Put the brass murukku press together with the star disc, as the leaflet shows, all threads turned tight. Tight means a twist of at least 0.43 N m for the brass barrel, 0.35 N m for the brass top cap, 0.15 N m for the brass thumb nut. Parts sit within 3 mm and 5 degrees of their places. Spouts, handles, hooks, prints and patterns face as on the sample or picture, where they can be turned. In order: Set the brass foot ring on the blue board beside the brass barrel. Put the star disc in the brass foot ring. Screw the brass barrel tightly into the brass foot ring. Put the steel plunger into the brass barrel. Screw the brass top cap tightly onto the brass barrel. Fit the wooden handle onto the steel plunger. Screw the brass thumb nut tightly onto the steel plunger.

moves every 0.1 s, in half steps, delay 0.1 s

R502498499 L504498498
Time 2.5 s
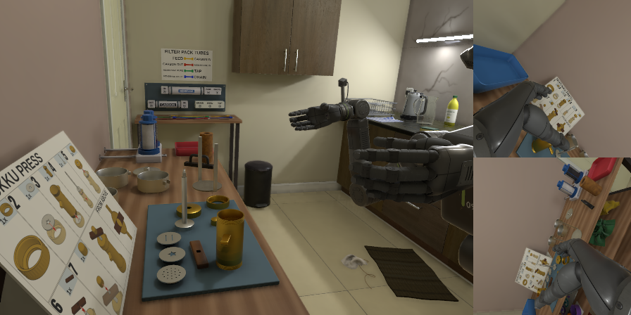C515 R561531510448489415418535546096t515488623i521606624m504606625r487607622l472604602e625604527 L553526365418500557556497582096t515512623i521394624m504394625r487393622l472396602e615585309

B504498500
L502498499 B513492500
R499498498 B524484500
B535477500
B544471500
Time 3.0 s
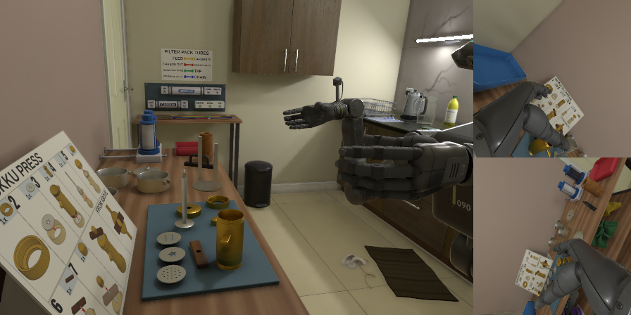C515 R548531514448489415418535546096t515488623i521606624m504606625r487607622l472604602e615604531 L541526369418500557557497582096t515512623i521394624m504394625r487393622l472396602e604585313

B549468500
B551467500
B548469500
B542473501
B533479501
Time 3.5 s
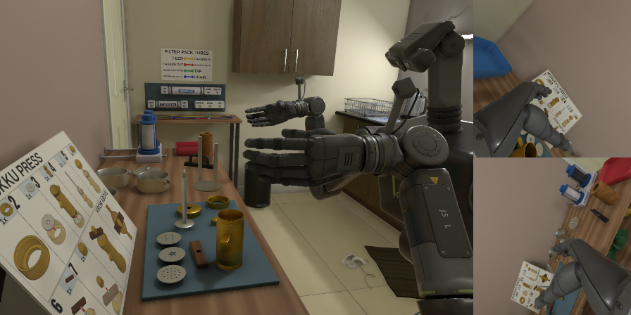C515 R520532524448489415418535545096t515488623i521606624m504606625r487607622l472604602e585604541 L512526379418501557556496582096t515512623i521394624m504394625r487393622l472396602e575585323

B522486500
B510493499
hold
hold
hold
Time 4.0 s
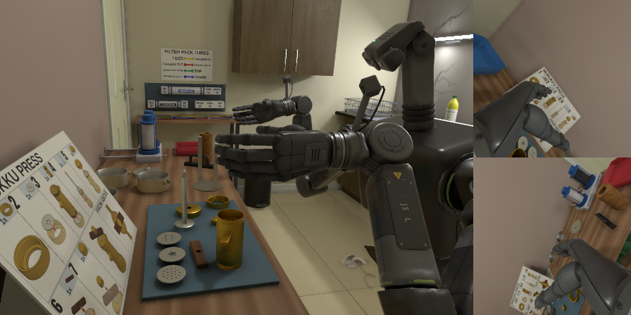C515 R515531526448489415418534545096t515488623i521606624m504606625r487607622l472604602e579604543 L508526381418500557557497582096t515512623i521394624m504394625r487393622l472396602e568585325

hold
hold
hold
hold
hold
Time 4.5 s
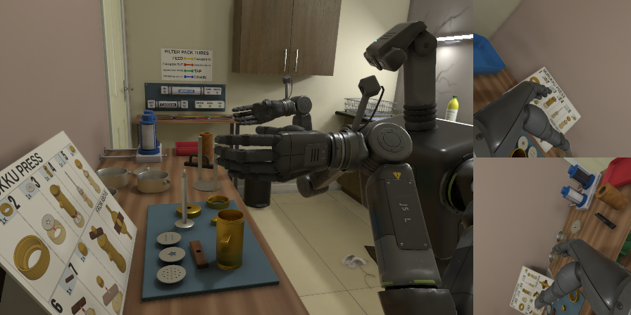C515 R514531526448489415418535545096t515488623i521606624m504606625r487607622l472604602e579604543 L507526381418501557557497582096t515512623i521394624m504394625r487393622l472396602e568585325

hold
hold
R504494498 L504494498e498504510
R506482499e508486502 L506480499e493516538
R506466499499500503500e515468503 L507464501499500503500e495518566
R507450501e519454506 L507450501e499508580
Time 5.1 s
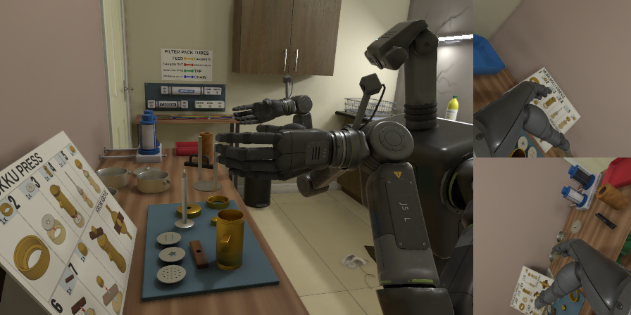C515 R515529526448488415418535545096t515488623i521606624m504606625r487607622l472604602e580601544 L507523382418500557557497582096t515512623i521394624m504394625r487393622l472396602e567587332

R506440499e516444509 L506440499e500492581
R504444498e514444509 L504444495e505482572
R501454497e513452502 L501456497e512482557
R501458497e512456501 L499460498e514478552
R501458497e513456500 L499458498e515476549
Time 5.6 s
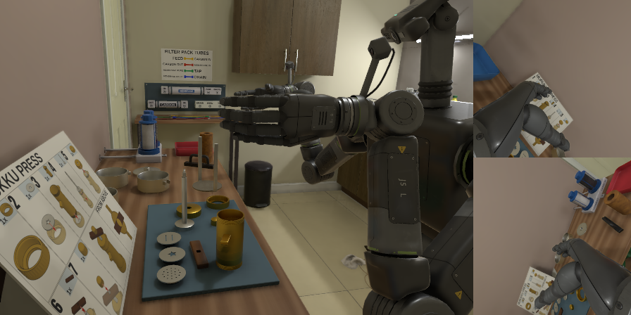C515 R515516526448488415418534545096t515488623i521606624m504606625r487607622l472604602e584587545 L508510382418500557557498582096t515512623i521394624m504394625r487393622l472396602e568583349

R499456498e512454501 L501458497e515474553
R499458498e512454501 L500460496e514474556
R499462498502500499500e512456501 L498464496502500499500e513476563
R496470497e513462495 L496474497e520480567
Re512476493 L496488497e520492567
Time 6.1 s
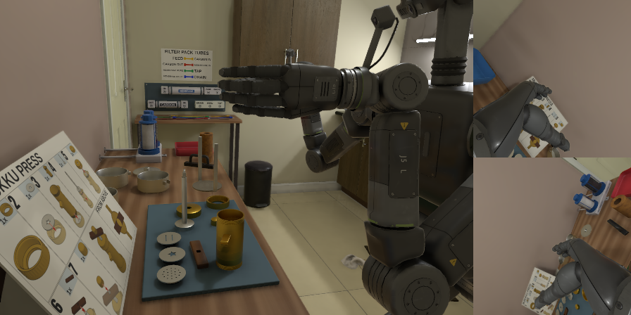C515 R515506526448488415418534545096t515488623i521606624m504606625r487607622l472604602e587576545 L507500382418500557557497582096t515512623i521394624m504394625r487393622l472396602e572577364

R498496496499500498500 Le509500547
L498502496
hold
hold
hold
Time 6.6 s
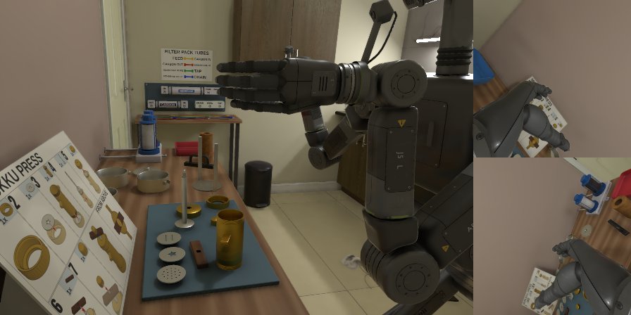C515 R514505526448488415418535545096t515488623i521606624m504606625r487607622l472604602e588575545 L507500381418500557557497582096t515512623i521394624m504394625r487393622l472396602e574577370

hold
Rr500497501
Ri501500500m501500500r500476499l501488505
Ri502500500m502500500r501442481l505457504
Rr502439455l507437481
Ri502500500r502461450l505449457
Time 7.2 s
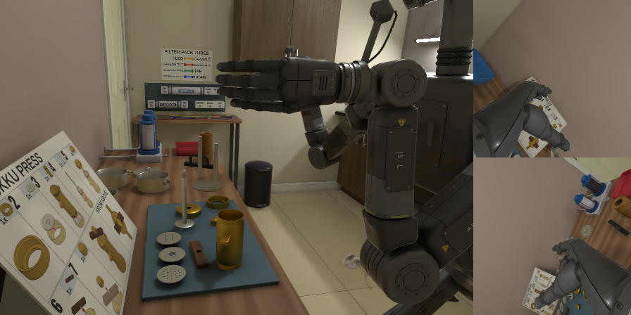C515 R515505526448488415418535545096t515488623i523605624m506606625r488551604l476562606e588575545 L507500381418500557557497582096t515512623i521394624m504394625r487393622l472396602e574577370

Rr502488466l503476457
hold
Rl500501491
Rr500500498l500501497
Rr500501496l500501497 Li499500500m500510500r500504501
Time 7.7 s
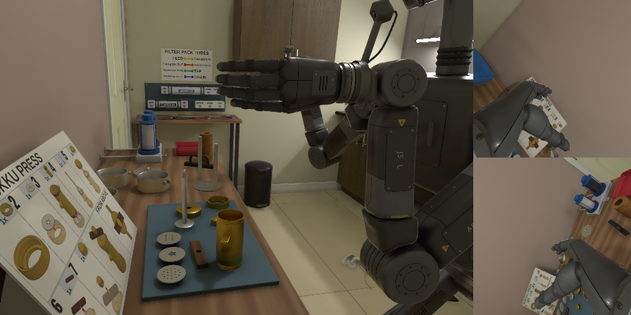C515 R515505526448488415418535545096t515488623i524605624m506606625r490539570l478539561e588575545 L507499381418500557557497582096t515512623i521394624m504394625r487393622l472396602e574577370

Li497500500m500534493r500524499l501512505
Rr500500498 Li495500500m501555471r501558481l505543504
Rr500500499 Li495500500m502550457r502560455l507563481
Lm502528461r502539450l505551457
Lr502512466l503524457
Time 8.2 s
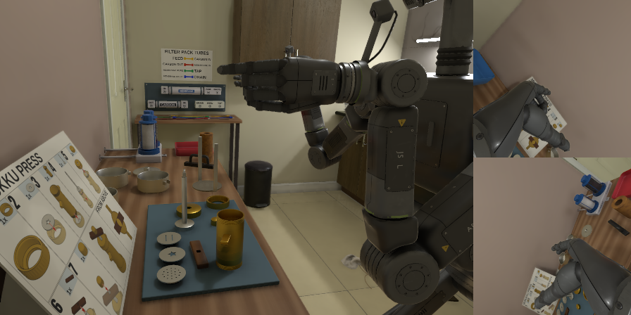C515 R515505526448488415418535545096t515488623i524605624m506606625r490540566l478539560e588575545 L507499381418500557557497582072t515512623i516395624m506455586r489459582l478459587e574577370

L501498497m501503491
Lm500500494l500499491
Lm500500496r500500498l500499497
Lr500499496l500499497
hold
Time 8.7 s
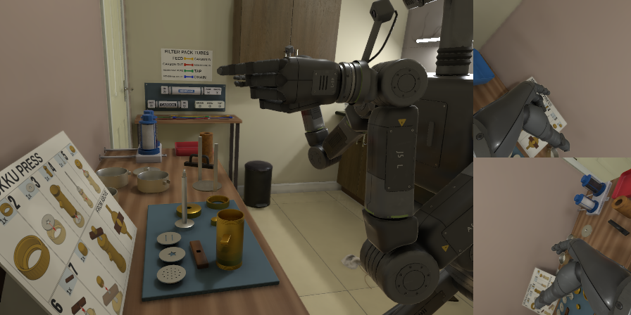C515 R515505526448488415418535545096t515488623i524605624m506606625r490540566l478539560e588575545 L507499381418500557557497582072t515512623i515395624m506456574r490460568l478461560e573577370

Lr500500498
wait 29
R500500496502500499500i500498501 L502502499499500498500i500502501
R498506488511502499500t500505501i500492501m500495500 L509522504494502497500t500495502i500509502e516508466
R493516479520502496500 L515544510487506493500t500495501e535516429
R493520474528502494500t500504501m500495500 L512566514480510488500t500496501i500506501e552514398
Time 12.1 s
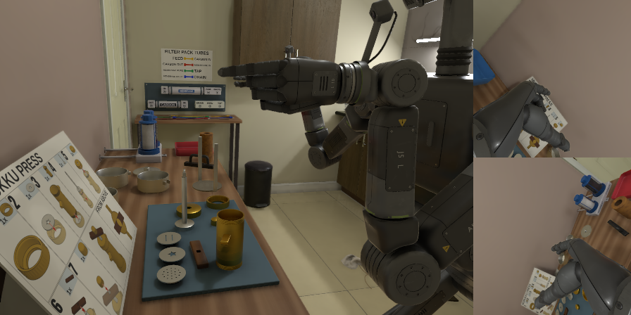C515 R514506525448493415419533547096t515490624i524600626m506604625r490540566l478539560e589575546 L508502383418503557557499582067t515510624i515400625m506456574r490460567l478461560e577579363

R493518474534504491500t500505501i500499500m500495500 L504576516475514486500t500495501e556508400
R493516479536504490500t500505501i500499500m500498500 L502580517471518484500t500491502i500507501m500500499r500500499l501500499e553508424
R492516481537504489500t500517502i499493501m500493500r500500498l501500498 L506578515471520484500t500498500i500500499m500500499l501500500e547510448
R492514481537504489500t500501500i500499500m500499500r499500500l501500500 L510572515472522486500t500495501i500506501
R494512480537504489500t500511501i500494501m500493500r500500498l500500499 L516570512474524485500t500486501i500514501m500500497r500500497l500500498
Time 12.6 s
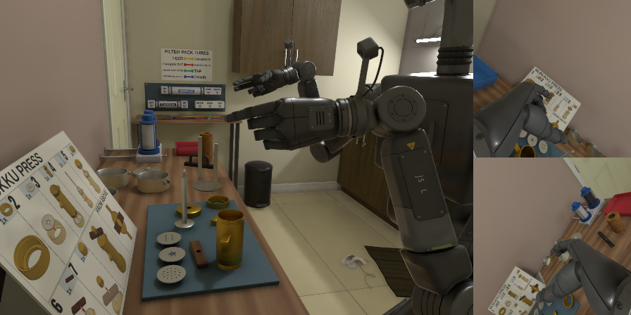C515 R512513520446522419422524559078t515502626i523594626m506597625r490540565l479539559e590566553 L510523387429527564569509572056t515502625i515407626m506456574r490460566l479461559e590581345

R496510480537502489500t500493498i500504499m501501500r500500501l500500501 L520566512475526486500t500501499i500497500m500500501r500500501l500500501
R495510482537502489500t500495499 L524566512476528485500r500500501l500500501
R495512482537502489500 L529566512479530486500
R492512481538502491500 L532564513479530486500
R492510481538502491500 L535564515482530487500
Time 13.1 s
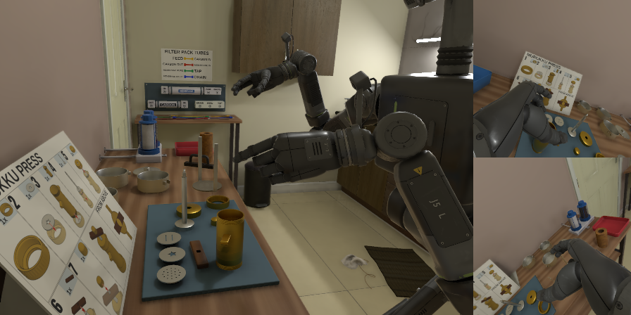C515 R511518516448555435426508566085t515497625i523597625m507597625r490540566l479539560e589554560 L518543392452551571586512549058t515503624i515404626m506456574r490460566l479461560e602581334

R491510482538502491500 L542564519483532489500
R487508484537502489500 L545564521486534487500
R485506485537502489500 L548568522488534486500
R483508484538500491500 L541574521491534487500
R483510482536500492500 L533580519492534489500
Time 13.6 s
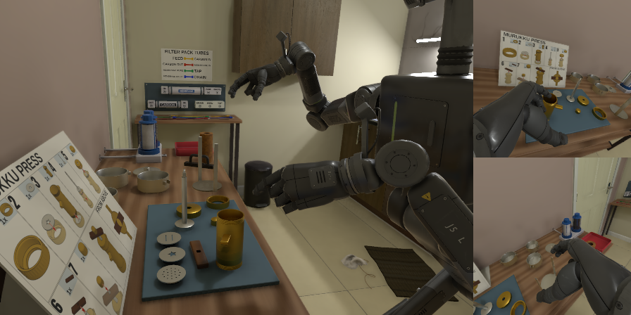C515 R508521513452576456427493568085t515497625i523597625m507597625r490540566l479539560e585535566 L529559397478564574597507523058t515503624i515403626m506456574r490460566l479461560e613580327

R482510480536500492500 L527578517494530489500
R483512477538498491500 L522572516496526493500
R482516475538496491500 L517558511499518494500
R482520471536496492500 L513544507500512496500
R480526467536494492500 L506524503
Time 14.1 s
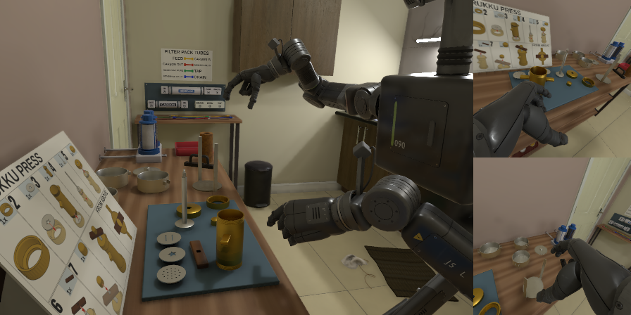C515 R503526509460591486424476560085t515497625i523597625m507597625r490540566l479539560e579513565 L536578402500567574600500500058t515503624i515403626m506456574r490460566l479461560e620580325

R478532464536492492500
R475546457531486495500 L499498498500500500500
R470560448526476498500e457452471
R470574444518468500500e457484475
R473582442509464500500
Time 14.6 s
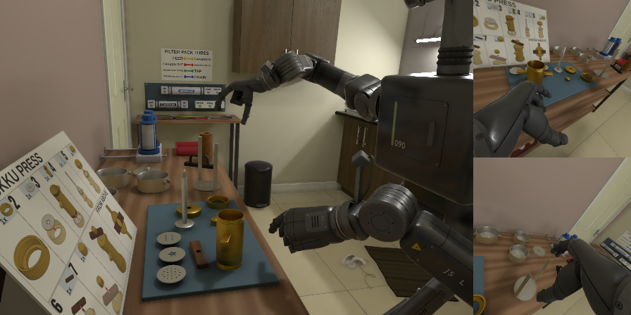C515 R497538499464593504416466542085t515497625i523597625m507597625r490540566l479539560e568496558 L536579402501567574600500499058t515503624i515403626m506456574r490460566l479461560e620580325

R481586442503464501500
R491584444498464501500
R505580445493462495500
R515574447490464490500
R508566451493468483500
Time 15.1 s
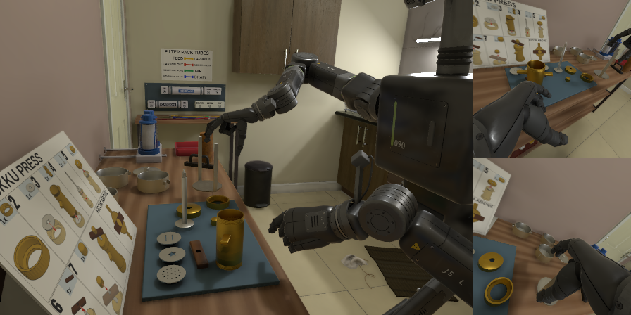C515 R495560484467594493406468513085t515497625i523597625m507597625r490540566l479539560e562499555 L536579402501567574600500499058t515503624i515403626m506456574r490460566l479461560e620580325

R495564453499472478500
R485560454506476472500
R482558458512480471500 L501500497
R482552462514484475500
R487550471514486479500
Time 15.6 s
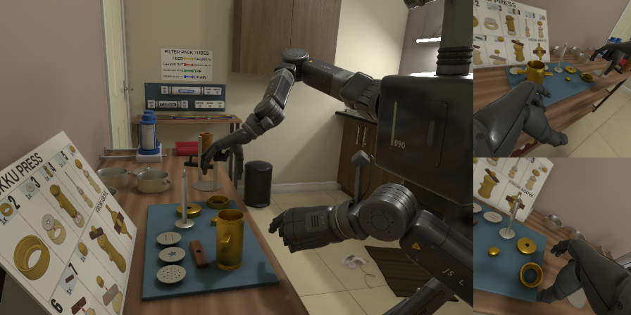C515 R493576473490599492401489491085t515497625i523597625m507597625r490540566l479539560e548493541 L536579402501567574600500499058t515503624i515403626m506456574r490460566l479461560e620580325

R491544480513490486500
R496536488510494493500
R499520494
R501506497
R500498500500500500500
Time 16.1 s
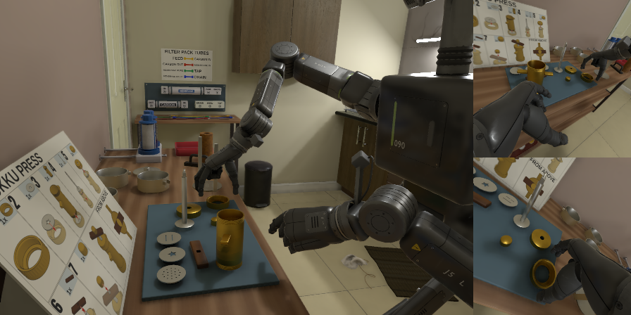C515 R492586469500600500401500484085t515497625i523597625m507597625r490540566l479539560e541492533 L536579402501567574600500499058t515503624i515403626m506456574r490460566l479461560e620580325

hold
hold
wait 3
R503496501 L503496501
hold
R503496501
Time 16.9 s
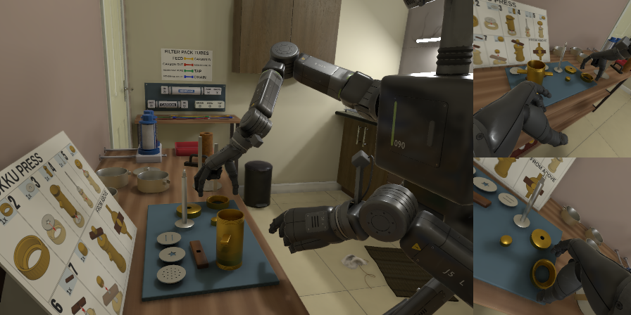C515 R492586469500600500401500484085t515497625i523597625m507597625r490540566l479539560e542492533 L536579402501567574600500499058t515503624i515403626m506456574r490460566l479461560e620580325

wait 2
R502498499
R502506499
R500522500
R499530503
R499530503
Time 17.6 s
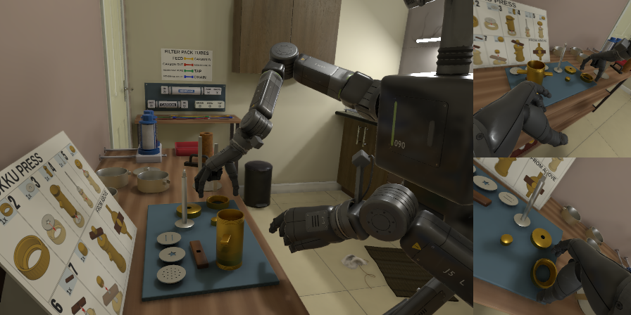C515 R492589470500600500401500484085t515497625i523597625m507597625r490540566l479539560e540494533 L536579402501567574600500499058t515503624i515403626m506456574r490460566l479461560e620580325

R500520500
R502510499
hold
hold
Rt500502500i500496500m500497500
Rt500504500i500494500m500495500
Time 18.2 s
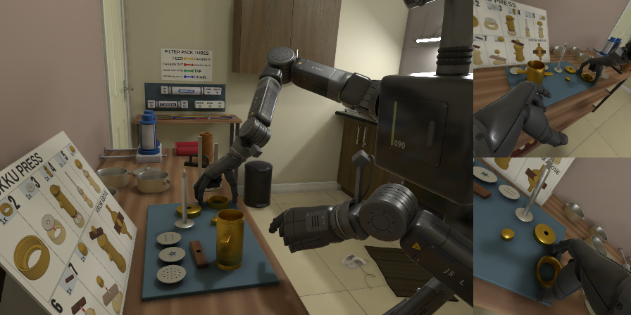C515 R492592470500600500401500484085t515497625i523597625m507597625r490540566l479539560e539496532 L536579402501567574600500499058t515503624i515403626m506456574r490460566l479461560e620580325

Ri500494500
Rt500504500i500494500m500495500
Rt500504500i500494500m500495500
Rt500504500i500494500m500495500
Rt500504500i500494500m500495500
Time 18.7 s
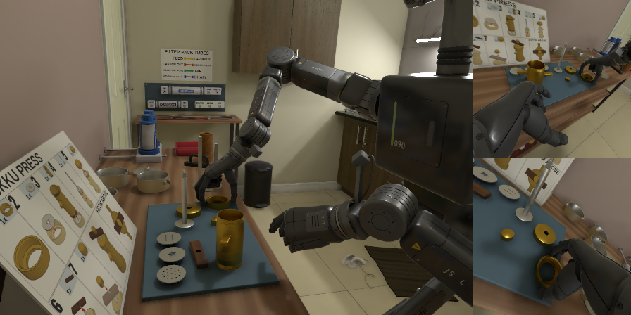C515 R492592470500600500401500484070t515503625i523587625m507589625r490540566l479539560e539496533 L536579402501567574600500499058t515503624i515403626m506456574r490460566l479461560e620580325

Rt500504500i500494500m500495500
Rt500504500i500495500m500495500
Rt500499500i501500500m500495500
Rm500495500
Rt500505500i500497500m500499500
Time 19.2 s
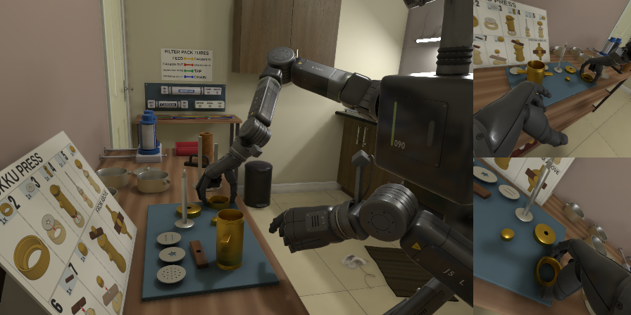C515 R492592470500600500401500484064t515504625i524583625m507582625r490540566l479539560e539496533 L536579402501567574600500499058t515503624i515403626m506456574r490460566l479461560e620580325

Rt500513500i499494500m500497499r500500497l500500498
Rt501518500i499492500m500495499l501500497
Rr500500497
Rt501515499i499492499m499493498r500500497l501501497
Ri499491499r500500497
Rm500492499l500500498
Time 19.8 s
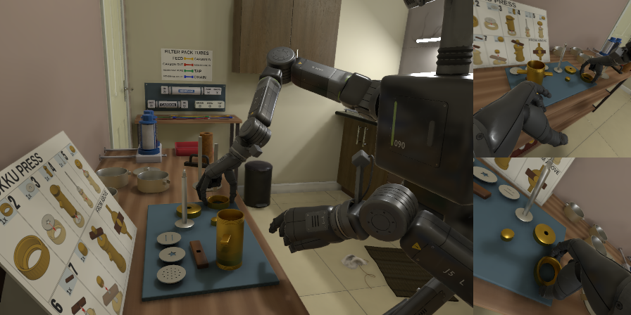C515 R492592470500600500401500484060t515507625i524582625m506582625r490540562l479540556e539496533 L536579402501567574600500499058t515503624i515403626m506456574r490460566l479461560e620580325

Rm500493499r500500497l500500498
hold
R502490499r500501497l500501498
R502476499
R505458502498496501500
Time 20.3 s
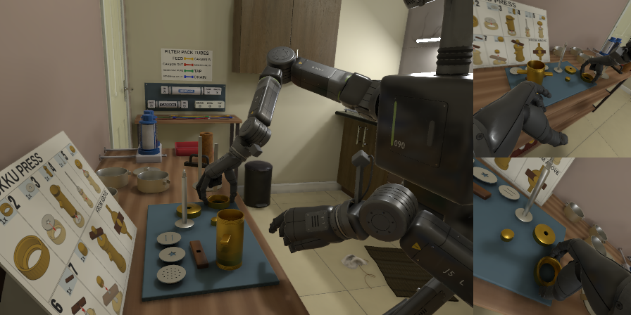C515 R492591470500600500401500484060t515506624i524581625m506582625r490541558l479541553e540495533 L536579402501567574600500499058t515503624i515403626m506456574r490460566l479461560e620580325

R511442503497494504500r500501499l500501498
R520442508496488509500
R532454513494480514500
R541468517492472518500t500515499i500494500r499501499
R545476517490470519500
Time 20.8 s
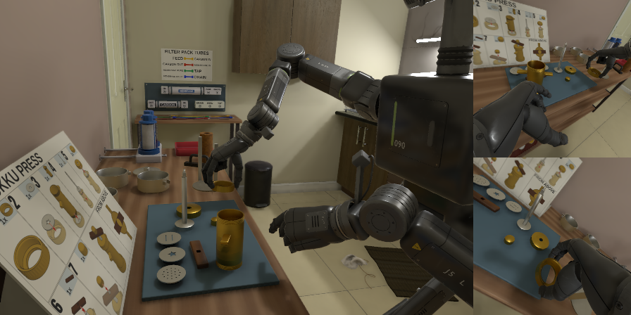C515 R497579472491599495405489470059t515507624i524579625m506582625r490542557l478542551e552494545 L536579402501567574600500499058t515503624i515403626m506456574r490460566l479461560e620580325

R545480517490470519500
R545482517491468521500
R542482519491470521500
R539484518492474518500e602604559
R535486511491476516500e606640546
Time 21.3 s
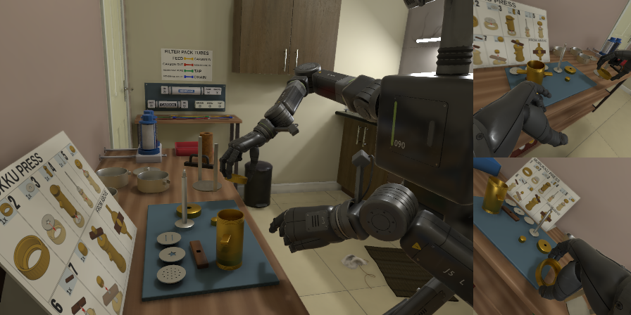C515 R507574476476595482419470449059t515507624i524579625m506583625r490542556l478542551e574512564 L537579402501567574600500499058t515503624i515403626m506456574r490460566l479461560e620580325

R533488507491476514500e601650523
R529490507493478513500e586614509
R525488509496480514500
R521492509497486511500
R509494504498492505500t499514499r500501499
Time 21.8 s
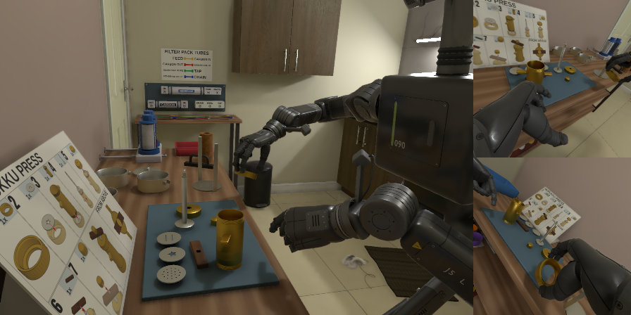C515 R515572479469591471434458438059t515507624i524579625m506583625r490542556l478542551e595537567 L537579402501567574600500499058t515503624i515403626m506456574r490460566l479461560e620580325

hold
hold
hold
hold
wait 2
R499500498
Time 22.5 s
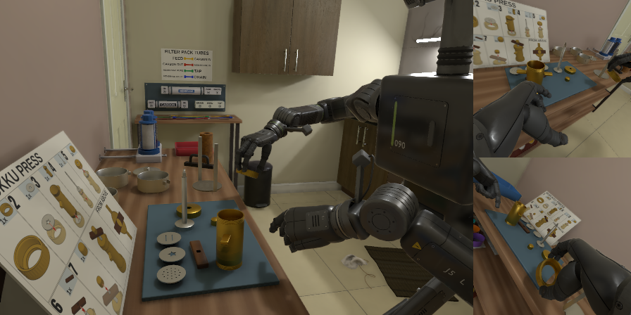C515 R515572479469591471435458437059t514507624i524579625m506583625r490543556l478542551e595537567 L537579402501567574600500499058t515503624i515403626m506456574r490460566l479461560e620580325

hold
hold
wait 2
Re504520495
Re509538491
Re512548489
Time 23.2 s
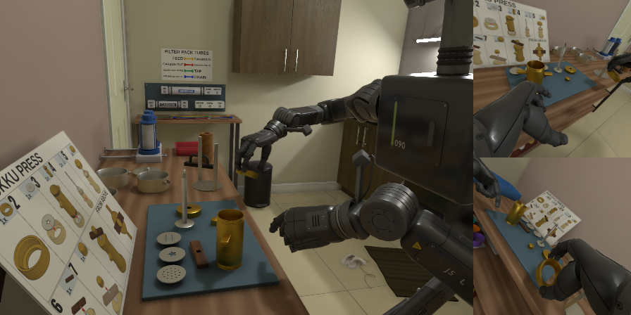C515 R515572479469591471435458437059t514507624i524579625m506583625r490543556l478542551e596540566 L537579402501567574600500499058t515503624i515403626m506456574r490460566l479461560e620580325

Re510548485
R496500493e499542485
R492500484501502497500
R484502474503506496500
R478504462506510494500
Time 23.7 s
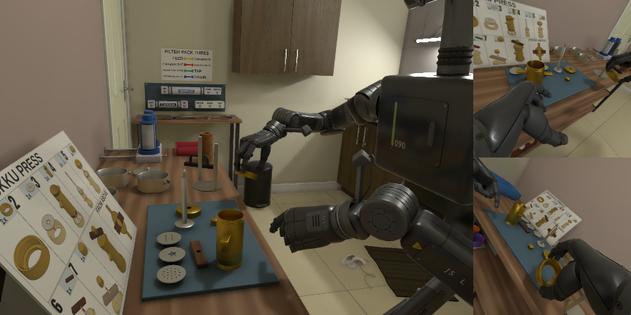C515 R513572476470591472433459438059t514507624i524579625m506583625r490543556l478542551e593547564 L537579402501567574600500499058t515503624i515403626m506456574r490460566l479461560e620580325

R472506456505512493500e427518478
R467506454507512492500e427554457
R467506450507512492500
R463508436508514489500
R455512420509520486500
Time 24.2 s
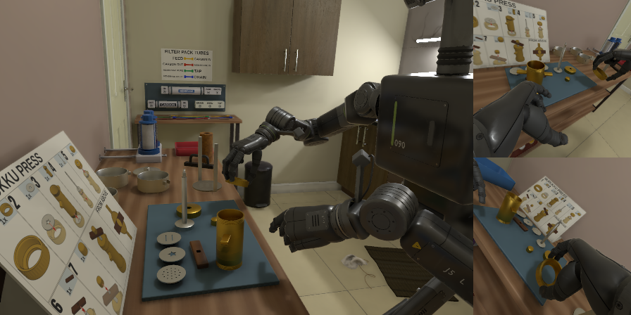C515 R505575464475595481423469444059t514507624i524579625m506583625r490543556l478542551e574561551 L537579402501567574600500499058t515503624i515403626m506456574r490460566l479461560e620580325

R461510410509524486500
R479508409509528486500t501515499i499495499m501492499
R497506418508532485500
R507506424506534486500 L502498499
R513506430504532486500
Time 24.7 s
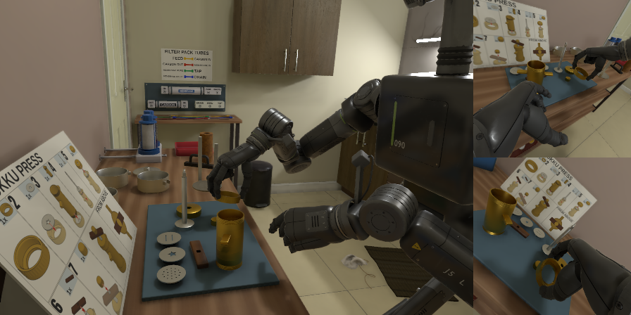C515 R501579440487599493407485467059t515508624i524580625m507583625r490543556l478542551e553575519 L536579402501567574600500499058t515503624i515403626m506456574r490460566l479461560e620580325

R513506434504530486500
R511506440504528486500
R509506445503524489500
R510508451504522491500
R509514457504520491500
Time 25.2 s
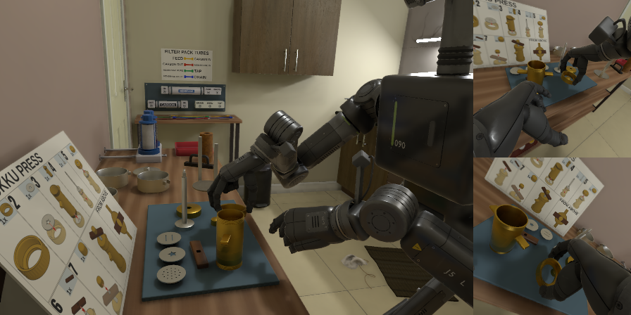C515 R504581426496600499401496489059t515508624i524580625m507583625r490543556l478542551e547577495 L536579402501567574600500499058t515503624i515403626m506456574r490460566l479461560e620580325

R507524467502516492500
R506534477502512495500
R504536486
R502532492499504498500
R501524497t502514500
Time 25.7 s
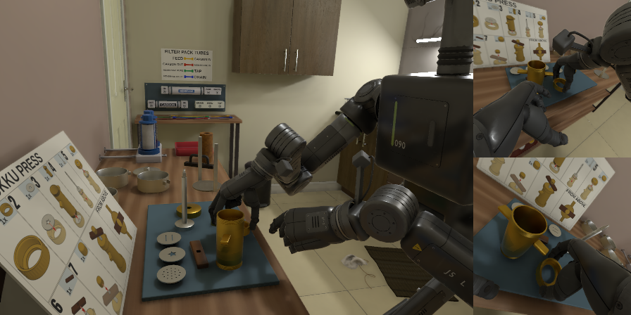C515 R505589421500600500400500496059t515508624i524580625m507583625r490543556l478542551e549579488 L536579402501567574600500499058t515503624i515403626m506456574r490460566l479461560e620580325

R502518499
R501510502
R502504504
hold
hold
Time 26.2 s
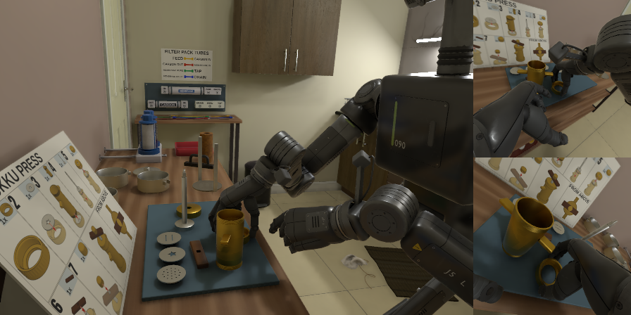C515 R505592421500600500400500497059t516507625i524580625m507583625r490543556l478542551e550580489 L536579402501567574600500499058t515503624i515403626m506456574r490460566l479461560e620580325

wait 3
R502498504
hold
Rt499515499
hold
hold
Rt500509500i499496500m500495500
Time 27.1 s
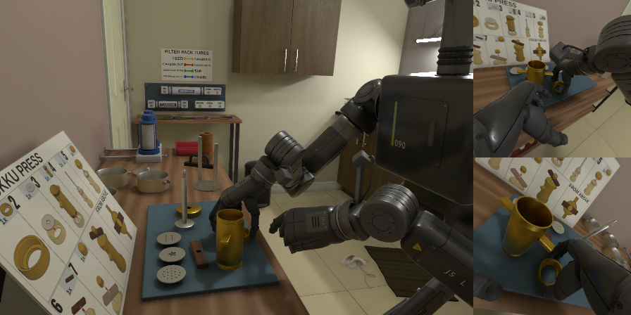C515 R505592421500600500400500497059t515507625i524580625m507583625r490543556l478542551e550580489 L536579402501567574600500499058t515503624i515403626m506456574r490460566l479461560e620580325

Rt501502500i500499500m500499500
Rt501499500i500501500m500501500
Rt501499500i500502500m500501500
Rt500498500i500502500m500502500
Rt500498500i500503500m500503500
Rt500494500i500509500m500508500r500499502l500499501
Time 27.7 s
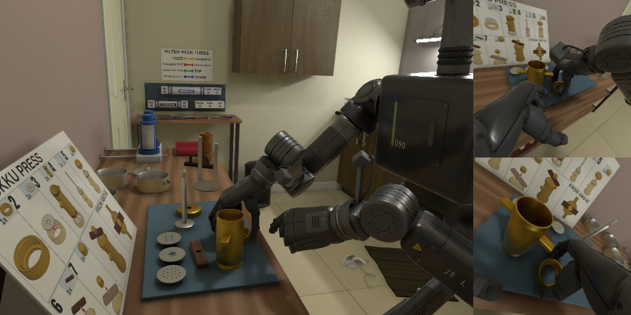C515 R505592421500600500400500497064t516505625i524582625m507585625r490543556l478542551e550580489 L536579402501567574600500499058t515503624i515403626m506456574r490460566l479461560e620580325

Rt500493500i500511500m500509500r500497503l501498505
Rt500496500i500509500r500498506l500499504
Rr500499504l501498504
R501492502l500499504
R501470502r500500502l501499504e485486497
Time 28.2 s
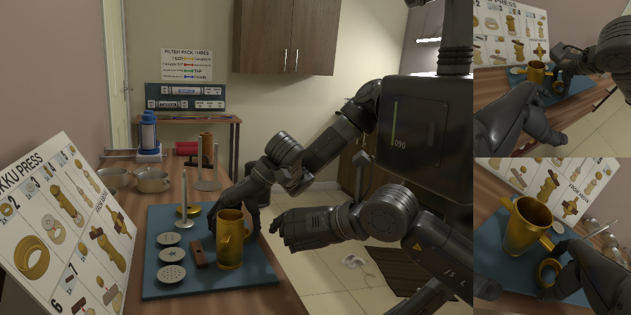C515 R505592421500600500400500497080t515499625i524593625m507594625r490540561l478539556e550580489 L536579402501567574600500499058t515503624i515403626m506456574r490460566l479461560e620580325

R501456502r500500502l500501503e477482492
R501468502r500500502l501500502
Rr500500502
Rr500500502
Rr500500502
R501498502i500499500m499499500
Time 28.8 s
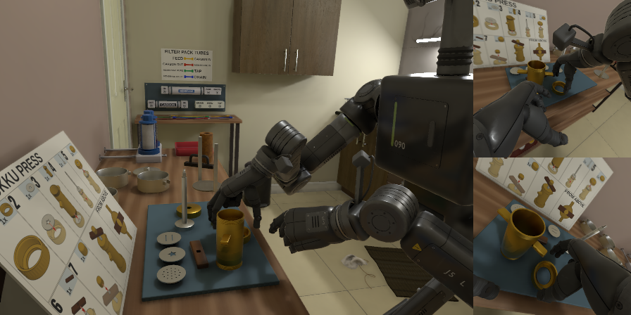C515 R505586421500600500400500497080t515499625i524593625m507594625r490540565l479539559e547578488 L536579402501567574600500499058t515503624i515403626m506456574r490460566l479461560e620580325

R494486501497502504500t500504500i500495500m499495500r500500501
R485472501494506510500
R474468502489508517500i500495500m500495500
R468478504484510525500t499504500
R466490504481510528500t499502500
R466496504479512529500t500499500
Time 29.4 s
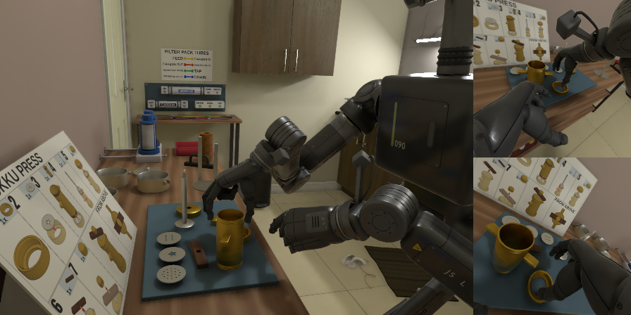C515 R499581421486599492401487504069t515504625i524587625m506588625r490540566l479539560e548578490 L536579402501567574600500499058t515503624i515403626m506456574r490460566l479461560e620580325

R463498504479512529500t500501500m500499500
R461498498481514528500t500506500i500497500m500496499r500500499l500501499
R447500485482520521500t500513500i499494500m500494499r500500497l500500497
R431500469481526510500t500501500i500501500m500501500r500500501l500500501e491492453
R433498454486528496500l500500501
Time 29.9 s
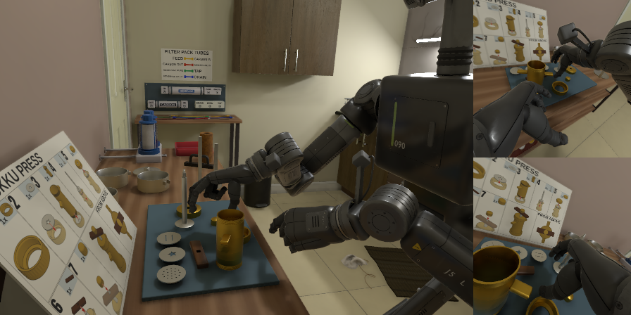C515 R486580419463591479408468521057t515512625i523583625m506584625r490540564l479539558e550580489 L537579402501567574600500499058t515503624i515403626m506456574r490460566l479461560e620580325

R446496449497524481500r500500502
R465496451506518472500m500501500
R475496457511514469500
R483498464515510469500e468438427
R484500466515508469500e464428437
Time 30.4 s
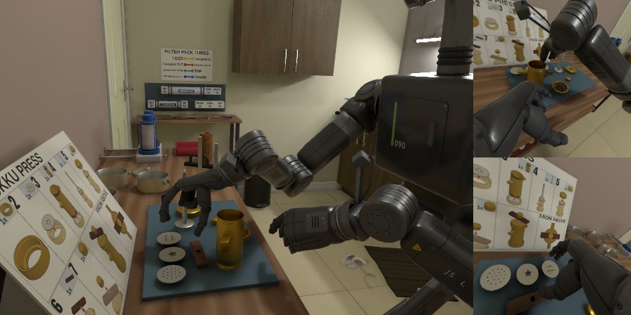C515 R475581407478597487409485538066t515507625i524587625m506587625r490540566l479539559e542568466 L536579402501567574600500499058t515503624i515403626m506456574r490460566l479461560e620580325

R484504470514508472500e468424444
R485508472515508476500e476426447
R489516479511508483500e485440458
R494524485506506490500e489460472
R497520495502504495500e495480487
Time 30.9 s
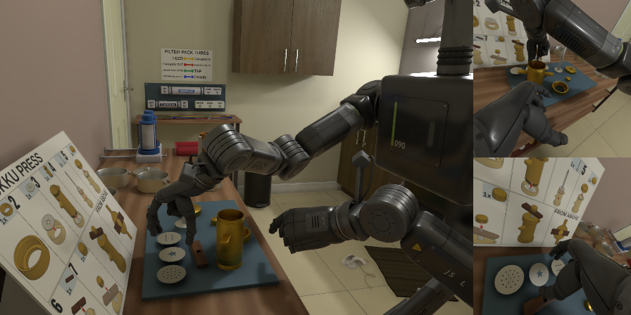C515 R472584399499600500410499543066t515507625i524587625m506587625r490540566l479539559e537552454 L536579402501567574600500499058t515503624i515403626m506456574r490460566l479461560e620580325

hold
hold
hold
R503512501e499500503
R503524501e497500506
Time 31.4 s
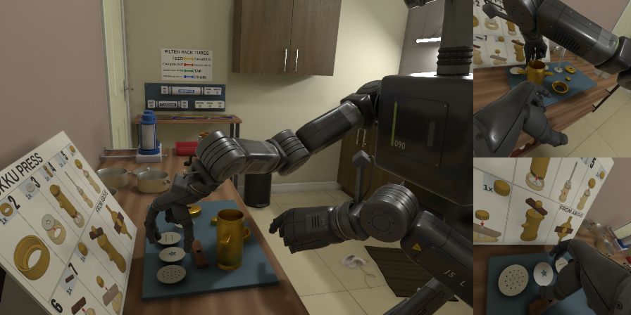C515 R472586399500600500410500544066t515507625i524587625m506587625r490540566l479539559e537551454 L536579402501567574600500499058t515503624i515403626m506456574r490460566l479461560e620580325

R501528502e497500506
R499522503e497500504
R502512504e499500503
hold
hold
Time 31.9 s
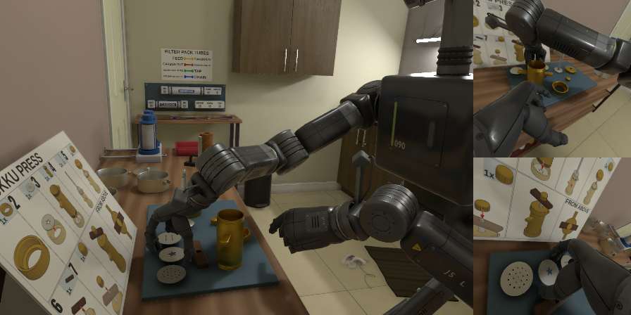C515 R472592399500600500410500544066t515507625i524587625m506587625r490540566l479539559e536551456 L536579402501567574600500499058t515503624i515403626m506456574r490460566l479461560e620580325

hold
Rt500505500i500494500m500494500
Rt500510500i500489500m500489500
Rt500502500i500499500m500499500r500500499
Rt500503500i500499500m500499500r500500498l500500498
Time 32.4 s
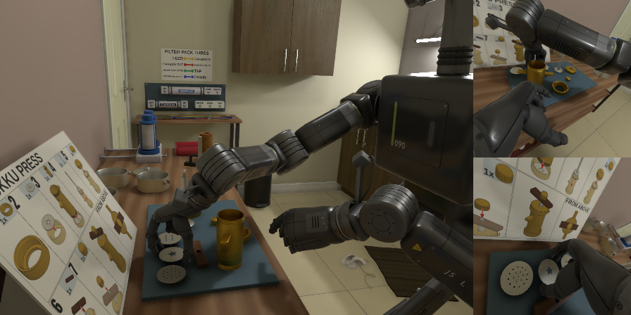C515 R472592399500600500410500544052t515513625i524580625m506580625r490540566l479539559e536551456 L536579402501567574600500499058t515503624i515403626m506456574r490460566l479461560e620580325

Rt500502500i500496500m500496500r500500501l501500500
Ri500495500m500495500r500500501l500500501
Rt500504500i500495500m500495500
Rt500503500i499500500m500500499l501500500
Rr500500498l501500498
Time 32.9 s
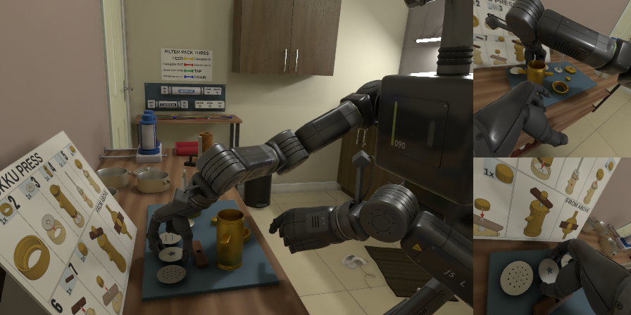C515 R472592399500600500410500544050t515513625i524578626m506578625r490540566l479539560e536551456 L536579402501567574600500499058t515503624i515403626m506456574r490460566l479461560e620580325

Rr500500497
Rt500503499i500498499m500498500l500500498
Rr500501498
hold
R502494504
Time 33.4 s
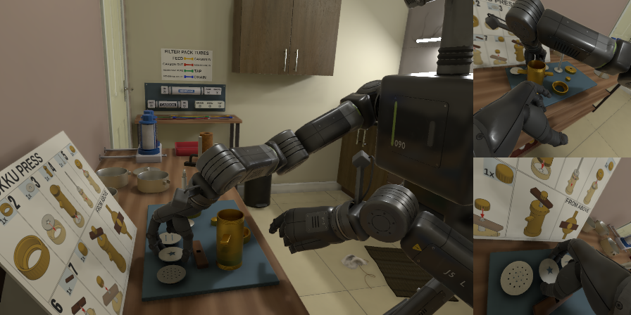C515 R472592399500600500410500544050t515514624i524578625m506578625r490541563l479539557e536551456 L536579402501567574600500499058t515503624i515403626m506456574r490460566l479461560e620580325

R504474512e488488516
R509456525e474478536
R523454556e468488572
R538470584500502500500e477514596
R554482593e487528602
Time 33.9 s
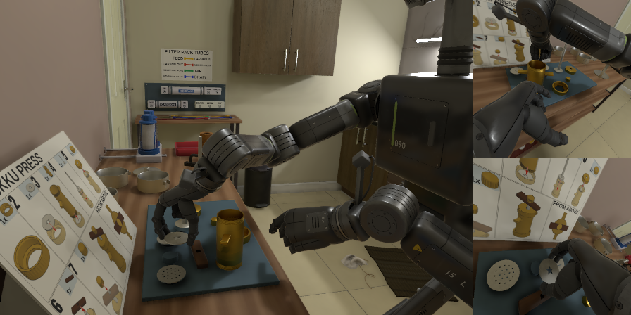C515 R476584408499600500410499544050t515514624i524578625m506578625r490541563l479539557e531550469 L536579402501567574600500499058t515503624i515403626m506456574r490460566l479461560e620580325

R570486585e491520598
R587488560e494506578
R597490537e484466563
R594498520501502497500e476442544
R580508514e478440527
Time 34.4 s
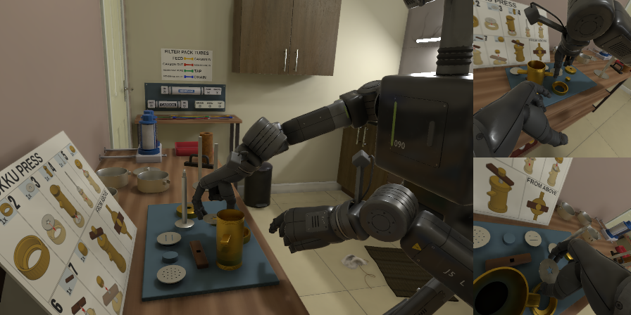C515 R497582422499600500411499545050t515514624i524578625m506578625r490541563l479539557e527547489 L536579402501567574600500499058t515503624i515403626m506456574r490460566l479461560e620580325

R559520509e487460514
R534526504e494476506
R515518503e498490501
R505506502
hold
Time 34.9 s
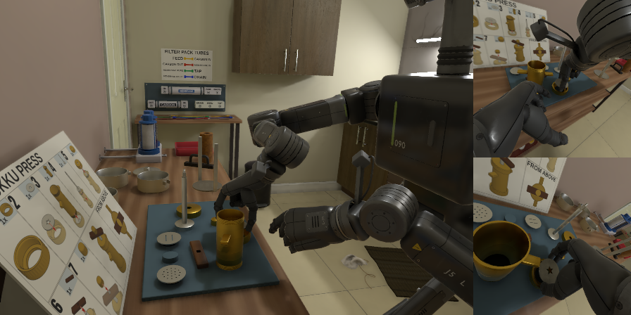C515 R505587423500600500411500545050t515514624i524578625m506578625r490541563l479539557e526542491 L536579402501567574600500499058t515503624i515403626m506456574r490460566l479461560e620580325

hold
R502502499
R502506499e496490497
R503508501e495484498
R501504502e495486498
R501502502e497492499
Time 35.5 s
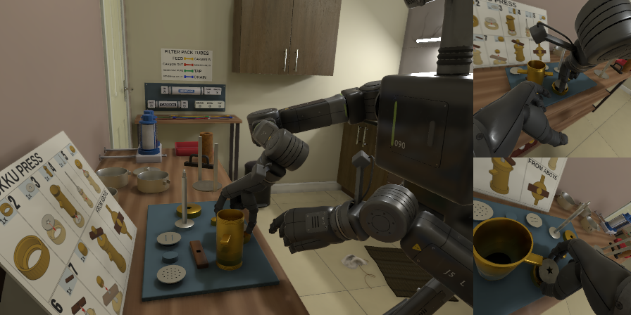C515 R505589423500600500411500546050t515514624i524578625m506578625r490541563l479539557e525540490 L536579402501567574600500499058t515503624i515403626m506456574r490460566l479461560e620580325

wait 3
Ri500499500m500499500l500500499
Rt500501500
Rt500499500i500501500m500501500l500500501
Rt500498500i500502500m500502500l500500501
Rt500498500i500503500m500503500
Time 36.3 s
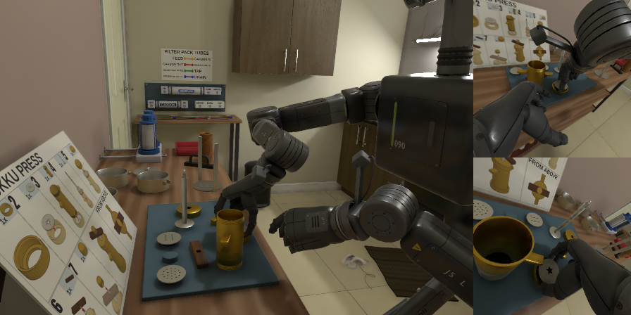C515 R505589423500600500411500546051t515513624i524579625m506579625r490541563l479539557e525539490 L536579402501567574600500499058t515503624i515403626m506456574r490460566l479461560e620580325

Rt500497500i500503500m500503500
Rt500496500i500504500m500505500
Rr500500501
Ri500503500r500500502l500500501
Rl500500502
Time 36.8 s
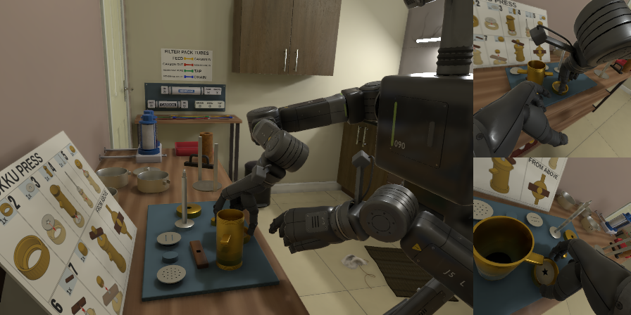C515 R505589423500600500411500546061t515508624i524584625m506585625r490541564l478539558e525539490 L536579402501567574600500499058t515503624i515403626m506456574r490460566l479461560e620580325

R503494501r500500502
R503478501m500501500r500499501e495478498
R503464501r500499501e492460498
R501470502e493466499
hold
hold
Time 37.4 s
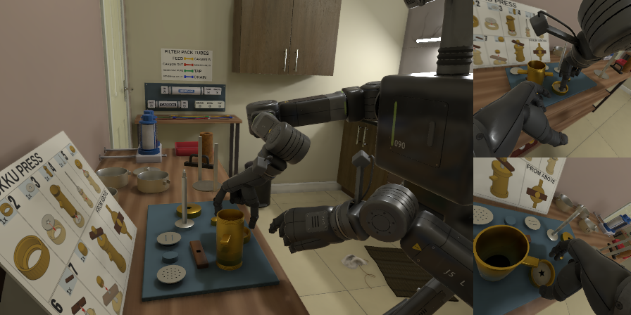C515 R505584423500600500411500546062t515508624i524585625m506585625r490540566l478539559e523533490 L536579402501567574600500499058t515503624i515403626m506456574r490460566l479461560e620580325

R501496502
hold
hold
R502484499498494505500t500498500i500502500m500502500e498482505
R502472495496486509500t500496500i500505500m500505500e497472511
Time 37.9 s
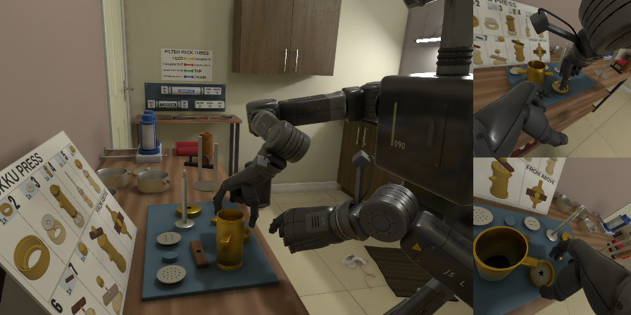C515 R505583423499600500410499544063t515508624i524585625m506586625r490540566l478539559e523532490 L536579402501567574600500499058t515503624i515403626m506456574r490460566l479461560e620580325

R502466490491478516500e497474520
R503470489488476520500
R502472487486474525500
R501476486487474527500
R501478486489472526500
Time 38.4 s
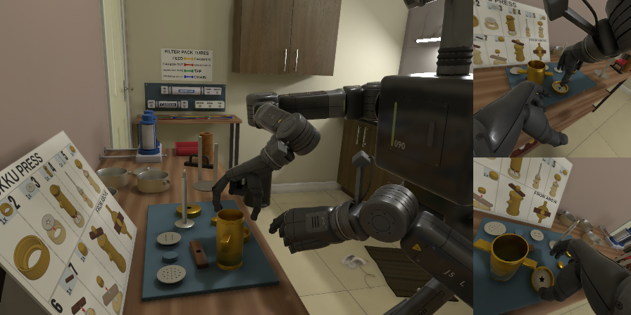C515 R505576419484598489405487527071t515504624i524590625m506590625r490540566l478539559e523528496 L536579402501567574600500499058t515503624i515403626m506456574r490460566l479461560e620580325

R502478483492472523500
R501478481495468521500
R500476479500466516500e501480520
R498476479505464513500e500470518
R497474477507464510500
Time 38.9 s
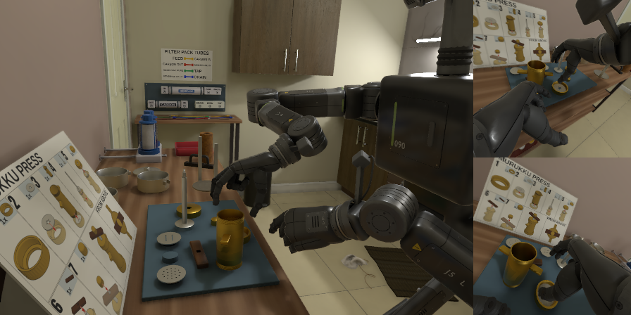C515 R504571414471593479404471501071t515504624i524590625m506590625r490540566l478539559e523524501 L536579402501567574600500499058t515503624i515403626m506456574r490460566l479461560e620580325

R497476477509464509500
R497476477510464506500
R497478477513466500500
R496478475517468493500
R494478476520470487500e501456488
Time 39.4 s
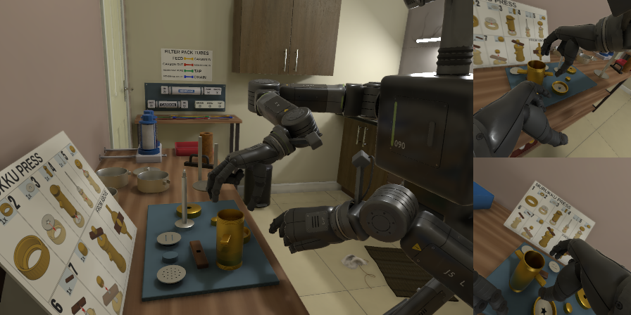C515 R503565407475595481411470465071t515504624i524590625m506590625r490540566l478539559e524517503 L536579402501567574600500499058t515503624i515403626m506456574r490460566l479461560e620580325

R494478476521472484500e500454484
R494480476520474482500
R496482475519476481500
R495484473517478482500
R496488475514480484500
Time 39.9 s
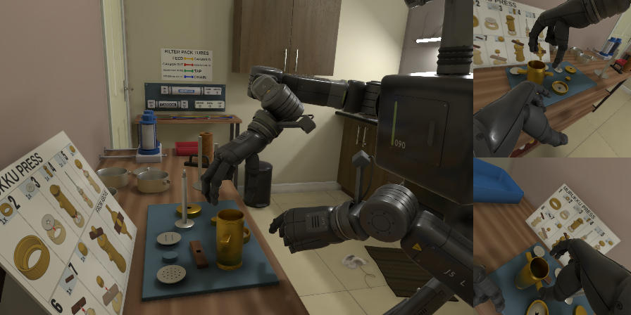C515 R502561401492600494418490444071t515504624i524590625m506590625r490540566l478539559e524508497 L536579402501567574600500499058t515503624i515403626m506456574r490460566l479461560e620580325

R497502481510484488500
R498510488506488494500
R500510496502492499500
hold
hold
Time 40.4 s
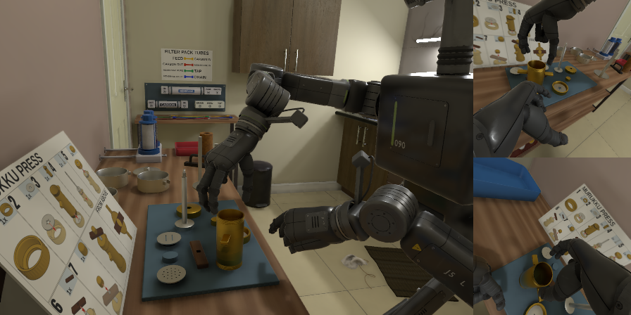C515 R501562397500600500425500434071t515504624i524590625m506590625r490540566l478539559e523508493 L536579402501567574600500499058t515503624i515403626m506456574r490460566l479461560e620580325

hold
R501512502
R503524501
R503530501
R503526501
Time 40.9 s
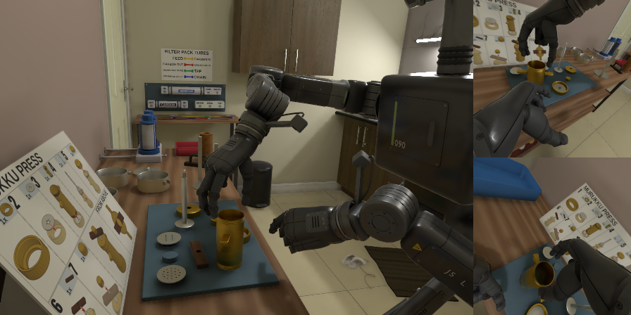C515 R501566397500600500425500434071t515504624i524590625m506590625r490540566l478539559e523511493 L536579402501567574600500499058t515503624i515403626m506456574r490460566l479461560e620580325

R502522504e499506498
R502518504
R501508502500500500500
hold
hold
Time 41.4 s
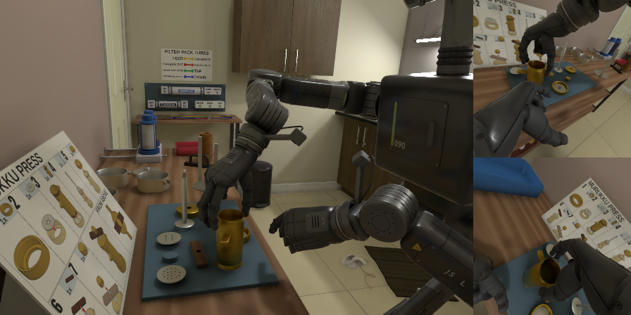C515 R501571397500600500425500434071t515504624i524590625m506590625r490540566l478539559e523512493 L536579402501567574600500499058t515503624i515403626m506456574r490460566l479461560e620580325

hold
Rt500506500i500493500m500495500
hold
Rt500506500i500493500m500495500
Rt500505500i500494500m500495500
Rt500505500i500494500m500495500
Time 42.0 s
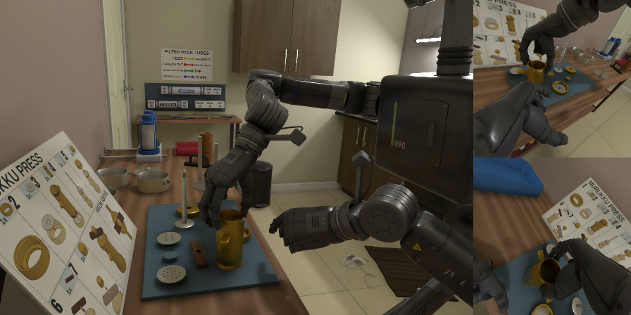C515 R501571397500600500425500434058t515510624i524582625m506584625r490540566l478539559e523512493 L536579402501567574600500499058t515503624i515403626m506456574r490460566l479461560e620580325

Rt500499500m500495500
Rt500498500i500496500m500495500
Ri500501500m500495500
Rm500495500
Rm500495500
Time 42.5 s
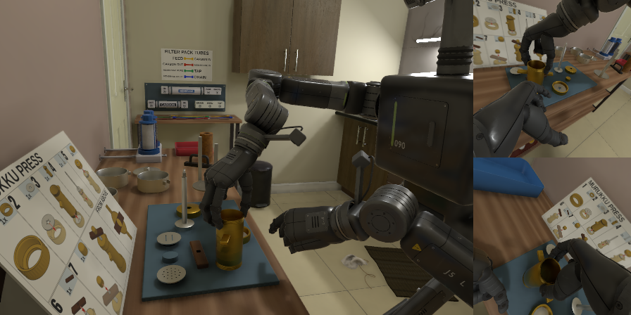C515 R501571397500600500425500434054t515509624i524579625m506577625r490540566l478539559e523512493 L536579402501567574600500499058t515503624i515403626m506456574r490460566l479461560e620580325

Rt500505500i500498500m500499500
Rt501514499i499494500m500496499r500500498l501500498
Rt501522498i499490499m500493498r500500497
Rt501522497i499490499m500490497l501501497
Rt501523497i499488499m500487497r500500497
Rr500500497l501500498
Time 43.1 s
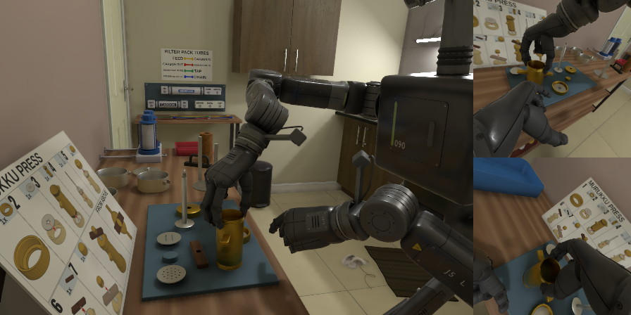C515 R501571397500600500425500434049t515513624i524576625m506576625r490540563l479540557e523512493 L536579402501567574600500499058t515503624i515403626m506456574r490460566l479461560e620580325

Ri499489498l500500498
Rt502523496r500500497l500500498
hold
R502496504m500489497r500501497l500501498
R503478510500494500500
R505458518500486500500
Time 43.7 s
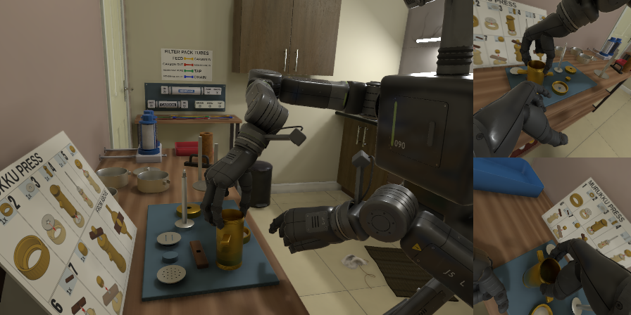C515 R501570398500600500426500433048t515512624i524576625m506575625r491541558l479541553e523511494 L536579402501567574600500499058t515503624i515403626m506456574r490460566l479461560e620580325

R506452533500476500500r499501498l500501498
R509462547500468500500
R509472556500462500500
R509480556499462498500r500502499
R510488553499462498500
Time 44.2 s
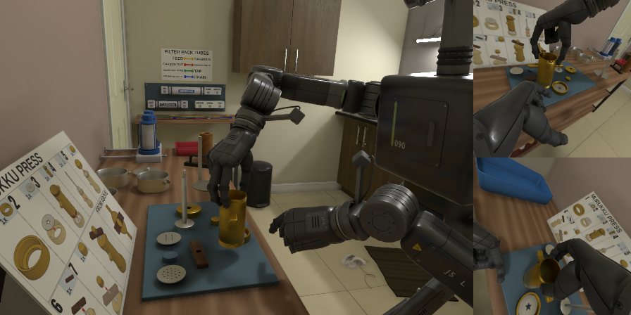C515 R503562408500600500444500417048t515512624i524576625m506575625r490542556l478542551e525509508 L536579402501567574600500499058t515503624i515403626m506456574r490460566l479461560e620580325

R509492552500462500500e518506559
R508494550500466500500e516506548
R507500548500470500500e515510542
R508514536500478500500
R506522524500480500500
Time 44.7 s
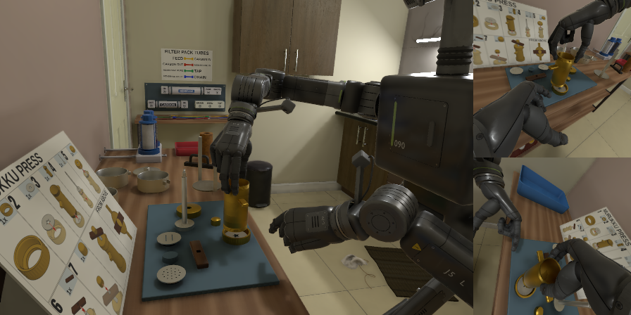C515 R505562420500600500471500404048t515512624i524576625m506575625r490543556l478542551e529512521 L536579402501567574600500499058t515503624i515403626m506456574r490460566l479461560e620580325

R504516512502464499500
R502504504502440499500
R504496500500420500500
R504496500498406501500
R504496500498398501500e478522433
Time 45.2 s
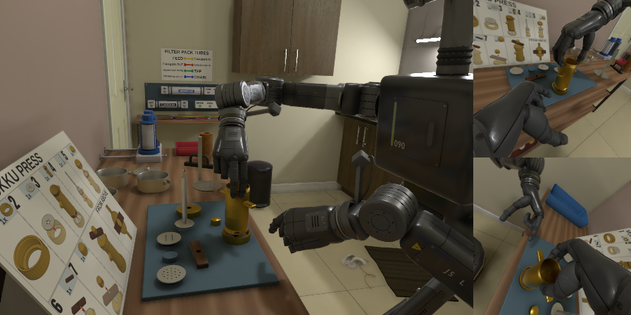C515 R505565423501600500518500402048t515512624i524576625m506575625r490543556l478542551e527520515 L536579402501567574600500499058t515503624i515403626m506456574r490460566l479461560e620580325

R504498500500396500500
R504496500501396502500
R505496502501396502500e482498403
R504496503501396502500
R502496504500396500500e495484401
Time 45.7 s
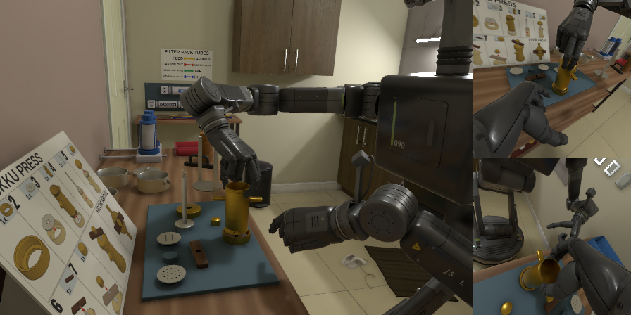C515 R506565423500600500589500455048t515512624i524576625m506575625r490543556l478542551e522521492 L536579402501567574600500499058t515503624i515403626m506456574r490460566l479461560e620580325

R502498504501396502500e500460407
R502496504501398502500e509438418
R501496506501406502500e511444431
R500494504501422502500e512454446
R500498504501452502500
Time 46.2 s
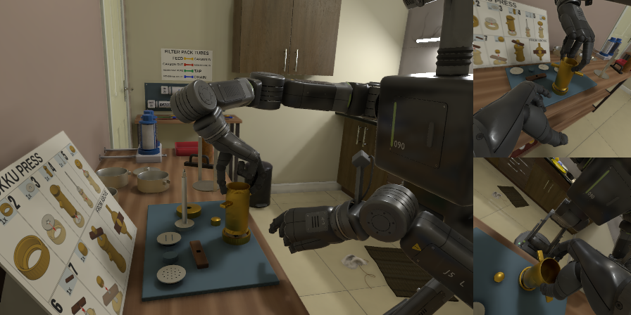C515 R506565423501600500592499539048t515512624i524576625m506575625r490543556l478542551e524510473 L536579402501567574600500499058t515503624i515403626m506456574r490460566l479461560e620580325

R500496504500480500500
R500498504500496500500
hold
hold
R503502501
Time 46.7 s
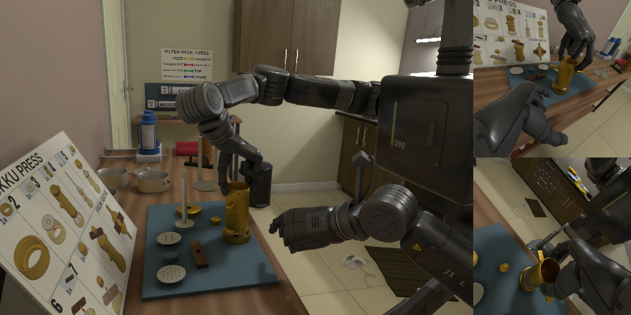C515 R506565424500600500585499553048t515512624i524576625m506575625r490543556l478542551e524509472 L536579402501567574600500499058t515503624i515403626m506456574r490460566l479461560e620580325

R504508500
R504512500
R504510503
R502510504
R502508504
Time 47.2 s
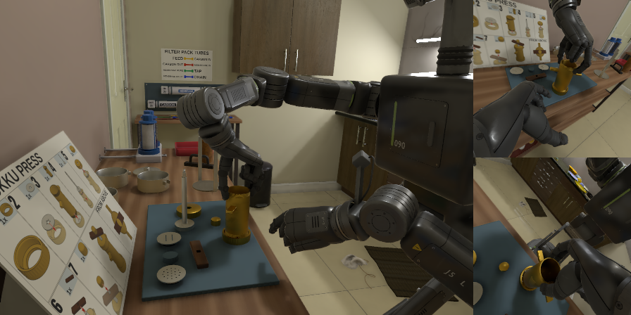C515 R506568423500600500585500553048t515512624i524576625m506575625r490543556l478542551e524511472 L536579402501567574600500499058t515503624i515403626m506456574r490460566l479461560e620580325

hold
R501500502
hold
hold
R501508502t503536491i498483496m499483494r500500501e502496499
R501514502499504503500t504547484i498477494m499477491
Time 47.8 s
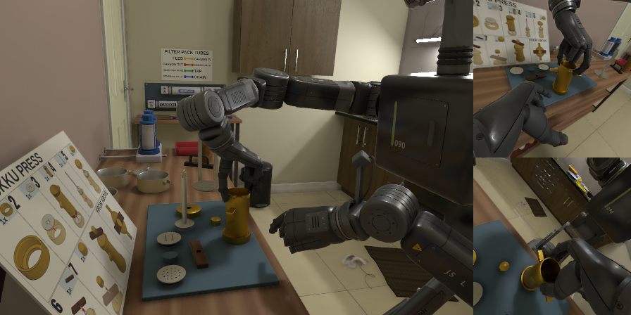C515 R506569423500600500585500552048t515512624i524575625m506575625r490543556l478542551e524511472 L536579402501567574600500499058t515503624i515403626m506456574r490460566l479461560e620580325

R501514502499530503500t504548483
R502514499500562500500t505549483i497476494m500476492
R502514499499588498500r500500499e491516555
R499514498499602498500e493510576
R499514498500610500500e497504592
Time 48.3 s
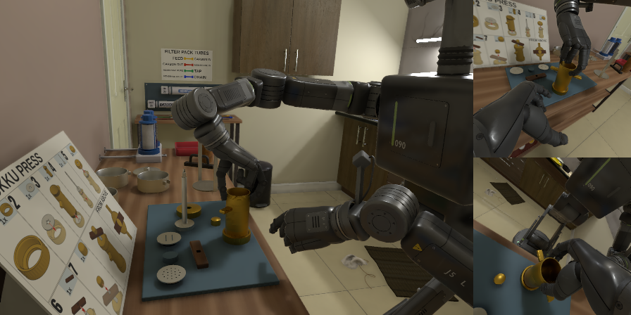C515 R506569423500600500600500500047t514513624i524575625m506575625r490543556l478542551e523512482 L537579402501567574600500499058t515503624i515403626m506456574r490460566l479461560e620580325

R499514498500612500500e503500603
R499514498498614501500e507498607
R497514499497614499500e513494606
R497514499499612498500e521480595
R497514499499610498500e525464577
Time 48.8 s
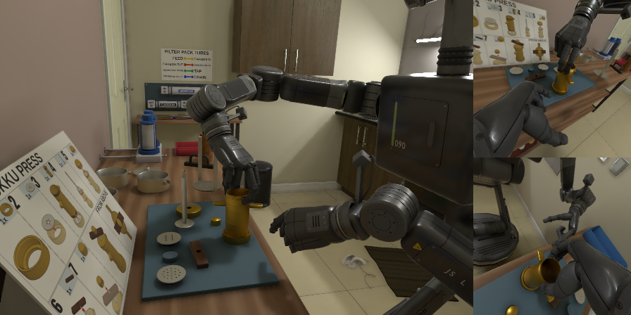C515 R506569423500600501555501417047t514513624i524575625m506575625r490543556l478542551e525509507 L537579402501567574600500499058t515503624i515403626m506456574r490460566l479461560e620580325

R496514500500604500500e527448560
R496514500500596500500e526434532
R498512501499580498500e523428508
R498512501499560498500
R499514503500548500500
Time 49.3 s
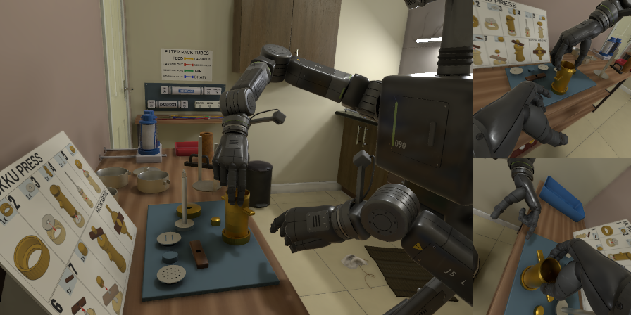C515 R505569422500600500482500402047t514513624i524575625m506575625r490543556l478542551e531492514 L537579402501567574600500499058t515503624i515403626m506456574r490460566l479461560e620580325

R499514503500542500500
R499514503502542499500
R499514503502540499500e529414419
R500514504502538499500e523440436
R500514504501536497500e505486475
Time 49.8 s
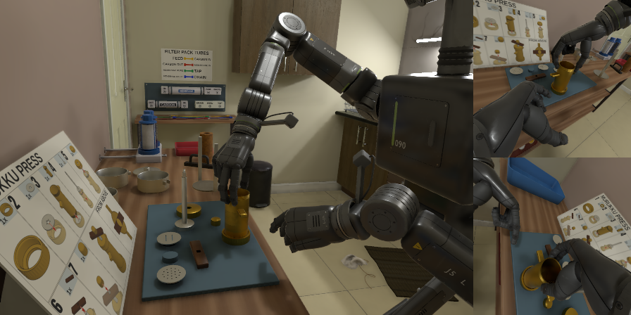C515 R505569422500600500446500416047t512513624i524575625m506575625r490543556l478542551e538472501 L537579402501567574600500499058t515503624i515403626m506456574r490460566l479461560e620580325

R498514505501536497500e489520508
R498514505500536500500e479540525
R498514505500536500500t508550482m499476491e476546524
R498514505502536499500e481536510
R498514505501558497500e480530488
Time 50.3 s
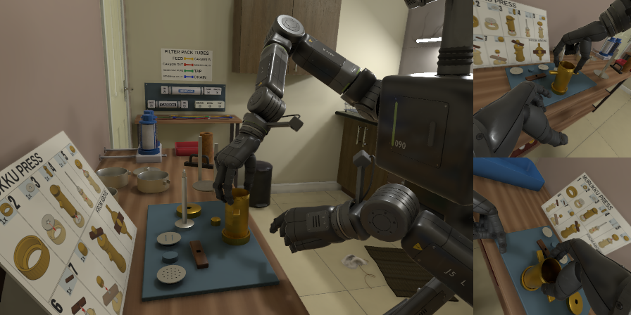C515 R505569422500600500425500434047t513513624i524575625m506575625r490543556l478542551e535478504 L537579402501567574600500499058t515503624i515403626m506456574r490460566l479461560e620580325

R498514508502586499500e469548476
R498514508500606500500e466550453
R498514510500612500500e475532423
R500514509502612499500e486512406
R502514508502612499500e488522405
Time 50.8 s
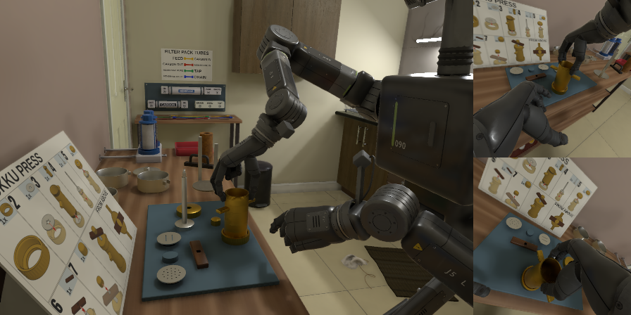C515 R504569423500600499401500514047t514513624i524575625m506575625r490543556l478542551e530484490 L537579402501567574600500499058t515503624i515403626m506456574r490460566l479461560e620580325

R504514507502612499500e483544421
R505514509501614497500e485552424
R506514508501612497500e491544432
R506514506501612497500e499532435
R507514505501608497500e500530445
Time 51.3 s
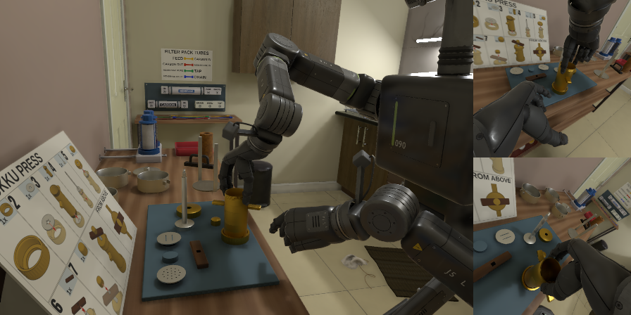C515 R505569424499600499457501590047t514513624i524575625m506575625r490543556l478542551e528492473 L537579402501567574600500499058t515503624i515403626m506456574r490460566l479461560e620580325

R509514504501602497500e497536456
R509516504503590496500e515500447
R508516502501576497500e540454426
R507514501500564500500e551446416
R504514500500542500500e536474440
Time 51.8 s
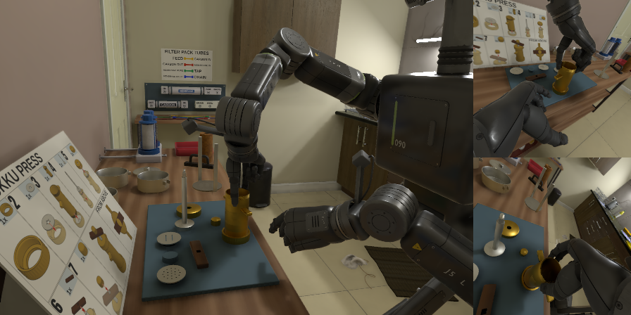C515 R506569424499600500530500595047t515513624i524575625m506574625r490543556l478542551e535487458 L537579402501567574600500499058t515503624i515403626m506456574r490460566l479461560e620580325

R503514501499518498500e514496472
hold
hold
R503514501500500500500
hold
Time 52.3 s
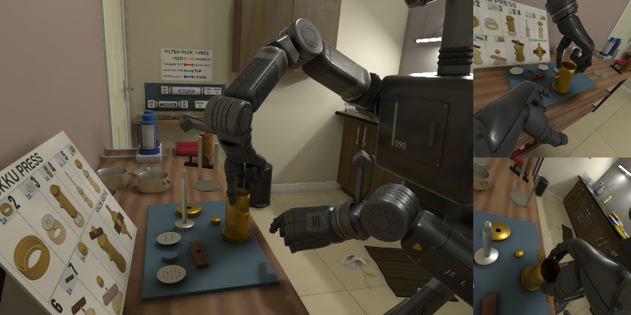C515 R506569424499600500538500593047t515513624i524575625m506575625r490543556l478542551e537485455 L537579402501567574600500499058t515503624i515403626m506456574r490460566l479461560e620580325

hold
R503508501t503532493i499485497m500485496
R503500501499498498500t500506500i500497500m500497500
R503500501499496498500t500499500i500501500m500501500e493506504
Rt500499500i499501500m500501500e492508506
R501502502500496500500t500499500i499502500m500502500
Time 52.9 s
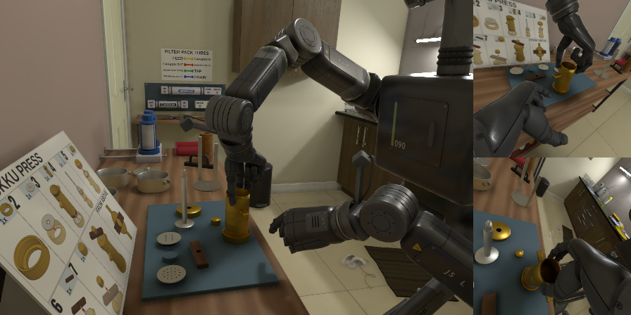C515 R506569424500600500536500593051t515510624i524577625m506577625r490543556l478542551e536485456 L536579402501567574600500499058t515503624i515403626m506456574r490460566l479461560e620580325

R501500502500494500500t500498500i500502500m500502500e493508504
R501498502500490500500t500495499i500508500m500507500r500498502l500499502e494504510
R501498502500484500500t500493500i500513500m500513500r500499504l500499503e495502512
R501498502500476500500t500496500i500509500m501509500r500497505l501497504
R500498500500466500500t500499500i500503500m501504500r500499506l501499505e492504518
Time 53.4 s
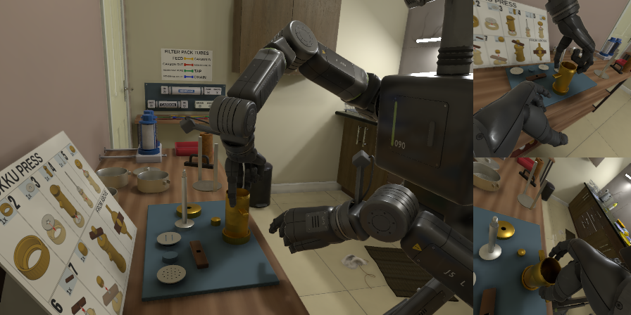C515 R506569424500600500525500597070t515504624i524589626m506588625r490541559l478540554e535486457 L536579402501567574600500499058t515503624i515403626m506456574r490460566l479461560e620580325

R498496501500450500500t500502500e483510532
R499498503498430501500r500500504l500500503e482504543
R499498503498410501500e490488546
R501498502500396500500r500500502l500500502e488490558
R503498501500388500500e479508575
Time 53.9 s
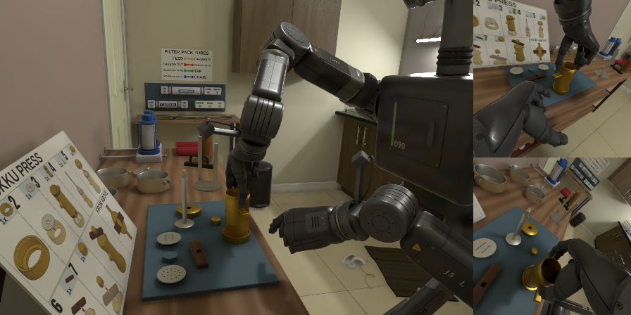C515 R505569424500600500459500591067t515506624i524588626m507588625r490540565l478539558e532485468 L536579402501567574600500499058t515503624i515403626m506456574r490460566l479461560e620580325

R503500501498388501500e476518595
R499498503498388501500
R499498503498388501500
R501498502501386502500
R504498503501388502500e508502600
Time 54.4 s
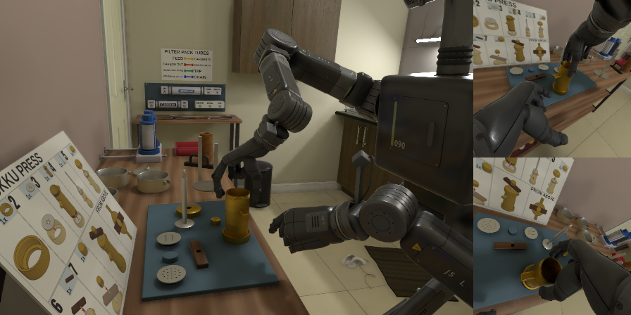C515 R505569424500600500400500503067t515506624i524588626m507588625r490540566l478539559e529487492 L536579402501567574600500499058t515503624i515403626m506456574r490460566l479461560e620580325

R502498504500388500500
R499498503497388499500e518510597
R499498503498402501500
R499498503498418501500
R499498503500426500500
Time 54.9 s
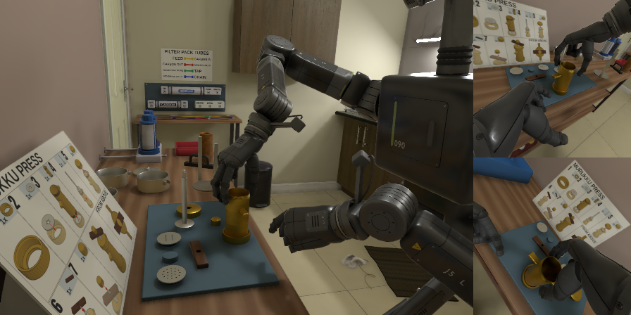C515 R506569424500600501428501430067t515506624i524588626m507588625r490540566l478539559e532489513 L536579402501567574600500499058t515503624i515403626m506456574r490460566l479461560e620580325

R498498501500432500500
R497498499500438500500e497528520
R500498500500438500500e489564526
R501498502498434501500e485592526 Le497496495
R501500502498426501500e482606512
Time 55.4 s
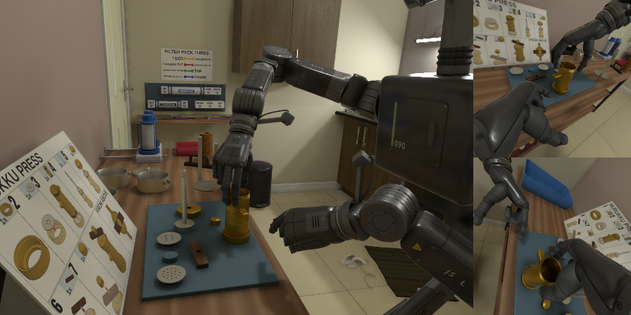C515 R505569424500600501479501402067t515506624i524588626m507588625r490540566l478539559e531501519 L536579402501567574600500499058t515503624i515403626m506456574r490460566l479461560e620580325

R501498502498420501500e481612494
R501500502500410500500
R501500502501398502500
R501496497501388502500
R504498498500384500500
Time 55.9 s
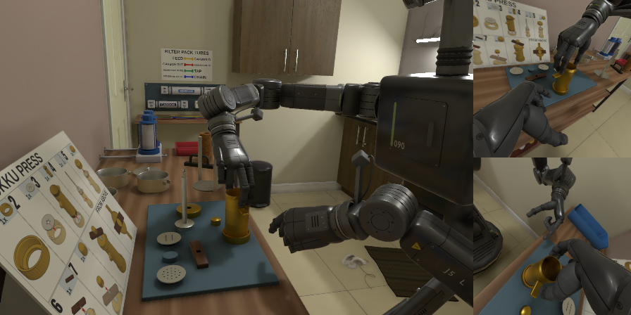C515 R505569424500600500566500425067t515506624i524588626m507588625r490540566l478539559e525520509 L536579402501567574600500499058t515503624i515403626m506456574r490460566l479461560e620579325

R504498498500386500500e480500390
R503498501501386502500
R501496502501386502500e494482387
R501498502501384502500e502476393
R501498502502392504500e507464410
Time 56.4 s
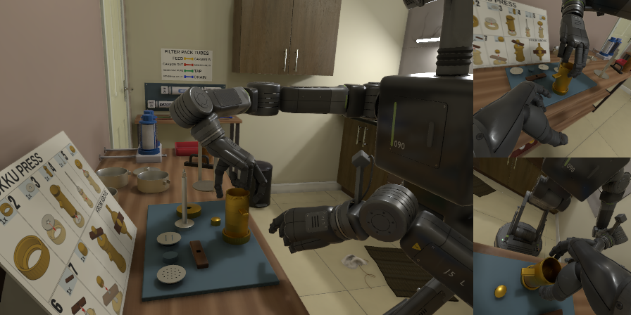C515 R506569424501600499600499506067t515506624i524588626m507588625r490540566l478539559e522519482 L536579402501567574600500499058t515503624i515403626m506456574r490460566l479461560e620579325

R501496502502406504500e510456429
R499496503502434504500
R499496503501466502500
hold
hold
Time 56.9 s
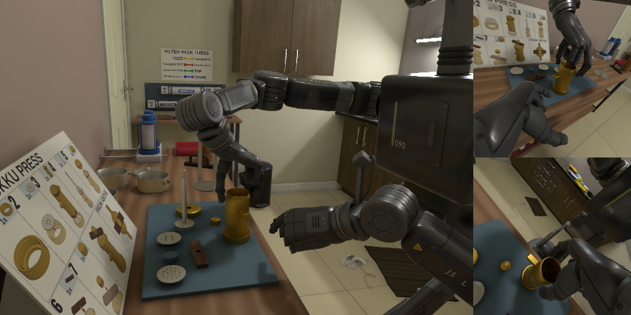C515 R506569424500600500585500553067t515506624i524588626m507588625r490540566l478539559e524513472 L536579402501567574600500499058t515503624i515403626m506456574r490460566l479461560e620579325

hold
Rt500503500i500498500m500497500
Rt500509500i500492500m500492500
Rt500512500i500488500m500488500
Rt500512500i500488500m500488500
Rt500502500
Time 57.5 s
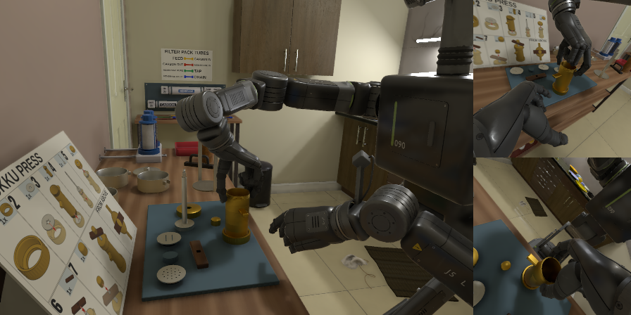C515 R505569424500600500585500553051t515513624i524579626m507580626r490540566l478539559e524513472 L536579402501567574600500499058t515503624i515403626m506456574r490460566l479461560e620579325

Rt501516498i499494499m500493498r500500499l500500499
Rt503535491i498487497m499486495r500500497l500500497
Rt505549483i498480495m499480492l501500497
Rr500500497
Rt505548482i498475494m500475492r500500497l501501498
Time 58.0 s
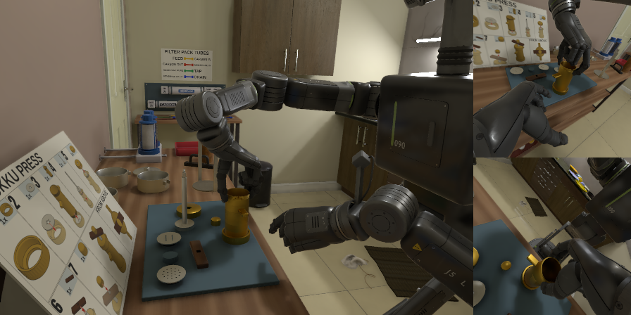C515 R505569424500600500585500552047t515516624i524578625m506578625r490540563l479540557e524513472 L536579402501567574600500499058t515503624i515403626m506456574r490460566l479461560e620579325

Rl500501498
Rr500500497l500500498
Rm499475491r500500497l500500498
hold
R501504502r500501498l500501498
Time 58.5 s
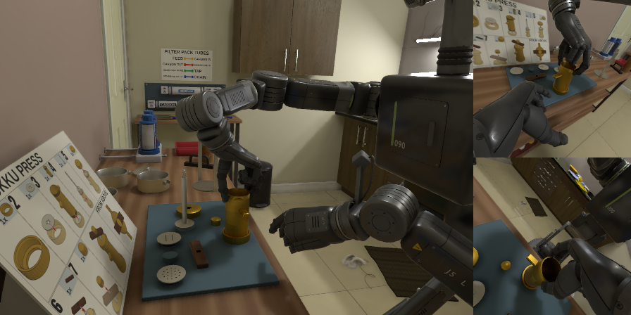C515 R505569424500600500585500552047t515516624i525577625m507578625r491540559l479540554e524513472 L536579402501567574600500499058t515503624i515403626m506456574r490460566l479461560e620579325

R501514502
R501518502500516500500
R501518502500546500500r499501499l500501499e495510521
R501518502500576500500e492510545
R501518502500596500500e491514568
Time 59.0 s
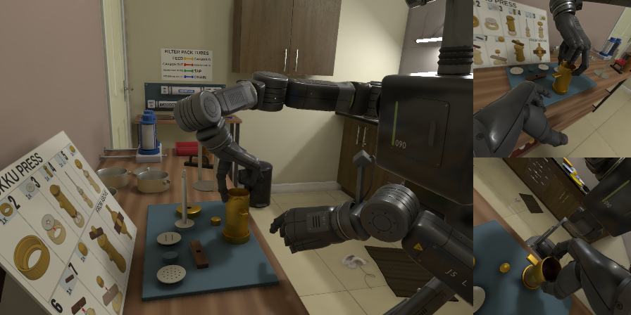C515 R505569424499600500596501526047t514516624i525577625m507578625r490542557l478542552e523513476 L537579402501567574600500499058t515503624i515403626m506456574r490460566l479461560e620579325

R501518502499606498500r500501499l500500499e492516588
R501516502499610498500e499510600
R500516500499612498500e505506606
R500518500500612500500e514496608
R500518500500614500500e520492605
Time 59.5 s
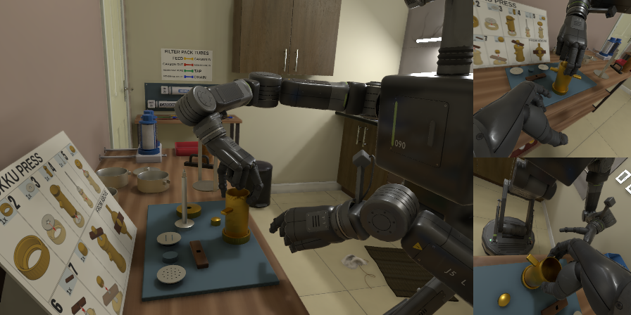C515 R505569423499600500583501444047t514516624i526577625m507578625r490542556l478542551e523513501 L537579402501567574600500499058t515503624i515403626m506456574r490460566l479461560e620579325

R499516503499612498500e526478595
R499516503499606498500e526466574
R499516503499596498500e524452549
R498516501499586498500
R498516501499574498500e518432504
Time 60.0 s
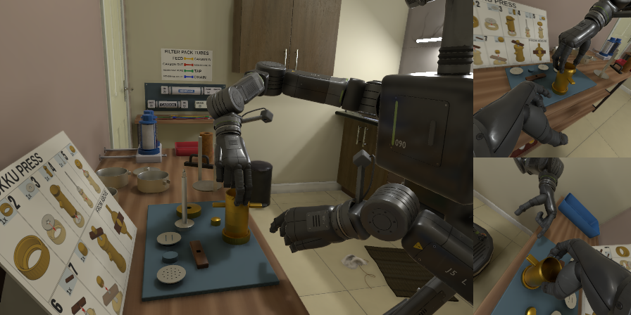C515 R505569423500600500507500400047t514516624i526577625m507578625r490542556l478542551e530502517 L537579402501567574600500499058t515503624i515403626m506456574r490460566l479461560e620579325

R499518503500562500500e517418482
R502518504502554499500e516418466
R502518504501552497500e513440468
R500518504501554497500e503476480
R501518506501558497500e492518498
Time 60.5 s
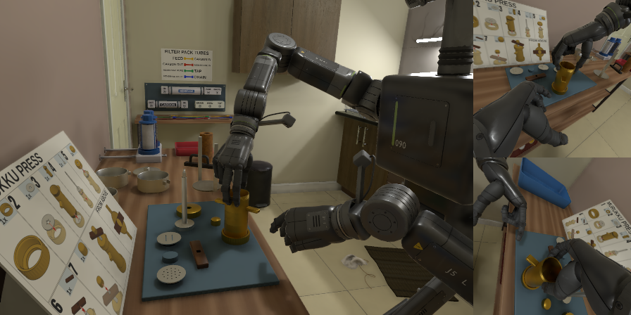C515 R505569423500600500456500410046t512516624i525576625m507578625r490542556l478542551e534485512 L537579402501567574600500499058t515503624i515403626m506456574r490460566l479461560e620579325

R500518504502560499500e483542507
R500518504500564500500e477560499
R498518505502582499500e473554478
R499518507501600497500e473534444
R499518507502610499500e475510416
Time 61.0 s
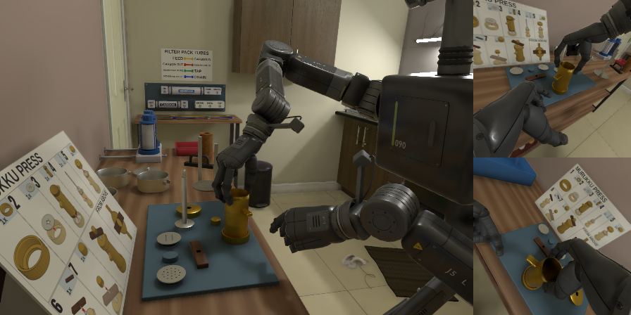C515 R505569423500600500412500452046t512516624i526576625m507578625r490542556l478542551e529494508 L537579402501567574600500499058t515503624i515403626m506456574r490460566l479461560e620579325

R501518506502612499500e480504402
R501518506502614499500e483510396
R501518506502614499500e489514395
R501518506502612499500e497510400
R502518508504612498500e499518412
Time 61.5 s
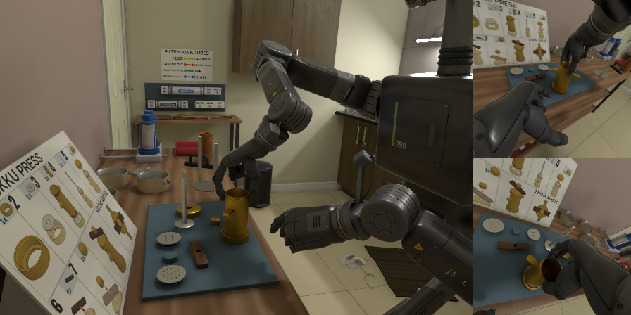C515 R505570423499600499411500546047t512516624i526576625m507578625r490542556l478542551e526494484 L537579402501567574600500499058t515503624i515403626m506456574r490460566l479461560e620579325

R504518507503612496500e498532428
R504518507501612497500e498540440
R503518505501612497500e506520443
R506518506503608496500e516490432
R506518503503592496500e537452426
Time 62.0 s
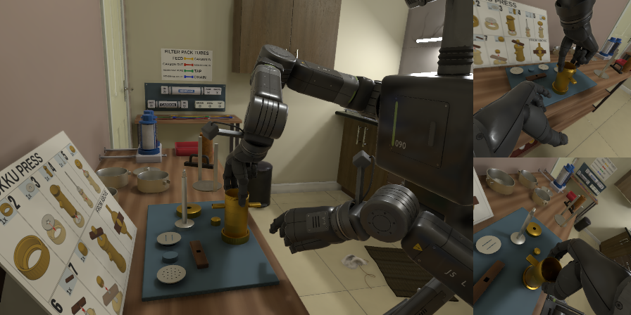C515 R505570424500600499489501599047t513515624i526576625m507577625r490542556l478542551e528496468 L537579402501567574600500499058t515503624i515403626m506456574r490460566l479461560e620579325

R506518503502572499500e548442420
R504518503500556500500e544460425
R503516501500532500500e526486455
R503516501499512498500e508502480
hold
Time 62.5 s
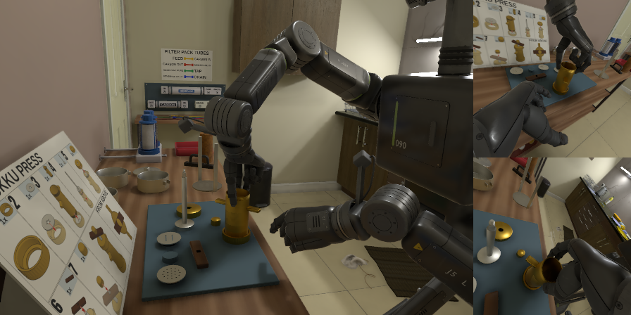C515 R505570424499600500538500593046t510516624i526576625m507578625r490542556l478542551e536486455 L537579402501567574600500499058t515503624i515403626m506456574r490460566l479461560e620579325

hold
L496500502
R503508501 L480504509
R503498501 L463508515
R503490501 L470506512
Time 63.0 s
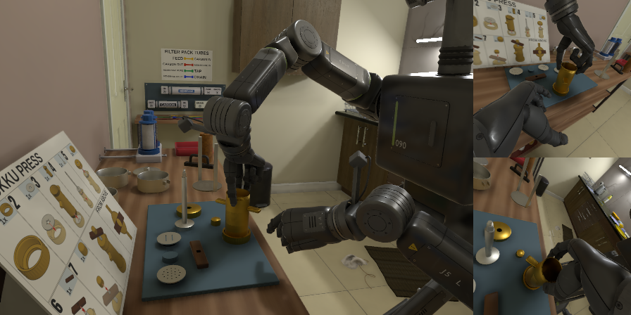C515 R505569424500600500538500593046t511515624i526576625m507578625r490542556l478542551e537486455 L533580403501567574600500499058t515503624i515403626m506456574r490460566l479461560e617580327

R503484501500498500500
R503482501500480500500e496496514 L501498502
R504488503500458500500e490498528 L504496503
R503496505500438500500t506548482r500501500e484502534
R502494504500430500500e481504542 L496500505
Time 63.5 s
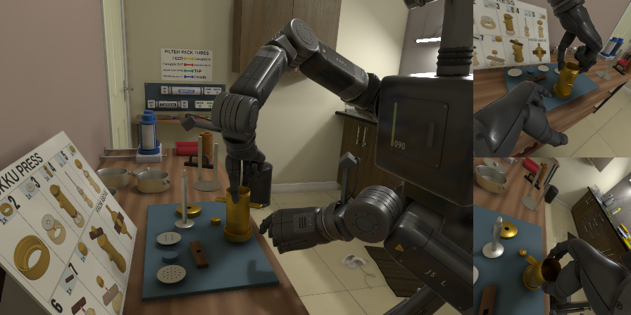C515 R505568424500600500512500599047t512515624i525576625m507578625r490543556l478542551e535485460 L531580403501567574600500499058t515503624i515403626m506456574r490460566l479461560e615581327

R501494502500432500500e483504541 L468512512
R501496502498444501500 L437522522
R501504502498468501500 L420530529
R501508502500488500500 L420530529
R501512502 L431528523
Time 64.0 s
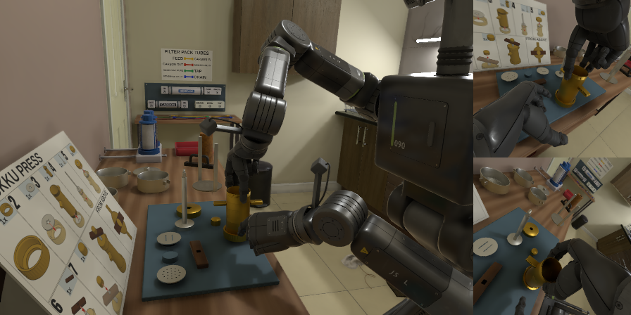C515 R505568424500600500473500596047t511516624i525576625m507578625r490543556l478542551e533485466 L516586408502567574600500498058t515503624i515403626m506456574r490460566l479461560e604583335

R503512501 L441524520
R503512501 L457522516
R503516501e491520500 L468516512
Re488524504 L483510507
hold
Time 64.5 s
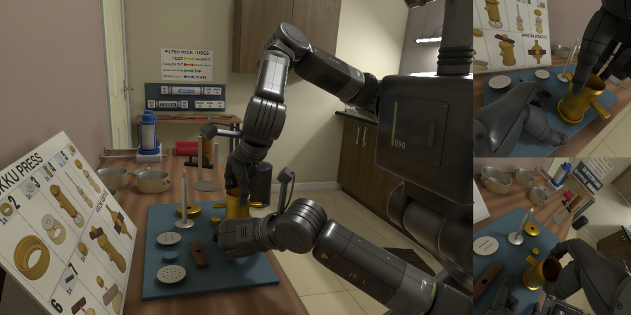C515 R505570424500600500473500596046t510516624i525576625m507578625r490543556l478542551e531487466 L505591412501567574600500499058t515503624i515403626m506456574r490460566l479461560e596583341

hold
hold
hold
L499500512
L501502522
L501504531
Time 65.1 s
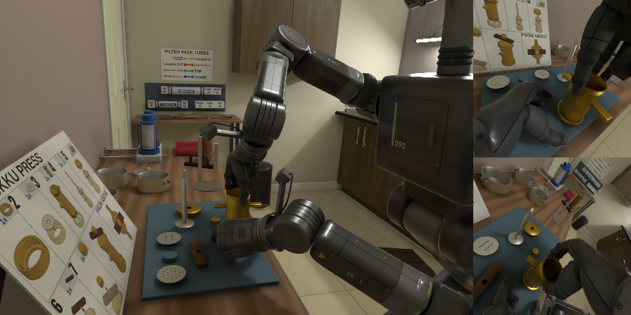C515 R505570424500600500473500596046t510516624i525576625m507578625r490543556l478542551e531488466 L505592414501567574600500499058t515503624i515403626m506456574r490460566l479461560e596584343

L503502535
L502502533
L502502529
L501502522
L500502518
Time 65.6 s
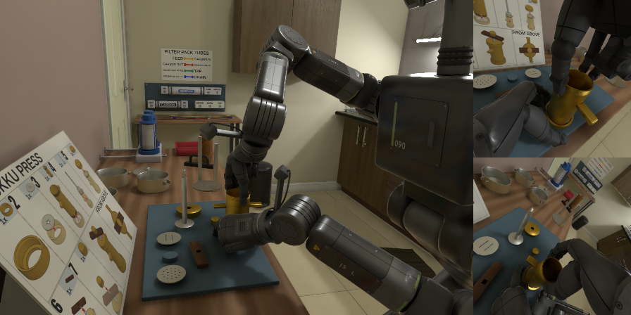C515 R505570424500600500473500596046t510516624i525576625m507578625r490543556l478542551e531488466 L506593421501567574600500499058t515503624i515403626m506456574r490460566l479461560e594585347

L501500511
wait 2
Lt500494500i500504500
hold
Lt500494500
Lt500494500i500503500
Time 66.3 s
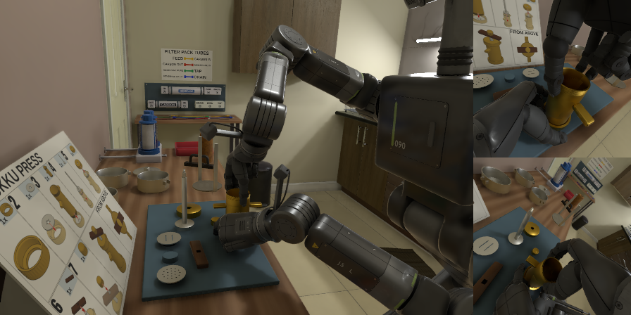C515 R505570424500600500473500596046t510516624i525576625m507578625r490543556l478542551e531488466 L506593422501567574600500499051t515497624i515407626m506456574r490460566l479461560e594586348

Lt500494500i500503500
Lt500495500i500503500
Lt500495500i500503500
Lt499500500i500503500
Li500503500
L500500504i500503500
Li500503500
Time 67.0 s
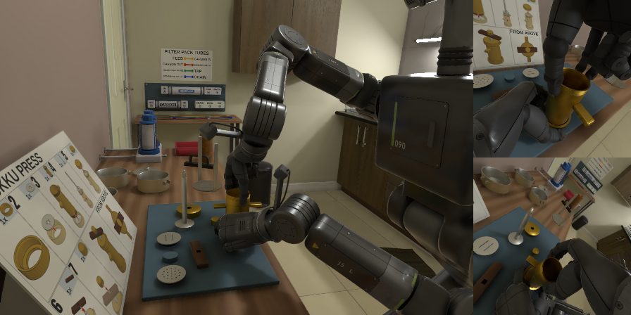C515 R505570424500600500473500596046t510516624i525576625m507578625r490543556l478542551e531488466 L505593422501567574600500499042t515493624i515415626m506457574r490460566l479461560e594586348

Li500504500
Lt500494500i500505500l500500499
Lt501479499i501518499m500500498r500500498l500500498
Lt502466495i502531495m500500497r500500497l500500497
Lt503463493i503535493r500500497l501500497
Lt503462492i504536492m500500497r500500497
Lm500500497r500500497l501499498
Lm500500497r500500497l500500498
Lm500500497r500500497l500500498
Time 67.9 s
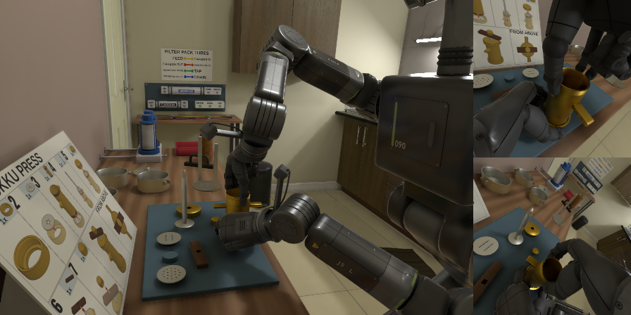C515 R505570424500600500473500596046t510516624i525576625m507578625r490543556l478542551e531488466 L506593422501567574600500499039t514490625i515416626m506456569r490460562l479460556e594586348

Lm500500497r500500497l500500498
R503514501500502500500
R503514501500514500500 Lm500500497r500499498l500499498
R504514503499526498500
R504514503499534498500
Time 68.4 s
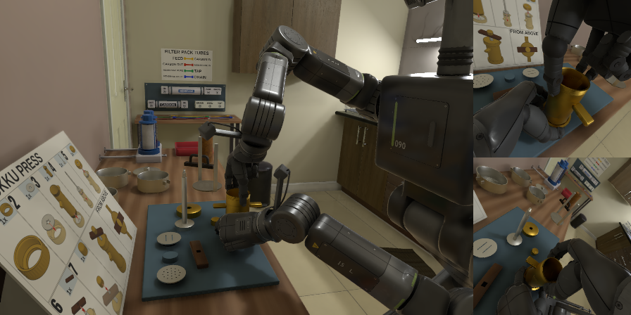C515 R505570424499600500482500598046t507516624i526576625m507579625r490543556l478542551e531489466 L506593422501567574600500499039t514490625i515416626m506456564r491460558l479460552e594586348

R503514501499532498500 Lm500499499r499499499l500499499
R504514500499522498500
Rt515546483
Lt504463492m500499499r500499499l500499499
hold
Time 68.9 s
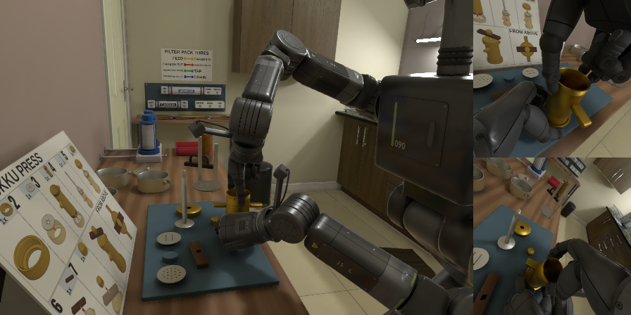C515 R505570424499600500496500600045t505517623i526575625m508579625r490543556l478542551e531491465 L506593422501567574600499498040t514490625i516416626m506455563r490459557l478458551e594585348

Rt516546483i495478494
R504514500499510498500 Lr500498499
R504514500499524498500t517546483e498514488
R504514500499528498500e497516490
R504514500499518498500e499510494
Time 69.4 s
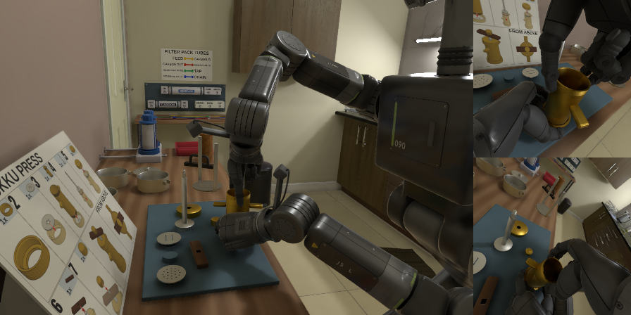C515 R505570424499600501509500600046t506517623i525576625m508579625r490543556l478542551e531492464 L506593422502567574600499498040t514490625i516416626m506455562r490457556l478458551e594585348

Rt517547483i496477494m498473491
hold
Rt518547482 Lt506463492
R504514500499504498500
R504514500499512498500
R504514498497518499500
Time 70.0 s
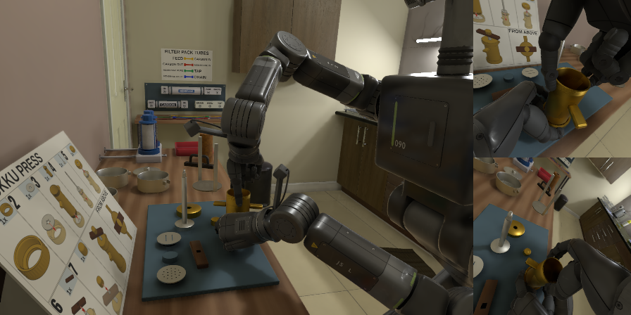C515 R505570424499600501510499599046t507516623i526576625m508579625r490543556l478542551e531492463 L506593422502567574600499498040t514490625i516416626m506455562r490457556l478458551e594585348

R504514498497516499500t519547482
hold
hold
R504508498499502498500t515537490i496482496m498479494 Lt507467493i502533493
R504502498t506513499i499494499m499492499 Lt506472495i501528495
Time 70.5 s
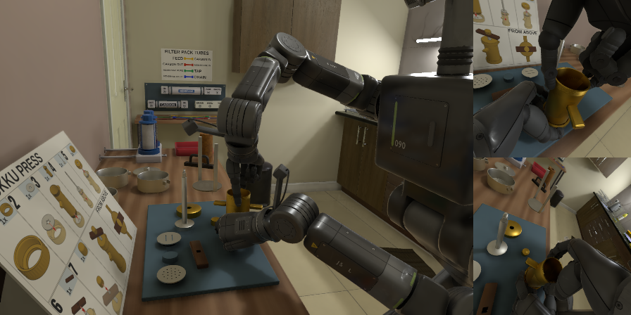C515 R505570424499600500516500599046t507517623i526576625m508579625r490543556l478542551e530492463 L506593422502567574600499498040t514490625i516416626m506455562r490457556l478458551e594585348

R504500498499500498500t500499500i500501500m500501500 Lt506475496i500524496
Rt500499500i500501500m500501500 Lt506478497i500521497
R504502500498500501500t501499500i500502500m500501500 Lt506479498i501519498
R504500500498496501500t501498500i499502500m500501500e503494496 Lt505480498i501517498
R504500500500492500500t502494500i499505500m500505500r500499501l500499501e506490494 Lt504481498i501516498
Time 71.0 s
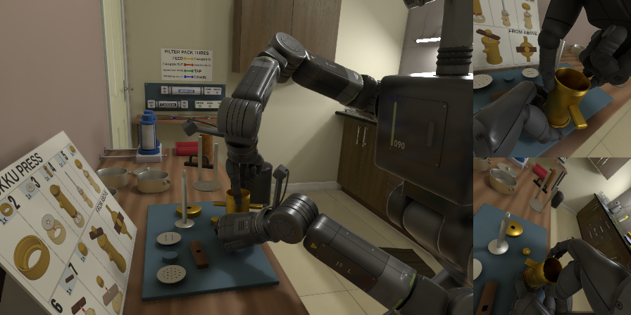C515 R505570424500600500514500599051t506514623i527579625m508582625r490543556l478542551e531491463 L505593422501567574600500498041t516492624i515416626m506455562r490457556l478458551e594585348

R504498500500488500500t505490500i498511500m499511500r500500503e503494501 Lt503482499i501515499
R503488501t506491501i498513500m498512500r500498506l501498505
R502476504t506496501i498507500m498505500r500499503l501499504 Lt502483499i501515499
R502464504500500500500i499500500m499499500r500498506l501498504
R501458502t503501500i500497500m500495500l500499505 Lt501484499
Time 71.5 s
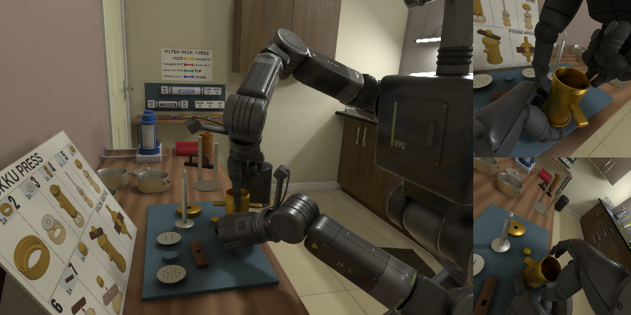C515 R505567424500600500508500600073t513505624i524591625m506593625r490542561l479540555e532489464 L505593423501567574600500499041t517491624i515416625m506455562r490457556l478458551e594585348

R501470502i500497500m500496500r500499504
hold
R503498501r500500501
hold
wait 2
R501498502500468500500t500503500i500497500m500497500e506484503
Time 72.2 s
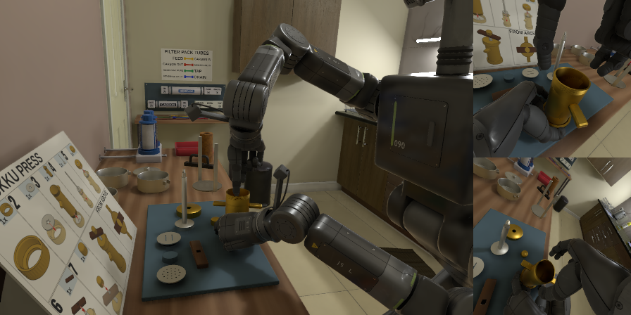C515 R505562424500600500508500600068t515505624i524588625m506588625r490540566l478539559e532487465 L505593423501567574600500499041t516491625i515416625m506455562r490457556l478458551e594585348

R501496502500434500500t500509500i500491500m500492500 Lt500484499i501515499
R501494502500406500500t500512500i500488500m500488500
R502494504500396500500t500512500i500488500m500488500e496480556
R502494504500402500500t500502500i500499500m500496500
R501494502498416501500t500504500i500498500m500498500l501500499e485508569
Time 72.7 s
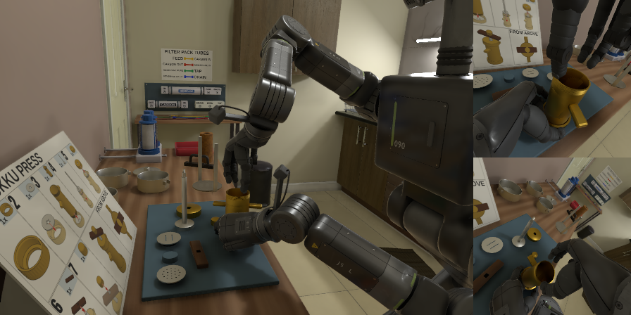C515 R505561424500600500443500582043t515518624i524575625m506576625r490540566l478539560e533481475 L506593422501567574600500499041t515491625i515416625m506455562r490457556l478458551e594586348

R493488504498446508500t500499500i500497500m500498500l501500500
R482484509494472514500t500504500i500495500m500495500
R478480510490486524500t500504500
R477482512488488529500t500506499m500498499 L503500501t500484499i502515499
R478482514487486532500t500501500m500499500
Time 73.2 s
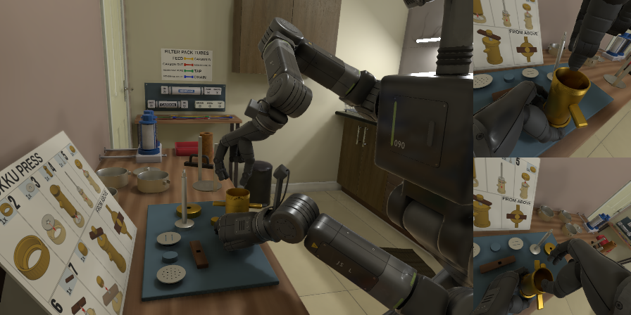C515 R501558425488599494417494556036t515521624i524572625m506572625r490540566l479539559e532480486 L505593423501567574600500499041t515491625i515416625m506455562r490457556l478458551e594585348

R478482514489484531500t500502500i500498500m500498500
R475482513490480528500t500506499i499495499m500496499r500500498l500501499
R471480513494476526500t500500501i499500500m500501500r500500501l500501500
R463476515502472521500t500499500i500501500m500502500r500500501e501508549
R458476515510470515500l500500501e499516553
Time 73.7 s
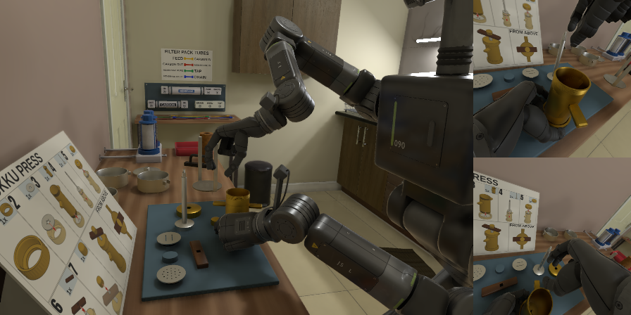C515 R492553428465592482412474539032t515524624i523570625m506571625r490540566l479540559e533479497 L506593423501567574600500499041t515491625i516415625m506455562r490457556l478458551e594585348

R455476517517470511500e503510548
R456474515519470510500e508500536
R456476512523474506500
R458480511525478505500e504500516
R461484512524482507500e498512513
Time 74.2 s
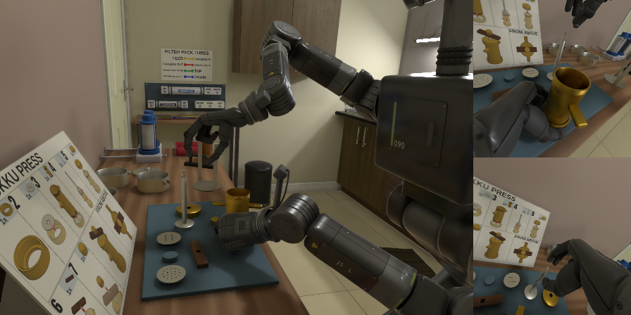C515 R481548432463592489407464513033t515523624i524571625m506571625r490540566l479539560e534480505 L505593423501567574600500499041t515491625i516415626m506455562r490457556l478458551e594585348

R465492512523486508500e495514512
R473504510515488508500e490526510
R482514505510492506500e487530509
R492514502e489524506
Re495512503
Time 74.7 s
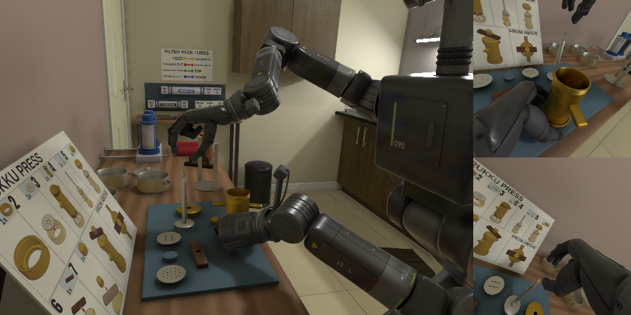C515 R473549434458591499409458497033t515523624i524571625m506571625r490540566l479539560e532485508 L505593423501567574600500499041t515491625i516415626m506455562r490457556l478458551e594585348

hold
hold
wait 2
R504496498
hold
R504496498
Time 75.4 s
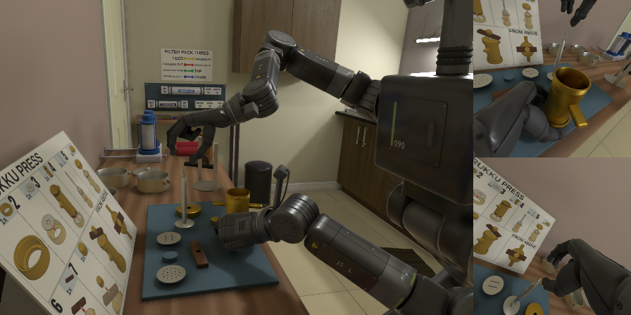C515 R473549434458591499409458497033t515523624i524571625m506571625r490540566l479539560e532486508 L505593423501567574600500499041t515491625i516415626m506455562r490457556l478458551e594585348

hold
hold
R502512499
R502528499
R501542502
R501544502
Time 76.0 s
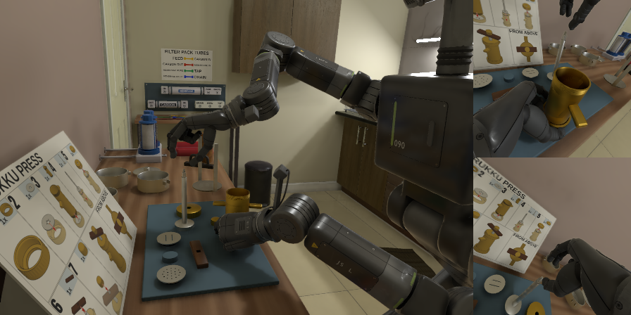C515 R473553434458591499409458497033t515523624i524571625m506571625r490540566l479539560e530489507 L505593423501567574600500499041t515491625i516415626m506455562r490457556l478458551e594585348

R503544501e489522492
R502538499e491518491
R502530499e492520498
R502520499e493522504
R503510501
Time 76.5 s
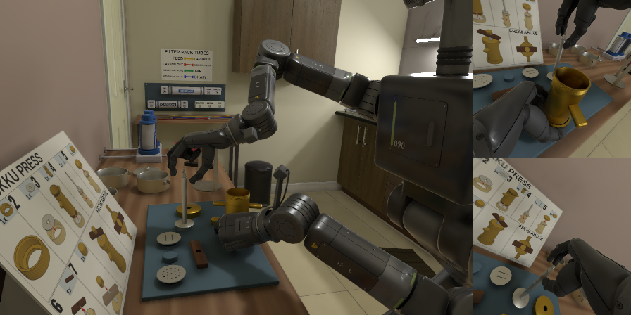C515 R473563434458591499409458497033t515523624i524571625m506571625r490540566l479539560e528495506 L505593423501567574600500499041t515491625i516415626m506455562r490457556l478458551e594586348

hold
hold
hold
Rt500505500i500495500m500496500
hold
Rm500495500
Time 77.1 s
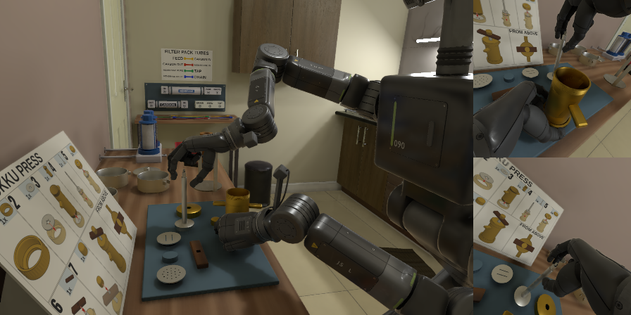C515 R473564434458591499409458497029t515525624i524568625m506570625r490540566l479539560e528495506 L505593423501567574600500499041t515491625i516415626m506455562r490457556l478458551e594585348

Rt500503500i500495500m500495500
Rt500503500i500495500m500496500
Rt500503500i500495500m500495500
Rt500503500i500495500m500495500
Rt500503500i500495500m500495500
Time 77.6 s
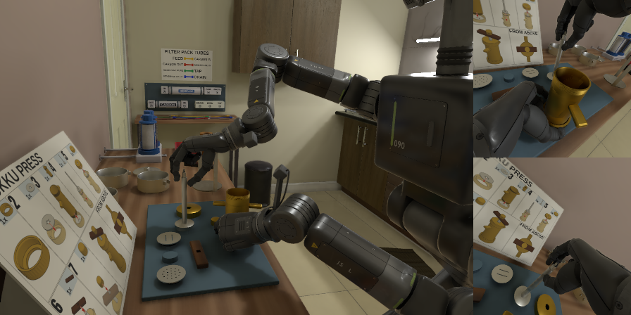C515 R473564434458591499409458497017t515530624i524561625m506563625r490540566l479539560e528495506 L505593423501567574600500499041t515491625i516415626m506455562r490457556l478458551e594585348

Rt500503500i500495500m500495500
Rt500504500i500495500m500495500
Rt500504500i500495500m500495500
Rt500499500i500494500m500495500
Rt500503499i499498499m500499499 Lt499485499
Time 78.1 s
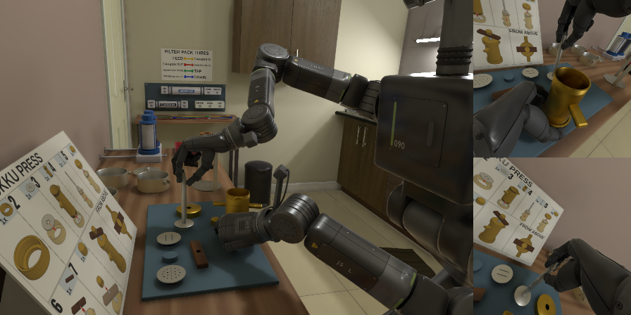C515 R473564434458591499409458497008t515532625i524555626m506556626r490540566l479539560e528495506 L505593423501567574600500499041t515491625i516415626m506455562r490457556l478458551e594585348

Rt500509498i499497498m500497498r500500498l500500498
Rt501515495i498496497m500496497r500500497
Rl501500497
Rt501513496i498493498m499493497r500500497
Rr500500497l501501497
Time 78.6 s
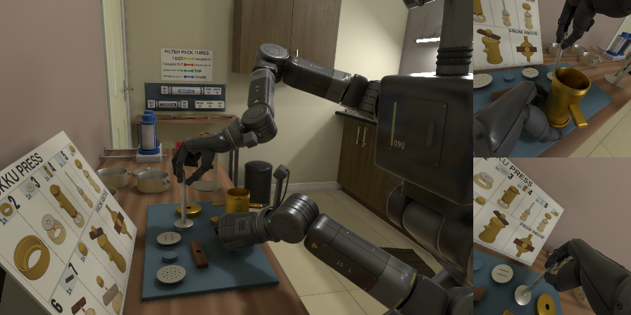C515 R473564434458591499409458497006t515535624i524554625m507556625r490540564l479539557e528495506 L505593423501567574600500499041t515491625i516415626m506455562r490457556l478458551e594585348

hold
Rr500500497l500500498
Rr500500497l500500498
R502494499
R502474499r500501497l500501498
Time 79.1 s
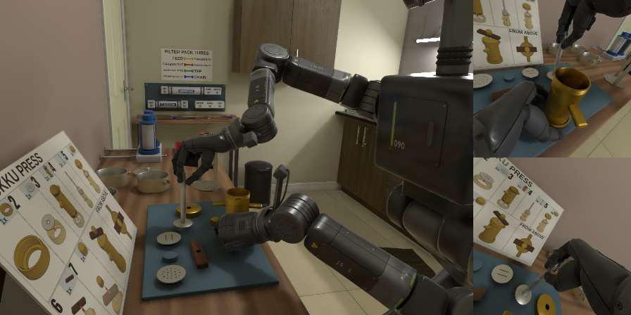C515 R473564434458591499409458497005t515534624i523553626m506555625r491540559l479540553e528495506 L505593423501567574600500499041t515491625i516415626m506455562r490457556l478458551e594585348

R502448499
R504420500500498500500e519458515
R512406498499498498500r499501499l500501499e524448512
R528402492501500497500e526446511
R545408487500500496500e526450506
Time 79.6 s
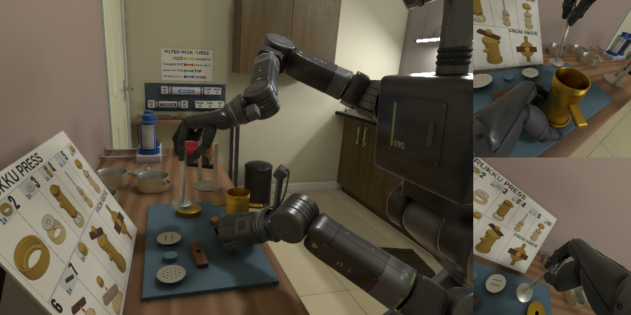C515 R475545434459591498409459497005t515534624i523553626m506555625r490542557l478542552e533485509 L505593423501567574600500499041t515491625i516415626m506455562r490457556l478458551e594586348

R564422480500500496500r500501499l500500499e524452498
R578436477500500496500e522454490
R588454474502498495500e519460485
R586464475e517464482
R581478477501500497500e513472473
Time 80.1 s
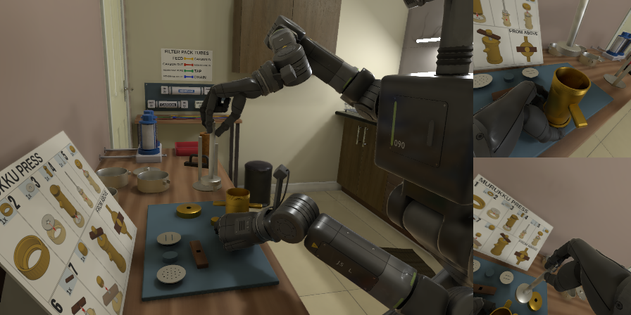C515 R495531428463593498407463496005t515534624i523553626m506555625r490542556l478542551e538474507 L506593423501567574600500499041t515491625i516415626m506455562r490457556l478458551e594586348

R570488479e508476473
R551504484501500497500e502488478
R532514492e498498483
R514514497e497502490
hold
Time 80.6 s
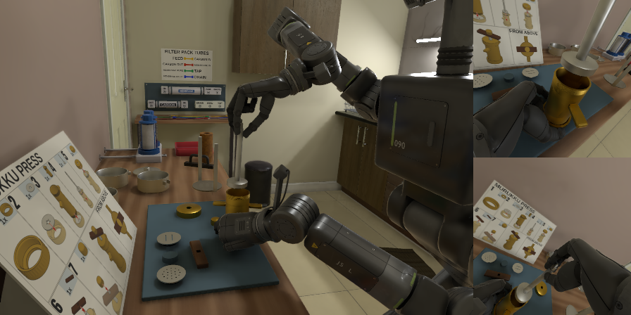C515 R506532425464593499407464496005t515534624i523553626m506555625r490542556l478542551e539471501 L505593423501567574600500499041t515491625i516415626m506455562r490457556l478458551e594585348

hold
hold
R503498501
R505502497
R504506495
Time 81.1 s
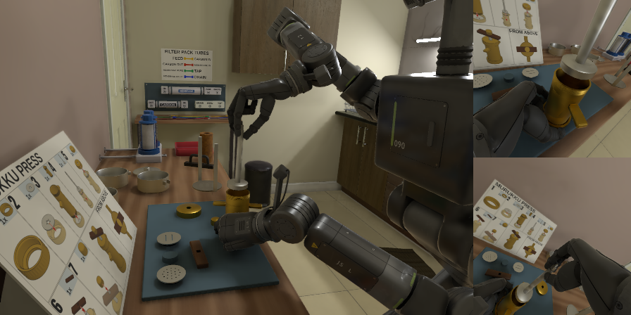C515 R506533424464593498407464496005t515534624i523553626m506555625r490542556l478542551e539471501 L505593423501567574600500499041t515491625i516415626m506455562r490457556l478458551e594586348

R504506495
R502506499
R503508501
R503508501
R503508501
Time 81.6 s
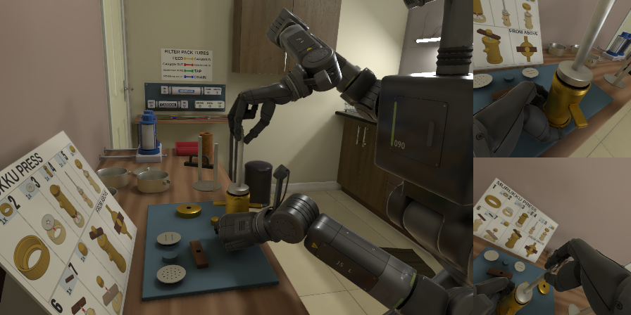C515 R506535424464593498407464496005t515534624i523553626m506555625r490542556l478542551e538472500 L505593423501567574600500499041t515491625i516415626m506455562r490457556l478458551e594586348

R503508501
R503508501
R503504501
hold
hold
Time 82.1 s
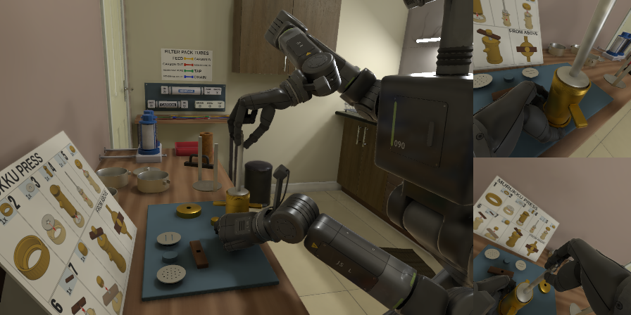C515 R506537424464593499407464496005t515534624i523553626m506555625r490542556l478542551e537473499 L505593423501567574600500499041t515491625i516415626m506455562r490457556l478458551e594586348

hold
R502518499
R502540499
R503560501e481526481
R503564501e480528479
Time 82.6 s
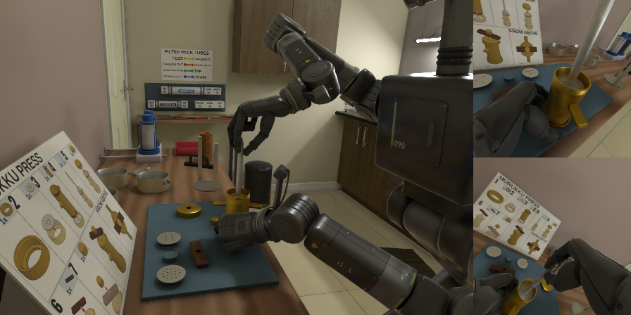C515 R506545424464593499407464496005t515534624i523553626m506555625r490542556l478542551e534477497 L505593423501567574600500499041t515491625i516415626m506455562r490457556l478458551e594585348

R503562501e480532479
R503558501e481532481
R503550501e484528483
R502540499e487524484
R503530501
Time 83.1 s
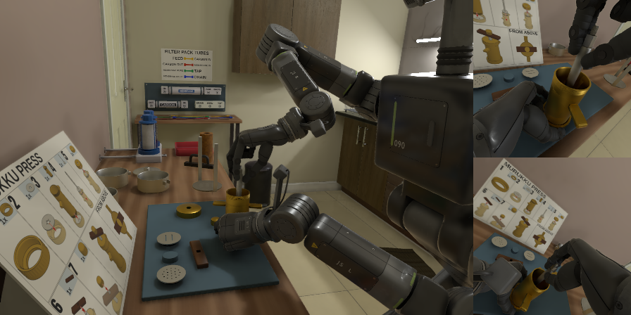C515 R506559424464593499407464496005t515534624i523553626m506555625r490542556l478542551e530485492 L505593423501567574600500499041t515491625i516415626m506455562r490457556l478458551e594585348

R503520501
R503510501
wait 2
Rt501510497i499496498m500496498
Rt500503499i500499499m500499499
Rt500499500i500501500m500501500
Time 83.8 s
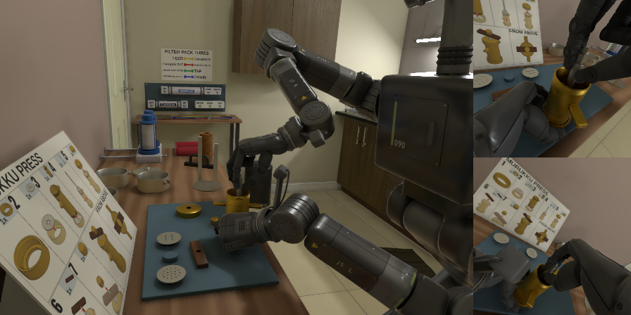C515 R507562424464593498407464496006t515534624i523554625m506555625r490542556l478542551e529487491 L506593423501567574600500499041t515491625i516415626m506455562r490457556l478458551e594585348

Rt500499500i500501500m500501500
Rt500498500i500502500m500502500
Rt500498500i500502500m500502500
Rt500494500i500507500m500507500r500499502l500499501
Rt500490500i501516500m500514500r500497503
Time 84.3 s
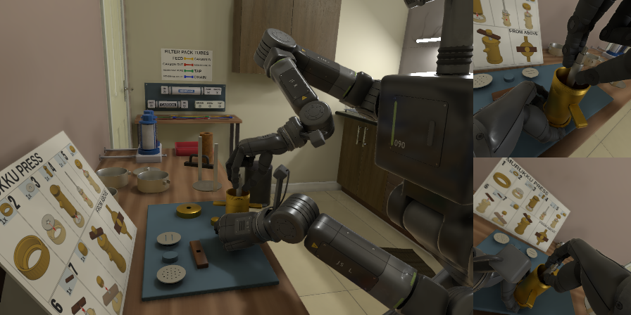C515 R507562424464593498407464496013t515530624i524558626m506559625r490542556l478541551e529487491 L506593423501567574600500499041t515491625i516415626m506455562r490457556l478458551e594585348

Rt500491500i500516500m500515500r500498506l500499504
Rt500495500i500510500m500509500l501499503
Ri499502500m500502500l501499506
Ri500499500r500500502
R503494501t501498500r500500502l500500503
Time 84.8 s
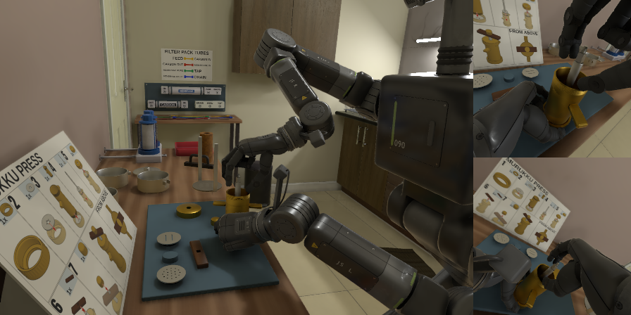C515 R507562424464593498407464496033t515523624i524572626m506572625r490540562l479539556e529487491 L506593423501567574600500499041t515491625i516415626m506455562r490457556l478458551e594585348

R503468501r500500502l500500502
R500440500r500500502e518464520
R501426502t500500501r500500502e524456524
R503432501t500501500r500500502e523460522
R503456501
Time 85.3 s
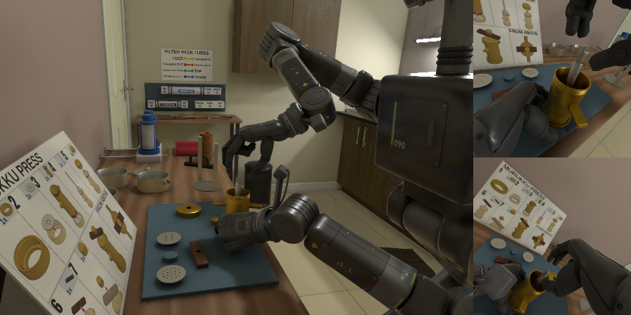C515 R507551424464593498407464496035t515522625i524571626m506571625r490540565l478539559e533479495 L506593423501567574600500499041t515491625i516415626m506455562r490457556l478458551e594585348

hold
hold
hold
hold
R485510515496496497500t500497500i500503500m500503500
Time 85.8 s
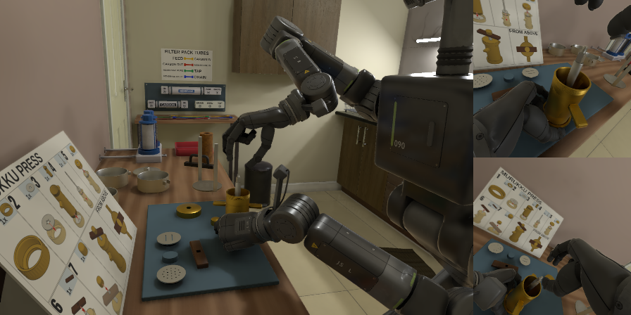C515 R506548424464593498407464496034t515523624i524571626m506571625r490540566l478539559e534478496 L506593423501567574600500499041t515491625i516415626m506455562r490457556l478458551e594585348

R467522531495488496500t500491500i500509500m500509500
R449540552490480498500t500486500i500514500m500514500
R442554561487472505500t500483500i500517500m500517500e506562613
R439564564491468509500t500483500i500517500m500517500e511578614
R440564561502466512500e515596605
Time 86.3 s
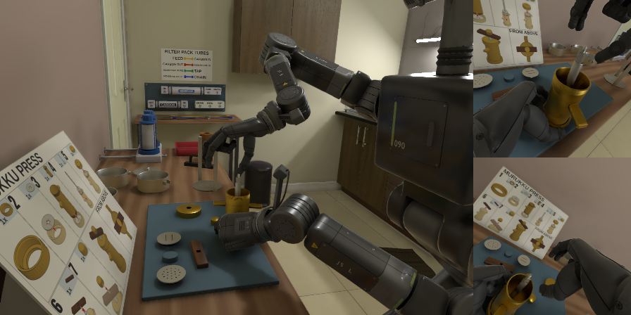C515 R494559435465593485409463481071t515505624i524590626m506590625r490540566l478539559e534491519 L505593423501567574600500499041t515491625i516415626m506455562r490457556l478458551e594585348

R439564560515468510500e518590590
R439560555520470503500e520568564 Le501502502
R447548544521476489500e514530535
R457538534519482476500e505504509
R466532525516486471500e496496493
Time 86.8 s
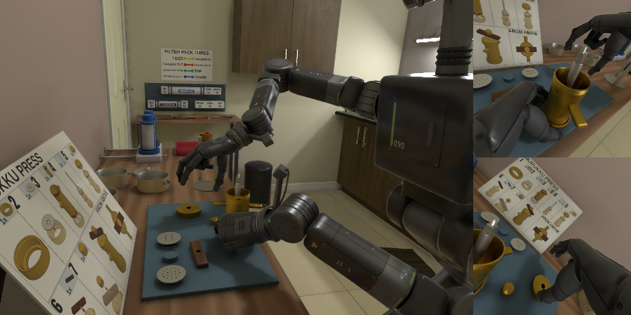C515 R479574449473596492415472454083t515498624i524596626m506596625r490540566l478539559e537504533 L505593423501567574600500499041t515491625i516415626m506455562r490457556l478458551e594586348

R470528520513488468500e491500487
R474530519511488469500e487508484
R475530518508490473500e486512482 Le498500496
R483530511506492481500e488518486
R490528507502494487500e490522490
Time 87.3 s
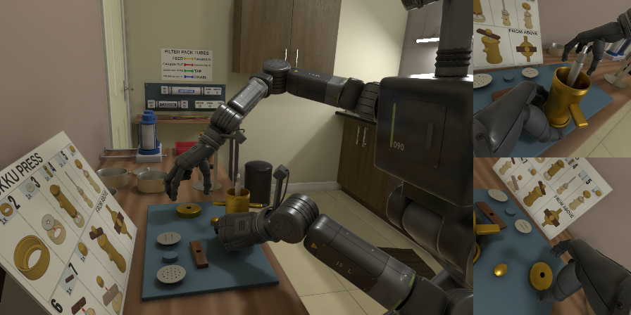C515 R473582453497600499416497445083t515498624i524596626m506596625r490540566l478539559e535506529 L505593423501567574600500499041t515491625i516416626m506455562r490457556l478458551e594585348

R500524504e494514494
R500506500e499502498
Re500500500
hold
hold
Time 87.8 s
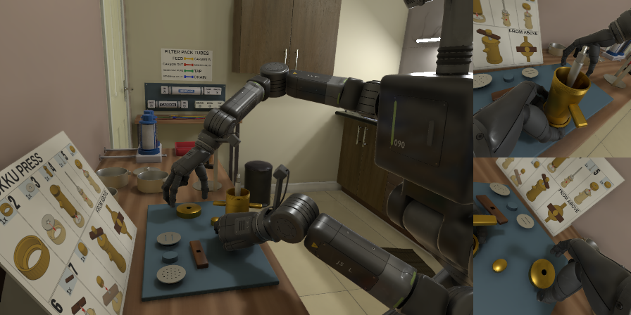C515 R473586454500600499417500444083t515498624i524596626m506596625r490540566l478539559e534508529 L505593423501567574600500499041t515491625i516415626m506455562r490457556l478458551e594585348

R502506499
R504520498502500499500
R504526498
R504524498
R502520499
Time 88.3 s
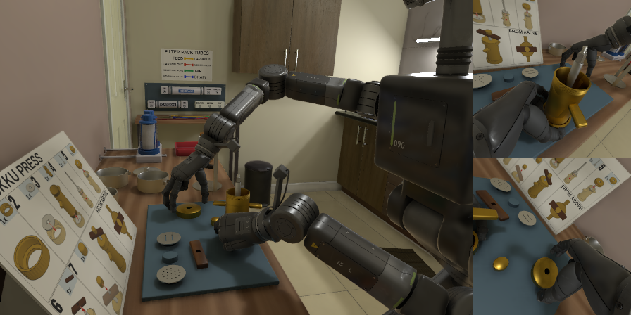C515 R473591454501600500417500444083t515498624i524596626m506596625r490540566l478539559e533510528 L505593423501567574600500499041t515491625i516415626m506455562r490457556l478458551e594585348

R502514499
R502508499
hold
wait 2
Rt500506500i500496500m500495500
hold
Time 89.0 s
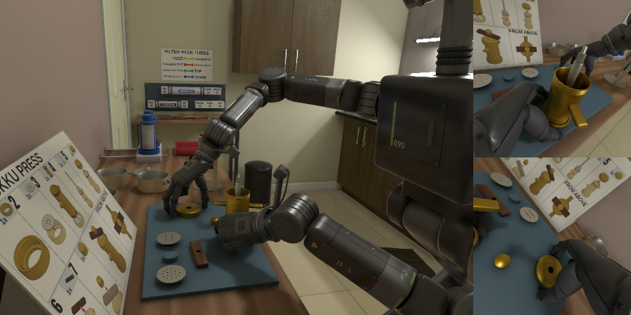C515 R473593454500600500417500444083t515498624i524596626m506596625r490540566l478539559e533512527 L505593423501567574600500499041t515491625i516415626m506455562r490457556l478458551e594585348

Rt500506500m500495500
Rt500506500i500496500m500495500
Rt500505500m500495500 Lt500485498
Rt499505500i500496500m500495500
Rt499505500i500496500m500495500
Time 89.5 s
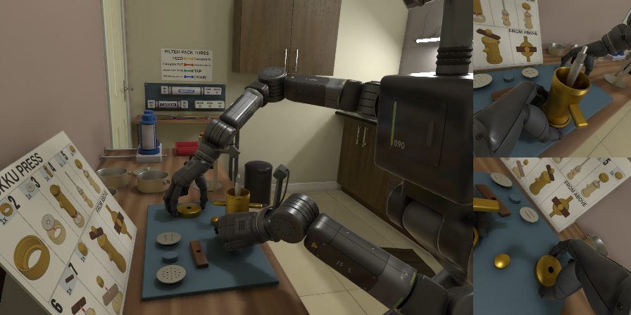C515 R473593454500600500417500444065t515508624i524588626m506587625r490540566l478539559e533512527 L505593423501567574600500499041t515491624i516415626m506455562r490457556l478458551e594585348

Rt500505500m500495500
Rt500499500i500496500m501500500
Rt500499500i500496500
Rt500502500i500501500m500499500
Rt501510500i500499500m500496500r500500499
Rt501517499i499496500m499492499r500500497l501500497
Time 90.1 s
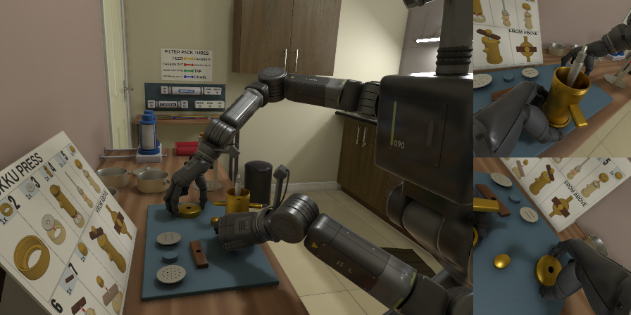C515 R473593454500600500417500444064t515507624i524586626m506586625r490540566l478539559e533512527 L505593423501567574600500499041t515491624i516415626m506455562r490457556l478458551e594585348

Rt501519499i499492500m500491499
Ri499491499m500490498r500500497
Rt500517498i499490499m500489498r500500497l500500498
Rl500500498
Rr500500497l500501498
Rt501518498i500492500r500500497l501501498
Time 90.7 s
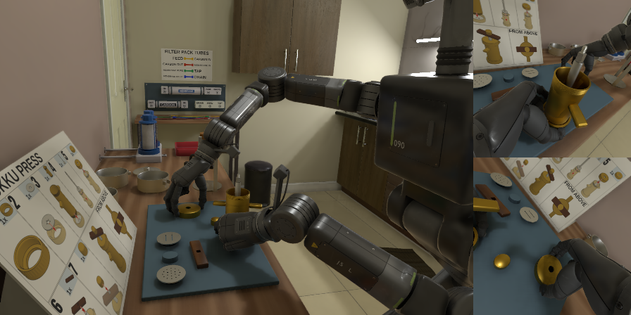C515 R473593454501600500417500444060t515510624i524585625m506585625r490540561l479540555e533512527 L505593423501567574600500499041t515491624i516415626m506455562r490457556l478458551e594585348

R502492499
R504472498500496500500m500491499r500501497l500501498
R504446495501494502500
R512420489501488502500e513460511
R522406482500480500500i499492500m500490499r499501499l500501499e512458510
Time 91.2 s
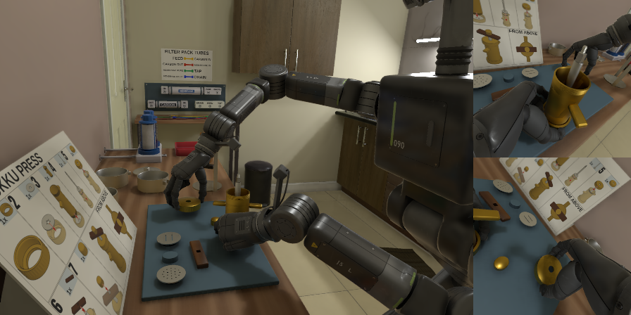C515 R473584453500600500420500440060t515510624i524585625m506585625r490541557l479541552e534507529 L505593423501567574600500499041t515491624i516416626m506455562r490457556l478458551e595585348

R534404470500474500500e514460509
R546414459500472500500e512466505
R553416451500470500500r500502499
R562428447501468497500
R564430441500466500500
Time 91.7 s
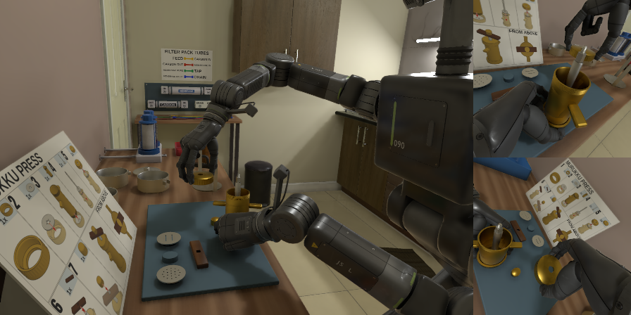C515 R485562443500600500437500422060t515510624i524585626m506585625r490543556l478542551e537498530 L505593423501567574600500499041t515491624i516415626m506455562r490457556l478458551e594585348

R564432441500468500500
R565436443500470500500
R565442443500472500500e496472475
R560462447499478498500e495474473
R553486454499484498500
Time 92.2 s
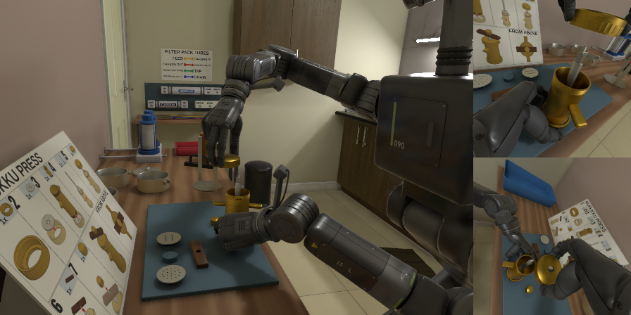C515 R501548429500600500459500409060t515510624i524585626m506585625r490543556l478542551e536492525 L505593423501567574600500499041t515491624i516415626m506455562r490457556l478458551e594585348

R534512470500490500500
R517526484500488500500
R506520494500466500500
R502508499500440500500
R500500500500414500500e472572481
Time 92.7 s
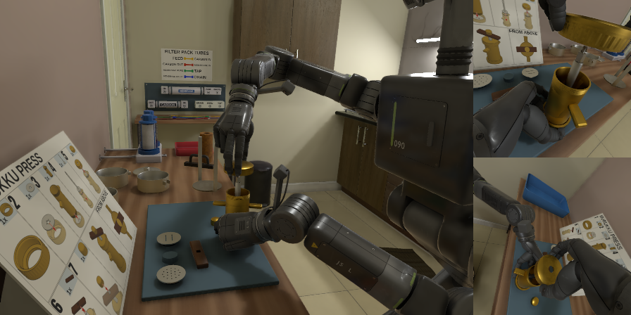C515 R505552425500600501484501401060t515510624i524585626m506585625r490543556l478542551e533498522 L505593423501567574600500499041t515491624i516416626m506455562r490457556l478458551e594585348

R500498500500398500500
R500498500500392500500
R502496499500390500500
R503498496500390500500e472516401 Lt501485499i500515499
R503498496500390500500
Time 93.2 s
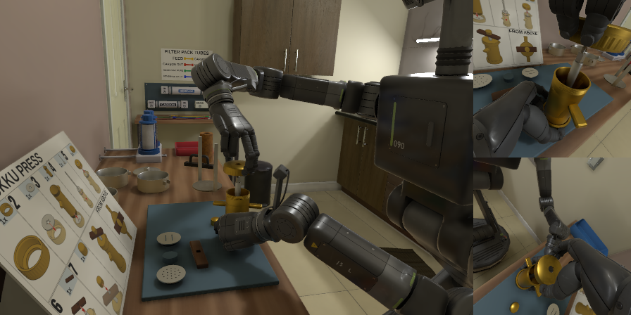C515 R505552425500600500570500429060t515510624i524585626m506585625r490543556l478542551e524510505 L505593423501567574600500499041t515491624i516416626m506455562r490457556l478458551e594585348

R502498499501390502500e486492389
R502500499501392502500
R502496499501400502500e500486402
R502498499501408502500e509460414
R502498499502414504500e521430428
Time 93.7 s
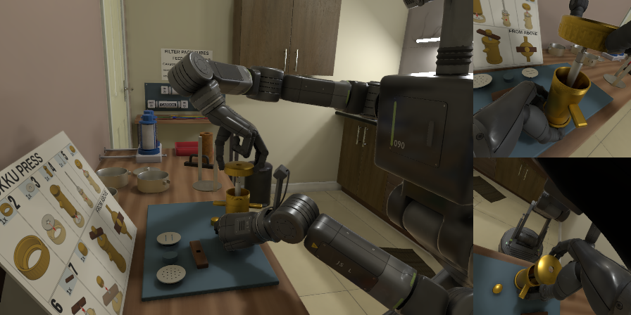C515 R505552424501600499599499513060t515510624i524585626m506585625r490543556l478542551e523507480 L505593423501567574600500499041t515491624i515416625m506455562r490457556l478458551e594585348

R501494502502420504500e527420431 Le498500501
R501496502501438502500e525442448
R501496502500468500500
hold
R499498503
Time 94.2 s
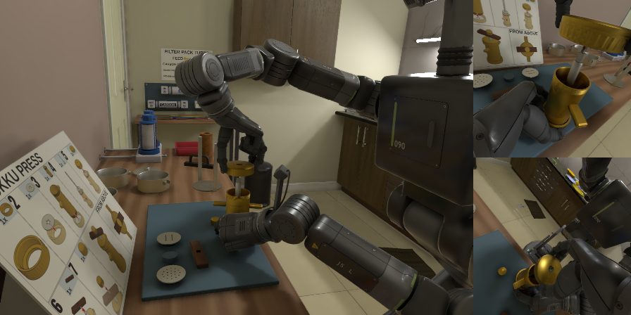C515 R505552424501600500585500553060t515510624i524585626m506585625r490543556l478542551e528495470 L506593423501567574600500499041t515491624i515416625m506455562r490457556l478458551e594586348

hold
hold
R503498501501500502500
R503502501
R504506500
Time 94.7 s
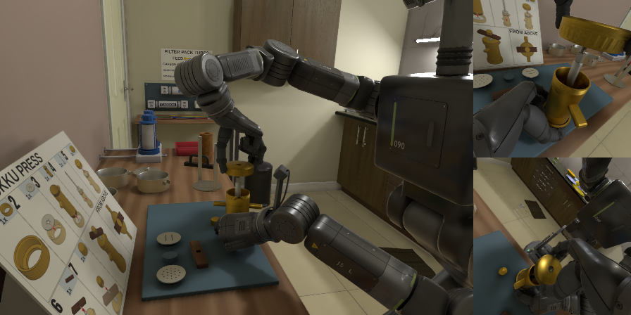C515 R505552424500600500585500553060t515510624i524585626m506585625r490543556l478542551e528495470 L506593423501567574600500499041t515491624i515416625m506455562r490457556l478458551e594586348

R504508498
R502508499
R503508501
R503510501
R501508502
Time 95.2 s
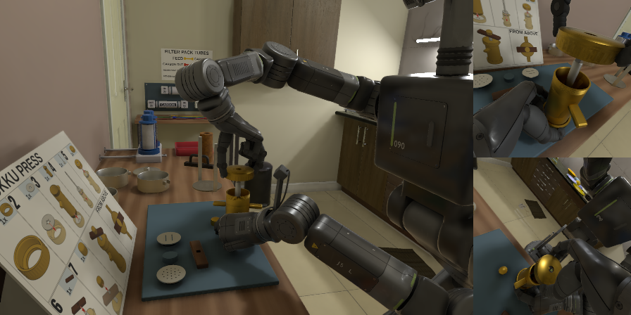C515 R505555424500600500585500553060t515510624i524585626m506585625r490543556l478542551e527497470 L506593423501567574600500499041t515491624i515416625m506455562r490457556l478458551e594586348

R501508502
R503508501
R503510501
R501510502
R501508502e502500499
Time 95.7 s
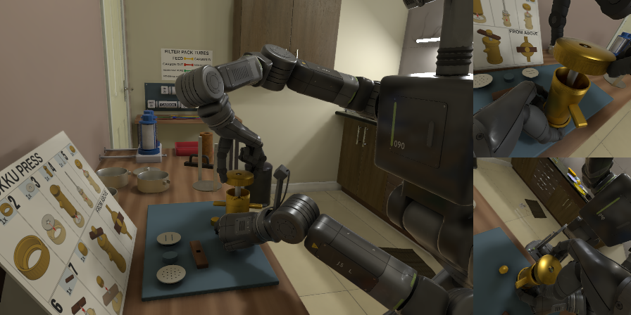C515 R505558424500600500585500553060t515510624i524585626m506585625r490543556l478542551e527498470 L506593423501567574600500499041t515491624i515416625m506455562r490457556l478458551e594586348

R501508502
R503508501
R503510501
R503508501
R501508502
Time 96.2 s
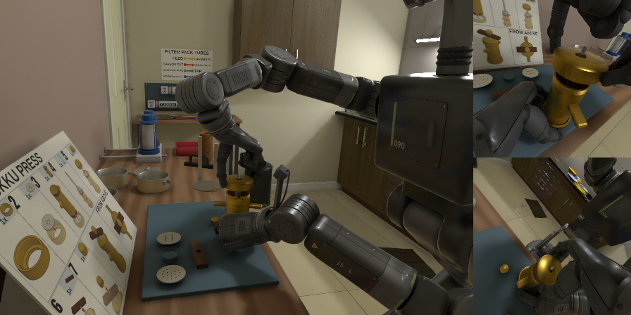C515 R505561424500600500585500553060t515510624i524585626m506585625r490543556l478542551e527499470 L506593423501567574600500499041t515491624i515416625m506455562r490457556l478458551e594585348

R501508502 Lt499485499i501515499
R501508502
R503508501
R503508501
R503508501
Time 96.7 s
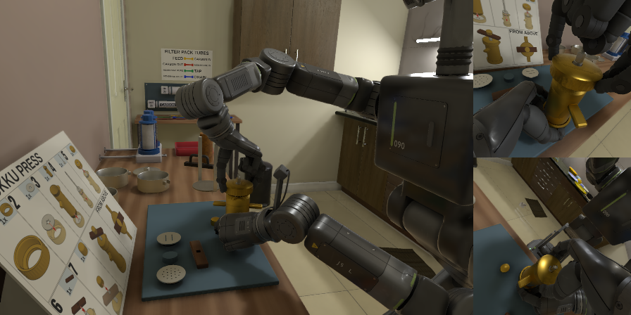C515 R505563424500600500585500553060t515510624i524585626m506585625r490543556l478542551e526501470 L506593423501567574600500499041t515491624i515416625m506455562r490457556l478458551e594585348

R501510502
R501510502
R501508502
R503508501
hold
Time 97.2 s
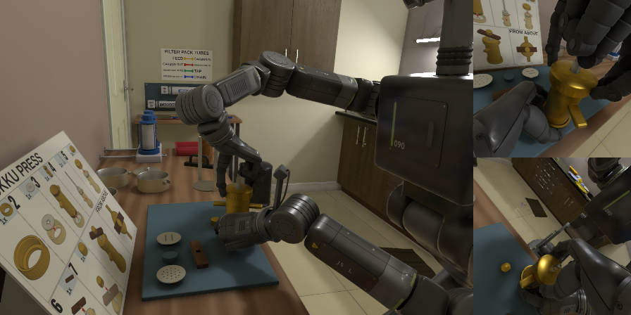C515 R505566424500600500585500553060t515510624i524585626m506585625r490543556l478542551e526503470 L506593423501567574600500499041t514491624i515416625m506455562r490457556l478458551e594585348

hold
R503498501
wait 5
R502500499
R502504499500506500500
R502504499500530500500
R500504500500560500500 L501498502
R498504501498588501500
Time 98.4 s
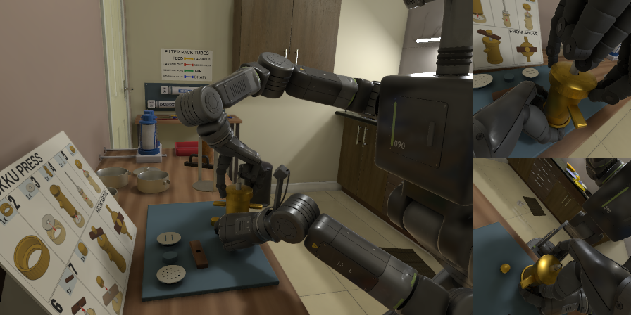C515 R505566424500600500591500541060t515510624i524585626m507585625r490543556l478542551e525504473 L506593422501567574600500499041t514491624i515416625m506455562r490457556l478458551e594585348

R499504503498604501500
R499504503500610500500
R499504503500612500500e500510611
R499502503500612500500 Lt501485499
R499502503498612501500e517488609
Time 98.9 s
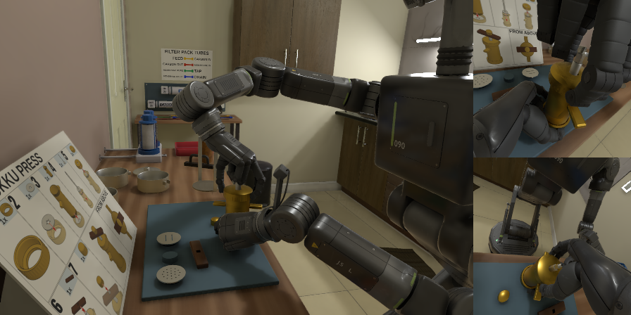C515 R505567424500600501588501453060t515510624i524585626m507585625r490543556l478542551e524505497 L506593423501567574600500499041t514491624i515416625m506455562r490457556l478458551e594586348

R499502503498612501500
R499502503498612501500e533454582 Le501500502
R501502502498610501500
R501502502498602501500e537412523
R501502502498580501500
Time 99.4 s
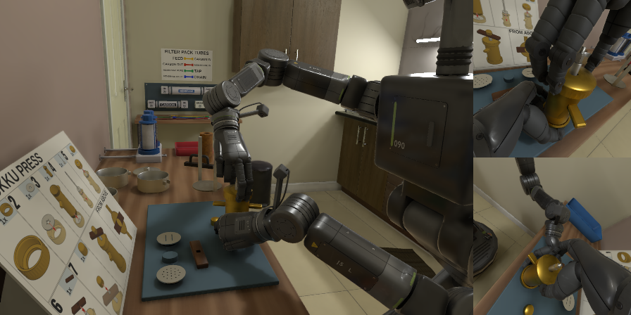C515 R505567425500600501511501401060t516510624i524585626m507585625r490543556l478542551e532492515 L505593423501567574600500499041t514491624i515415625m506455562r490457556l478458551e594585348

R500502500500554500500
R500504500500538500500
R501502502500532500500
R501502502500532500500
R501504502501532502500t499518498i498492499m500491498e522448452
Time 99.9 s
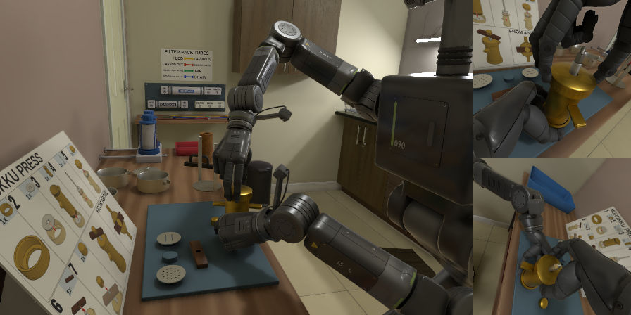C515 R505567425501600500469500405060t516510624i524585626m507585625r490543556l478542551e538475507 L505593423501567574600500499041t514491624i515415625m506455562r490457556l478458551e594585348

R501502502503532501500e515466465
R502502504502534499500e508484480 Lt502485499
R500502504500536500500e507486483
R502502504500536500500e501498493
R501502502500536500500e491516509
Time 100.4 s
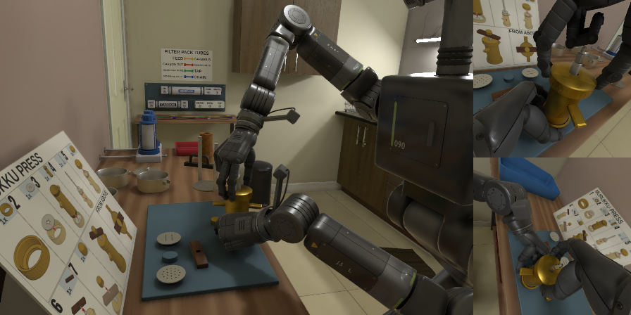C515 R506567425500600500442500418060t514510624i524585625m507585625r490543556l478542551e540469502 L505593423501567574600500499041t514491624i515415625m506455562r490457556l478458551e594585348

R499502503500536500500e483530523
R499502503500536500500e480534518
R501502502501550502500e473546512
R501504502501576502500e465554494
R501502502500600500500t502518498i499492500
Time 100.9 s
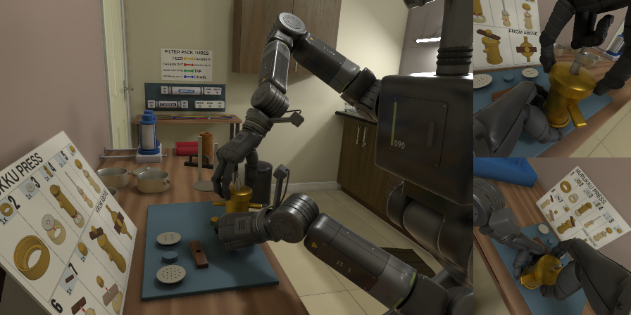C515 R506567425500600500416500445060t514510624i524585625m507585625r490543556l478542551e535479505 L505593423501567574600500499041t515491624i515415625m506455562r490457556l478458551e594585348

R501502502500610500500
R503502501501612502500e489498399
R503502501503612501500
R503502501502612499500e476550420 L502498499
R503502501500612500500e472566435
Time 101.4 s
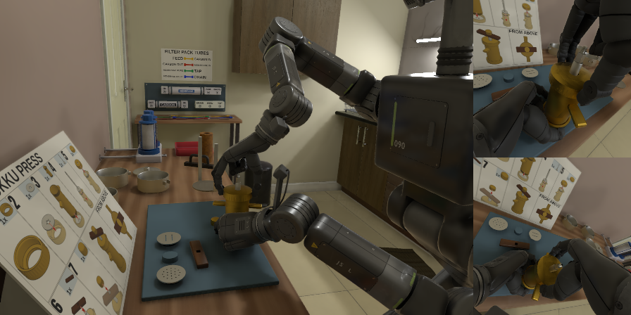C515 R506567424500600499407500537060t514510624i524585625m507585625r490543556l478542551e531483484 L506593423501567574600500499041t515491624i515415625m506455562r490457556l478458551e594585348

R504504503500612500500
R503502501502610499500e497532427
R503502501502612499500
R503502501502612499500e500532448
R504504500502602499500e515500447
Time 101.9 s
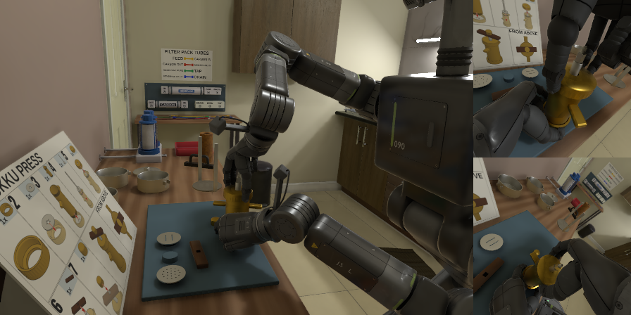C515 R506567424500600499479500598060t514510624i524585625m507585625r490543556l478542551e529493469 L506593423501567574600500499041t515491624i515415626m506455562r490457556l478458551e594586348

R504504500502580499500e535462434
R504502500500562500500e546448425
R502502499498544501500e539464445
R502502499498524501500
hold
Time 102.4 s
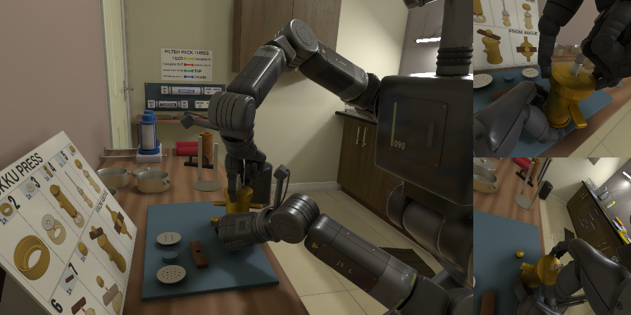C515 R506567424499600500537500593060t515510624i524585625m507585625r490543556l478542551e537484456 L506593422501567574600500499041t515491624i515416626m506455562r490457556l478458551e594586348

hold
hold
R503500501t501514499i499494500m500493500 Lt502481498i501519498m500500501r500500501
R503500501499498498500t500505500i500498500m500498500 Lt503469495i503530495r500501501l501501501
R503500501499496498500t500499500i500501500m500501500 Lt503463492i503536492
R503500501500496500500t500499500i500501500 Lt503461491i503537491
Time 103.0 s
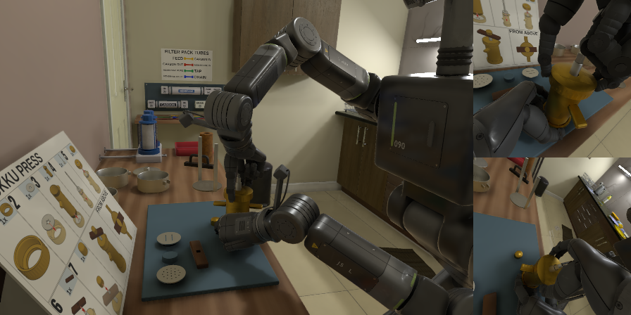C515 R506567424500600500537500593061t515510624i524586625m507586625r490543556l478542551e537484456 L506593422501567574600500499041t515491624i516416626m506455563r490457556l478458551e594586348

R503500501500496500500t500498500i500502500m500502500e495506503 Lr500499499
R503500501500494500500t499498500i500502500m500502500e490510507 Lm500500499l500499499
R501500502500490500500t499493500i500505500m500506500r500499501l500499501e493506513
R501498502500484500500t499492500i500505500r500499502l500500503e496502509
R499494503500476500500t500494500r500498506l500499504e493502513
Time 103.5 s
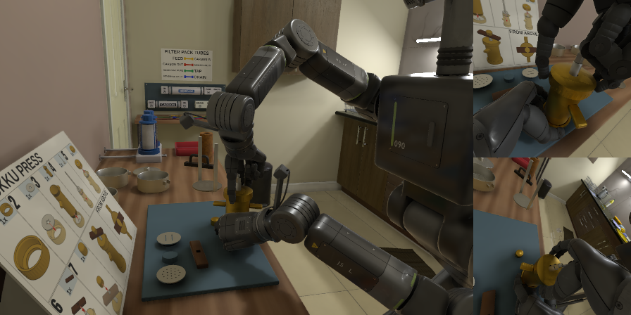C515 R506567424500600500531500595071t515504624i524590625m507591625r490542556l478542552e535485458 L506593422501567574600500499040t514490624i514417625m506455563r490457556l478458551e594586348

R500494504500466500500t500498500r500499504l501498506e490502524 L501502502
R500496504500450500500r500497504e485506535
R502498504500430500500r500498503l500499502e483506541
R501498502500410500500r500499503l500500502
R501498502500394500500e491488555
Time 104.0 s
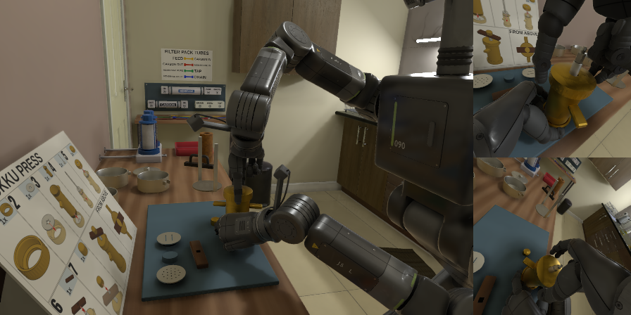C515 R506567424501600500486500599077t515501624i524593625m507593625r490539563l478540558e532485466 L506593422501567574600500499040t515490624i514417625m506455562r490457556l478458551e594586348

R503498501498388501500e483500575
R501498502498388501500r500501502l501499501e477516594
R501498502498388501500e483516600
R500498500499386503500
R500498500499388503500
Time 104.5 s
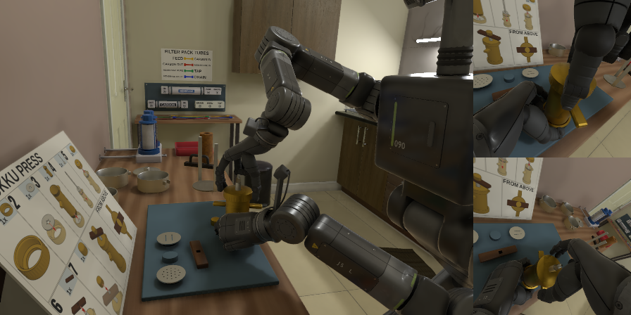C515 R506567424501600500409501542077t515501624i524593625m507593625r490540566l479539560e529487489 L505593423501567574600500499040t515490624i514417625m506455562r490457556l478458551e594586348

R501498502500386500500e509506606
R501498502500388500500 Lt502462491
R501498502500390500500e517516595
R499498503498402501500
R499498503498416501500e516508555
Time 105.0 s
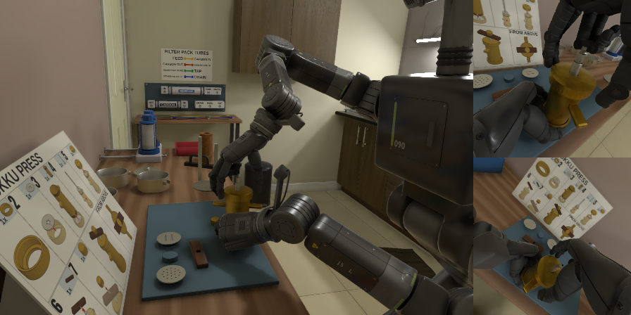C515 R506567424500600501415501447077t515501624i524593625m507593625r490540566l479539560e532490513 L505593423501567574600500499040t515490624i514417625m506455562r490457556l478458551e594585348

R501500502499424498500
R498498501500430500500
R497496499498434501500e495544525
R499498498498434501500e486576525
R500500500500430500500e483600518
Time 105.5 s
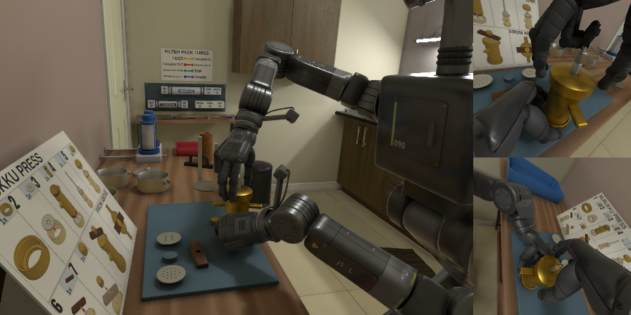C515 R506566424500600500464500407077t515501624i524593625m507593625r490540566l479539560e532498520 L505593423501567574600500499040t515490624i514417625m506455562r490457556l478458551e594585348

R501500502501422502500e479608500
R500496500500418500500e480598479
R502498499500406500500 Lt501462491
R502498499500394500500
R502498499499388503500
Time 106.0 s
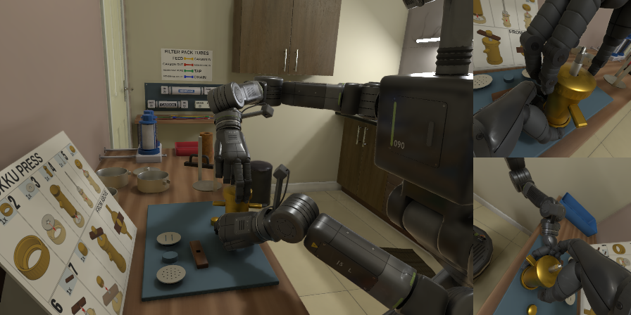C515 R505567425501600500536500407077t515501624i524593625m507593625r490540566l479539560e526519513 L505593423501567574600500499040t514490624i514417625m506455562r490457556l478458551e594585348

R504498498498384501500
R502498499501384502500e481492388
R502498499501386502500
R502496499502386504500e495476392
R502500499502386504500e502460397
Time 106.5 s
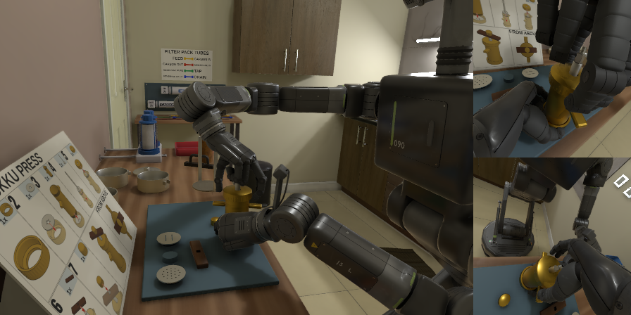C515 R506567424501600499600499492077t515501624i524593625m507593625r490540566l479539560e522519486 L505593423501567574600500499040t514490624i514416625m506455562r490457556l478458551e594586348

R500498500502398504500e507448415
R498494501504412503500e513452434
R499496503503442501500
R501498502
hold
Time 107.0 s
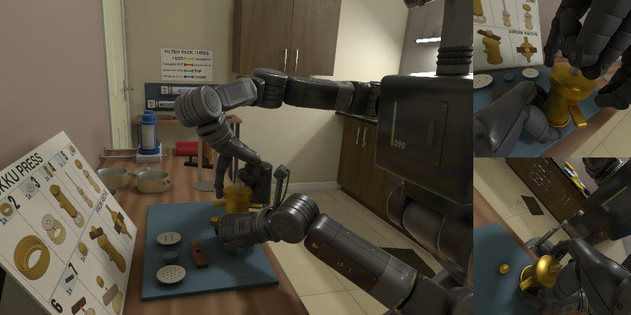C515 R506566424501600500585499552077t515501624i524593625m507593625r490540566l479539560e524511473 L505593423501567574600500499040t514490624i514416625m506455562r490457556l478458551e594585348

L503502501
Lt500462491i505537491
hold
Rt500502500i500497500m500498500
Rt500508500i500492500m500492500
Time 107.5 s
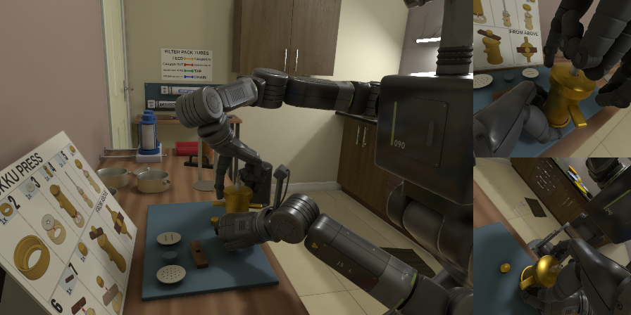C515 R506567424501600500585499552075t515501624i524591625m507592625r490540566l479539560e524511473 L505593422501567574600500499040t514490624i514416625m506455562r490457556l478458551e594585348

Rt500513500i500487500m500488500
Rt500512500i500488500m500488500
Rt501505500i499497500m499498500
Rt501517499i499493500m499495499r500500498l500500498
Rt502530496i498487499m499489498r500500497
Rt502533495i499485499m500487498l501500497
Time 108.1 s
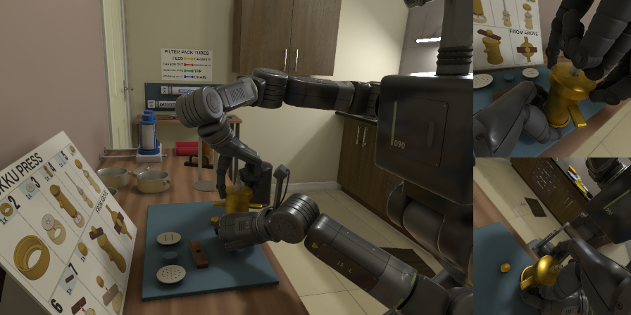C515 R505567424500600500585500552060t514509624i524584625m506584625r490540564l479539558e524511473 L505593422501567574600500499040t513490624i514416625m506455562r490457556l478458551e594585348

Rt503533494i499482498m500484497r500500497
Ri499481498r500500497l501501497
hold
Rt503533494i498482498r500500497l500500498
Rl500500498
Rr500501497l500500498
hold
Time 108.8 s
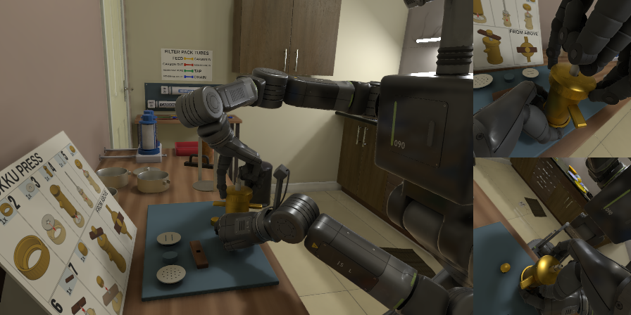C515 R506567424500600500585500552059t514509625i524583625m506583625r491540558l479540553e524511473 L505593422501567574600500499040t513490624i514416625m506455562r490457556l478458551e594585348

Rl500501498
Rr499501498
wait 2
R501506502r500502499l500501499
R501512502500504500500
R501512502500530500500e499502514
R501512502500562500500
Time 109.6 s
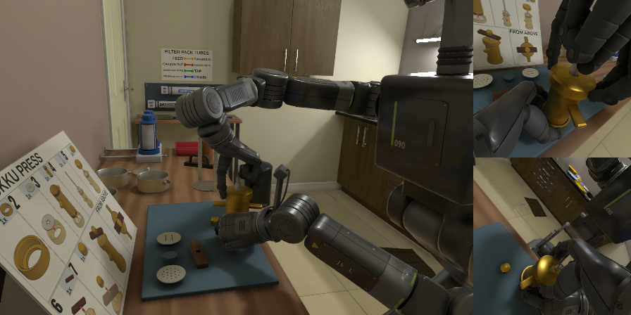C515 R506567424500600500587500550059t514509625i524583625m506583625r490543556l478541551e524511474 L506593422501567574600500499040t513490624i514416625m506455562r490457556l478458551e594585348

R501510502500590500500
R499510503500606500500e492512583
R498510501500614500500e499504600
R498510501500616500500e504502609
R498510501498616501500e513494613
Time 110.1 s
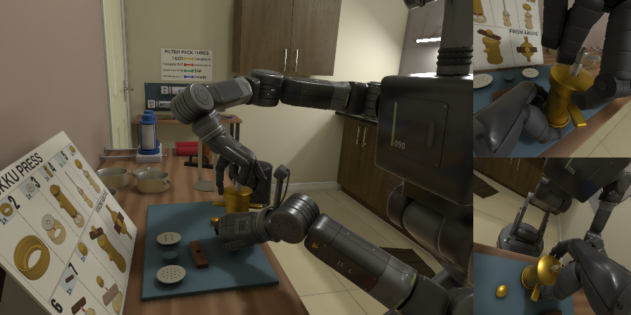C515 R506567424500600501595500468059t514510625i524583625m506583625r490543556l478542551e523512494 L505593422501567574600500499040t513490624i514416625m506455562r490457556l478458551e594585348

R498510501498614501500e521488611
R499510503500616500500e527476601
R499512503500614500500e531466588
R499510503498602501500e528450557
R499510503498592501500e527436533 Le503502501
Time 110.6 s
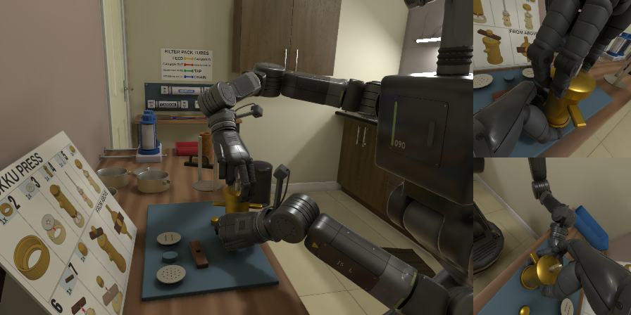C515 R505567424500600501524501403059t515510625i524583625m506583625r490543556l478542551e529503516 L505593423501567574600500499040t513490624i514416625m506455562r490457556l478458551e594585348

R498510501500580500500e526412502
R498510501500566500500e523410479
R498510501500554500500t501534493e521414464
R499512503500548500500e523416449
R499512503502546499500e521426446
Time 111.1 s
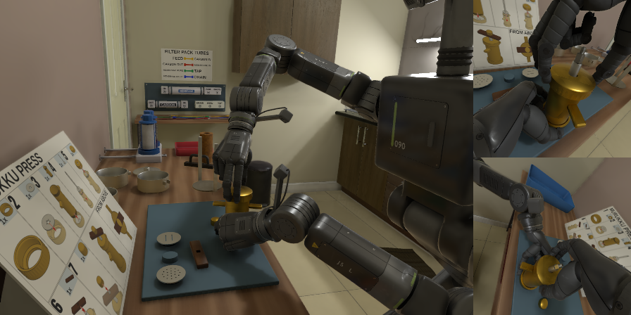C515 R505567424499600500461499408059t515509624i524583625m506583625r490543556l478542551e535481512 L506593423501567574600500499040t513490624i514416625m506455562r490457556l478458551e594586348

R500512504501546497500e512460462
R500512504501548497500e495502491
R499512503502548499500e482536512
R497510504502550499500e475552513
R497510504500550500500e475554509
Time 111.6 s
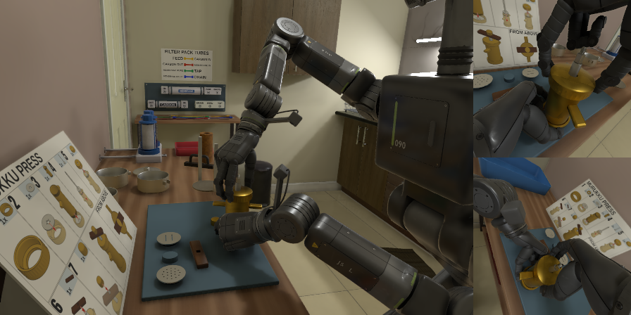C515 R505567424500600500430500428059t514509624i524583625m506583625r490543556l478542551e535481510 L506593423501567574600500499040t513490624i514416625m506455562r490457556l478458551e594585348

R497510504501550502500e478540493
R499510503502550499500
R499510503502550499500
R500510504502550499500
R500510504502550499500
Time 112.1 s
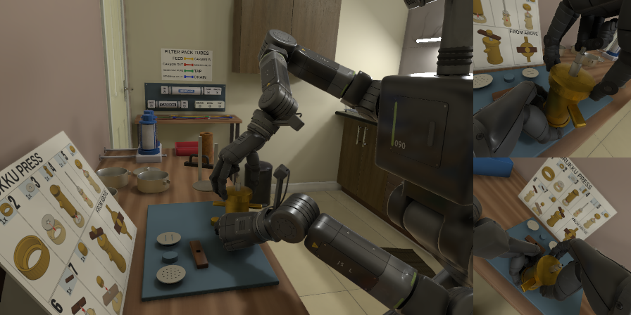C515 R505567424500600499407500464059t514509624i524583625m506583625r490543556l478542551e531485505 L506593423501567574600500499040t513490624i514416625m506455562r490457556l478458551e594585348

R500510504502544499500
R500510504502526499500
R500510504502510499500
hold
hold
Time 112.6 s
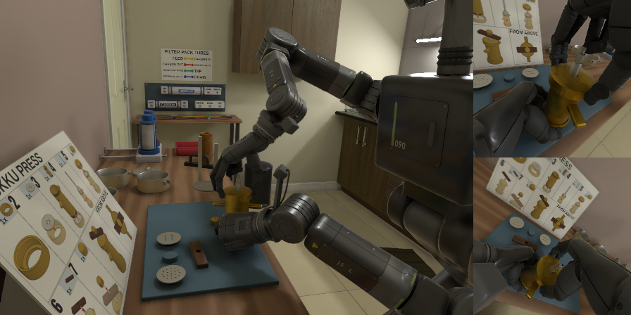C515 R505567424500600500401500488059t514509624i524583625m506583625r490543556l478542551e530485500 L506593423501567574600500499040t513490624i514416625m506455562r490457556l478458551e594585348

R500510504502520499500e497500477
R500510504502540499500e496496459
R500510504502550499500e496496450
R500510504502550499500
R500510504502550499500
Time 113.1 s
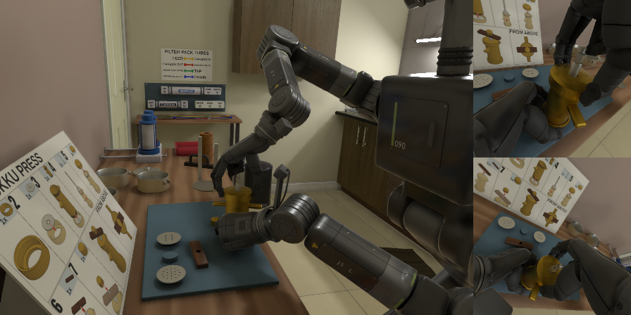C515 R505567424500600500401500514059t514509624i524583625m506583625r490543556l478542551e530484491 L506593423501567574600500499040t513490624i514416625m506455562r490457556l478458551e594585348

R500510504502550499500
R500510504501550497500
R500510504499548498500t504534494i497483498m500486498e491524466
R500510504500548500500e488532470
R502510504502550499500e488534470
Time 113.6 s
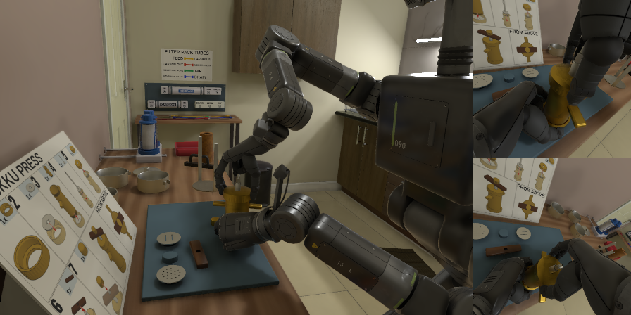C515 R505567425499600499418500557059t514509624i523582625m506582625r490543556l478542551e529488482 L506593423501567574600500499040t513490624i514416625m506455562r490457556l478458551e594585348

R502510504501550497500e492528468
R502510504501550497500e496520471
R502510504502550499500e500512466
R502510504502550499500e502510465
R503510505499550498500e500512470
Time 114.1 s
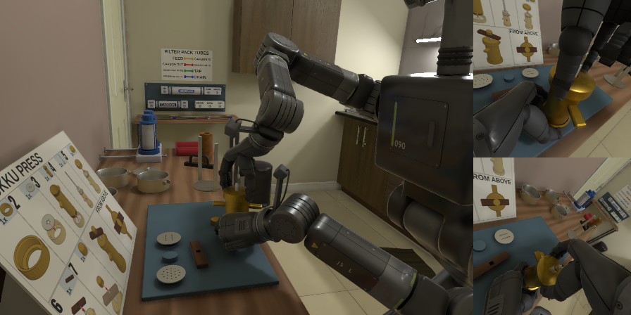C515 R505567424499600500449500586059t511509624i524582625m507583625r490543556l478542551e528491474 L506593423501567574600500499040t513490624i514416625m506455562r490457556l478458551e594585348

R503510505499548498500t508534494
R501498502500486500500 L501498502
Lt503463491i505538491
hold
hold
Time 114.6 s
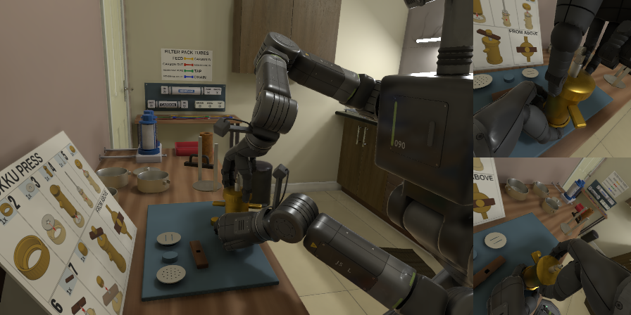C515 R505567425500600500451500587059t516509624i523583625m506582625r490543556l478542551e528491474 L505593422501567574600499499040t513490624i515416625m506455562r490457556l478458551e594585348

hold
R500506500t501535493
R500510500500504500500
R500512500500520500500
R500510500500534500500
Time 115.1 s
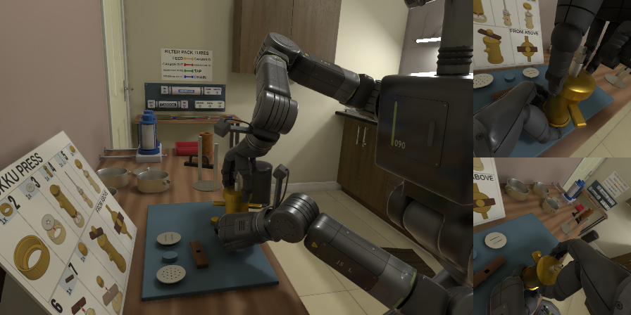C515 R505567425499600500456499590059t514509624i523583625m506583625r490543556l478542551e528491473 L505593422501567574600499499039t514489624i517415626m506455562r490457556l478458551e594585348

R501510502500526500500
hold
Rt509534494m500485497
R504510503499502498500 Lt504464492
hold
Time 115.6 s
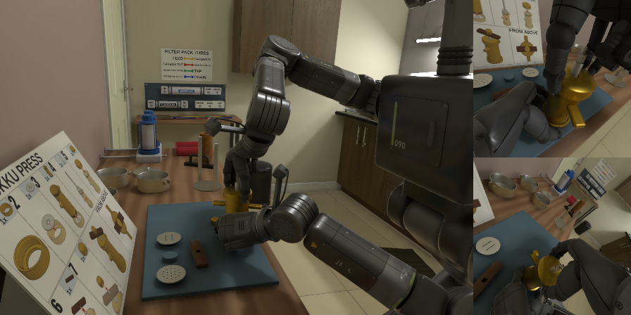C515 R505567425499600501467499594059t511509624i524583625m507583625r490543556l478542551e528493472 L505593422502567574600499499039t513489624i517415626m506455562r490457556l478458551e594585348

R503510501t510534494
R503510501500508500500
R503510501500522500500
R503510501499524498500
R503510501499516498500t511534494 Lt505464492i501538491
hold
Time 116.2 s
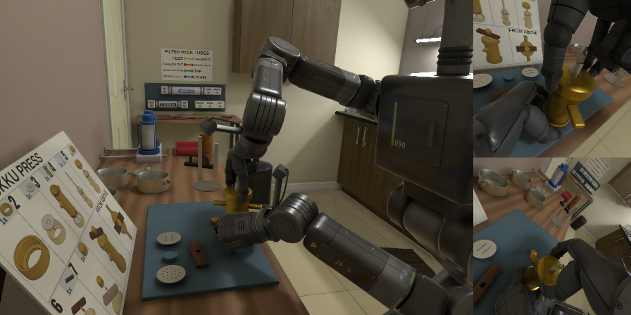C515 R505567425499600501477499597059t510510624i524583625m507584625r490543556l478542551e528494470 L506593423502567574600499498039t513489624i518416626m506455562r490457556l478458551e594585348

Rt513534494m499484497
Lt507464492i503539491
Rt511526497i498487499m499488498 Lt507467493i503535493
R503506501t504509500i499496500m500496500 Lt507472495i502530495
R503502501499500498500t500499500i500501500m500501500 Lt506475496i501527496
R503502501t500499500i500501500m500501500 Lt506478497i501524497
R503502501500500500500t501498500i500502500m500502500 Lt506480498i501522498
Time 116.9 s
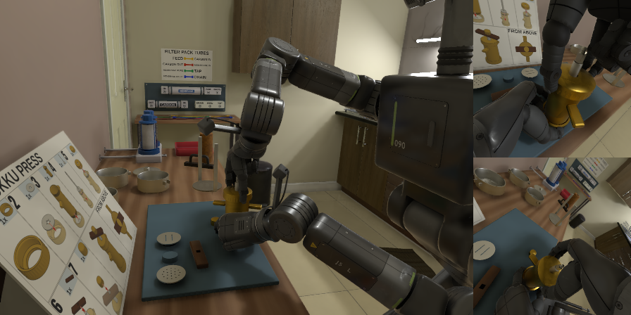C515 R505567425500600501476499597062t509508624i525584625m507586625r490543556l478542551e528494471 L505593423502567574600500498040t514490624i515415626m506455562r490457556l478458551e594585348

R503500501498498501500t501498500i500502500m500502500 Lt505481498i501520498
R503498501498494501500t502494500i499506500m500505500r500499501l500499501 Lt504482498i501519498
R503498501500490500500t503491500i499510500m499510500r500499502 Lt503482498i501518498
R503496501500488500500t504493500i499507500m499508500r500498506l500499504
R501484502500492500500t504497500m499503500r500499504 L500500500t502483499i501517499
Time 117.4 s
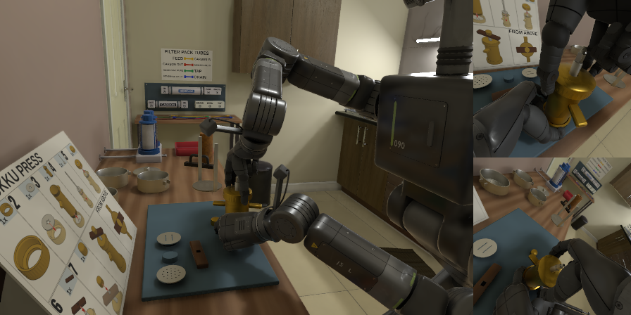C515 R505568424500600500470500595080t512499624i524594626m507595625r490542558l478540552e528494471 L505593423501567574600500499041t516491624i515416626m506455562r490457556l478458551e594585348

R501470502500496500500r500497504l501499506
R503450501r500499505e511470503 L503500501
R503436501l500500503
R501432502l500500502
R501442502r500500502e515464503
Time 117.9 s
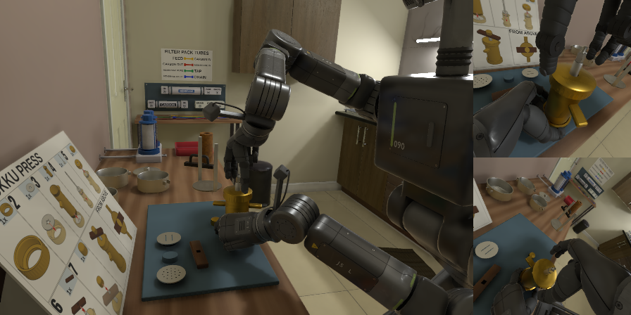C515 R505557424499600500469500595080t515499624i524594626m506594625r490540565l478540558e530487473 L505593423501567574600500499041t516491624i515415626m506455562r490457556l478458551e594586348

R503466501r500500501e513472495
R503486501
hold
L500500500t501484498
hold
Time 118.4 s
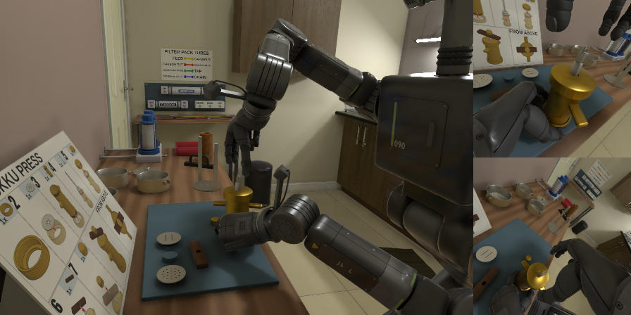C515 R505551424500600500469500595080t515499624i524594626m506594625r490540566l478539559e532483473 L505593423501567574600500499041t516491624i515416626m506455562r490457556l478458551e594586348

R498494496499496503500t500508500i500495500m500494500 Lt500492500i500508500
R492486489497488506500t500513500i500490500m500489500 Lt500499500i500499500
R485486481494482510500t500514500i500489500m500488500 Lt500501500
R481496476491478516500t500513500i500489500m500488500 Lt500501500i500498500
R480506475489474522500t500504500i500490500m500495500 Lt500502500i500498500
R482512478488474524500t500503500i500495500m500495500 Lt500502500i500497500
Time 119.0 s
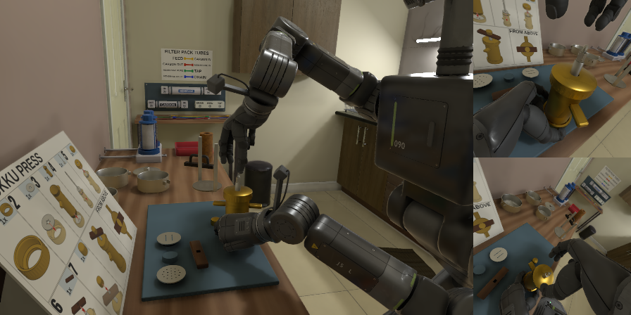C515 R501550420491599495456501590050t515515624i523580626m506580625r490540566l478539559e533481473 L505593422501567574600500499044t516493624i515414626m506455562r490457556l478458551e594586348

R485514481488474524500t500502500i500496500m500496500 Lt500507500i500491500m500501504r500502504l500502503
R486514482489474526500t501503500i500499500m500497500 Lt499507500i500490499m500502507r500501503
R486514482492472527500t500501500 Lt499505500i500493499m500501508r500502507l501502506
R485514481494472526500t500502500i500498500m500499500e490516515 Li500500499m500501507r500500504l500500504
R485516481496470522500t500507499i500495499m500496499r500501498l501500499e482532514 L502498490i500502500m500500505r500500504l500500502
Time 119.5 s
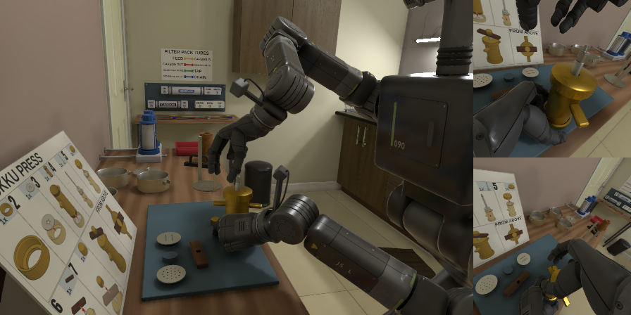C515 R495554413470594481434494575043t515518624i523575626m506576625r490540566l478539559e532482476 L505593422501567574600500499055t515500624i515404625m506456571r490459562l479460556e594586348

R482520480500470521500t500501500i501500500m500499500r500501500l501500500e480540513 L501498468r500500502l500500502
R482520480504468516500i500502500m500501500e481540515 L507494444r499500502
R484524479508466514500r500500501e482542509 L521486430i500501500m500500501
R487524480511466512500i500501500e483542511 L545476435r500501501l500500501
R486528482513466511500e484544513 L568464453r500501501l500500501
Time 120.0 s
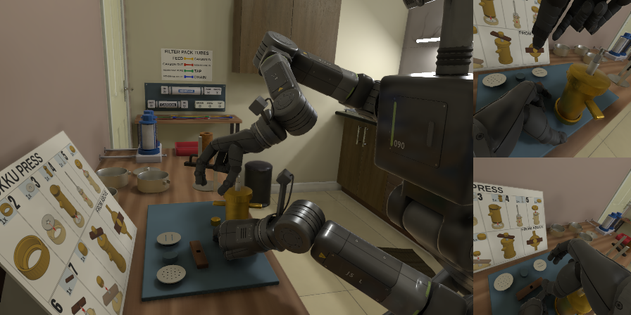C515 R490560407464590475417481552041t515519624i524575625m506575625r490541566l479539559e527493479 L510591409501567574600500499054t515500624i515406625m506457574r490459564l478460558e601583338

R487526484512466510500e486540516 L582458470
R488532486514466509500e487544514 L587456481r500501501
R487530489515468503500e490538515 L580458485
R488528490517468498500e495520512 L570464487r500500501l501501501
R490528490519470492500e498506505 L559474491
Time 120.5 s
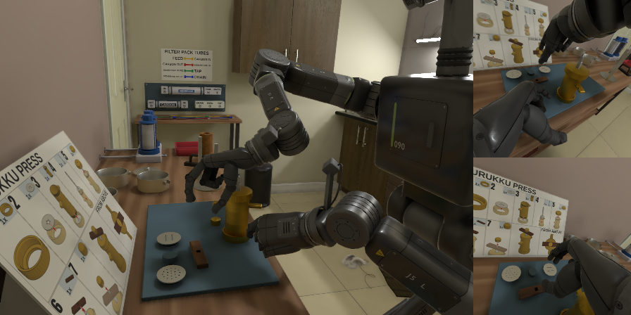C515 R487567404467591476407473526041t515519624i524575625m506576625r490541566l479539559e524502483 L528582403500567574600500499054t515500624i515407625m506457574r490460566l478460559e615581328

R492530493521472489500e500500500 L546482493
R493530495521474484500 L529488496
R493526495520474482500 L513492500
R495528496519476481500
R496530497519476481500
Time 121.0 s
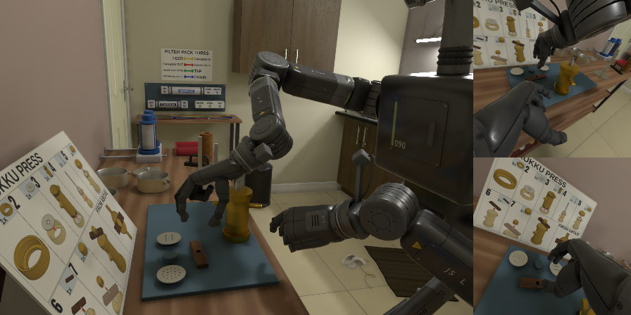C515 R485576402485598489401485495041t515519624i524575625m506576625r490541566l479539559e524503482 L536579402501567574600500499054t515500624i515407625m506457574r490460566l479461560e620579325

R499532498517476482500e496524500 L501498502
R499532498514478484500e494534501
R498532501509482486500
R499530503507486492500
R501522502503490496500
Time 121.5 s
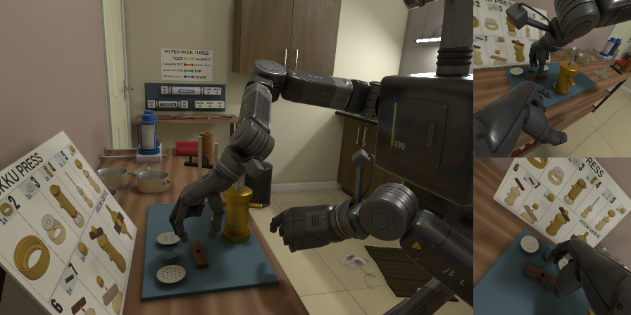C515 R485585402500600500403499477041t515519624i524575625m506576625r490541566l479539559e523509482 L536579402501567574600500499054t515500624i515407625m506457574r490460566l479461560e620579325

R503510501
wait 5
L502498504
hold
hold
hold
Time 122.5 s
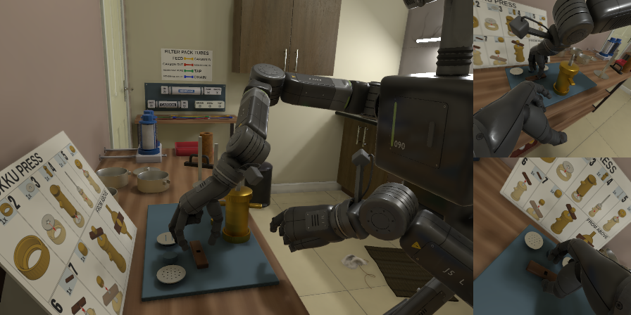C515 R485587402500600500403500475041t515519624i524575625m506576625r490541566l479539559e523510482 L536579402501567574600500499054t515500624i515407625m506457574r490460566l479461560e620579325

R501512502
R501526502
R501532502
R499524503
R502514504
hold
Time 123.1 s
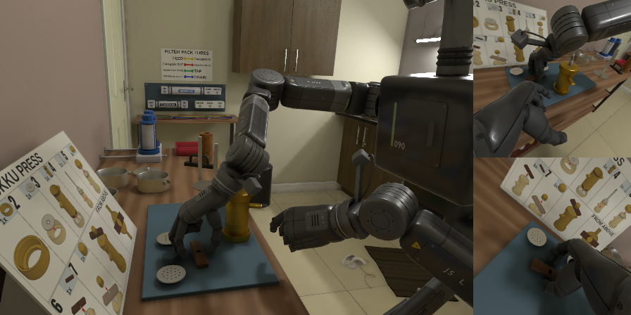C515 R485593402500600500403500475041t515519624i524575625m506575625r490541566l479539559e523514481 L536579402501567574600500499054t515500624i515407625m506457574r490460566l479461560e620579325

hold
hold
Rt500504500i500495500m500496500
hold
Rt500504500i500495500m500496500
Rt500504500i500495500m500496500
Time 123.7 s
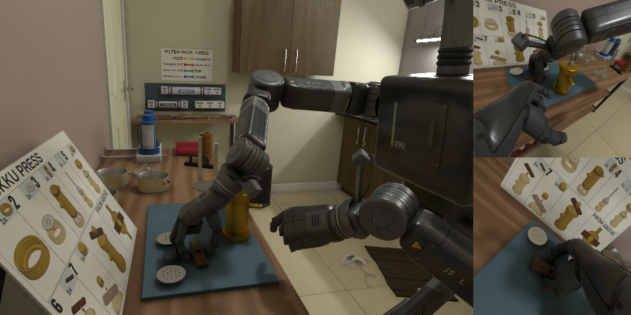C515 R485593402500600500403500475034t515522624i524571625m506572625r490541566l479539559e523514481 L536579402501567574600500499054t515500624i515407625m506457574r490460566l479461560e620579325

Ri500495500m500496500
Rt500503500i500494500m500496500
Rt500503500i500494500m500496500
Rt500504500i500494500m500496500
Ri500494499m500496500
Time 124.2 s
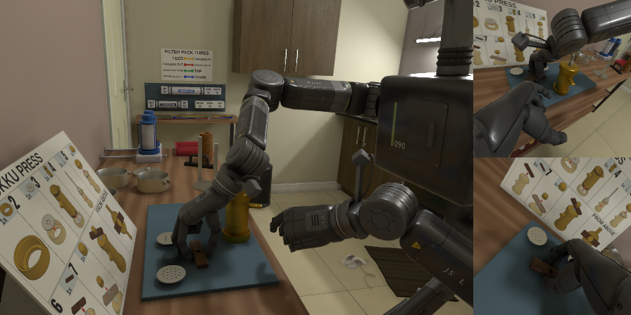C515 R485593402500600499403500475023t515527624i524564626m506565625r490541566l479539559e523514481 L536579402501567574600500499054t515500624i515407625m506457574r490460566l479461560e620579325

Rt500504500i499493499m500496500
Rt500499500i499498499m500495500
Rt500503499i499498499m500499499
Rt501510497i499495498m500497498r500500498l500500499
Rt501517495i499492498m500495497r500500497l500500497
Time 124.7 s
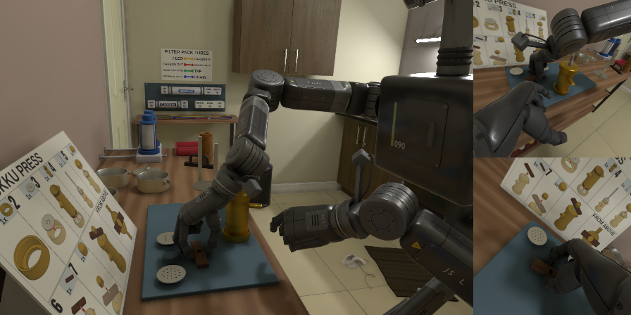C515 R485593402500600500403500475021t515527624i524562625m506563625r490541566l479539559e523514481 L536579402501567574600500499054t515500624i515407625m506457574r490460566l479461560e620579325

Rt502518495m500494498
Rr500500497
Rt502516496r500500497l501500498
Rm499493497l501501498
Ri499492497r500500497l500501498
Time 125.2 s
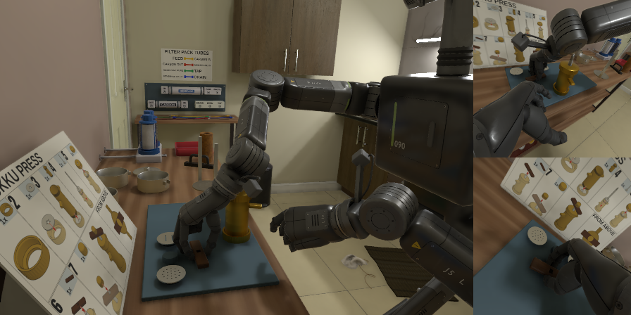C515 R485593402500600500403500475019t515528624i524561625m506563625r490540561l479540555e523514481 L536579402501567574600500499054t515500624i515407625m506457574r490460566l479461560e620579325

R501496502l500500498
R501474502500506500500r500501497l500500498
R500448500500514500500e503468494
R502430499500526500500e506458486
R503428501500534500500r499501498l500501498e507462478
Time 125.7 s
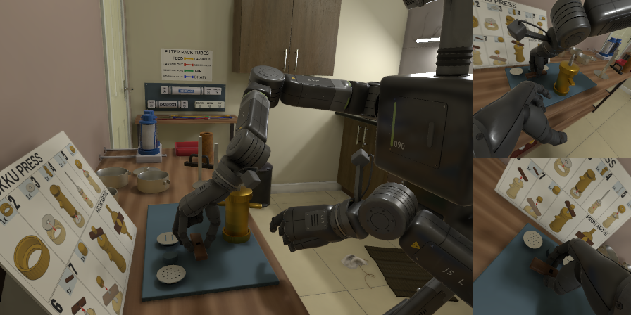C515 R485583402500600500401500487019t515528624i524561625m506563625r491541558l479540552e523509480 L536579402501567574600500499054t515500624i515407625m506457574r490460566l479461560e620579325

R502430504500538500500e507466476
R502434504502538499500e508470473
R505440504502538499500e509472470
R506446508500538500500e510470476
R507446510500538500500
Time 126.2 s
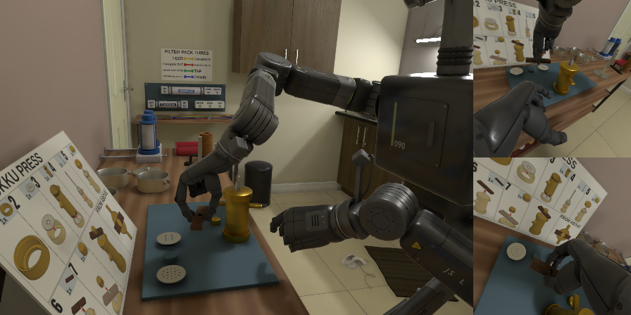C515 R486568403500600500402500521019t515528624i524561625m506563625r490542556l478541551e525501474 L536579402501567574600500499054t515500624i515407625m506457574r490460566l479461560e620579325

R512450514500538500500
R514454518500538500500
R516456521500538500500
R518458522500538500500
R522460524502540499500
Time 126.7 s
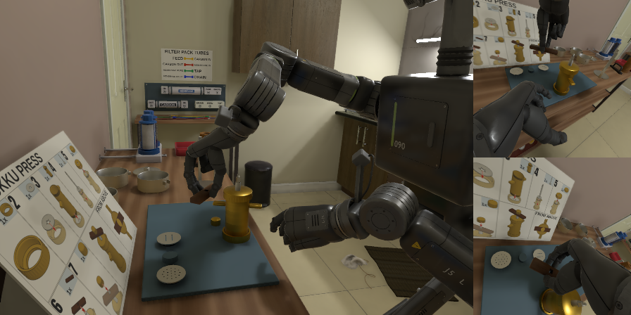C515 R489558406500600499414500550019t515528624i524561625m506563625r490542556l478541551e527495471 L536579402501567574600500499054t515500624i515407625m506457574r490460566l479461560e620579325

R524462528502540499500
R526466532500538500500
R528470535500538500500e507478505
R530470539500538500500e512466505
R534472543502538499500e517454507
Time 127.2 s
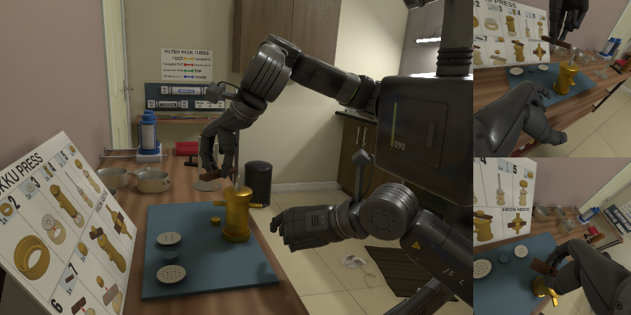C515 R496550414500600500436500577019t515528624i524561625m506563625r490542556l478541551e529490471 L536579402501567574600500499054t515500624i515407625m506457574r490460566l479461560e619580325

R537478544502536499500e519452510
R537492544500534500500e510470515
R532508539500530500500e508480514
R522522529500522500500e506486503
R512530514499516498500e502498495
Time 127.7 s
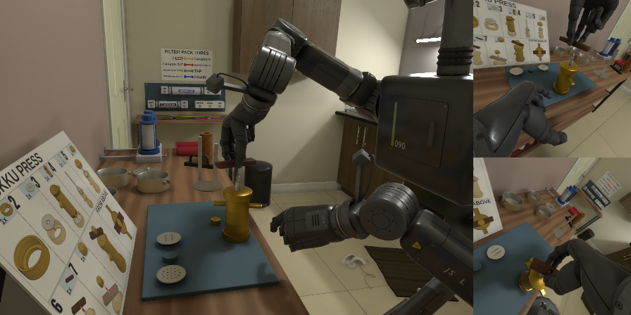C515 R504549424499600500460500592019t515528624i524561625m506563625r490542556l478541551e532482474 L536579402501567574600500499054t515500624i515407625m506457574r490460566l479461560e620579325

R506520506
R502508504
hold
hold
hold
hold
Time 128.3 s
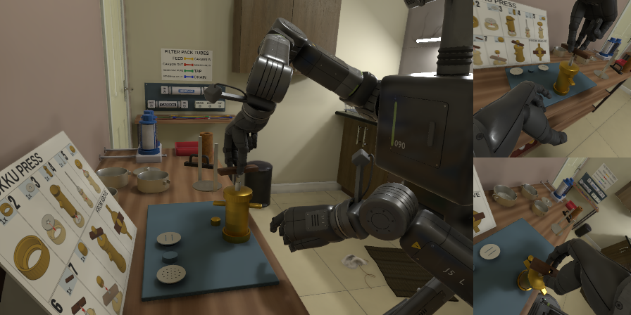C515 R504552424500600500463500593019t515528624i524561625m506563625r490542556l478541551e532482474 L536579402501567574600500499054t515500624i515407625m506457574r490460566l479461560e620579325

hold
R503502501501502502500
R504506503501504502500
R502508504
R502508504
R501508502
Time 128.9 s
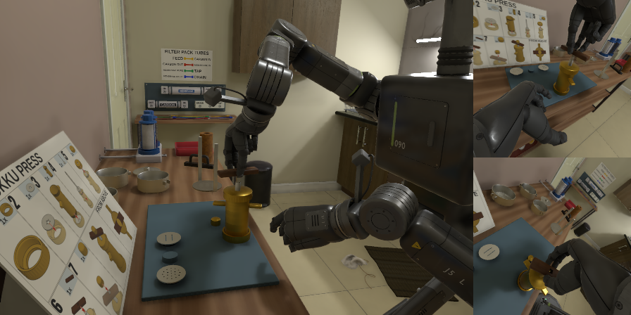C515 R504555424500600500465500594019t515528624i524561625m506563625r490542556l478541551e532483473 L536579402501567574600500499054t515500624i515407625m506457574r490460566l479461560e620579325

R501508502
R501508502
R502508504
R502508504
R501498502
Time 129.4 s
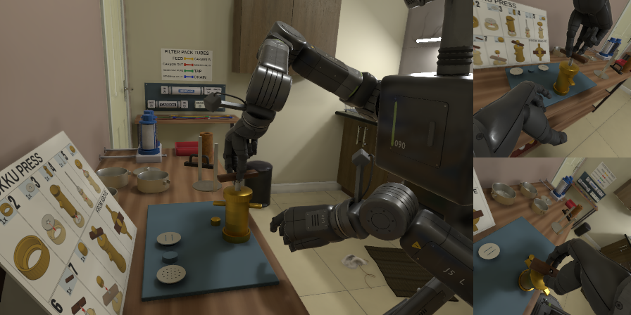C515 R504557425499600500465500594019t515528624i524561625m506563624r490542556l478541551e531485473 L536579402501567574600500499054t515500624i515407625m506457574r490460566l479461560e620579325

R501492502
hold
hold
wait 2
R501500502
R501502502500502500500
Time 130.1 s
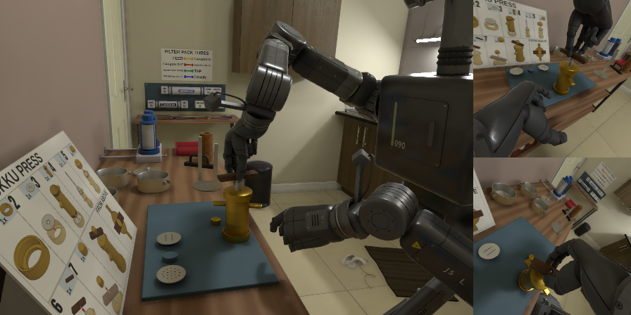C515 R504556424499600500465500594019t515528624i524561625m506563624r490542556l478541551e531484473 L536579402501567574600500499054t515500624i515407625m506457574r490460566l479461560e620579325

R501502502500514500500
R502500504500526500500
R502500504500532500500
R502498504500530500500
R501498502500504500500
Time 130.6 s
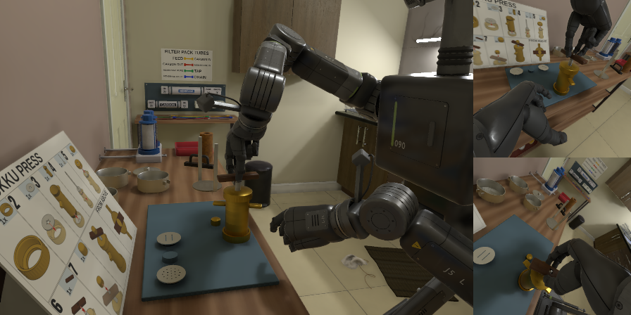C515 R504557425500600500482499598019t515528624i524561625m506563624r490542556l478541551e531487470 L536579402501567574600500499054t515500624i515407625m506457574r490460566l479461560e620579325

R500498500500474500500
R503498501500456500500
R503498501498454501500
R501496502498454501500e505480522
R501496502500458500500
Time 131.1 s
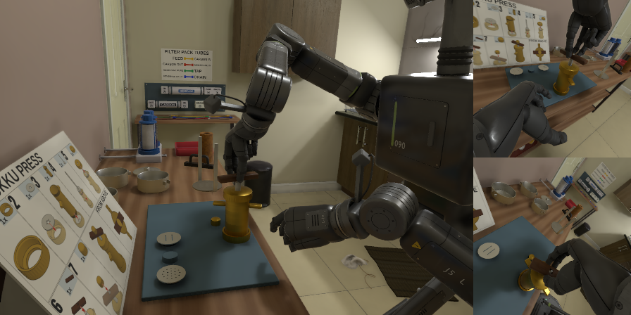C515 R504557424500600500454500589019t515528624i524562625m506563624r490542556l478541551e531484474 L536579402501567574600500499054t515500624i515407625m506457574r490460566l479461560e620579325

R503498501500472500500
hold
hold
hold
R501500502
R501502502
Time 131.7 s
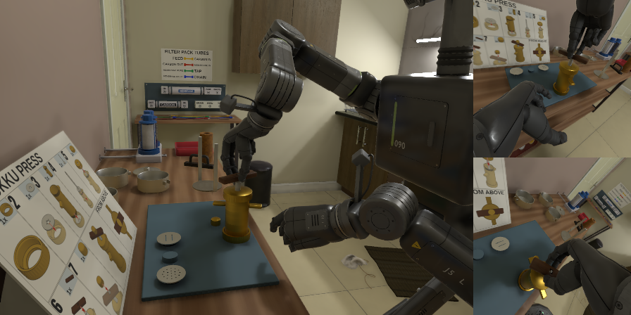C515 R504557424500600500443500582019t515528624i524562625m506563624r490542556l478541551e531483476 L536579402501567574600500499054t515500624i515407625m506457574r490460566l479461560e620579325

R502506504
R502508504499500498500
R501506502
hold
hold
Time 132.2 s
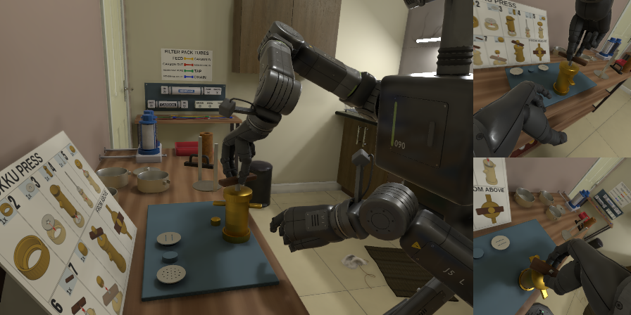C515 R504558424501600500443501582019t515528624i524562625m506563624r490542556l478541551e531484476 L536579402501567574600500499054t515500624i515407625m506457574r490460566l479461560e620579325

R503498501500474500500
R503498501500444500500
R503498501500422500500e503484553
R503498501500410500500
R504498500500406500500
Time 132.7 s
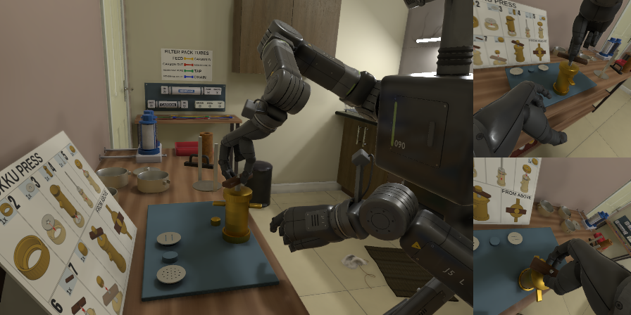C515 R505558424501600501407500537019t515528624i524562625m506563624r490542556l478541551e531482486 L536579402501567574600500499054t515500624i515407625m506457574r490460566l479461560e620579325

R504498500498406501500e504502584
R503498501498422501500
R504498503498442501500
R503498501500470500500m500494498r500501500l500501500
R501498502500488500500
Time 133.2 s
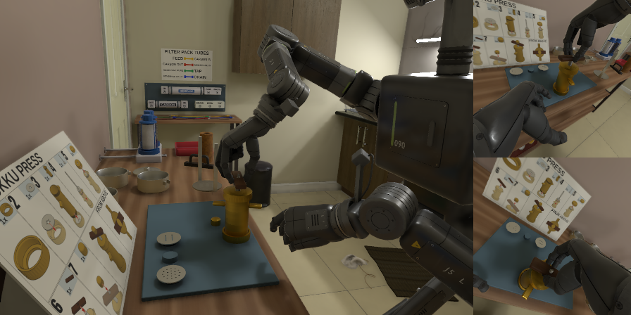C515 R505558424500600500401500487019t515528624i524562625m506563625r490542556l478541551e532483502 L536579402501567574600500499054t515500624i515407625m506457574r490460566l479461560e620579325

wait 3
Rt501508498i499496499m500497499
Rt501500500i500499500m500499500
Rt500499500i500501500m500501500
Rt500499500i500502500m500502500
Rt500499500i500503500m500503500
Rt500498500i500503500m500503500
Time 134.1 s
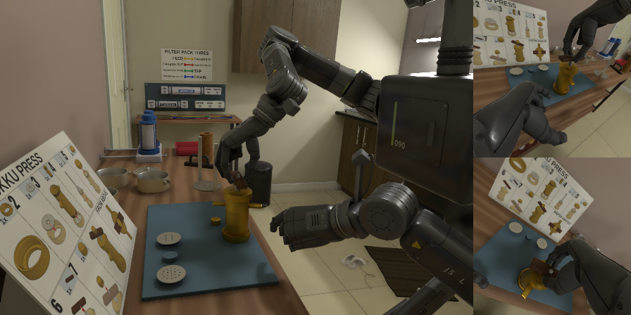C515 R505558424500600500401500486023t515526624i524564625m506565625r490543556l478542551e532483503 L536579402501567574600500499054t515500624i515407625m506457574r490460566l479461560e620579325

Rt500494500i500508500m500506500r500499502l501498502
Rt500495500m500506500r500498506l500499503
R503498501t500497500l501498505
Rr500499503l500499503
R503490501i499501500r500500502
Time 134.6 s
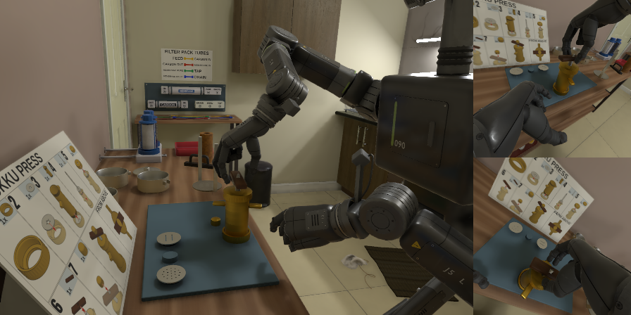C515 R505558424500600500401500486035t515521624i524572625m506572625r490541561l478540555e532483502 L536579402501567574600500499054t515500624i515407625m506457574r490460566l479461560e620579325

R501476502r500500502l500500502
R501464502
R501460502r500500502e514478504
R501468502r500500502l500500502
R503484501r500500502
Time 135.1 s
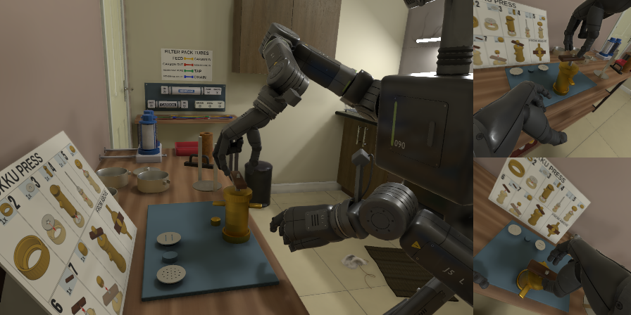C515 R505552424500600500401500486036t515521624i523572625m506572625r490540564l478540557e534480504 L536579402501567574600500499054t515500624i515407625m506457574r490460566l479461560e620579325

hold
hold
R496474509499498503500t500497500i500503500m500504500l501499501
R488450520498492505500
R473432539494486510500
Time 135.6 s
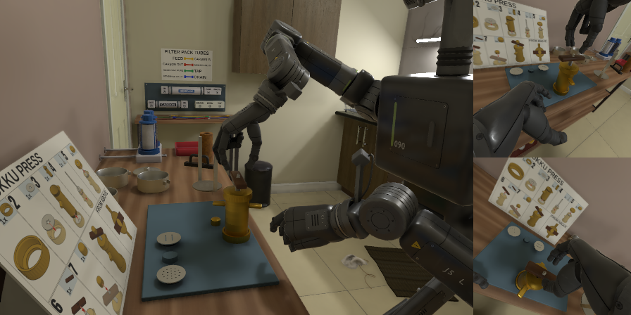C515 R504548425499600500401499485039t515520624i523574625m506574625r490540566l478539559e536478507 L536579402501567574600500499054t515500624i515407625m506457574r490460566l479461560e620579325

R462434556492480515500
R453460568494476519500e531518597
R454500567497472520500e526536591
R470550546500470513500e509550563
R484588522504468507500e494558540
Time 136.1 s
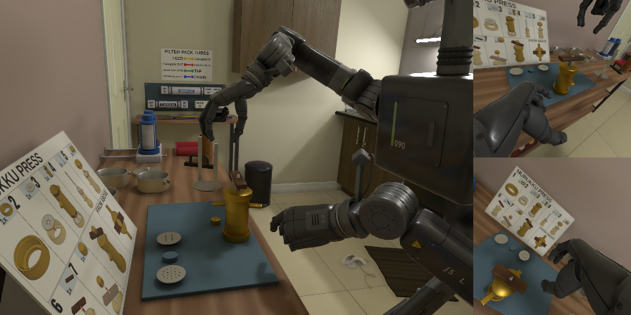C515 R493542440485599494409484463042t515518624i523575625m506576625r490540566l479539560e541485528 L536579402501567574600500499054t515500624i515407625m506457574r490460566l479461560e620579325

R496608505504468500500e484556517
R500610500506470494500e480550501
R499606498508472489500e478538489
R499604498509474484500
R499594498508478485500
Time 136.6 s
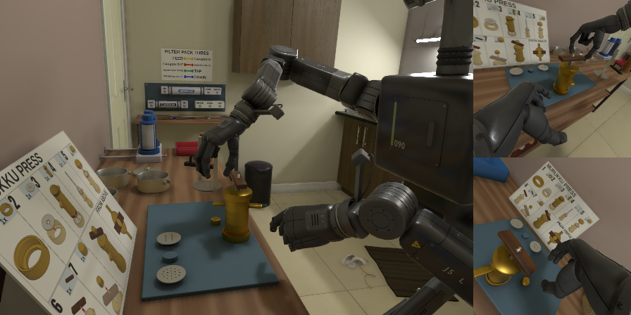C515 R492567440491600497420491441042t515518624i523575625m506576625r490540566l479539560e536496528 L536579402501567574600500499054t515500624i515407625m506457574r490460566l479461560e620579325

R500580500505484488500
R500562500502490492500e486546494
R500544500503494496500
R501524502
hold
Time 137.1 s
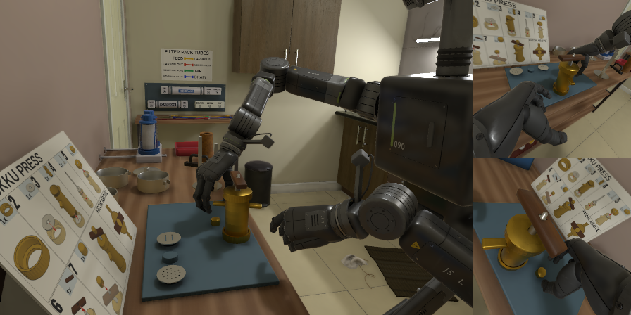C515 R492585440500600501427501432042t515518624i523575625m506576625r490540566l479539560e533505525 L536579402501567574600500499054t515500624i515407625m506457574r490460566l479461560e619580325

hold
hold
hold
R502510499
R502520499
R502526499
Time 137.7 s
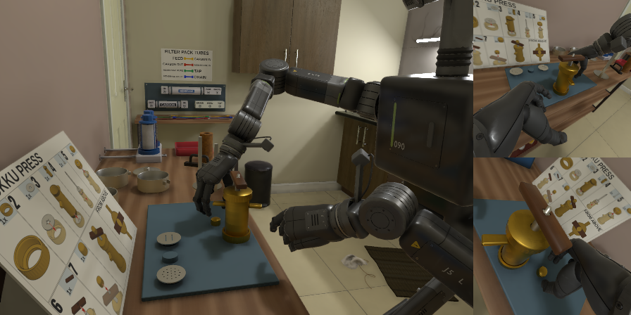C515 R492587440500600501427500432042t515518624i523575625m506576625r490540566l479539560e532507525 L536579402501567574600500499054t515500624i515407625m506457574r490460566l479461560e619580325

R500524500
R500522500
R502516499
R502508499498500501500
hold
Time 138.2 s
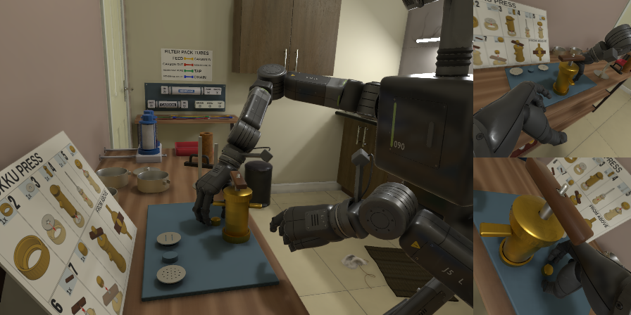C515 R492592440500600501427500432042t515518624i523575625m506576625r490540566l479539560e531510525 L536579402501567574600500499054t515500624i515407625m506457574r490460566l479461560e619580325

hold
hold
Rt500505500i500495500m500495500
hold
Rt500505500i500495500
Rt500504500i500495500m500495500
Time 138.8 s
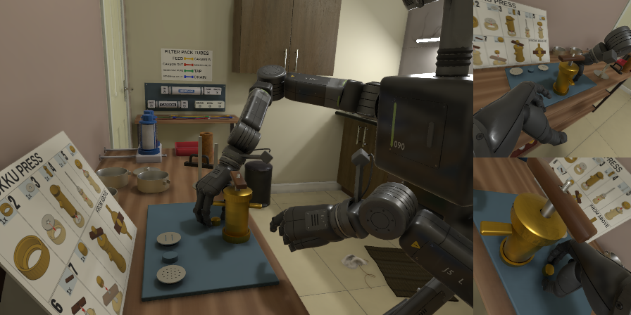C515 R492593440500600500427500432033t515523624i523571625m506571625r490540566l479539560e532510525 L536579402501567574600500499054t515500624i515407625m506457574r490460566l479461560e619580325

Rt500503500i500495500
Rt500503500i500495500m500495500
Rt500503500i500495500m500495500
Rt500504500i500495500m500495500
Rt500504500i500495500m500495500
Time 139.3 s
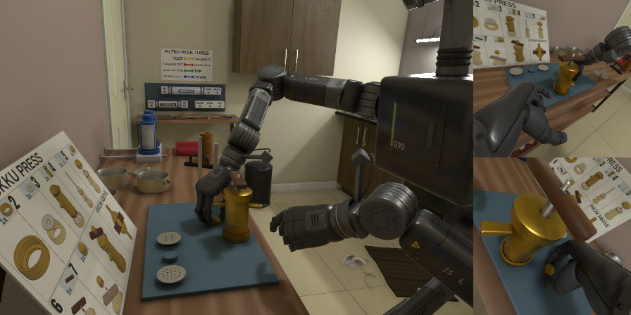C515 R492593440500600500427500432022t515527624i524564626m506564625r490540566l479539560e532510525 L536579402501567574600500499054t515500624i515407625m506457574r490460566l479461560e619580325

Rt500499500i500499500m500495500
Rm500495500
Rt500502500i500498500m500500499
Rt501509498i500495499m500499499r500500499l500500499
Rt501512498i499494499m500499499r500500497l500500497
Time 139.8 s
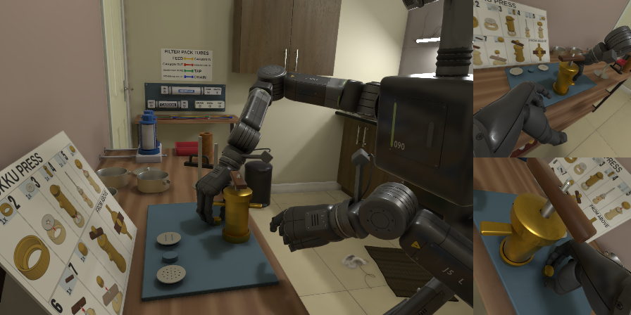C515 R492593440500600500427500432020t515526625i524562626m506561625r490540566l479539560e532510525 L536579402501567574600500499054t515500624i515407625m506457574r490460566l479461560e619580325

Rt501508498i499496498l501500497
Rt501508498i499495498m500497499r500500497
Rt501509498i499493498m500496499r500500497l501501497
Rt501510497m500496498
Rr500500497
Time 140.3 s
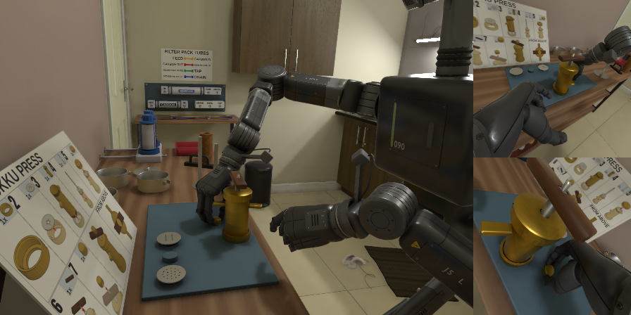C515 R492593440500600500427500432018t515528624i524562626m506561625r490540561l479539555e532510525 L536579402501567574600500499054t515500624i515407625m506457574r490460566l479461560e619580325

R503494501t501511497r500500497l500500498 L500496500t500497500i500504500
R503474501500496500500l500500498 L485484497508498502500t500491500i500510500
R500446500500492500500r500501497l500500498 L468470495517494502500t500488500i500513500
R501420497500484500500i499493498m499496499l500501498e513444507 L455464492526490502500t500488500i500513500
R501404493500476500500t502512497 L451464492533488503500t500490500i500505500
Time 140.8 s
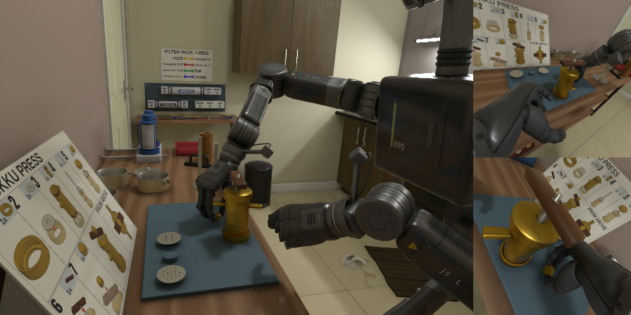C515 R492586440500600500429500429018t514529624i524562626m507561625r490541558l479540552e533504526 L532575402498561579600501501039t515491624i515418625m506457574r490460566l479461560e617580326

R498396483500470500500t502513497i499492497m500495498r499501499 L451466492536488504500t500497500i500504500
R496400471500466500500t502514497i498492497m500495498l500501499 L452468491536488504500t500498500
R496412450500462500500r500502499 L453470493536490504500t500502500i499500500
R499426439500462500500 L452470499538490503500t500497500i500504500m500500499r500500499l500500499
R521432441500464500500t503514496 L447468508538492503500t500499500i500501500m500499500r500500499l501500500
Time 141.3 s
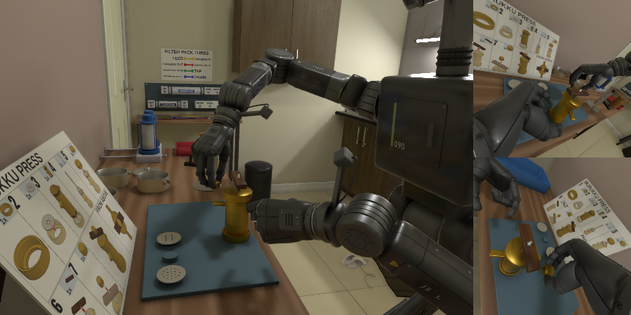C515 R491562432500600500452500412017t514529624i524561625m506560625r490542556l478542551e533496522 L518566400489533594599501511031t515485624i515423625m506457574r490460566l479461560e614585333

R544434454500466500500e494484476 L447468519535492502500t500496500i500503500m500499500l500500499
R560446477500472500500e505480497 L460476540523494501500t500499500i500499500m500500501r500500501l500500501
R564462493500478500500e510484510 L476486558512496501500
R551490502499486498500 L490496558
R531512504499486498500 L496498543
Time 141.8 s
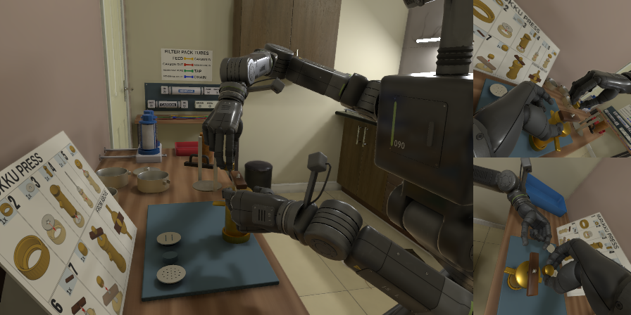C515 R502549424499600500476500403017t515529624i524562625m506560625r490543556l478542550e534493521 L507559409484512598599499516028t515483624i515424625m506456575r490460567l479461560e606589345

R514514501500466500500 L498498522
R504506500500442500500 Lr500500499
R501500497500420500500
R502498499500406500500e467546447
R504496498500398500500 L504498498
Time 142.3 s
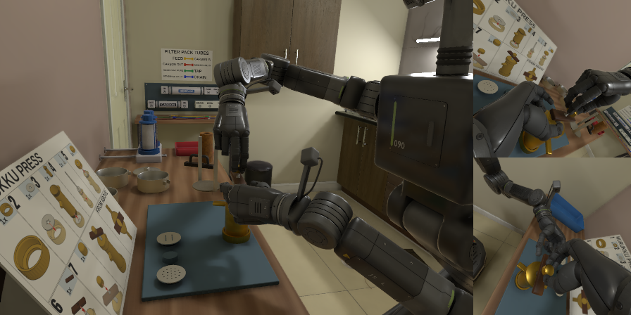C515 R505552425500600500521500402017t515529624i524562625m506560625r490543556l478542550e529504516 L507560414484513598599499516028t515483624i515424625m506456575r490460566l479461560e605590347

R504496498500396500500e470524414
R504496498500396500500
R504498500501396502500e482506398
R503500501501396502500
R500498500501398502500e496498398
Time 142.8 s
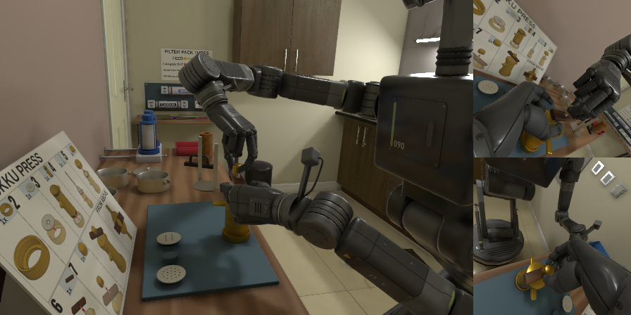C515 R505551425500600499591499458017t515529624i524562625m506560625r490543556l478542550e523508492 L507559413484513598599499517028t515483624i515424625m506456575r490460566l479461560e605590347

R502500499501404502500t501514496i499491497
R503500501501408502500e510460417
R501498502501414502500e523428429
R499494503502422504500e527422436
R502498504501448502500e521452459
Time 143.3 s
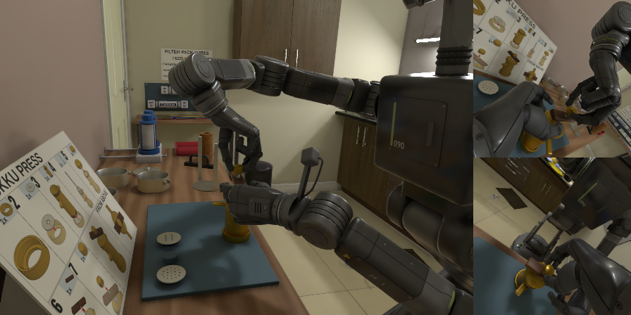C515 R505552424501600499593500538017t515529624i524561625m506561625r490543556l478542550e526498473 L507559413484513598599499516028t515483624i515424625m506456575r490460566l479461560e605590347

R501498502500476500500
hold
hold
hold
Lt500496500i500504500
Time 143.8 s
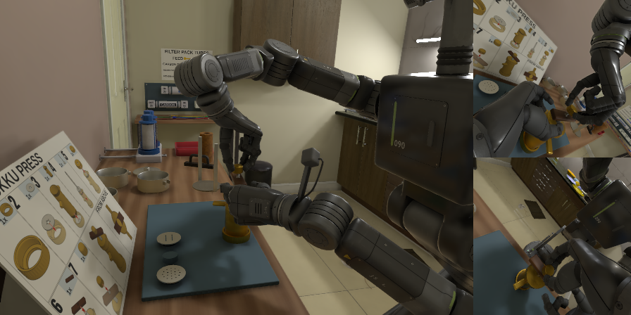C515 R505552425501600500585500553017t515529624i524561625m506561625r490543556l478542550e528495470 L507560413484513598599499516028t515483624i515424625m506456575r490460566l479461560e605590347

R504496503501500502500 Lt500495500i500505500
Lt500495500
Lt500496500i500504500
Lt500496500i500504500
Lt500496500i500504500
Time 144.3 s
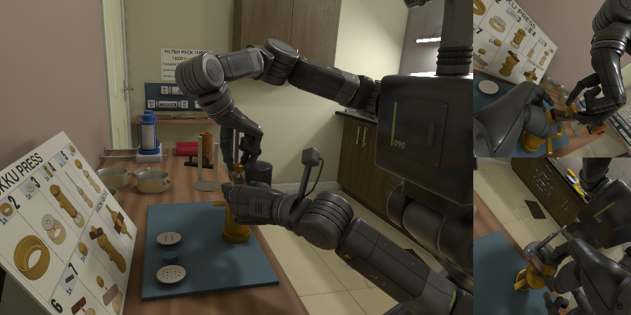C515 R505552425500600500585500553017t515529624i524561625m506561625r490543556l478542550e528495470 L507560413484513598599499516020t515477624i515429625m506456575r490460566l479461560e605590347

Lt500496500i500504500
Lt500495500i500504500
Lt500495500i500505500
Lt500495500i500505500
Lt499500500i500503500
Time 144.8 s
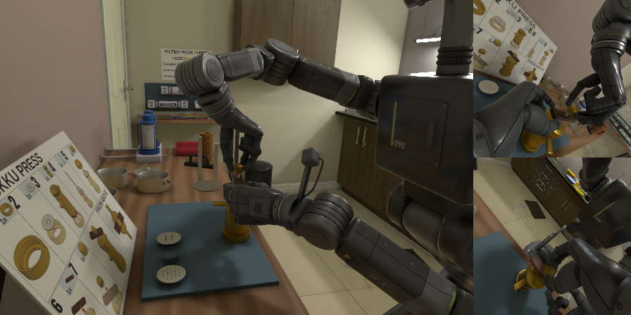C515 R505552425500600500585500553017t515529624i524561625m506561625r490543556l478542550e528495471 L507560413484513598599499516011t515471625i515435626m506456575r490460566l479461560e605590347

Lt500491497i501509497m500500499l500500499
Lt502477492i504521492m500500497r500500497l501500497
Lt504466485i506531485
Lt504466485i505531485m500500497r500500497
Li505532485m500500497r500500497l501500497
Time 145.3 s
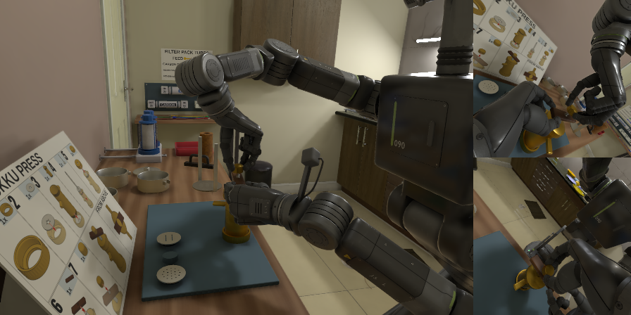C515 R505552425500600500585500553017t515529624i524561625m506561625r490543556l478542550e528495471 L507560413484513598599499516008t515469624i516437625m506456572r490460563l479461557e605590347

Lm500500497
Lm500500497r500500497
Lm500500497r500500497l500500498
hold
R503500501 Lm500500497r500499497l500499498
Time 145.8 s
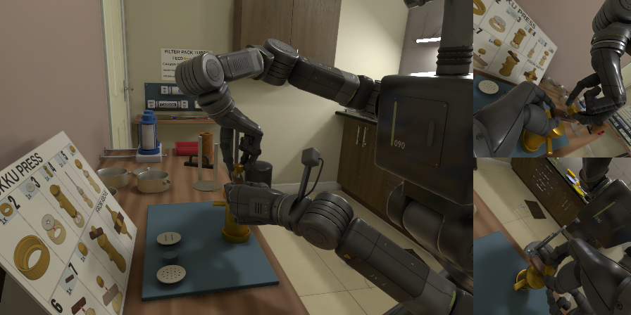C515 R505552425500600500585500553017t515529624i524561625m506561625r490543556l478542550e528495471 L507560413484513598599499516007t515469624i515437625m507456567r490460559l479461554e605590347

R503504501
R503508501 Lm500500497l500499498
R501508502
R501508502 Lm500499498r500499499l500499499
R501506502
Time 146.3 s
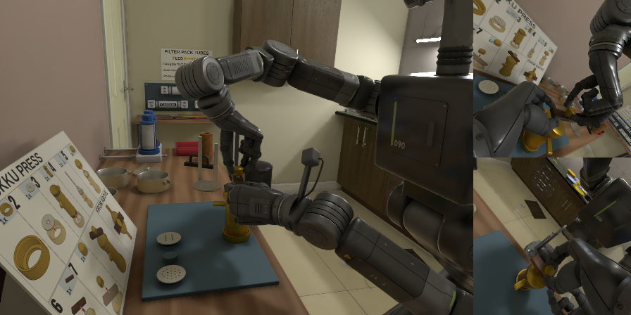C515 R505553425500600500585500553017t514529624i524561625m506561625r490543556l478542550e527496470 L507560413484513598599499516007t515469624i515437625m507456564r490459557l479460552e605590347

R504506503t503514496i498491497
Lr499498499l500499499
R501496502
hold
R501498502
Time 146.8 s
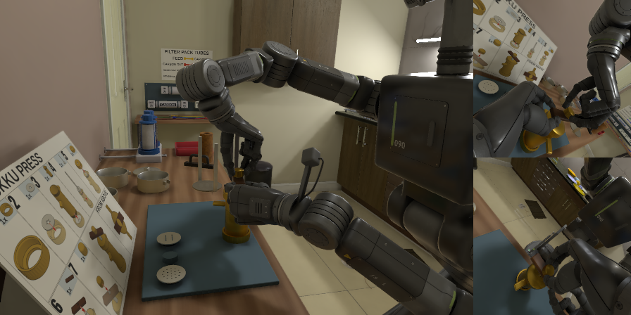C515 R505554425500600500585500553017t514529624i524561625m506561625r490543556l478542550e527496471 L507560413484513598599499516008t515469624i515437625m507455563r490457556l478458550e605590347

hold
hold
hold
hold
R501500502500506500500
R501500502500532500500
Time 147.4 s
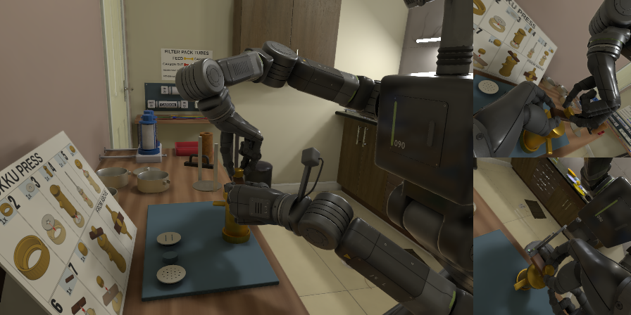C515 R505554425500600500586500552017t514529624i524561625m506561625r490543556l478542550e527496471 L507560413484513598599499516008t515469624i515437625m507455563r490457556l478458550e605590347

R501500502500560500500
R501500502500586500500e490506553
R501500502500602500500
R501500502500610500500e492514600
R501500502497612499500e494530616
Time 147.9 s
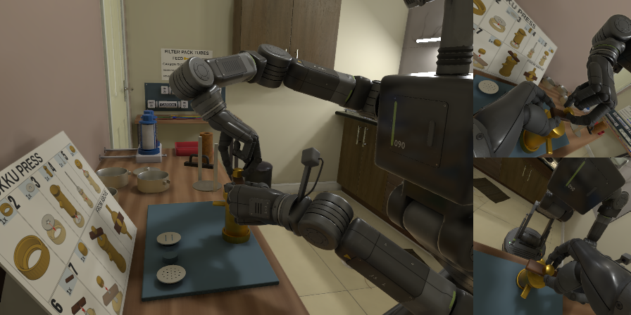C515 R505554424499600501598501480017t514529624i524561625m506561625r490543556l478542550e525498486 L507560413484513598599499517008t515469624i515437625m507455563r490457556l478458550e605590347

R501500502497612499500t504514496
R501498502498612501500
R501498502500612500500e529474598
R503500501497610499500
R503500501497608499500e541442564
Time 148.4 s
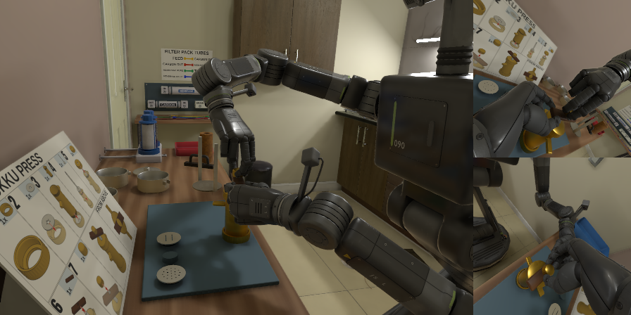C515 R505554425500600501529501404017t515529624i524562625m506561625r490543556l478542550e529496512 L507560413484513598599499516008t515469624i515437625m507455563r490457556l478458550e605590347

R503498501498604501500
R503500501500596500500e549396503
R504500498500588500500
R504500498500580500500
R503500501498566501500e558392417
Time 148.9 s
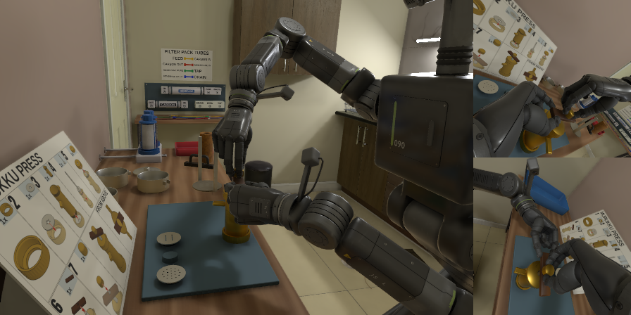C515 R505554425500600501457501410017t515529624i524562625m506560625r490543556l478542550e542470509 L507560413484513598599499517008t515469624i515437625m507455563r490457556l478458550e605590347

R503498501500552500500e541434440
R503500501500544500500e520468462
R501500502500542500500e514480470
R501500502500546500500e507488476
R502500499500562500500e492506484
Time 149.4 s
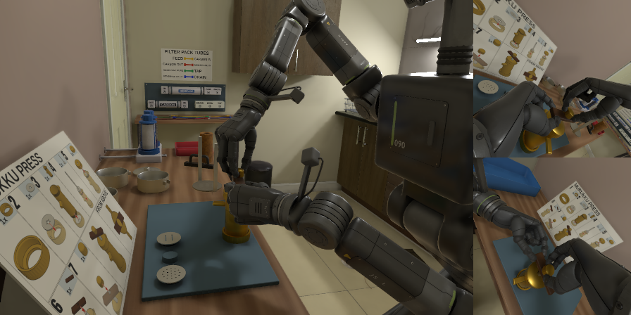C515 R505554425500600500424500435017t516529624i524562625m506560625r490543556l478542550e549459499 L507560413484513598599499516008t515469624i515437625m507455563r490457556l478458550e605590347

R502500499500582500500e475524486
R500500500500596500500e458540477
R500498500500604500500e452548460
R503498501500610500500e461538435
R503500501501612502500e460548429
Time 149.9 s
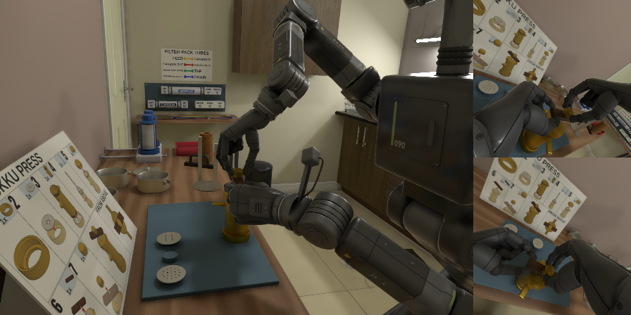C515 R505554425500600499401500512017t516529624i524561625m506560625r490543556l478542550e540467491 L507559413484513598599499517008t515469624i515437625m507455563r490457556l478458550e605590347

R503500501502612499500e452570435
R503500501501612497500
R502500504501612497500
R503500501502612499500t502515496i498491497m500497499
R504500500502612499500e497528436
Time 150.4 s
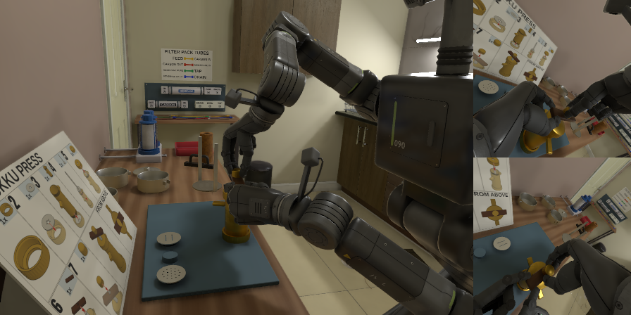C515 R505554425500600499455500589017t515529624i524561625m506560625r490543556l478542550e533480474 L507560413484513598599499517008t515469624i515437625m507455563r490457556l478458550e605590347

R504500503501612497500
R504500503501600497500e495530462
R504502503501582497500e514500458
R504500503499562498500e534470448
R503498501497536499500
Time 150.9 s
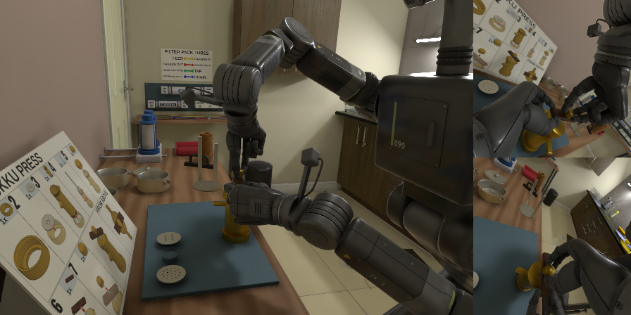C515 R505555425500600501532500595017t513529624i524561625m506561625r490543556l478542550e536481461 L507560413484513598599499516008t515469624i515437625m507455563r490457556l478458550e605590347

R503498501499514498500
Lt505468486
hold
Rt505513497i498492498
Rt502506499i499496499m500498499
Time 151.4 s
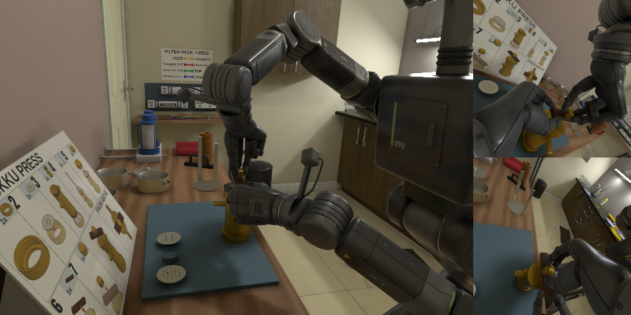C515 R505555425500600500538500592017t514529624i523561625m506561625r490543556l478542550e537480460 L507560413484513598599499516008t516469624i515437625m507455563r490457556l478458550e605590347

R501498502500498500500t499500500i500500499m500501500
R501500502500496500500t499499500i500501500
R501500502498496501500t500499500i500502500m500502500
R503498501498496501500t500498500i500502500m500503500
R504498503500494500500t500496500i500504500m500505500e493506508
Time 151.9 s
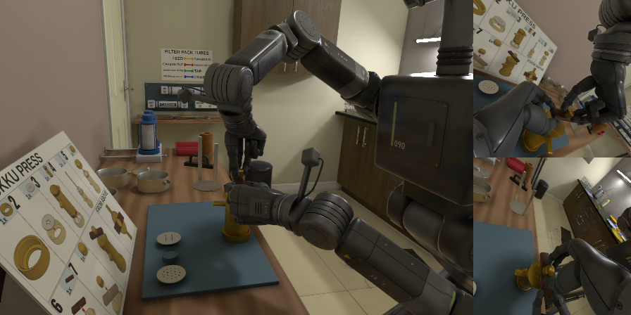C515 R505555425500600500536500593022t514527624i523564625m506563625r490543556l478542550e537480460 L507560413484513598599499517008t516469624i515437625m507455563r490457556l478458550e605590347

R502498504500490500500t501494500i500507500m500509500r500498504l500499503e490508507
R501498502500488500500t501496500r500499504e493506508
R501498502500480500500t501499500m500504500r500498507l501498506e494504510
R503498501500472500500i500502500l500499503e491506514
R501498502500454500500r499500504
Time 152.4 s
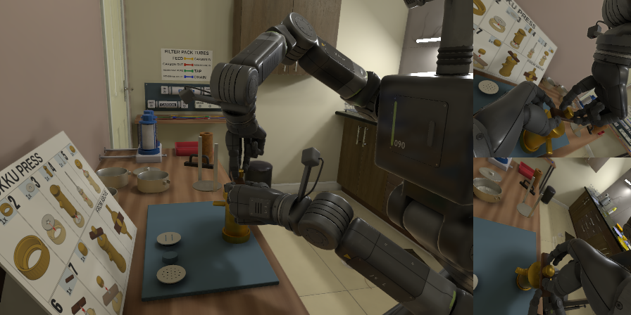C515 R505555425500600500518500598034t514522624i523571625m506571625r490541563l478540556e535481463 L507560413484513598599499517008t516469624i515437625m507455563r490457556l478458550e605590347

R501496502500434500500t501500500r500500502l500500502
R501496502500414500500r500500502
R501496502498398501500
R501498502500390500500r500500502l500500502e495484566
R501498502500388500500e480508590
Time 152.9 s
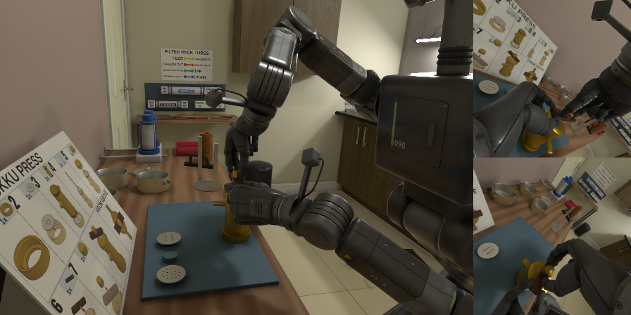C515 R505554425500600500446500584034t515522624i524571625m506571625r490541565l478539558e536476473 L507559413484512598599499516008t516469624i515437625m507455563r490457556l478458550e605590347

R501498502500388500500
R501498502498388501500r500499500l501500501
R503496501498386501500
R503498501500386500500e504514609
R501498502500388500500
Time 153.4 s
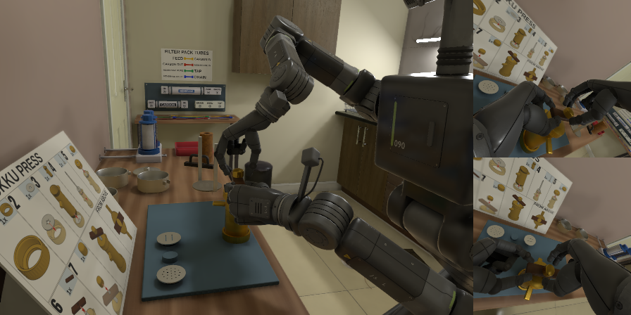C515 R505554425501600501400501499034t515522624i524571625m506571625r490540566l479539560e534479499 L507559413484513598599499516008t516469624i515437625m507455563r490457556l478458550e605590347

R501498502498388501500
R501500502498396501500e509540588
R498498501498408501500
R500498500500418500500
R500498500500422500500
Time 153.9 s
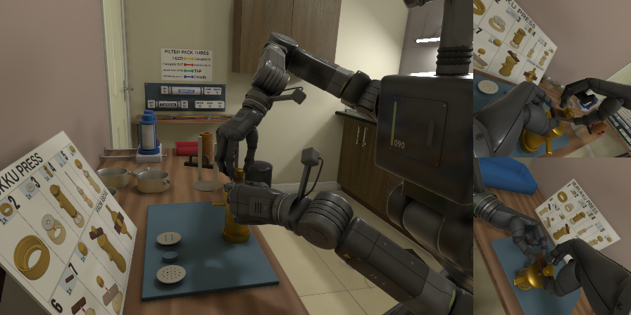C515 R505554425500600501437500422034t515522624i524571625m506571625r490540566l479539560e535488519 L507560413484513598599499516008t516469624i515437625m507455563r490457556l478458550e605590347

R500498500500424500500e487562523
R500498500498422501500e476590515
R501500502500416500500e471606497
R501498502500410500500e471602479
R503498501500402500500
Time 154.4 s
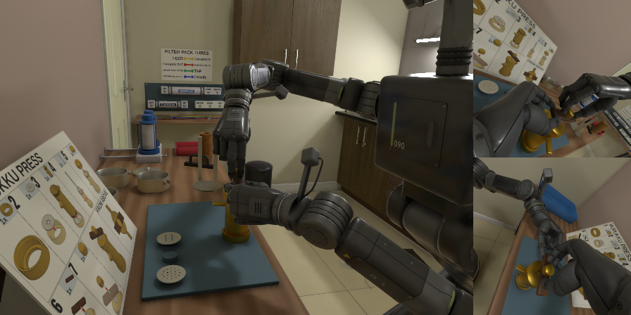C515 R505554425500600500513500401034t515522624i524571625m506571625r490540566l479539560e530509520 L507560413484513598599499516008t516469624i515437625m507455563r490457556l478458550e605590347

R504500498500392500500 Lt503468486i507532484
R503496496498386501500
R504498498500386500500e475504398
R503498501501386502500e481486392
R502498499502386504500
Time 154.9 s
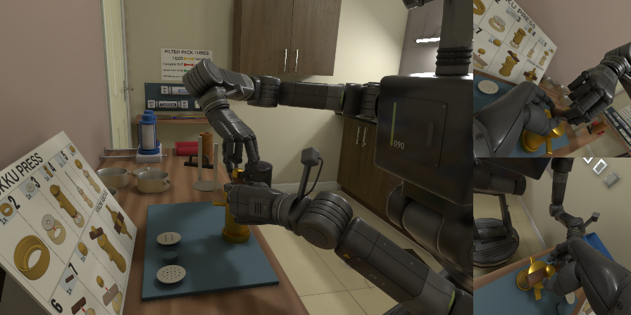C515 R505554425501600499586499448034t515522624i524571625m506571625r490540566l479539560e523515498 L507559413484513598599499516008t516469624i515437625m507455563r490457556l478458550e605590347

R502500499501388502500e496480391
R502498499501388502500e505456400
R501496502502396504500e515424413
R501496502502408504500e523412424
R499494503502432504500e523430445
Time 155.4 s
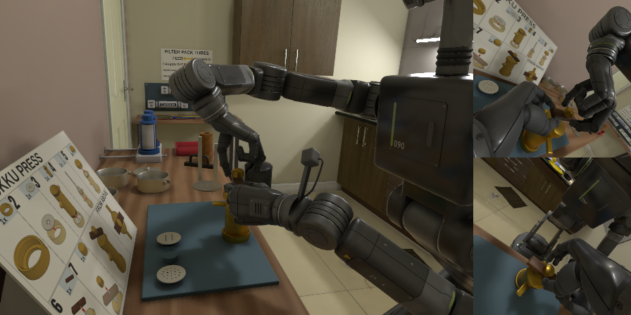C515 R505555425501600499592500538034t515522624i524571625m506571625r490540566l479539560e525502475 L507560413484513598599499516008t516469624i515437625m507455563r490457556l478458550e605590347

R499496503501464502500
hold
R500500504500498500500
hold
R503498501
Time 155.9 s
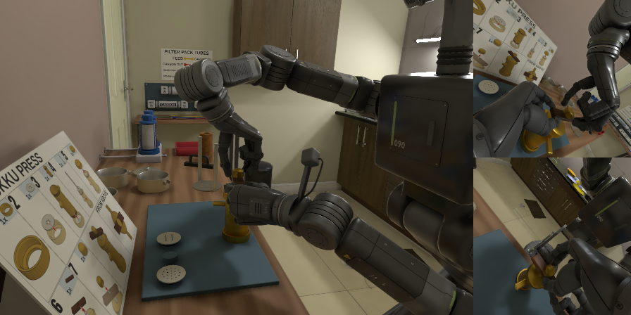C515 R505554425501600500585500553034t515522624i524571625m506571625r490540566l479539560e526498472 L507560413484513598599499516008t516469624i515437625m507455563r490457556l478458550e605590347

Rt500504500i500496500m500497500
R503498501500502500500t500510500i500490500m500491500
R501498502500504500500t500506500i500494500m500495501
R501498502t500506499m500498500r500500499l500500499
R503498501500504500500t501510497i499497498m500497498r500500497l500500497
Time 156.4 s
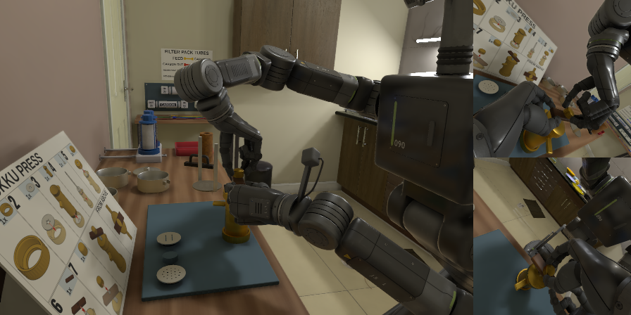C515 R505554425500600500586500551021t515529624i524564625m506565625r490540566l479539560e526498472 L507560413484513598599499516008t516469624i515437625m507455563r490457556l478458550e605590347

R503498501500506500500t502516495i499494498m500494497
R503498501500508500500r500500497
R504498503500510500500t501515496i499493498m500494498r500500497l501501498
R504498503500522500500t501514496i499492498r500500497l501501498
R502498504500546500500m500494498r500500497l501501498e497496524
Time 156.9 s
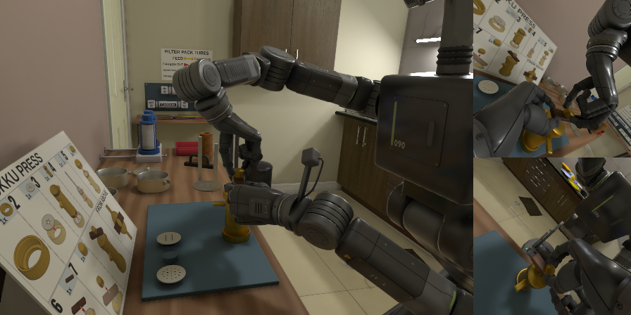C515 R505554425500600500591500542018t515531624i523564625m506564624r490540561l479540555e526499473 L507560413484513598599499516008t516469624i515437625m507455563r490457556l478458550e605590347

R501498502500572500500r500500497l500500498
R503498501500592500500
R503498501500602500500r500501497l500500498
R503498501498606501500e497514606
R503498501498610501500
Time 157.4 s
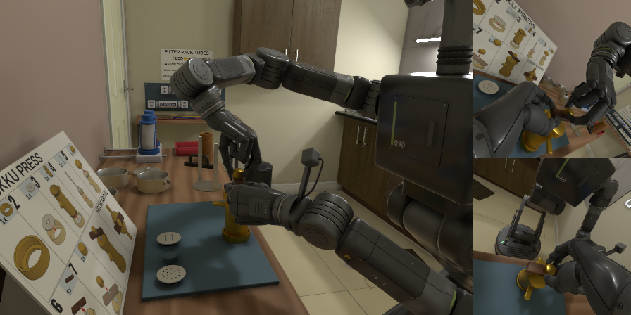C515 R505555425499600500594501465018t515531624i524563625m506564624r491540557l479541553e525499491 L507560413484513598599499516008t515469624i515437625m507455563r490457556l478458550e605589347

R503498501498608501500r499501499l500501499
R502498499500608500500e525478598 Le499502503
R502498499499608498500
R501496497497608499500t502515495r500502499l500501499e540444567
R501498497498604501500
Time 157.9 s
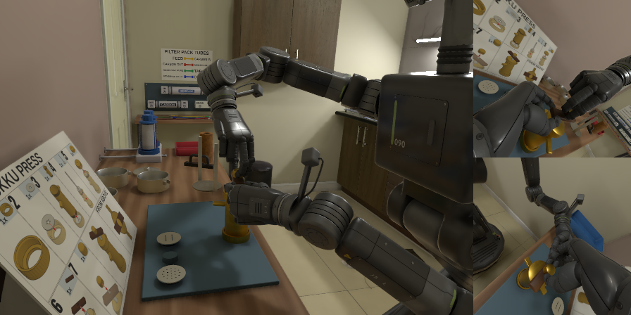C515 R505555425500600501525501403018t515531624i523563625m506564624r490542556l478542552e531493514 L507560413484513598599499516008t515469624i515437625m507455563r490457556l478458550e606589347

R501498497498596501500
R503498496498582501500e545400478
R503498496498570501500
R501498497500564500500
R501498497500558500500e548412425
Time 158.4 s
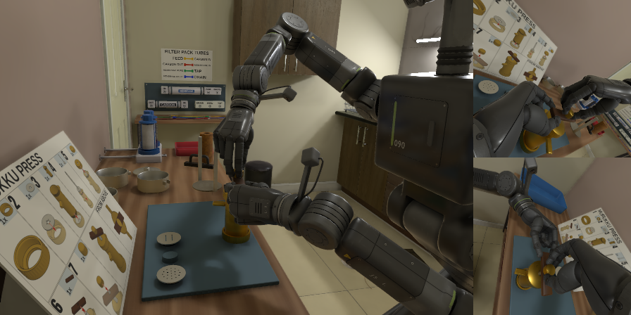C515 R505555425500600501451500413017t515531624i523563625m506564624r490543556l478542551e544467508 L507560413484513598599499516008t515469624i515437625m507455563r490457556l478458550e605590347

R499498498500550500500e531450447
R499498498500544500500e517474468
R500498500500542500500e514480470
R500498500500542500500e510484472
R499498498500552500500e499498480
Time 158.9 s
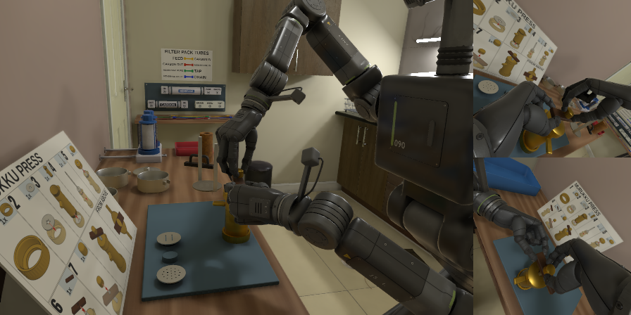C515 R505555425500600501424501435017t515531624i523563625m506564624r490543556l478542551e549459498 L507559413484513598599499516008t515469624i515437625m507455563r490457556l478458550e605590347

R499498498500576500500e477520487
R499498498500598500500e460538480
R498498501498608501500e448552466
R498498501500608500500e458542443
R498498501500608500500e462544432
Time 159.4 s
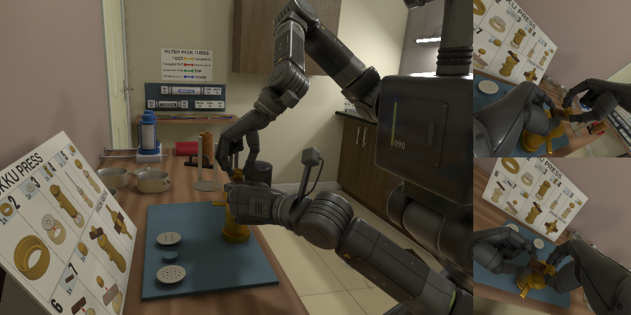C515 R505554425500600500401500510018t515531624i523563625m506563624r490543556l478542551e540467491 L507559413484513598599499517008t516469624i515437625m507455563r490457556l478458550e605590347

R503498501502610499500e453568437
R504500503502610499500e457570441
R502500504502610499500
R502498504502610499500e495526428
R504500503499608498500
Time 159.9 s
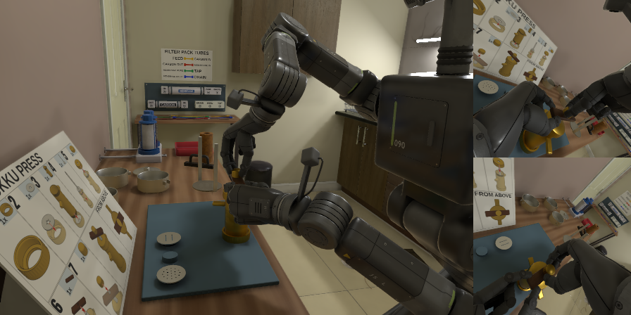C515 R505554425500600500452500587018t515531624i523563625m506563624r490543556l478542551e533480474 L507560413484513598599499517008t516469624i515437625m507455563r490457556l478458550e605590347

R504500503499610498500e496530450
R503500505501602497500
R503500505501586497500e506510465
R504500503499568498500e528476451
R503498501500544500500e532470458
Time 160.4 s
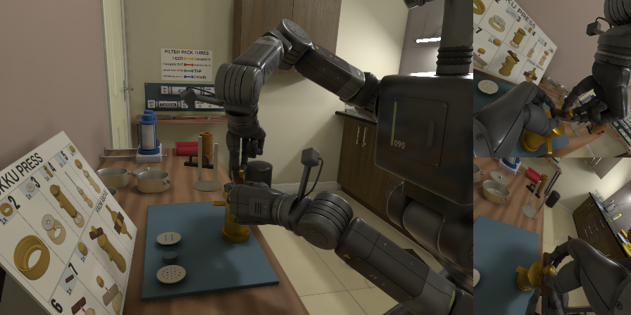C515 R505555425500600500530500595018t515530624i523563625m506563624r490543556l478542551e535482462 L507560413484513598599499516008t516469624i515437625m507455563r490457556l478458550e605590347

hold
hold
hold
Rt501509498i500497499m500497499
R502498504497498499500t500501500i500499500m500499500
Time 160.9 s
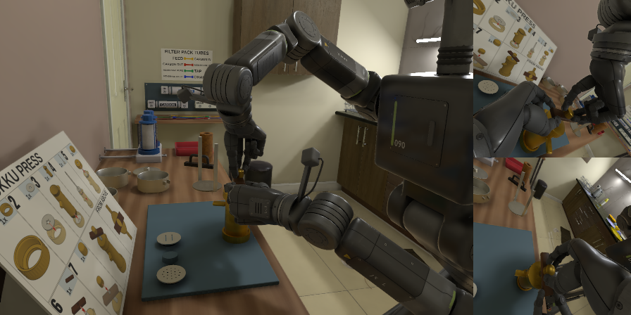C515 R505555425500600501538499593018t515530624i524563625m506563624r490543556l478542551e537480460 L507560413484513598599499516008t516469624i515437625m507455563r490457556l478458550e605590347

R504498503497496499500t500499500i500501500m500501500
R503498501499496498500t500499500i500502500m500502500 Lt502468486
R501498502499496498500t500499500i500503500m500503500e492510506
R501500502499494498500t500498500i500503500m500503500e491510509
R501500502500490500500t500495499i500505500m500505500r500499502l500499501e494506510
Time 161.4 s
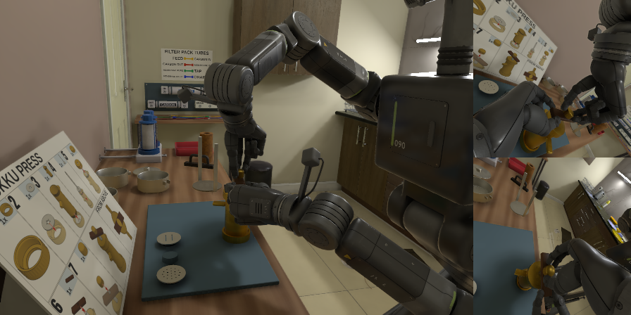C515 R505555425500600500534500594024t514527624i524566625m506566624r490543556l478542551e536481461 L507560413484513598599499516008t515469624i515437625m507455563r490457556l478458550e605590347

R503498501500484500500t501494500i500505501m500504501r500498506l501498505e495504507
R503498501500476500500t501496500i500504500m500503501r500499505l501497505e492506515
R503496501500468500500i500502500m500502501r500499503l500499504
R501496502498450501500r500500502l500500503e499490519
R501496502498430501500r500500502l500500503
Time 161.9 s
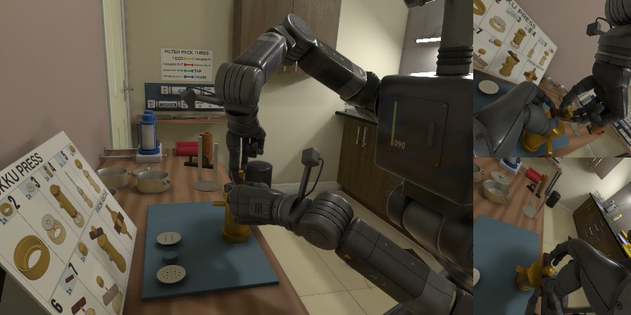C515 R505554425500600500509500600034t515522624i524571625m506571625r490541561l478540556e535481465 L507560413484513598599499516008t515469624i515437625m507455563r490457556l478458550e605590347

R503498501500408500500r500500502l500500502
R501498502500394500500r500500502
R502498504500388500500r500500502l501500501e495484571
R502498504500388500500r500500502e481508592
R501498502498388501500
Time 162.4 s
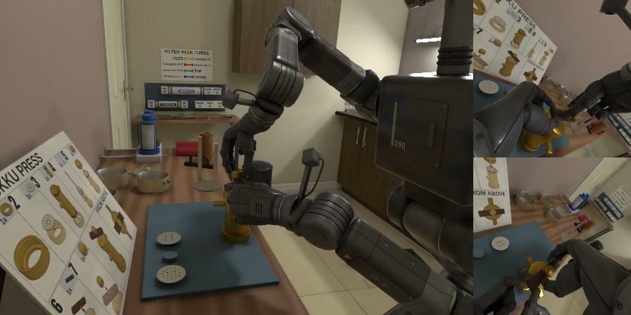C515 R505554425501600500426500568034t515522624i524571625m506571625r490541565l479540559e534477480 L507559413484513598599499516008t515469624i515437625m507455563r490457556l478458550e605590347

R500498500498386501500r500499501l500499501
R502496499498386501500
R503498501500386500500e504520609
R501498502500388500500
R501498502498390501500e511534596
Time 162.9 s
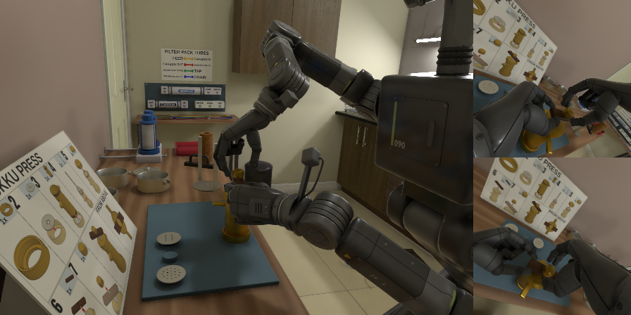C515 R505554424501600501404501473034t515522624i524571625m506571625r490540566l479539560e534481507 L507559413484513598599499516008t515469624i515437625m507455563r490457556l478458550e605590347

R501498502498400501500
R501498502498412501500
R500498500500418500500
R500498500500422500500
R500498500498424501500e485572524
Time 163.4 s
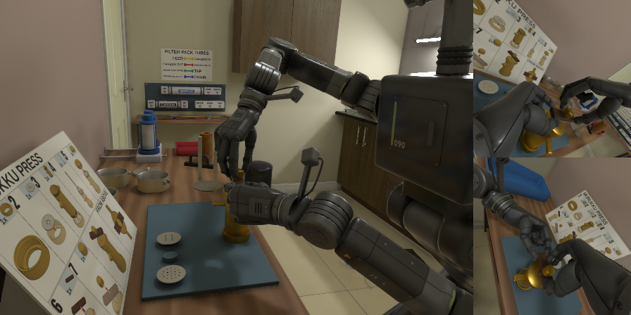C515 R505554425500600501452501412034t515522624i524571625m506571625r490540566l479539560e534491521 L507560413484513598599499516008t515469624i515437625m507455563r490457556l478458550e605590347

R500498500498422501500e476600510 Lt504468486
R501500502500414500500e470612491
R501498502500406500500
R503500501500398500500
R504496498501390502500
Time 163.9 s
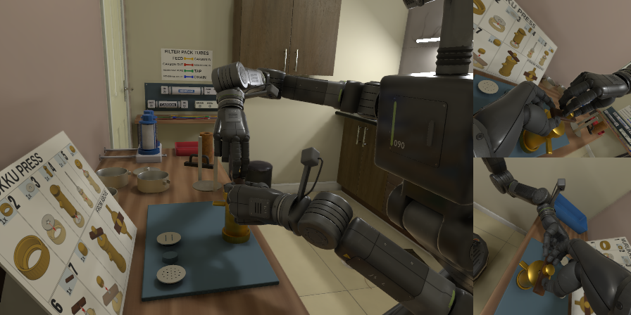C515 R505554425500600500528500404034t515522624i524571625m506571625r490540566l479539560e528513516 L507560413484513598599499516008t515469624i515437625m507455563r490457556l478458550e605590347

R504498498501388502500
R504498498498386501500e476504395
R502500499500384500500
R502498499501386502500e489484386
R502498499502392504500e496474395
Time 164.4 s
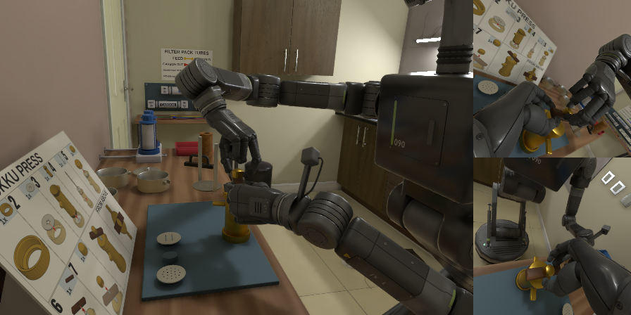C515 R505555425501600499596499472034t515522624i524571625m506571625r490540566l479539560e522515491 L507560413484513598599499516008t515469624i515437625m507455563r490457556l478458550e605590347

R501496502502400504500e505452411
R501496502502404504500e516430424
R501498502502412504500e521420430
R501496502501434502500e523432449
R499496503500464500500
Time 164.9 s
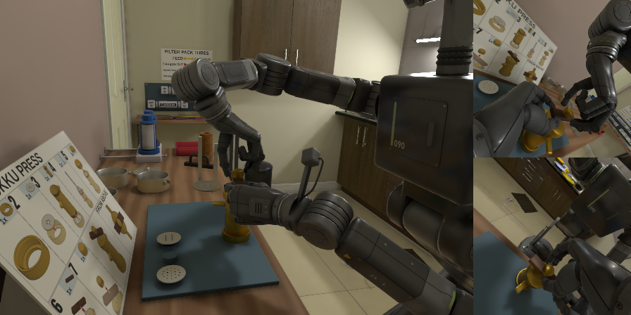C515 R505554424500600500588500548034t515522624i524571625m506571625r490540566l479539560e526499472 L507560413484512598599499516008t515469624i515437625m507455563r490457556l478458550e605590347

hold
hold
hold
hold
R504498500501502502500t500503500i500497500m500496500
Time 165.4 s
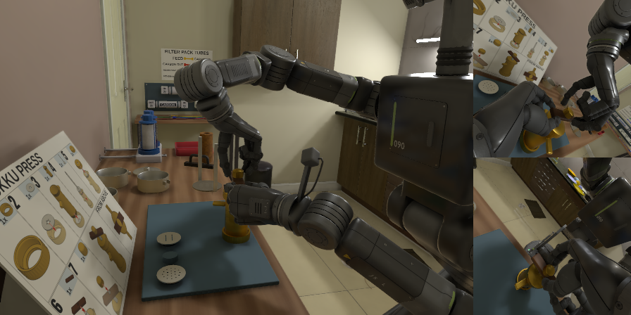C515 R505554425500600500585500552034t515522624i524571625m506571625r490540566l479539560e526498471 L507560413484513598599499516008t515469624i515437625m507455563r490457556l478458550e605590347

Rt500509500i500491500m500490500
R501498502500504500500t500511500i500489500m500489500
Rt500509500i500495500m500495500
R501498502500504500500t500499500
R503498501500506500500t501505498i499498499m500496498r500500499l500500499
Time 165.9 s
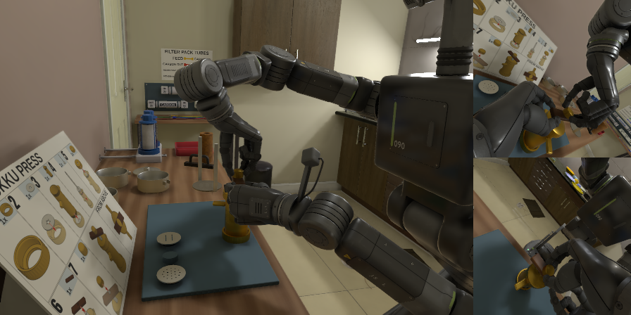C515 R505554425500600500586500550020t515529625i524563626m506563626r490540566l479539560e526498472 L507560413484513598599499516008t515469624i515437625m507455563r490457556l478458550e605590347

R503500501500510500500t501511496i499494498m500493496r500500497l501500497
R501498502500518500500t502516495i499492498m500491496
R502498504500540500500i499493498r500500497l501501497
R502498504500564500500t501516496i499492498m499491497r500500497l501500497e496496539
R502498504500586500500
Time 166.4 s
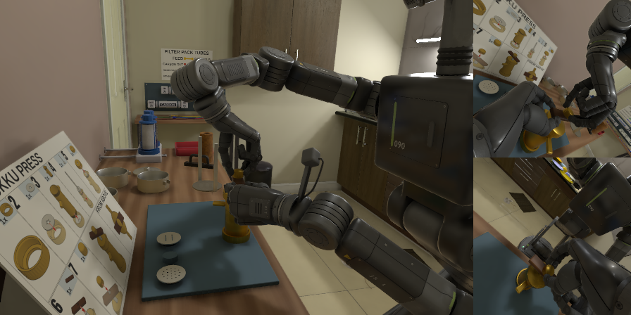C515 R505554425500600500597500524017t515530624i524562625m507562625r490540562l479539556e525499476 L507560413484513598599499516008t515469624i515437625m507455563r490457556l478458550e605590347

R503498501498600501500r500500497l500500498
R503500501498606501500r500500497l500500498e494518603
R501498502500610500500
R501498502499608498500t502516495r500501498l500501498
R503498501498608501500
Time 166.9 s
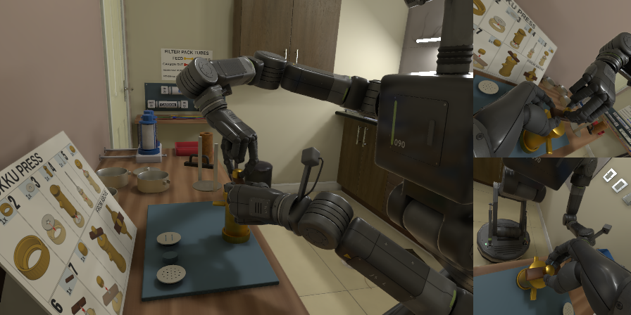C515 R505554425500600501578501437017t515530624i524562625m506562625r491540558l479539553e526500500 L507560413484513598599499517008t515469624i515437625m507455563r490457556l478458550e606589347

R503498501498608501500e533464591
R503498501498608501500r499501499l500501499
R502498499497606499500e542432550
R502498499498600501500
R502498499500588500500r500502499l500501499
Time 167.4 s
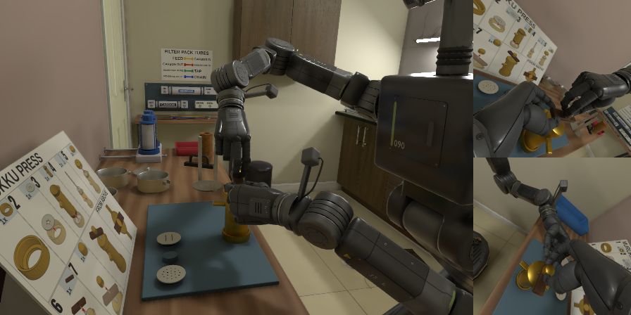C515 R505554425500600501495501400017t515530624i524562625m506562625r490541557l478541552e535485516 L507559413484513598599499516008t515469624i515437625m507455563r490457556l478458550e605590347

R503500496500574500500e547394457
R501500497499566498500
R502498499500560500500e553404422
R503498501500552500500e538440444 Lt505468486
R503500501500544500500t503513496i498494498m500493497e520470465
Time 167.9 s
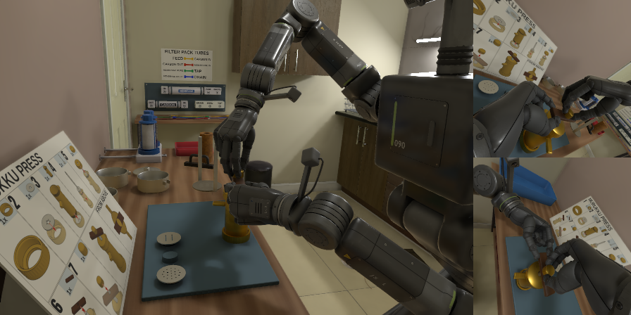C515 R505554425500600501442501419017t515530624i524561625m506562625r490543556l478542551e547462503 L507560413484512598599499516008t515469624i515437625m507455563r490457556l478458550e605590347

R500500500500542500500t502511497i498495499m500494498e512480471
R500500500500542500500t502513496i498494498m500493497e511482469
R502498499500548500500t502515496i499493498m500492497e504494478
R502500499500570500500t502516495i499492497e484514486
R500500500500594500500e461536482
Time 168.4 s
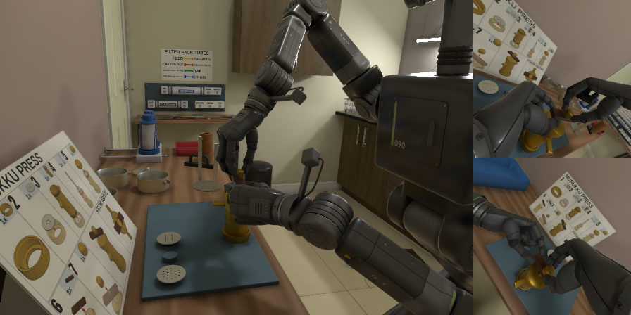C515 R505555425500600501413501451017t515530624i523562625m506562625r490543556l478542551e548460497 L507560413484513598599499516008t516469624i515437625m507455563r490457556l478458550e605590347

R500498500498608501500e447552469
R500498500500610500500e454546447
R500500500500610500500e462542429
R502500499502610499500e456560435
R503500501502610499500e455572438
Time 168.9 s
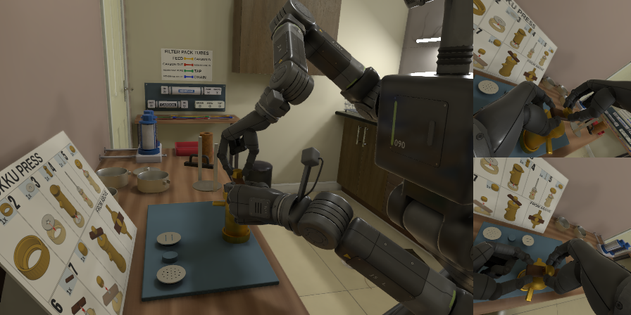C515 R505554424500600500415500552017t515530624i523561625m506561625r490543556l478542551e537472485 L507560413484513598599499517008t516469624i515437625m507455563r490457556l478458550e605590347

R502500504501610497500
R504500503499610498500e492530430
R504500500500610500500
R504500500502610499500e498530440
R503500501501604497500
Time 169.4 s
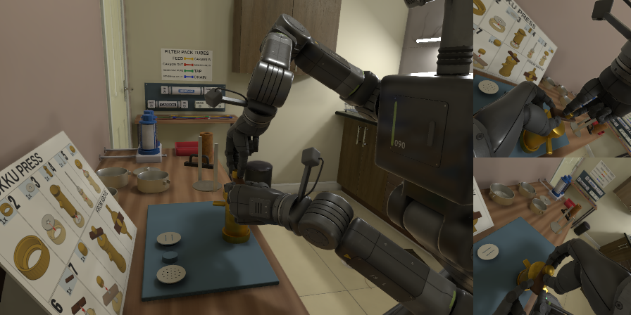C515 R505554425500600500494499600017t515530624i523561625m506561625r490543556l478542551e533482469 L507560413484513598599499517008t516469624i515437625m507455563r490457556l478458550e605590347

R504500503499588498500e502516465
R504500503499572498500e525482453
R503498501498548501500e530470454
R502498499498522501500
Rt502513496i499495498m500494497
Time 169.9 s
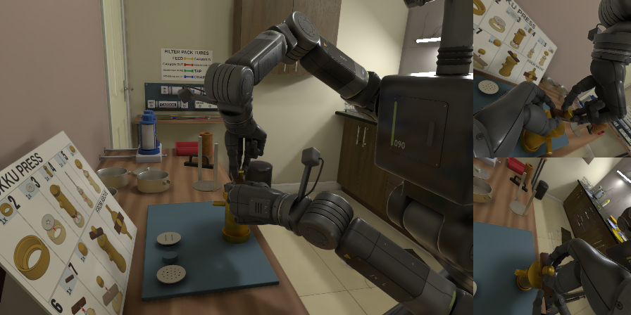C515 R505554424500600500538500593017t515530624i523561625m506561625r490543556l478542551e537480460 L507559413484513598599499516008t516469624i515437625m507455563r490457556l478458550e605590347

Rt502511497i499496499m500495498
hold
Rt501507498i500497499m500496498
R501498502500498500500t500502500i500499500m500499500
Rt500499500i500500499m500501500
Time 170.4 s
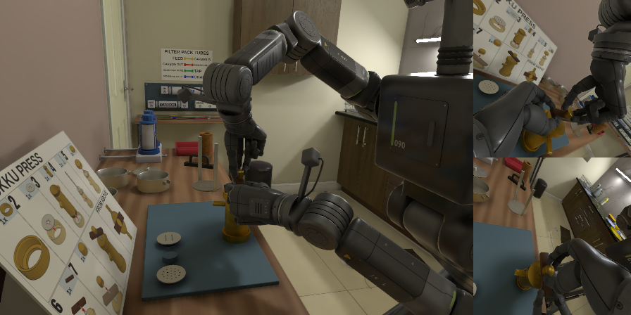C515 R505554425500600500538500593018t516529624i524562625m506562625r490543556l478542551e537480460 L507560413484513598599499516008t516469624i515437625m507455563r490457556l478458550e605590347

R501498502500496500500t500499500i500501500m500501500
R501500502500496500500t500498500i500502500m500502500
R501500502500494500500t500498500i500503500m500503500e495506507
R501498502500494500500t500493500i500507500m500509500r500499502l500499501e492508511
R502498504500490500500t500495500r500497503l501497503e493506513
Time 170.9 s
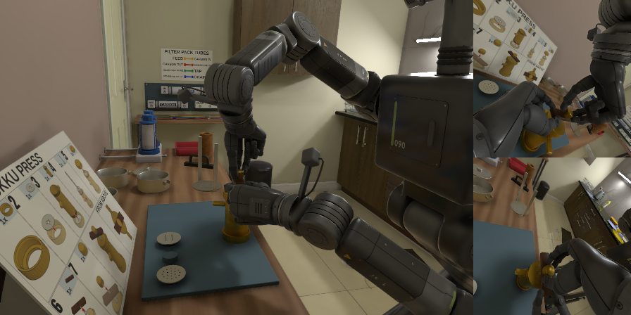C515 R505555424500600500534500594026t515526624i524566625m506567626r490543556l478542551e536481461 L507560413484513598599499516008t516469624i515437625m507455563r490457556l478458550e605590347

R504498503500484500500t500497500m500505500r500498506l500499504e496502514 Lt503468486
R505498502500474500500r500499504l500499503e494502514
R505496502498464501500r500500503l500501504
R505498502498446501500r500500502l501499504
R504496503500426500500r500500502l501499504
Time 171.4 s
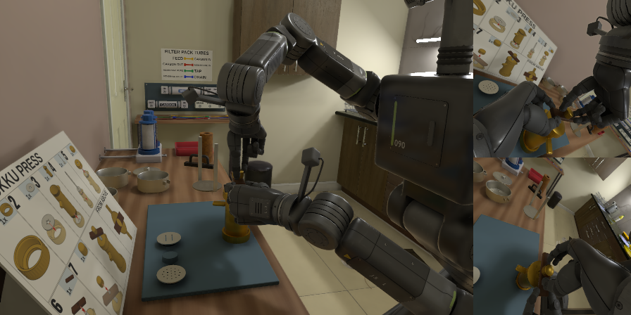C515 R506555425500600499506501600034t515522624i524571625m506572625r490540562l478540557e536480465 L507560413484513598599499516008t516469624i515437625m507455563r490457556l478458550e605590347

R502496504501406502500r500500502
R500498504500392500500r500500502e499478557
R500498504500388500500r500500502e488494579
R499498503500388500500r500500502e477516598
R499498503498388501500
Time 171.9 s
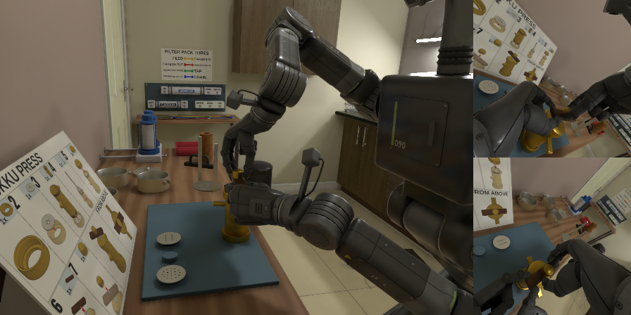C515 R505554425501600500423500564034t515522624i524571625m506572625r490540565l479539559e534477481 L507560413484513598599499516008t516469624i515437625m507455563r490457556l478458550e605590347

R499498503498388501500
R498496501498386501500e503510607
R500496500500386500500
R500498500500386500500e509530606
R498500501498390501500
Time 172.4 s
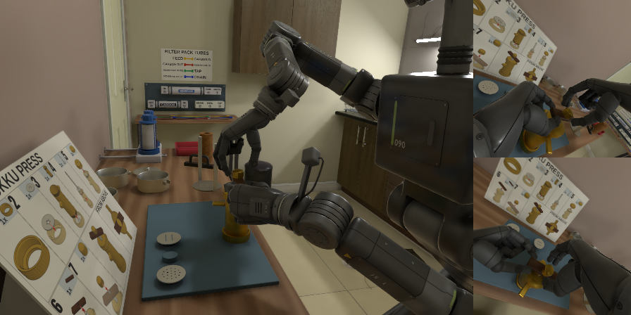C515 R505554425501600501405501469034t515522624i524571625m506572625r490540566l479539559e534482508 L507560413484513598599499517008t516469624i515437625m507455563r490457556l478458550e605590347

R498498501498402501500
R498496501498414501500e507532551
R499498498500420500500
R499498498500422500500e490552524
R499498498498424501500e482578521
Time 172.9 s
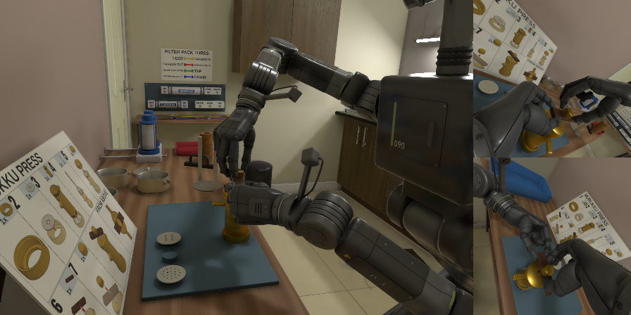C515 R505554425501600501455501411034t515522624i524571625m506572625r490540566l479539559e534492521 L507559413484513598599499516008t516469624i515437625m507455563r490457556l478458550e605590347

R500498500498420501500e474604507
R502500499500410500500e468612483
R502500499500402500500
R504500498501394502500
R505496497499388503500
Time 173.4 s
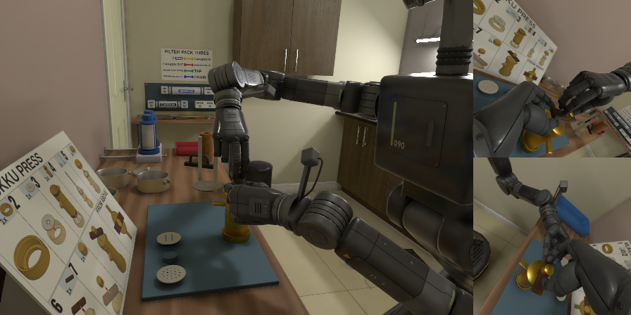C515 R504555425500600501533500406034t515522624i524571625m506572625r490540566l479539559e527514515 L507560413484513598599499516008t516469624i515437625m507455563r490457556l478458550e605590347

R505498497500386500500
R504498498500386500500e478496391
R504498498501386502500
R504496498501386502500e494482387
R504498500501394502500e501470400
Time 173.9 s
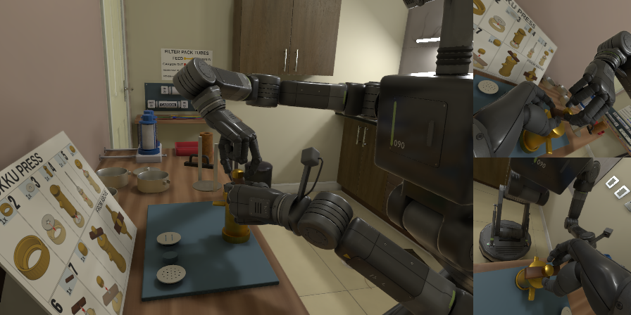C515 R505555424501600499597499478034t515522624i524571625m506572625r490540566l479539559e522514488 L507560413484513598599499516008t516469624i515437625m507455563r490457556l478458550e605590347

R504498500502400504500e509444416
R503496501502408504500e520420426
R501496502501416502500e525420437
R500496504501442502500e520446460
R502500504
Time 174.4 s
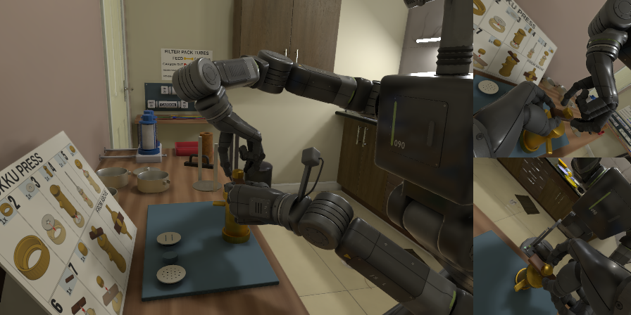C515 R506554424500600500586500550034t515522624i524571625m506572625r490540566l479539559e526499472 L507560413484512598599499516008t516469624i515437625m507455563r490457556l478458550e605590347

R501498502500494500500
hold
Lt502468486i507533484
Rt500503500i500497500m500496500
Rt500509500i500491500m500490500
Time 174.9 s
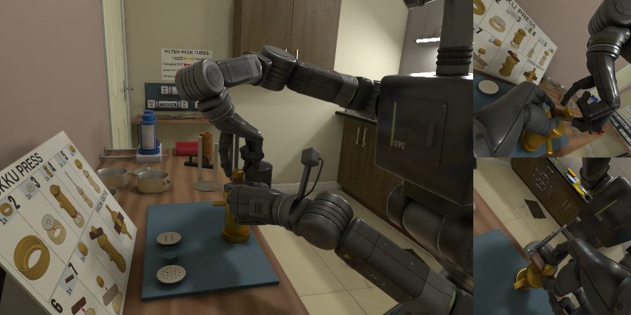C515 R506554424500600500585500553033t515523624i524570625m506571626r490540566l479539559e527498471 L507560413484513598599499516008t515469624i515437625m507455563r490457556l478458550e605590347

Rt500502500i500499500m500499499
Rt500509498i499496499m500496498r500500499l500500499
Rt500501500i500497500m500496500r499500500l500500501
Rt500503501m500496501r499500500
Rt500496501i500502501m500497501r500500501l500500501
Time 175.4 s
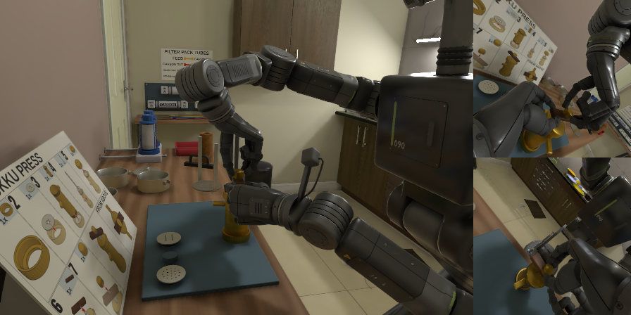C515 R506554424500600500585500553020t515529625i524564626m506563625r490540566l478539560e526498471 L507560413484513598599499516008t515469624i515437625m507455563r490457556l478458550e605590347

Rt500504499i499498499m500499499
Rt501515495i499493498m500494497r500500498l501500498
Rt502526491i498486496m499488495r500500497
Rt502520494i499489497m499491497l501501497
Rr500500497l501500497
Rr500500497l501500497
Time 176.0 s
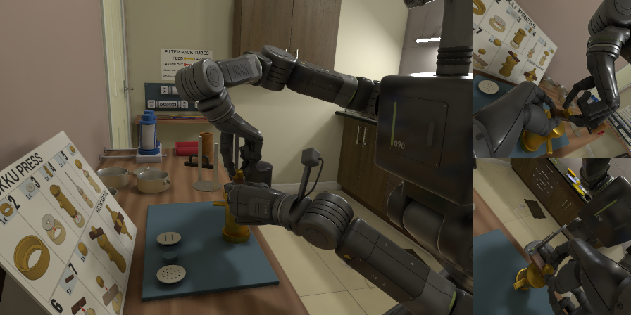C515 R506554424500600500585500553015t515531624i524563625m506560624r490540563l479539557e527498471 L507560413484513598599499516008t515469624i515437625m507455563r490457556l478458550e605590347

Rr500500497l500500498
Rr500500497l500500498
hold
R501502502t503518494r500501497l500501498
R501506502
R501506502500522500500t503520493i498488496m500492496r500501498l500501498
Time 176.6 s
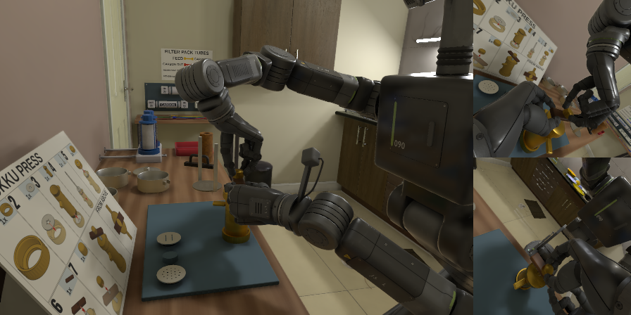C515 R505554424500600500585500553015t515531624i524563625m506560624r490541558l478540553e526499471 L507559413484513598599499516008t515469624i515437625m507455563r490457556l478458550e605590347

R501506502500554500500t503523492i498487496m500491496r500501498l500501498e494506528
R501506502500584500500t504526490i497485495m500489495
R499506503500602500500r500501499l500501499e492500574
R499506503500612500500r499502499
R499506503500614500500e496518611
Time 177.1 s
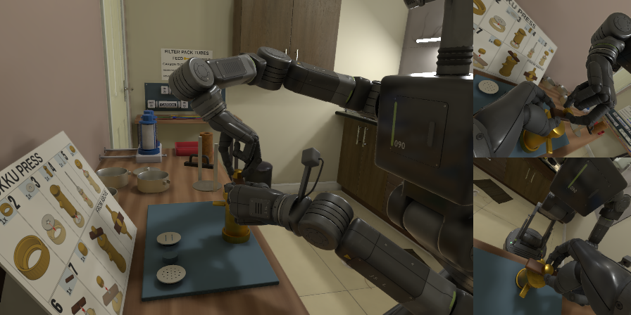C515 R505554424500600501599501484015t515531624i524563625m506560624r490542556l478541551e525498485 L507560413484513598599499516008t515469624i515437625m507455563r490457556l478458550e605590347

R499506503500616500500
R499506503498616501500
R499506503498616501500e527478606 Le500502500
R499506503497616499500
R499506503497612499500e542442570
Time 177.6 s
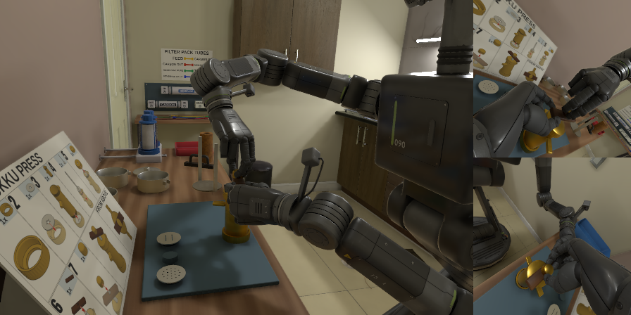C515 R504555424500600501538501408015t515531624i524563625m506560624r490543556l478542551e529496511 L507560413484513598599499517008t515469624i515437625m507455563r490457556l478458550e605589347

R501506502500606500500
R503504501500594500500
R503506501500574500500e542408480
R503506501498560501500
R503506501500554500500 Lt504468486
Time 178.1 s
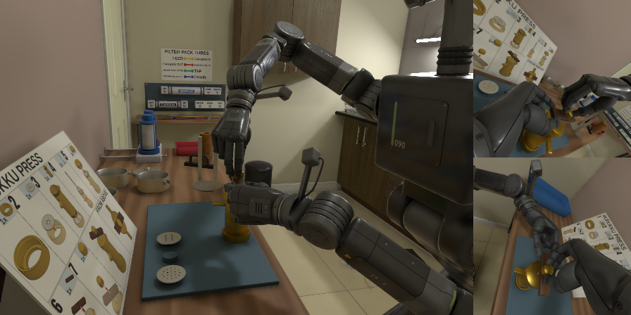C515 R504555425500600500461500408015t514531624i523562625m506559624r490543556l478542551e540474512 L507559413484513598599499517008t515469624i515437625m507455563r490457556l478458550e605590347

R504504503500552500500e546414428
R502506504502548499500e532444445
R503506501502544499500e519470463
R501506502500544500500e512482471
R501506502500542500500t506527490e507488476
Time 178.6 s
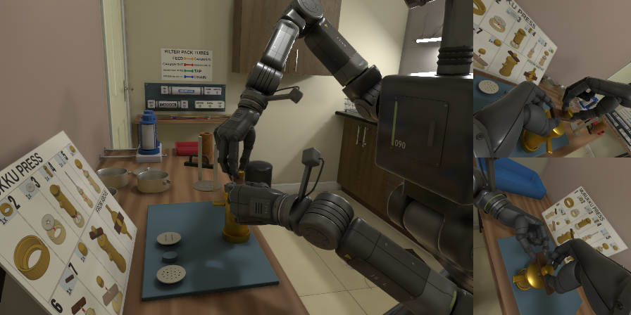C515 R505554425500600500430500428015t514531624i523562625m506560624r490543556l478542551e548461501 L507560413484513598599499517008t515469624i515437625m507455563r490457556l478458550e605590347

R501506502500542500500e498498483
R503506501502560499500e483514489
R503506501502588499500e464532483
R503506501500608500500e449550468
R503506501500614500500e450550445
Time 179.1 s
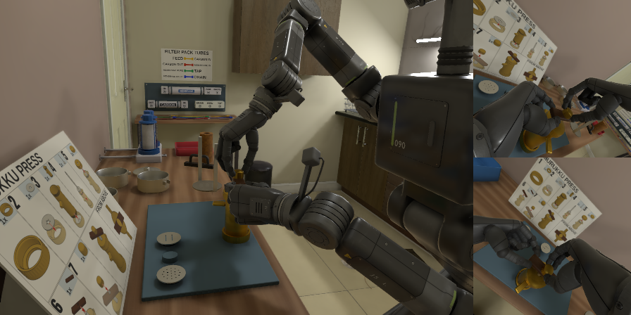C515 R505554425500600500401500484015t515531624i523562625m506559624r490543556l478542551e542466496 L507559413484513598599499517008t515469624i515437625m507455563r490457556l478458550e605590347

R503506501500616500500
R503506501500616500500e465546421
R503506501502614499500e463560427 L498500501500504500500
R503506501502616499500 L494498501500512500500
R502506499502616499500 L491498500500518500500
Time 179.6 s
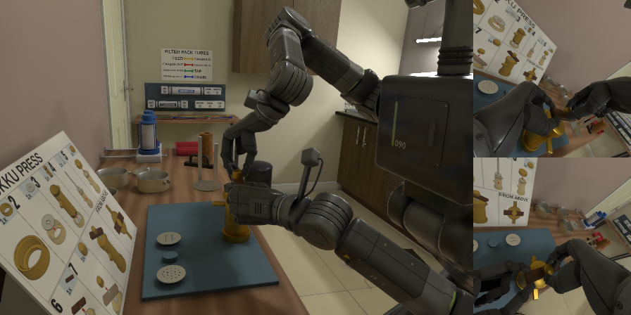C515 R505554425500600499434500575015t515531624i523562625m506559624r490543556l478542551e535477478 L507559413487513598599499513008t515469624i515437625m507455563r490457556l478458550e604589346

R502506499502614499500e495532430 L488498499500522500500
R503506501500608500500e497528443 L489500501500522500500
R503504501500598500500 L492498502500518500500
R503506501499586498500e502518461 L495498503500514500500
R501506502499566498500e519492458 L496498502498508501500
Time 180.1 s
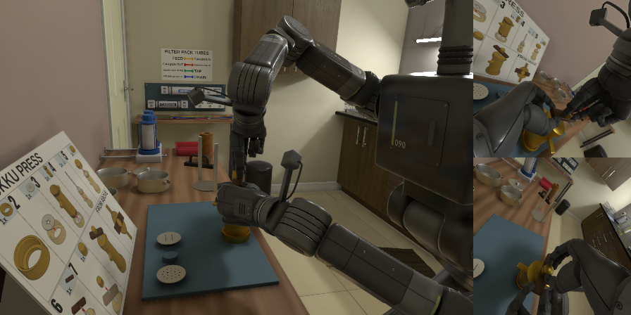C515 R506555425500600500517500599015t512531624i524562625m506560625r490543556l478542551e534483465 L505560413504512599600499496008t515469624i515437625m507455563r490457556l478458550e597585344

R503504501500546500500t510527490e528478455 L500498500498504501500
R503504501500524500500
hold
L501498502
Rt512526490
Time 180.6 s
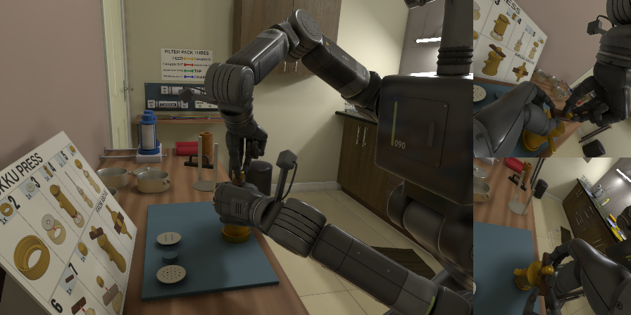C515 R506554424500600500537500593015t511531624i524561625m506561625r490543556l478542551e538480459 L504560413506513599600499494008t515469624i515437625m507455563r490457556l478458550e596584344

hold
R503506501500506500500e506498490
R503506501500516500500t513526490e514494479
R501504502500524500500e517494473
R498504501499522498500e515498476
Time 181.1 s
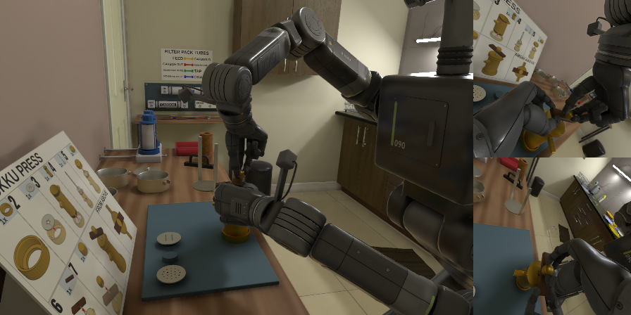C515 R506555424500600500545500589015t512531624i524561625m506561625r490543556l478542551e540478456 L504560413505513599600499495008t515469624i515437625m507455563r490457556l478458550e596584344

hold
Rt514526490
hold
hold
hold
R498502501500504500500t515526489 Lt505469487
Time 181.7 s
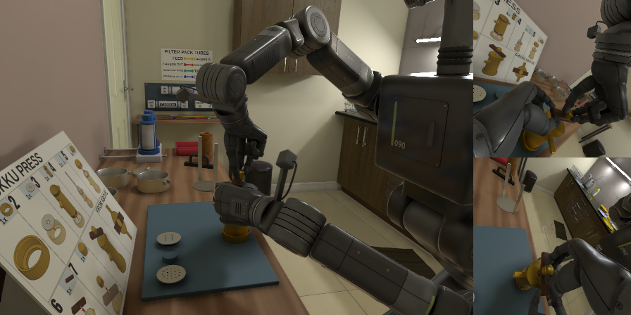C515 R506555424501600500549500587015t512531624i524561625m506561625r490543556l478542551e541478454 L504560413505513599600499495008t515469624i515437625m507455563r490457556l478458550e596584344

hold
hold
Rt515526489i497485494m499487494
hold
hold
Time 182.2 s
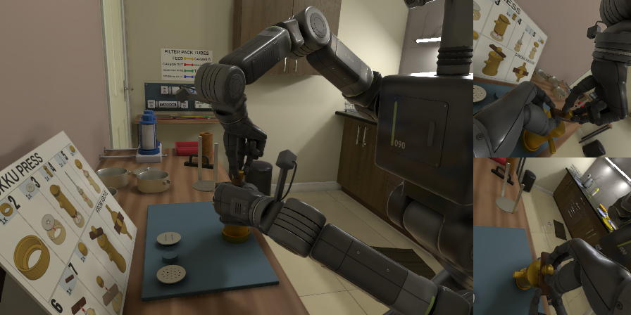C515 R506554424501600500550499587014t513532624i524562625m506560625r490543556l478542551e541478454 L504560413505513599600499495008t515469624i515437625m507455563r490457556l478458550e596584344

R497500504498500501500t508514496i498492497m500494497
R497498504t499500500i500499500m501500500
R499498503500498500500t500499500i500501500m500501500e495504507
R500498504500498500500t501499500i500502500m500502500e491506509
R502498504500496500500t502498500i500502500m500502500e491506509
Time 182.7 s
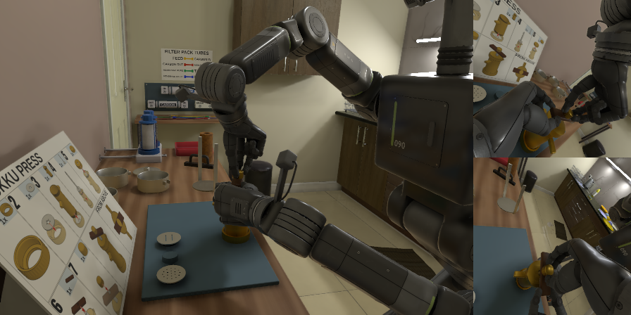C515 R505554424501600500549500587018t511530624i524564625m506563625r490543556l478542551e540479455 L504560413505513599600499495008t516469624i515437625m507455563r490457556l478458550e596584344

R501498502500494500500t502498500i500503500m500502500e495504507
R501498502500490500500t502492500i500507500m500508500r500498504l500499503e497502506
R501498502500486500500t502494500m500510500r500499503e498500510
R502498504500478500500m500507500r500498507l501498506e495500512
R502496504500468500500m500502500r500500504e492500518
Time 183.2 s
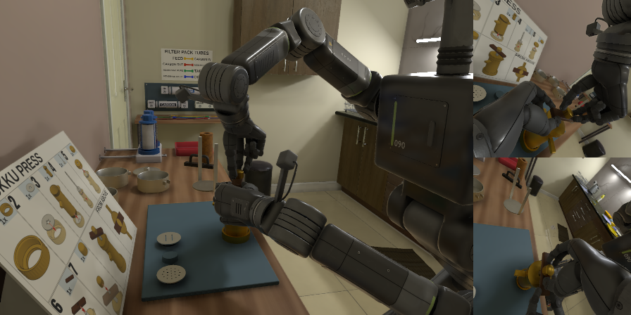C515 R505554424501600500536500593034t514523624i524571625m506572625r490541561l478540556e539479458 L504560413505513599600499495008t516469624i515437625m507455563r490457556l478458550e596584344

R502498504500454500500r500500504l500500503e488502529
R504498503498438501500r500500502l500500502e482504539
R502498504498422501500r500500502
R501496502500414500500
R502498504500418500500r500500502l501500501
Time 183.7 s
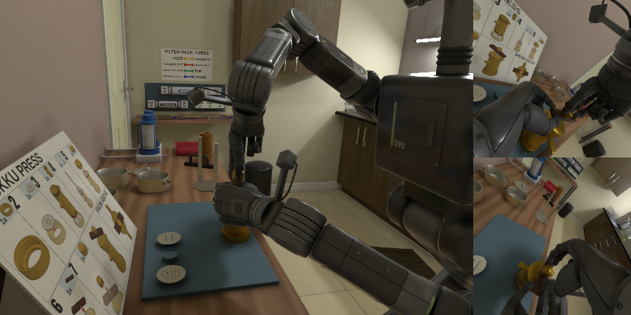C515 R505554425501600500481500598034t514522624i524571625m506572625r490541564l478539558e537477466 L504560413505513599600499495008t516469624i515437625m507455563r490457556l478458550e596584344

R502498504500432500500e494492540
R501498502500460500500r500499501l501500501
R501498502500484500500
hold
hold
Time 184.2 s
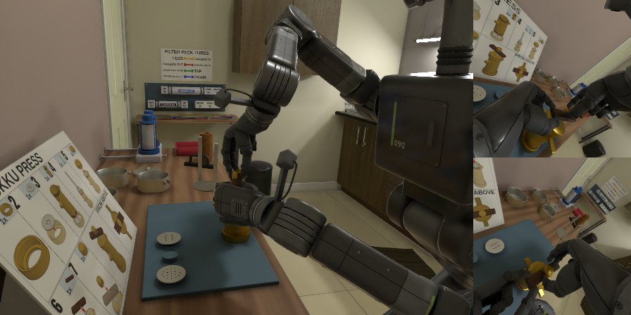C515 R505554425501600501450500587034t514522624i524571625m506572625r490540566l479539559e536475472 L504560413505513599600499495008t516469624i515437625m507455563r490457556l478458550e596584344

Rt501502500i500498500m500498500
Rt501507500i500492500m500492500
Rt500511500i500489500m500489500
Rt500505500i500495500m500496500
Rt500505499i499499499m500500499r500500499l500500499
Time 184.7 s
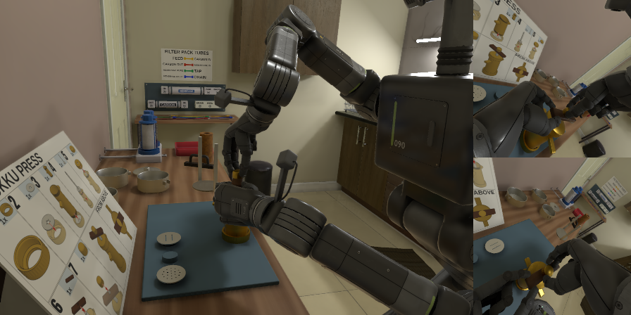C515 R505554425501600501450500587019t515529624i524562625m506563625r490540566l479539559e536475472 L504560413505513599600499495008t516469624i515437625m507455563r490457556l478458550e596584344

Rt502514495i498496497m500497497r500500497l500500497
Rt503524490i498490496m500491495
Rt503524490m500491496r500500497 Lt503468486
Rt503524491i498488496m500491497r500500497l501501498
Ri498487496l501501498
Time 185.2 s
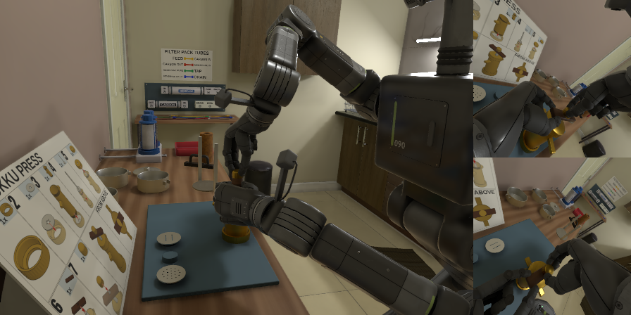C515 R505554425501600501450500587015t515532623i523562624m506562623r490540562l479540556e536475472 L504559413505513599600500495008t516469624i515437625m507455563r490457556l478458550e596584344

Rm499490497r500500497l501501498
Rr500501497l500500498
Rt503525490l500500498
hold
R501500502500508500500r500501498l500501498
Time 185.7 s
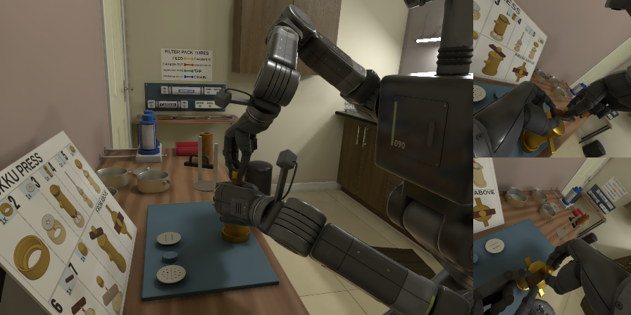C515 R505554425501600501450500587014t515532623i523562624m505561624r490541558l478540553e537475472 L504559413505513599600499495008t516469624i515437625m507455563r490457556l478458550e596584344

R501502502500522500500
R501504502500532500500
R502504504500534500500r500501499l500501499
R502502504500526500500
R502502504500514500500
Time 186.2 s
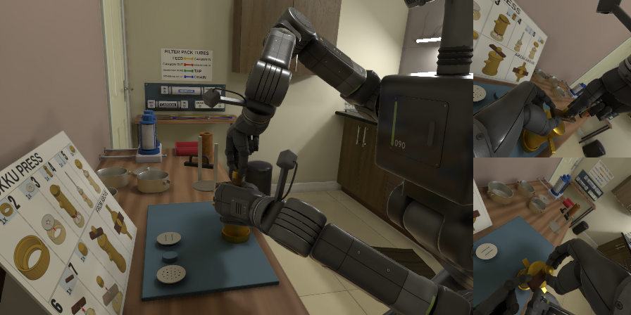C515 R505554425501600501471500596014t512532623i523560624m505561624r490542556l478542551e536478469 L504560413505513599600499495008t516469624i515437625m507455563r490457556l478458550e596584344

Rt507525490i498490496m500490495
hold
hold
R502504504500514500500
R502506504500528500500
R502506504500534500500t509525490i499490497m500489495
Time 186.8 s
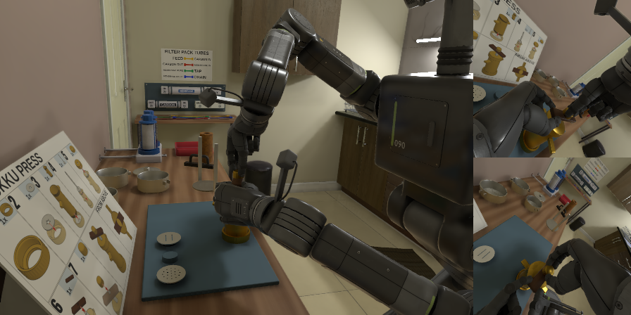C515 R505554425501600501479500598014t511532623i523560624m505562624r490543556l478542551e535479467 L504560413505513599600499495008t515469624i515437625m507455563r490457556l478458550e596584344

R502506504499534498500
R503506505499522498500
R503506505500510500500t512525491i498492497
hold
Rt514526490m499488495
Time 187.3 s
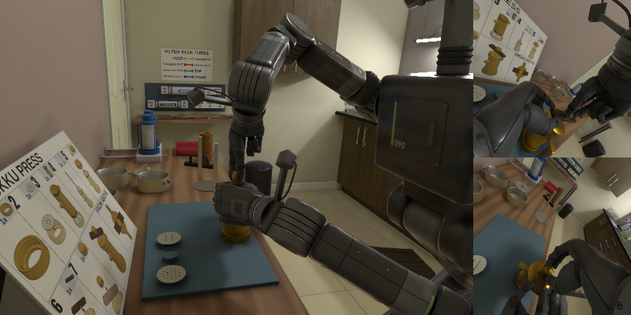C515 R505554425501600500497500600014t509532623i524559624m506562624r490543556l478542551e535481466 L504560413506513599600499495008t515469624i515437625m507455563r490457556l478458550e596584344

hold
R502506504499508498500
R502506504499520498500
R504506503500524500500t515526490i498491497
hold
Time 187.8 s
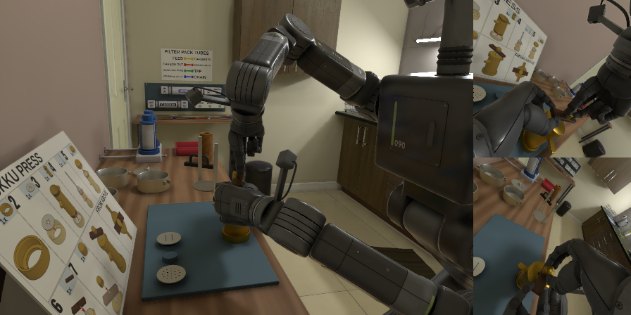C515 R505554425501600500505500600013t510532623i524560624m505561623r490543556l478542551e534482465 L504560413505513599600499495008t515469624i515437625m507455563r490457556l478458550e596584344

hold
Rt516526490
hold
R502506504500504500500t517526489
R502506504500512500500
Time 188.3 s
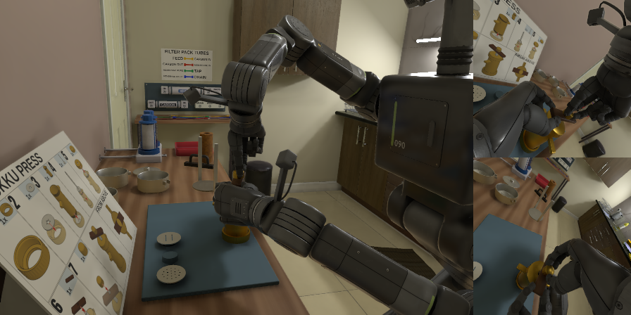C515 R505554425501600500509500600013t511532623i524560624m505561623r490543556l478542551e534482465 L504560413505513599600499495008t515469624i515437625m507455563r490457556l478458550e596584344

R500506504500520500500
R500506504499518498500
Rt517526489i497489496
hold
hold
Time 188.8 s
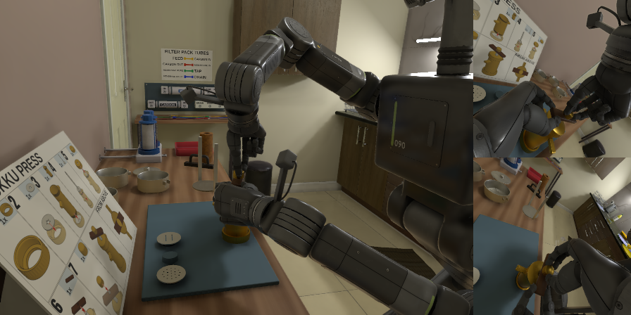C515 R505554425501600500518500598013t511532623i524560624m505561623r490543556l478542551e534483465 L504560413505513599600499495008t515469624i515437625m507455563r490457556l478458550e596584344

R502506504500508500500
R502506504500512500500
R502506504500510500500
hold
hold
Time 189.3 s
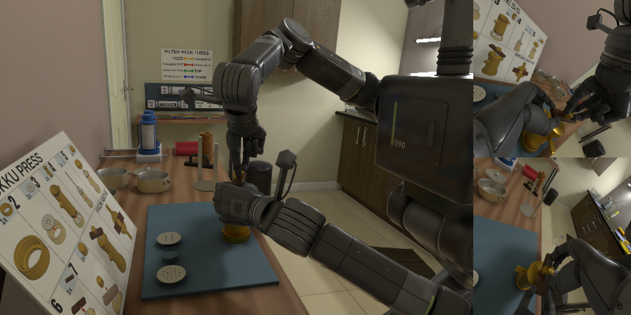C515 R505554425501600500523500597013t511532623i524560624m505561623r490543556l478542551e534484465 L504560413506513599600499495008t515469624i515437625m507455563r490457556l478458550e596584344

R502506504500508500500e503498494
R501506502500512500500e505498493
R501506502500510500500
hold
hold
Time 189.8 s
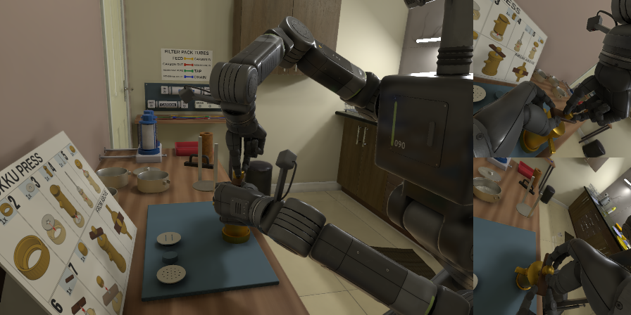C515 R505554425501600500528500596013t511532623i524560624m505561623r490543556l478542551e534483464 L504560413505513599600499495008t515469624i515437625m507455563r490457556l478458550e596584344

R502502504t510514496i498494498m500494497
R502500504500500500500t500501500i500499500m500499500
Rt500499500i500501500m500501500
R502500504500498500500t501499500i500502500m500502500
R501500502499496498500t502499500i500503500m500502500
R501498502500494500500t502498500i500503500m500503500
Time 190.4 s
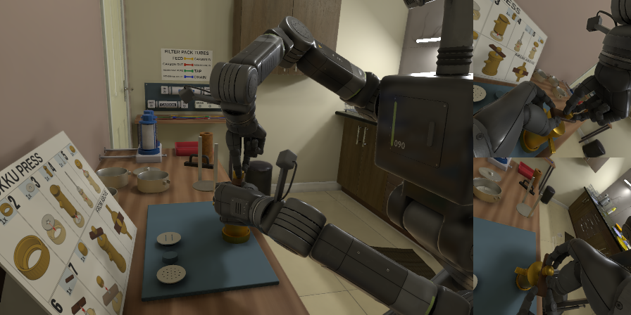C515 R505554425501600500526500597018t509529623i524562624m505563623r490543556l478542551e534483464 L504560413505513599600499495008t515469624i515437625m507455563r490457556l478458550e596584344

R501498502500490500500t504491501i500510501m500509501r500499502l501498502
R501498502498488501500t506490501m501508501r500498506l500499503
R501490502498492501500m501506501l501498506
R501480502500496500500t502498500m501503501r500499503l500499504
R504470503i500501500r500500502
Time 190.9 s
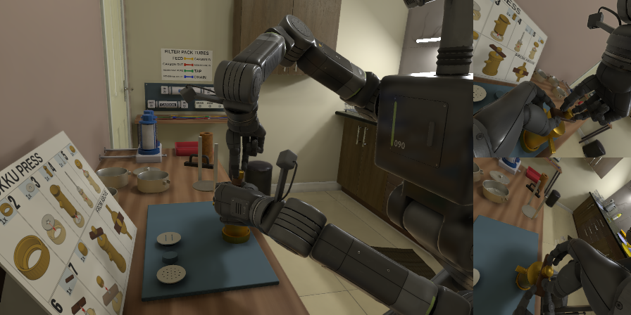C515 R505552425501600500519500598037t515520624i524572625m506572625r490541562l479540556e535482464 L504560413505513599600499495008t515469624i515437625m507455563r490457556l478458550e596584344

R503468501r500500502l500500502
R501476502
R501490502r500500502
Rr500500502l500500501
hold
hold
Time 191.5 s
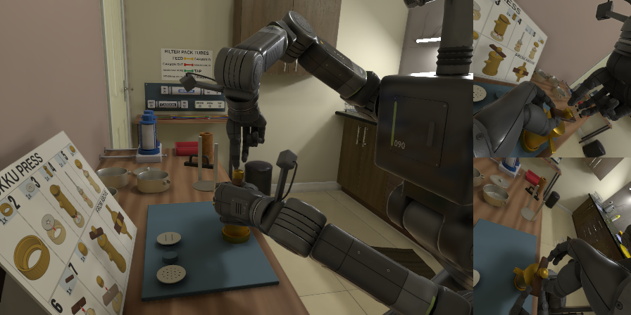C515 R505548425501600500519500598037t515520624i524572625m506573625r490540565l478540559e536480465 L504560413505513599600499495008t515469624i515437625m507455563r490457556l478458550e596584344

Rr500500501l501500501 Lt502483495i503518494
Lt501500500i500501500
Lt500501500i500499500
Rl500499500 Lt500501500i500498500
Lt500501500i500498500
Lt500502500i500498500
Lt500509500i500492500m500501504r500501504l500501503
Lt500510500i500492500m500502507
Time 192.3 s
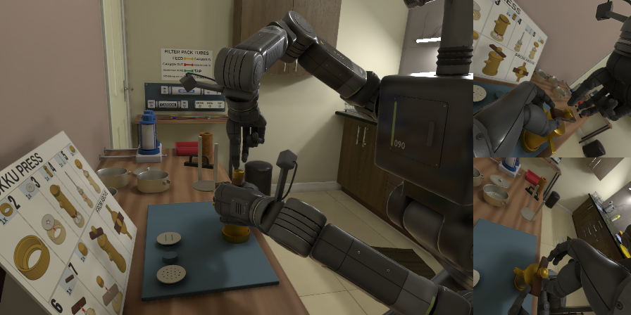C515 R505548425501600500519500598037t515520624i524572625m506573625r490540566l479539559e536480465 L504560413505513599600499495014t515473624i515433625m507455563r490457556l478458550e596584344

Lt500507500i500494500m500502508r500502507l501502506
Lm500500506r500500504l501501503
Lm500499505r500499503l501502504
Lr500500502l501501503
R505496504499496503500 L501496488r500500502
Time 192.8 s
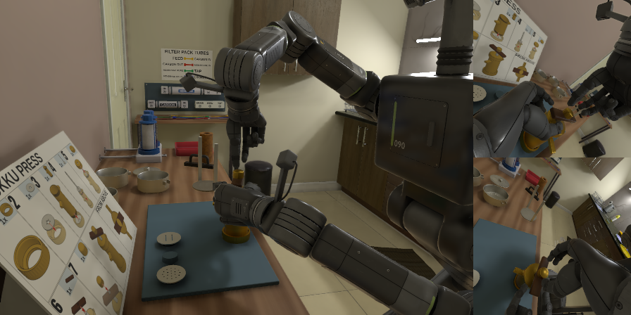C515 R505548425501600500519500598037t515520624i524572625m506573625r490540566l479539559e536480465 L504560413505513599600499495025t515481624i515426625m507457573r490458563l479461557e596584344

R508492507498488505500 L499492464l500500502
R514488509498480510500 L499490442r500501501
R519484510498474513500 L496488429r500501501
R522482511497470515500 L497488434
R521482514497468515500 L499490446r500501501
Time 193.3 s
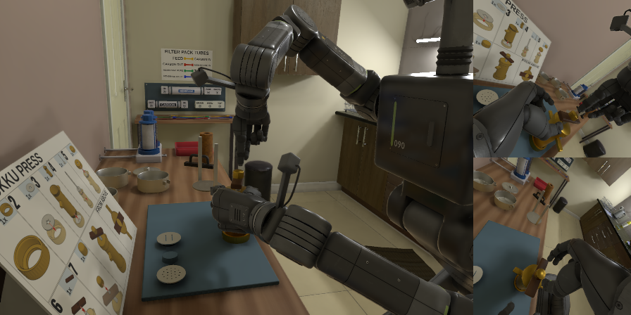C515 R508546426494600498503502600037t515520624i524572625m506573625r490540566l479539559e538473470 L504558400505513599600499495025t515481624i515426625m507456574r490459565l478461559e597582339

R521482514497468515500 L500492466
R521482514497468515500 L500496487
R521482514497468515500
R519482515499468514500
R519482515499468514500
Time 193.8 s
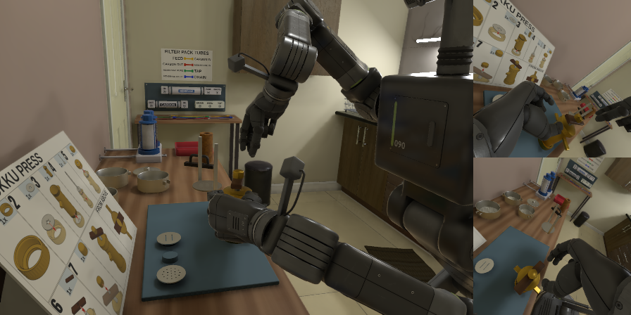C515 R512542429481598492474503596037t515520624i524572625m506573625r490540566l479539559e543465479 L503557394505513599600499495025t515481624i515426625m507456574r490460566l478461559e598581337

R519482515497468515500
R519484515496470514500
R518486513498474513500e520478528
R515488510498478510500
R511490508499484507500
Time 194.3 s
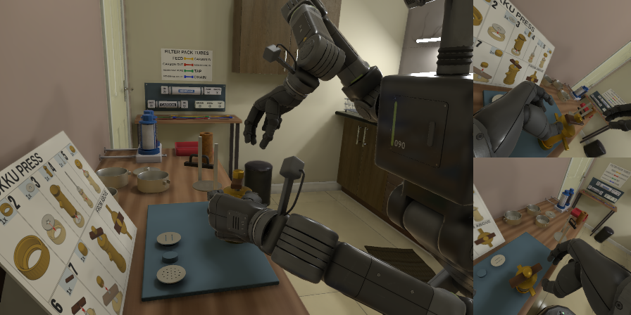C515 R516538432472595484449500586037t515520624i524572625m506573625r490540566l479539559e548459488 L503557394505513599600499495025t515481624i515426625m507456574r490460566l478461559e598580337

R507494505500490504500
R504496503
hold
hold
hold
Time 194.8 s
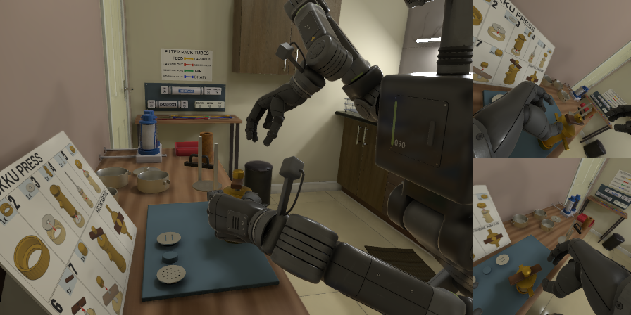C515 R517537432471594482444499583037t515520624i524572625m506573625r490540566l479539559e548458489 L503557394505513599600499495025t515481624i515426625m507456574r490460566l478461559e598581337

hold
hold
hold
hold
hold
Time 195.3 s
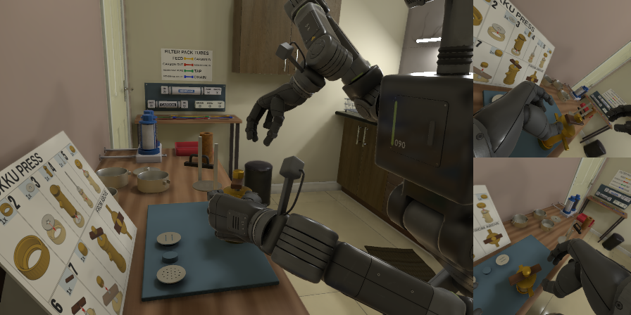C515 R517537432471594482444499583037t515520624i524572625m506573625r490540566l479539559e548458489 L503557394505513599600499495025t515481624i515426625m507456574r490460566l478461559e598581337

hold
hold
hold
hold
hold
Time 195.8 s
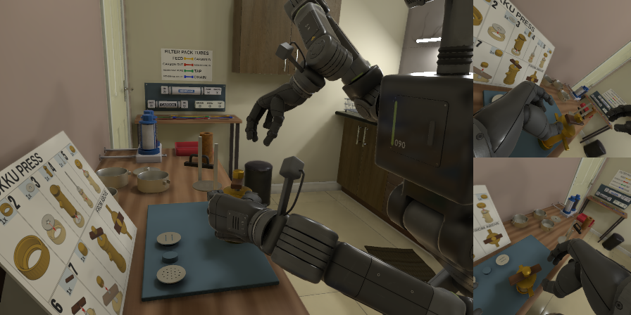C515 R517537432471594482444499583037t515520624i524572625m506573625r490540566l479539559e548458489 L503557394505513599600499495025t515481624i515426625m507456574r490460566l478461559e598581337

done
